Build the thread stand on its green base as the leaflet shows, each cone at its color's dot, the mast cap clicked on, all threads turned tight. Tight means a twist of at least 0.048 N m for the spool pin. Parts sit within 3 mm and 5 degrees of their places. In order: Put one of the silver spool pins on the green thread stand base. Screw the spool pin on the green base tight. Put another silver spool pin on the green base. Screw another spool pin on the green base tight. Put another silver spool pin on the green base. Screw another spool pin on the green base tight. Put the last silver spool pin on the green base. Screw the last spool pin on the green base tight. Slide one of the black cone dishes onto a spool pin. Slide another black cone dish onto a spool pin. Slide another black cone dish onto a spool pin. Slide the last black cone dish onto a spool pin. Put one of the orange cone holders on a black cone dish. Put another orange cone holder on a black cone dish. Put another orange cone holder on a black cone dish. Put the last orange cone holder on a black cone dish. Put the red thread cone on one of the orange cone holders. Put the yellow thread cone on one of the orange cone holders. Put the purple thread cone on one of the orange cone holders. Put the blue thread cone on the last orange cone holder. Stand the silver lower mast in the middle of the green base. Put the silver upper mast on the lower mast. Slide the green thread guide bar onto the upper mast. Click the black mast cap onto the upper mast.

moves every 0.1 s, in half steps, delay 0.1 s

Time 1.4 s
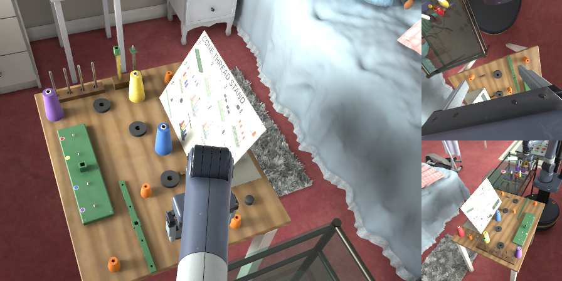C553 R511704347500600500406500466110e507644263

hold
B500502498
B502507493
B504515486
B505523479
B507530472
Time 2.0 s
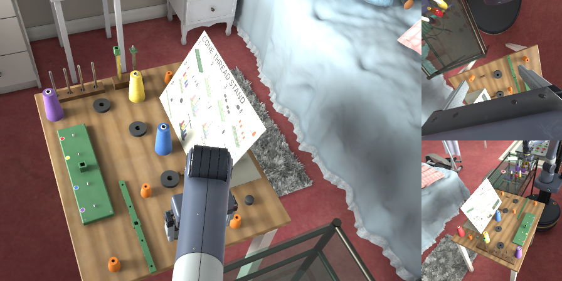C553 R509704346500600500404500471110e502644262

B509536465
B511542459
B513549453
B514554449
B515557445
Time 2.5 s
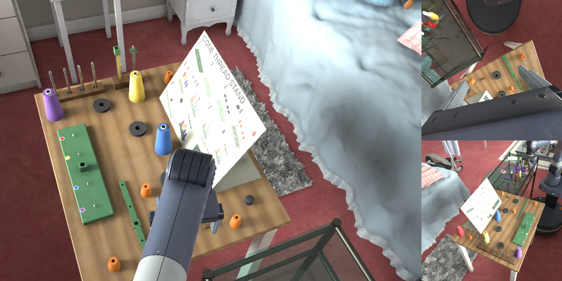C553 R500704344500600500401500488110e480644262

B517561441
B518564439
B519567436
B519567435
B519567435
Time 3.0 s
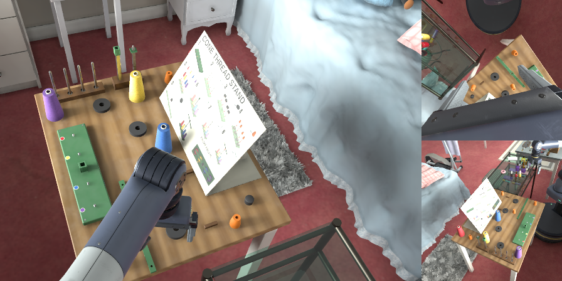C553 R488704343500600500401500512110e449644269

B519568434
B519567435
B518564439
R503500500 B517561441
B515558444
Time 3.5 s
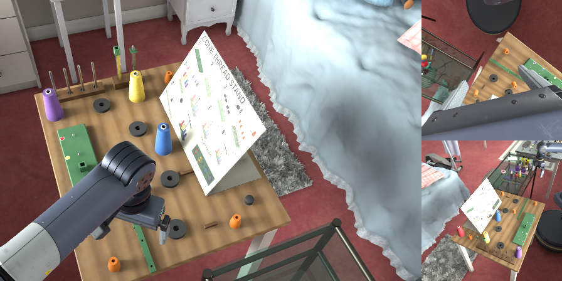C553 R475704346500600500406500535110e420644283

B514554448
B513549453
B511542459
B509537465
B508530472
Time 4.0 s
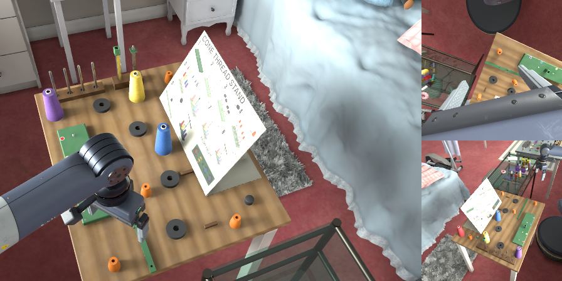C553 R468704349500600500413500549110e402644297

B506523478
B504516485
B502508492
hold
hold
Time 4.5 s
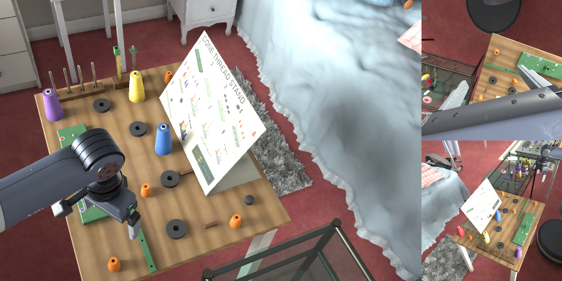C553 R466704350500600500415500553110e397644302

hold
hold
hold
B502504498
B504510493
B507517488
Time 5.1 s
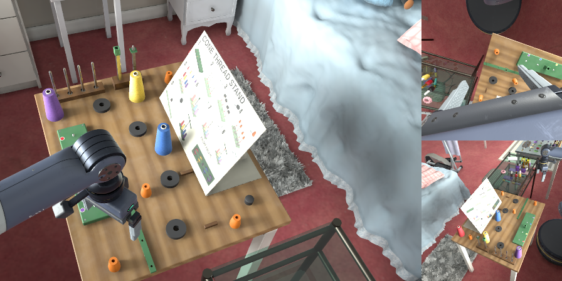C553 R466704351500600500416500554110e396644303

B511524484
B514530480
B517536476
B520542472
B522547469
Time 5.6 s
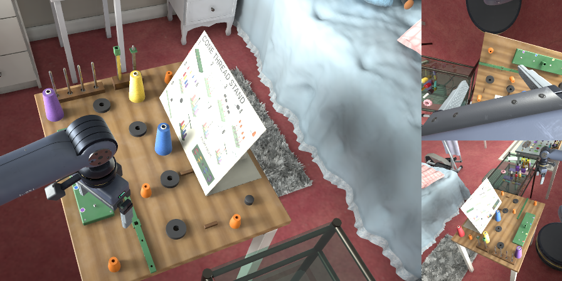C553 R460704362500600500421500562110e388644319

B524551465
B526554462
B528558460
B529561459
B530563457
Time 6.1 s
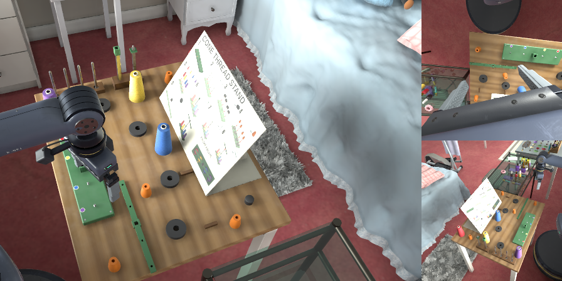C553 R454704378500600500430500572110e375644347

B531564457
B531563457
B530563457
B529561458
B528560460
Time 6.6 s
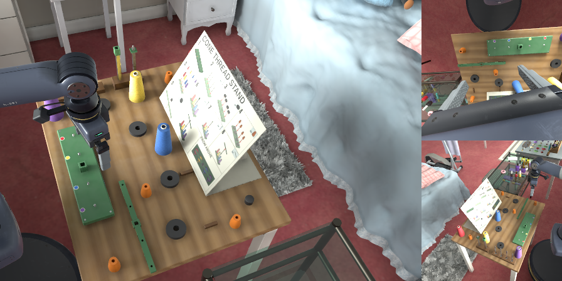C553 R449704399500600500443500582110e367644381

B528557462
B526553464
B523549466
B520544470
B518540473
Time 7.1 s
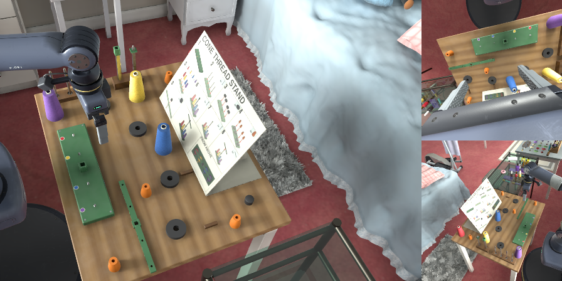C553 R448704418500600500455500589110e364644410

B516534477
B513528481
B510521486
B506514491
B503507495
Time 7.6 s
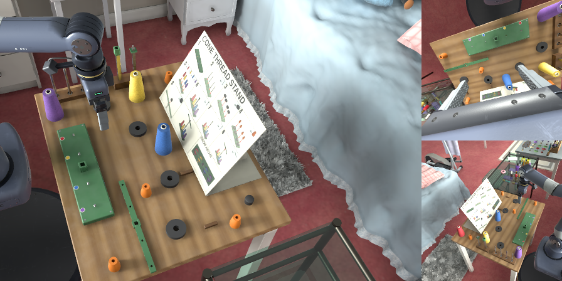C553 R448704425500600500460500592110e364644424

hold
hold
hold
hold
R495504517500492500460
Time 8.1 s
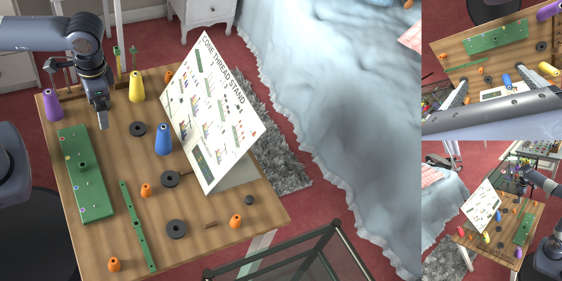C553 R448704425500600500461500592110e364644424

R490512536500480500460
R484520561500468500460
R478526579500460500460
R476530594500452500460
R475530598500450500460
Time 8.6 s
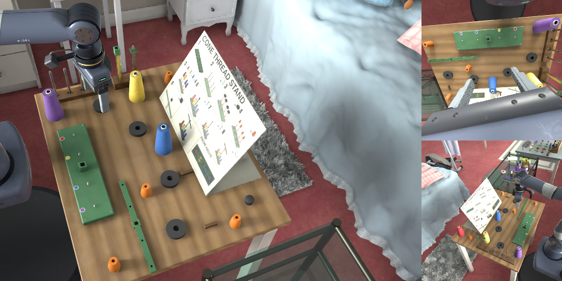C553 R443711446500600499430500572068e362644425

R474532599502448501460
R472532598503448500465
R474532599503450500500
R474532602500448500500
R475532601500448500500
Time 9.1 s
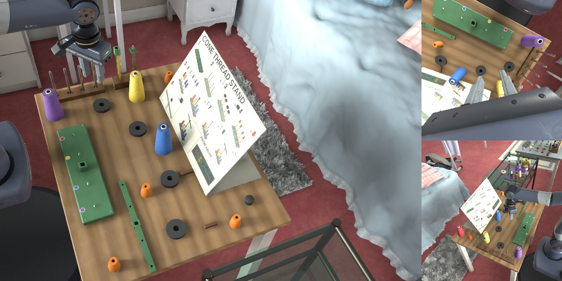C553 R436719471500600499406500535028e365645429

R475532598503448500500
R475532598503448500500
R474532599502450501500
R474532599502450501500
R475534598502450501500
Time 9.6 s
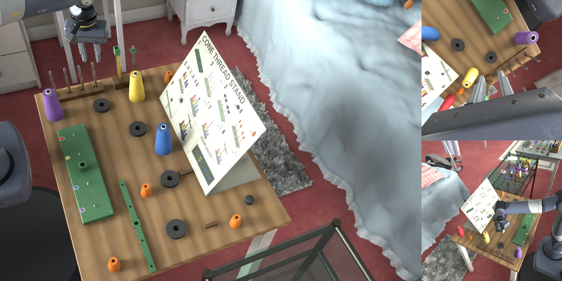C553 R428729501500600499402500482028e372647440

R479542585503456500500
R483550568503464500500
R490550539500478500500
R498542511
R501524498
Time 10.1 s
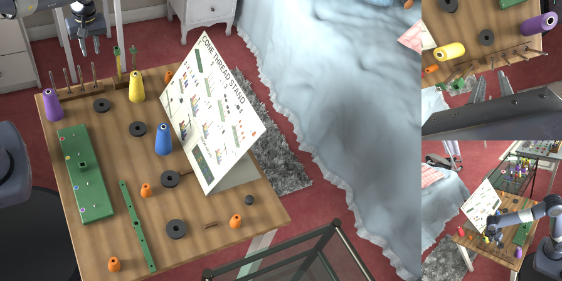C553 R425741513500600499408500461028e378650451

R500506497503500500500
hold
R500498497
R501500498
hold
R500508497
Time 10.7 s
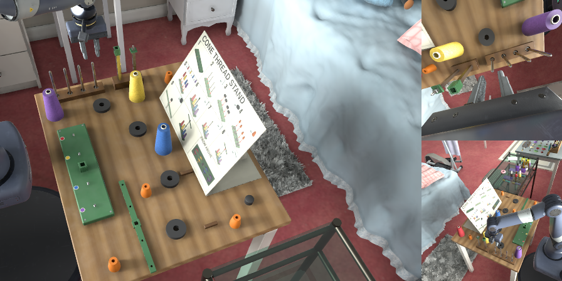C553 R425741513500600500408500460028e378650451

R498526496
R498542496
R498552496
R498550496
R498544499
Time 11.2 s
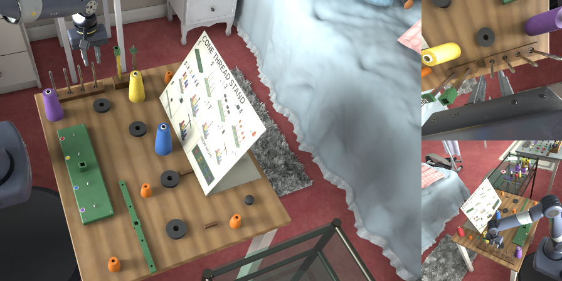C553 R425753512500600500408500460028e380652454

R500528500
R500512497
hold
hold
R498498499500500500472
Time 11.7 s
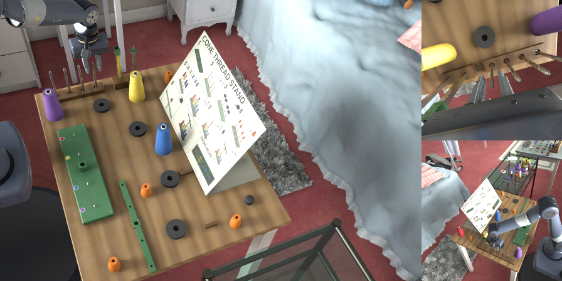C553 R425757512500600500408500461028e381653455

hold
hold
hold
hold
hold
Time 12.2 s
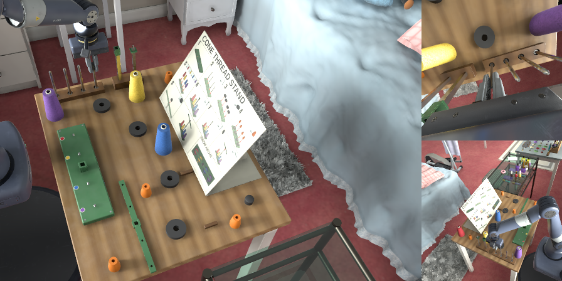C553 R425756512500600500408500461007e381653455

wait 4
R500498497
hold
hold
hold
R500478497
R501456493
R504442474500496500500
R505440449500488500500
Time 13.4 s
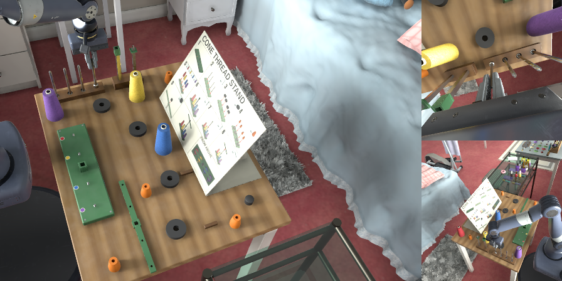C553 R425747509500600500409500458007e379651451

R506460423500482500500
R508482400500478500500
R509494393498476499500
R510494392498474499500
R509494393497474500500
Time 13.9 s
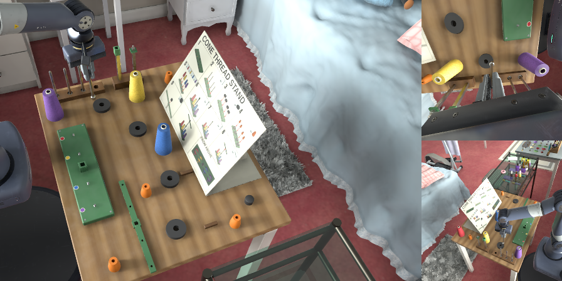C553 R428743482500600501421501439007e370646435

R510494392499474502500
R510494392500476500500
R509494393498476499500
R509494393498474499500
R510496392497474500500
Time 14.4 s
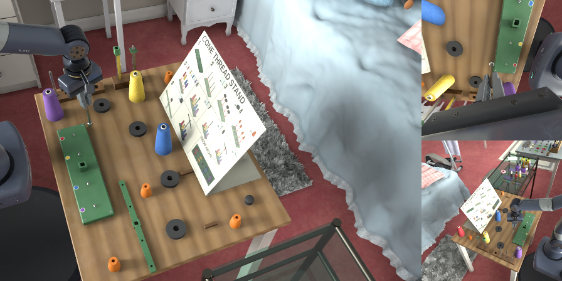C553 R430741456500600501436501423007e361644426

R511496390497476500500
R510494392498476499500
R510494392498474499500
R510496392497474500500
R511506400497476500500
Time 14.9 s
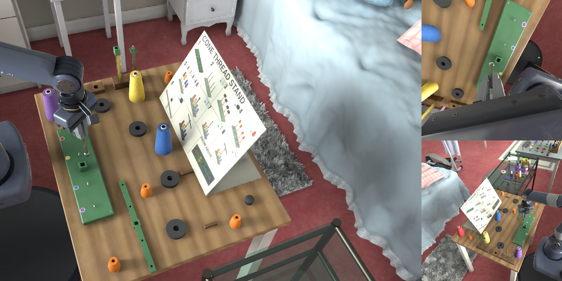C553 R433740424500600501458501409007e357644424

R509518414497480500500
R507530447497488500500
R503536479
R501524496
R500508500
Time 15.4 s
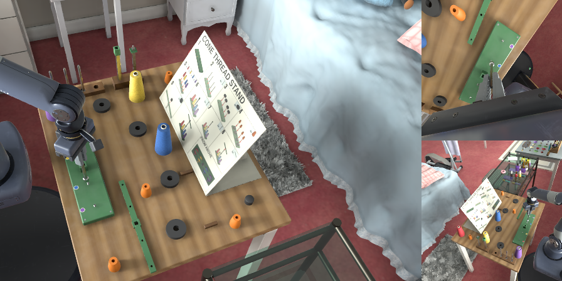C553 R434747414500600500464500407007e363644424

hold
hold
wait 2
R502504501501500498500
R502508501503500497500
R502512501
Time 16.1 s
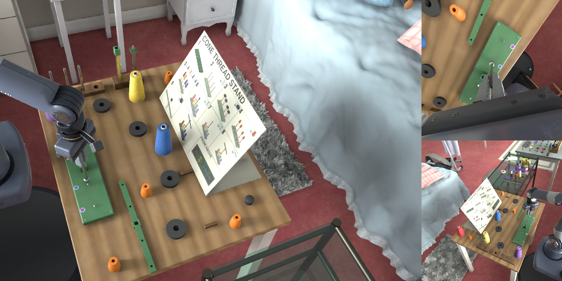C553 R434748414501600501464501407007e363644424

R500514500
R500516500
R500516500
hold
hold
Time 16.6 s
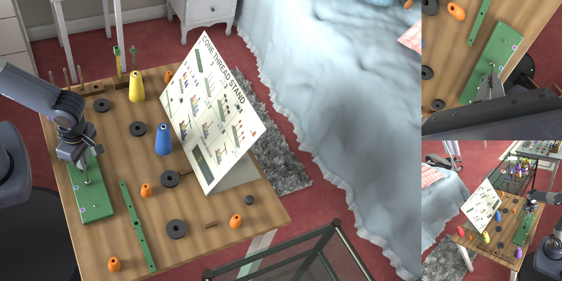C553 R434751414501600500464501407007e365644423

R500506500500546500500
R500506500500592500500
R500506500501608498500
R500506500501612498500
R501506498502612501500
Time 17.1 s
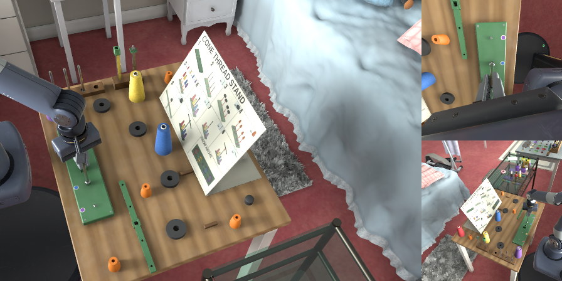C553 R434751414501600499406500466007e365644423

R501506498502610501500
R500506500501612498500
R500506500501612498500
R501506498500610500500
R501506498500610500500
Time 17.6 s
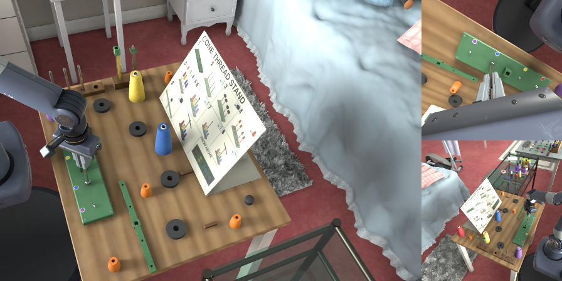C553 R434751414499600499423500563007e366645423

R501506498500612500500
R501506498500612500500
R501506498500612500500
R501506498500612500500
R501506498500610500500
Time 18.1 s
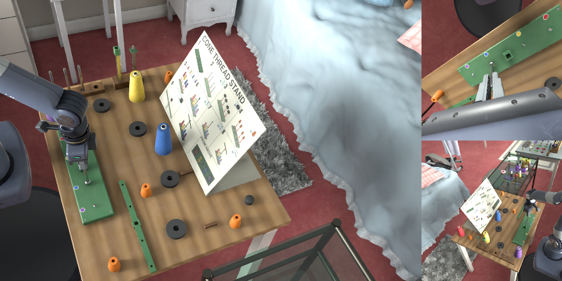C553 R434751414499600500516500599007e367645423

R500506500500610500500
R500506500500612500500
R500506500500610500500
R500506500500612500500
R500506497500612500500
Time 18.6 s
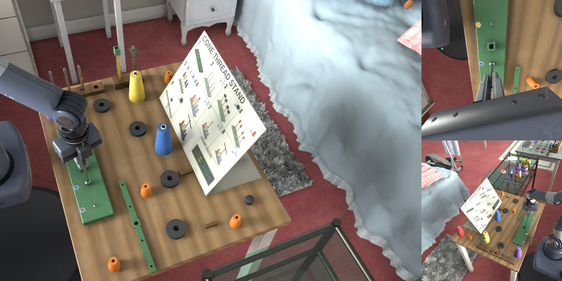C553 R434751415499600501589500545007e366645423

R498506499500610500500
R500506500500612500500
R500506500502612501500
R500506500502610501500
R500506500502610501500
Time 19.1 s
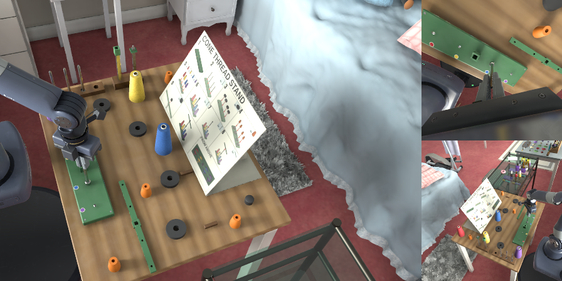C553 R434751415500600501584501446007e366644423

R500506500500612500500
R500506500500612500500
R500506500503602500500
R500506500503566500500
R500506500500524500500
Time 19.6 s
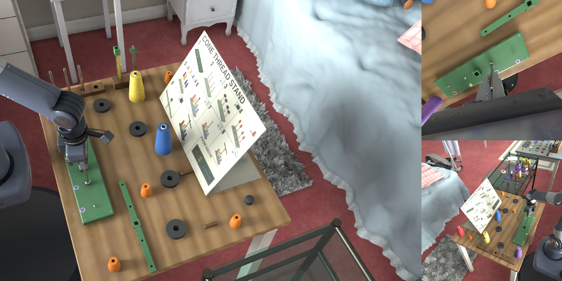C553 R434751415501600501511501401007e365644423

hold
hold
R500506500502500501511
hold
hold
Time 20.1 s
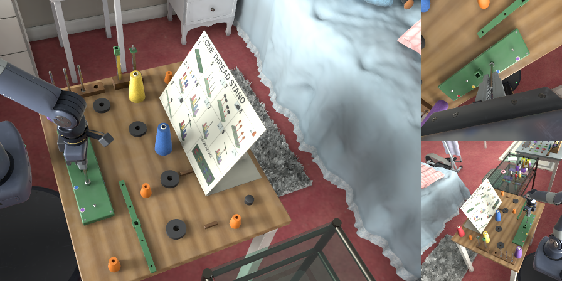C553 R435752415501600501509501400018e366645423

hold
R498498499501492498500
R498494499501454498500
R500492500498414499500
R500494500498396499500
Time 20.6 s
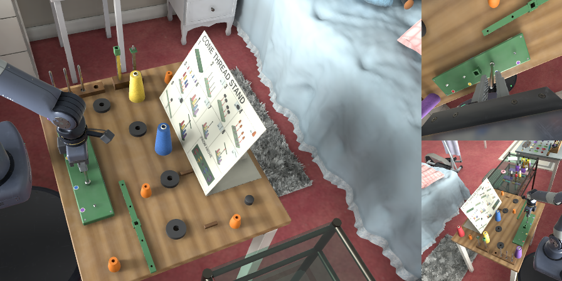C553 R434751415501600501541501409018e365644423

R500498500500390500500
R501500498500390500500
R501500498500390500500
R498500499500390500500
R498500499500390500500
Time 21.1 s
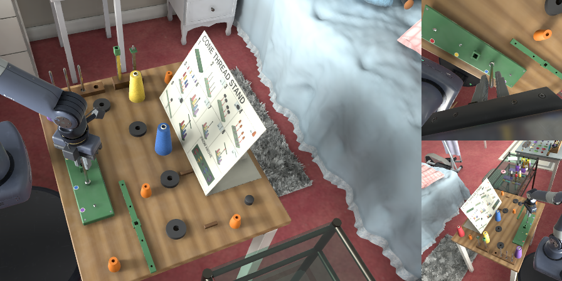C553 R434751414499600502600501500018e366645423

R500500500500390500500
R500500500500390500500
R500500500500390500500
R500500500500392500500
R500500500500392500500
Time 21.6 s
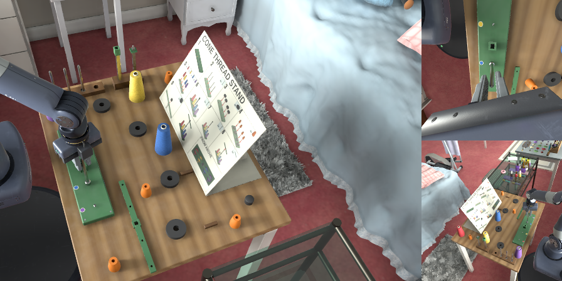C553 R434751414498600501551500586018e366645423

R500500500500390500500
R498500499500390500500
R498500499501390498500
R500498500501390498500
R501498498498390499500
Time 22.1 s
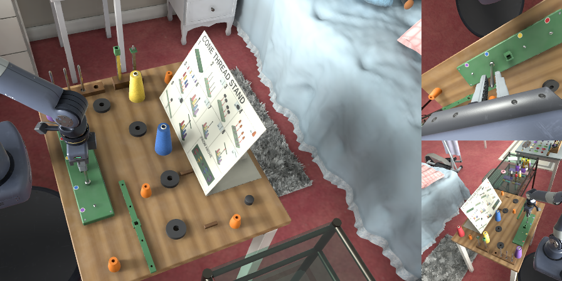C553 R434751414499600500451500587018e366645423

R501500498498390499500
R500500500500390500500
R500500500500390500500
R500500500500392500500
R500500500500390500500
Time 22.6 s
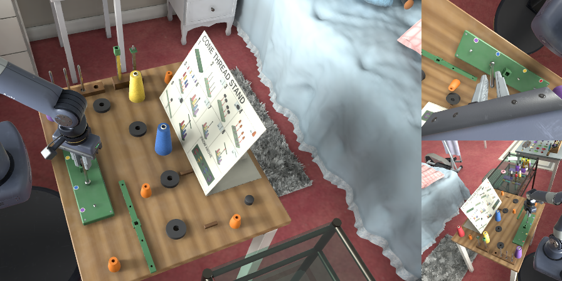C553 R435751414500600500400500501018e365644423

R500500500498390499500
R500500500498390499500
R500500500500390500500
R500500500500390500500
R500500500500400500482
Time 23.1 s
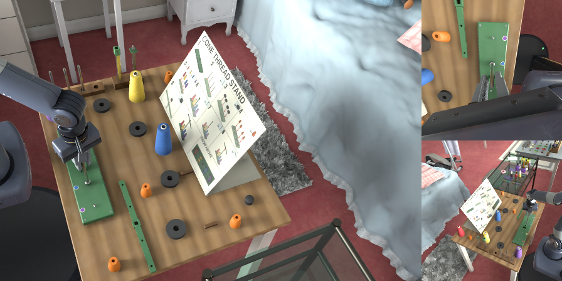C553 R435751414501600500440501420018e365644423

R500500500500436500500
hold
hold
R500498500501508498500
R500498500501546498500
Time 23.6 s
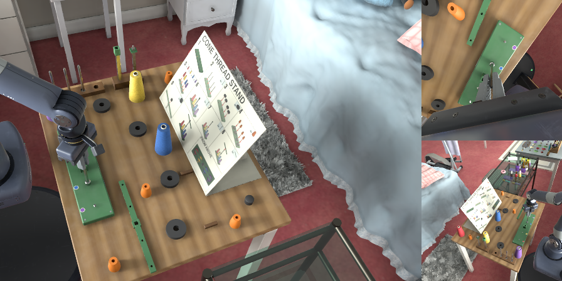C553 R435751414501600500458501409007e365644423

R500500500500588500500
R500500500500606500500
R500500500500610500500
R500500500501608498500
R500500500501610498500
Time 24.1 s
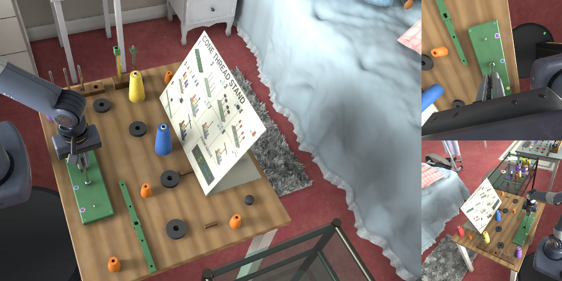C553 R434751414501600499401500486007e365644423

R500500500500610500500
R500500500500610500500
R500500500501608498500
R500500500501610498500
R500500500500610500500
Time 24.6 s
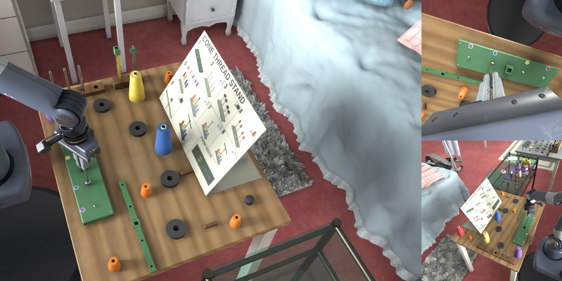C553 R434751414499600499430500572007e366644423

R500500500500610500500
R501500498500608500500
R501500498500608500500
R501500498500610500500
R501500498500610500500
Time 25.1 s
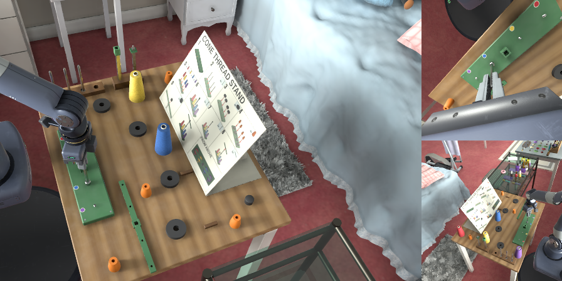C553 R434751415499600500537500593007e366645423

R501500498500610500500
R501500498500610500500
R501500498500610500500
R501500498500610500500
R501500498500610500500
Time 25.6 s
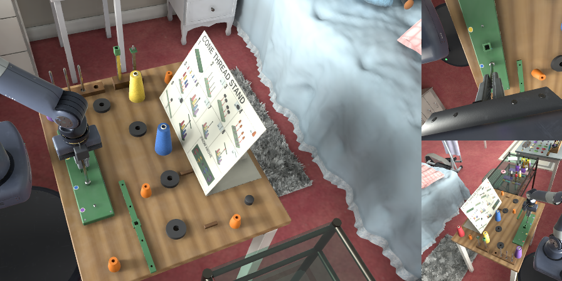C553 R434751415499600501597500525007e366645423

R501500498500608500500
R501500498500610500500
R500500497500608500500
R500500497500610500500
R500500497502612501500
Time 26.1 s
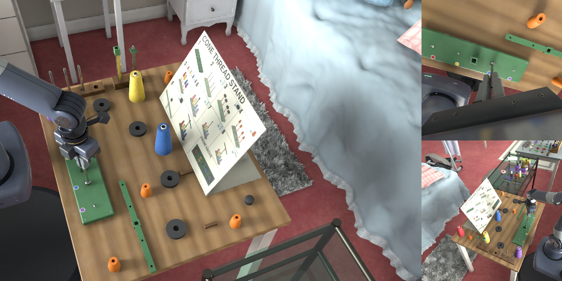C553 R435751415501600501570501429007e366644423

R500500497502610501500
R498500499500602500500
R500500500500564500500
hold
hold
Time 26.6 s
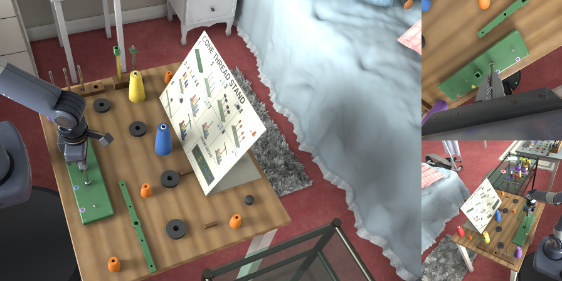C553 R435751415501600501508501400007e365644423

hold
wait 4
R499500502501500498511
hold
hold
hold
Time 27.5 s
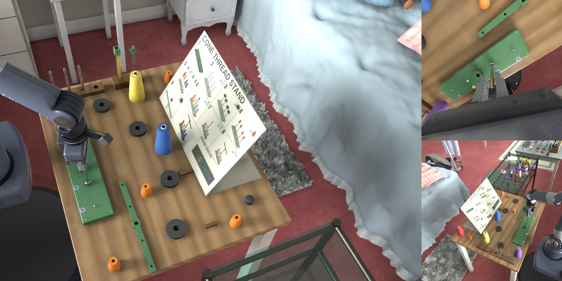C553 R434751415502600501508501400018e365644423

R501500498500476500500
R501498498500432500500
R500498500500402500500
R498498499500392500500
R498500499500388500500
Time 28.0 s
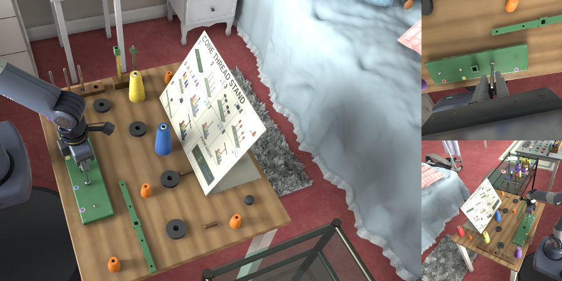C553 R434751415501600502574501433018e365644423

R500500500500390500500
R500500500500390500500
R500500500500390500500
R500500500500390500500
R500498500498390499500
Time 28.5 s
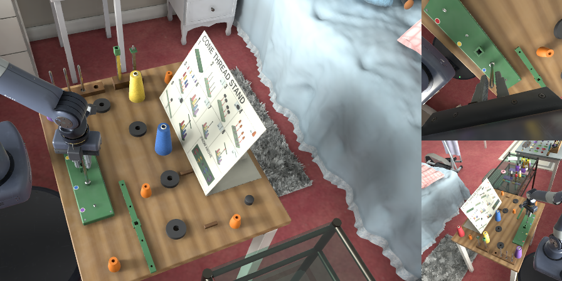C553 R435751415499600501595501530018e366645423

R498498499498392499500
R498500499500390500500
R500500500502390501500
R501500498500390500500
R501500498500392500500
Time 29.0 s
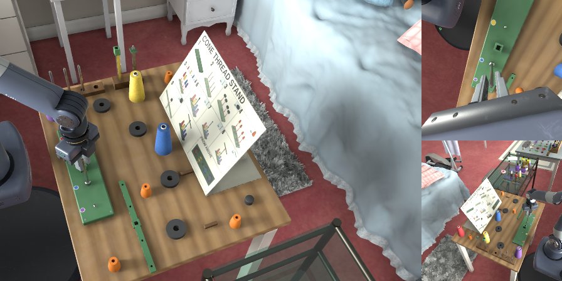C553 R435751414499600500522500598018e366645423

R500500500500390500500
R500500500500390500500
R498498499500392500500
R498498499500392500500
R500500500500390500500
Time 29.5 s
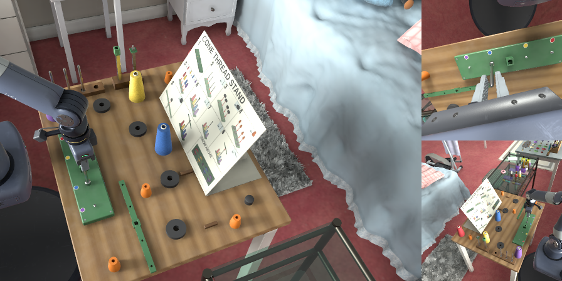C553 R434751414499600499427500568018e366645423

R500500500500388500500
R501500498501390498500
R501500498501390498500
R500500500498392499500
R500500500498390499500
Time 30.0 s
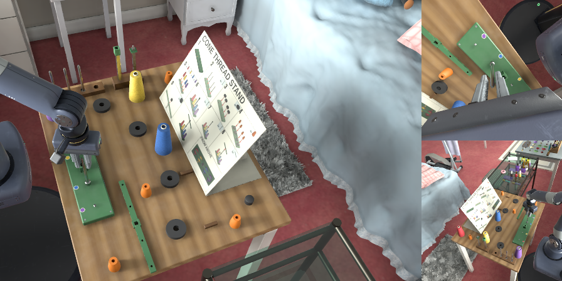C553 R435751414501600499402501481018e365644423

R500500500500390500500
R500500500500390500500
R500500500500390500500
R500500500500414500482
R500500500500460500500
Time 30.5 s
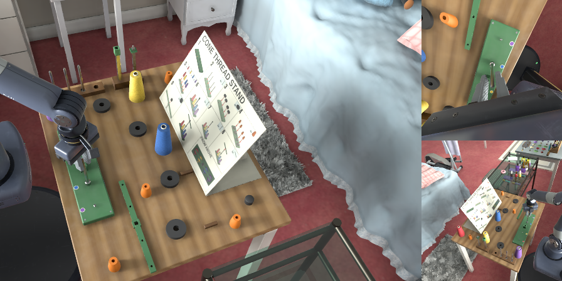C553 R435751415501600500463501407011e365644423

hold
hold
hold
hold
R500498500501526498500
R500498500501570498500
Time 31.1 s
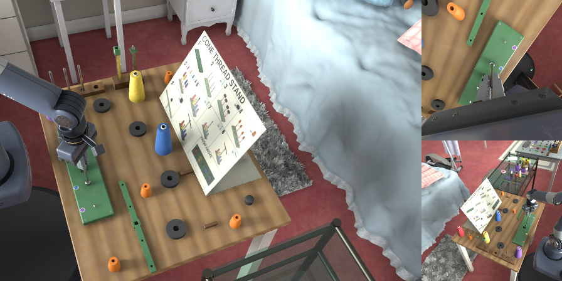C553 R435751414501600500457501410007e365644423

R500498500501600498500
R500498500500608500500
R500498500500608500500
R500498500501610498500
R500498500501610498500
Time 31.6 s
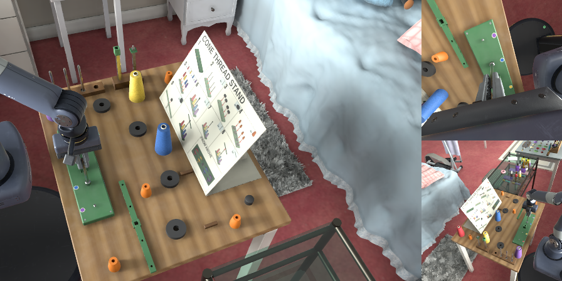C553 R434751414500600499401500486007e366644423

R502498501500610500500
R502498501500608500500
R502498501500610500500
R502498501500610500500
R502498501500610500500
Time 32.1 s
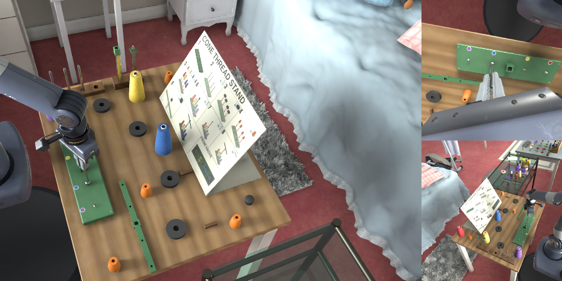C553 R434751414499600499439500579007e366645423

R502498501500610500500
R502498501500610500500
R503498500500608500500
R503498500500610500500
R503498500500610500500
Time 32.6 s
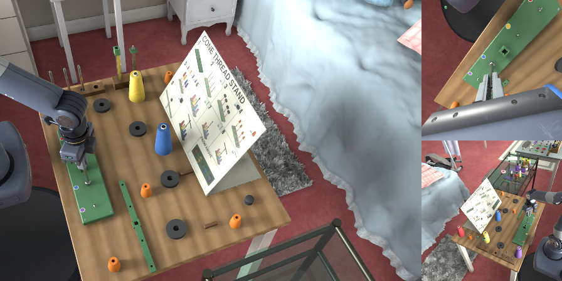C553 R434751415499600500537500593007e366645423

R503498500500610500500
R503498500500612500500
R501498498500610500500
R501498498500610500500
R501498498502610501500
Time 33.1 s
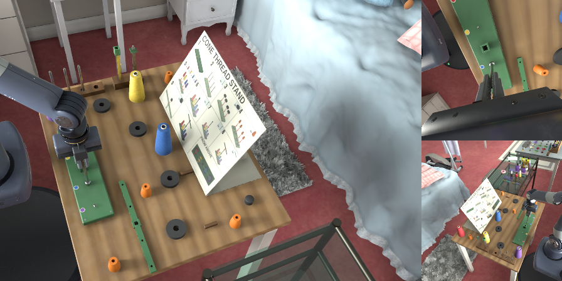C553 R434752415499600501599500514007e366645423

R501498498502608501500
R501498498500610500500
R501498498500610500500
R500498500500610500500
R500498500500610500500
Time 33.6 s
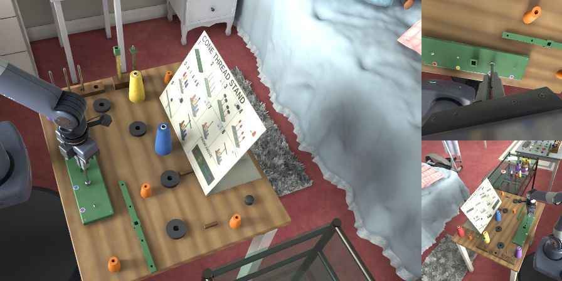C553 R435752415501600501554500416007e366644423

R500498500502608501500
R500498500503586500500
R500498500501542498500
hold
hold
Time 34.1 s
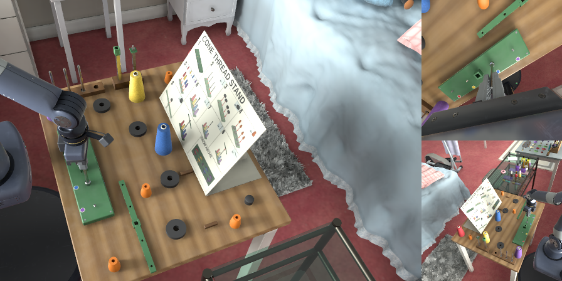C553 R435752415501600501508501400007e365644423

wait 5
R500496500500500500511
hold
hold
hold
R500500500501478498500
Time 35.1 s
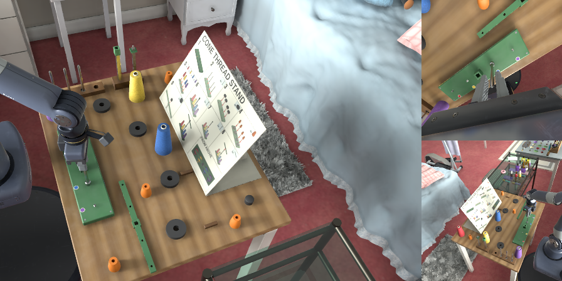C553 R435751415501600501508501400018e365644423

R500500500500440500500
R500498500500412500500
R500500500500404500500
R498500499500406500500
R500500500500404500500
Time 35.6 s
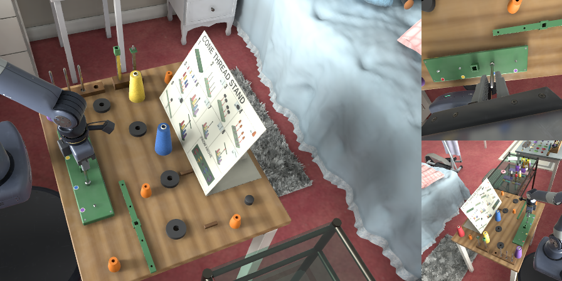C553 R435751415501600502574501433018e365644423

R500498500500404500500
R500500500500404500500
R498500499500404500500
R498500499500404500500
R500498500500404500500
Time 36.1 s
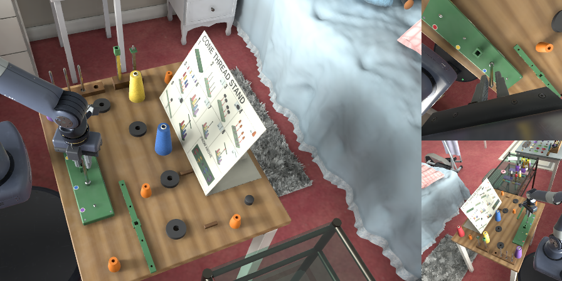C553 R435751415499600502600500509018e366645423

R500500500500404500500
R500500500500404500500
R498500499500404500500
R498500499500404500500
R500500500500404500500
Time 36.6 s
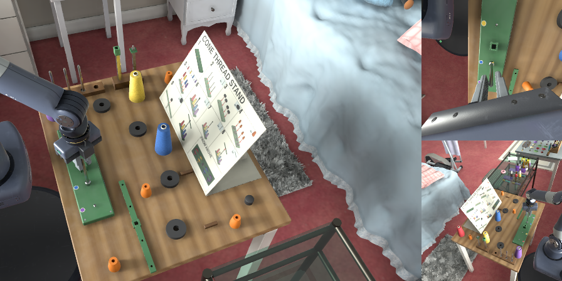C553 R434751415499600500545500589018e366645423

R500498500500426500482
R500498500500464500500
hold
hold
hold
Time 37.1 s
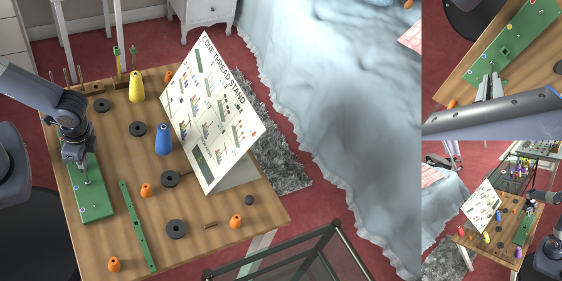C553 R434751415498600500513500599007e366645423

hold
R500500500500522500500
R500500500500560500500
R500500500500588500500
R500500500500596500500
R502500501500596500500
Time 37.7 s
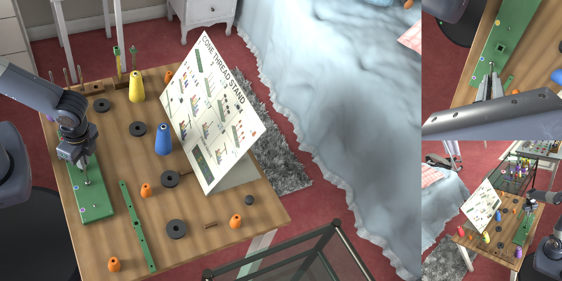C553 R434751414499600501565500576007e366645423

R502500501500596500500
R502500501500598500500
R502500501500596500500
R502500501500594500500
R502500501500596500500
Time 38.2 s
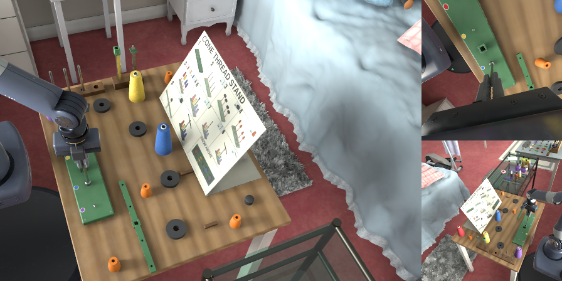C553 R434751415500600501600500504007e366644423

R502500501500598500500
R503500500500598500500
R501500498502596501500
R501500498502596501500
R500500500500596500500
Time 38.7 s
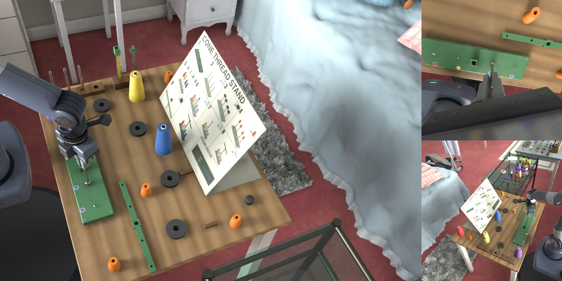C553 R435751415501600502557501418007e365644423

R500500500500596500500
R500500500502574501500
R498500499502536501500
R500500500502510501500
hold
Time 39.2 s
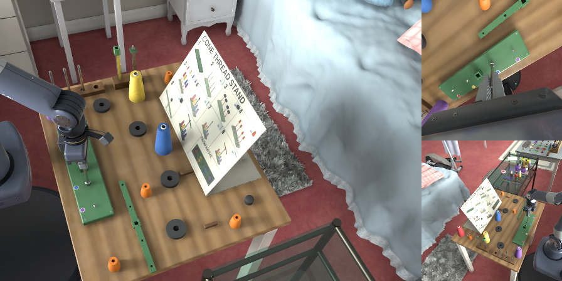C553 R435751415502600501508501400007e365644423

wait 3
R499502502
hold
hold
R500502500502500501513
hold
hold
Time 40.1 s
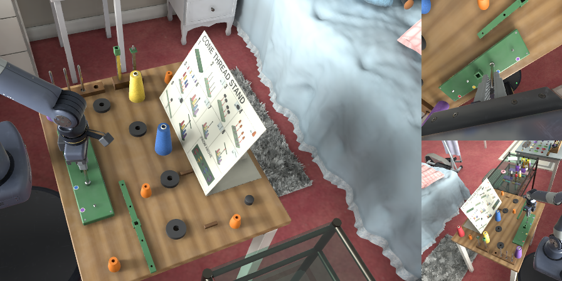C553 R435751415501600501508501400020e365644423

hold
hold
hold
R498480499
R497458500
R499434504500496500500
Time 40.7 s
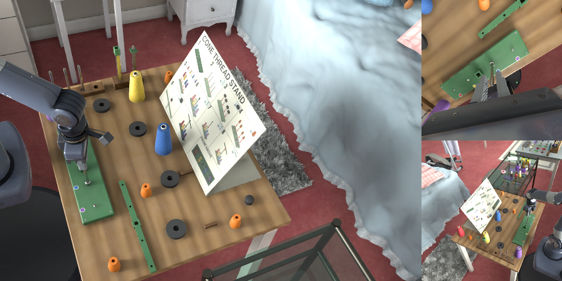C553 R435745415501600501508501400020e363644424

R498422511500486500508
R491440537500460500500
R486472565499432502500
R485490577499418502500
R484498579500416500500
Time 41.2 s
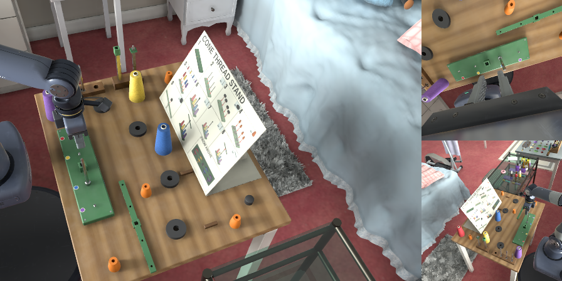C553 R432734427501600500551500414028e354644424

R483500580502414501500
R483500580502416501500
R483500580502416501500
R483500580502414501500
R484498579502414501500
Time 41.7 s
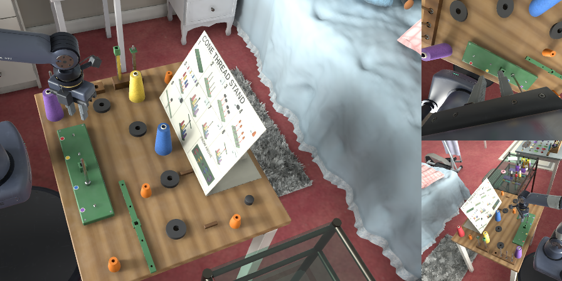C553 R427734451500600500599500485028e354644423

R484498579500416500500
R483500580501416498500
R483500580502414501500
R484500579502414501500
R485500580502414501500
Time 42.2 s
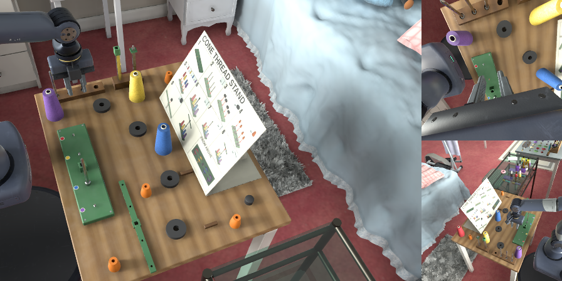C553 R422734473500600499579501561028e359644425

R485498580502416501500
R484498579502416501500
R483500580503416500500
R484500579501416498500
R485498577500416500500
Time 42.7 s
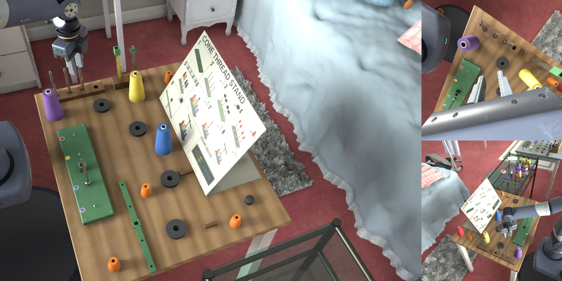C553 R418733492500600499519500598028e365645433

R484500576502416501500
R484514566502428501500
R489530552500444500500
R495536527500470500500
R498534509503490500500
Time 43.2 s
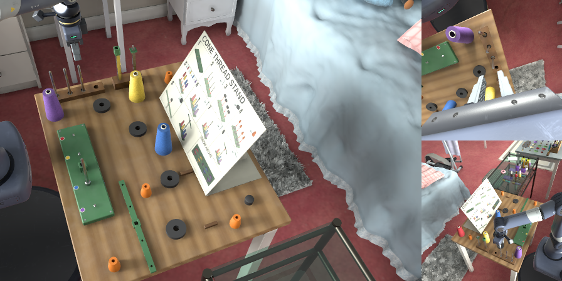C553 R415740509500600499461501592028e371647444

R498522499503498500500
hold
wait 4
R500498497
hold
hold
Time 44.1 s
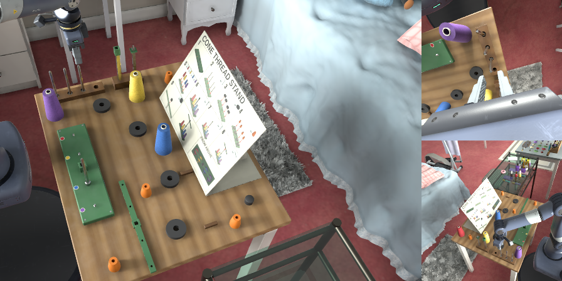C553 R415741508500600500461500592028e371647445

R501498498
hold
R500502497
R498518496
R495534496
R497546497
R497550497
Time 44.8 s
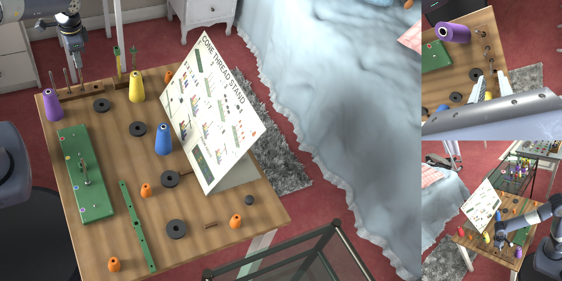C553 R414749508500600500461500592028e373648447

R500546497
R500536497
R500520497
hold
hold
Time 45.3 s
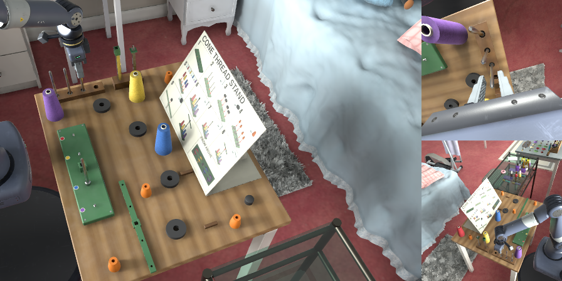C553 R414756508500600500461500592028e375650450

R500498500500500500472
hold
hold
R500498497
hold
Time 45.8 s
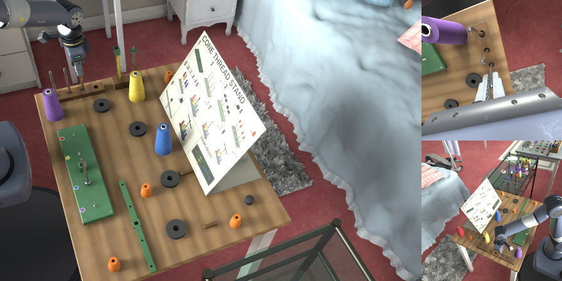C553 R414756508500600500461500592007e375650450

hold
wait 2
R501478498
R501458496500498500500
R502444483500482500500
R505440464500462500500
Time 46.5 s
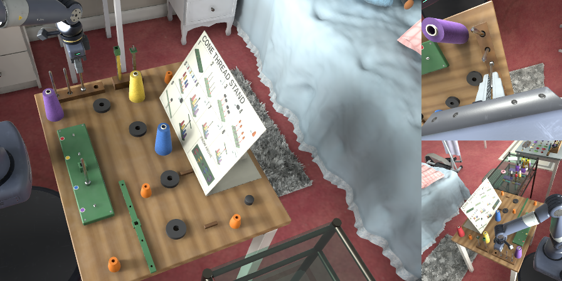C553 R414750507500600500458500591007e372648446

R506458444500438500500
R508482430499422502500
R509494426499416502500
R509496426500414500500
R509494426498412499500
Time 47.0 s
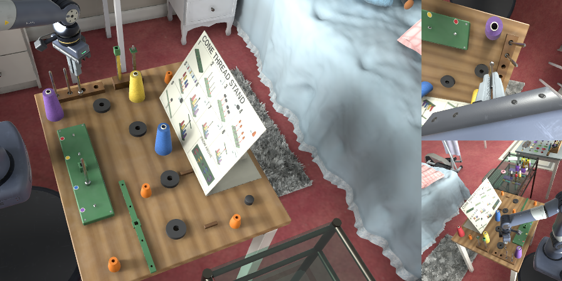C553 R416743491499600500412499547007e366645434

R511494424498412499500
R509494426498414499500
R508494424500412500500
R509494426500412500500
R511494424498414499500
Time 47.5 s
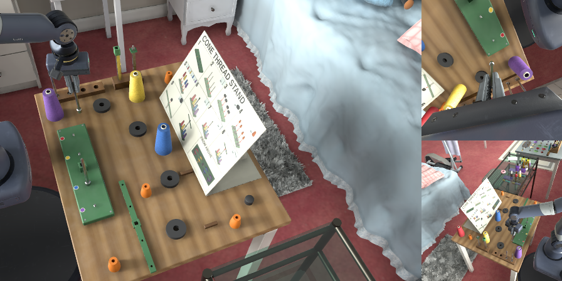C553 R419741471499600501406500466007e358644425

R511494424498412499500
R509494426498412499500
R509494426498414499500
R510496429498414499500
R510506434497420500500
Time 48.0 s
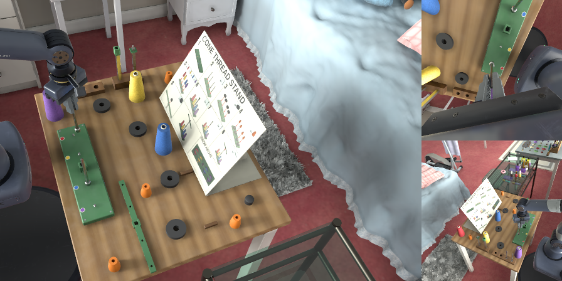C553 R422740450500600501461501408007e351644422

R508520443497434500500
R505530467500460500500
R502534486500484500500
R500522497
R500506500
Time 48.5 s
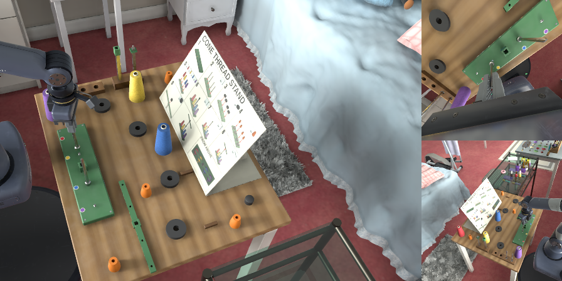C553 R423747440500600500501500400007e353644423

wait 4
R500500500
hold
R500500500
hold
hold
R501504498
R500510497
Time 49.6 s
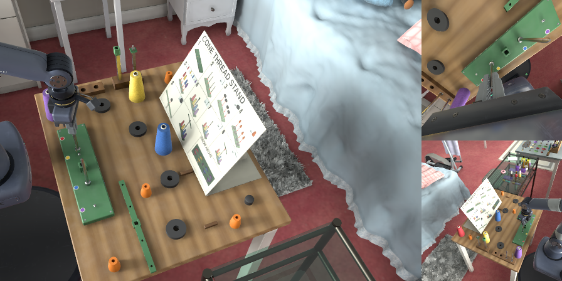C553 R423748441500600500501500400007e354644424

R500514497
R500516497
R500516500
R500514500
hold
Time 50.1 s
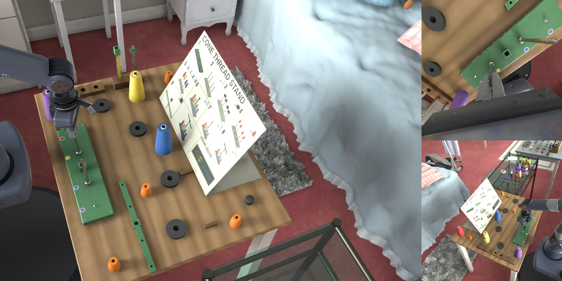C553 R423751440500600500501500400007e356644424

R499508502
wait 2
R500508500501546498500
R500508500501592498500
R500508500500608500500
R500508500500610500500
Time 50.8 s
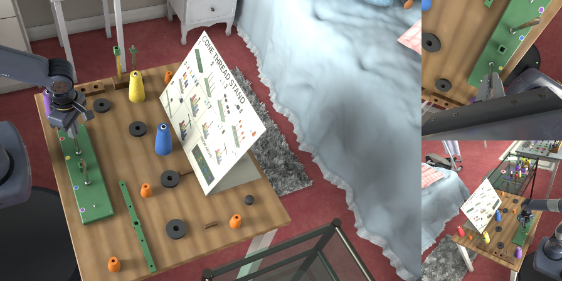C553 R423751440500600500449500414007e356644424

R500508500500612500500
R500508500500612500500
R500508500501612498500
R500508500501610498500
R500508500500612500500
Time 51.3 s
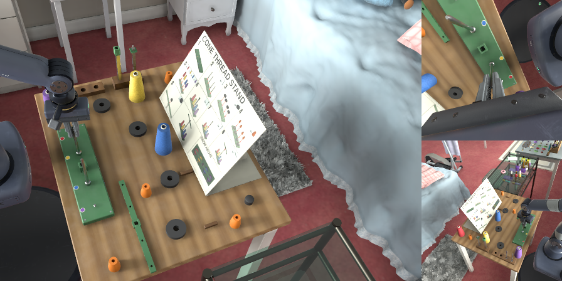C553 R423751440500600500400500501007e356644424

R500508500500610500500
R500508500501610498500
R500508500501610498500
R502508501501610498500
R502508501501612498500
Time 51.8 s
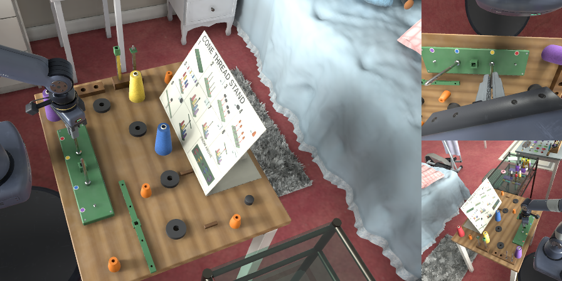C553 R423751440500600500459500591007e356644424

R500508500501612498500
R500508500500612500500
R500508500500610500500
R500508500500612500500
R500508500500610500500
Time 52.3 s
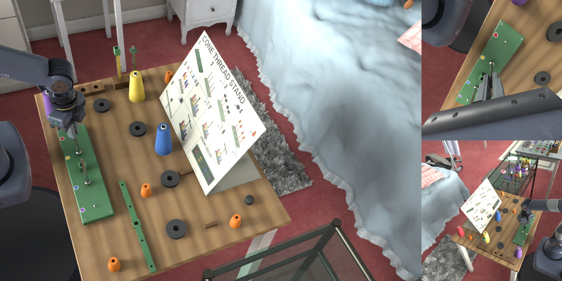C553 R423751440500600500558500581007e356644424

R500508500501610498500
R500508500501612498500
R501508498500612500500
R500508500500612500500
R500508500501612498500
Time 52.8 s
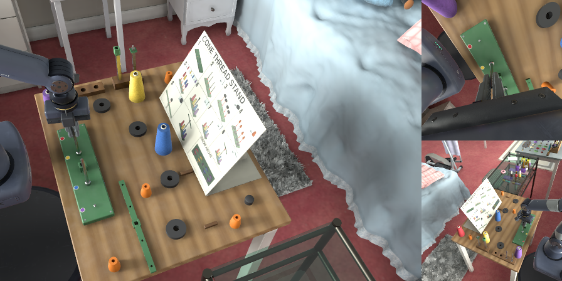C553 R423751440500600500600500501007e356644424

R500508500501612498500
R500508500500612500500
R500508500501610498500
R500508500501602498500
R500508500500566500500
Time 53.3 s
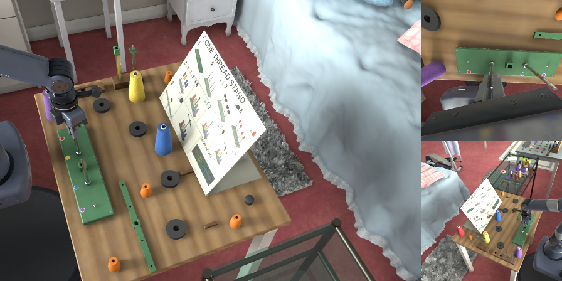C553 R423751440500600500548500412007e356644424

R500508500500524500500
hold
hold
R500508500500500500511
hold
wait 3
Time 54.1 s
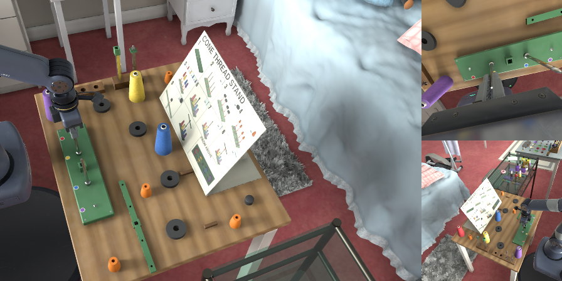C553 R423751440500600500544500410009e356644424

hold
R500500500500492500500
R500494500500454500500
R498490499500414500500
R500492497500394500500
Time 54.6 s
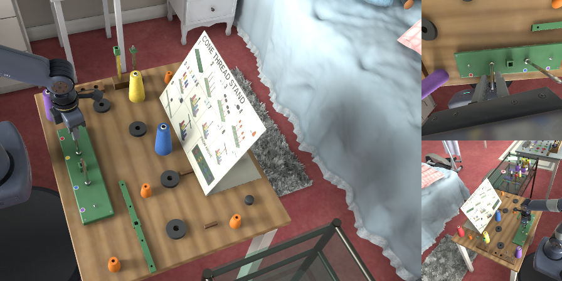C553 R423751440500600500578500438018e356644424

R501498498500390500500
R500500500500390500500
R500500500500390500500
R500500500500390500500
R500500500500392500500
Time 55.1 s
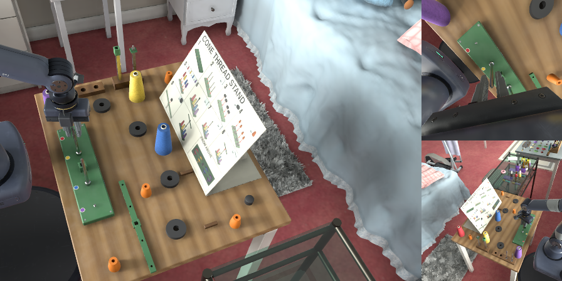C553 R423751440500600500596500527018e356644424

R498500499500392500500
R500500497500390500500
R501500498499390502500
R500500500499390502500
R500500500500390500500
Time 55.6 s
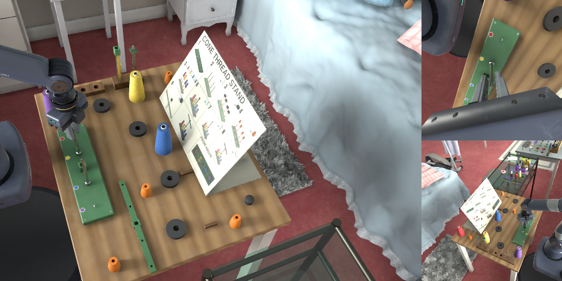C553 R423751440500600500526500597018e356644424

R500500500500390500500
R501500498500392500500
R501500498500390500500
R500500500500390500500
R500500500500390500500
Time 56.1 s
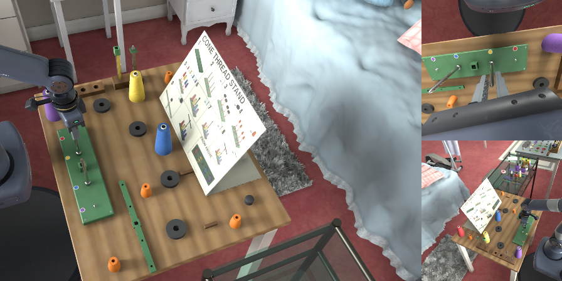C553 R423751440500600500422500563018e356644424

R498500499500390500500
R498500499498392499500
R500500500498392499500
R501500498500392500500
R501500498500390500500
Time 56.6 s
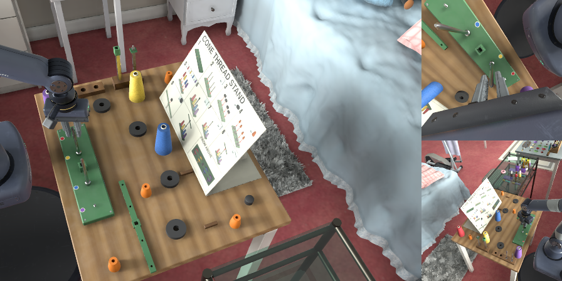C553 R423751440500600500403500475018e356644424

R500498500500390500500
R500498500500390500500
R500500500498390499500
R500500500498390499500
R500500500500398500482
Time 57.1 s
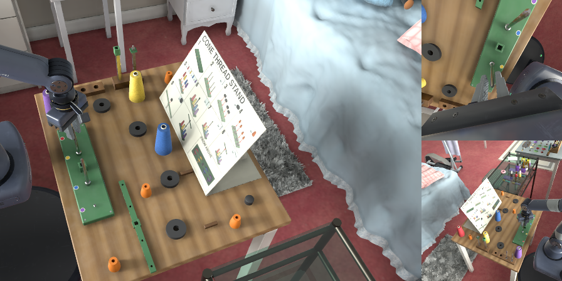C553 R423751440500600500482500402018e356644424

R501500498500436500500
hold
R500500500500498500500
R500500500500508500500
R500500500500546500500
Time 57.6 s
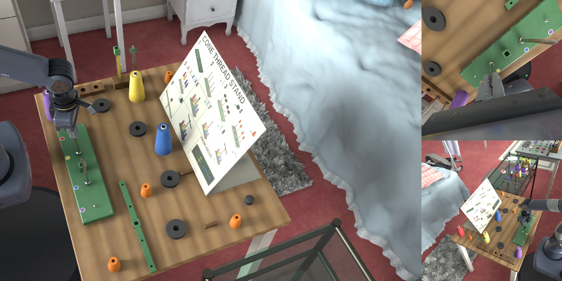C553 R423751440500600500499500400007e356644424

R500500500500588500500
R500500500500606500500
R500500500500610500500
R500500500500610500500
R500500500501610498500
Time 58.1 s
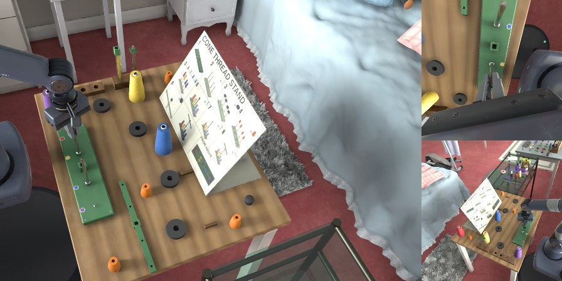C553 R423751440500600500418500443007e356644424

R500500500501608498500
R500500500501610498500
R500500500501612498500
R502500501501610498500
R502500501501610498500
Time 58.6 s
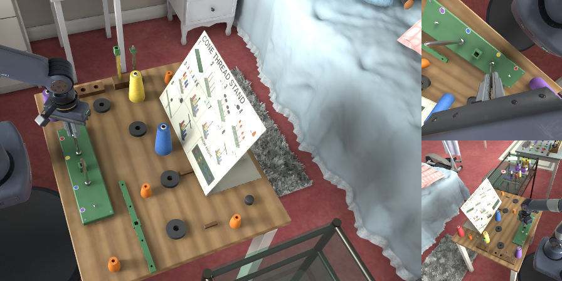C553 R423751440500600499414500551007e356644424

R500500500501608498500
R500500500501608498500
R502500501501610498500
R502500501501612498500
R500500500501610498500
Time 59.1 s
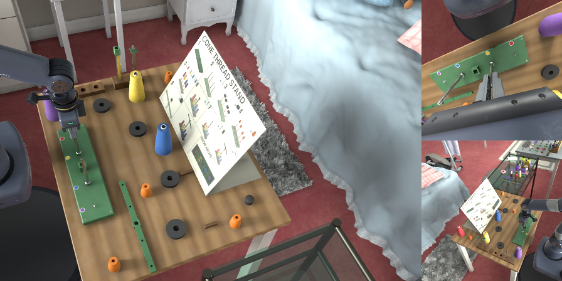C553 R423751440500600500491500600007e356644424

R500500500501608498500
R500500500501610498500
R500500500500610500500
R500500500500610500500
R500500500500610500500
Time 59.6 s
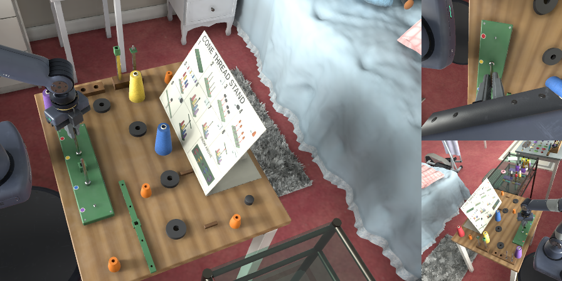C553 R423751440500600500587500550007e356644424

R500500500500610500500
R500500500500610500500
R500500500500610500500
R500500500500610500500
R500500500500610500500
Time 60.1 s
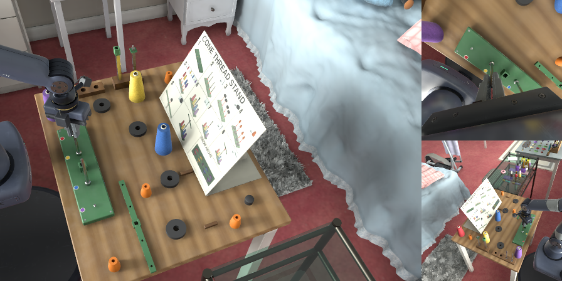C553 R423751440500600500587500450007e356644424

R500500500500610500500
R500500500500600500500
R500500500500562500500
R500500500500522500500
hold
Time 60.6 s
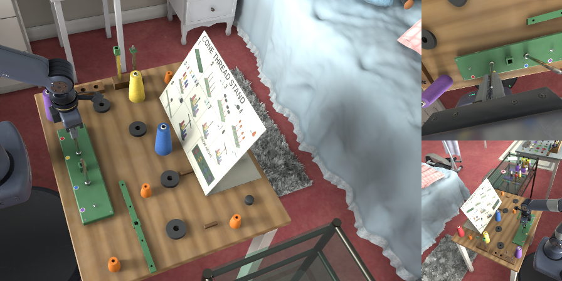C553 R423751440500600500543500410007e356644424

hold
R500500500500500500511
hold
hold
hold
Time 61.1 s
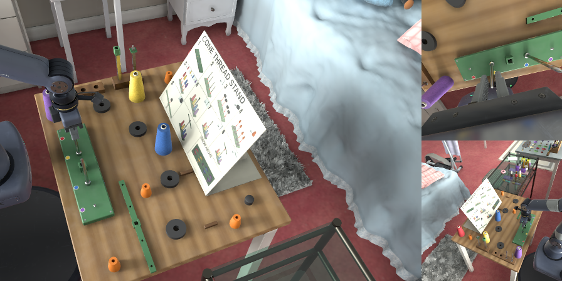C553 R423751440500600500543500410018e356644424

R501500498500492500500
R501498498500452500500
R501498498500412500500
R500498500500396500500
R500500500500390500500
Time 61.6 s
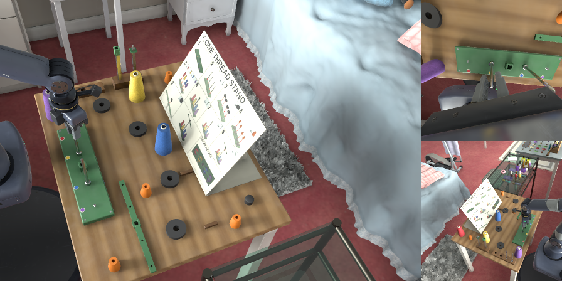C553 R423751440500600500590500456018e356644424

R500500500500390500500
R498500499500392500500
R498500499500390500500
R501500498500390500500
R501498498500388500500
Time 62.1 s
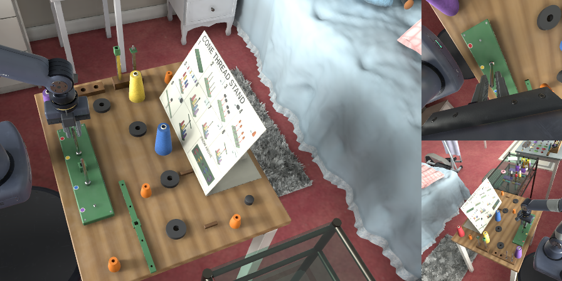C553 R423751440500600500589500546018e356644424

R500498500500390500500
R500500500500392500500
R500500500500390500500
R500500500500390500500
R498500499500392500500
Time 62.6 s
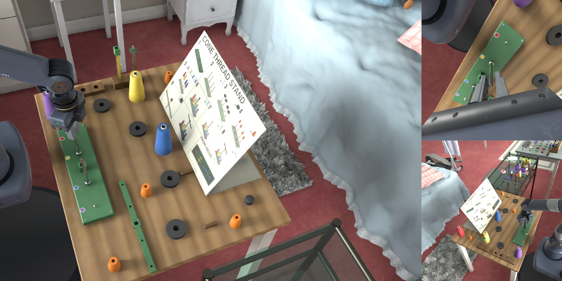C553 R423751440500600500505500600018e356644424

R500500497498390499500
R501500498498390499500
R500500500499390502500
R500500500499390502500
R500500500500388500500
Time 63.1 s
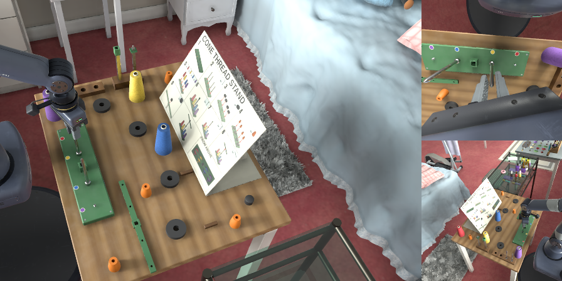C553 R423751440500600500417500555018e356644424

R500500500500390500500
R501498498500392500500
R501498498500390500500
R498500499500392500500
R498500499500390500500
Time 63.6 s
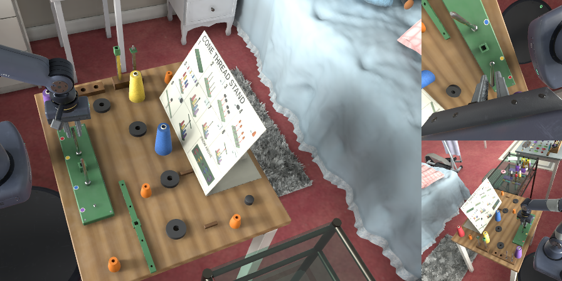C553 R423751440500600500410500456018e356644424

R500500500500390500500
R500500500500390500500
R500500500500390500500
R501500498500398500482
R501500498500436500500
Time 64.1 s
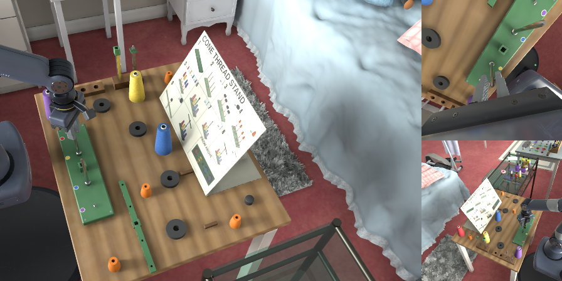C553 R423751440500600500497500400009e356644424

hold
hold
R500500500500508500500
R500500500500546500500
R500500500501588498500
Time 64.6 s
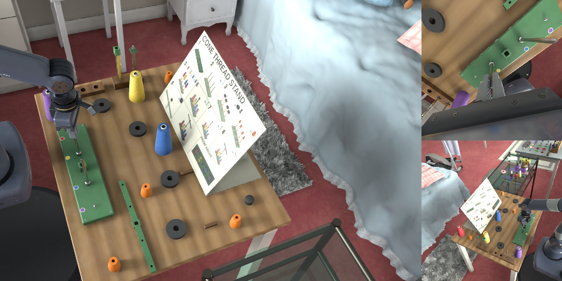C553 R423751440500600500477500403007e356644424

R500500500501608498500
R500500500500608500500
R500500500500608500500
R500500500501610498500
R500500500501610498500
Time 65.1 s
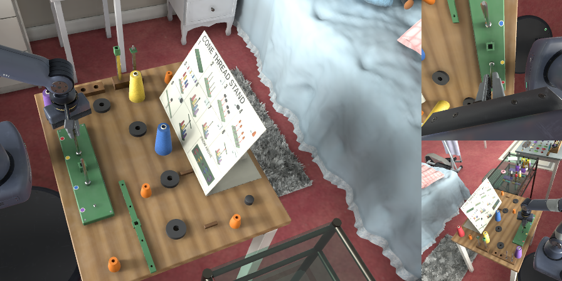C553 R423751440500600500408500460007e356644424

R502500501500610500500
R502500501500610500500
R502500501501610498500
R502500501501610498500
R502500501500610500500
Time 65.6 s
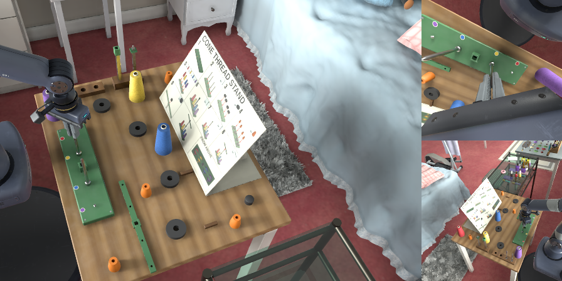C553 R423751440500600500419500559007e356644424

R502500501500610500500
R502500501501610498500
R503500500501610498500
R503500500500610500500
R503500500500610500500
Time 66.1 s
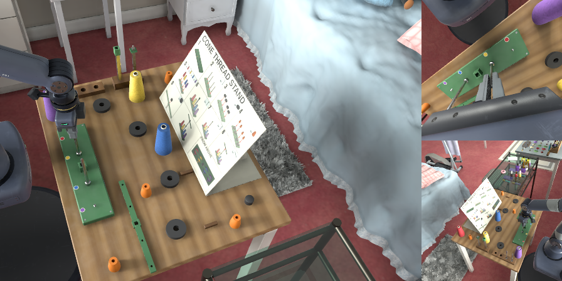C553 R423751440500600500522500598007e356644424

R503500500500610500500
R503500500500608500500
R503500500500608500500
R501500498500610500500
R501500498500612500500
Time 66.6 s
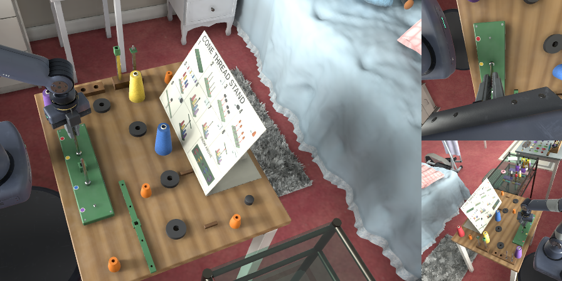C553 R423751440500600500595500531007e356644424

R501500498500612500500
R501500498500610500500
R501500498500610500500
R501500498500610500500
R501500498500610500500
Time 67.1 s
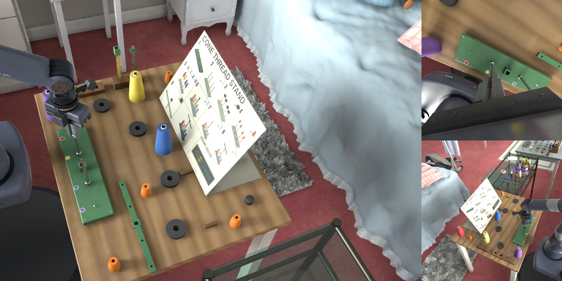C553 R423751440500600500575500433007e356644424

R501500498500602500500
R500500500500564500500
hold
hold
hold
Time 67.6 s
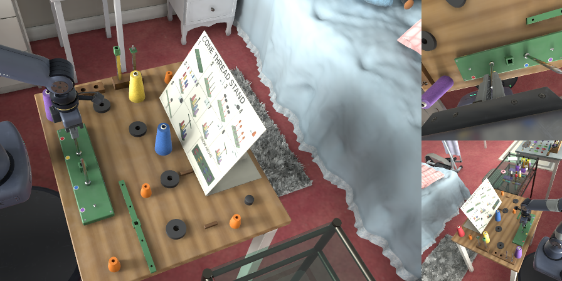C553 R423751440500600500544500410007e356644424

R498500499500500500511
hold
hold
R501498498
R501498498500478500500
R502498501500440500500
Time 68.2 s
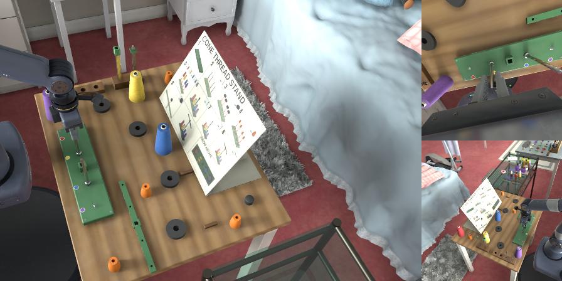C553 R423751440500600500550500413018e356644424

R502498501500414500500
R500500500500404500500
R500500497500404500500
R500500497500404500500
R500500500500404500500
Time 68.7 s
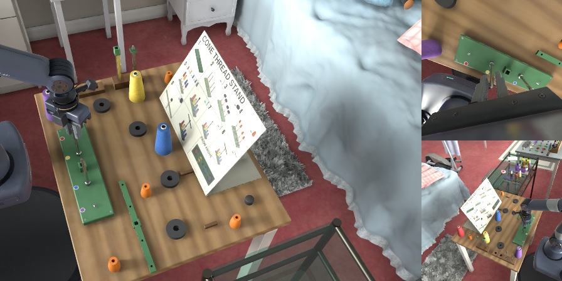C553 R424751440500600500598500482018e356644424

R500500500500404500500
R500498500500404500500
R500498500500404500500
R500500500500404500500
R501500498500404500500
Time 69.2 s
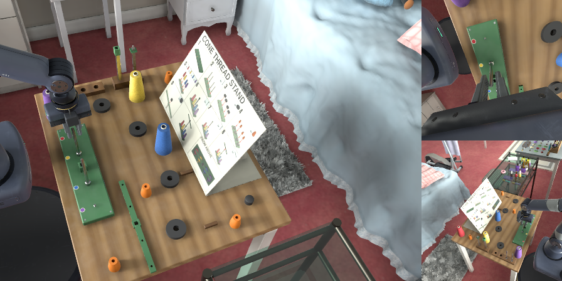C553 R424751440500600500574500567018e356644424

R501500498500404500500
R500500500500404500500
R498500499500404500500
R498500499500404500500
R500500500500426500482
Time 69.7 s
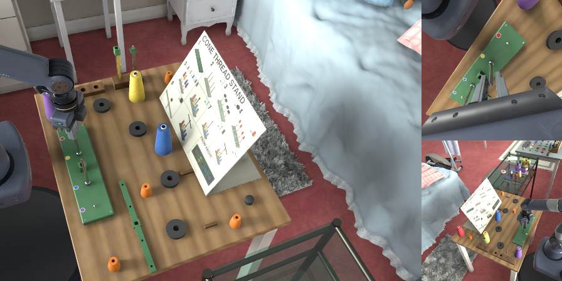C553 R423751440500600500492500600018e356644424

R500500500499464502500
hold
R500500500500500500500
R500500500500522500500
R500500500500562500500
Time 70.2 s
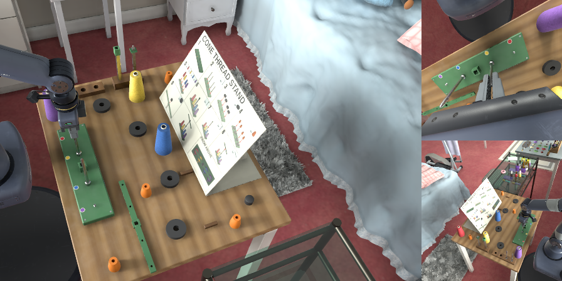C553 R423751440500600500478500598007e356644424

R500500500500588500500
R500500500500596500500
R500500500500596500500
R500500500500596500500
R502500501500598500500
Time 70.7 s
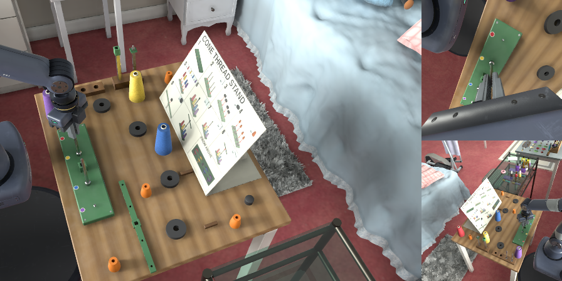C553 R423751440500600500564500577007e356644424

R502500501500596500500
R502500501501596498500
R502500501501598498500
R502500501500596500500
R502500501500598500500
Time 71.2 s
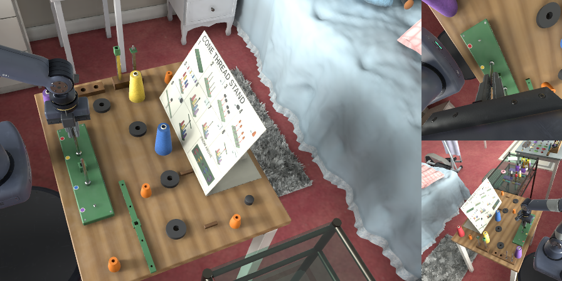C553 R423751440500600500600500495007e356644424

R503500500501596498500
R503500500501596498500
R501500498500596500500
R501500498500598500500
R501500498500576500500
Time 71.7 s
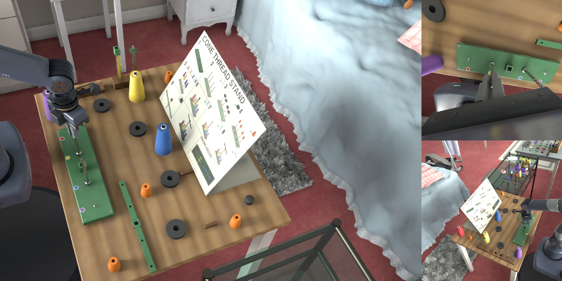C553 R423751440500600500565500424007e356644424

R500500500500536500500
hold
hold
R500500500500500500513
hold
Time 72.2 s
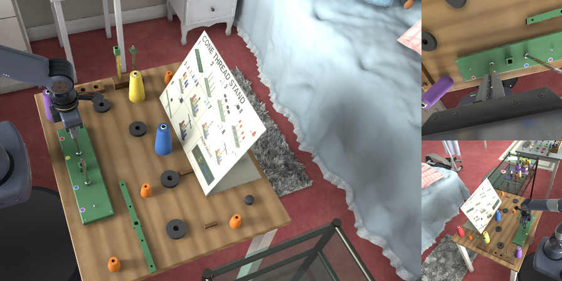C553 R424751440500600500543500410007e356644424

hold
hold
hold
hold
R501478498
R500456500
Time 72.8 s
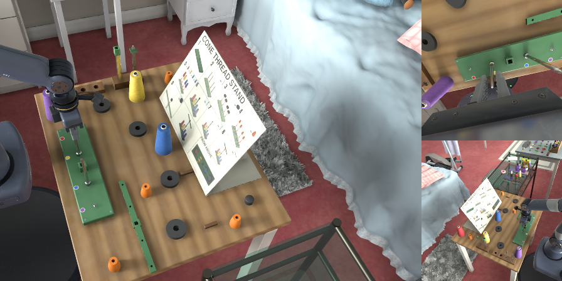C553 R423751440500600500543500410020e355644424

R497432503500494500500
R495418512500482500508
R489440533500454500500
R485476553499428502500
R483494562499416502500
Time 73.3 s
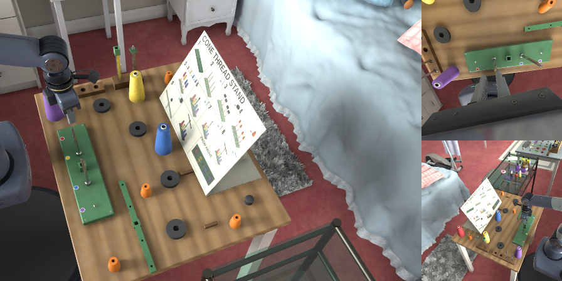C553 R422734446501600500564500423020e347645421

R480498565502412501500
R480498565502412501500
R482500566502412501500
R482500566502412501500
R480500565500412500500
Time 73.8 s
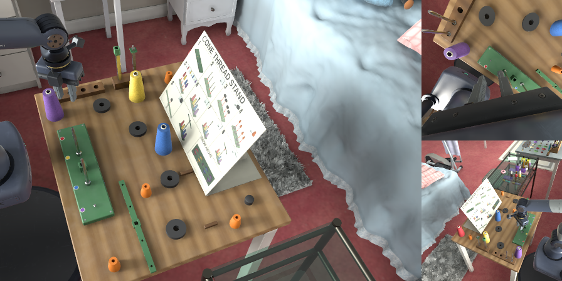C553 R416734465500600500600500504028e352644420

R480498565500412500500
R481498564502414501500
R481498564502414501500
R481498564502414501500
R481498564502414501500
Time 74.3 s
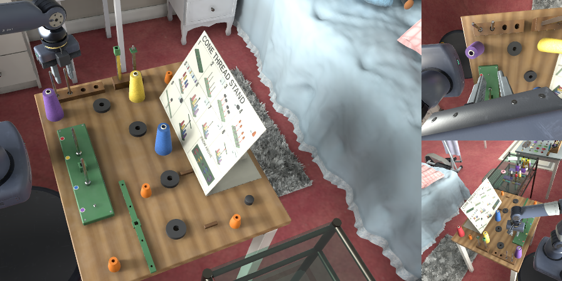C553 R411733481500600499570500572028e358644425

R480498562502414501500
R481498564500412500500
R483500562500416500500
R484514555502424501500
R484528545502438501500
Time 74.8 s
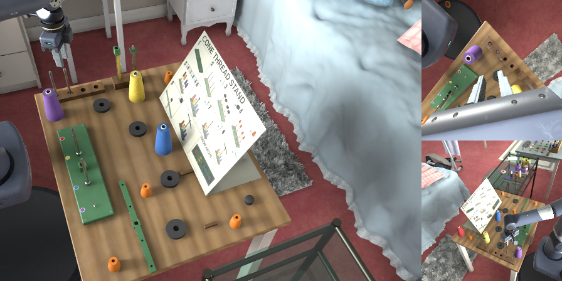C553 R406734499500600499496501600028e363645434

R490536526502462501500
R499536507
R501522498
hold
hold
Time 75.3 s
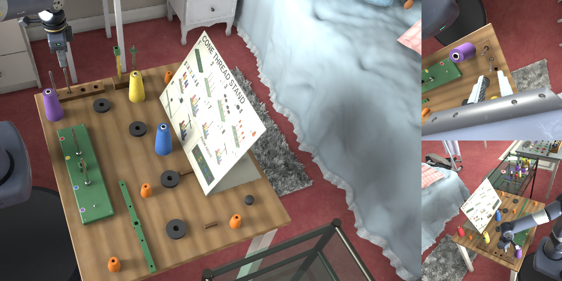C553 R404741504500600500473500596028e366646439

hold
hold
R497518497501500498500
R497536497
R497548497
R500554497
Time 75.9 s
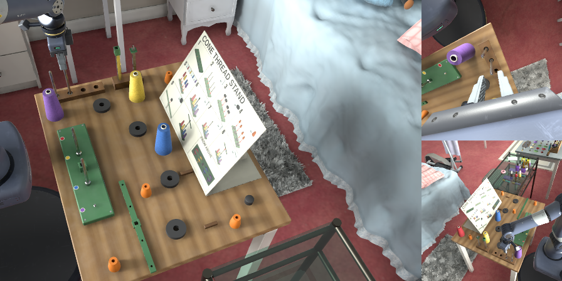C553 R404748504500600500473500596028e367646441

R500546497
R500536497
R501520498
hold
hold
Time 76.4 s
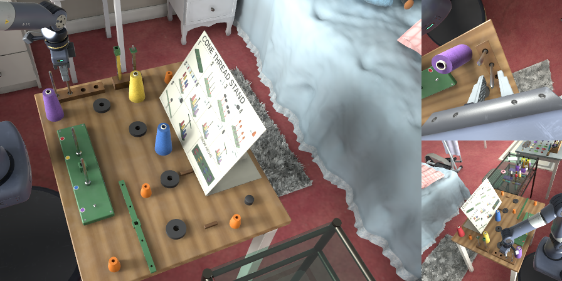C553 R404757503500600500473500596028e370647445

R498498499500500500472
hold
hold
R501498498
hold
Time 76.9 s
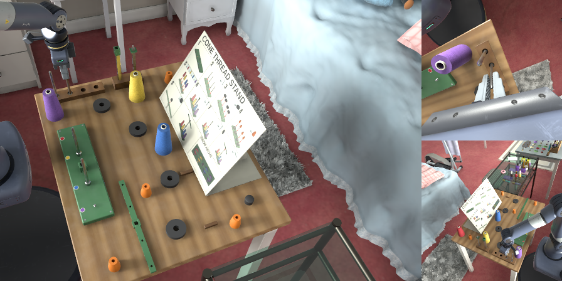C553 R404756504500600500473500596007e369647445

hold
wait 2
R500478497
R500456497501496498500
R501444487501478498500
R504444477500458500500
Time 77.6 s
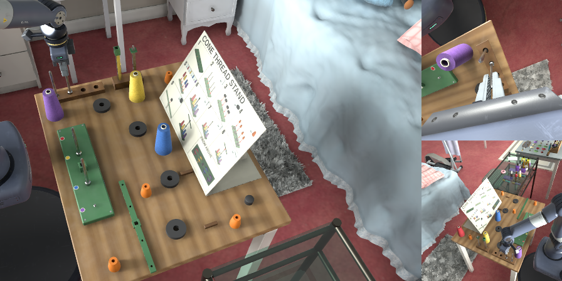C553 R404750503501600501470500595007e367646440

R509460465497436500500
R510482458497420500500
R511494454500414500500
R511496454500412500500
R510496455498412499500
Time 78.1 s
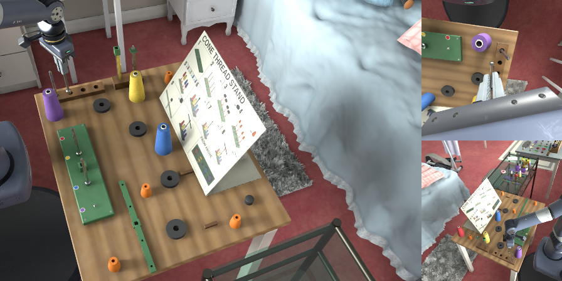C553 R406743493500600501416500555007e363645431

R511496457498412499500
R511494454498412499500
R511494454498412499500
R511494454498410499500
R511496457498412499500
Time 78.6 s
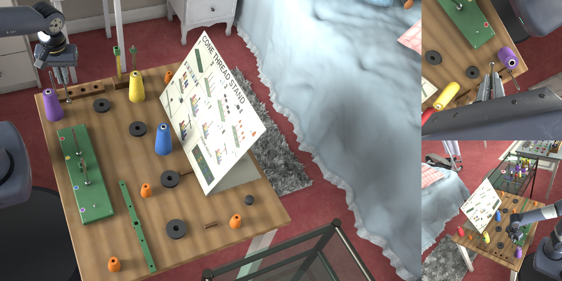C553 R410742480501600500406501467007e358644425

R511496457498412499500
R513494455498412499500
R511494454499410502500
R510496455499412502500
R510496455498412499500
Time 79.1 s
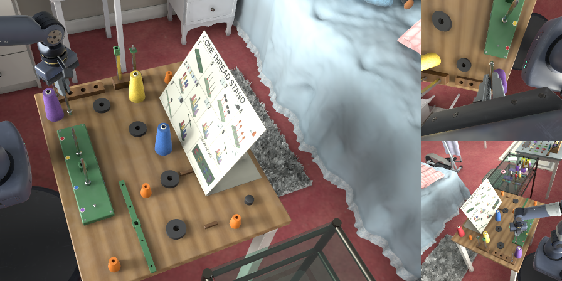C553 R412741469500600500454500411007e353644421

R510496455498412499500
R510506458498416499500
R510518464500428500500
R507530477500456500500
R502534491498482499500
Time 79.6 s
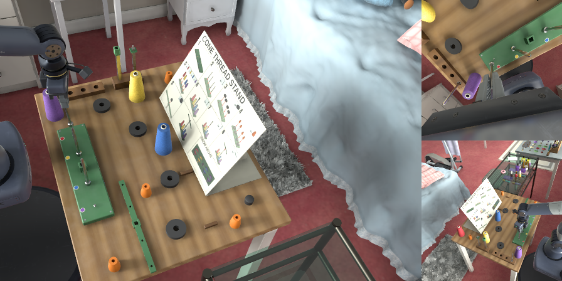C553 R415744458500600501527501404007e351644421

R500522497
R500508500
hold
hold
R501502498502500501500
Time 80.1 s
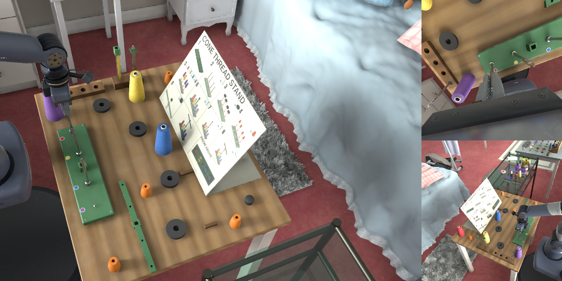C553 R415747458501600500530500404007e353644422

R501508498
R501512498
R501514498
R501516498
R498514499
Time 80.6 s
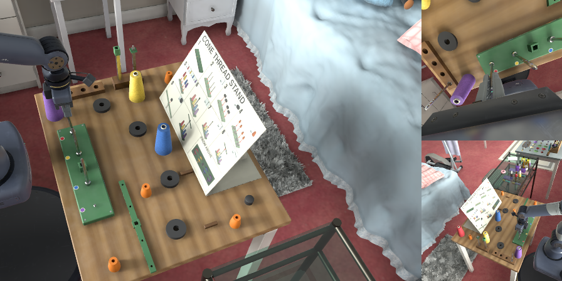C553 R416750458500600500530500405007e355644423

R500508500
hold
hold
R500506500502544501500
R500506500502588501500
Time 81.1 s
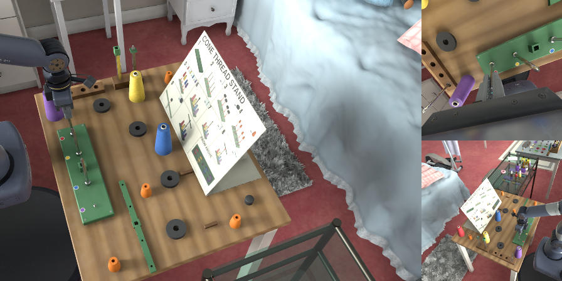C553 R416751458500600500517500401007e356644423

R500506500502602501500
R500506500502604501500
R500506500502602501500
R500506500502604501500
R500506500502606501500
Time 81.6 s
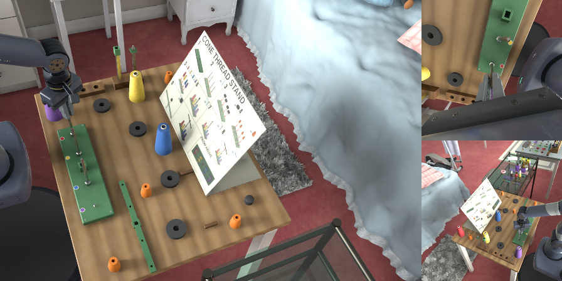C553 R416751458500600500428500430007e356644423

R500506500502602501500
R500506500503604500500
R500506500501604498500
R500506500500604500500
R500506500502604501500
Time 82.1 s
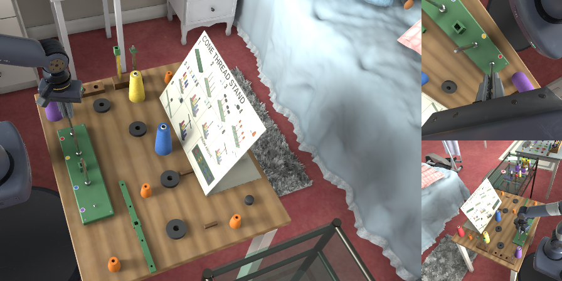C553 R415751458500600500404500529007e356644423

R500506500502604501500
R500506500500604500500
R500506500500604500500
R500506500500604500500
R500506500500604500500
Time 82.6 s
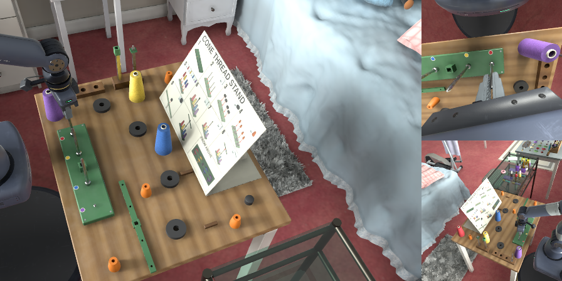C553 R415751458500600500471500596007e356644423

R500506500500604500500
R500506500500604500500
R500506500500604500500
R500506500500604500500
R501506498502604501500
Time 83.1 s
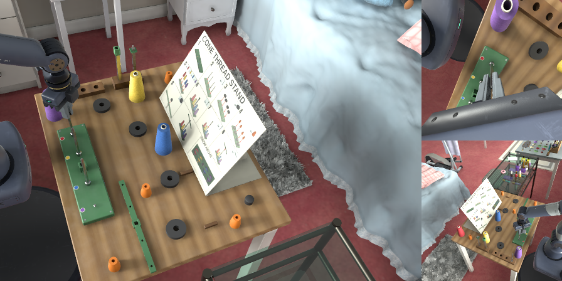C553 R415751458500600500555500584007e356644423

R501506498502602501500
R501506498500604500500
R501506498500604500500
R501506498500604500500
R501506498500604500500
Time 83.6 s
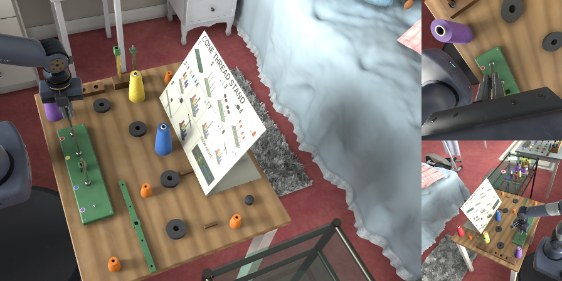C553 R416751458500600500600500493007e356644424

R501506498500604500500
R501506498500604500500
R501506498500596500500
R500506500500562500500
hold
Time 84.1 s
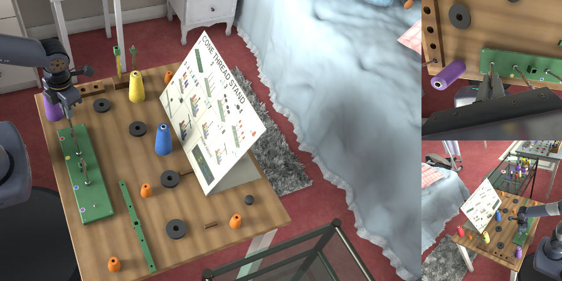C553 R416751458500600500567500426007e356644424

hold
hold
R500506500500500500511
hold
hold
hold
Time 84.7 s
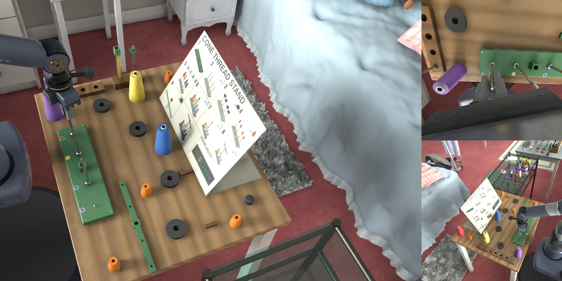C553 R416752458500600500567500426018e357644424

R500496497500476500500
R500492497500432500500
R498492499501402498500
R500496500500392500500
R501498498500390500500
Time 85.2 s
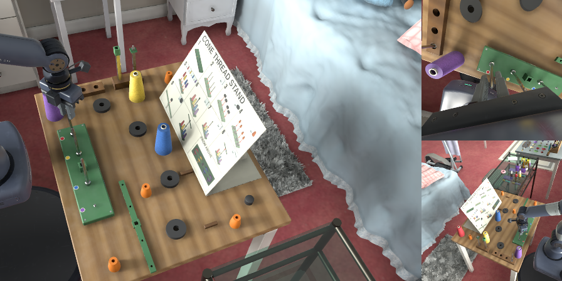C553 R415751458500600500598500482018e355644423

R501500498500390500500
R498500499500390500500
R500500500500390500500
R500500500500392500500
R501500498500392500500
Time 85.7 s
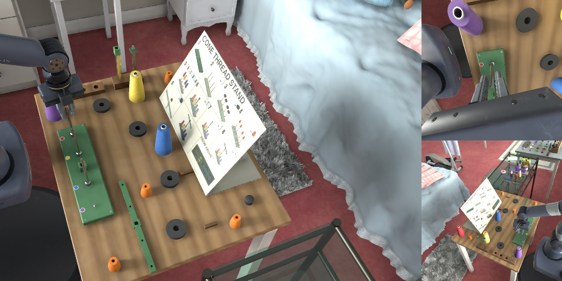C553 R415751458500600500565500576018e355644423

R501500498500390500500
R500500500500388500500
R500500500500390500500
R498500499500392500500
R500500497500392500500
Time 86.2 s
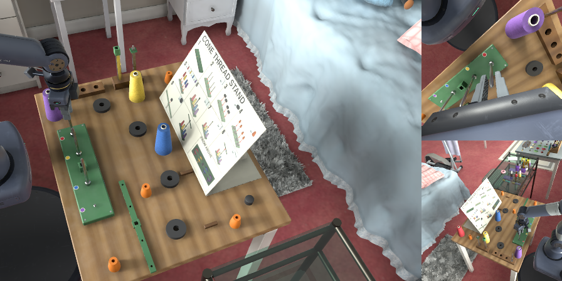C553 R416751458500600500477500597018e355644423

R501500498500390500500
R500500500500390500500
R500500500500390500500
R501498498501390498500
R501498498501392498500
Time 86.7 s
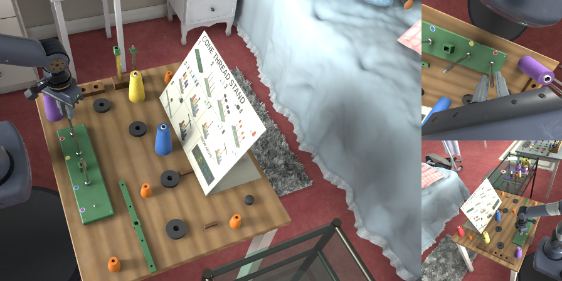C553 R416751458500600501402499519018e356644423

R498500499498392499500
R498500499498390499500
R500500500500390500500
R501500498500390500500
R501500498500390500500
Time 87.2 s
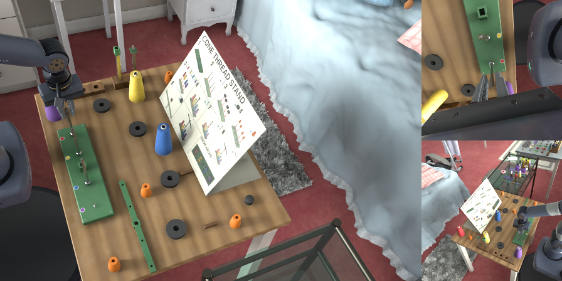C553 R416751458500600500434500425018e356644423

R500500500501392498500
R500500500501390498500
R498500499500388500500
R501500498500416500482
R501500498500460500500
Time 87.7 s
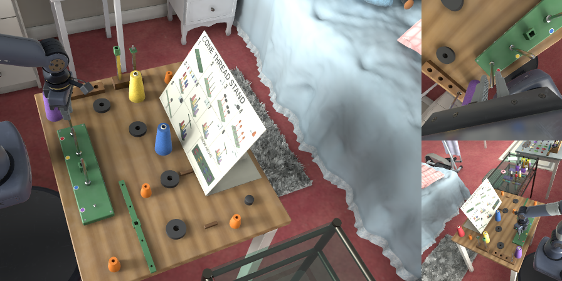C553 R415751458499600500519501402018e356644423

R500498500500490500500
hold
hold
hold
R500498500500526500500
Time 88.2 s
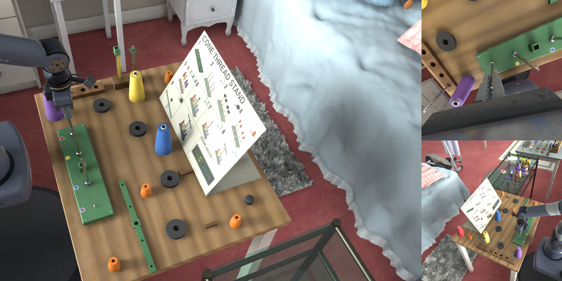C553 R416751458500600500526500404007e356644423

R500498500500570500500
R500498500500600500500
R500498500500608500500
R500498500500610500500
R500498500500608500500
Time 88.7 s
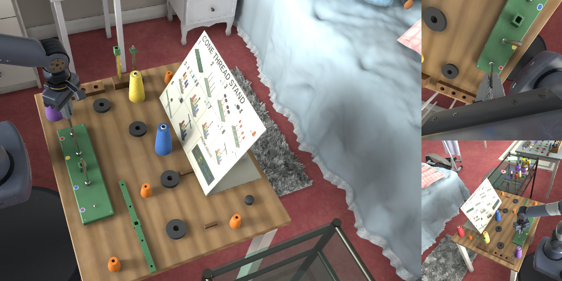C553 R416751458500600500446500416007e356644423

R500498500500610500500
R500498500502610501500
R500498500502610501500
R500498500500610500500
R500498500500612500500
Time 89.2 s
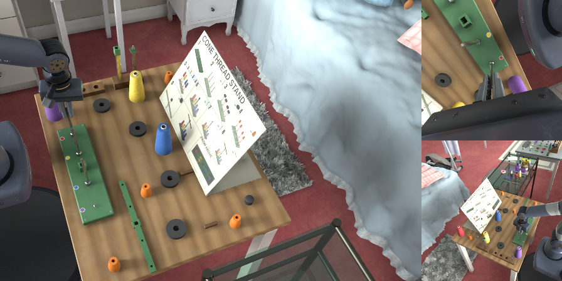C553 R415751458500600500401500515007e356644423

R500498500500608500500
R500498500500608500500
R500498500500610500500
R500498500500610500500
R500498500502610501500
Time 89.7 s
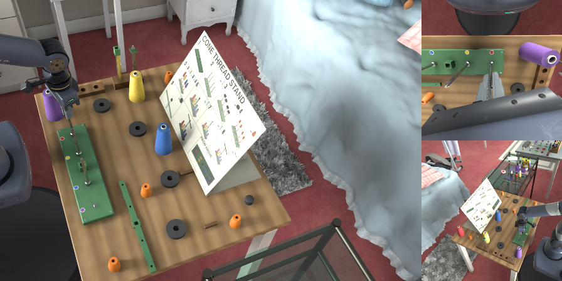C553 R415751458500600500453500589007e356644423

R500498500502610501500
R500498500500610500500
R500498500500610500500
R501498498502608501500
R501498498502608501500
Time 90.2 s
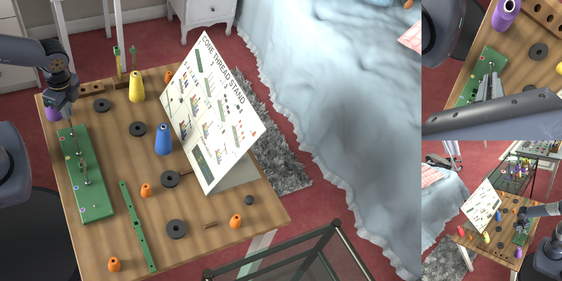C553 R415751458500600500562500579007e356644423

R500500500500610500500
R500500500500610500500
R501498498500610500500
R501498498500610500500
R501498498500610500500
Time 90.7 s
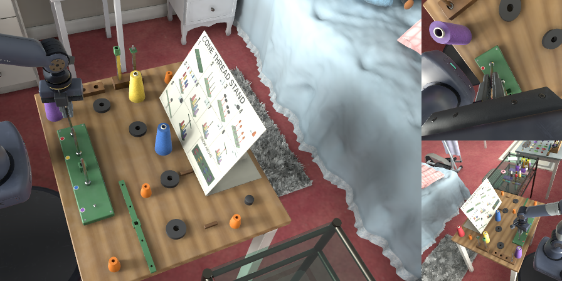C553 R416751458500600500600500497007e356644423

R500498500500610500500
R500500500500610500500
R498500499500584500500
R498498499500542500500
hold
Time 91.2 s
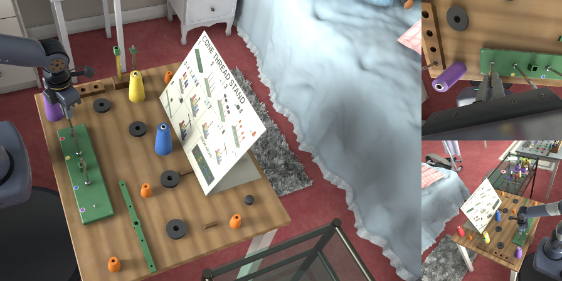C553 R416751458500600500567500426007e356644423

hold
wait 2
R500498500500500500511
hold
hold
R500500497
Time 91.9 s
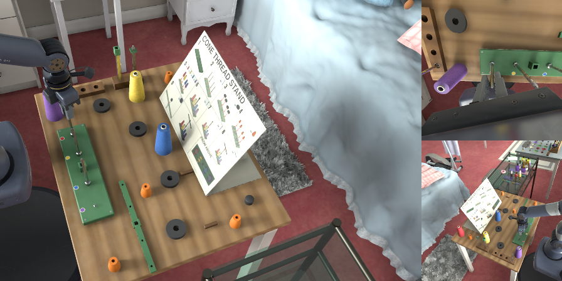C553 R415751458500600500567500426018e356644423

R501500498500474500500
R501498498500430500500
R501498498500398500500
R501500498500390500500
R500500500500390500500
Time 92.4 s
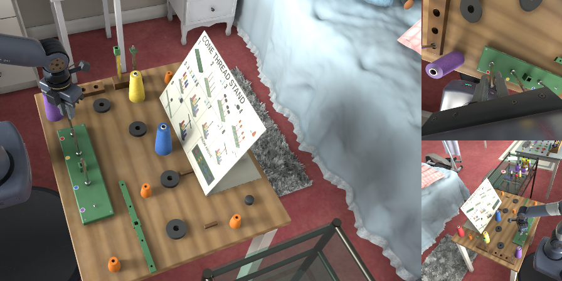C553 R416751458500600500598500482018e356644423

R500500500500390500500
R498500499500390500500
R500500497500392500500
R501498498500390500500
R500498500500390500500
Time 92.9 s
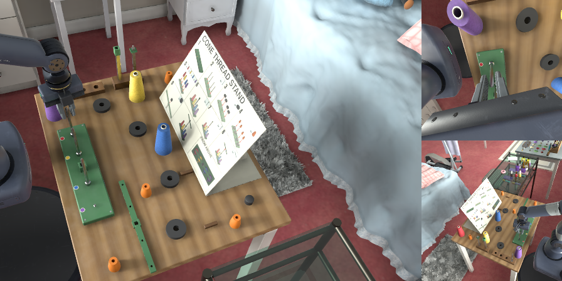C553 R416751458500600500564500577018e355644423

R500500500500392500500
R500500500500390500500
R501500498500390500500
R501500498500390500500
R500500500500390500500
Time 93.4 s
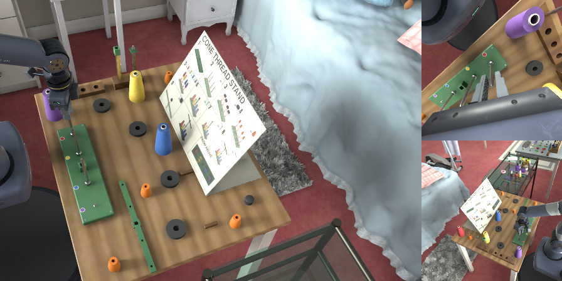C553 R416751458500600500466500594018e356644423

R500500500500390500500
R498498499500390500500
R500498497500390500500
R501500498501392498500
R500500500501392498500
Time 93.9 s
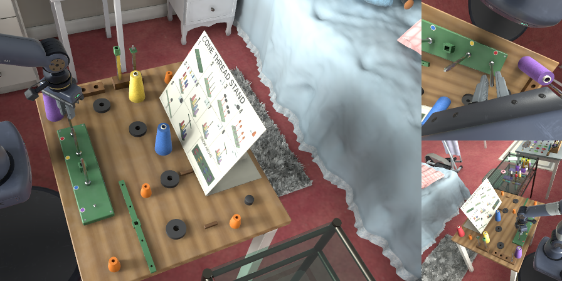C553 R416751458500600501402500519018e356644423

R500500500498390499500
R501500498498390499500
R501500498500390500500
R498500499500390500500
R498500499500390500500
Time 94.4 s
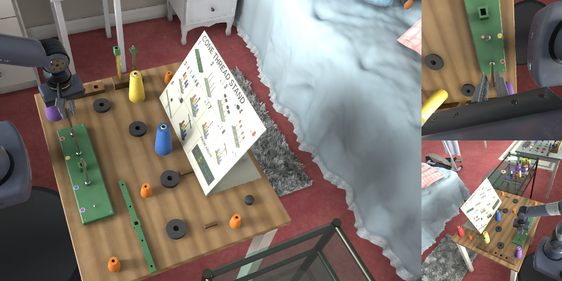C553 R416751458500600500434500425018e356644423

R500498500500390500500
R501498498501390498500
R501500498501390498500
R500500500500416500482
R500500500500460500500
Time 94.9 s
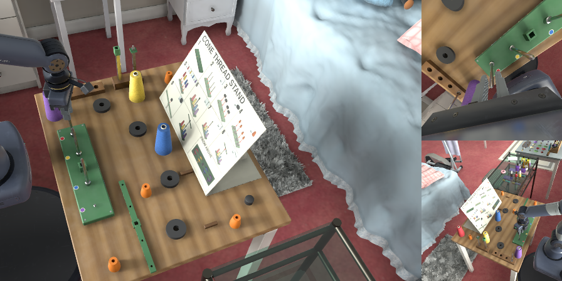C553 R416751458500600500525501403013e356644423

hold
R498500499500500500500
R498500499500526500500
R498500499500570500500
R498500499500600500500
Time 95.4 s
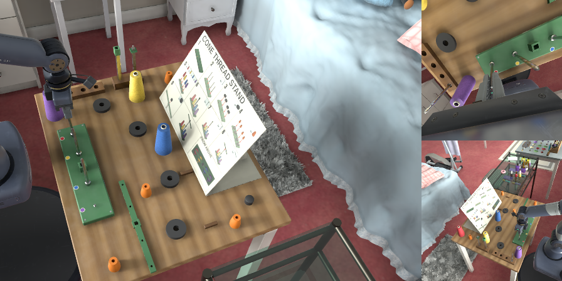C553 R416751458500600500505500400007e356644423

R500500500500608500500
R500500500502608501500
R500500500502608501500
R500500500500610500500
R500500500500610500500
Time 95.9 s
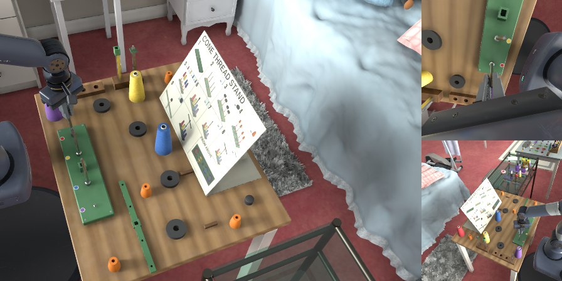C553 R416751458500600500417500444007e356644423

R500500500502612501500
R500500500502610501500
R502500501500608500500
R502500501500610500500
R502500501500610500500
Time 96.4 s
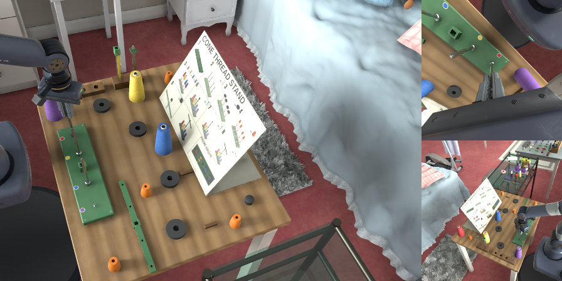C553 R415751458500600500410500544007e356644423

R502500501500610500500
R503500500501608498500
R503500500501610498500
R503500500500610500500
R503500500500608500500
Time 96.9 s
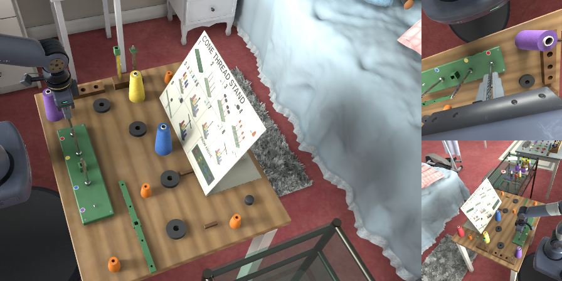C553 R415751458500600500482500598007e356644423

R503500500500610500500
R503500500500610500500
R503500500501608498500
R501500498501610498500
R503500497500612500500
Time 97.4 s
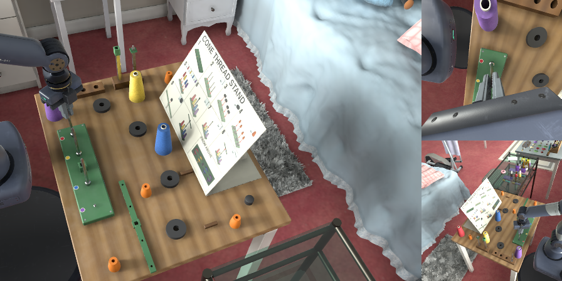C553 R415751458500600500576500565007e356644423

R503500497500610500500
R501500498500608500500
R501500498500608500500
R501500498500612500500
R501500498500610500500
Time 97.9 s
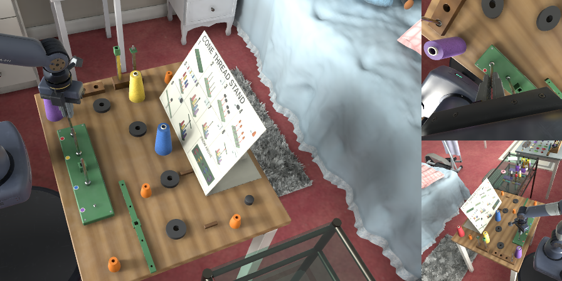C553 R416751458500600500594500467007e356644424

R500500497500584500500
R500500497500540500500
hold
hold
R500500497500500500511
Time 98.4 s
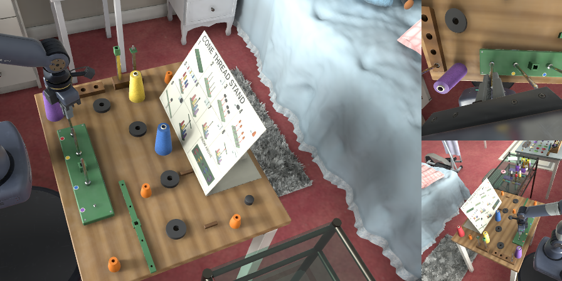C553 R416751458500600500567500426007e356644424

hold
hold
hold
R500498500500492500500
R500498500501458498500
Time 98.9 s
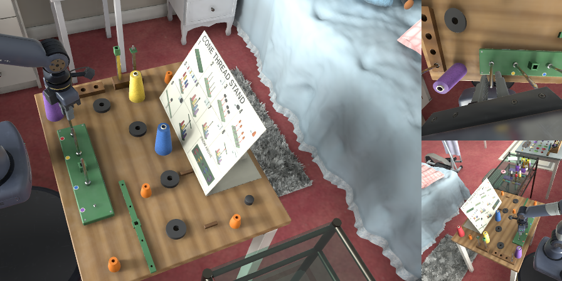C553 R416751458500600500568500426018e356644423

R502498501501424498500
R501498498500408500500
R501500498500404500500
R500500500500404500500
R500500500500404500500
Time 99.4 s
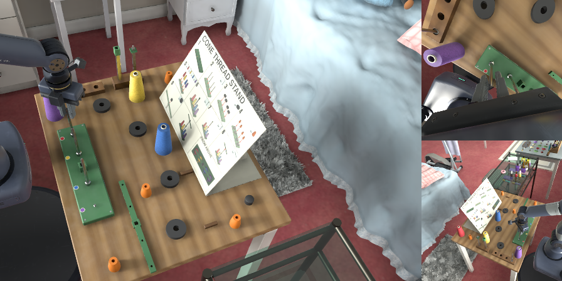C553 R416751458500600501600500492018e356644423

R501500498500404500500
R501500498500404500500
R500500500500404500500
R498500499500404500500
R498500499500406500500
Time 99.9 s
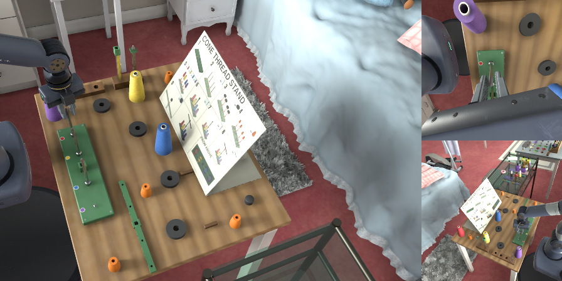C553 R416751458500600500567500574018e356644423

R500498500500404500500
R501498498500402500500
R501500498500404500500
R500500500500404500500
R500500500501410498482
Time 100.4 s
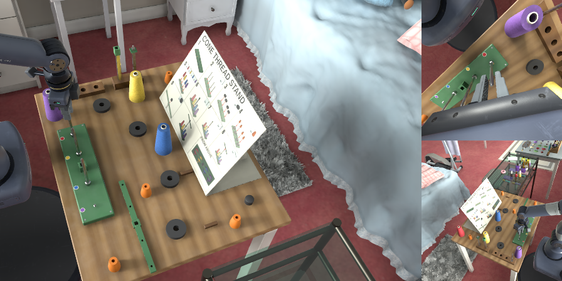C553 R416751458500600500482500598018e356644424

R500500497501446498500
R500500497500482500500
hold
hold
hold
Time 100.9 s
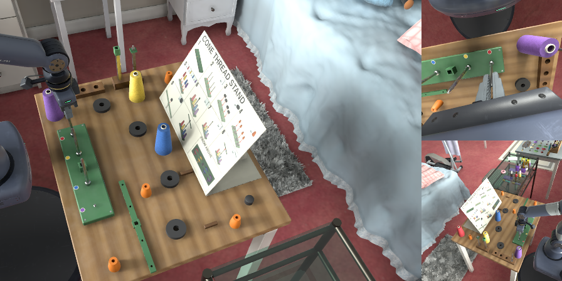C553 R416751458500600501450499587007e355644423

R501500498500508500500
R501500498500540500500
R501500498500576500500
R501500498500594500500
R500500500500596500500
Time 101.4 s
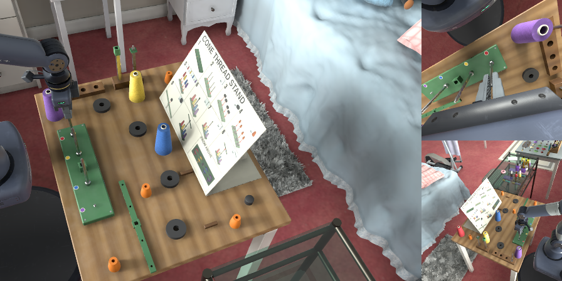C553 R416751458500600500506500600007e356644423

R500500500502596501500
R500500500502596501500
R500500500502596501500
R500500500502594501500
R500500500502596501500
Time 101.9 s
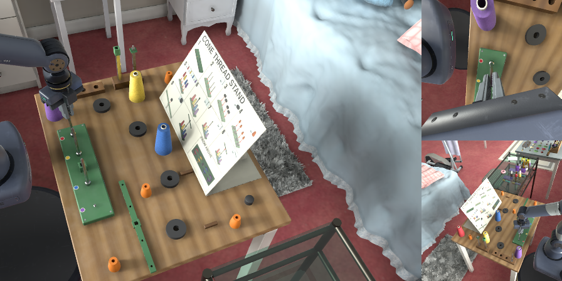C553 R416751458500600500582500557007e356644423

R502500501500596500500
R503500500500598500500
R502500501500598500500
R502500501500596500500
R503500500500596500500
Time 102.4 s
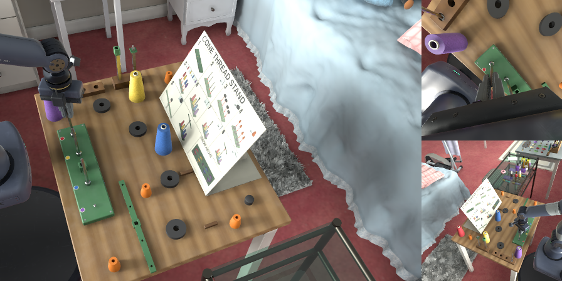C553 R416751458500600500595500470007e356644423

R503500500500598500500
R501500498500592500500
R501500498500554500500
R501500498500520500500
hold
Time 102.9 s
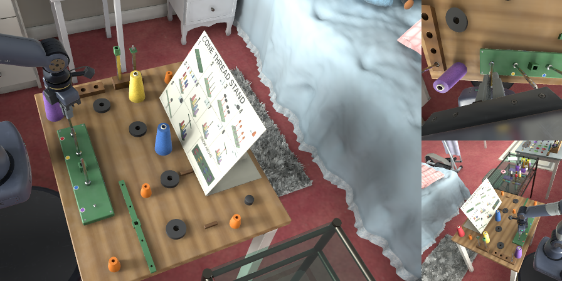C553 R416751458500600500567500426007e356644423

hold
R501500498500500500513
hold
hold
hold
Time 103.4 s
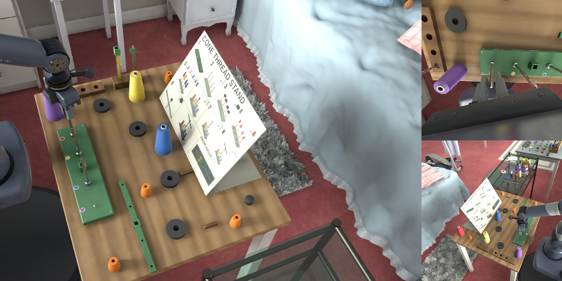C553 R416751458500600500567500426020e356644424

hold
hold
R500480500
R500456500500498500500
R497432503500494500500
R494420510500486500508
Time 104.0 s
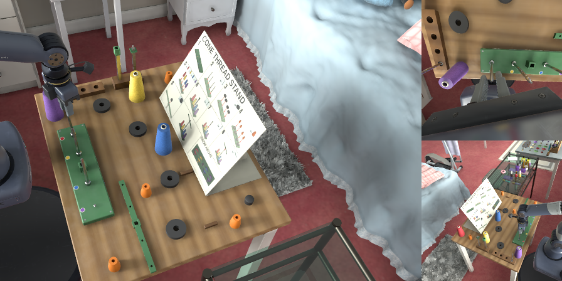C553 R416743458500600500568500427020e351644421

R484440531500458500500
R472474553500430500500
R466492563500418500500
R464496565499414502500
R466496563500414503500
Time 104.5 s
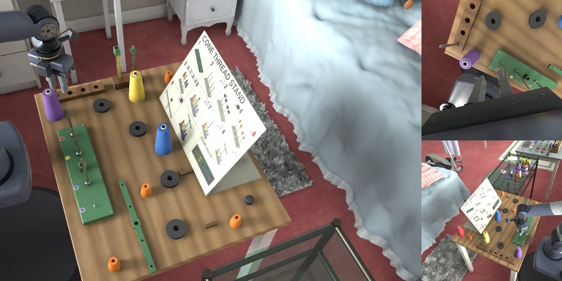C553 R408734472500600499598499480028e351645418

R466498563502414501500
R466498563502416501500
R467498564502416501500
R467498564502414501500
R467500562500416500500
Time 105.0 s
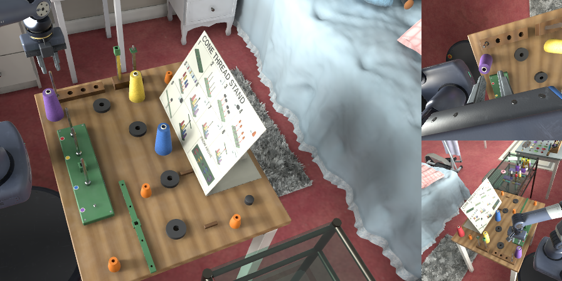C553 R399733490500600500581500558028e356644423

R471514554500426500500
R476528545502440501500
R486536525502466501500
R496536507
R501522498
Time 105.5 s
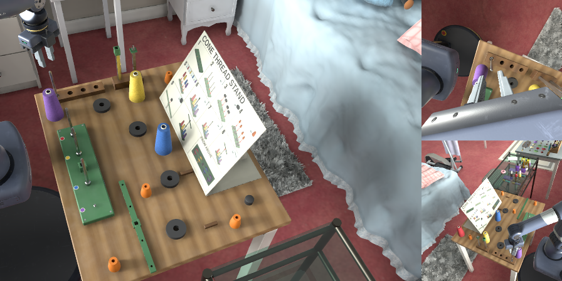C553 R394740499500600499548500588028e361644431

hold
R500500497
hold
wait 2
R500516500
R500536500
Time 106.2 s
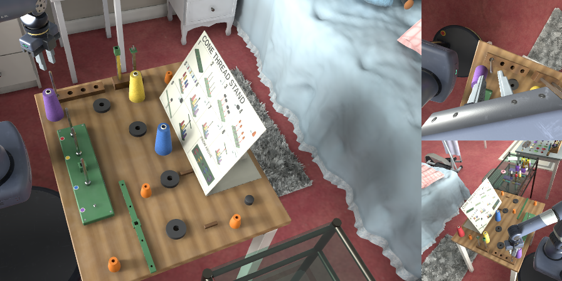C553 R394743499500600500549500587028e361644432

R500548500
R500552497
R500546497
R501536498
R500520500
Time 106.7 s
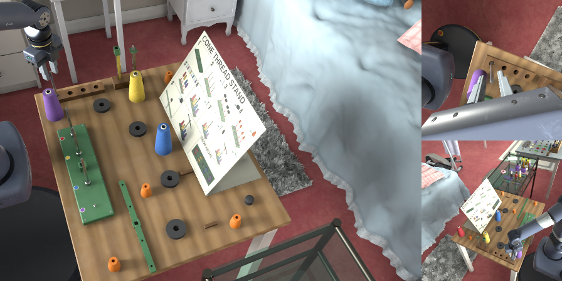C553 R394754499500600500549500587028e364646439

hold
R500500497
R500500497501500498472
hold
hold
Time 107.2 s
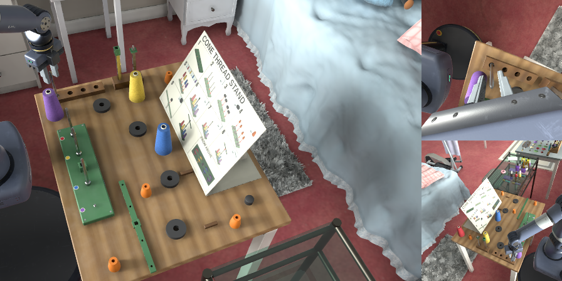C553 R393756499501600500549499587018e364646439

hold
hold
hold
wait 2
R501478498
R501454498502498501500
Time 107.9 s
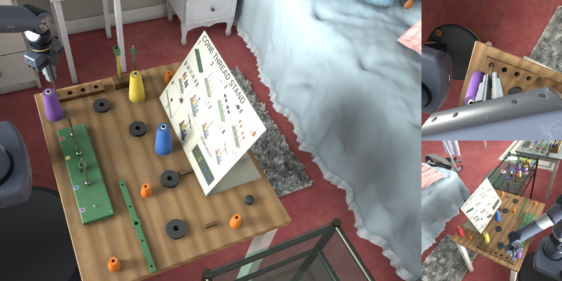C553 R393755499501600500549500587007e364645438

R504428493502494501500
R509412484500488500500
R515404471498476499500
R521406458498464499500
R528414444500452500500
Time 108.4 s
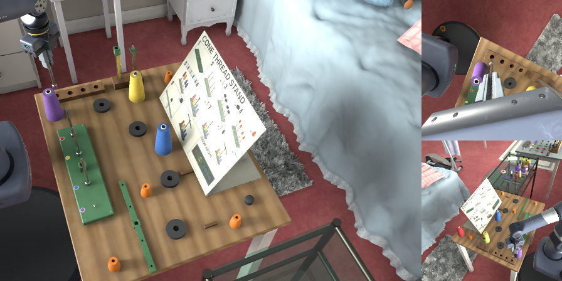C553 R396734495501600501536499593007e357644424

R534426434500440500500
R540444421497428500500
R545460412497420500500
R546470408498416499500
R548476406498414499500
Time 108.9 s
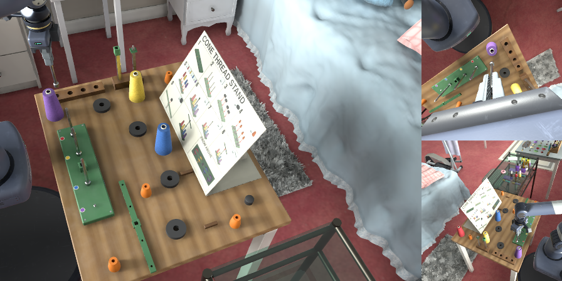C553 R408717472500600501465498594007e347645415

R548478403497412497500
R549480402497412497500
R549482402498414499500
R549484402498414499500
R546488402497414497500
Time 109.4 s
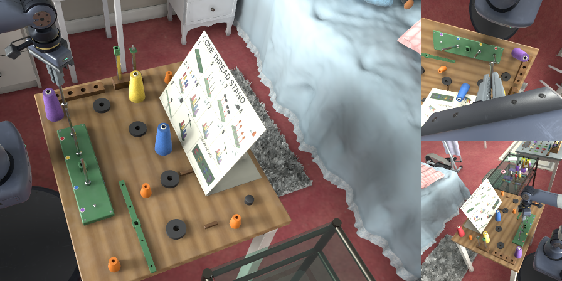C553 R419711449500600502411499546007e341646419

R547492401496414499500
R547498398497416500500
R546506399498418499500
R543518402498420499500
R540534402498424499500
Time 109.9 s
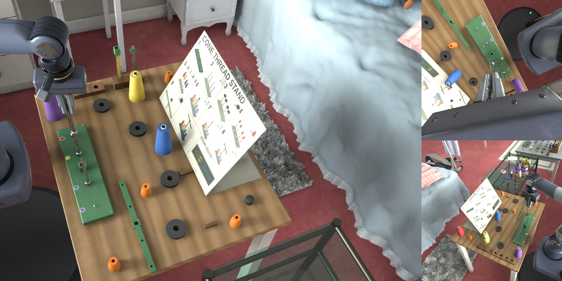C553 R432711420500600501408500462007e349644425

R536556414498434499500
R528574429497446497500
R522588442497456500500
R518596449497462500500
R517596456498468499500
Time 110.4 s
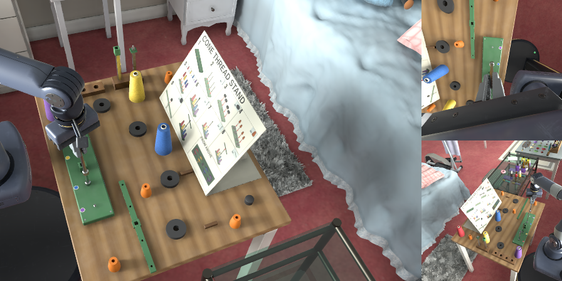C553 R440731401500600501437500423007e363644423

R513588464498474499500
R509570478500484500500
R502550491500492500500
R500526500
hold
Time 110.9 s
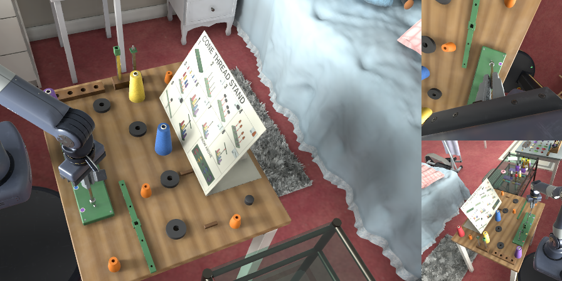C553 R442747396500600500448500415007e373646419

hold
hold
R503502500
R504506501
R503512503
R500514500
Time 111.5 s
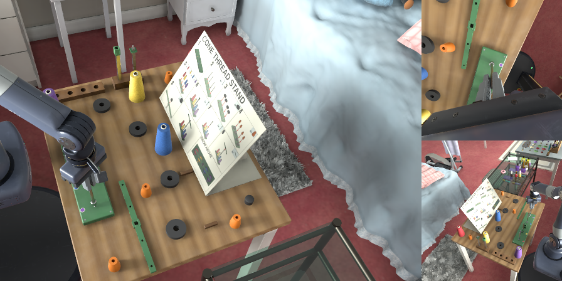C553 R442749397500600500448500415007e374646419

R500516500
R500516500
R499510502
hold
hold
R500510500500546500500
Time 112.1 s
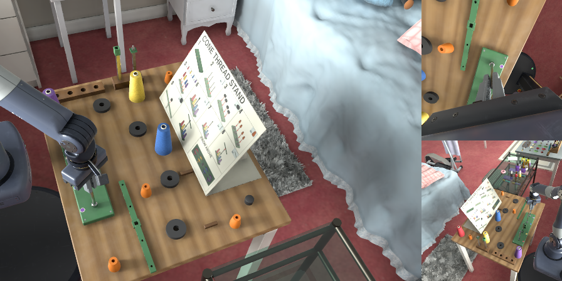C553 R442751396500600500448500415007e375646418

R500510497500594500500
R500510497500608500500
R500510500500610500500
R500510500500612500500
R500510500500612500500
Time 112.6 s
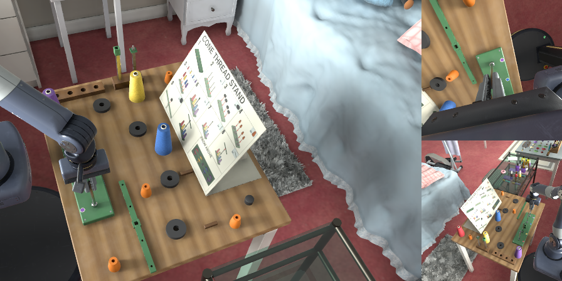C553 R442751396500600500401500484007e375646418

R500510500500610500500
R500510500500610500500
R500510500500612500500
R501510498500610500500
R501510498500610500500
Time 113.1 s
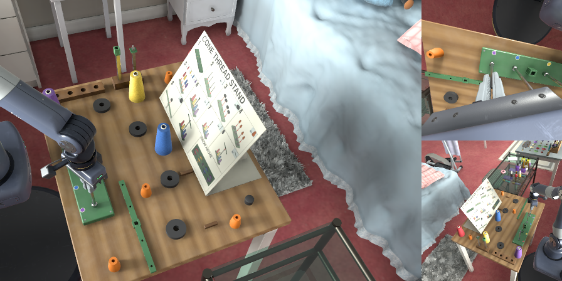C553 R442751396500600500445500583007e375646418

R501510498501610498500
R501510498501612498500
R501510498500612500500
R501510498500610500500
R501510498500612500500
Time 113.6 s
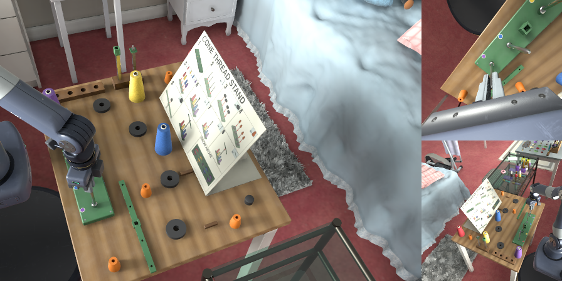C553 R442751397500600500544500590007e375646418

R501510498500610500500
R501510498500612500500
R501510498500610500500
R501510498501610498500
R501510498501612498500
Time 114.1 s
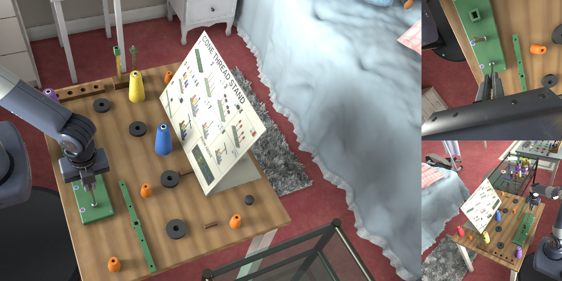C553 R442751397500600500600500508007e375646419

R501510498500612500500
R501510498500612500500
R500510497501612498500
R500510497501612498500
R500510497500610500500
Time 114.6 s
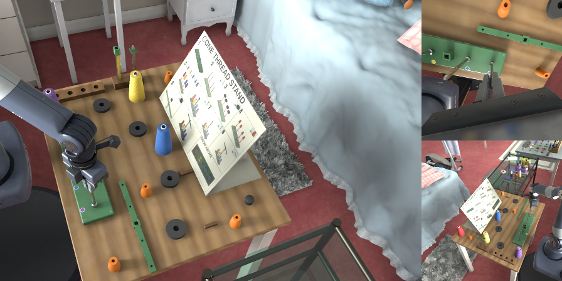C553 R442751397500600500565500424007e375646418

R500510497500612500500
R500510497500604500500
R500510497500564500500
R500510500500524500500
hold
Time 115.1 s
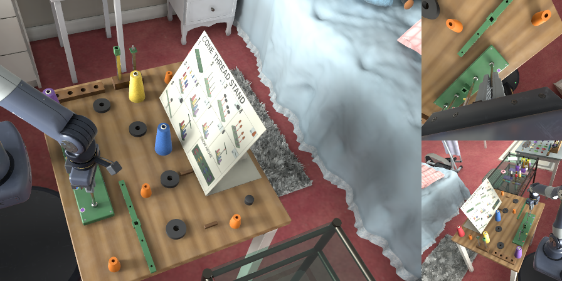C553 R443751397500600500491500400007e376646418

hold
R498510499500500500511
hold
hold
hold
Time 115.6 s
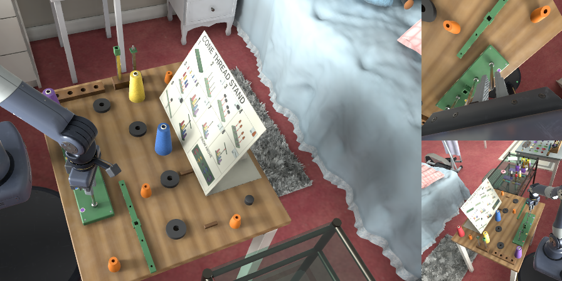C553 R442753396500600500490500401018e376646418

R500498500501492498500
R500494500501454498500
R500490500498412499500
R500492500498392499500
R500496500500390500500
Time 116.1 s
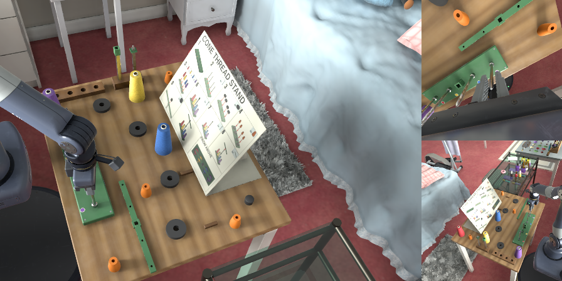C553 R443751397501600500534500406018e375646418

R498498499499392502500
R498500499500390500500
R500500500500390500500
R500500500500392500500
R500500500500390500500
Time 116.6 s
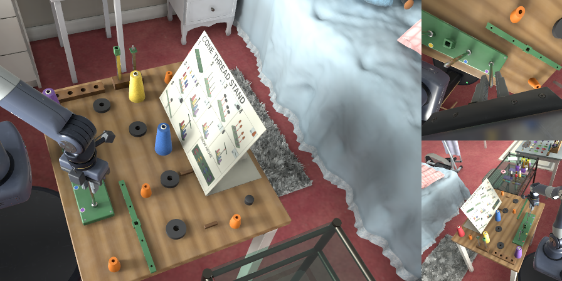C553 R442751396500600500600500493018e375646418

R500500500500390500500
R500500500500392500500
R499500502500390500500
R500500500500390500500
R500500500498390499500
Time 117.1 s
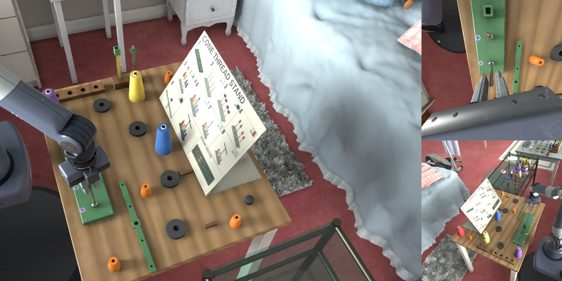C553 R442751397500600501556499583018e375646418

R498500499498392499500
R498500499499390502500
R500500500499390502500
R500500500500390500500
R500500500500390500500
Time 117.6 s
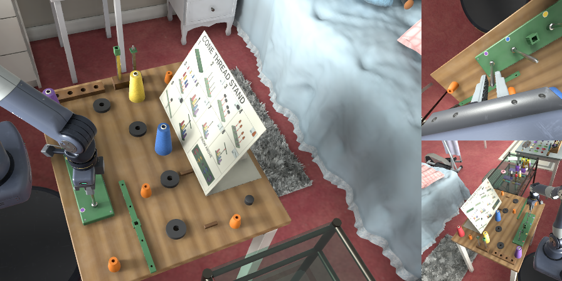C553 R442751396500600500467500594018e375646418

R500500500500392500500
R500500500500390500500
R498498499500390500500
R500498500500390500500
R499500502498390499500
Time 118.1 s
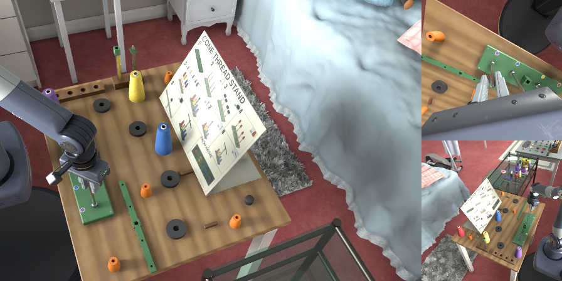C553 R443751396500600501400500509018e375646418

R499500502498390499500
R500500500500392500500
R501500498500390500500
R498500499500398500482
R497500500500436500500
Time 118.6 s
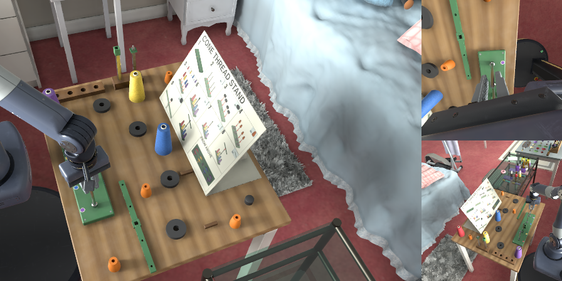C553 R442751396500600500440500420015e375646418

R500500500
hold
R500498500500508500500
R500500500500546500500
R500500500500588500500
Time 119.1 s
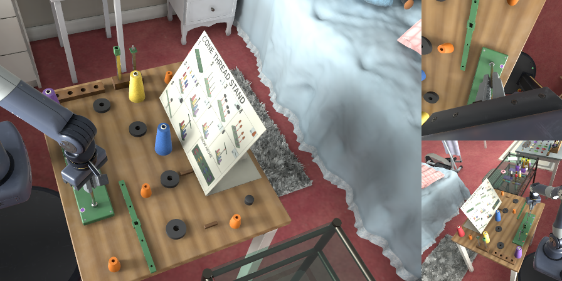C553 R442751397500600500443500418007e375646418

R500500500500606500500
R500500500500608500500
R500500500500610500500
R500500500500610500500
R500500500500610500500
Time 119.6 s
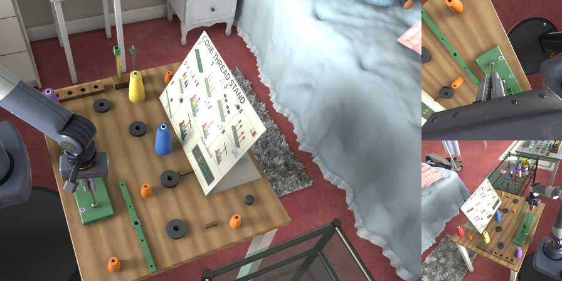C553 R442751396500600500400500504007e375646418

R500500500500612500500
R503500500500608500500
R503500500500610500500
R503500500501610498500
R503500500501610498500
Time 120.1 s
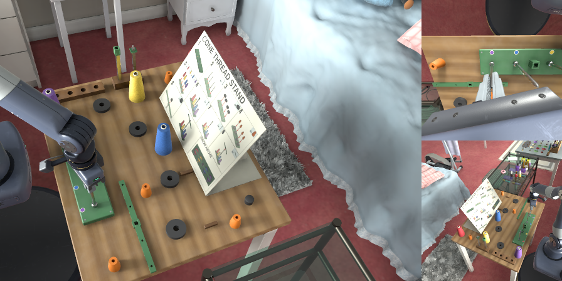C553 R442751397500600500463500593007e375646418

R503500500500610500500
R503500500500610500500
R503500500501610498500
R503500497501608498500
R503500497500610500500
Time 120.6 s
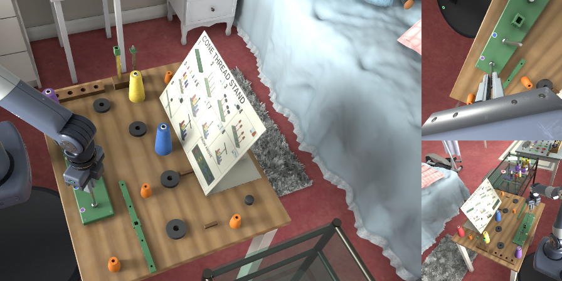C553 R442751397500600500562500579007e375646418

R503500497500610500500
R503500497500610500500
R503500497500610500500
R503500497500608500500
R503500497500610500500
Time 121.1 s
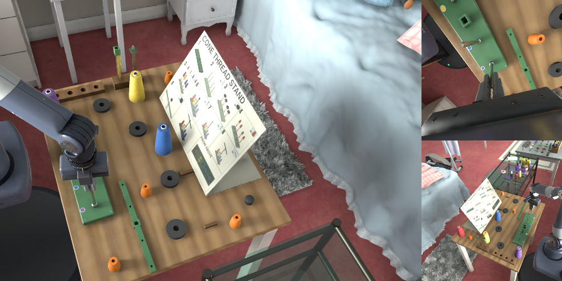C553 R442751397500600500600500497007e375646418

R500500497500610500500
R500500497498610499500
R500500497500610500500
R500500497500608500500
R500500497500610500500
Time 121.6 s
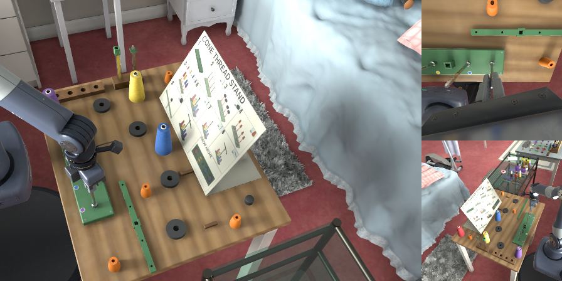C553 R442751397500600500539500408007e375646418

R500500497500604500500
R500500497498564499500
R498500499498522499500
hold
hold
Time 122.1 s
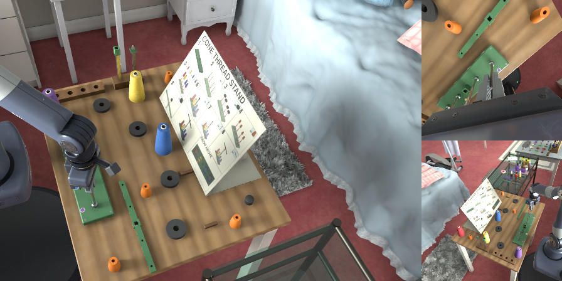C553 R442751397500600500490500401007e375646418

R501500498500500500511
hold
hold
hold
R497498500500492500500
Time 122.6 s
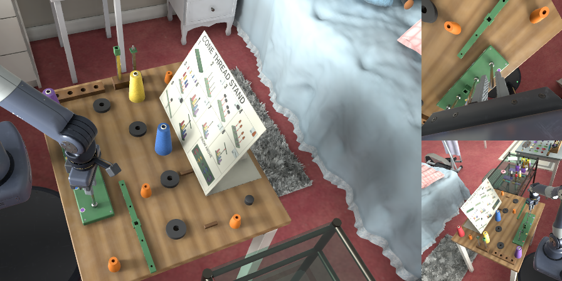C553 R443751396500600500490500401018e376646418

R499498502500452500500
R500498500500412500500
R500498500500394500500
R500498500500390500500
R500500500500390500500
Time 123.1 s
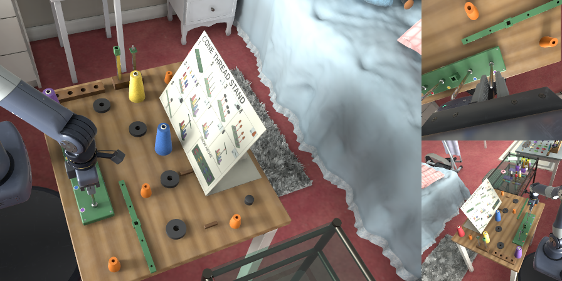C553 R442751397500600500561500421018e375646418

R500500500500390500500
R498500499500390500500
R498500499500390500500
R500500500500390500500
R500500500500392500500
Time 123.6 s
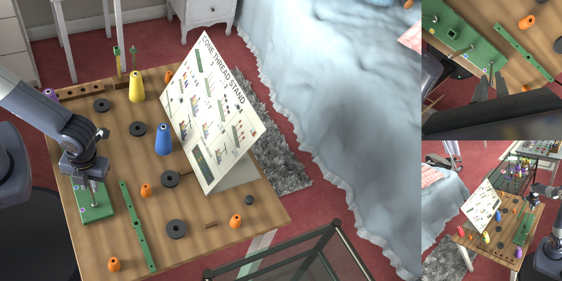C553 R442751396500600500600500503018e375646418

R500500500500390500500
R500498500500390500500
R500498500500392500500
R500500500500390500500
R500500500500388500500
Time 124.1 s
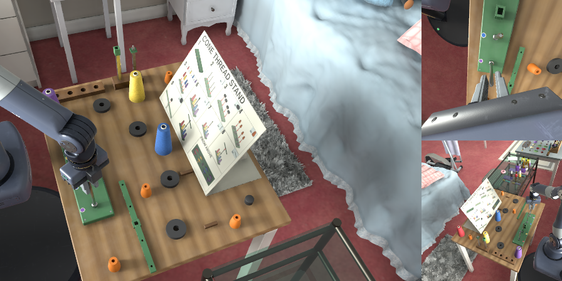C553 R443751396500600500548500588018e375646418

R500500500500390500500
R498500499500392500500
R498500499500392500500
R500500500498390499500
R500500500498390499500
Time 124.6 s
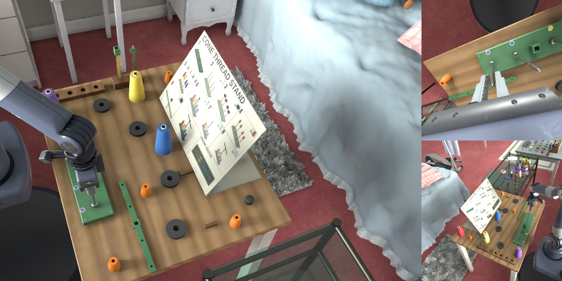C553 R442751396500600501448500586018e375646418

R499498502499390502500
R500498500499390502500
R500500500500392500500
R498500499500390500500
R500500500500390500500
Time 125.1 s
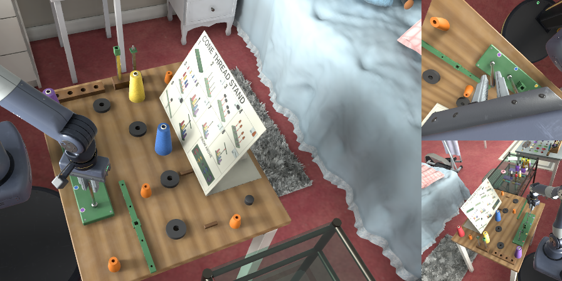C553 R442751396500600500400500499018e375646418

R500500500500390500500
R500500500500390500500
R500500500500398500482
R500498500500438500500
R498498499500480500500
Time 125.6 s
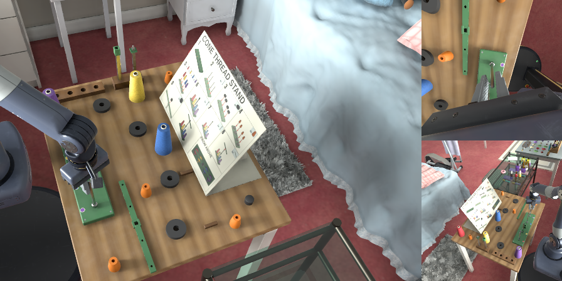C553 R443751396500600500445500416011e376646418

hold
R499500502500508500500
R499500502500546500500
R500500500500588500500
R500500500500606500500
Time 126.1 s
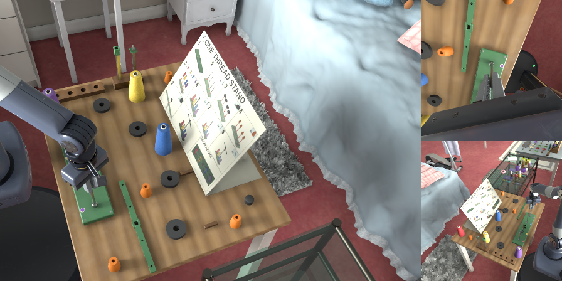C553 R442751396500600500423500437007e376646418

R500500500500608500500
R500500500500608500500
R502500501500610500500
R502500501500610500500
R502500501500610500500
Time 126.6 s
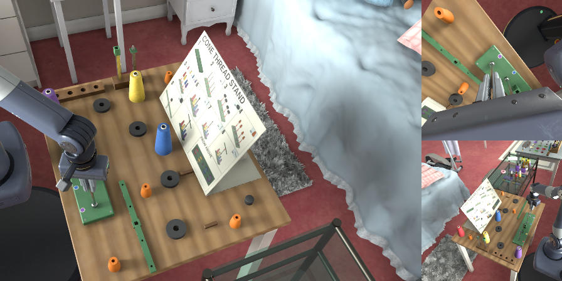C553 R442751396500600500406500534007e375646418

R503500503500610500500
R504500501500610500500
R504500501500608500500
R504500501500610500500
R506500500500610500500
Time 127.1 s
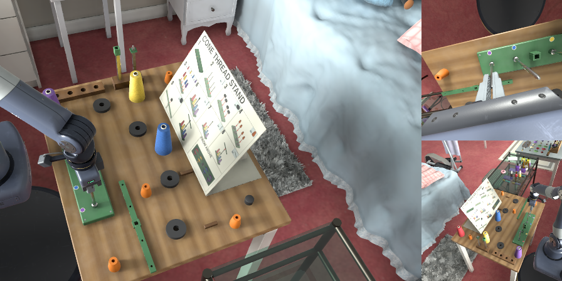C553 R442751397500600500472500596007e375646418

R506500500500610500500
R504500498500608500500
R504500498500610500500
R505500497500612500500
R505500497500610500500
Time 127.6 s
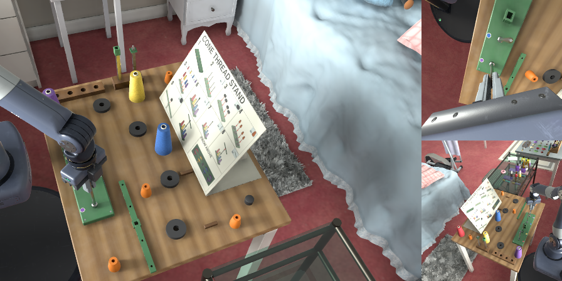C553 R442751397500600500577500564007e375646418

R504500495498608499500
R504500495498610499500
R504500495498610499500
R501500496498612499500
R501500496498610499500
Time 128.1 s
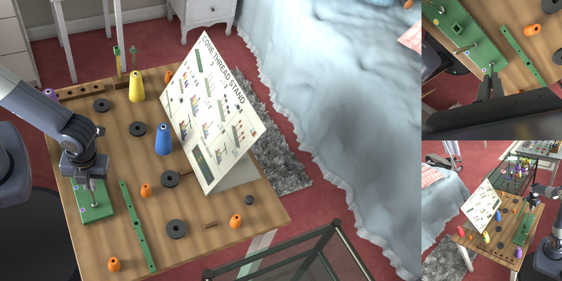C553 R442751397500600500597500477007e375646418

R501500496500610500500
R501500496500608500500
R500500497500610500500
R500500497500610500500
R500500497500602500500
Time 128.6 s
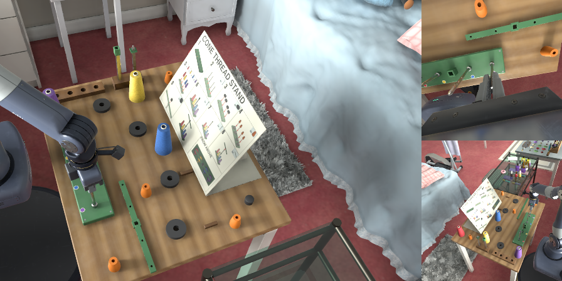C553 R443751397500600500528500404007e376646418

R498500499500562500500
R498500499498522499500
hold
R498500499500500500500
hold
hold
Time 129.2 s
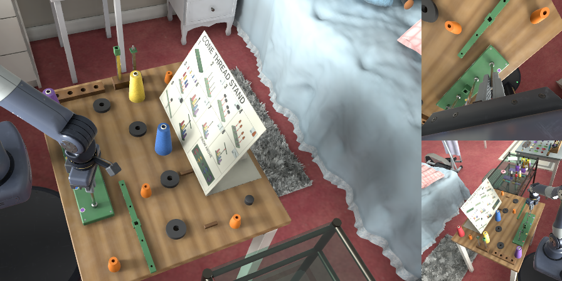C553 R443751397500600500490500400007e375646418

R498500499500500500511
hold
hold
hold
R500498500500492500500
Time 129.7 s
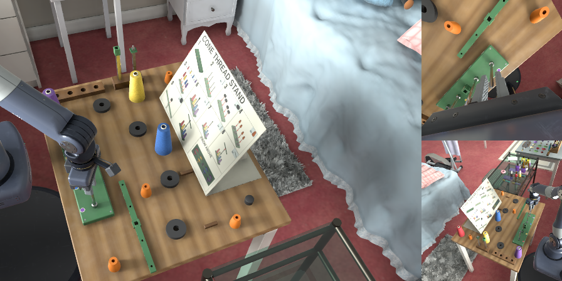C553 R442751396500600500490500401018e375646418

R500498500500458500500
R500498500500424500500
R500498500500408500500
R500498500500404500500
R500500500500402500500
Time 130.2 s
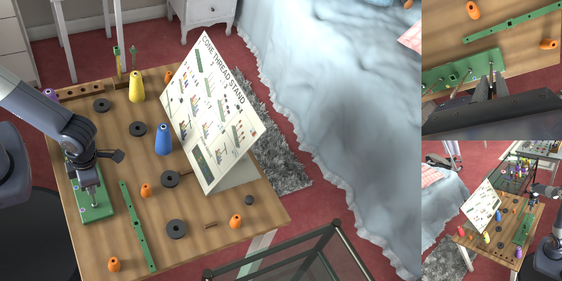C553 R443751396500600500561500421018e375646418

R500500500500404500500
R500500500500404500500
R500500500500402500500
R500500500500402500500
R500500500500404500500
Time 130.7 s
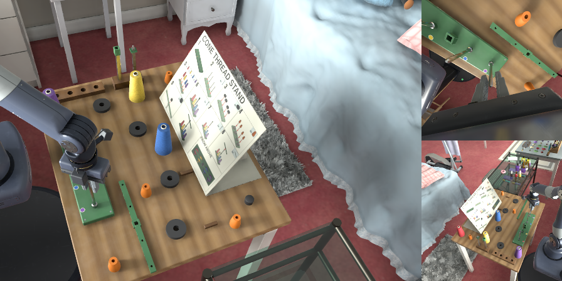C553 R443751396500600500600500492018e375646418

R500500500500404500500
R500498500500404500500
R500498500500404500500
R498500499500404500500
R498500499500402500500
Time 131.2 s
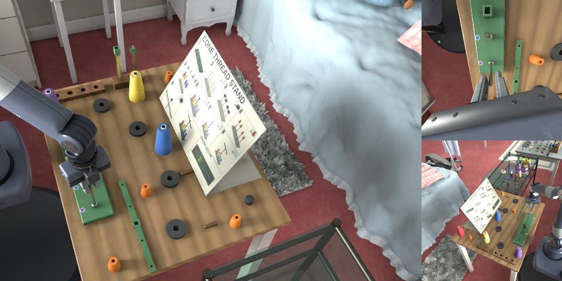C553 R443751396500600500560500580018e375646418

R500500500500410500482
R500500500500446500500
R500500500500480500500
hold
R500500500500506500500
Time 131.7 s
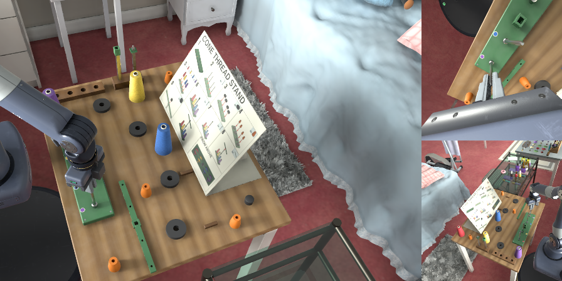C553 R443751396500600500531500595007e375646418

R500500500500542500500
R500500500500578500500
R500500500500594500500
R500500500501596498500
R500500500501596498500
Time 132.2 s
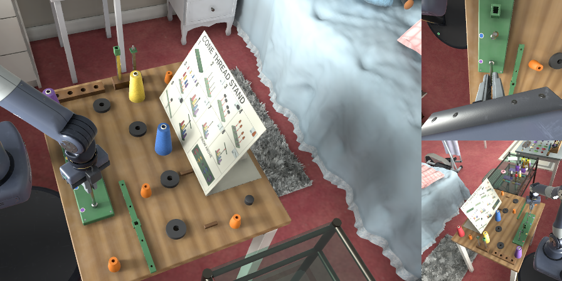C553 R443751396500600500583500556007e375646418

R502500501501596498500
R502500501501596498500
R503500503501596498500
R503500503501598498500
R503500503501598498500
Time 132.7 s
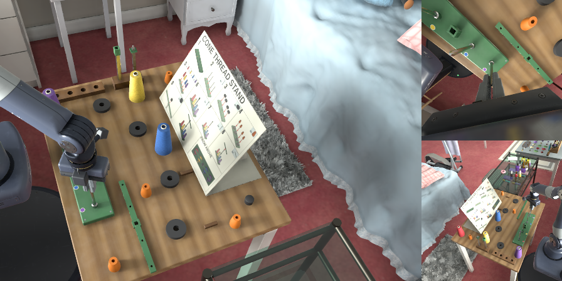C553 R442751396500600500592500460007e375646418

R504500501501596498500
R504500498498598499500
R504500498498598499500
R504500498500598500500
R503500497501596498500
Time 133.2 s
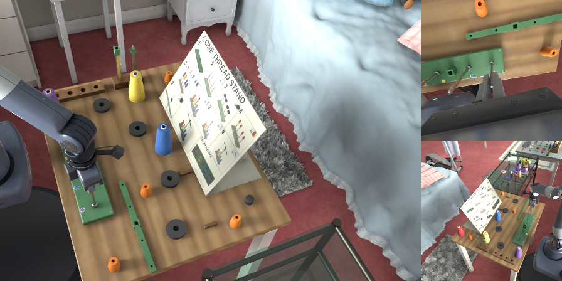C553 R442751397500600500533500405007e376646418

R501500498498590499500
R501500498500556500500
R501500498500520500500
hold
hold
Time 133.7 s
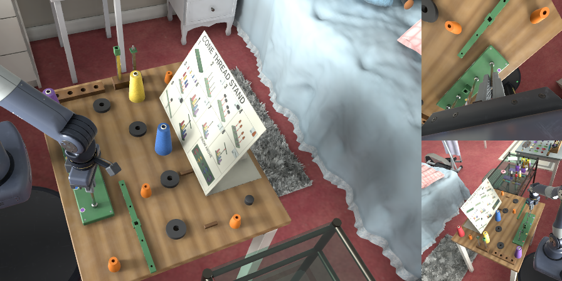C553 R443751397500600500490500401007e376646418

R501500498500500500513
hold
hold
hold
hold
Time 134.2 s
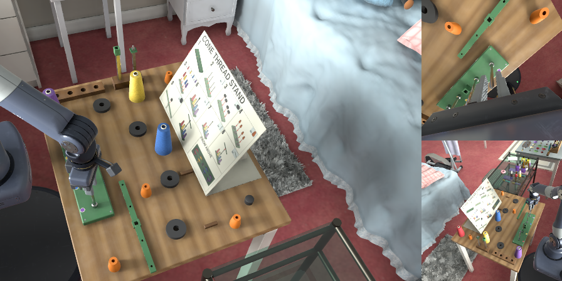C553 R443751396500600500490500401020e376646418

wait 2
R497480500
R500460500
R503436500500500497500
R513428498500498497540
R545460489499494489540
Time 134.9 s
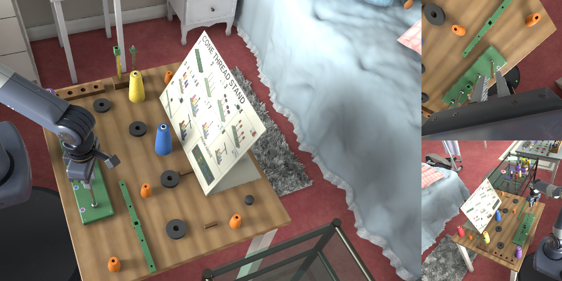C553 R445738396503600500491500400025e370645420

R579506479497490482540
R593532476497488479540
R596538478499488477539
R595540477500490476500
R595540477500490476500
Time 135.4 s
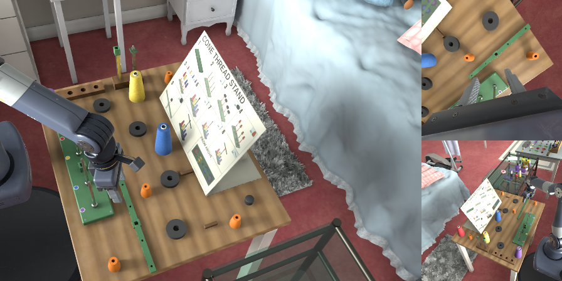C553 R468745391520598500500500400066e385649415

R595540477500488476500
R595540477501488474500
R594538478501490474500
R591540479501490477500
R577548482502490480500
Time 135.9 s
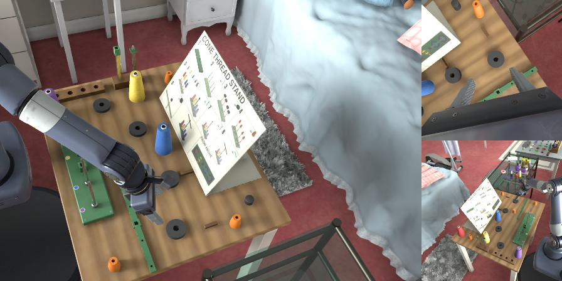C553 R496758384542591505512500401078e403658407

R557556486500494484500
R531550492501498490500
R508540497
R498520499
hold
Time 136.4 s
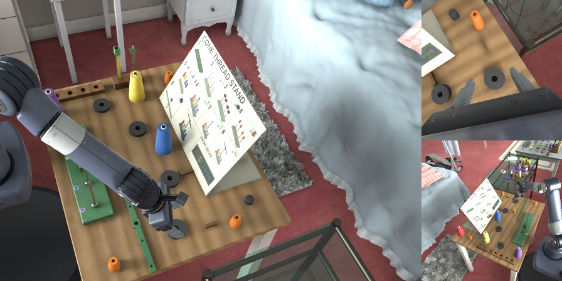C553 R502768383547588506514500401078e411665403

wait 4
R497500500
hold
hold
hold
R499510502
R499524502
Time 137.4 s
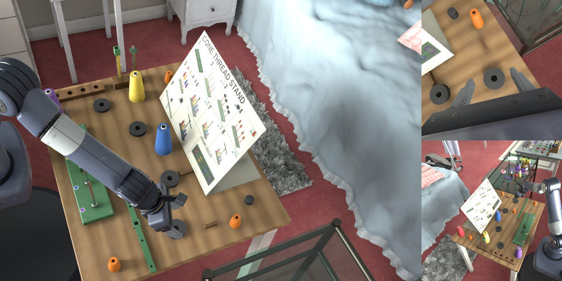C553 R502770383547588506514500401078e412665403

R500538500
R500542500500498500500
R500538500
R500526500
R499512502
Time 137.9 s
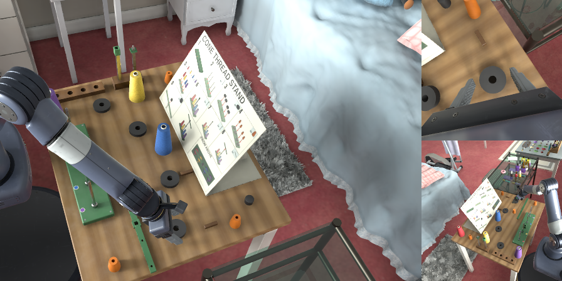C553 R502779383547588507515500401078e416670401

R499502502
hold
R500498500500500500469
hold
R497500500
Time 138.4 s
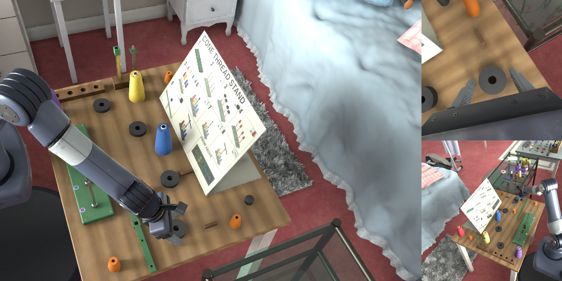C553 R502779383547588507515500401067e417670401

hold
hold
hold
R500498500
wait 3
R497480500
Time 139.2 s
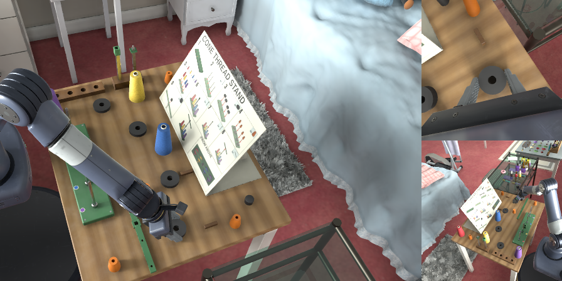C553 R502779383546588507515500401056e417670401

R494460500
R479442506500498500500
R458434511500494500500
R436436515500492500500
R422442519500490500500
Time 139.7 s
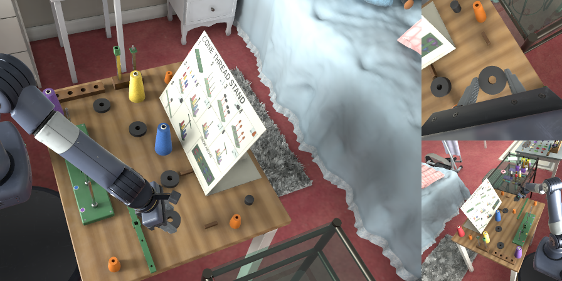C553 R493765385547588508518500402056e405660405

R418446521500490500500
R416444520502490501500
R416444520502488501500
R418446521499488502500
R418446521499488502500
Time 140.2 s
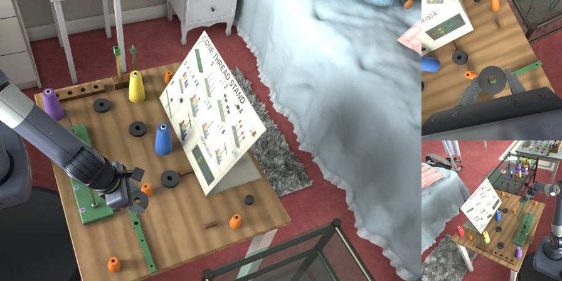C553 R469748391546588513529499404056e382648412

R418446521502488501500
R416446520502490501500
R419448519502490501500
R422460519500490500500
R432480517499490502500
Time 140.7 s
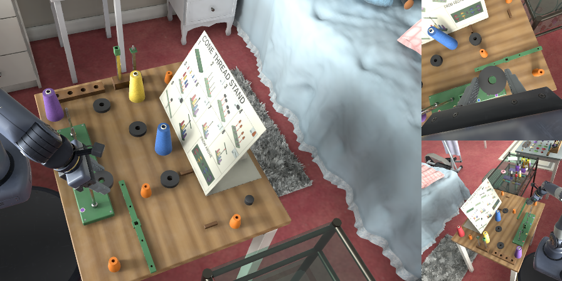C553 R449736396545588517537499407056e359644424

R458506511
R486524504502498501500
R498522499
hold
hold
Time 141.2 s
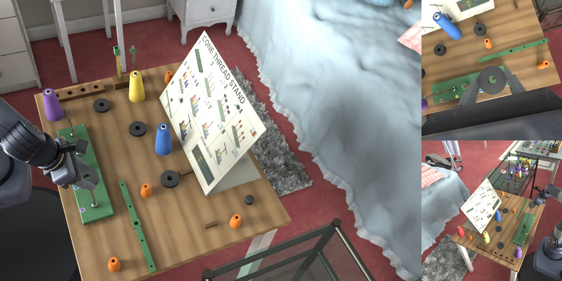C553 R443739397543588519540500408056e356644425

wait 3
R502500501
hold
hold
R501500498
hold
hold
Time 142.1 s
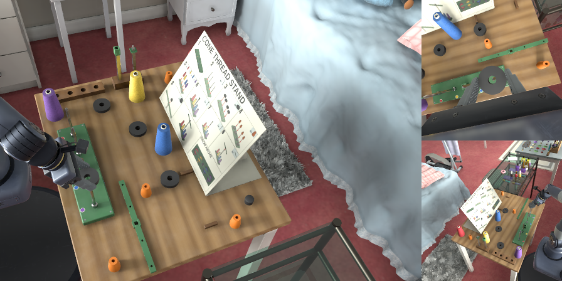C553 R443739397543588519540500408056e357644425

R500506500
R500514500
R500522500
R500528500
R500536500
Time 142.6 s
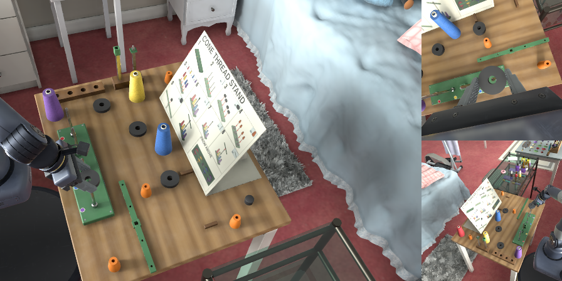C553 R443743397543588519540500408056e359644423

R501546498
R500558500
R500564500
R500566500
R500564500
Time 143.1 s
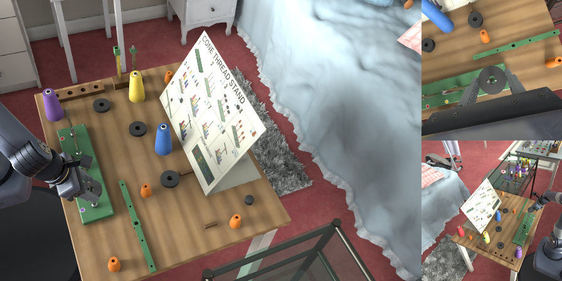C553 R444757397543588519540500408056e370645416

R498558499
R498550499
R500538500
R500530500
R499526502
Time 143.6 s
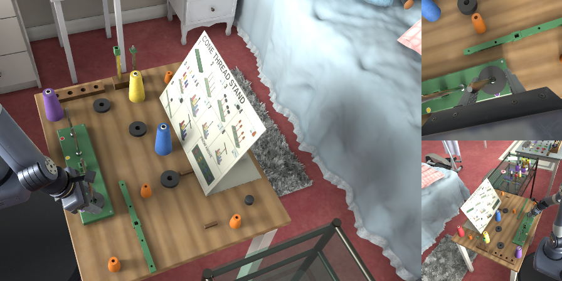C553 R444771397543588519540500408056e380648410

R499526502
R501522498
hold
hold
R500502500499500502510
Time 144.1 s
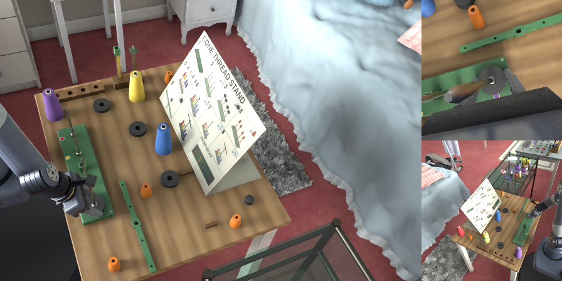C553 R443775397544588519540500408056e383649408

hold
hold
hold
hold
hold
R499484504
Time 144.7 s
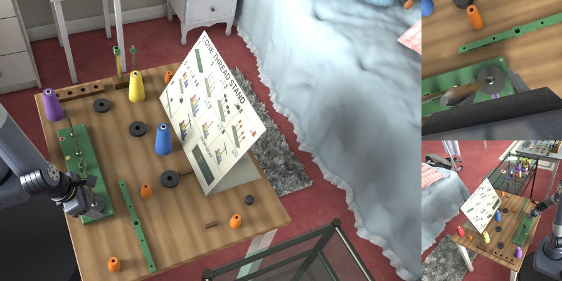C553 R444775396543588518539500408065e383649408

R499462504
R505436504501498498500
R510418506501496498512
R529416515500492500500
R548428527500486500500
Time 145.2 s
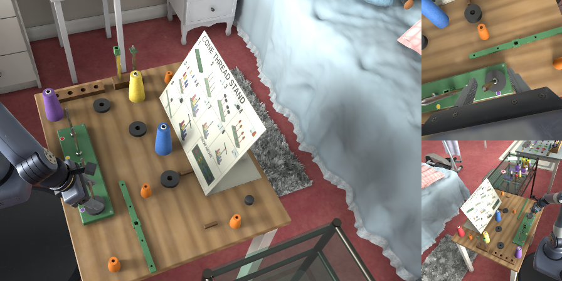C553 R448756400543588521544500410078e371645416

R570454538500480500500
R581482544500476500500
R587504547500474500500
R587516547501474498500
R585520548501474498500
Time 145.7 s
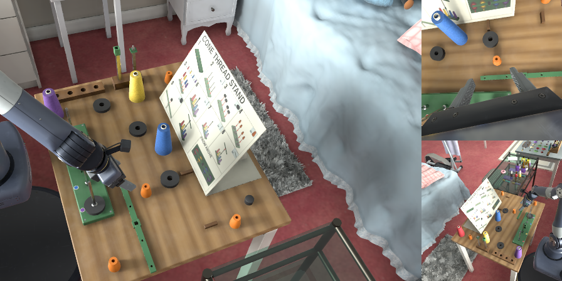C553 R468753411537588529561500421078e384649415

R585518548501474498500
R585518548501476498500
R584522547501476498500
R570532538501478498500
R554544529501484498500
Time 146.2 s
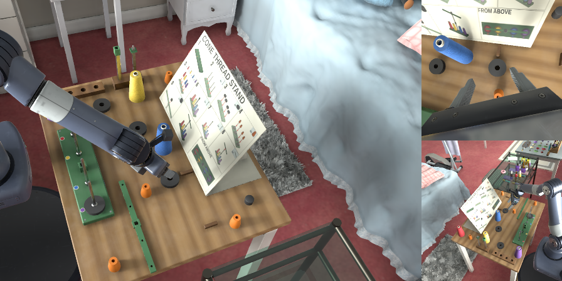C553 R492761424529588537579500438078e406659415

R530544518501492498500
R509536505
R498520499
hold
hold
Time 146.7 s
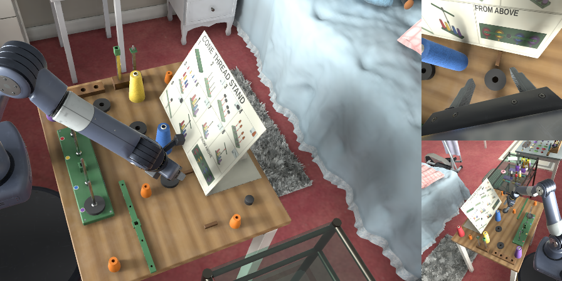C553 R494768426529588538580500440078e413663414

hold
hold
hold
R498498499
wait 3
R498512499
R498526499
R498536499499500502500
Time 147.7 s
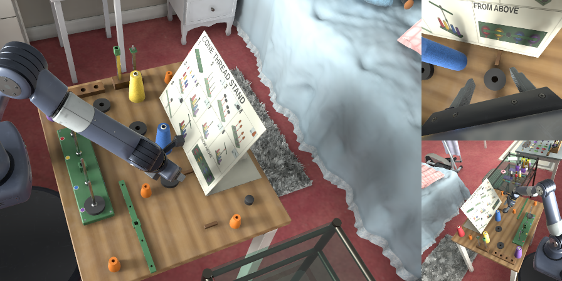C553 R494771425528588538580500440078e414665414

R498542499
R498538499
R498528499
R497514500
hold
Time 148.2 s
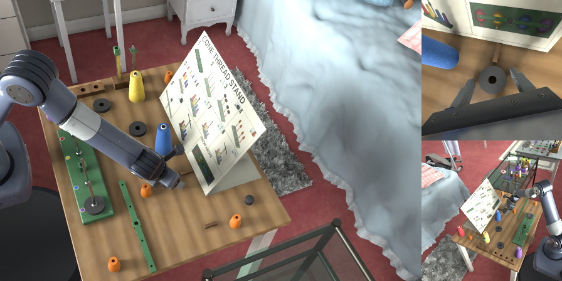C553 R494779425528588538580500440078e418668413

hold
R498498499500500500468
hold
hold
hold
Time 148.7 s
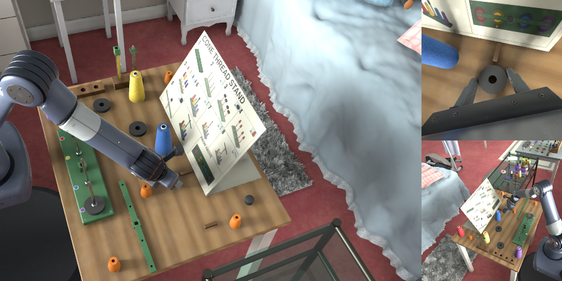C553 R494779425528588538580500440057e418668413

hold
hold
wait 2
R500480500
R497460500500496500500
R482446500500478500500
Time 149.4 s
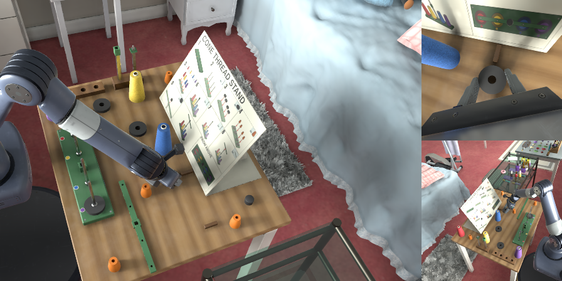C553 R494774425527588539582500443056e416666414

R463442500500458500500
R446444498500438500500
R435452496500424500500
R429456493502418501500
R429458493502418501500
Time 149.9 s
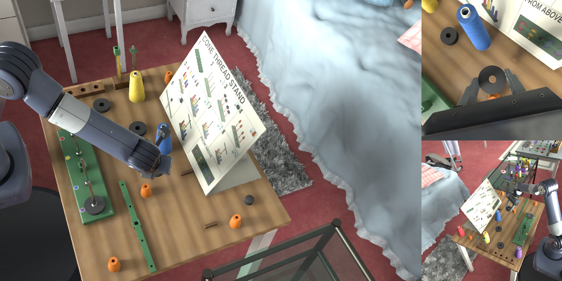C553 R478760424499588547600500503056e410662412

R427458492499418502500
R427458492499416502500
R429456490502416501500
R430456486500416503500
R431456485499418502500
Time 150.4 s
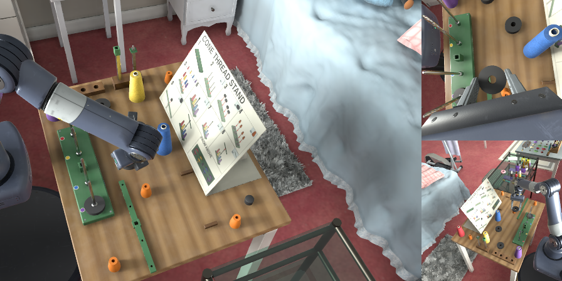C553 R461750421469588535574500567056e405658415

R432456486499418502500
R432458486500416503500
R434458484500416503500
R435456483500416500500
R438460483500418500500
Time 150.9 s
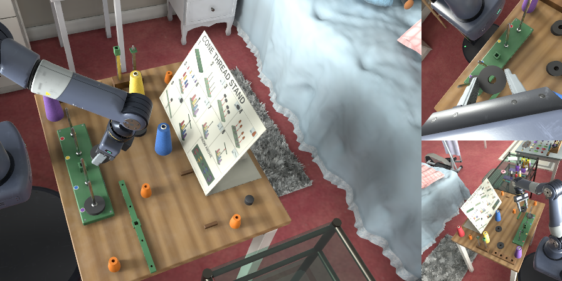C553 R443738417453588502505500600056e393651421

R447474485499426502500
R455492487499438502500
R473514492499462502500
R490526496500486500500
R500520500
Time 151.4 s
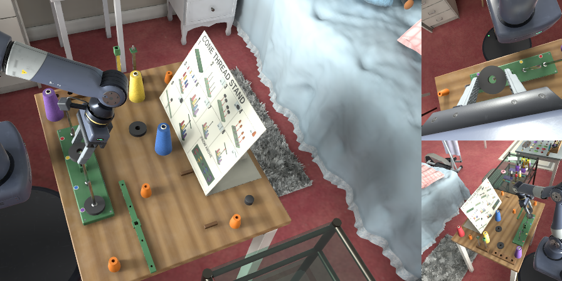C553 R433738414457588481460500592056e383648424

hold
hold
hold
R498506499
R498514499
R498522499
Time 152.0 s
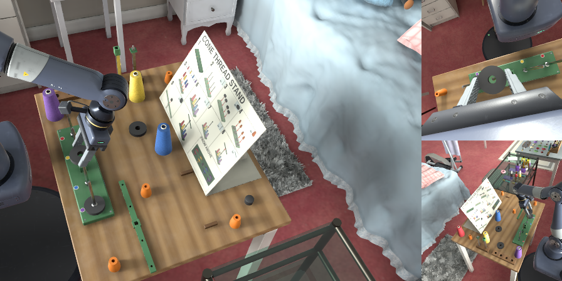C553 R433741414457588481460500592056e384648424

R498528499
R500538500
R500546500
R500556500
R498564499
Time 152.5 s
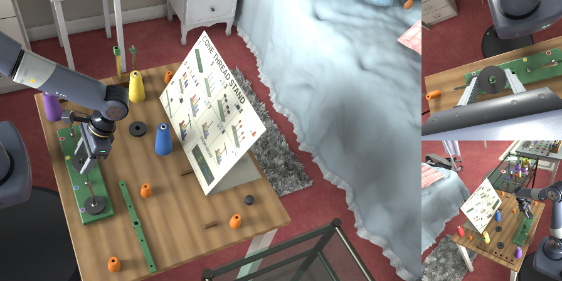C553 R433753414457588481460500592056e390650424

R500566500
R500564500
R500558500
R498550499
R498538499
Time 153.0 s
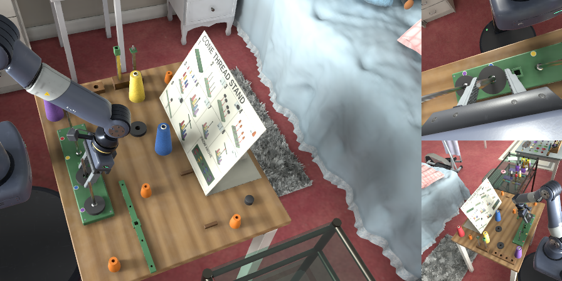C553 R433769414457588481460500592056e401655424

R500530500
R500526500
R500522500
R497512500
hold
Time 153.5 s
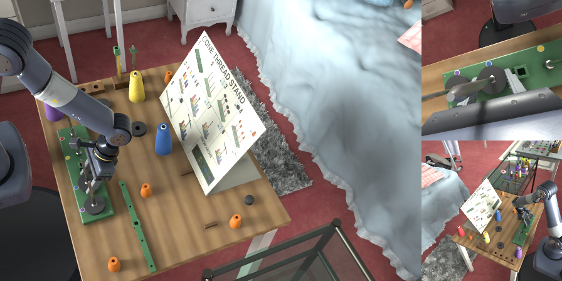C553 R433775414457588481460500592056e405658424

hold
R500502500500500500510
hold
hold
hold
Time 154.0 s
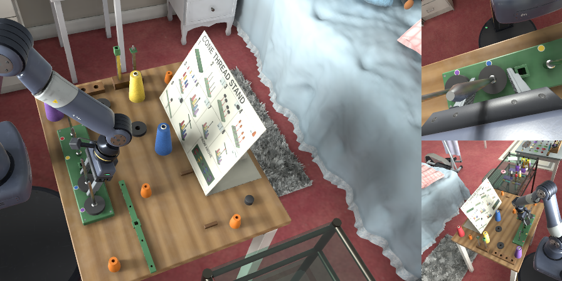C553 R433775414457588481460500592066e405658424

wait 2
R497482500
R499458502
R503430508
R510416522500500500512
R523424547
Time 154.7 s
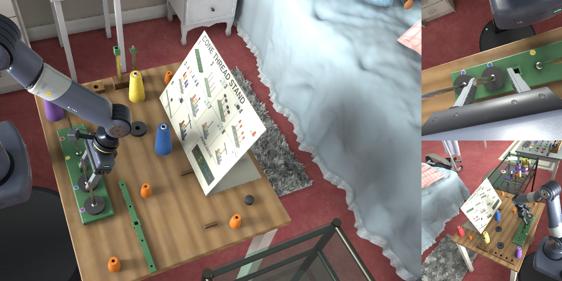C553 R435759418457588481460500592073e397653425

R536442569
R545468582
R548490590
R551500593
R551502593
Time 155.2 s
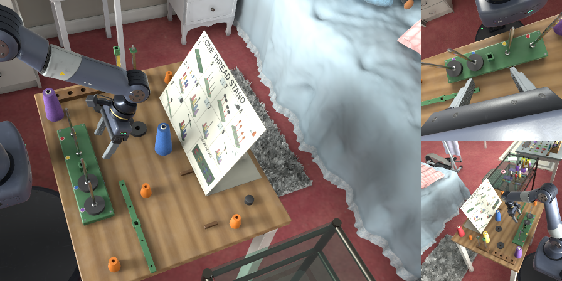C553 R448754441457588481460501592078e402656434

R550502595501502498500
R550502595
R550504592
R545514585
R536540569
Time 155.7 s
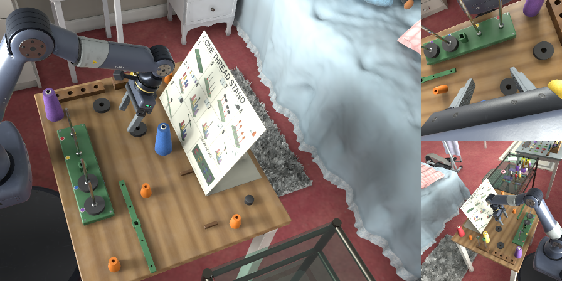C553 R461756466457588481461501592078e414667446

R524562545
R511558521
R503544505
R498524499
hold
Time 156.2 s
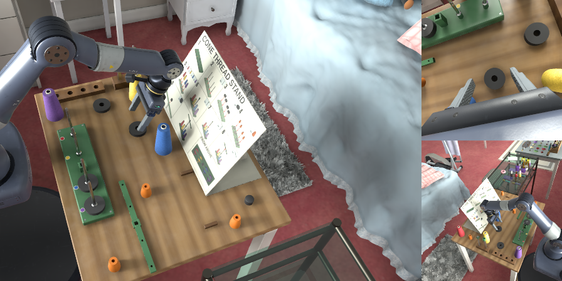C553 R463768470457588481461501592078e421675451

hold
hold
R498510499
R498524499
R498536499502500501500
R498542499
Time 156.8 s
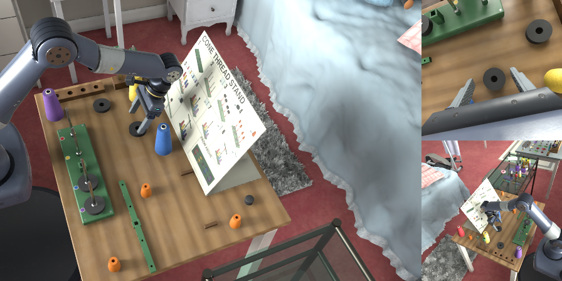C553 R463772470457588481461500592078e422677452

R498538499
R498526499
R498512499
R498502499
hold
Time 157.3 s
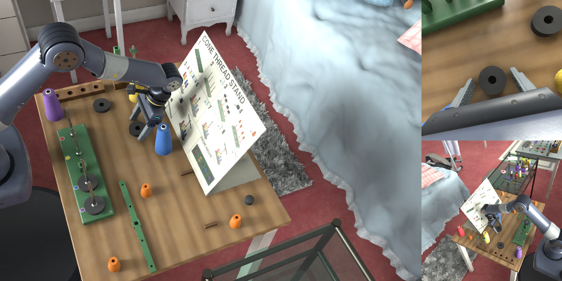C553 R463779470456588482461500592078e424680453

R498498499501500498468
hold
R498498499500500500500
hold
hold
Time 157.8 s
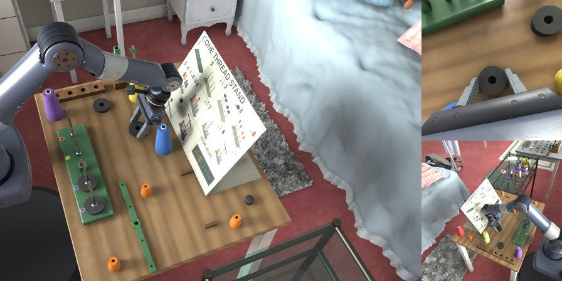C553 R463779470457588482461499592057e424680453

hold
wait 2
R498480499
R497456497
R486430495
R471418491
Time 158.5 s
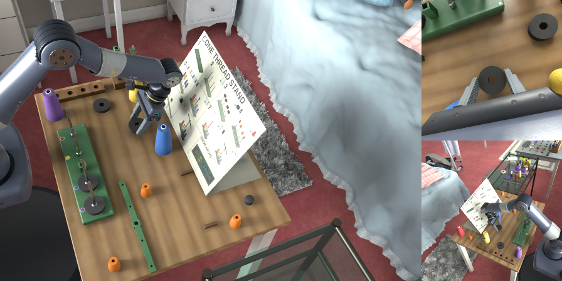C553 R462770470457588482461500592056e421675451

R448418486
R431428482
R419436480
R414438477
R412440476
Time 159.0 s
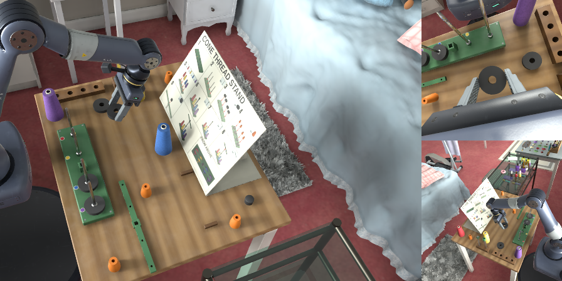C553 R441749465457589482461500592056e402658444

R415440476
R414440477
R414442477
R416454477
R425470479
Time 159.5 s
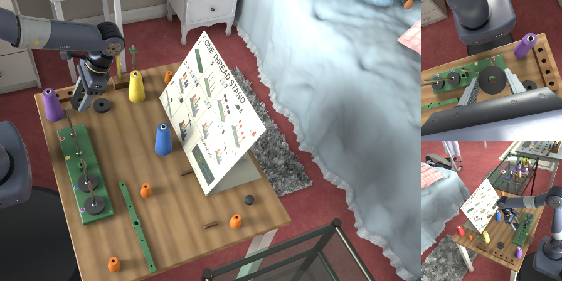C553 R418735458457589482461500592056e378647435

R452500487
R483524495
R498522499
hold
hold
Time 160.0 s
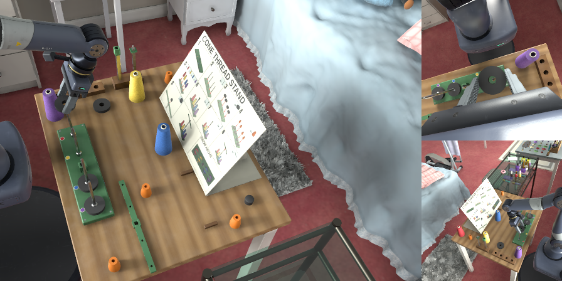C553 R414738457457588482461500592056e374646433

hold
hold
hold
R501500498
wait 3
R498508499
R497516500
R498520499
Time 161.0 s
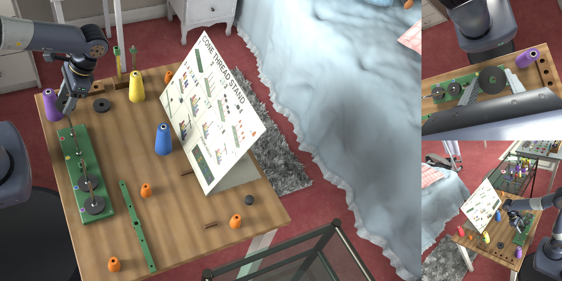C553 R414740457457588482461500592056e375646434

R498526499
R500536500
R500546500
R500556497
R500562497
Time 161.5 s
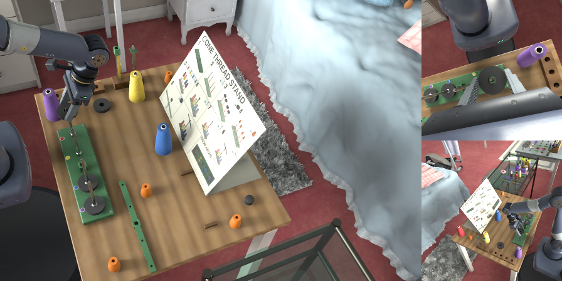C553 R414752457456588482461500592056e381648437

R500566500
R500566500
R500558500
R501550498
R501538498
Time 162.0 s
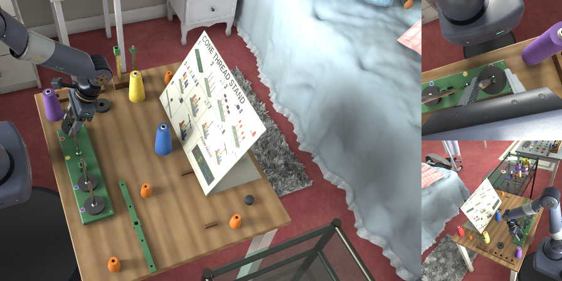C553 R414769458456588482461500592056e391653442

R498528499
R498526499
R498524499
hold
R500504500
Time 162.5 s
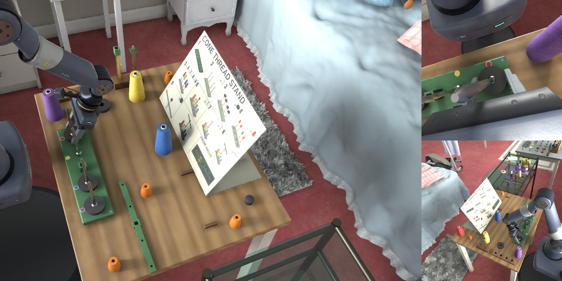C553 R414775457456588482461500592056e395655444

hold
hold
R500504500500500500510
hold
hold
hold
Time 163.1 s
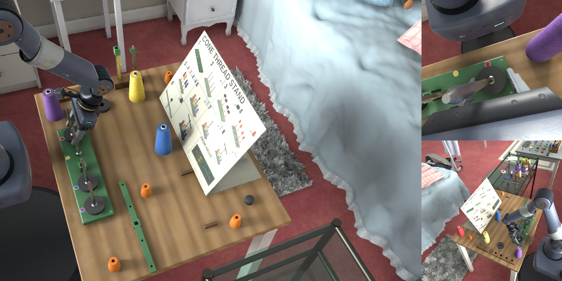C553 R414775458456588482461500592065e396655445

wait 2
R501482496
R500460494
R500432497
R498410499
R498398499
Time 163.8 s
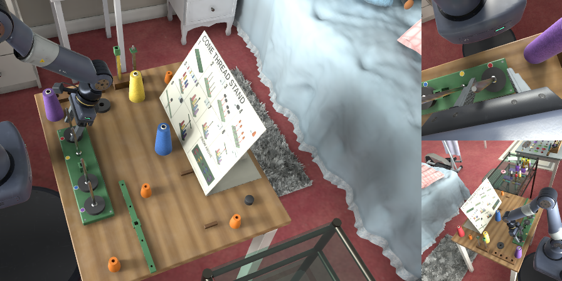C553 R414761457457588482461500592066e386650439

R500398503500502500512
R507402519500514500500
R515416540500530500500
R527460566502548501500
R538506587500562503500
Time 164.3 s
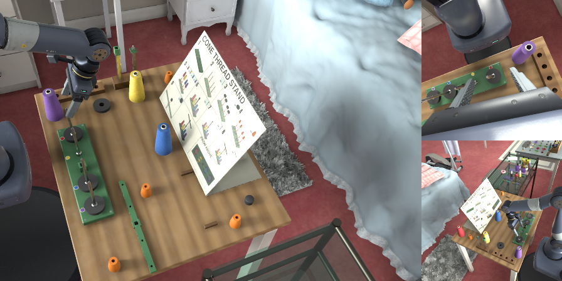C553 R417739464455589489476500597078e379647436

R541536592500566503500
R541550589500564500500
R540558585501562498500
R536564577503556500500
R526572555503540500500
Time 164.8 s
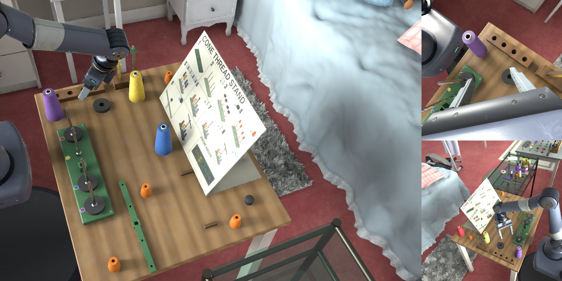C553 R427751488456588516534500594078e393654444

R518578534501526498500
R508566515
R502548504501504498500
R500524500
hold
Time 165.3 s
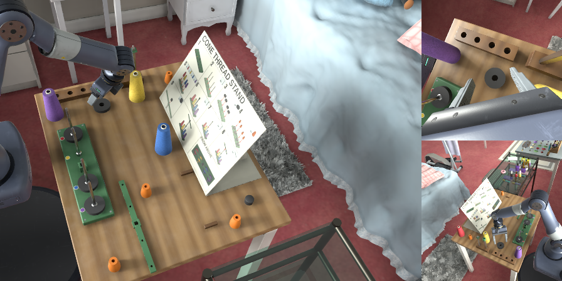C553 R431768494459588523548499587078e401659449

R498498499500500500500
hold
R498502499
R498512499
R500524500
R499536502
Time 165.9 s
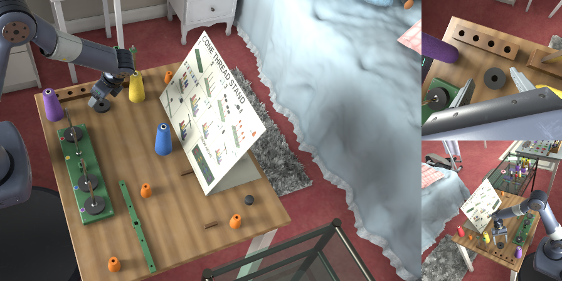C553 R431770494459588523549499587078e402660450

R497544500499500502500
R498538499
R498526499
R498512499
hold
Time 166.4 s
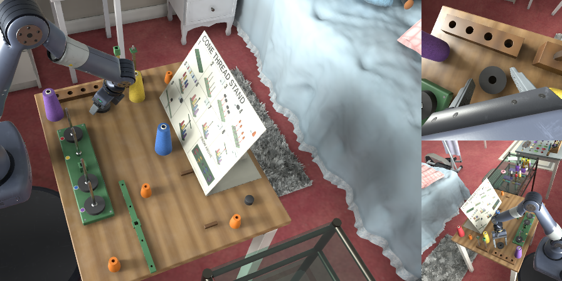C553 R430779495459588523549500587078e407664453

hold
R498500499500500500468
hold
hold
hold
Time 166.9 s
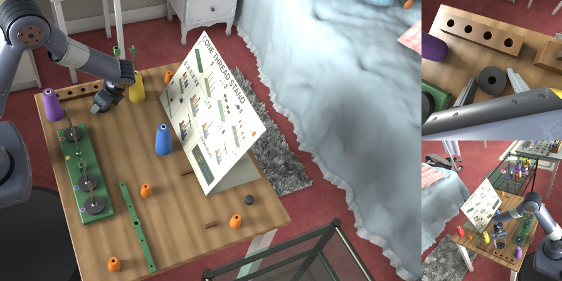C553 R430779495459588523549500587058e407664453

hold
hold
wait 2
R500480497
R500456497
R500430497
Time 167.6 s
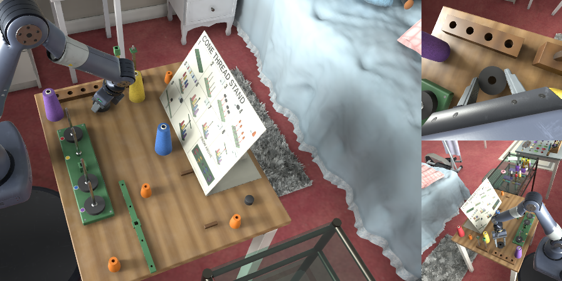C553 R431775494459588523549500587056e404662451

R497414495500498500500
R496404483500492500500
R494404468500484500500
R490414448502476501500
R487426430502468501500
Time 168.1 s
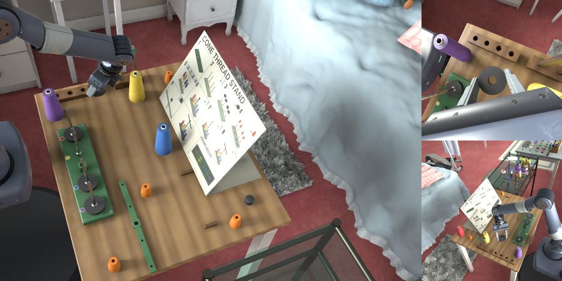C553 R429751488457588518538500592056e392653443

R483442413499458502500
R482456402499454502500
R482464396499452502500
R482468396497450500500
R482470396497450500500
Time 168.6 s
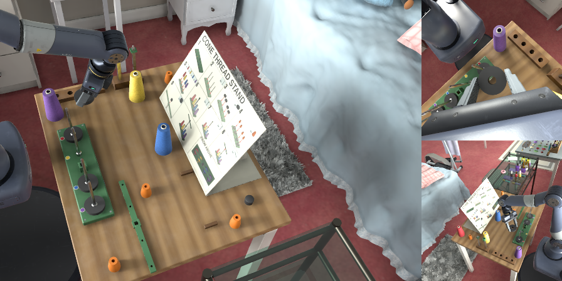C553 R425738462453588499497500600056e382648434

R483474398499452502500
R485486405500454500500
R488500420500460500500
R493518451497476500500
R499530480
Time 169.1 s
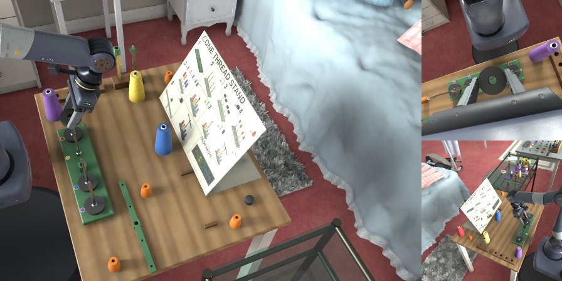C553 R421737439457588482461500592056e375646429

R501524496500498500500
hold
hold
hold
R502506501
R502512501
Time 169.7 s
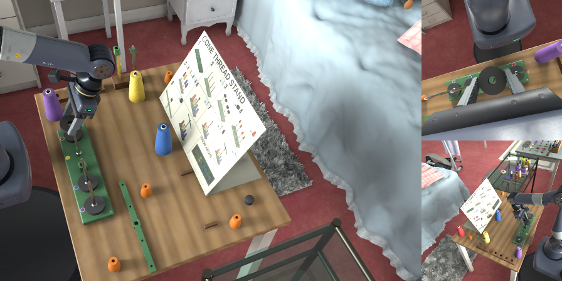C553 R422739439457588482461500592056e376646430

R502520501
R500528500
R498536499
R498544499
R500556500
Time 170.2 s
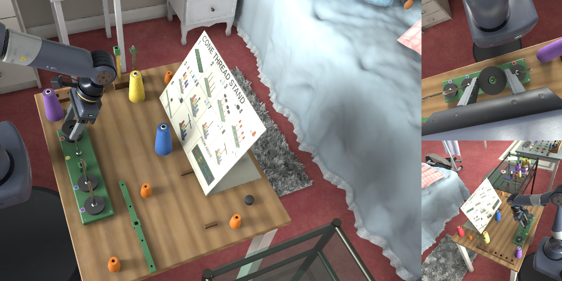C553 R422747439456588482461500592056e381648431

R500564500
R501566498
R501564498
R500558500
R498550499
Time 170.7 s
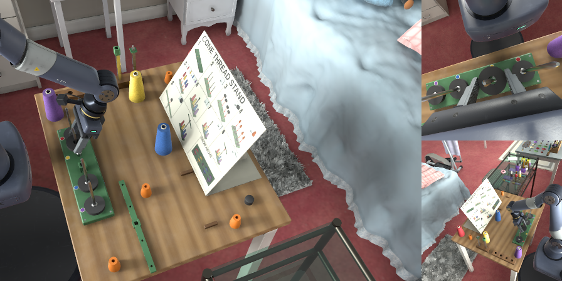C553 R422766440456588482461500592056e393652434

R498540499
R500530500
R500524500
R498524499
hold
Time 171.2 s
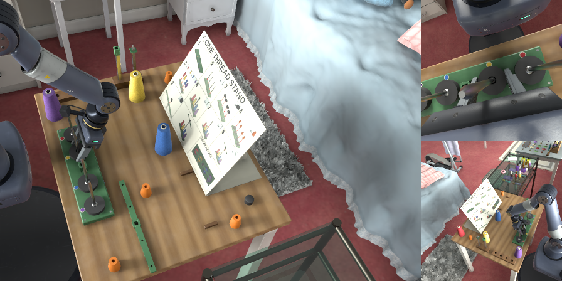C553 R422775439457588482461500592056e399655436

R500502500
hold
hold
R500502500500500500510
hold
hold
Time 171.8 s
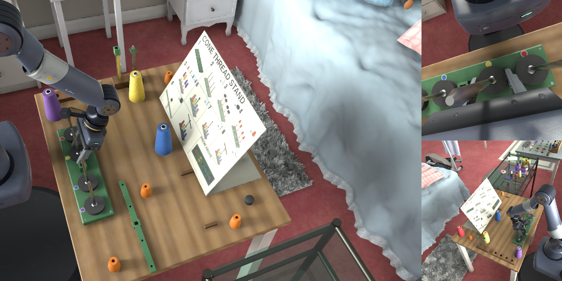C553 R422775439456588482461500592066e399655436

hold
hold
hold
R497484500
R497464500
R498436499
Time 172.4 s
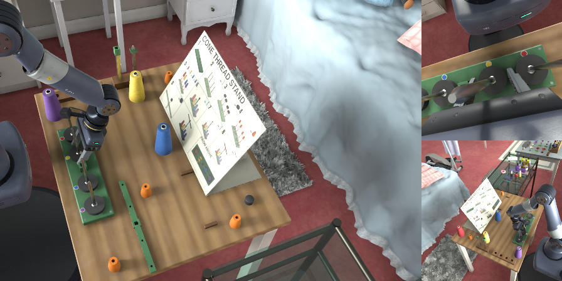C553 R422772440456588482461500592066e396654435

R501416498
R504404495
R509404492500500500482
R527412484
R547424474
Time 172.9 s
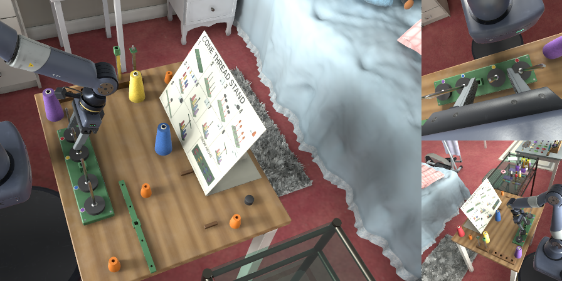C553 R425747438457589482461500592056e382648431

R568446462
R581472454
R586494451
R586506451
R589510450
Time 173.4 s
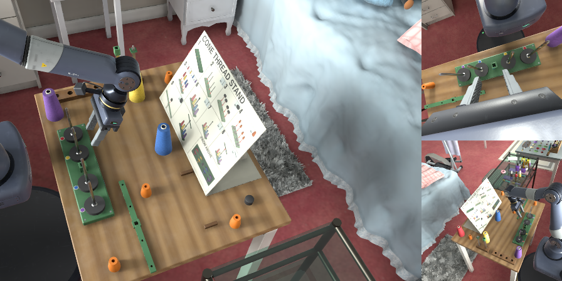C553 R444740428457588482461500592048e396653428

R587512449
R586516451
R583520454
R574536458
R560556465
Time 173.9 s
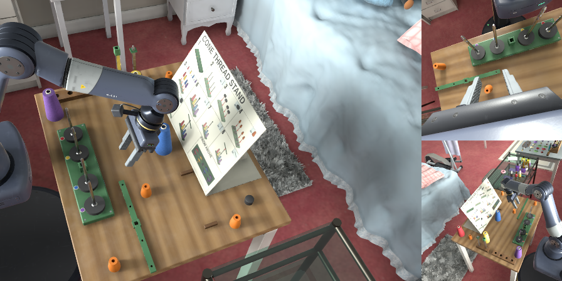C553 R469746414456588482461499592048e415665424

R540570476
R522574487
R510560495
R501542498
R498520499
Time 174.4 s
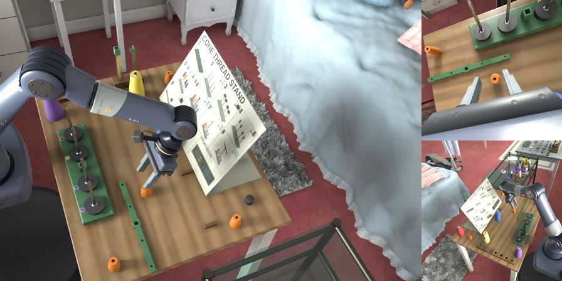C553 R476762411456588482461500592048e425674423

R498506499
hold
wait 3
R497498500
R496498502
hold
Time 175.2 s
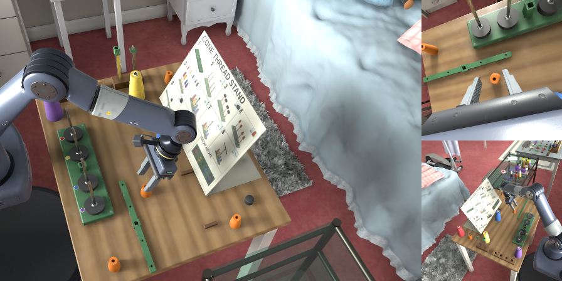C553 R475763411457588482461500592048e425674423

hold
R498498499
hold
R498506499
R500518500
R502534501
R502544501
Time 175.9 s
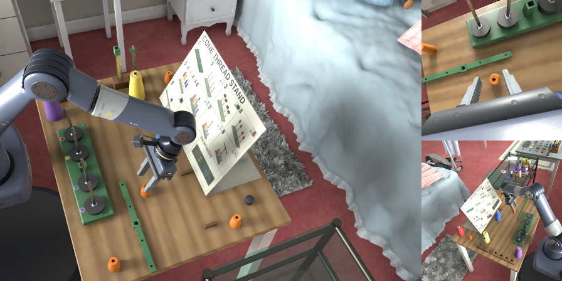C553 R476767411457588482461500592048e426676423

R500544500
R498534499
R498522499
hold
hold
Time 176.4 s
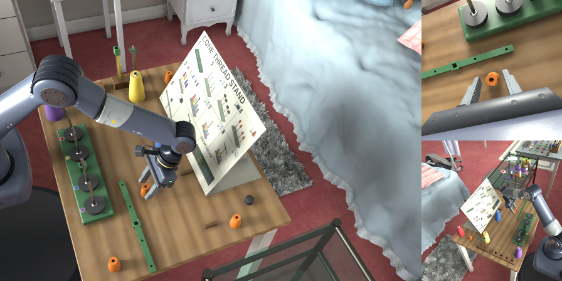C553 R476776411457588482461500592048e429679423

R497498500500498500468
hold
hold
hold
hold
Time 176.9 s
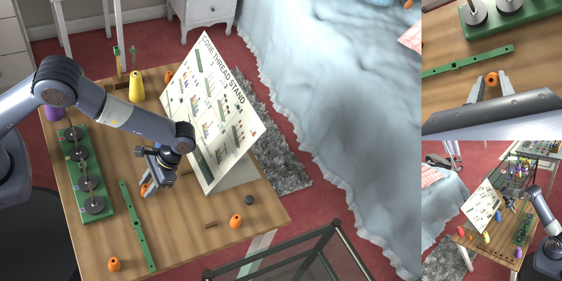C553 R476776411457588481460500592028e429679423

hold
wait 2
R500482500
R497462500
R482442500
R465430501
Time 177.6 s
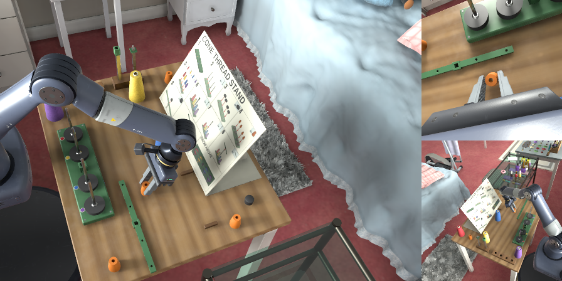C553 R475770411457588481460500592027e426675423

R446426503
R432430504
R427432505
R427434505
R428434506
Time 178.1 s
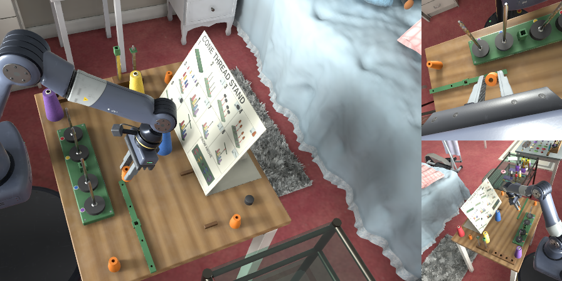C553 R459751412457588481460500592027e407659424

R428434506
R427432505
R428436503
R432452504
R438470504
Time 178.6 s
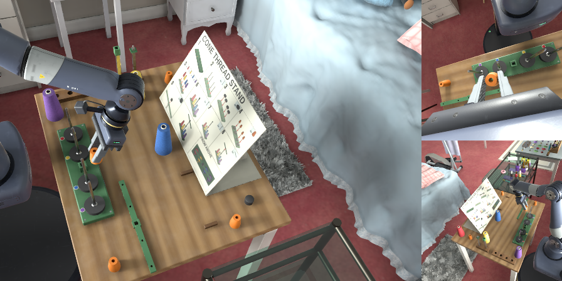C553 R440734413457588481460500592027e385648424

R463498502
R489520501
R500520500
hold
hold
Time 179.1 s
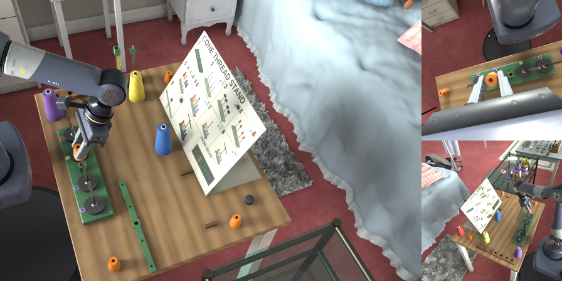C553 R433735414457588481460500592027e382647424

hold
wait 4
R500508500
R502518501
R502526501
R500530500
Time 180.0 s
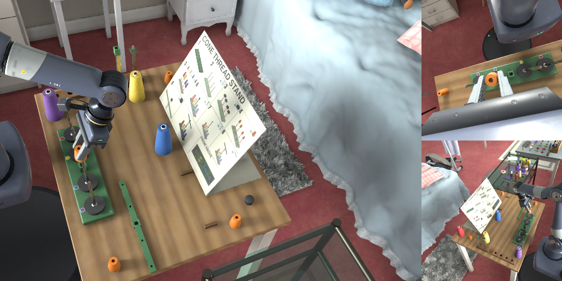C553 R433738414457588481460500592027e384648424

R498542499
R500554500
R500562500
R500568500
R501568498
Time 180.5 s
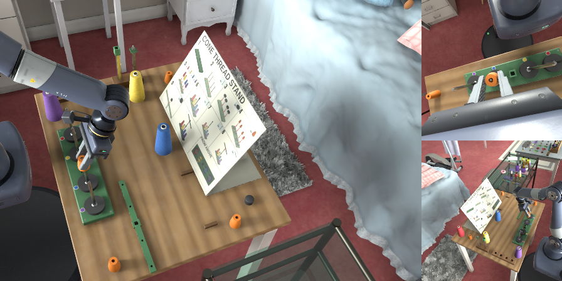C553 R433752414456588481460500592027e392651424

R501562498
R500546500
R500534500500500497500
R501528498
R500524497
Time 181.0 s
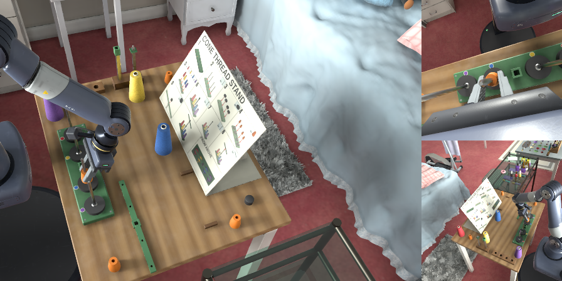C553 R433765414457588481460500592027e399654424

R498514499
hold
hold
R500506500500500500510
hold
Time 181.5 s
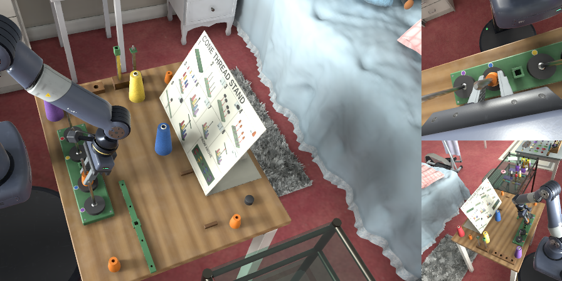C553 R433768414457588481460500592036e400655424

R498502499
hold
hold
hold
R500480500
R500458500
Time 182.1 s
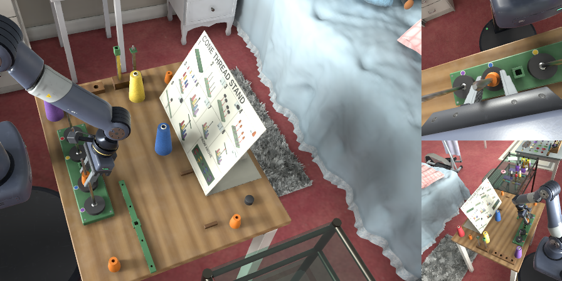C553 R433768414457588481460500592037e400654424

R498432499
R498414499
R501402496
R504398490500500500510
R511410470
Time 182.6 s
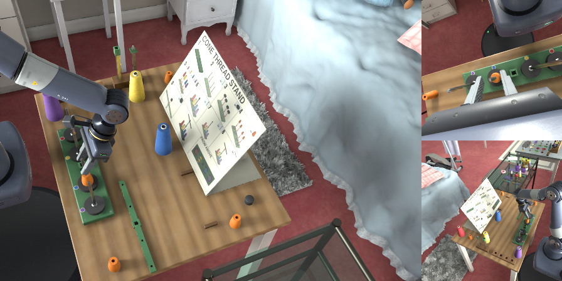C553 R434746413458589481460500592037e386649424

R521426446
R531460426
R537494410
R539520407
R539530407
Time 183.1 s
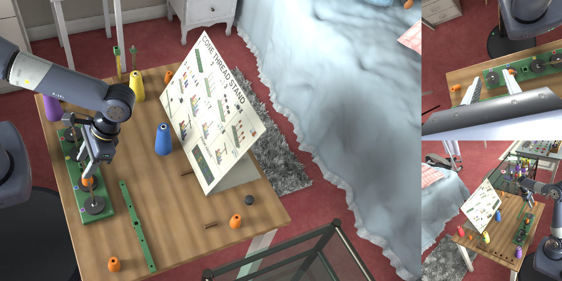C553 R443735393457589482461500592047e391651418

R538534408
R538534408
R539534407500500500500
R538534408
R537540413
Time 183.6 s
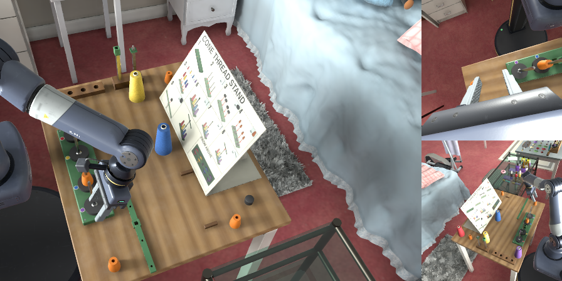C553 R453744368457588483461499592047e405660406

R534548418
R526562440
R516572464
R507564483
R502546494
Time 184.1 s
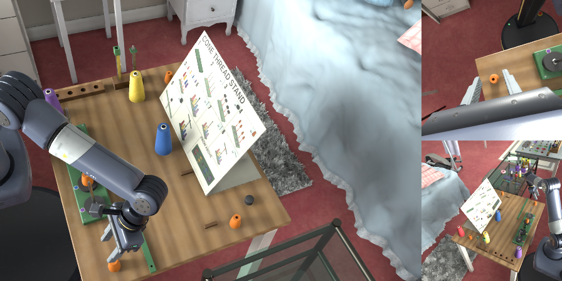C553 R460760354457588482461499592047e416671397

R499524502
hold
hold
hold
hold
hold
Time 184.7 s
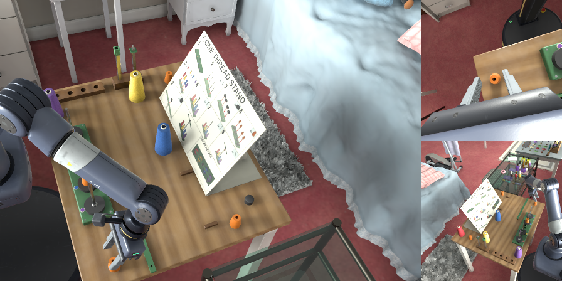C553 R460763354457588482461500592047e417672396

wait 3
R499512502
R500528503499500502500
R502540501
R500546500
R500540500
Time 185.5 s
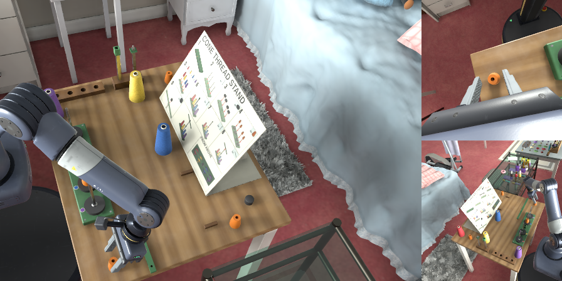C553 R460773355456588482461500592047e420676395

R499530502
R499514502
hold
hold
R498498499498500499468
hold
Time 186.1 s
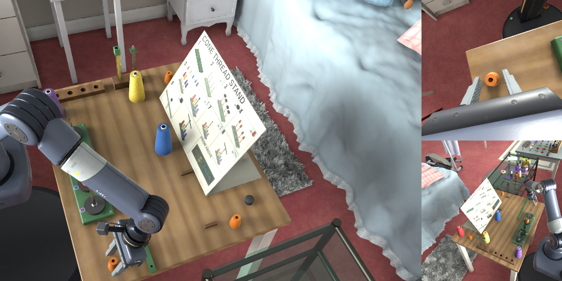C553 R460776354457588481461500592045e421677395

R499498502500500500500
R499500502
hold
hold
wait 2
R499482502
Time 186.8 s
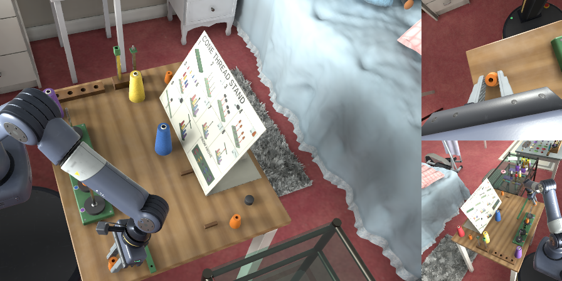C553 R460776355457588481461500592027e421677395

R497462503
R491440516
R484428534
R475426553
R470432564
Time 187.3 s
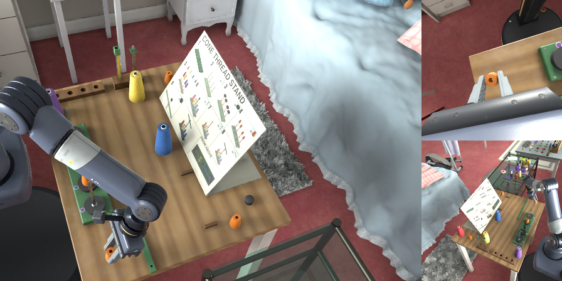C553 R458762360457588481460501592027e414667401

R468434570
R468436570
R468434570
R468434570
R468434570
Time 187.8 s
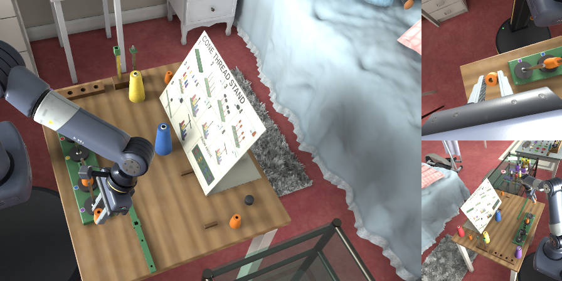C553 R449744378457588481460501592027e399655412

R469438569
R470450567
R473470558
R482498535
R494522513
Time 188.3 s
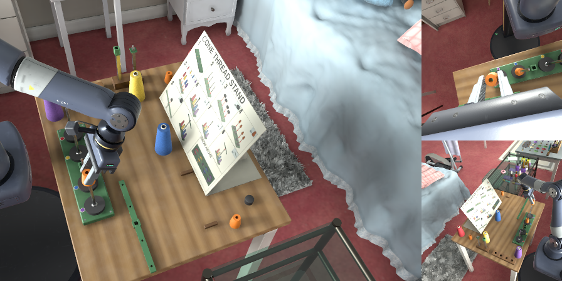C553 R441732396457588481460501592027e389650419

R499520502
R500508500
hold
hold
hold
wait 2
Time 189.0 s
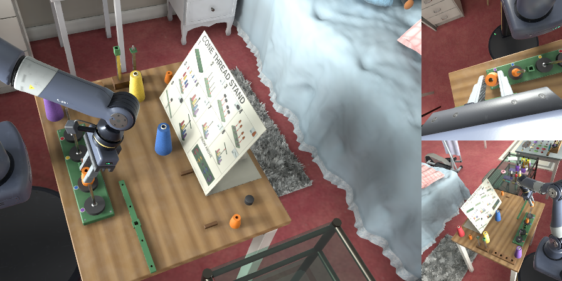C553 R441735396457588481461500592027e390650419

R500498497
hold
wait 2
R500508500
R499518502
R497526500
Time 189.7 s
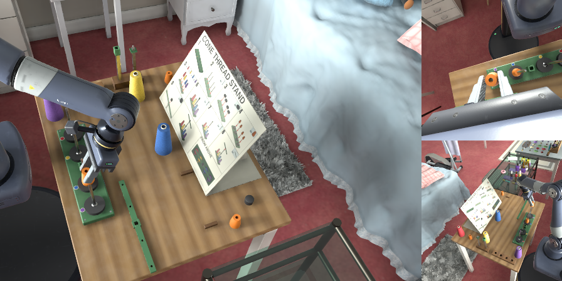C553 R441736396457588481461500592027e390650419

R498530499
R500542500
R500554500
R500564500
R500568500
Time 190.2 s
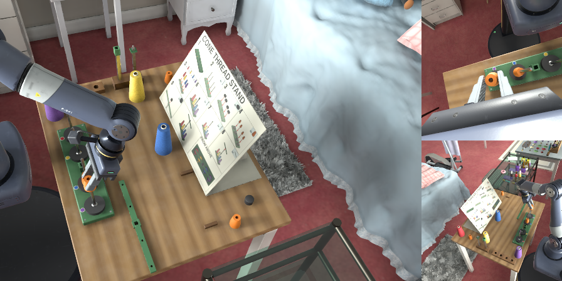C553 R441750396456588481461500592027e396653418

R500566500
R500560500
R500548500
R500534500
R500528500
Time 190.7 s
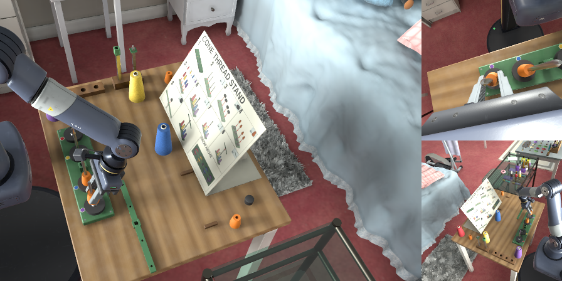C553 R441765396456588481461500592027e404657417

R498524499
R498514499
hold
hold
R499506502501500498510
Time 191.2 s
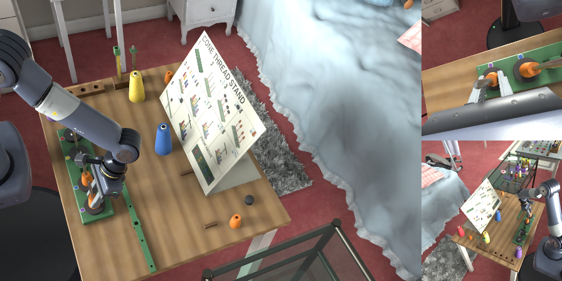C553 R441767396456588481461500592028e406658417

hold
R498502499
hold
hold
hold
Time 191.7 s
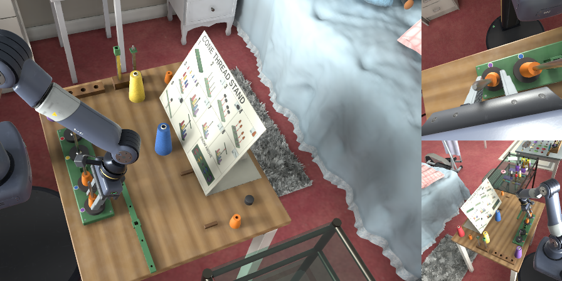C553 R441768396457588481461500592037e406658416

R500478500
R502458501500502500510
R513442501500516500500
R533438499500534500500
R562458499500556500500
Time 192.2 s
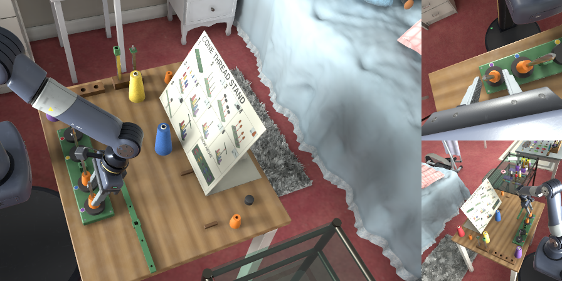C553 R445757396455588487473500596047e403657416

R585486500502576501500
R595500498502586501500
R596502499500588500500
R599500499500588500500
R600500498500588500500
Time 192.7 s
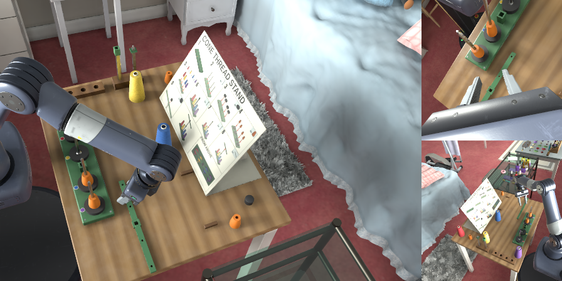C553 R473755396460588525555501584047e419671406

R603502498501590498500
R603502498501588498500
R605500496501588498500
R606500495501590498500
R609500492498590499500
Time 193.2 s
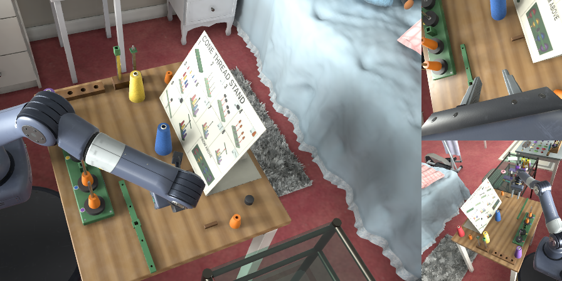C553 R502755395492588546599501516047e428685397

R607500490498588499500
R608500489500590497500
R608500486500590497500
R608498486500590497500
R604502485500588497500
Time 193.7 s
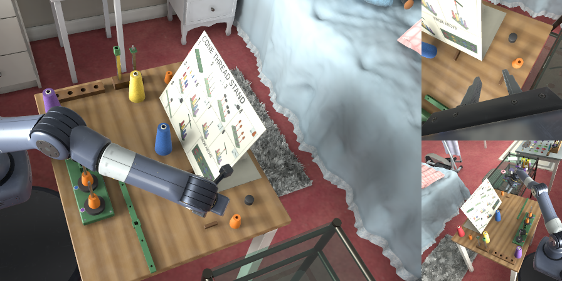C553 R528755392525589539583501444047e434694397

R590514486500576497500
R570528487500560497500
R538536493500534497500
R514538496
R503522500
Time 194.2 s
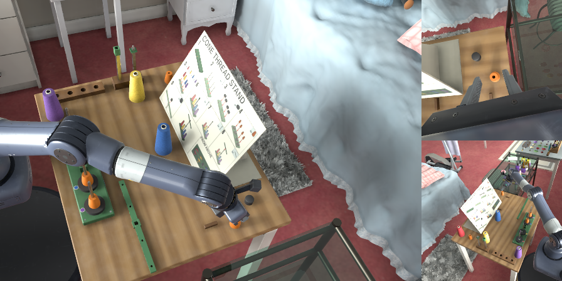C553 R544762390540588524551500414047e439704399

R499508502500502500500
hold
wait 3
R497496500
hold
hold
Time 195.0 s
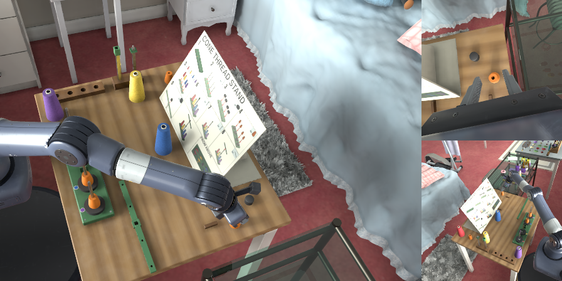C553 R544763390540588524551500414047e439703399

hold
R499512502
R499526504
R500540506500500497500
R500546503
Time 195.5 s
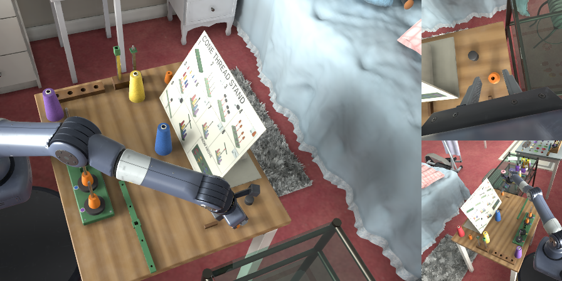C553 R544769390541588524551500414047e439704400

R499540502
R497528500
R497512500500500500500
R497504500
hold
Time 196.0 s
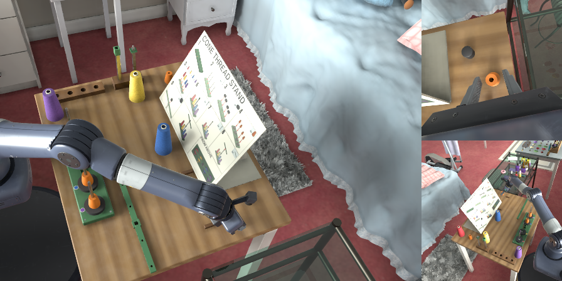C553 R544776390541588524551500414047e440706399

R499498502500500500468
hold
hold
R498498499
hold
hold
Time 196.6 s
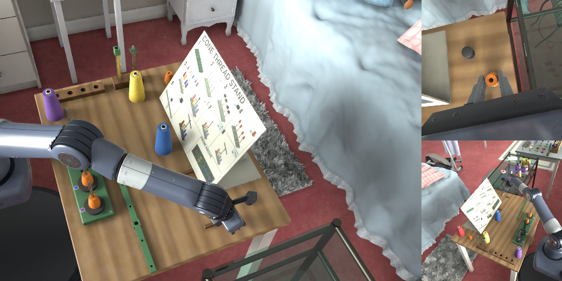C553 R544776390541588524551500414028e440707399

R497498500
hold
hold
R497478500
R492458503500496500500
R471444515500482500500
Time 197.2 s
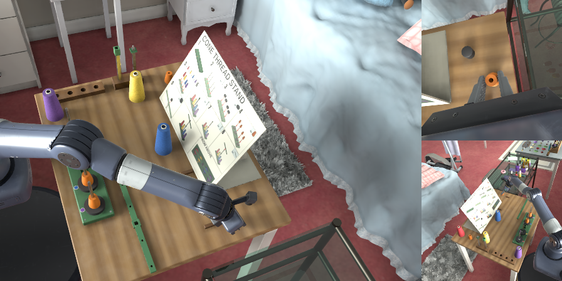C553 R544773390541588524551500414027e440705400

R445444526500464500500
R422450538500450500500
R405462544500440500500
R400466548500434500500
R398468546500434503500
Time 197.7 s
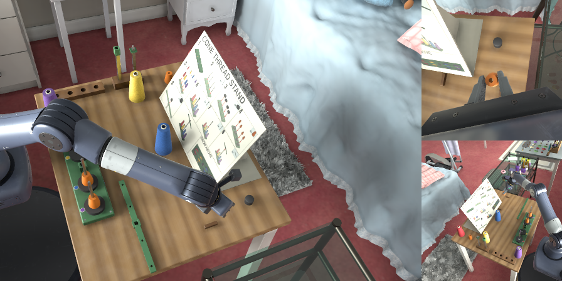C553 R526761399529588538581499442027e430685401

R397468545500434503500
R398468543500434503500
R398468543500434500500
R398468543500434500500
R395466544500434503500
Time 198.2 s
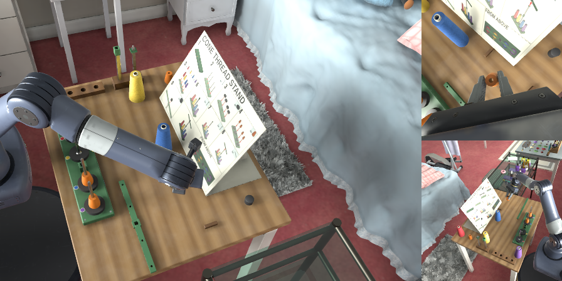C553 R498752411501588547600498500027e419671406

R398468541500434503500
R399468539499434502500
R399468539499434502500
R398468538499434502500
R399468536500434503500
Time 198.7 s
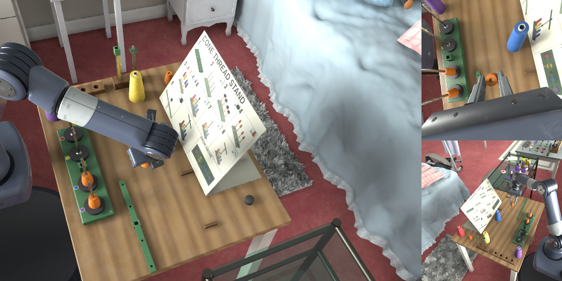C553 R468743423472589537578499562027e407660415

R399466536500434503500
R403468535499434502500
R403468535500434500500
R403468535499434502500
R406468534499436502500
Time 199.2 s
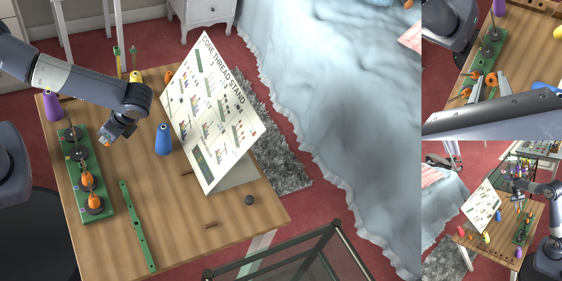C553 R444735432457589516533500594027e389650424

R409470534499436502500
R418482529500442500500
R431498524502452501500
R458518514500470503500
R486530504
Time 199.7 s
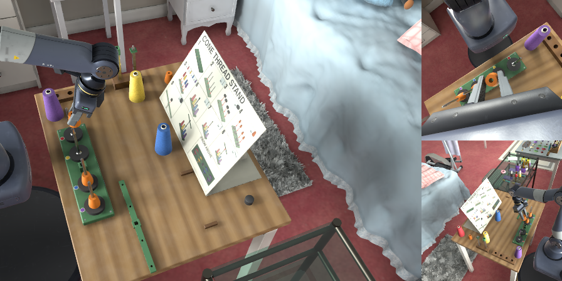C553 R422732440454589491480500598027e374646428

R500522500500498500500
hold
hold
hold
R498500499
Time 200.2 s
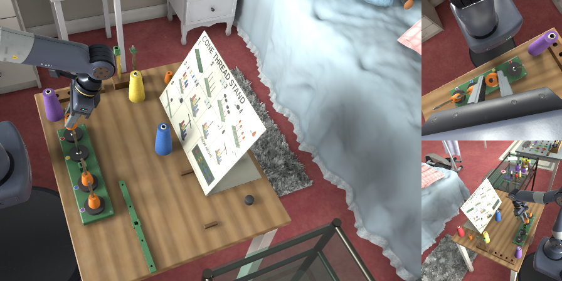C553 R422735440455589490480500598027e375646428

R500502500
R500508500500500503500
R500518500
R500526500502500501500
R500536500
R500546497
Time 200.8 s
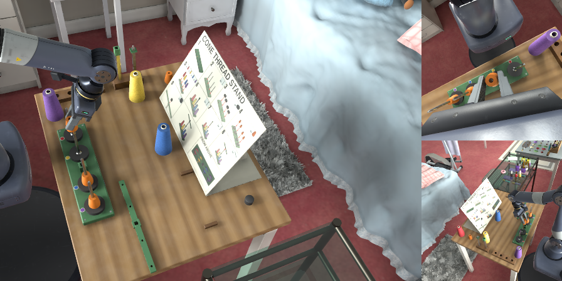C553 R422741440453588491480500598027e378647429

R498558499
R500568500
R500570500
R498566499
R498554499
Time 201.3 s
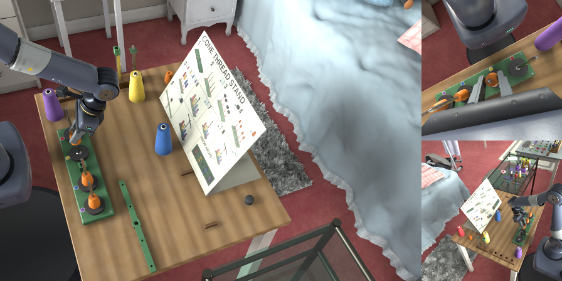C553 R422759440453588491480499598027e389650431

R500542500
R500532500
R498528499
R498520499
hold
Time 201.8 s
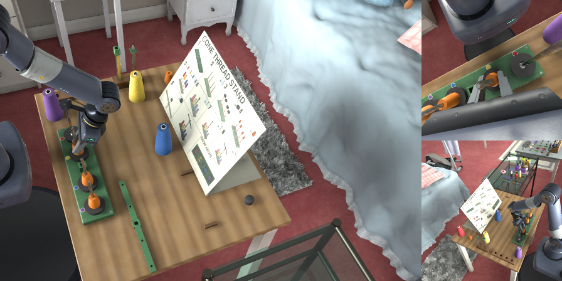C553 R422767440453588491480499598027e395653433

hold
R500506500500500500510
hold
hold
R498498499
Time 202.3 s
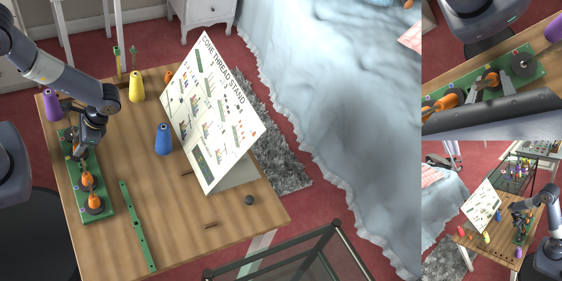C553 R422768440453588491480499598037e396653433

hold
hold
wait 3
R501500498
hold
R501500498
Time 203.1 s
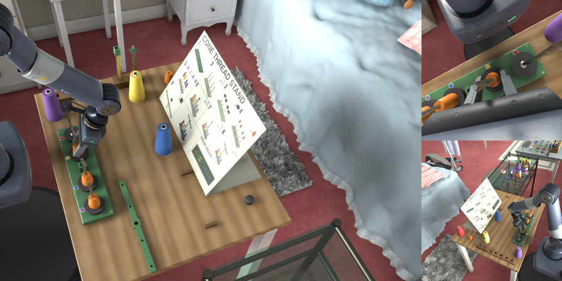C553 R422768440453588491480499598037e396653433

hold
hold
R498480499
R498456499
R498430499
R500410503500498500510
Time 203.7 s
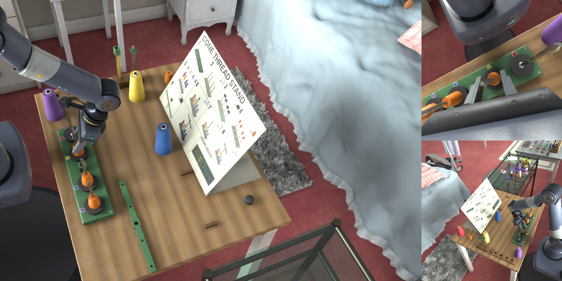C553 R422760440453588491480499598037e389650431

R505400510500494500500
R513404519500486500500
R529420539499472502500
R545442561499458502500
R557474574499448502500
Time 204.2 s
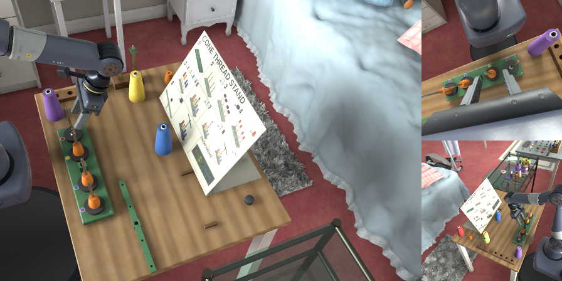C553 R428737448457588481460500592047e382648433

R562500581500444500500
R563514582500444500500
R563516582500444500500
R563516582500442500500
R563516582502442501500
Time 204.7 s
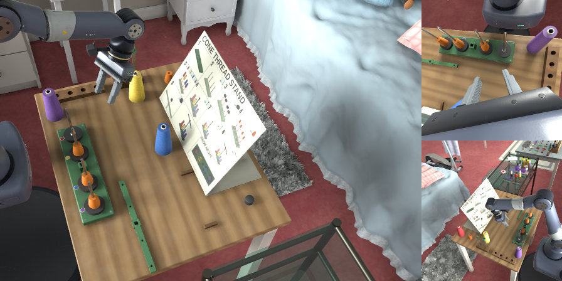C553 R446739471472588461419500558047e396657450

R563516582503444500500
R565518584501444498500
R564516585500444497500
R564516585501442498500
R565516584501442498500
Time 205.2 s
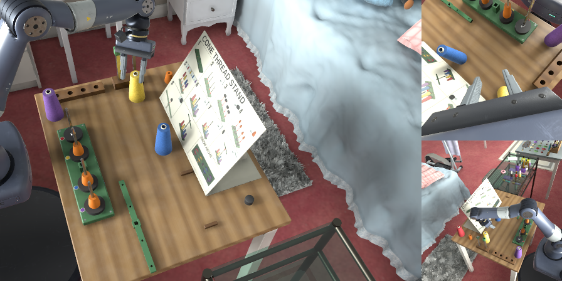C553 R463743494496588453400500508047e405670467

R566516585501444498500
R565516586501444498500
R565516586501444498500
R565520586501442498500
R561528583501446498500
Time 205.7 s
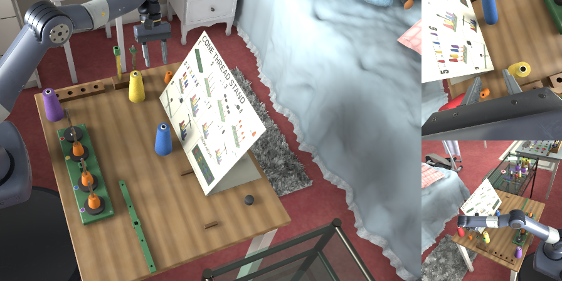C553 R481748518520588457410500457047e412689482

R547548562501460498500
R529566539501474498500
R517562517501486498500
R505546504
R501524498
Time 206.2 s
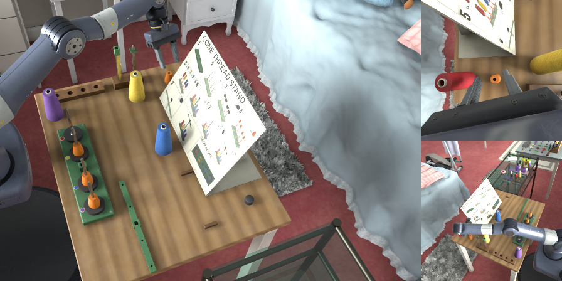C553 R488763528529588463421500438047e415703487

R498506499
hold
hold
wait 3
R500496497
hold
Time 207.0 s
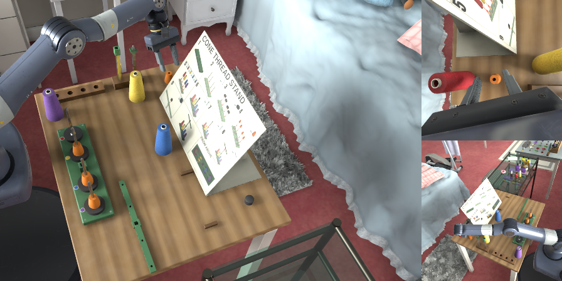C553 R488763529529588463421500438047e415703487

R498498496
hold
hold
R498512499
R499528502
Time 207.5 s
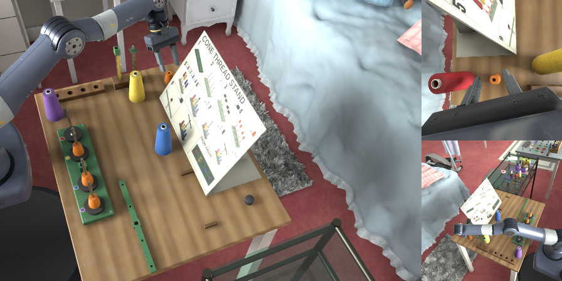C553 R488764528529588463421500439047e415702487

R499542502
R498546499
R497540497
R498528499
R498514499
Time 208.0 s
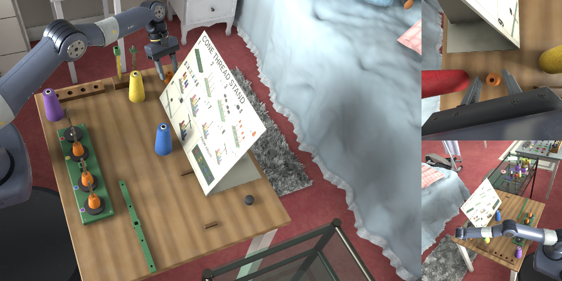C553 R488775529529588463421500439047e416706488

hold
hold
R500498497500500500468
hold
hold
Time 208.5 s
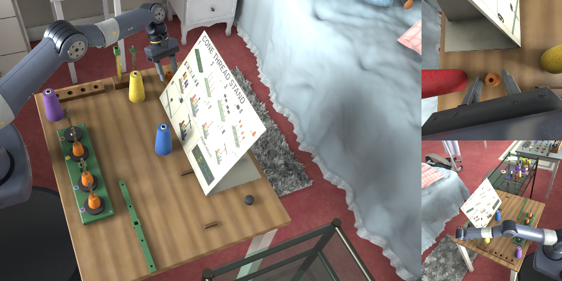C553 R488776529529588463421500438036e416707488

hold
hold
hold
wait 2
R498480499
R498456499
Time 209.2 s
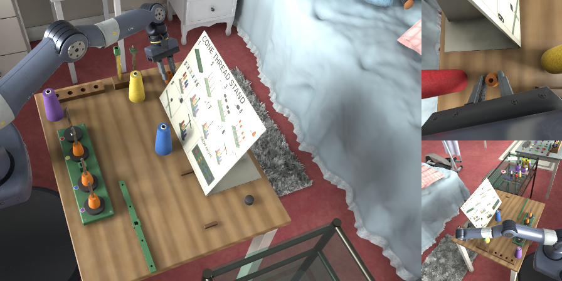C553 R488774529529588463421500439027e416706488

R497430497
R495412493500502500500
R486404485500508500500
R476406473500516500500
R459418456500526500500
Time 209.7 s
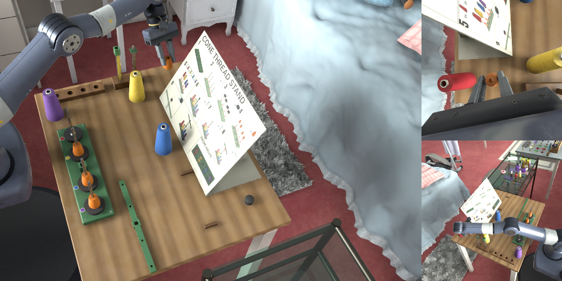C553 R484750525526588461416501445027e413696485

R445432441500534500500
R433450431499542502500
R426468424499546502500
R424480423500548500500
R424482423500548500500
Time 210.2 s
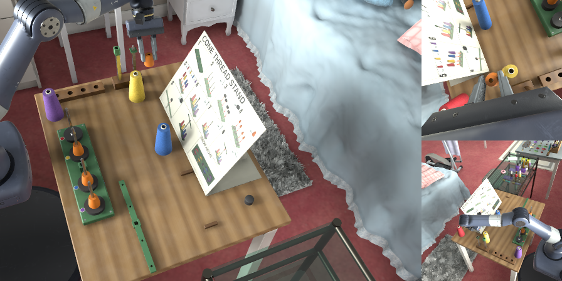C553 R465739506509588454401501483027e404674474

R424482423500548503500
R421480423500550503500
R423482424500550500500
R421482423500550500500
R422482426500548503500
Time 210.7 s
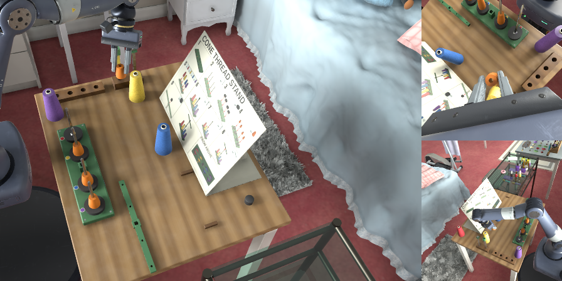C553 R444735486487588455404501528027e394659458

R423482427500548503500
R423482427500550500500
R426482427500548500500
R426482427500548500500
R426484430500548500500
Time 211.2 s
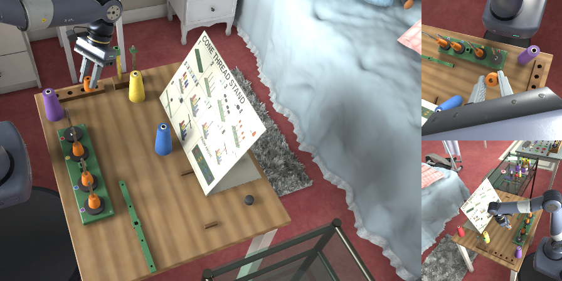C553 R426730468471588464423501564027e380649441

R434496439500544503500
R444510448500536503500
R468524467500522500500
R488530487500508500500
R498522499
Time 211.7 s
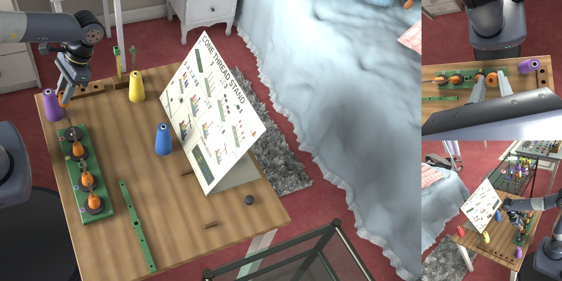C553 R414734457461588473443500582027e372646433

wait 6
R500500500
hold
hold
hold
R501510498
R500520500
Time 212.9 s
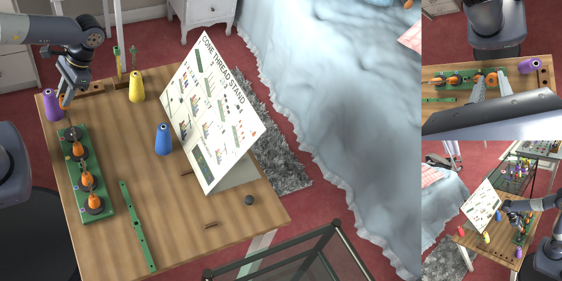C553 R414736457461588473443500582027e373646434

R500526500
R498530499
R500540497
R501552498
R501564498
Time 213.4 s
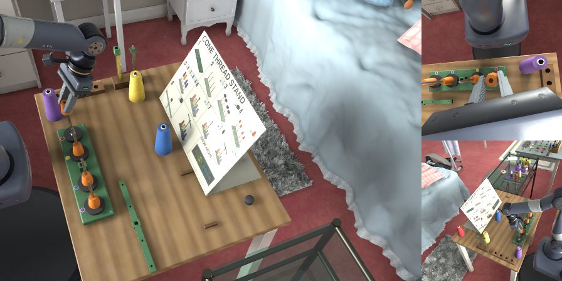C553 R414746457461588473443500582027e378647436

R500570500
R500566500
R500560497
R501546498
R501534498
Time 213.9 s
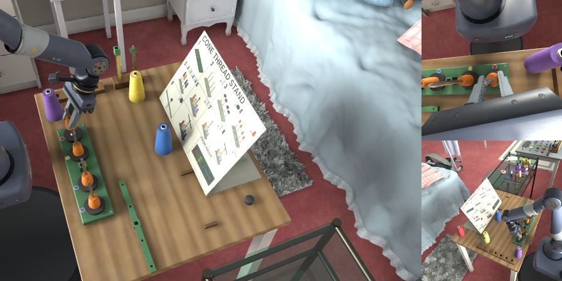C553 R414763457461588473443500582027e387651442

R500528500
R500526500
R500514497
R500506497
hold
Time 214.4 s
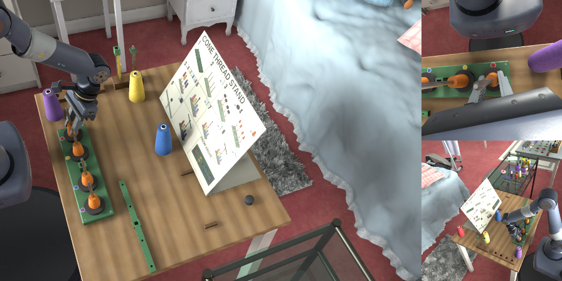C553 R414768457461588473443500582027e390652444

hold
R500506497501500498511
hold
hold
hold
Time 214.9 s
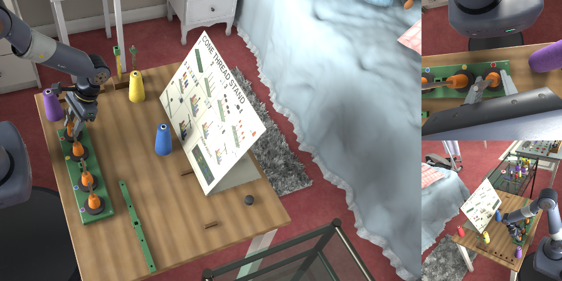C553 R414768457462588474443500582038e390652444

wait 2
R500478500
R503458503500498500524
R519446514500482500500
R539448529500464500500
R561460548500446500500
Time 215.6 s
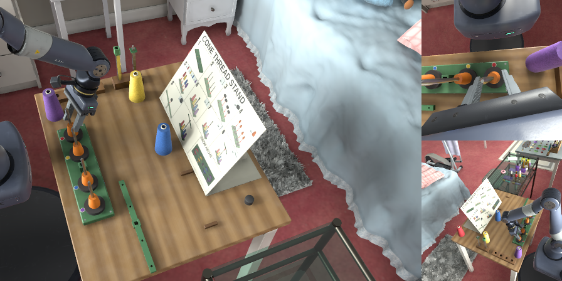C553 R419758460466589469432500574058e386651443

R578476560500432500500
R585484567501426498500
R585484567501424498500
R584482568501424498500
R585482570501426498500
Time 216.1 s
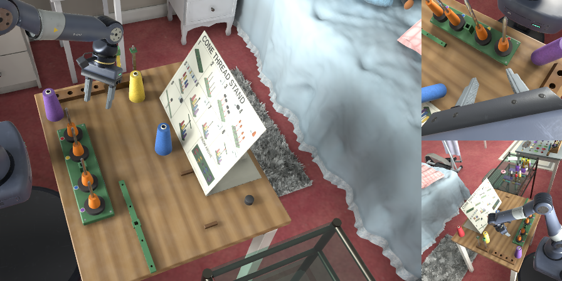C553 R441752479493589455401500514062e392657456

R588484572503424500500
R585484572503424500500
R585482572503424500500
R587482577503424500500
R586482575503424500500
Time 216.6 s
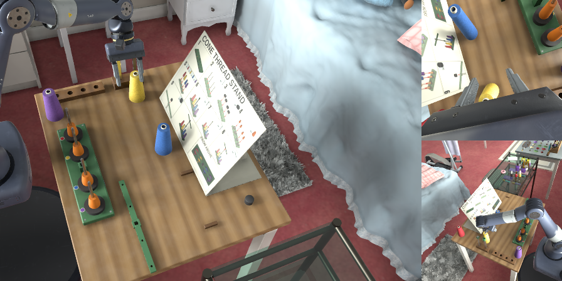C553 R465748500523590463416499445062e397664465

R584482574503424500500
R584482577503424500500
R583482578503424500500
R583482578503424500500
R580486576503426500500
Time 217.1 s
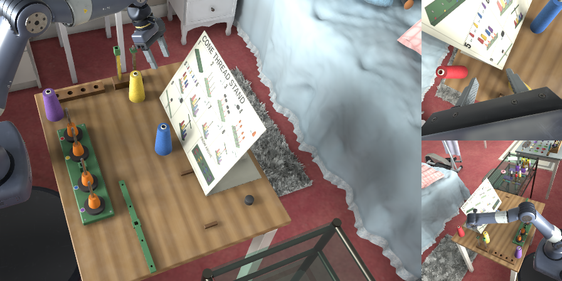C553 R487743522540591487473499404062e405673471

R577506570501436498500
R573522559501450496500
R567510548501458496500
R562486541503460497500
R544490525503470500500
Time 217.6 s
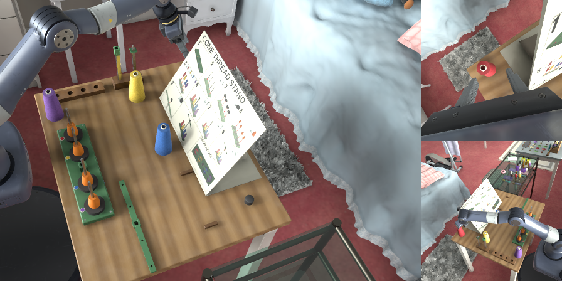C553 R505744537542590506517498402062e418692477

R520518510503486500500
R504524501
R500512497
hold
hold
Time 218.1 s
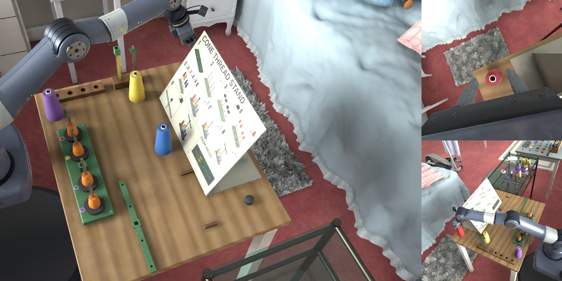C553 R509747540542590511527500404062e420696477

hold
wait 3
R497516500
R496538502
R497550500
R498552499
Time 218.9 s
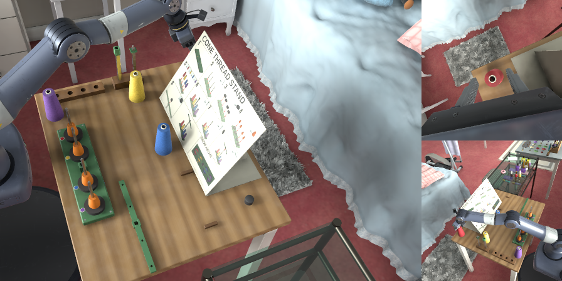C553 R509754540542590511527500404062e420696478

R498546499
R498536499
R500518497
hold
hold
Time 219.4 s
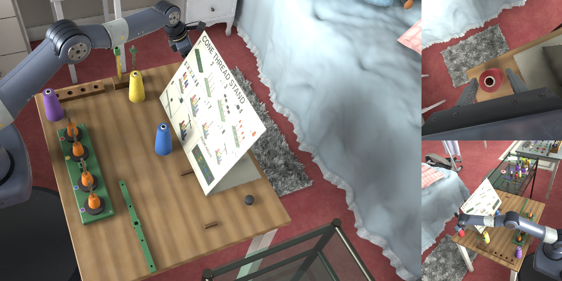C553 R509763540542590511527500404062e421698478

R497498497500500500468
hold
hold
hold
hold
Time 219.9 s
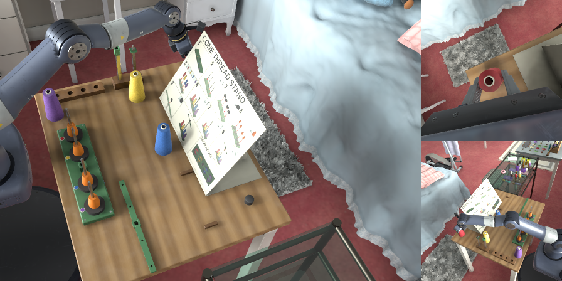C553 R508763540542590511527500404043e421698478

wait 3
R500476497
R500454497
R492428493
R483410485501504498500
R468404472501508498500
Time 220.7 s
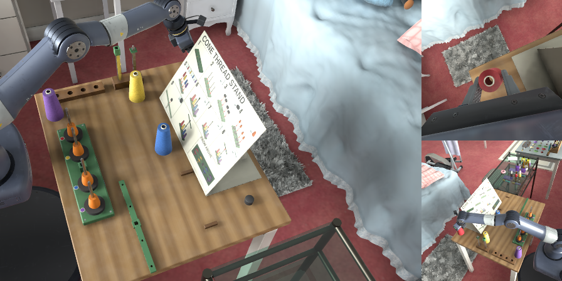C553 R507749539542590511526500403043e418692476

R455416458500510500500
R440434444499514502500
R429452435499518502500
R423466430500518500500
R420474427500520500500
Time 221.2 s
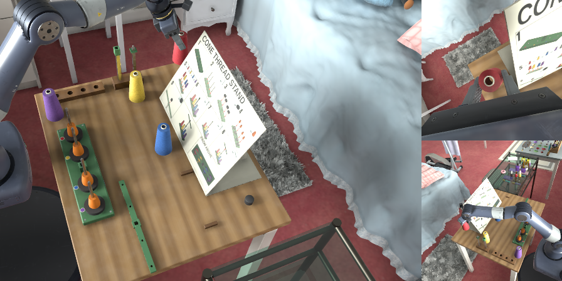C553 R491733524544590506512500401043e403667465

R419478426499520502500
R420480427499520502500
R419480429500520500500
R417478427500520500500
R419478426499520502500
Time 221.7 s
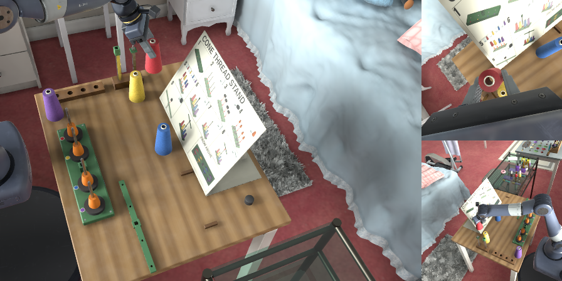C553 R469727504545590497494500400043e384652449

R420480427500520503500
R420480427500520503500
R420478427499520502500
R419478429500520500500
R420480430500520500500
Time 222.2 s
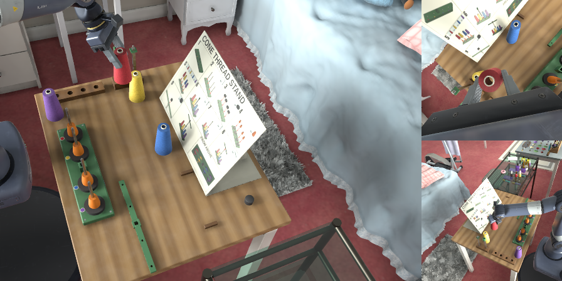C553 R449722486543590490477500403043e365645432

R422480429499520502500
R420478427499520502500
R419478429499520502500
R420480430499520502500
R425492434499518502500
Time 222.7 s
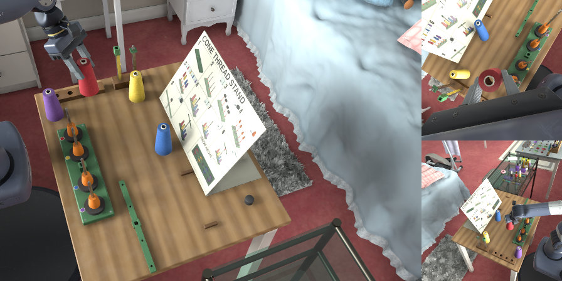C553 R427717467540590482460500409043e348645413

R435506440500516500500
R461520466500510500500
R486530488
R498522499
hold
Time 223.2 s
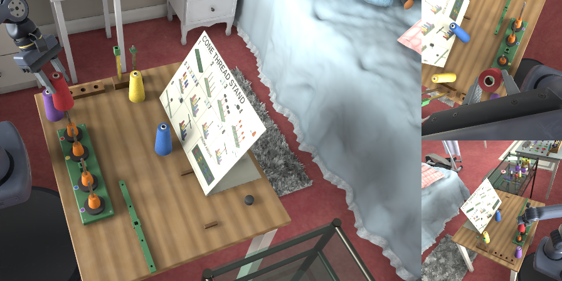C553 R416721457539590478451500413043e342647406

R500500500
hold
hold
hold
R503500500
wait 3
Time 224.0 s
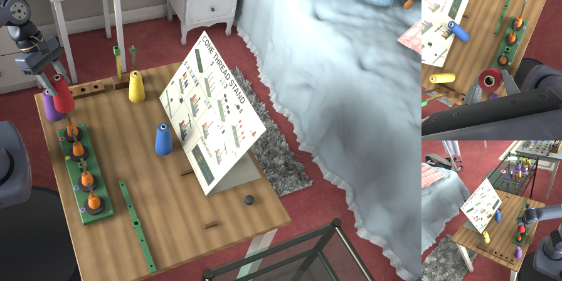C553 R416722457539590479451500413043e342647406

R502518501
R502540504
R502560504
R500572500
R498578499
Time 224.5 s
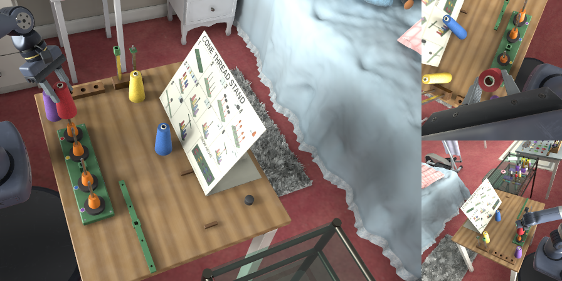C553 R416734458539590478451500413043e346646410

R500576500502500501500
R500560500
R501546498
R500536500
R500534500
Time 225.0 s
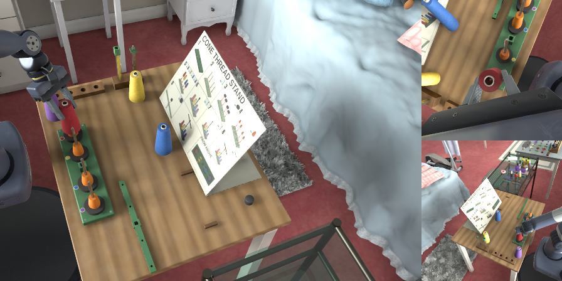C553 R416750458538590479451500413043e353644419

R500530500
R498528499
R498516499
hold
hold
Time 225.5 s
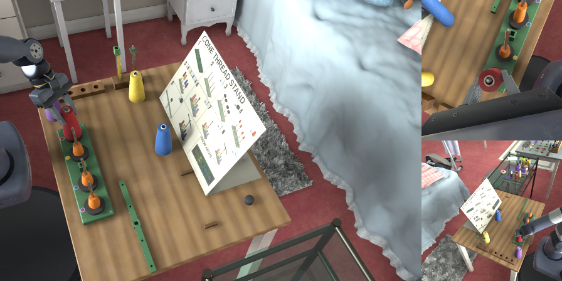C553 R416755458538590478451500413043e356644423

R501504498500500500511
hold
hold
hold
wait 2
R500480500
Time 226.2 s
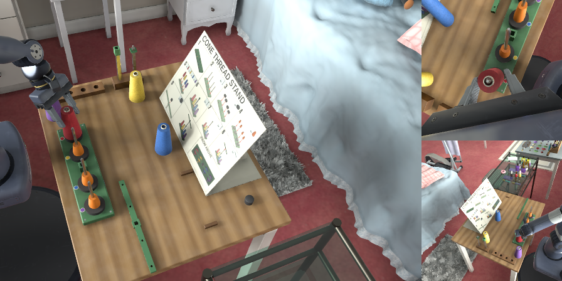C553 R416756458538590478451500413054e356644423

R500456500
R506432505502502501500
R515420513502506504508
R535436536505512510500
R555464559509518514500
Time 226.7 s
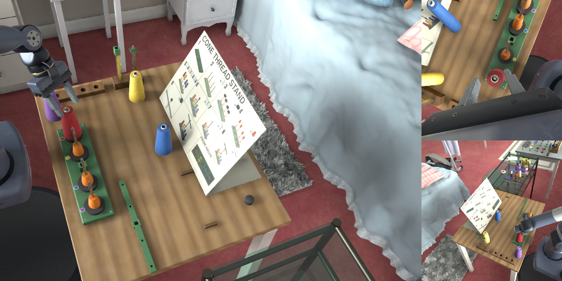C553 R420739462534592479447500415062e352644418

R568488571510522516500
R571498573512524516500
R572502576514524515500
R570502575515524513500
R569502576515524513500
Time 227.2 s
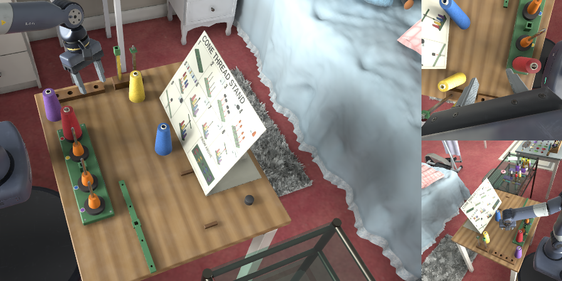C553 R437738480517597483431500427062e373647439

R569500576515522513500
R570500578518522513500
R569504574519522512500
R562516565516520509500
R550530555513518506500
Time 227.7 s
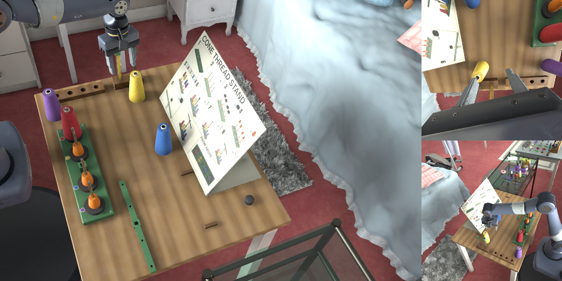C553 R456739502502600496417500444062e394657454

R526536531507510504500
R508536507
R498520499
R498506499
hold
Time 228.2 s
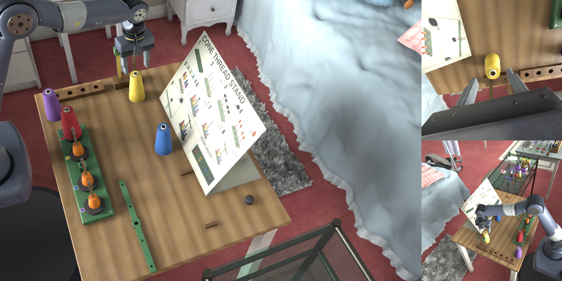C553 R461747508499600500414500449062e399661457

hold
hold
hold
R497498495
hold
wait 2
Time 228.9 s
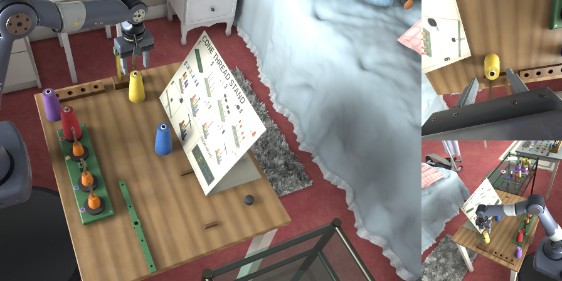C553 R461747507500600500414500449062e398661457

R499516502
R496534505
R496550502
R498554499501500498500
R498550499
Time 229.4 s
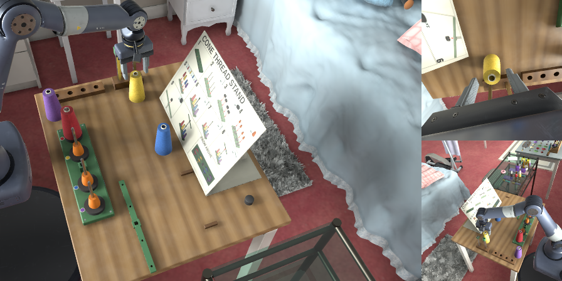C553 R460758508500600500414500449062e401663459

R498538499
R498520499
hold
hold
R498498499500500500468
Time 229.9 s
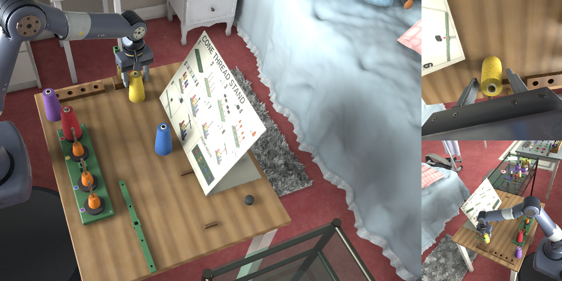C553 R460762508500600500414500449062e402664460

hold
hold
hold
hold
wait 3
R500478497
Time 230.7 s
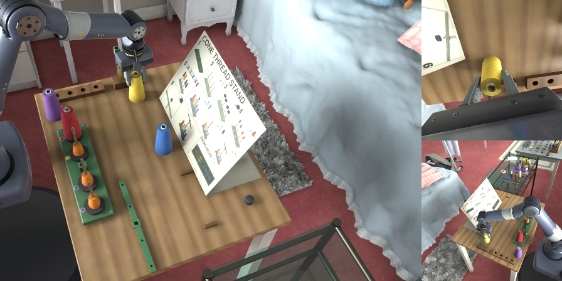C553 R460762508500600500414500449042e402664460

R498458493500502500500
R487440475500514500500
R474436453500528500500
R463438433500540500500
R458448421500546500500
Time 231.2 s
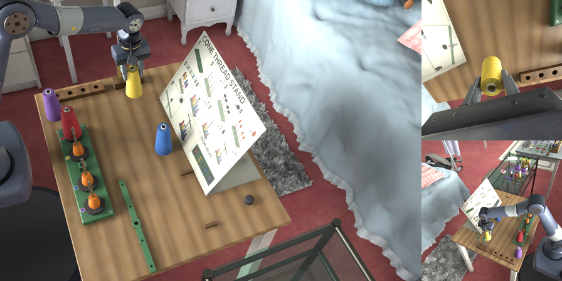C553 R456750501500600500407501463042e393656451

R454450417500548500500
R453450414499550502500
R454452417499550502500
R455452418500550500500
R455450415500550500500
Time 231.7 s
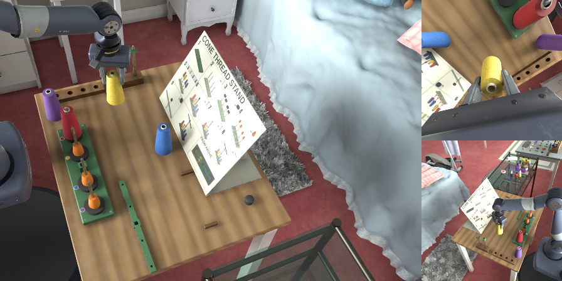C553 R444736479501600500400501508042e375646435

R455452415500550503500
R455452418500550503500
R454452417499550502500
R455452415499550502500
R456454416499550502500
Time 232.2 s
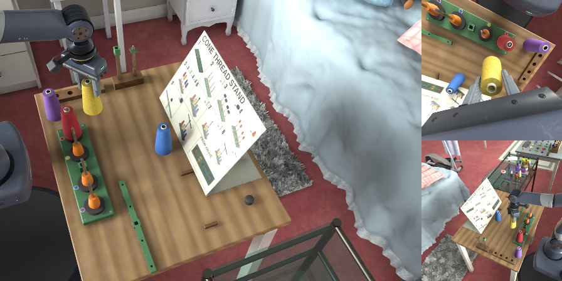C553 R431722454500600501418500557042e354644423

R460466422500548500500
R465484434498540499500
R479508460497524500500
R493526483
R501522496
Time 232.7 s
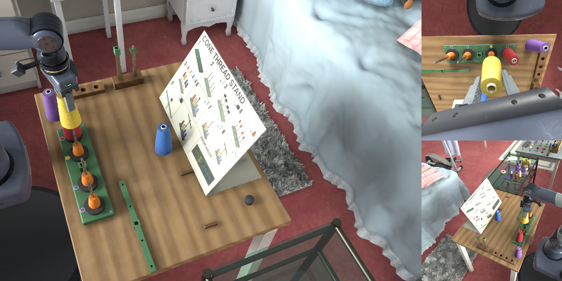C553 R423720440501600500438500579042e342645421

hold
hold
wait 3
R502500501
hold
hold
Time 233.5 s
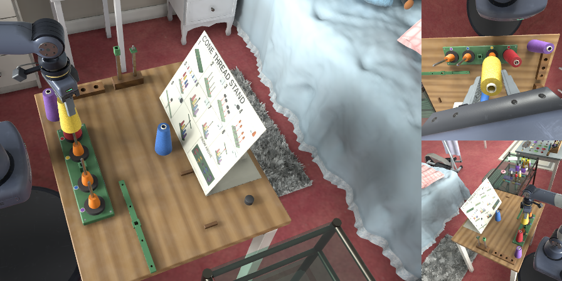C553 R424722440501600500438500578042e343645421

hold
R500518500
R500540500
R500560500
R500570500
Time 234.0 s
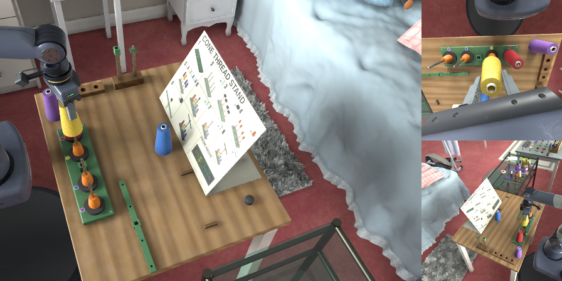C553 R423732440500600500438500578042e345645422

R500576500
R500574500
R500558500
R500544500
R500536500
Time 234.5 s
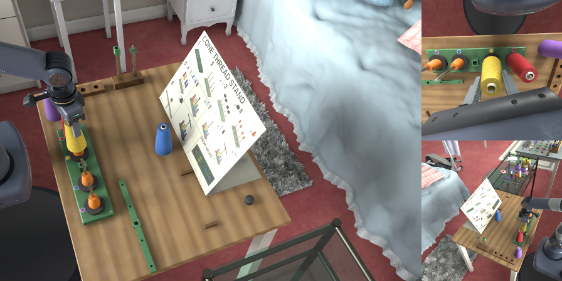C553 R423748440500600500438500578042e354644423

R500534500
R500530500
R500526497
R500516497
R500504500
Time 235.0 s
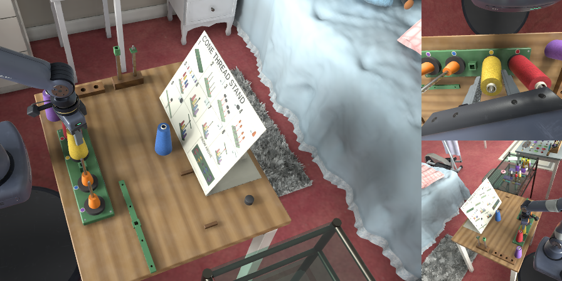C553 R424755440501600500438500578042e359644425

hold
hold
R498504499502500501512
hold
hold
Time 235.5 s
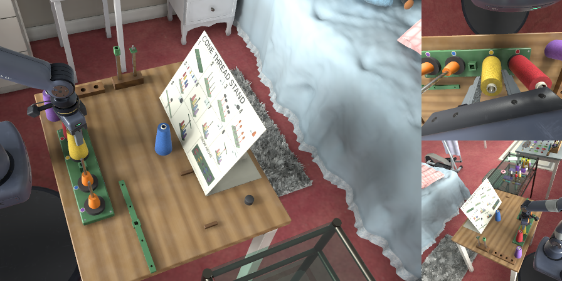C553 R423755440500600500438500578053e359644425

hold
R500498500
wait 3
R501482498
R500462500
R496440505
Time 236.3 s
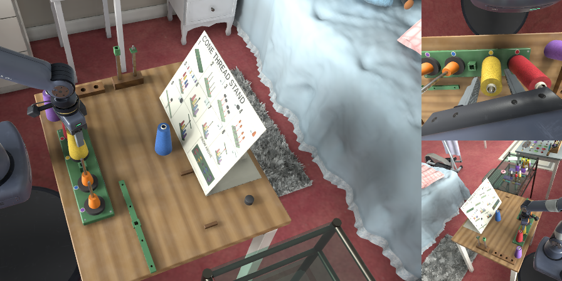C553 R423751440500600501438500578054e356644424

R491426513500500500508
R477436536
R461456559
R451480574
R446496580500502500500
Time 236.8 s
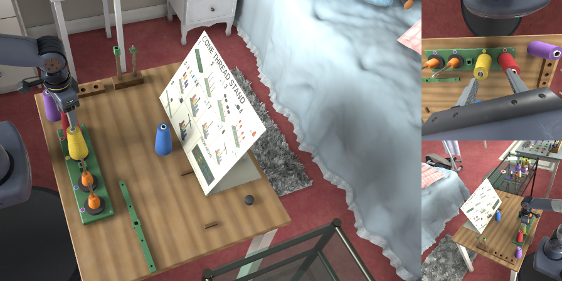C553 R417737450501600500438500578062e345645419

R446504583
R446504583
R447504581
R447508579
R455522570
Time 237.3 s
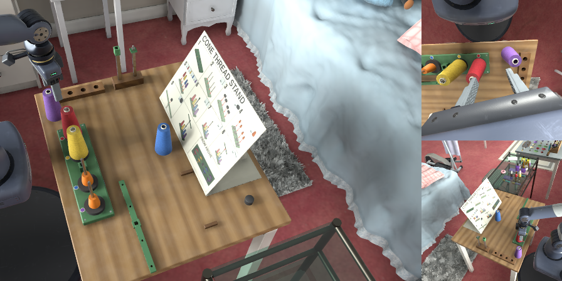C553 R401738474501600499439501579062e350645416

R465536555
R479542533
R494536510
R500522500
hold
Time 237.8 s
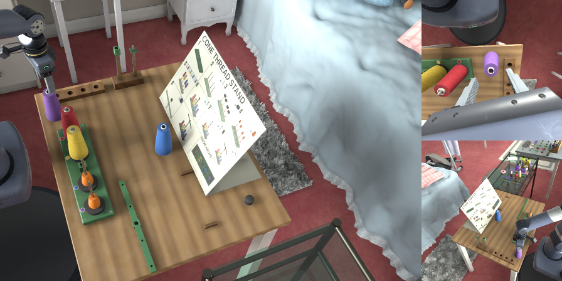C553 R396747482501600500439501579062e356644422

hold
hold
R498518496
R498538496
R498552496
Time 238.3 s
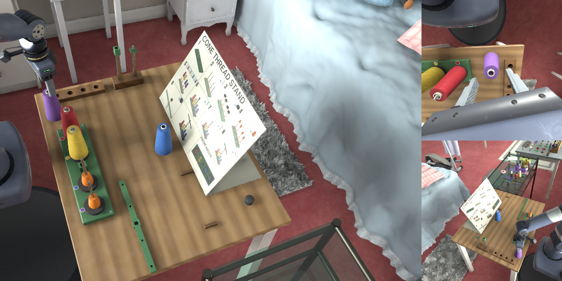C553 R396752482501600500439500579062e357644424

R500554497502500501500
R501550498
R501538498
R500520500500500500500
R498506499
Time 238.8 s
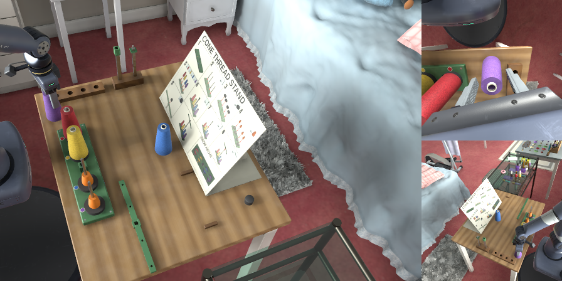C553 R396762482500600500439500579062e362644431

hold
R500498497500500500468
hold
hold
hold
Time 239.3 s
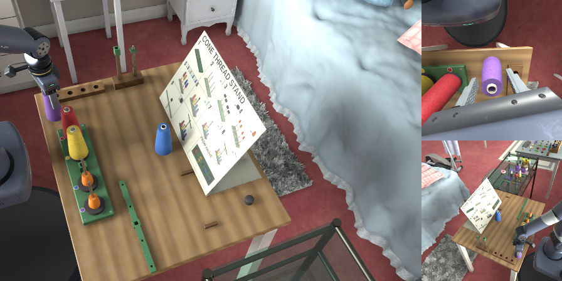C553 R395762481500600500439500579055e362644431

R500500500
hold
hold
hold
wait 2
R501480498
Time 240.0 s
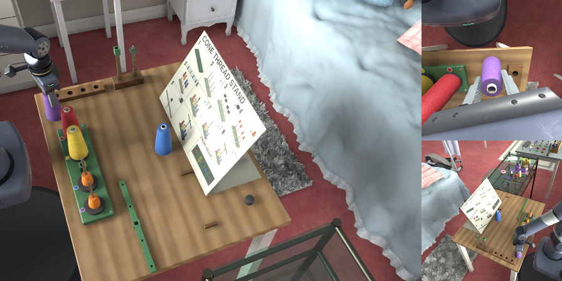C553 R395762481500600500439500579041e362644431

R501456498
R501430498
R501410498
R501396496
R502394491
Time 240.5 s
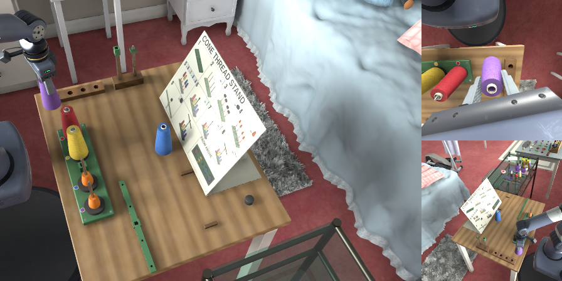C553 R396739481500600501439500579042e354644419

R511400478
R523410459
R534428437
R543448421
R549470410
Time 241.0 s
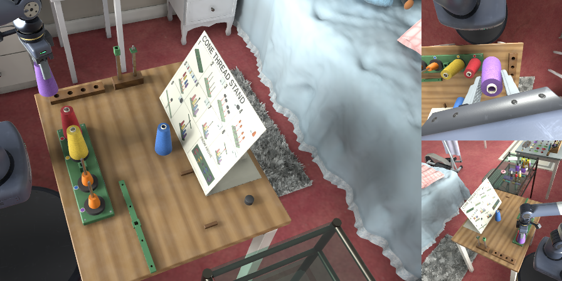C553 R403720468499600501439499579041e343646411

R551486406
R552492405
R552494405
R552496405
R553494403
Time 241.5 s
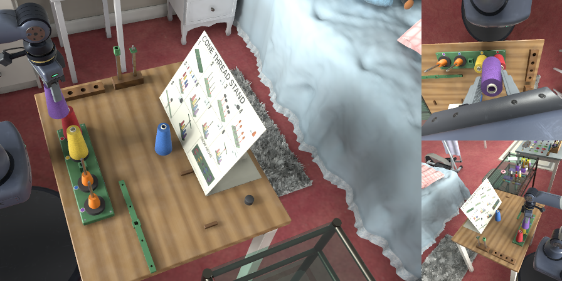C553 R418717440499600501439499579041e337647418

R553494403
R553496403
R552494405
R552494405
R553496403
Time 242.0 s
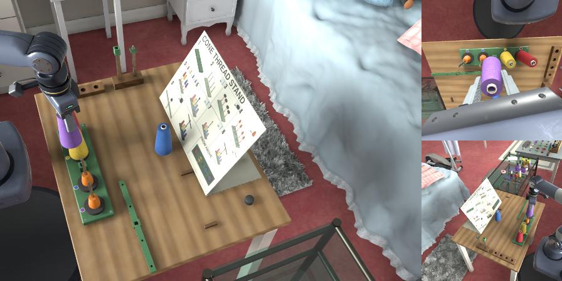C553 R432715415500600501439499579041e348645425

R552498405
R549506410
R540518424
R525532453
R510536480
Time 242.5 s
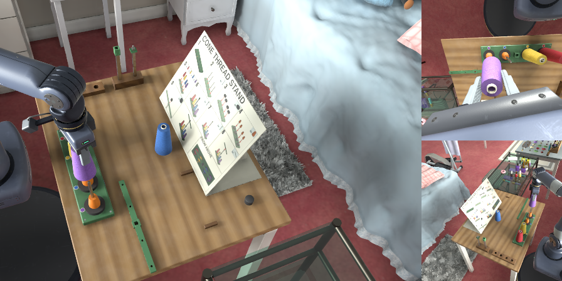C553 R442720396500600501439499579041e363644422

R503524497
R500508500
hold
hold
R500518500
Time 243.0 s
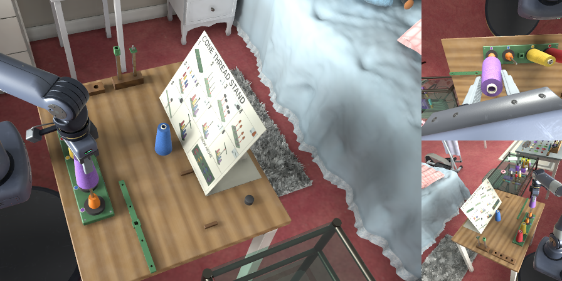C553 R442722396500600500439500579041e364644422

R502540501
R502558501
R500572500
R500576500
R500574500
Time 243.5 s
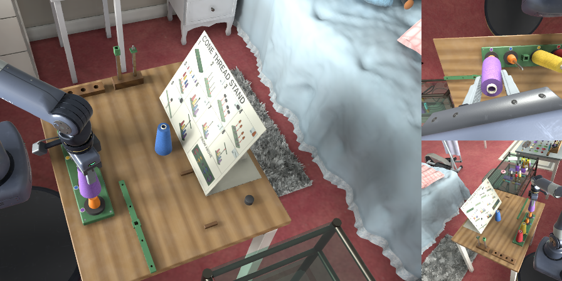C553 R442738396500600501439499579041e369645420

R500560500
R500544500
R500534500
R498534499
R498530499
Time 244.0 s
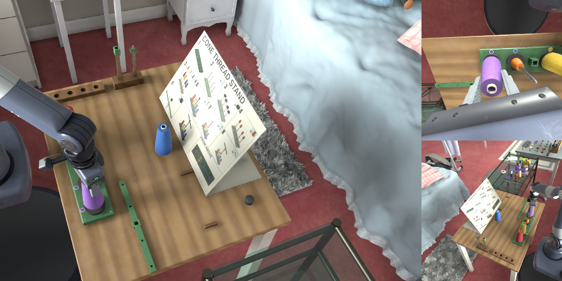C553 R442752396500600501439499579041e376646418

R500526500
R500516500
hold
hold
R500502500500498500512
hold
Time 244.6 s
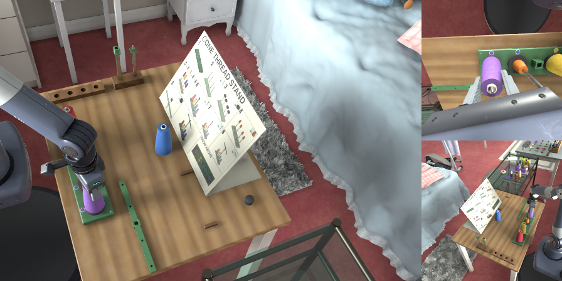C553 R442755396500600501439500579042e378647417

hold
hold
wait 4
R497500500
hold
hold
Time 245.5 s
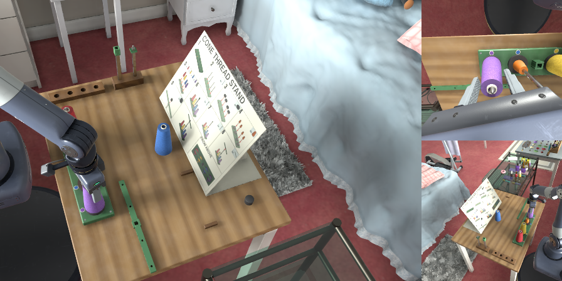C553 R442755396500600501438500578053e377647418

hold
R500480500
R502458504500500500509
R512440516
R526436531
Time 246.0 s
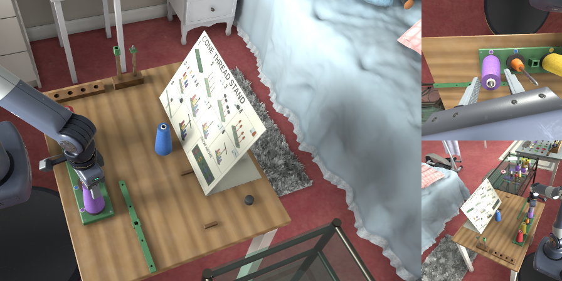C553 R443747398500600500438500578062e374646419

R545456555
R560480574500502500500
R566494582
R568496583500500500500
R568496583
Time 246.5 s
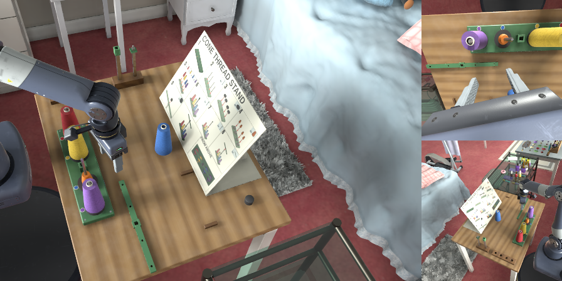C553 R461741420500600499438500579062e382647423

R566496582
R566494582
R566494582
R566494582
R565498581
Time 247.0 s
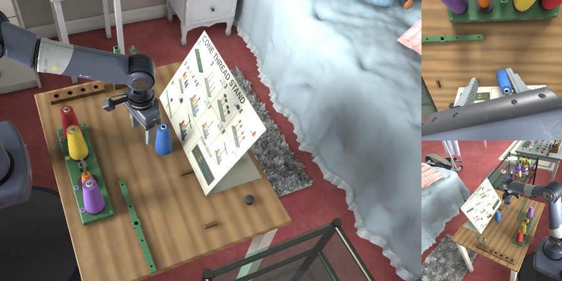C553 R477739440499600499438500579062e398654430

R559510573
R549524559
R528534535
R509536511
R498522499
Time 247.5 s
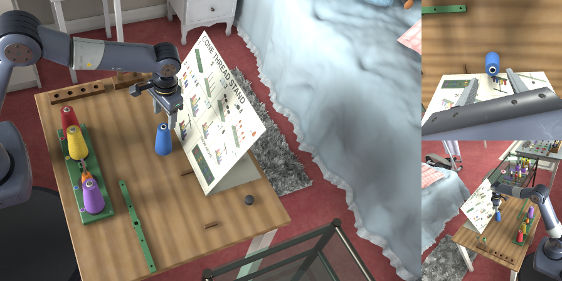C553 R488746453499600500438500579062e409661436

hold
hold
hold
R498500499
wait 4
R496518499
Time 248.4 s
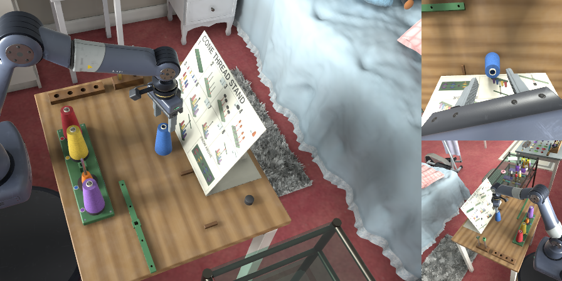C553 R488747453500600500438500579062e409661436

R494536500
R496550502
R497552500
R498548499
R498538499
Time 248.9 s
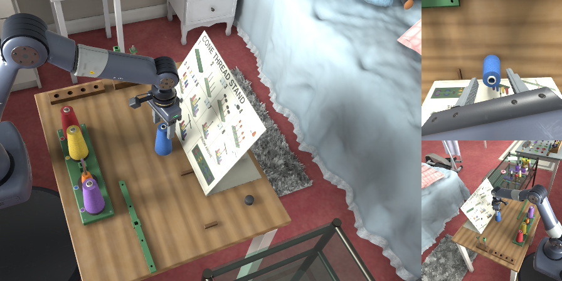C553 R487758453500600500438500579062e413664437

R498520499
hold
hold
R498498499500500500468
hold
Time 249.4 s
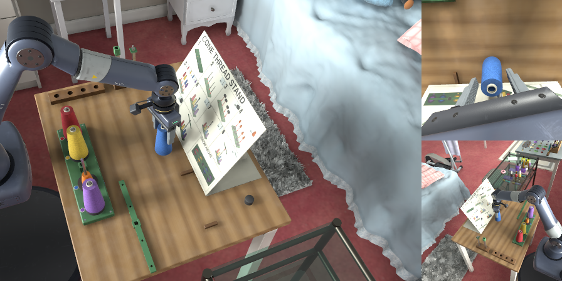C553 R487762453500600500438500579056e414665437

hold
hold
hold
hold
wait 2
R498480499
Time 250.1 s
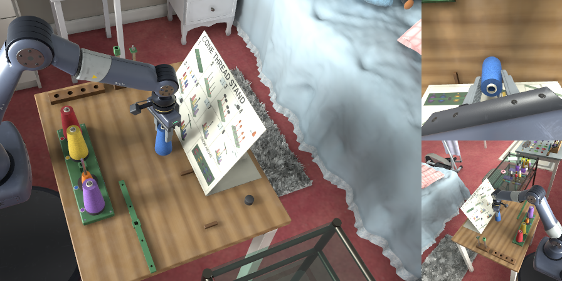C553 R487762453500600500438500579041e414665437

R495458496
R478440483
R457432470
R441434458
R430440449
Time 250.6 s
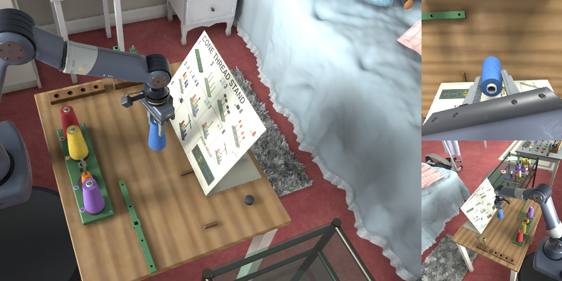C553 R479748448500600500438500579041e402656433

R426442445
R426444445
R426446445
R426444445
R426444445
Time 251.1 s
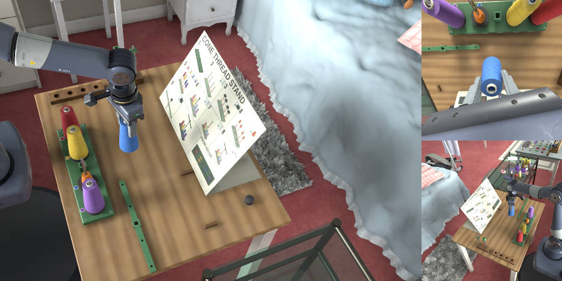C553 R457731431500600500438500579041e379647426

R427444447
R427444447
R427448447
R429460448
R436474455
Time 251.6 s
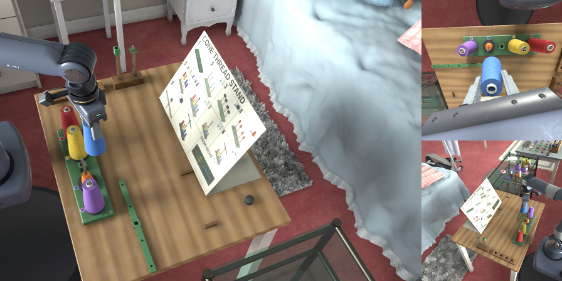C553 R437718417500600500438500579041e356644424

R461502471
R486526488
R498522496
hold
R500500500
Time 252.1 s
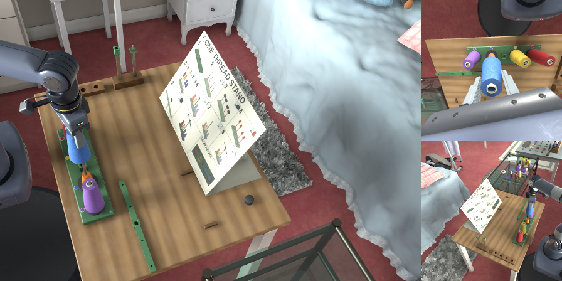C553 R434722415500600500438500579041e352644425

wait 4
R502498501
hold
hold
hold
R500518497
R501540496
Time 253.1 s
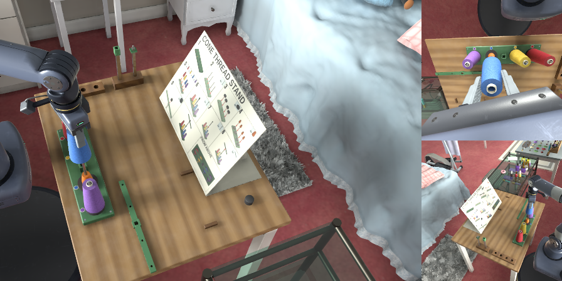C553 R434723415500600500438500579041e353644425

R503560497
R503572500
R500578500
R500574500
R500560500
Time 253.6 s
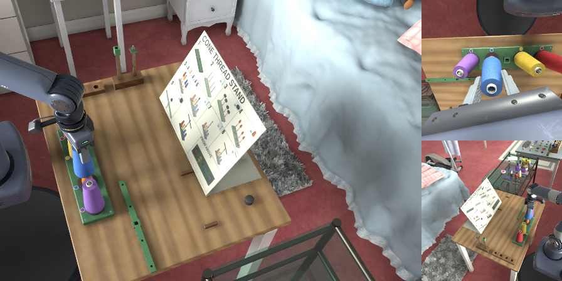C553 R435742414500600500438500579041e361644424

R500546500
R500536500
R500532500
R500530500
R500526500
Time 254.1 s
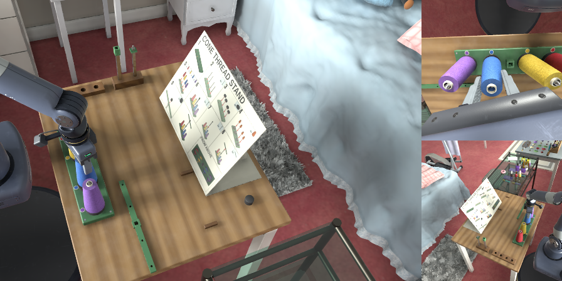C553 R435753414500600500438500579041e367645423

R500514500
hold
hold
R498502499500500500512
hold
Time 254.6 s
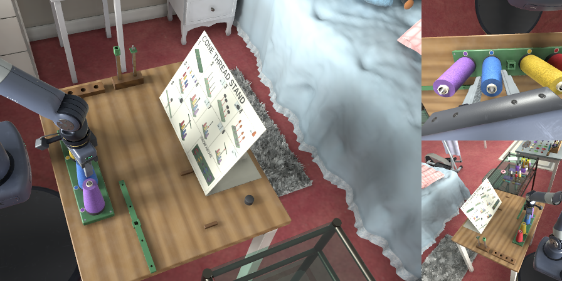C553 R435755414500600500438500579046e368645423

hold
R500500500
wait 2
R500482500
R500460500
R500434506
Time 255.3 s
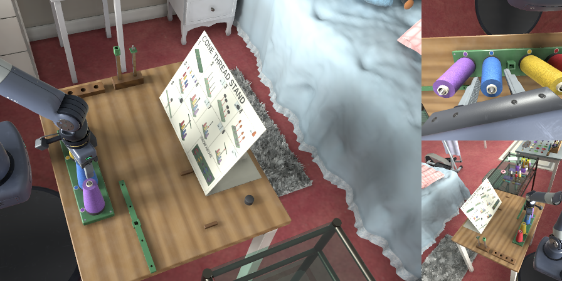C553 R435751415500600500438500579053e366644423

R501420517500502500484
R504430544500504500500
R507448570500506500500
R510466589500506500500
R511480597503506500500
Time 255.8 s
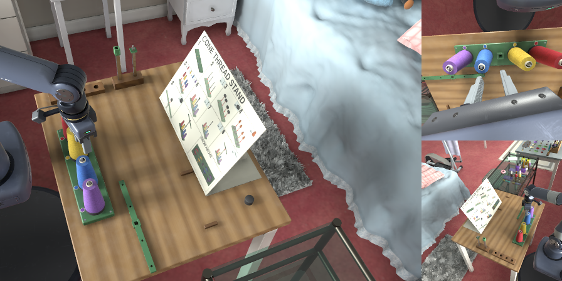C553 R436735429500600499441501581037e358644424

R511488600503506500500
R509490601502508501500
R511488603502508501500
R512488601501506498500
R511488600501506498500
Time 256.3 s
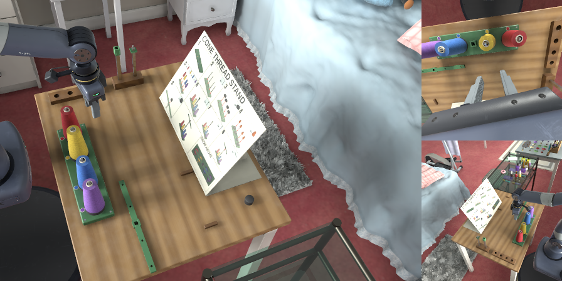C553 R439731456500600499447501585037e364644427

R511488600503508500500
R511490600503508500500
R509490599502506501500
R511488600502506501500
R511488600503508500500
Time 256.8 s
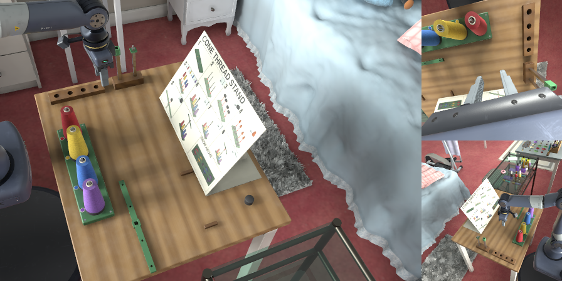C553 R441728484500600500453500588037e375647437

R511488600501508498500
R511488597500506500500
R511488597502506501500
R509490596503508500500
R508504587501506498500
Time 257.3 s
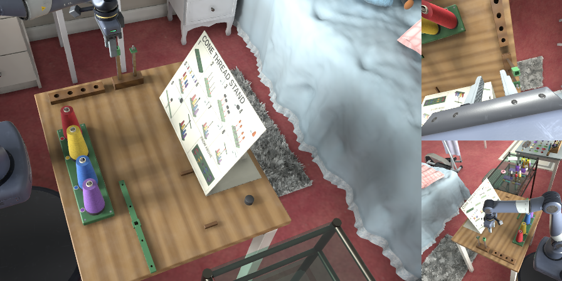C553 R444725509500600500458500591037e385653452

R507522570501504498500
R504532538
R501532511
R500520497
hold
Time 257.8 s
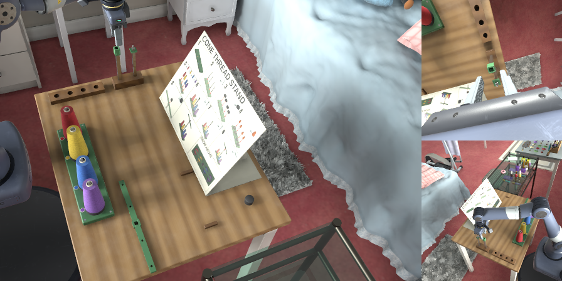C553 R445732521501600500461500592037e389657459

hold
hold
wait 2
R498498496
hold
hold
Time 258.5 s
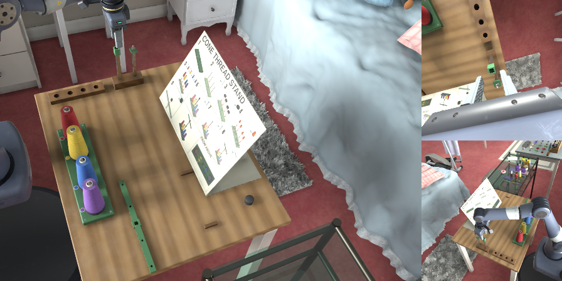C553 R445732521501600500461500592037e389657459

hold
R497514497
R494530498500500503500
R496542499
R497548497
R498542499
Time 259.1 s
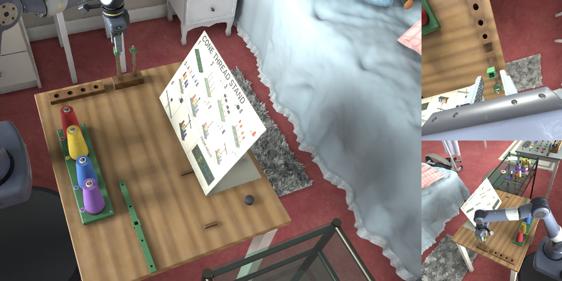C553 R444740521500600500461500592037e390658460

R500532497
R500516497
hold
hold
R498498499500500500470
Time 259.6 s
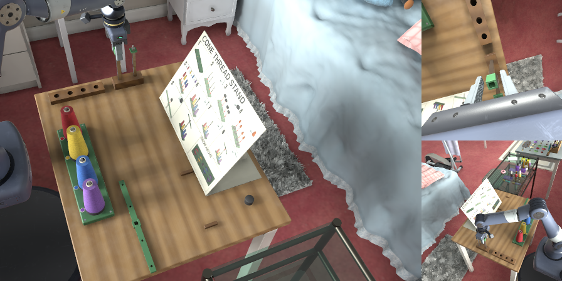C553 R444745521500600500461500592037e391659461

hold
hold
hold
hold
hold
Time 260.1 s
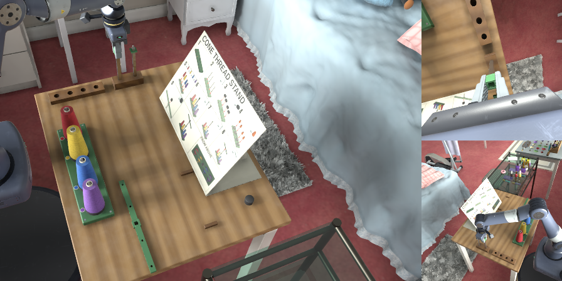C553 R444745521500600500461500592018e391659461

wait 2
R500478497
R500454497
R499428492
R497414482
R491416455
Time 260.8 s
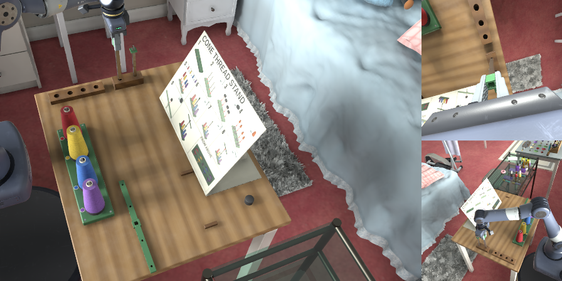C553 R444729518500600500461500592018e388656458

R488432428
R486450407
R482466399
R482474396
R482474396
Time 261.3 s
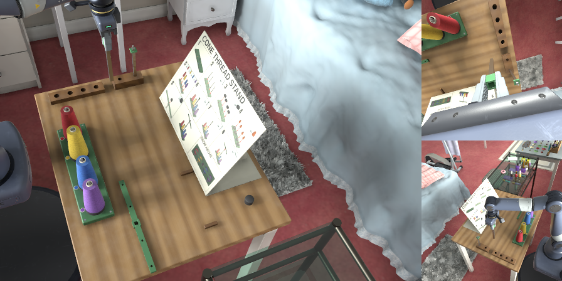C553 R440718496500600501461499592018e377648441

R483474395
R483474395
R483474398
R482472396
R482474396
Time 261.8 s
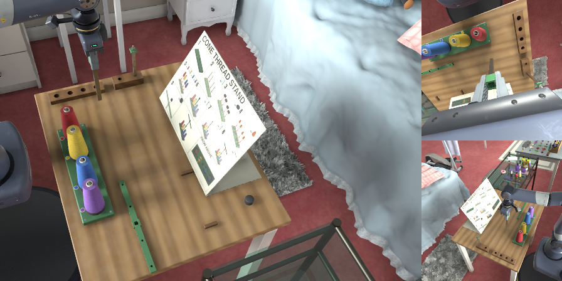C553 R435711465500600501461499592018e362644427

R483474398
R483474395
R485480396
R485496399
R485516405
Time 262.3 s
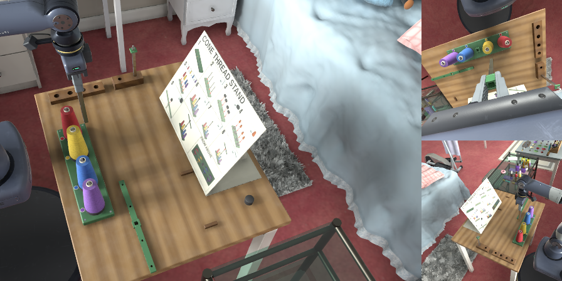C553 R431707437500600501461499592018e349645423

R488546426
R492570448
R497582470
R499582489
R500566497
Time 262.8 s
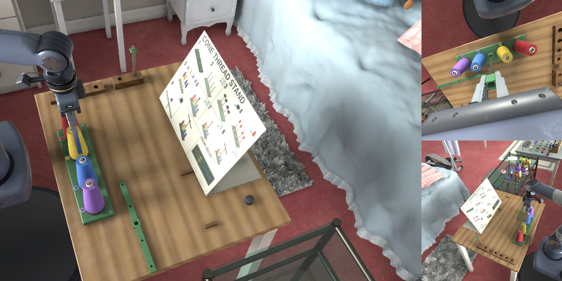C553 R429725428499600500461500592018e348645424

R498544499
R500522500
hold
R501500498
hold
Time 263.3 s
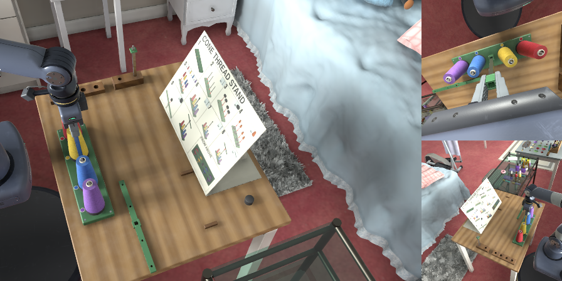C553 R429731427500600500461500592018e350644424

hold
hold
R500500500
R500500503
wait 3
R497504497
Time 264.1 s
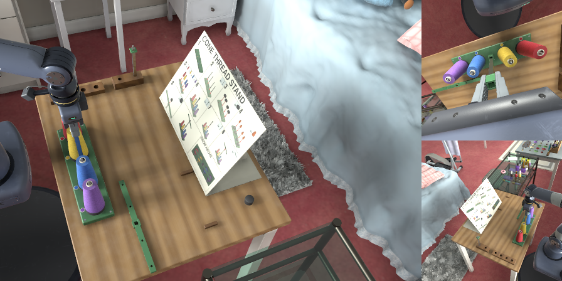C553 R429731428500600500461500592018e350644424

R495508496
R497512497
R498514499498500499500
R501516498
R501514498
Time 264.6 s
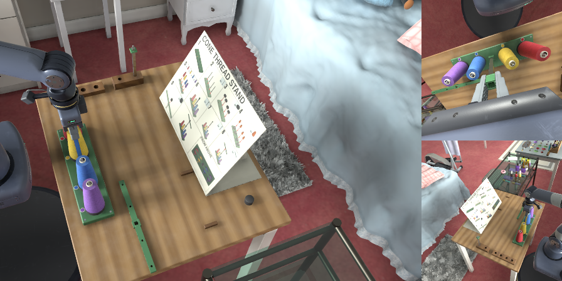C553 R429735427500600500461500592018e350644424

R498508499
hold
R500500500
hold
hold
R500510500
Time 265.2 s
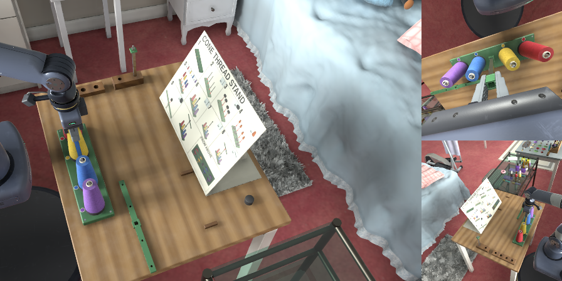C553 R429736427500600500461501592018e351644424

R498520499
R500524497
R501522498
R500512500
hold
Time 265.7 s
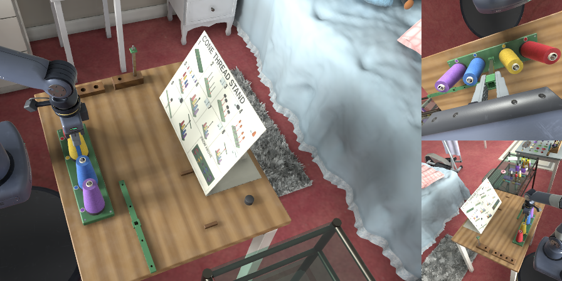C553 R429741427500600500461500592018e353644424

R498502499
hold
R500502500500500500512
hold
hold
hold
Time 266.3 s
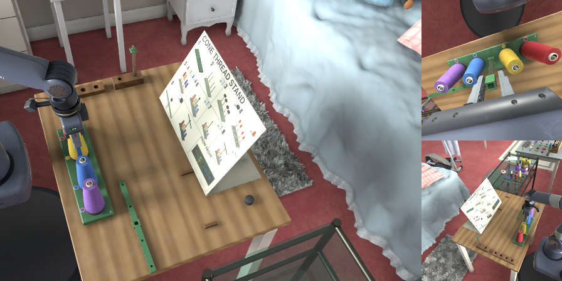C553 R429741427500600500461501592030e353644424

hold
hold
hold
hold
R500482497
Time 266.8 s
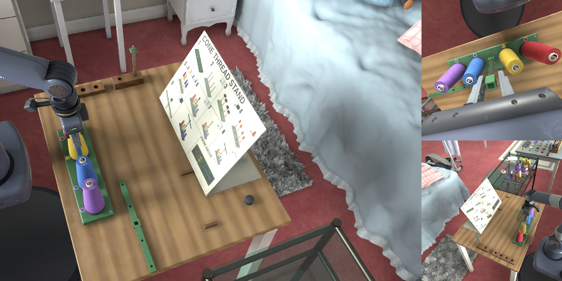C553 R429741427500600500461501592030e353644424

R500460500500500500512
R504440514
R511434533
R518456561502500501500
R525482586
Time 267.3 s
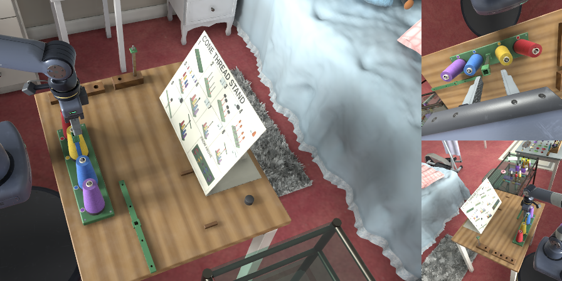C553 R431727435500600500461500592042e351644423

R530496596
R532496600
R530498599
R529498600
R529498600
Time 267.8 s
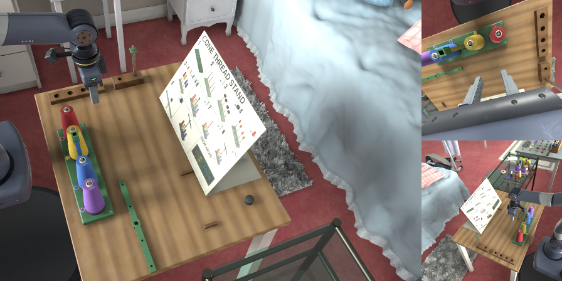C553 R439726464500600499461501592042e365644428

R531498601
R529498600
R529498597
R530498599
R530498599
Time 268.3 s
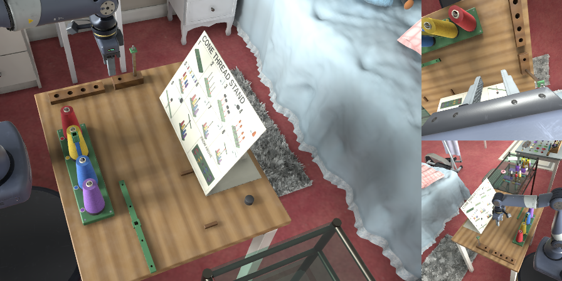C553 R448725492500600499461500592042e380649441

R529496597
R529496597
R529496597
R527500593
R524514585
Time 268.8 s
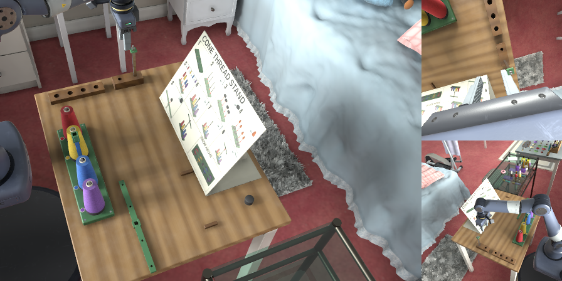C553 R455725517500600499461500592042e394659459

R520528568
R512534537
R504534511
R498520499
hold
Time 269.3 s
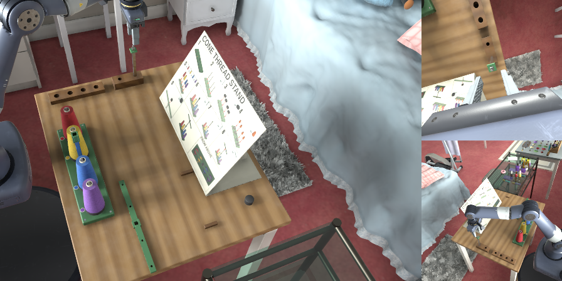C553 R458733527500600500461500592042e399666466

hold
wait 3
R498498496
R500498494
hold
hold
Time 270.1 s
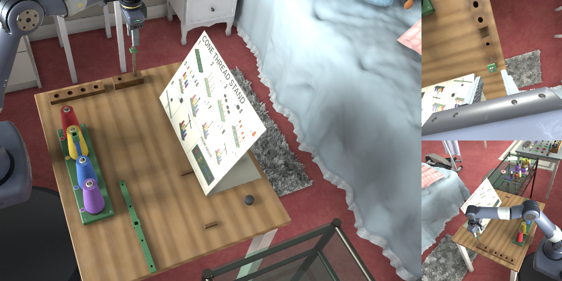C553 R458733526500600500461500592042e399665466

hold
R496514499
R494530500
R494544500
R496550499
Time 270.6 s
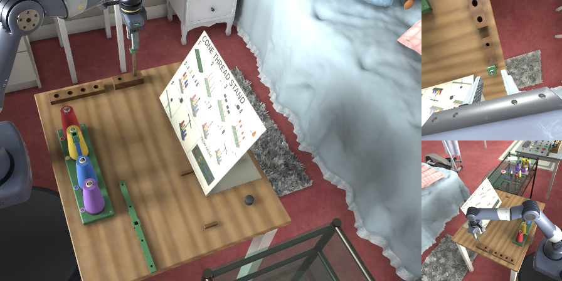C553 R457740526500600500461500592042e399666466

R498542499
R500532497
R500518497
hold
hold
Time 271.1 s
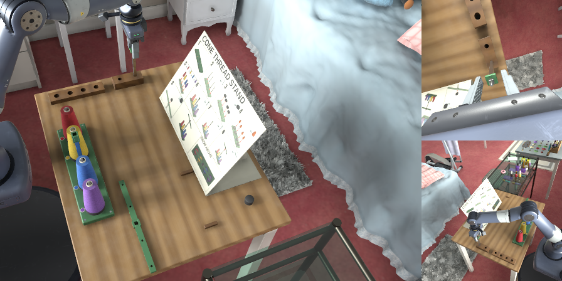C553 R457746527500600500461500592042e400667467

R497498497500500500468
hold
hold
hold
hold
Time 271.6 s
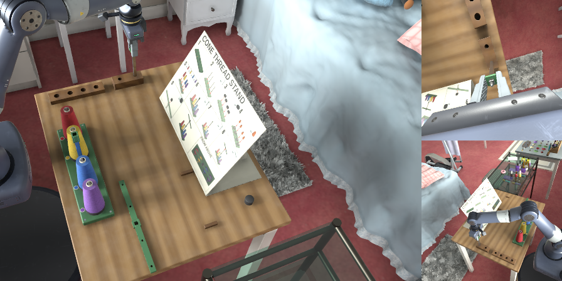C553 R456746526500600500461500592021e400667467

hold
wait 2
R500478497
R500456497
R498432493
R496416486
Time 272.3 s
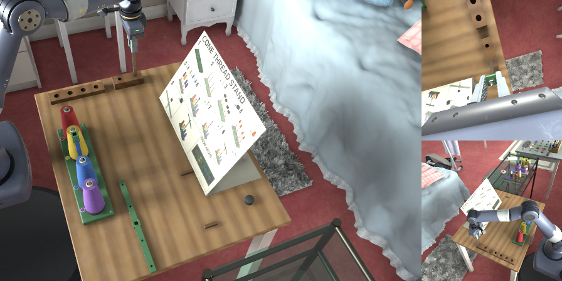C553 R456736526500600500461500592021e398665466

R489412464
R483424440
R478440419
R474458411
R471462405500500500500
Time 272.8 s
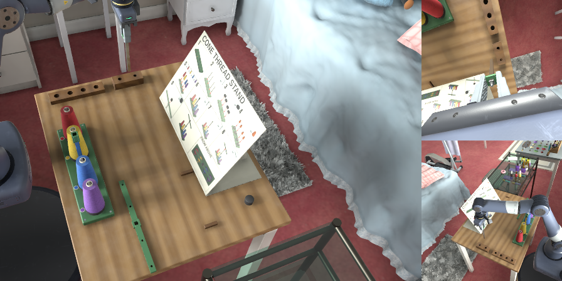C553 R451719507500600500461500592021e389655453

R473464407
R474462405
R473464404
R473464407
R474464405
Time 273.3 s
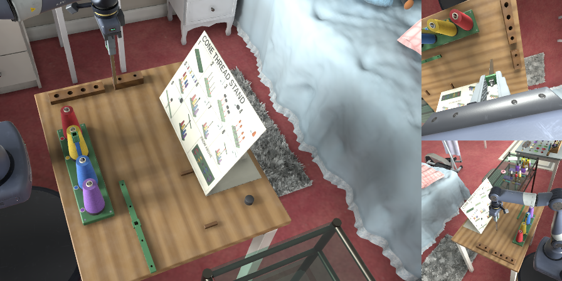C553 R444709482500600501461499592021e375647436

R474464405
R474462405
R474462405
R474464405
R474464405
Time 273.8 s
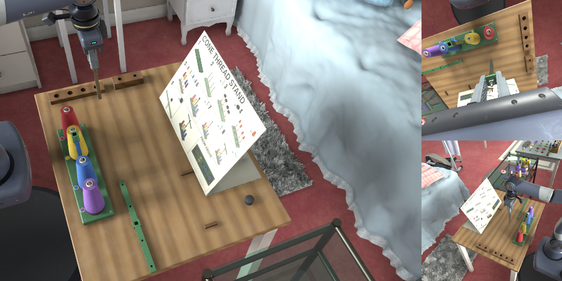C553 R438700458500600501461499592021e360644425

R474464405
R474464408
R474466408
R476478412
R479494423
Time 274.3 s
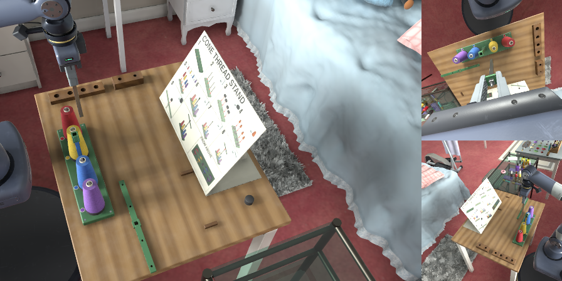C553 R430692431500600501461499592021e347645423

R488516453
R496528480
R501520496
R503506500
hold
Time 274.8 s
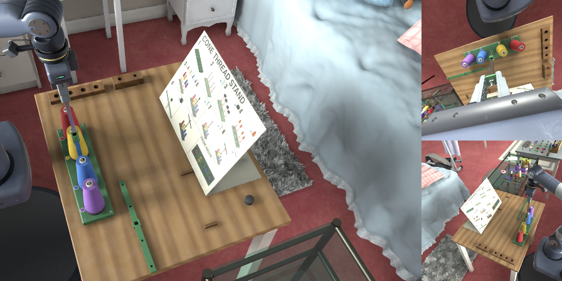C553 R429696427500600500461500592021e345645424

hold
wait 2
R500502500
R502502501
hold
hold
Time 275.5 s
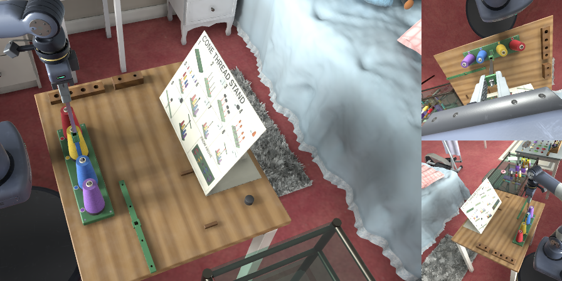C553 R429696428500600500461500592021e345645424

hold
R497502497
R495506496500502500500
R497510497
R498514499
R500514500
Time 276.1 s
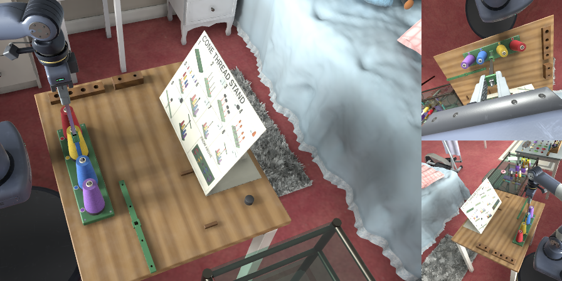C553 R429699427500600500462500592021e344645424

R500514500
hold
R501502498
hold
hold
R500508500
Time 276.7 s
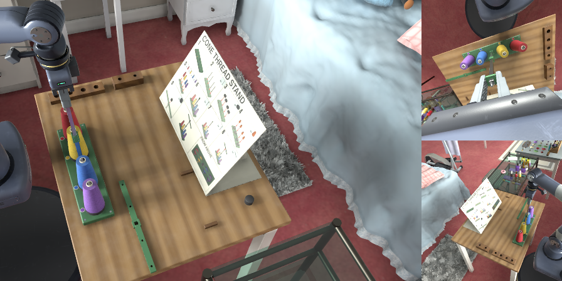C553 R429701427500600500462500592021e345645424

R500518500
R500520500
R500518500
R498512499
hold
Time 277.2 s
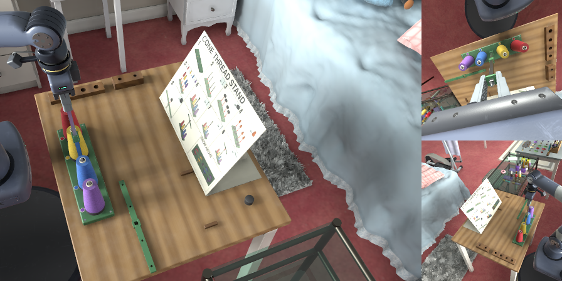C553 R429704427500600500462500592021e344645424

hold
hold
R501506498502500501513
hold
hold
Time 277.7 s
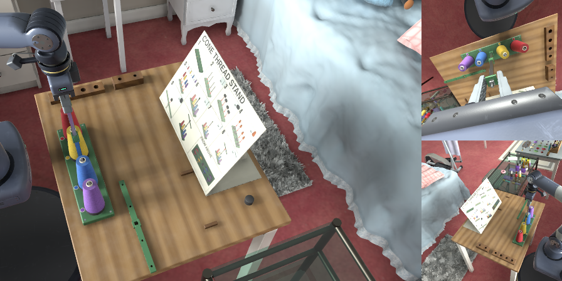C553 R429705427500600501462499592034e345645424

hold
hold
hold
R500480500
R502458501500502500500
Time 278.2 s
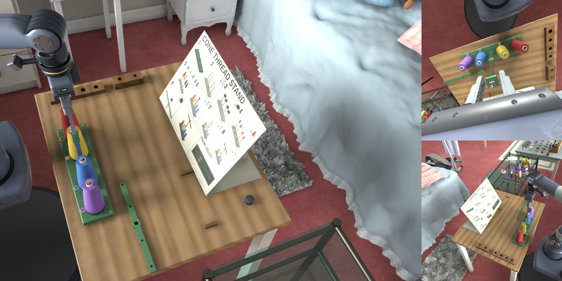C553 R429702427500600501462499592034e345645424

R505436504500508500500
R511426512500520500508
R524458527500548500500
R539500540500572500500
R547528547500584500500
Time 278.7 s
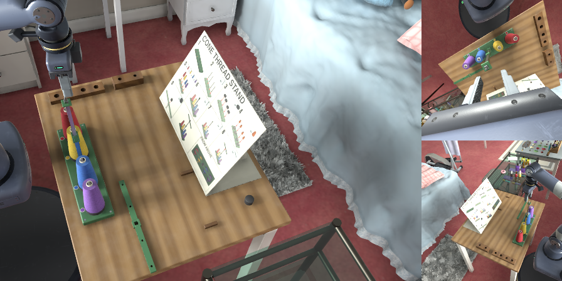C553 R435693434501600500503500600042e351644424

R547538549500586500500
R546542548501584498500
R544544547501584498500
R544552547503584500500
R544562544503578500500
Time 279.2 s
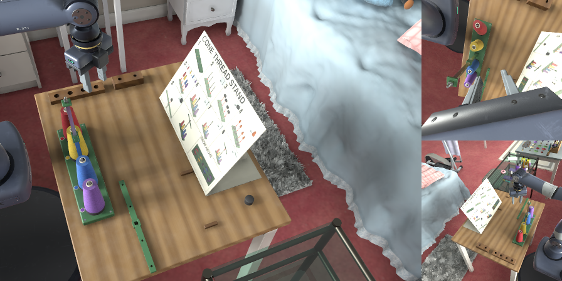C553 R448706447500600500574500567042e364644426

R535576536500564500500
R524584527500548500500
R515588516501532498500
R508586507501516498500
R503584503501506498500
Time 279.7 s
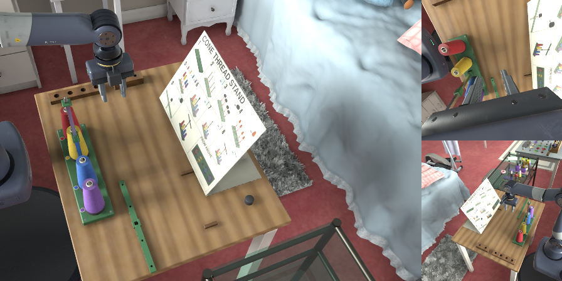C553 R453729453500600500592500539042e375646429

R500580500
R498562499500500500500
R500542497
R501522498
hold
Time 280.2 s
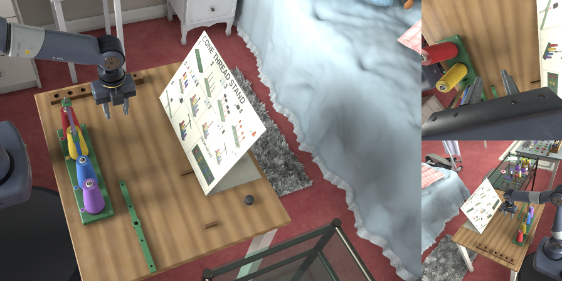C553 R453742453500600500592500539042e380647431

hold
hold
R498498499
hold
R497498497
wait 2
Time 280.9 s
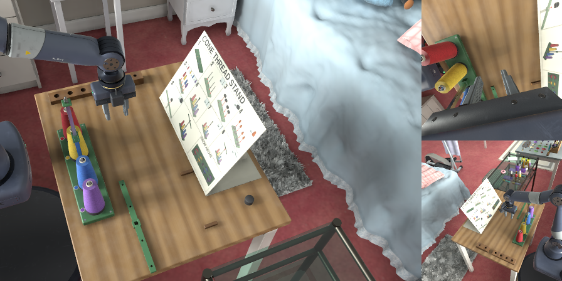C553 R453742453500600500592500539042e379647431

hold
B500497500
B498489500
B496477500
B495466500
B494456500
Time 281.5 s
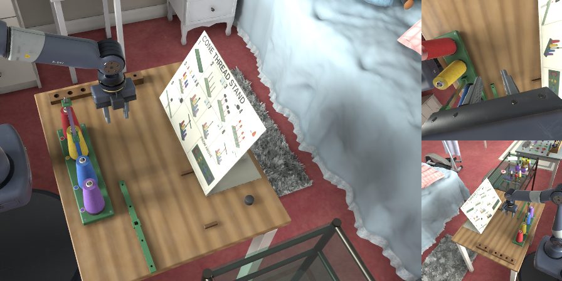C553 R454742446500600500592500539042e382647422

B492448500
B491442500
B491438500
B491437500
B491438500
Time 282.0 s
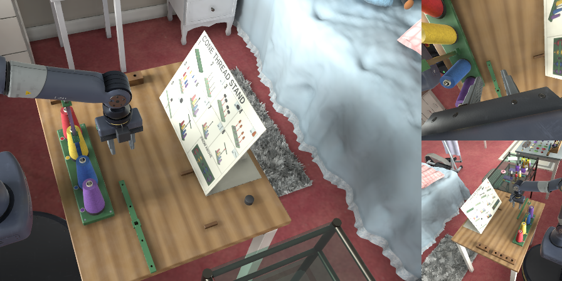C553 R463742413500600500592500539042e390647391

B491441500
B492447500
B493456500
B495466500
B496476500
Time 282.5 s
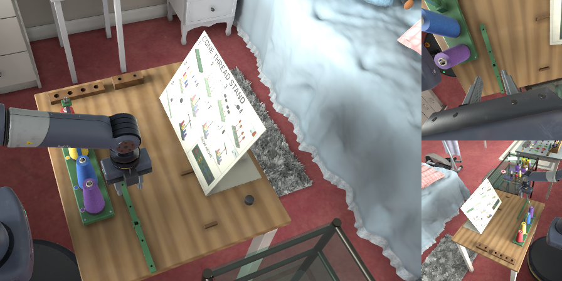C553 R470742388500600500592500539042e397647365

B498489500
hold
hold
hold
hold
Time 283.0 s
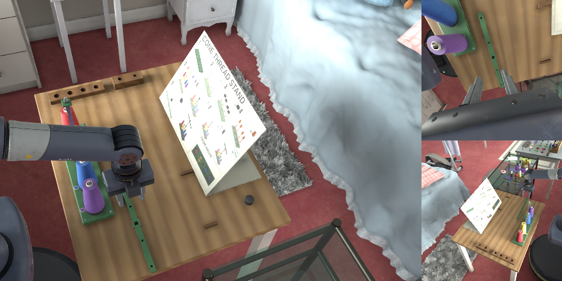C553 R470742384500600500592500539042e397647362

R505516507
R509536514
R508558509
R502574501
R500582500
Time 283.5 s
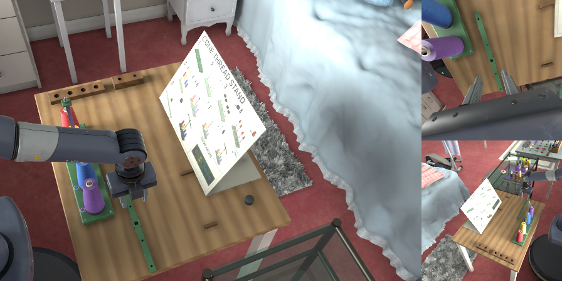C553 R472754386500600500592500539042e404649364

R500580500
R500564500
R498544499
R498522499
hold
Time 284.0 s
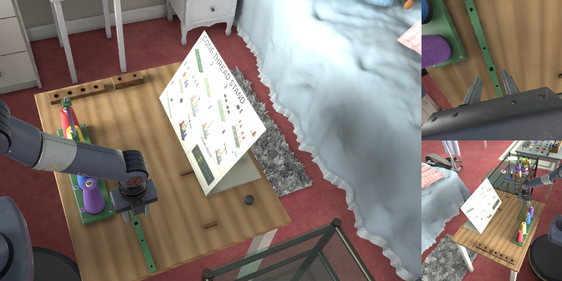C553 R472769386500600500592500539042e413653367

hold
hold
R498510499
R498524499
R498536499
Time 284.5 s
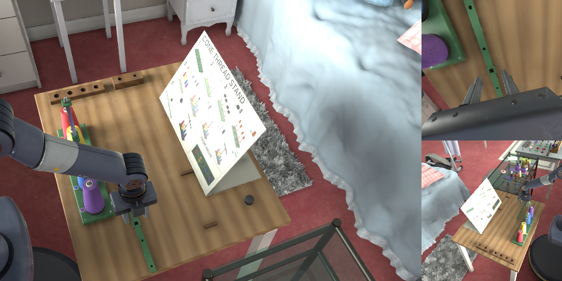C553 R472773386500600500592500539042e414654368

R498542499
R500536500
R500526500
R498514499
hold
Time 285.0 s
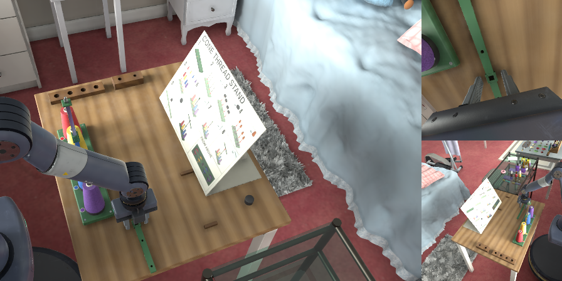C553 R472780386500600500592500539042e420657369

hold
R500498500503500500468
hold
R498498499500500500500
hold
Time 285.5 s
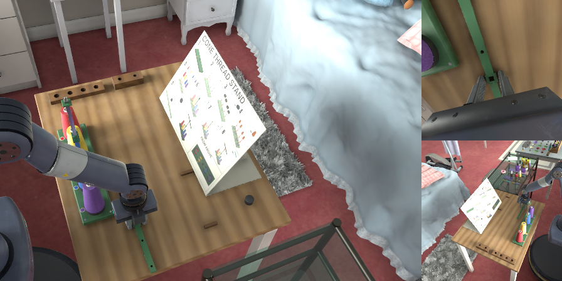C553 R472780386500600501592500539022e420657369

hold
hold
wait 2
R498480499
R497458500
R491434508
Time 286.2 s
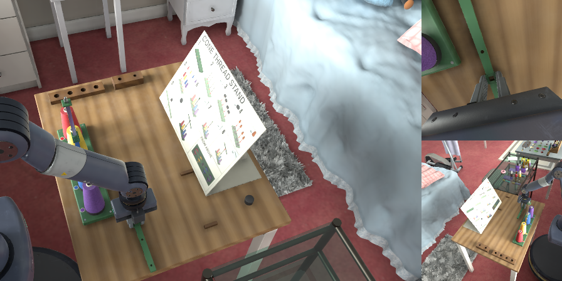C553 R471774386500600500592500539021e417655368

R481416515
R473406522
R470402525
R470404525
R470406525
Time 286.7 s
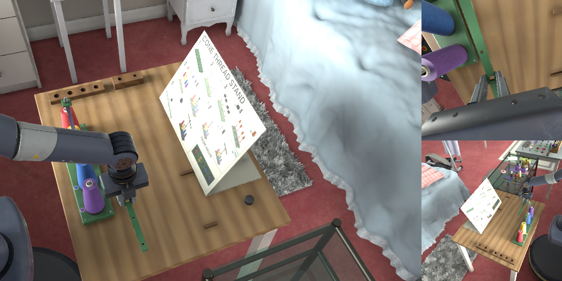C553 R465751392501600500592499539021e398648365

R469402526
R469406523
R470404525
R470404525
R470404525
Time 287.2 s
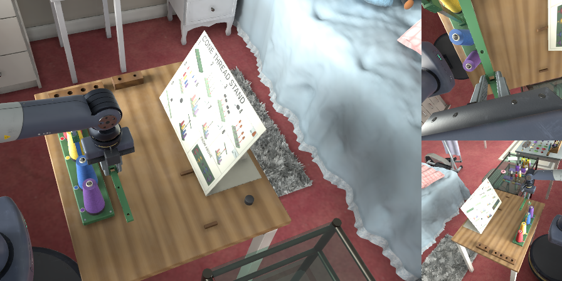C553 R456724399501600500592499539021e384645360

R470406525
R469406526
R465410531
R456418538500504500500
R445430547500508500500
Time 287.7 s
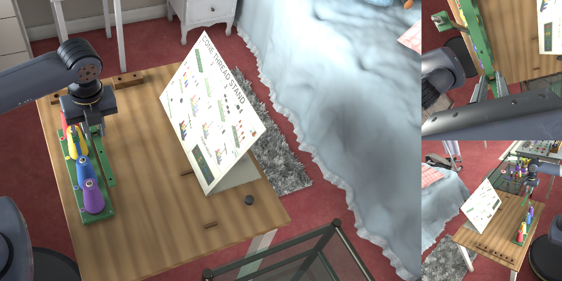C553 R445697409501600500593499537021e378644358

R435444552502508501500
R430456556
R427470556502496501500
R432484550502490501500
R457506531
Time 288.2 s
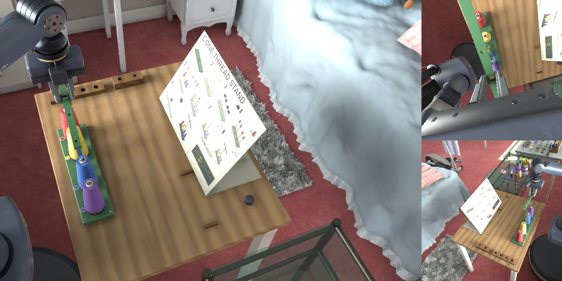C553 R428689422501600500592499538021e376644356

R482526511
R496522502
R500508500500498500500
hold
hold
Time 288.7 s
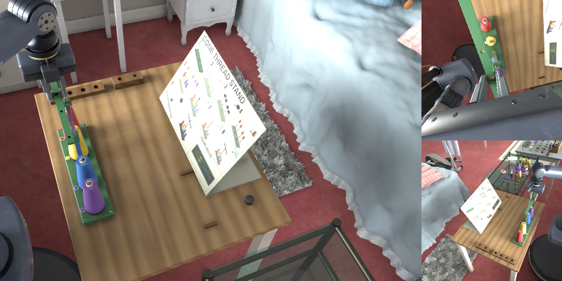C553 R426692424500600500592500540021e375644356

hold
hold
hold
R501500498
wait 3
R506504505500502500500
R514508512
R515510513502502501500
R514510512502502501500
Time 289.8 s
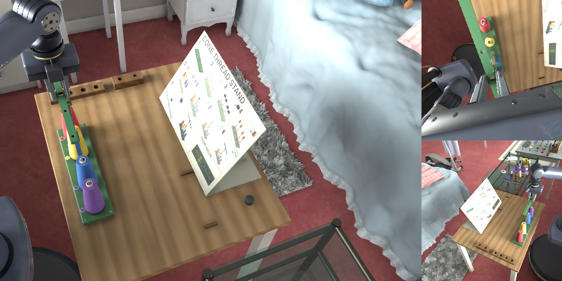C553 R428695426500600501592500538021e377644358

R508512507
R502516501
R500518497
R500518497
R501518498
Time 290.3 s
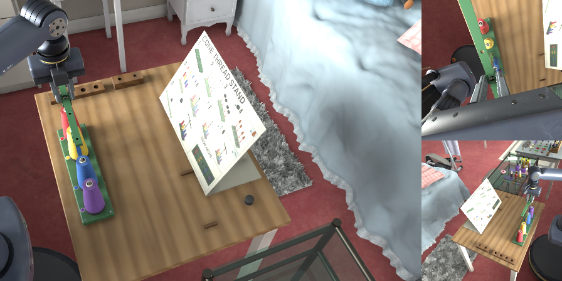C553 R429699427500600501592500538021e378644359

R500518500
hold
R500504497
hold
hold
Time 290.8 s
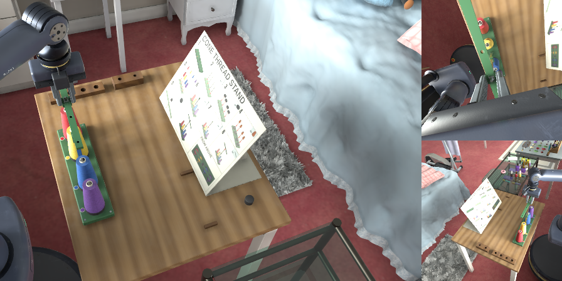C553 R429701427500600501592500538021e378644359

R500504500500502500511
hold
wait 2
R500498497
hold
hold
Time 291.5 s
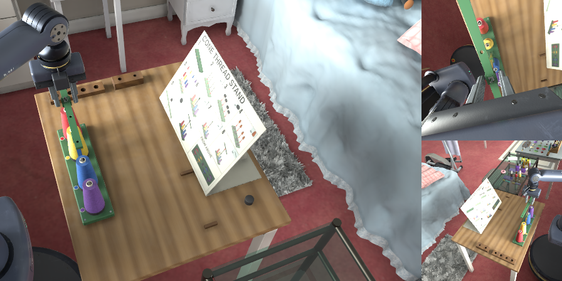C553 R429701427500600501593500537032e378644359

hold
R501480498
R504458498500500500514
R520440496502504501500
R539438492503508503500
R567476487506514502500
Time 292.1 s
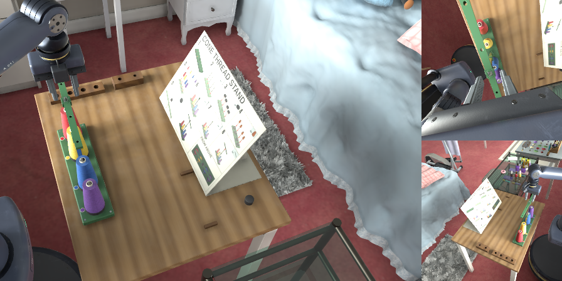C553 R433690426499600502594500535046e380644361

R588518484509518502500
R595540485510520504500
R597544484510520501500
R597546484510520501500
R597546484510520501500
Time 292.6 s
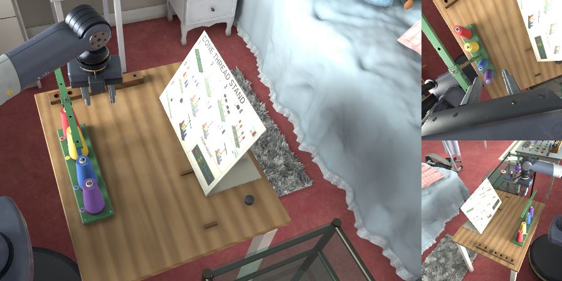C553 R459699423497599511599501517046e392646367

R595544485508520499500
R595544485508520499500
R595546485511520499500
R595544485511520499500
R594542484510520498500
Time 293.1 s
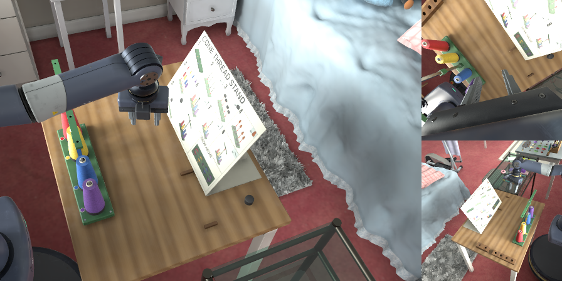C553 R485711419500598521600501498046e409652371

R595544485510520498500
R595544485510520498500
R595544485510520498500
R594544484508520497500
R595544485510520495500
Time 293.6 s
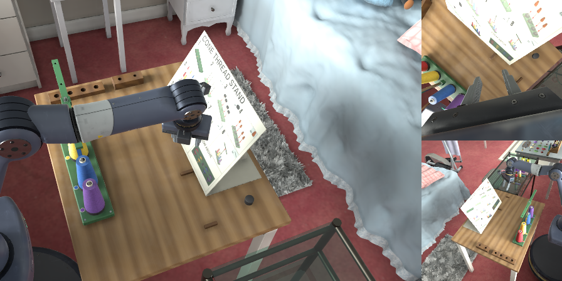C553 R512724416505596529598501479046e428663372

R597542484510520495500
R597542484510520495500
R593544486510518495500
R593546486510518495500
R586554487510518495500
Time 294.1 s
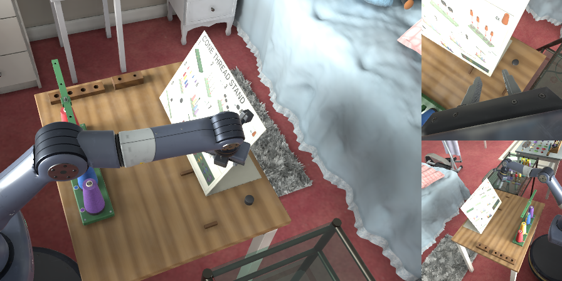C553 R538736412514593535592501462046e448683372

R574562488507516495500
R559572491505514497500
R545580491505510497500
R529584494503506497500
R515580498
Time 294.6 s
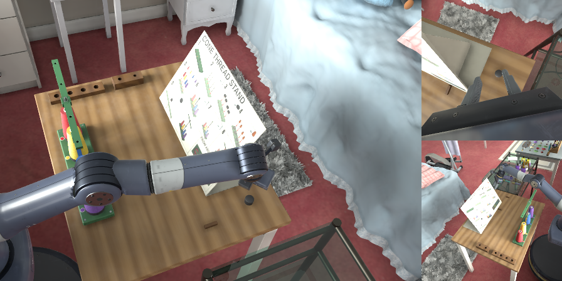C553 R553755409520590538588501452046e459702371

R506568500501502498500
R500546500
R497520500
hold
hold
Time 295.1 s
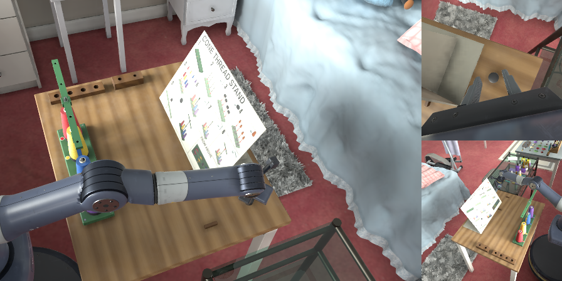C553 R554768409521590538587501451046e460705371

R498498499
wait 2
R497498500
hold
R497496500
hold
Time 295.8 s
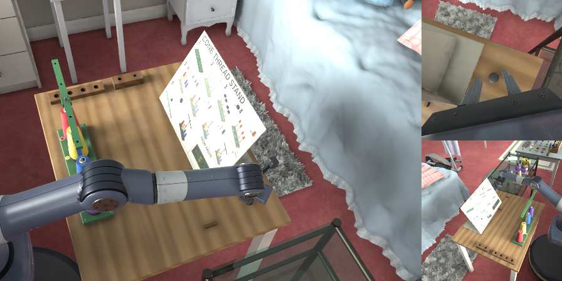C553 R554768409521590538587500451046e459704371

hold
hold
R498510499500506500500
R500522500498514499500
R500534500498518499500
R500540500500516500500
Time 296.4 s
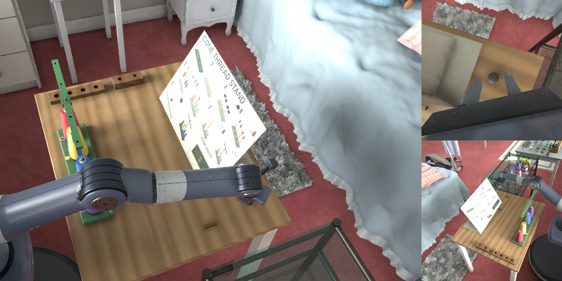C553 R554771410524590536584500445046e459703372

R498536499500510500500
R498526499
R498512499
hold
hold
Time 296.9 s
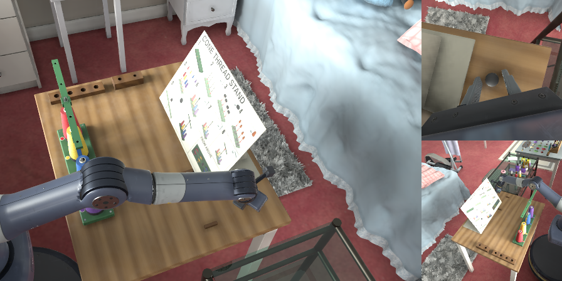C553 R554779409526590534580500440046e459704372

R498498499501500498470
hold
R498498499500500500500
hold
hold
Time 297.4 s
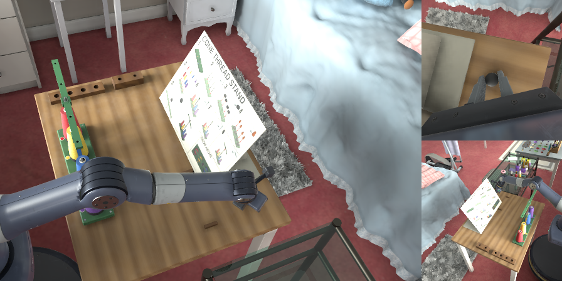C553 R554779409526590535580500440027e459704372

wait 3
R498480499
R498456499
R498428499
R497410500
R496400502
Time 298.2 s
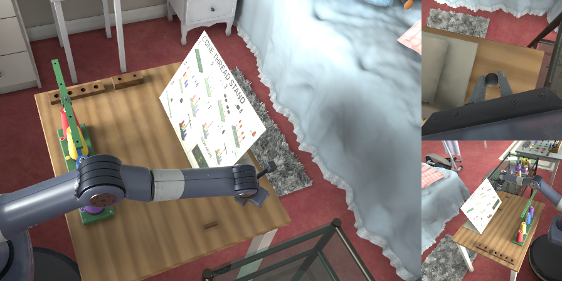C553 R555768409526590535580500440027e457699372

R493396502
R480396501
R466400502500498500500
R447410506500496500500
R431422509500496500500
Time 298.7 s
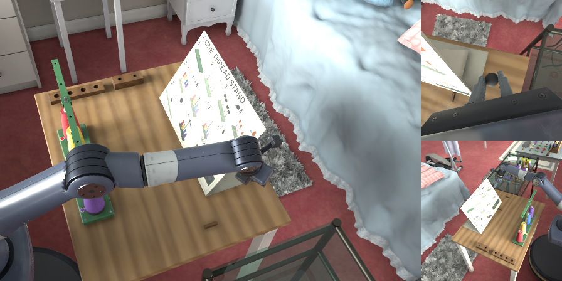C553 R547738410526590535581500441027e449685371

R417436510500494500500
R409448510499494502500
R406456510499494502500
R403458511500494500500
R400458511502494501500
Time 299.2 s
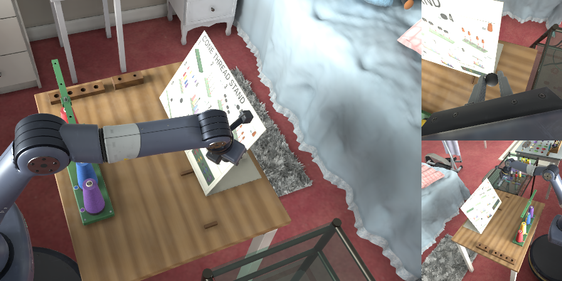C553 R526725413525590536584499445027e427662370

R402458512500494503500
R402460512499494502500
R403460511500494500500
R403458511500494500500
R403458511500494503500
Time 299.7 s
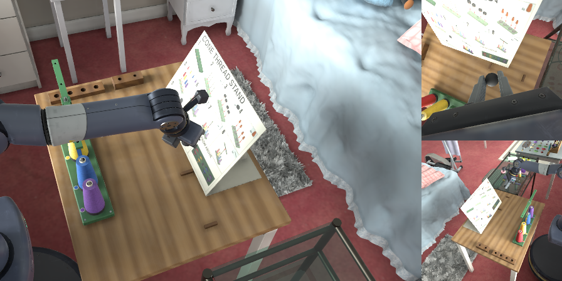C553 R499714416523590537586499449027e404650366

R402460512500494503500
R404460509500494500500
R404460509500494500500
R402458512500494503500
R402460512500494503500
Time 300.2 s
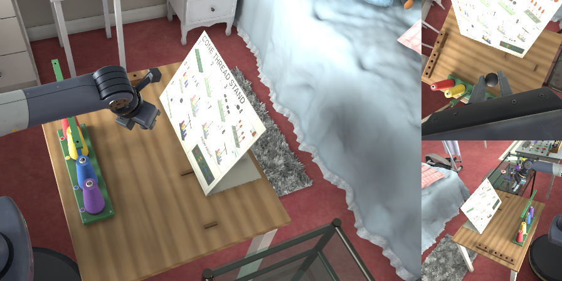C553 R470702420520590539589500455027e382644359

R404460512500494500500
R404460512500494500500
R406460510500494500500
R404460509500494503500
R404462512500494503500
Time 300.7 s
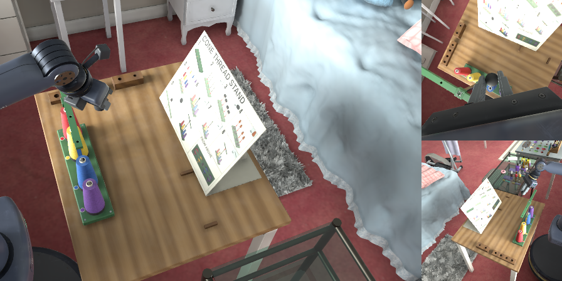C553 R446693422519590539591499459027e365645348

R410474511500494500500
R420488509500494500500
R454510504
R485528502
R497522500
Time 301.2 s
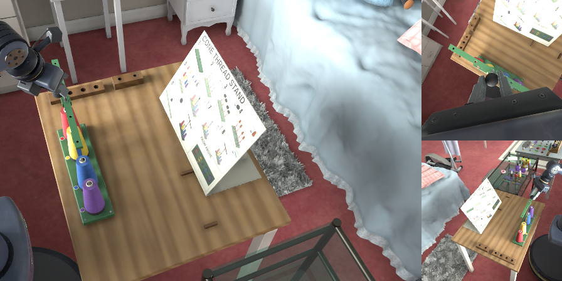C553 R426691425517590540593499463027e360647339

R501508498
R501500498
hold
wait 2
R503500500
hold
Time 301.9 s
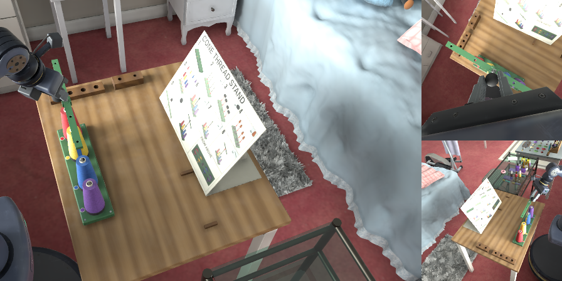C553 R426692425517590540593499463027e360647339

R503500500
hold
R501500498
hold
R503502503
R508504509502500501500
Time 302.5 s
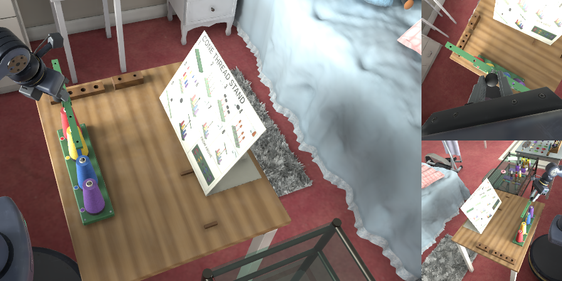C553 R427693425517590540593499463027e360647340

R511506515
R511506515
R508508509
R505512504503500500500
R503514500
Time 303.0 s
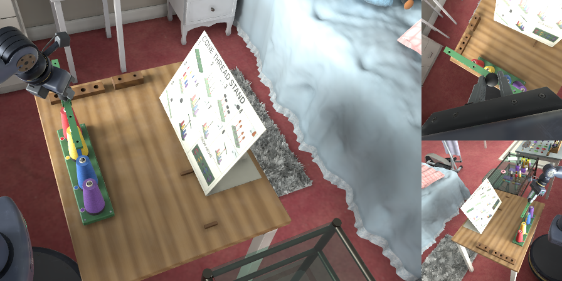C553 R429695428516590541593500463027e363646342

R500514497
R500510497
hold
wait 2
R500504500
R500508500
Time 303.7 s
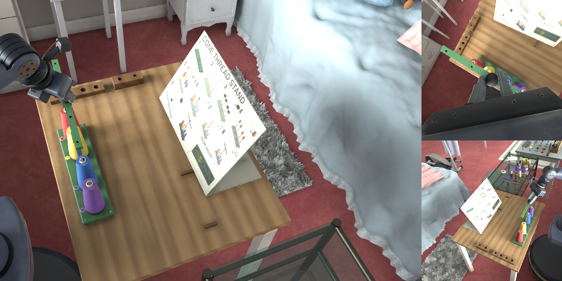C553 R429697428516589542593500463027e362646342

R500512500
R501516498
hold
hold
R502510501
R502504501
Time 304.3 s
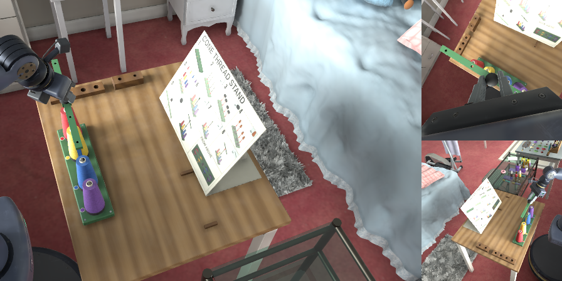C553 R429697428517589542593500463027e362646341

R502500501
R500498500
R500498500
hold
hold
hold
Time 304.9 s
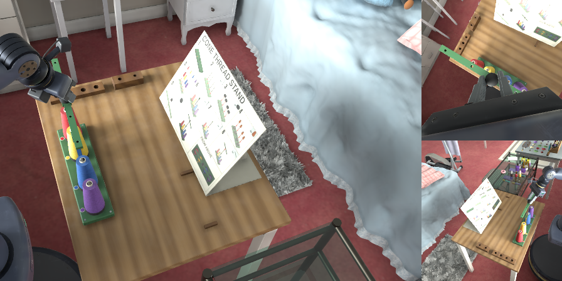C553 R429697428516590541593500463027e362646342

R498488496
R497480492
R493484486
R490494484
R492498488
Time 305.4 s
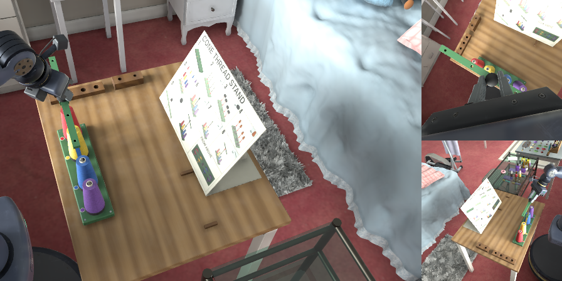C553 R427694426517589542593500463027e360647340

hold
R500500497497500503500
hold
hold
hold
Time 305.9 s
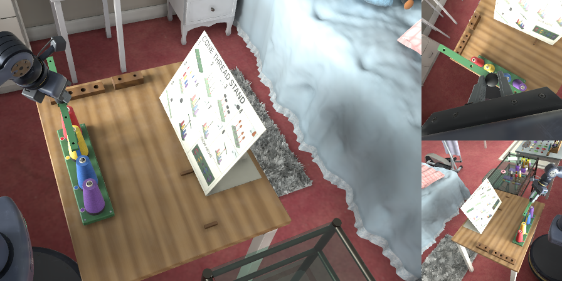C553 R427694425516590541593500463027e360647340

hold
R496500505
R493502508
R495506506
R497510500
R498508499
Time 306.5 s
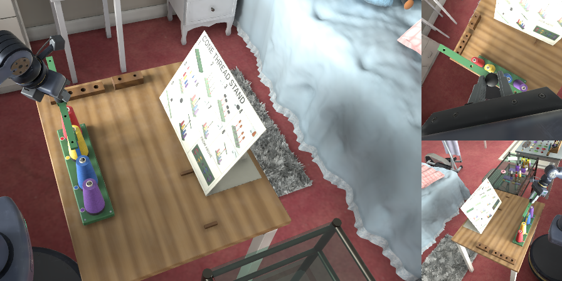C553 R426696427517590541593500463027e361647340

hold
hold
R498506499
R498510499
R500512500
R500514500
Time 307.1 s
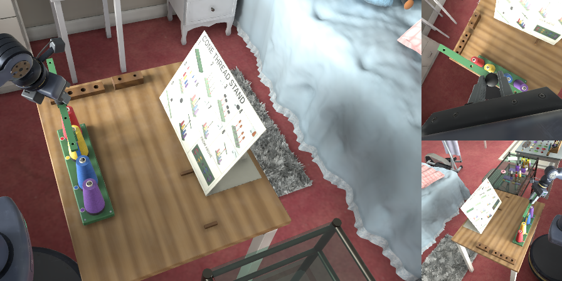C553 R426697427517590541593500463027e361647339

hold
hold
R500504500
R500498500
R500494500
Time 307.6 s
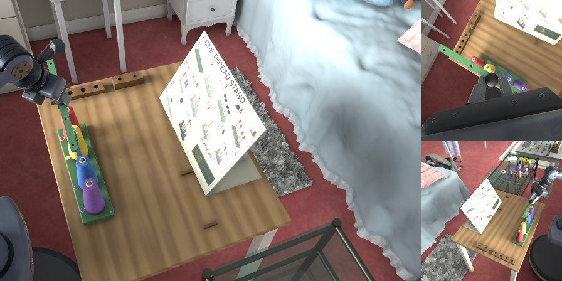C553 R427697427517590541593500463027e361647340

R498490499
hold
hold
hold
R498504499
R498508499
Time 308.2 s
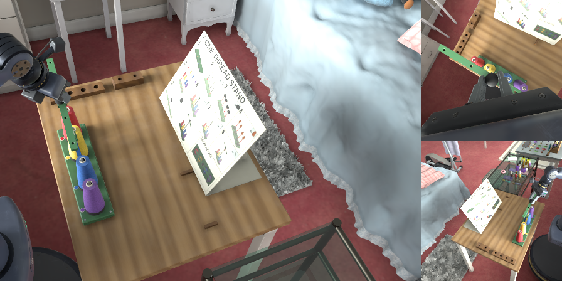C553 R426697427517590541593500463027e361647340

hold
R500504500
hold
hold
R498502499500500500511
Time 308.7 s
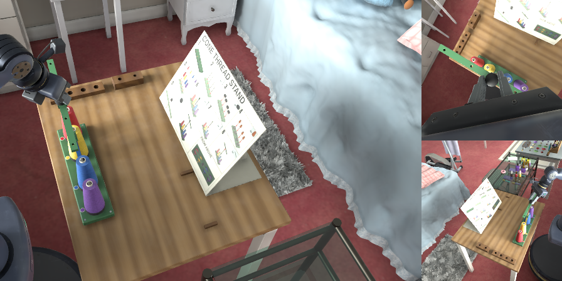C553 R426697427517590541593500463027e361647340

hold
hold
hold
hold
hold
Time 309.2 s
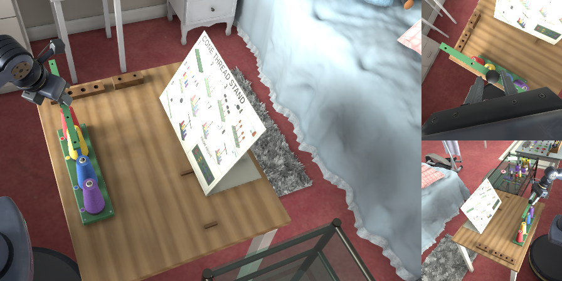C553 R426698427517590540593500463038e361647339

hold
hold
R501482498
R504464501
R522454509
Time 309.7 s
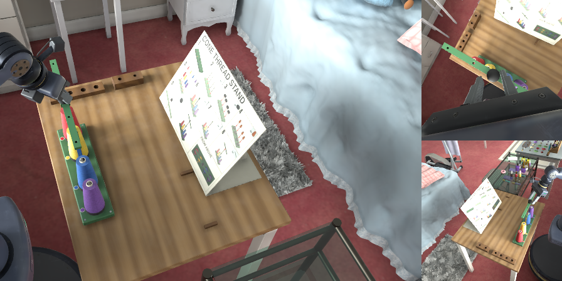C553 R427692427517590541593500463038e361647340

R542454516500500500532
R557462523
R563472526
R554480521
R536486513
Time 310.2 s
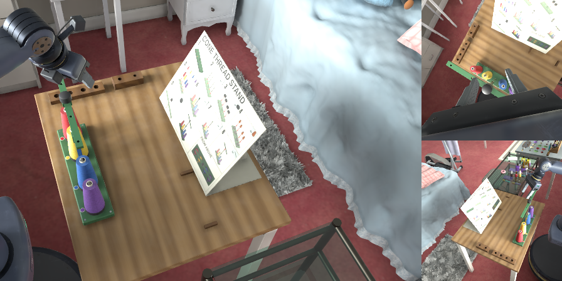C553 R441684433516590540593500463070e370644351

R517492505
hold
R500498500
hold
hold
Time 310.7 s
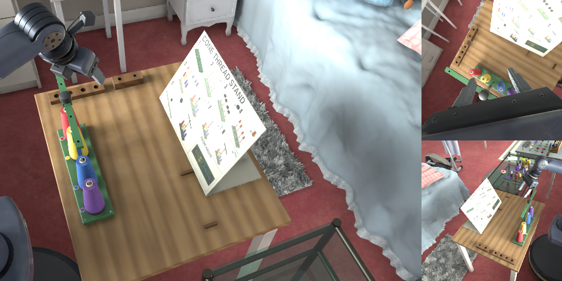C553 R442683434517590541593500463070e372644353

hold
hold
hold
hold
hold
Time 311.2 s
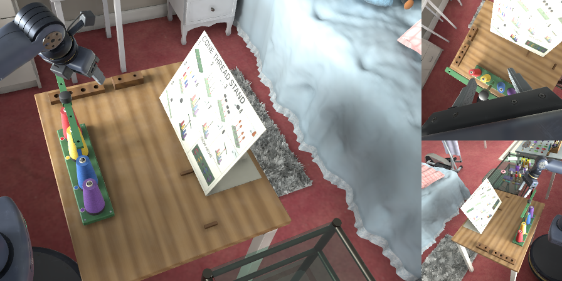C553 R442683434517590541593500463070e372644353

hold
hold
hold
hold
hold
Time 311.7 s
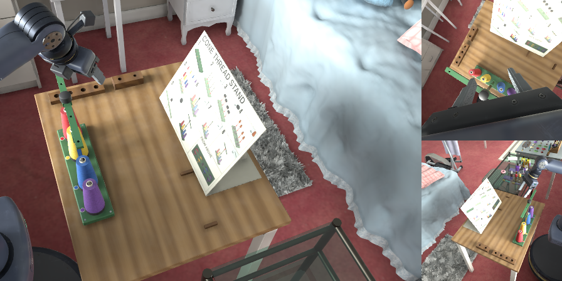C553 R442683434517590541593500463070e372644353

done
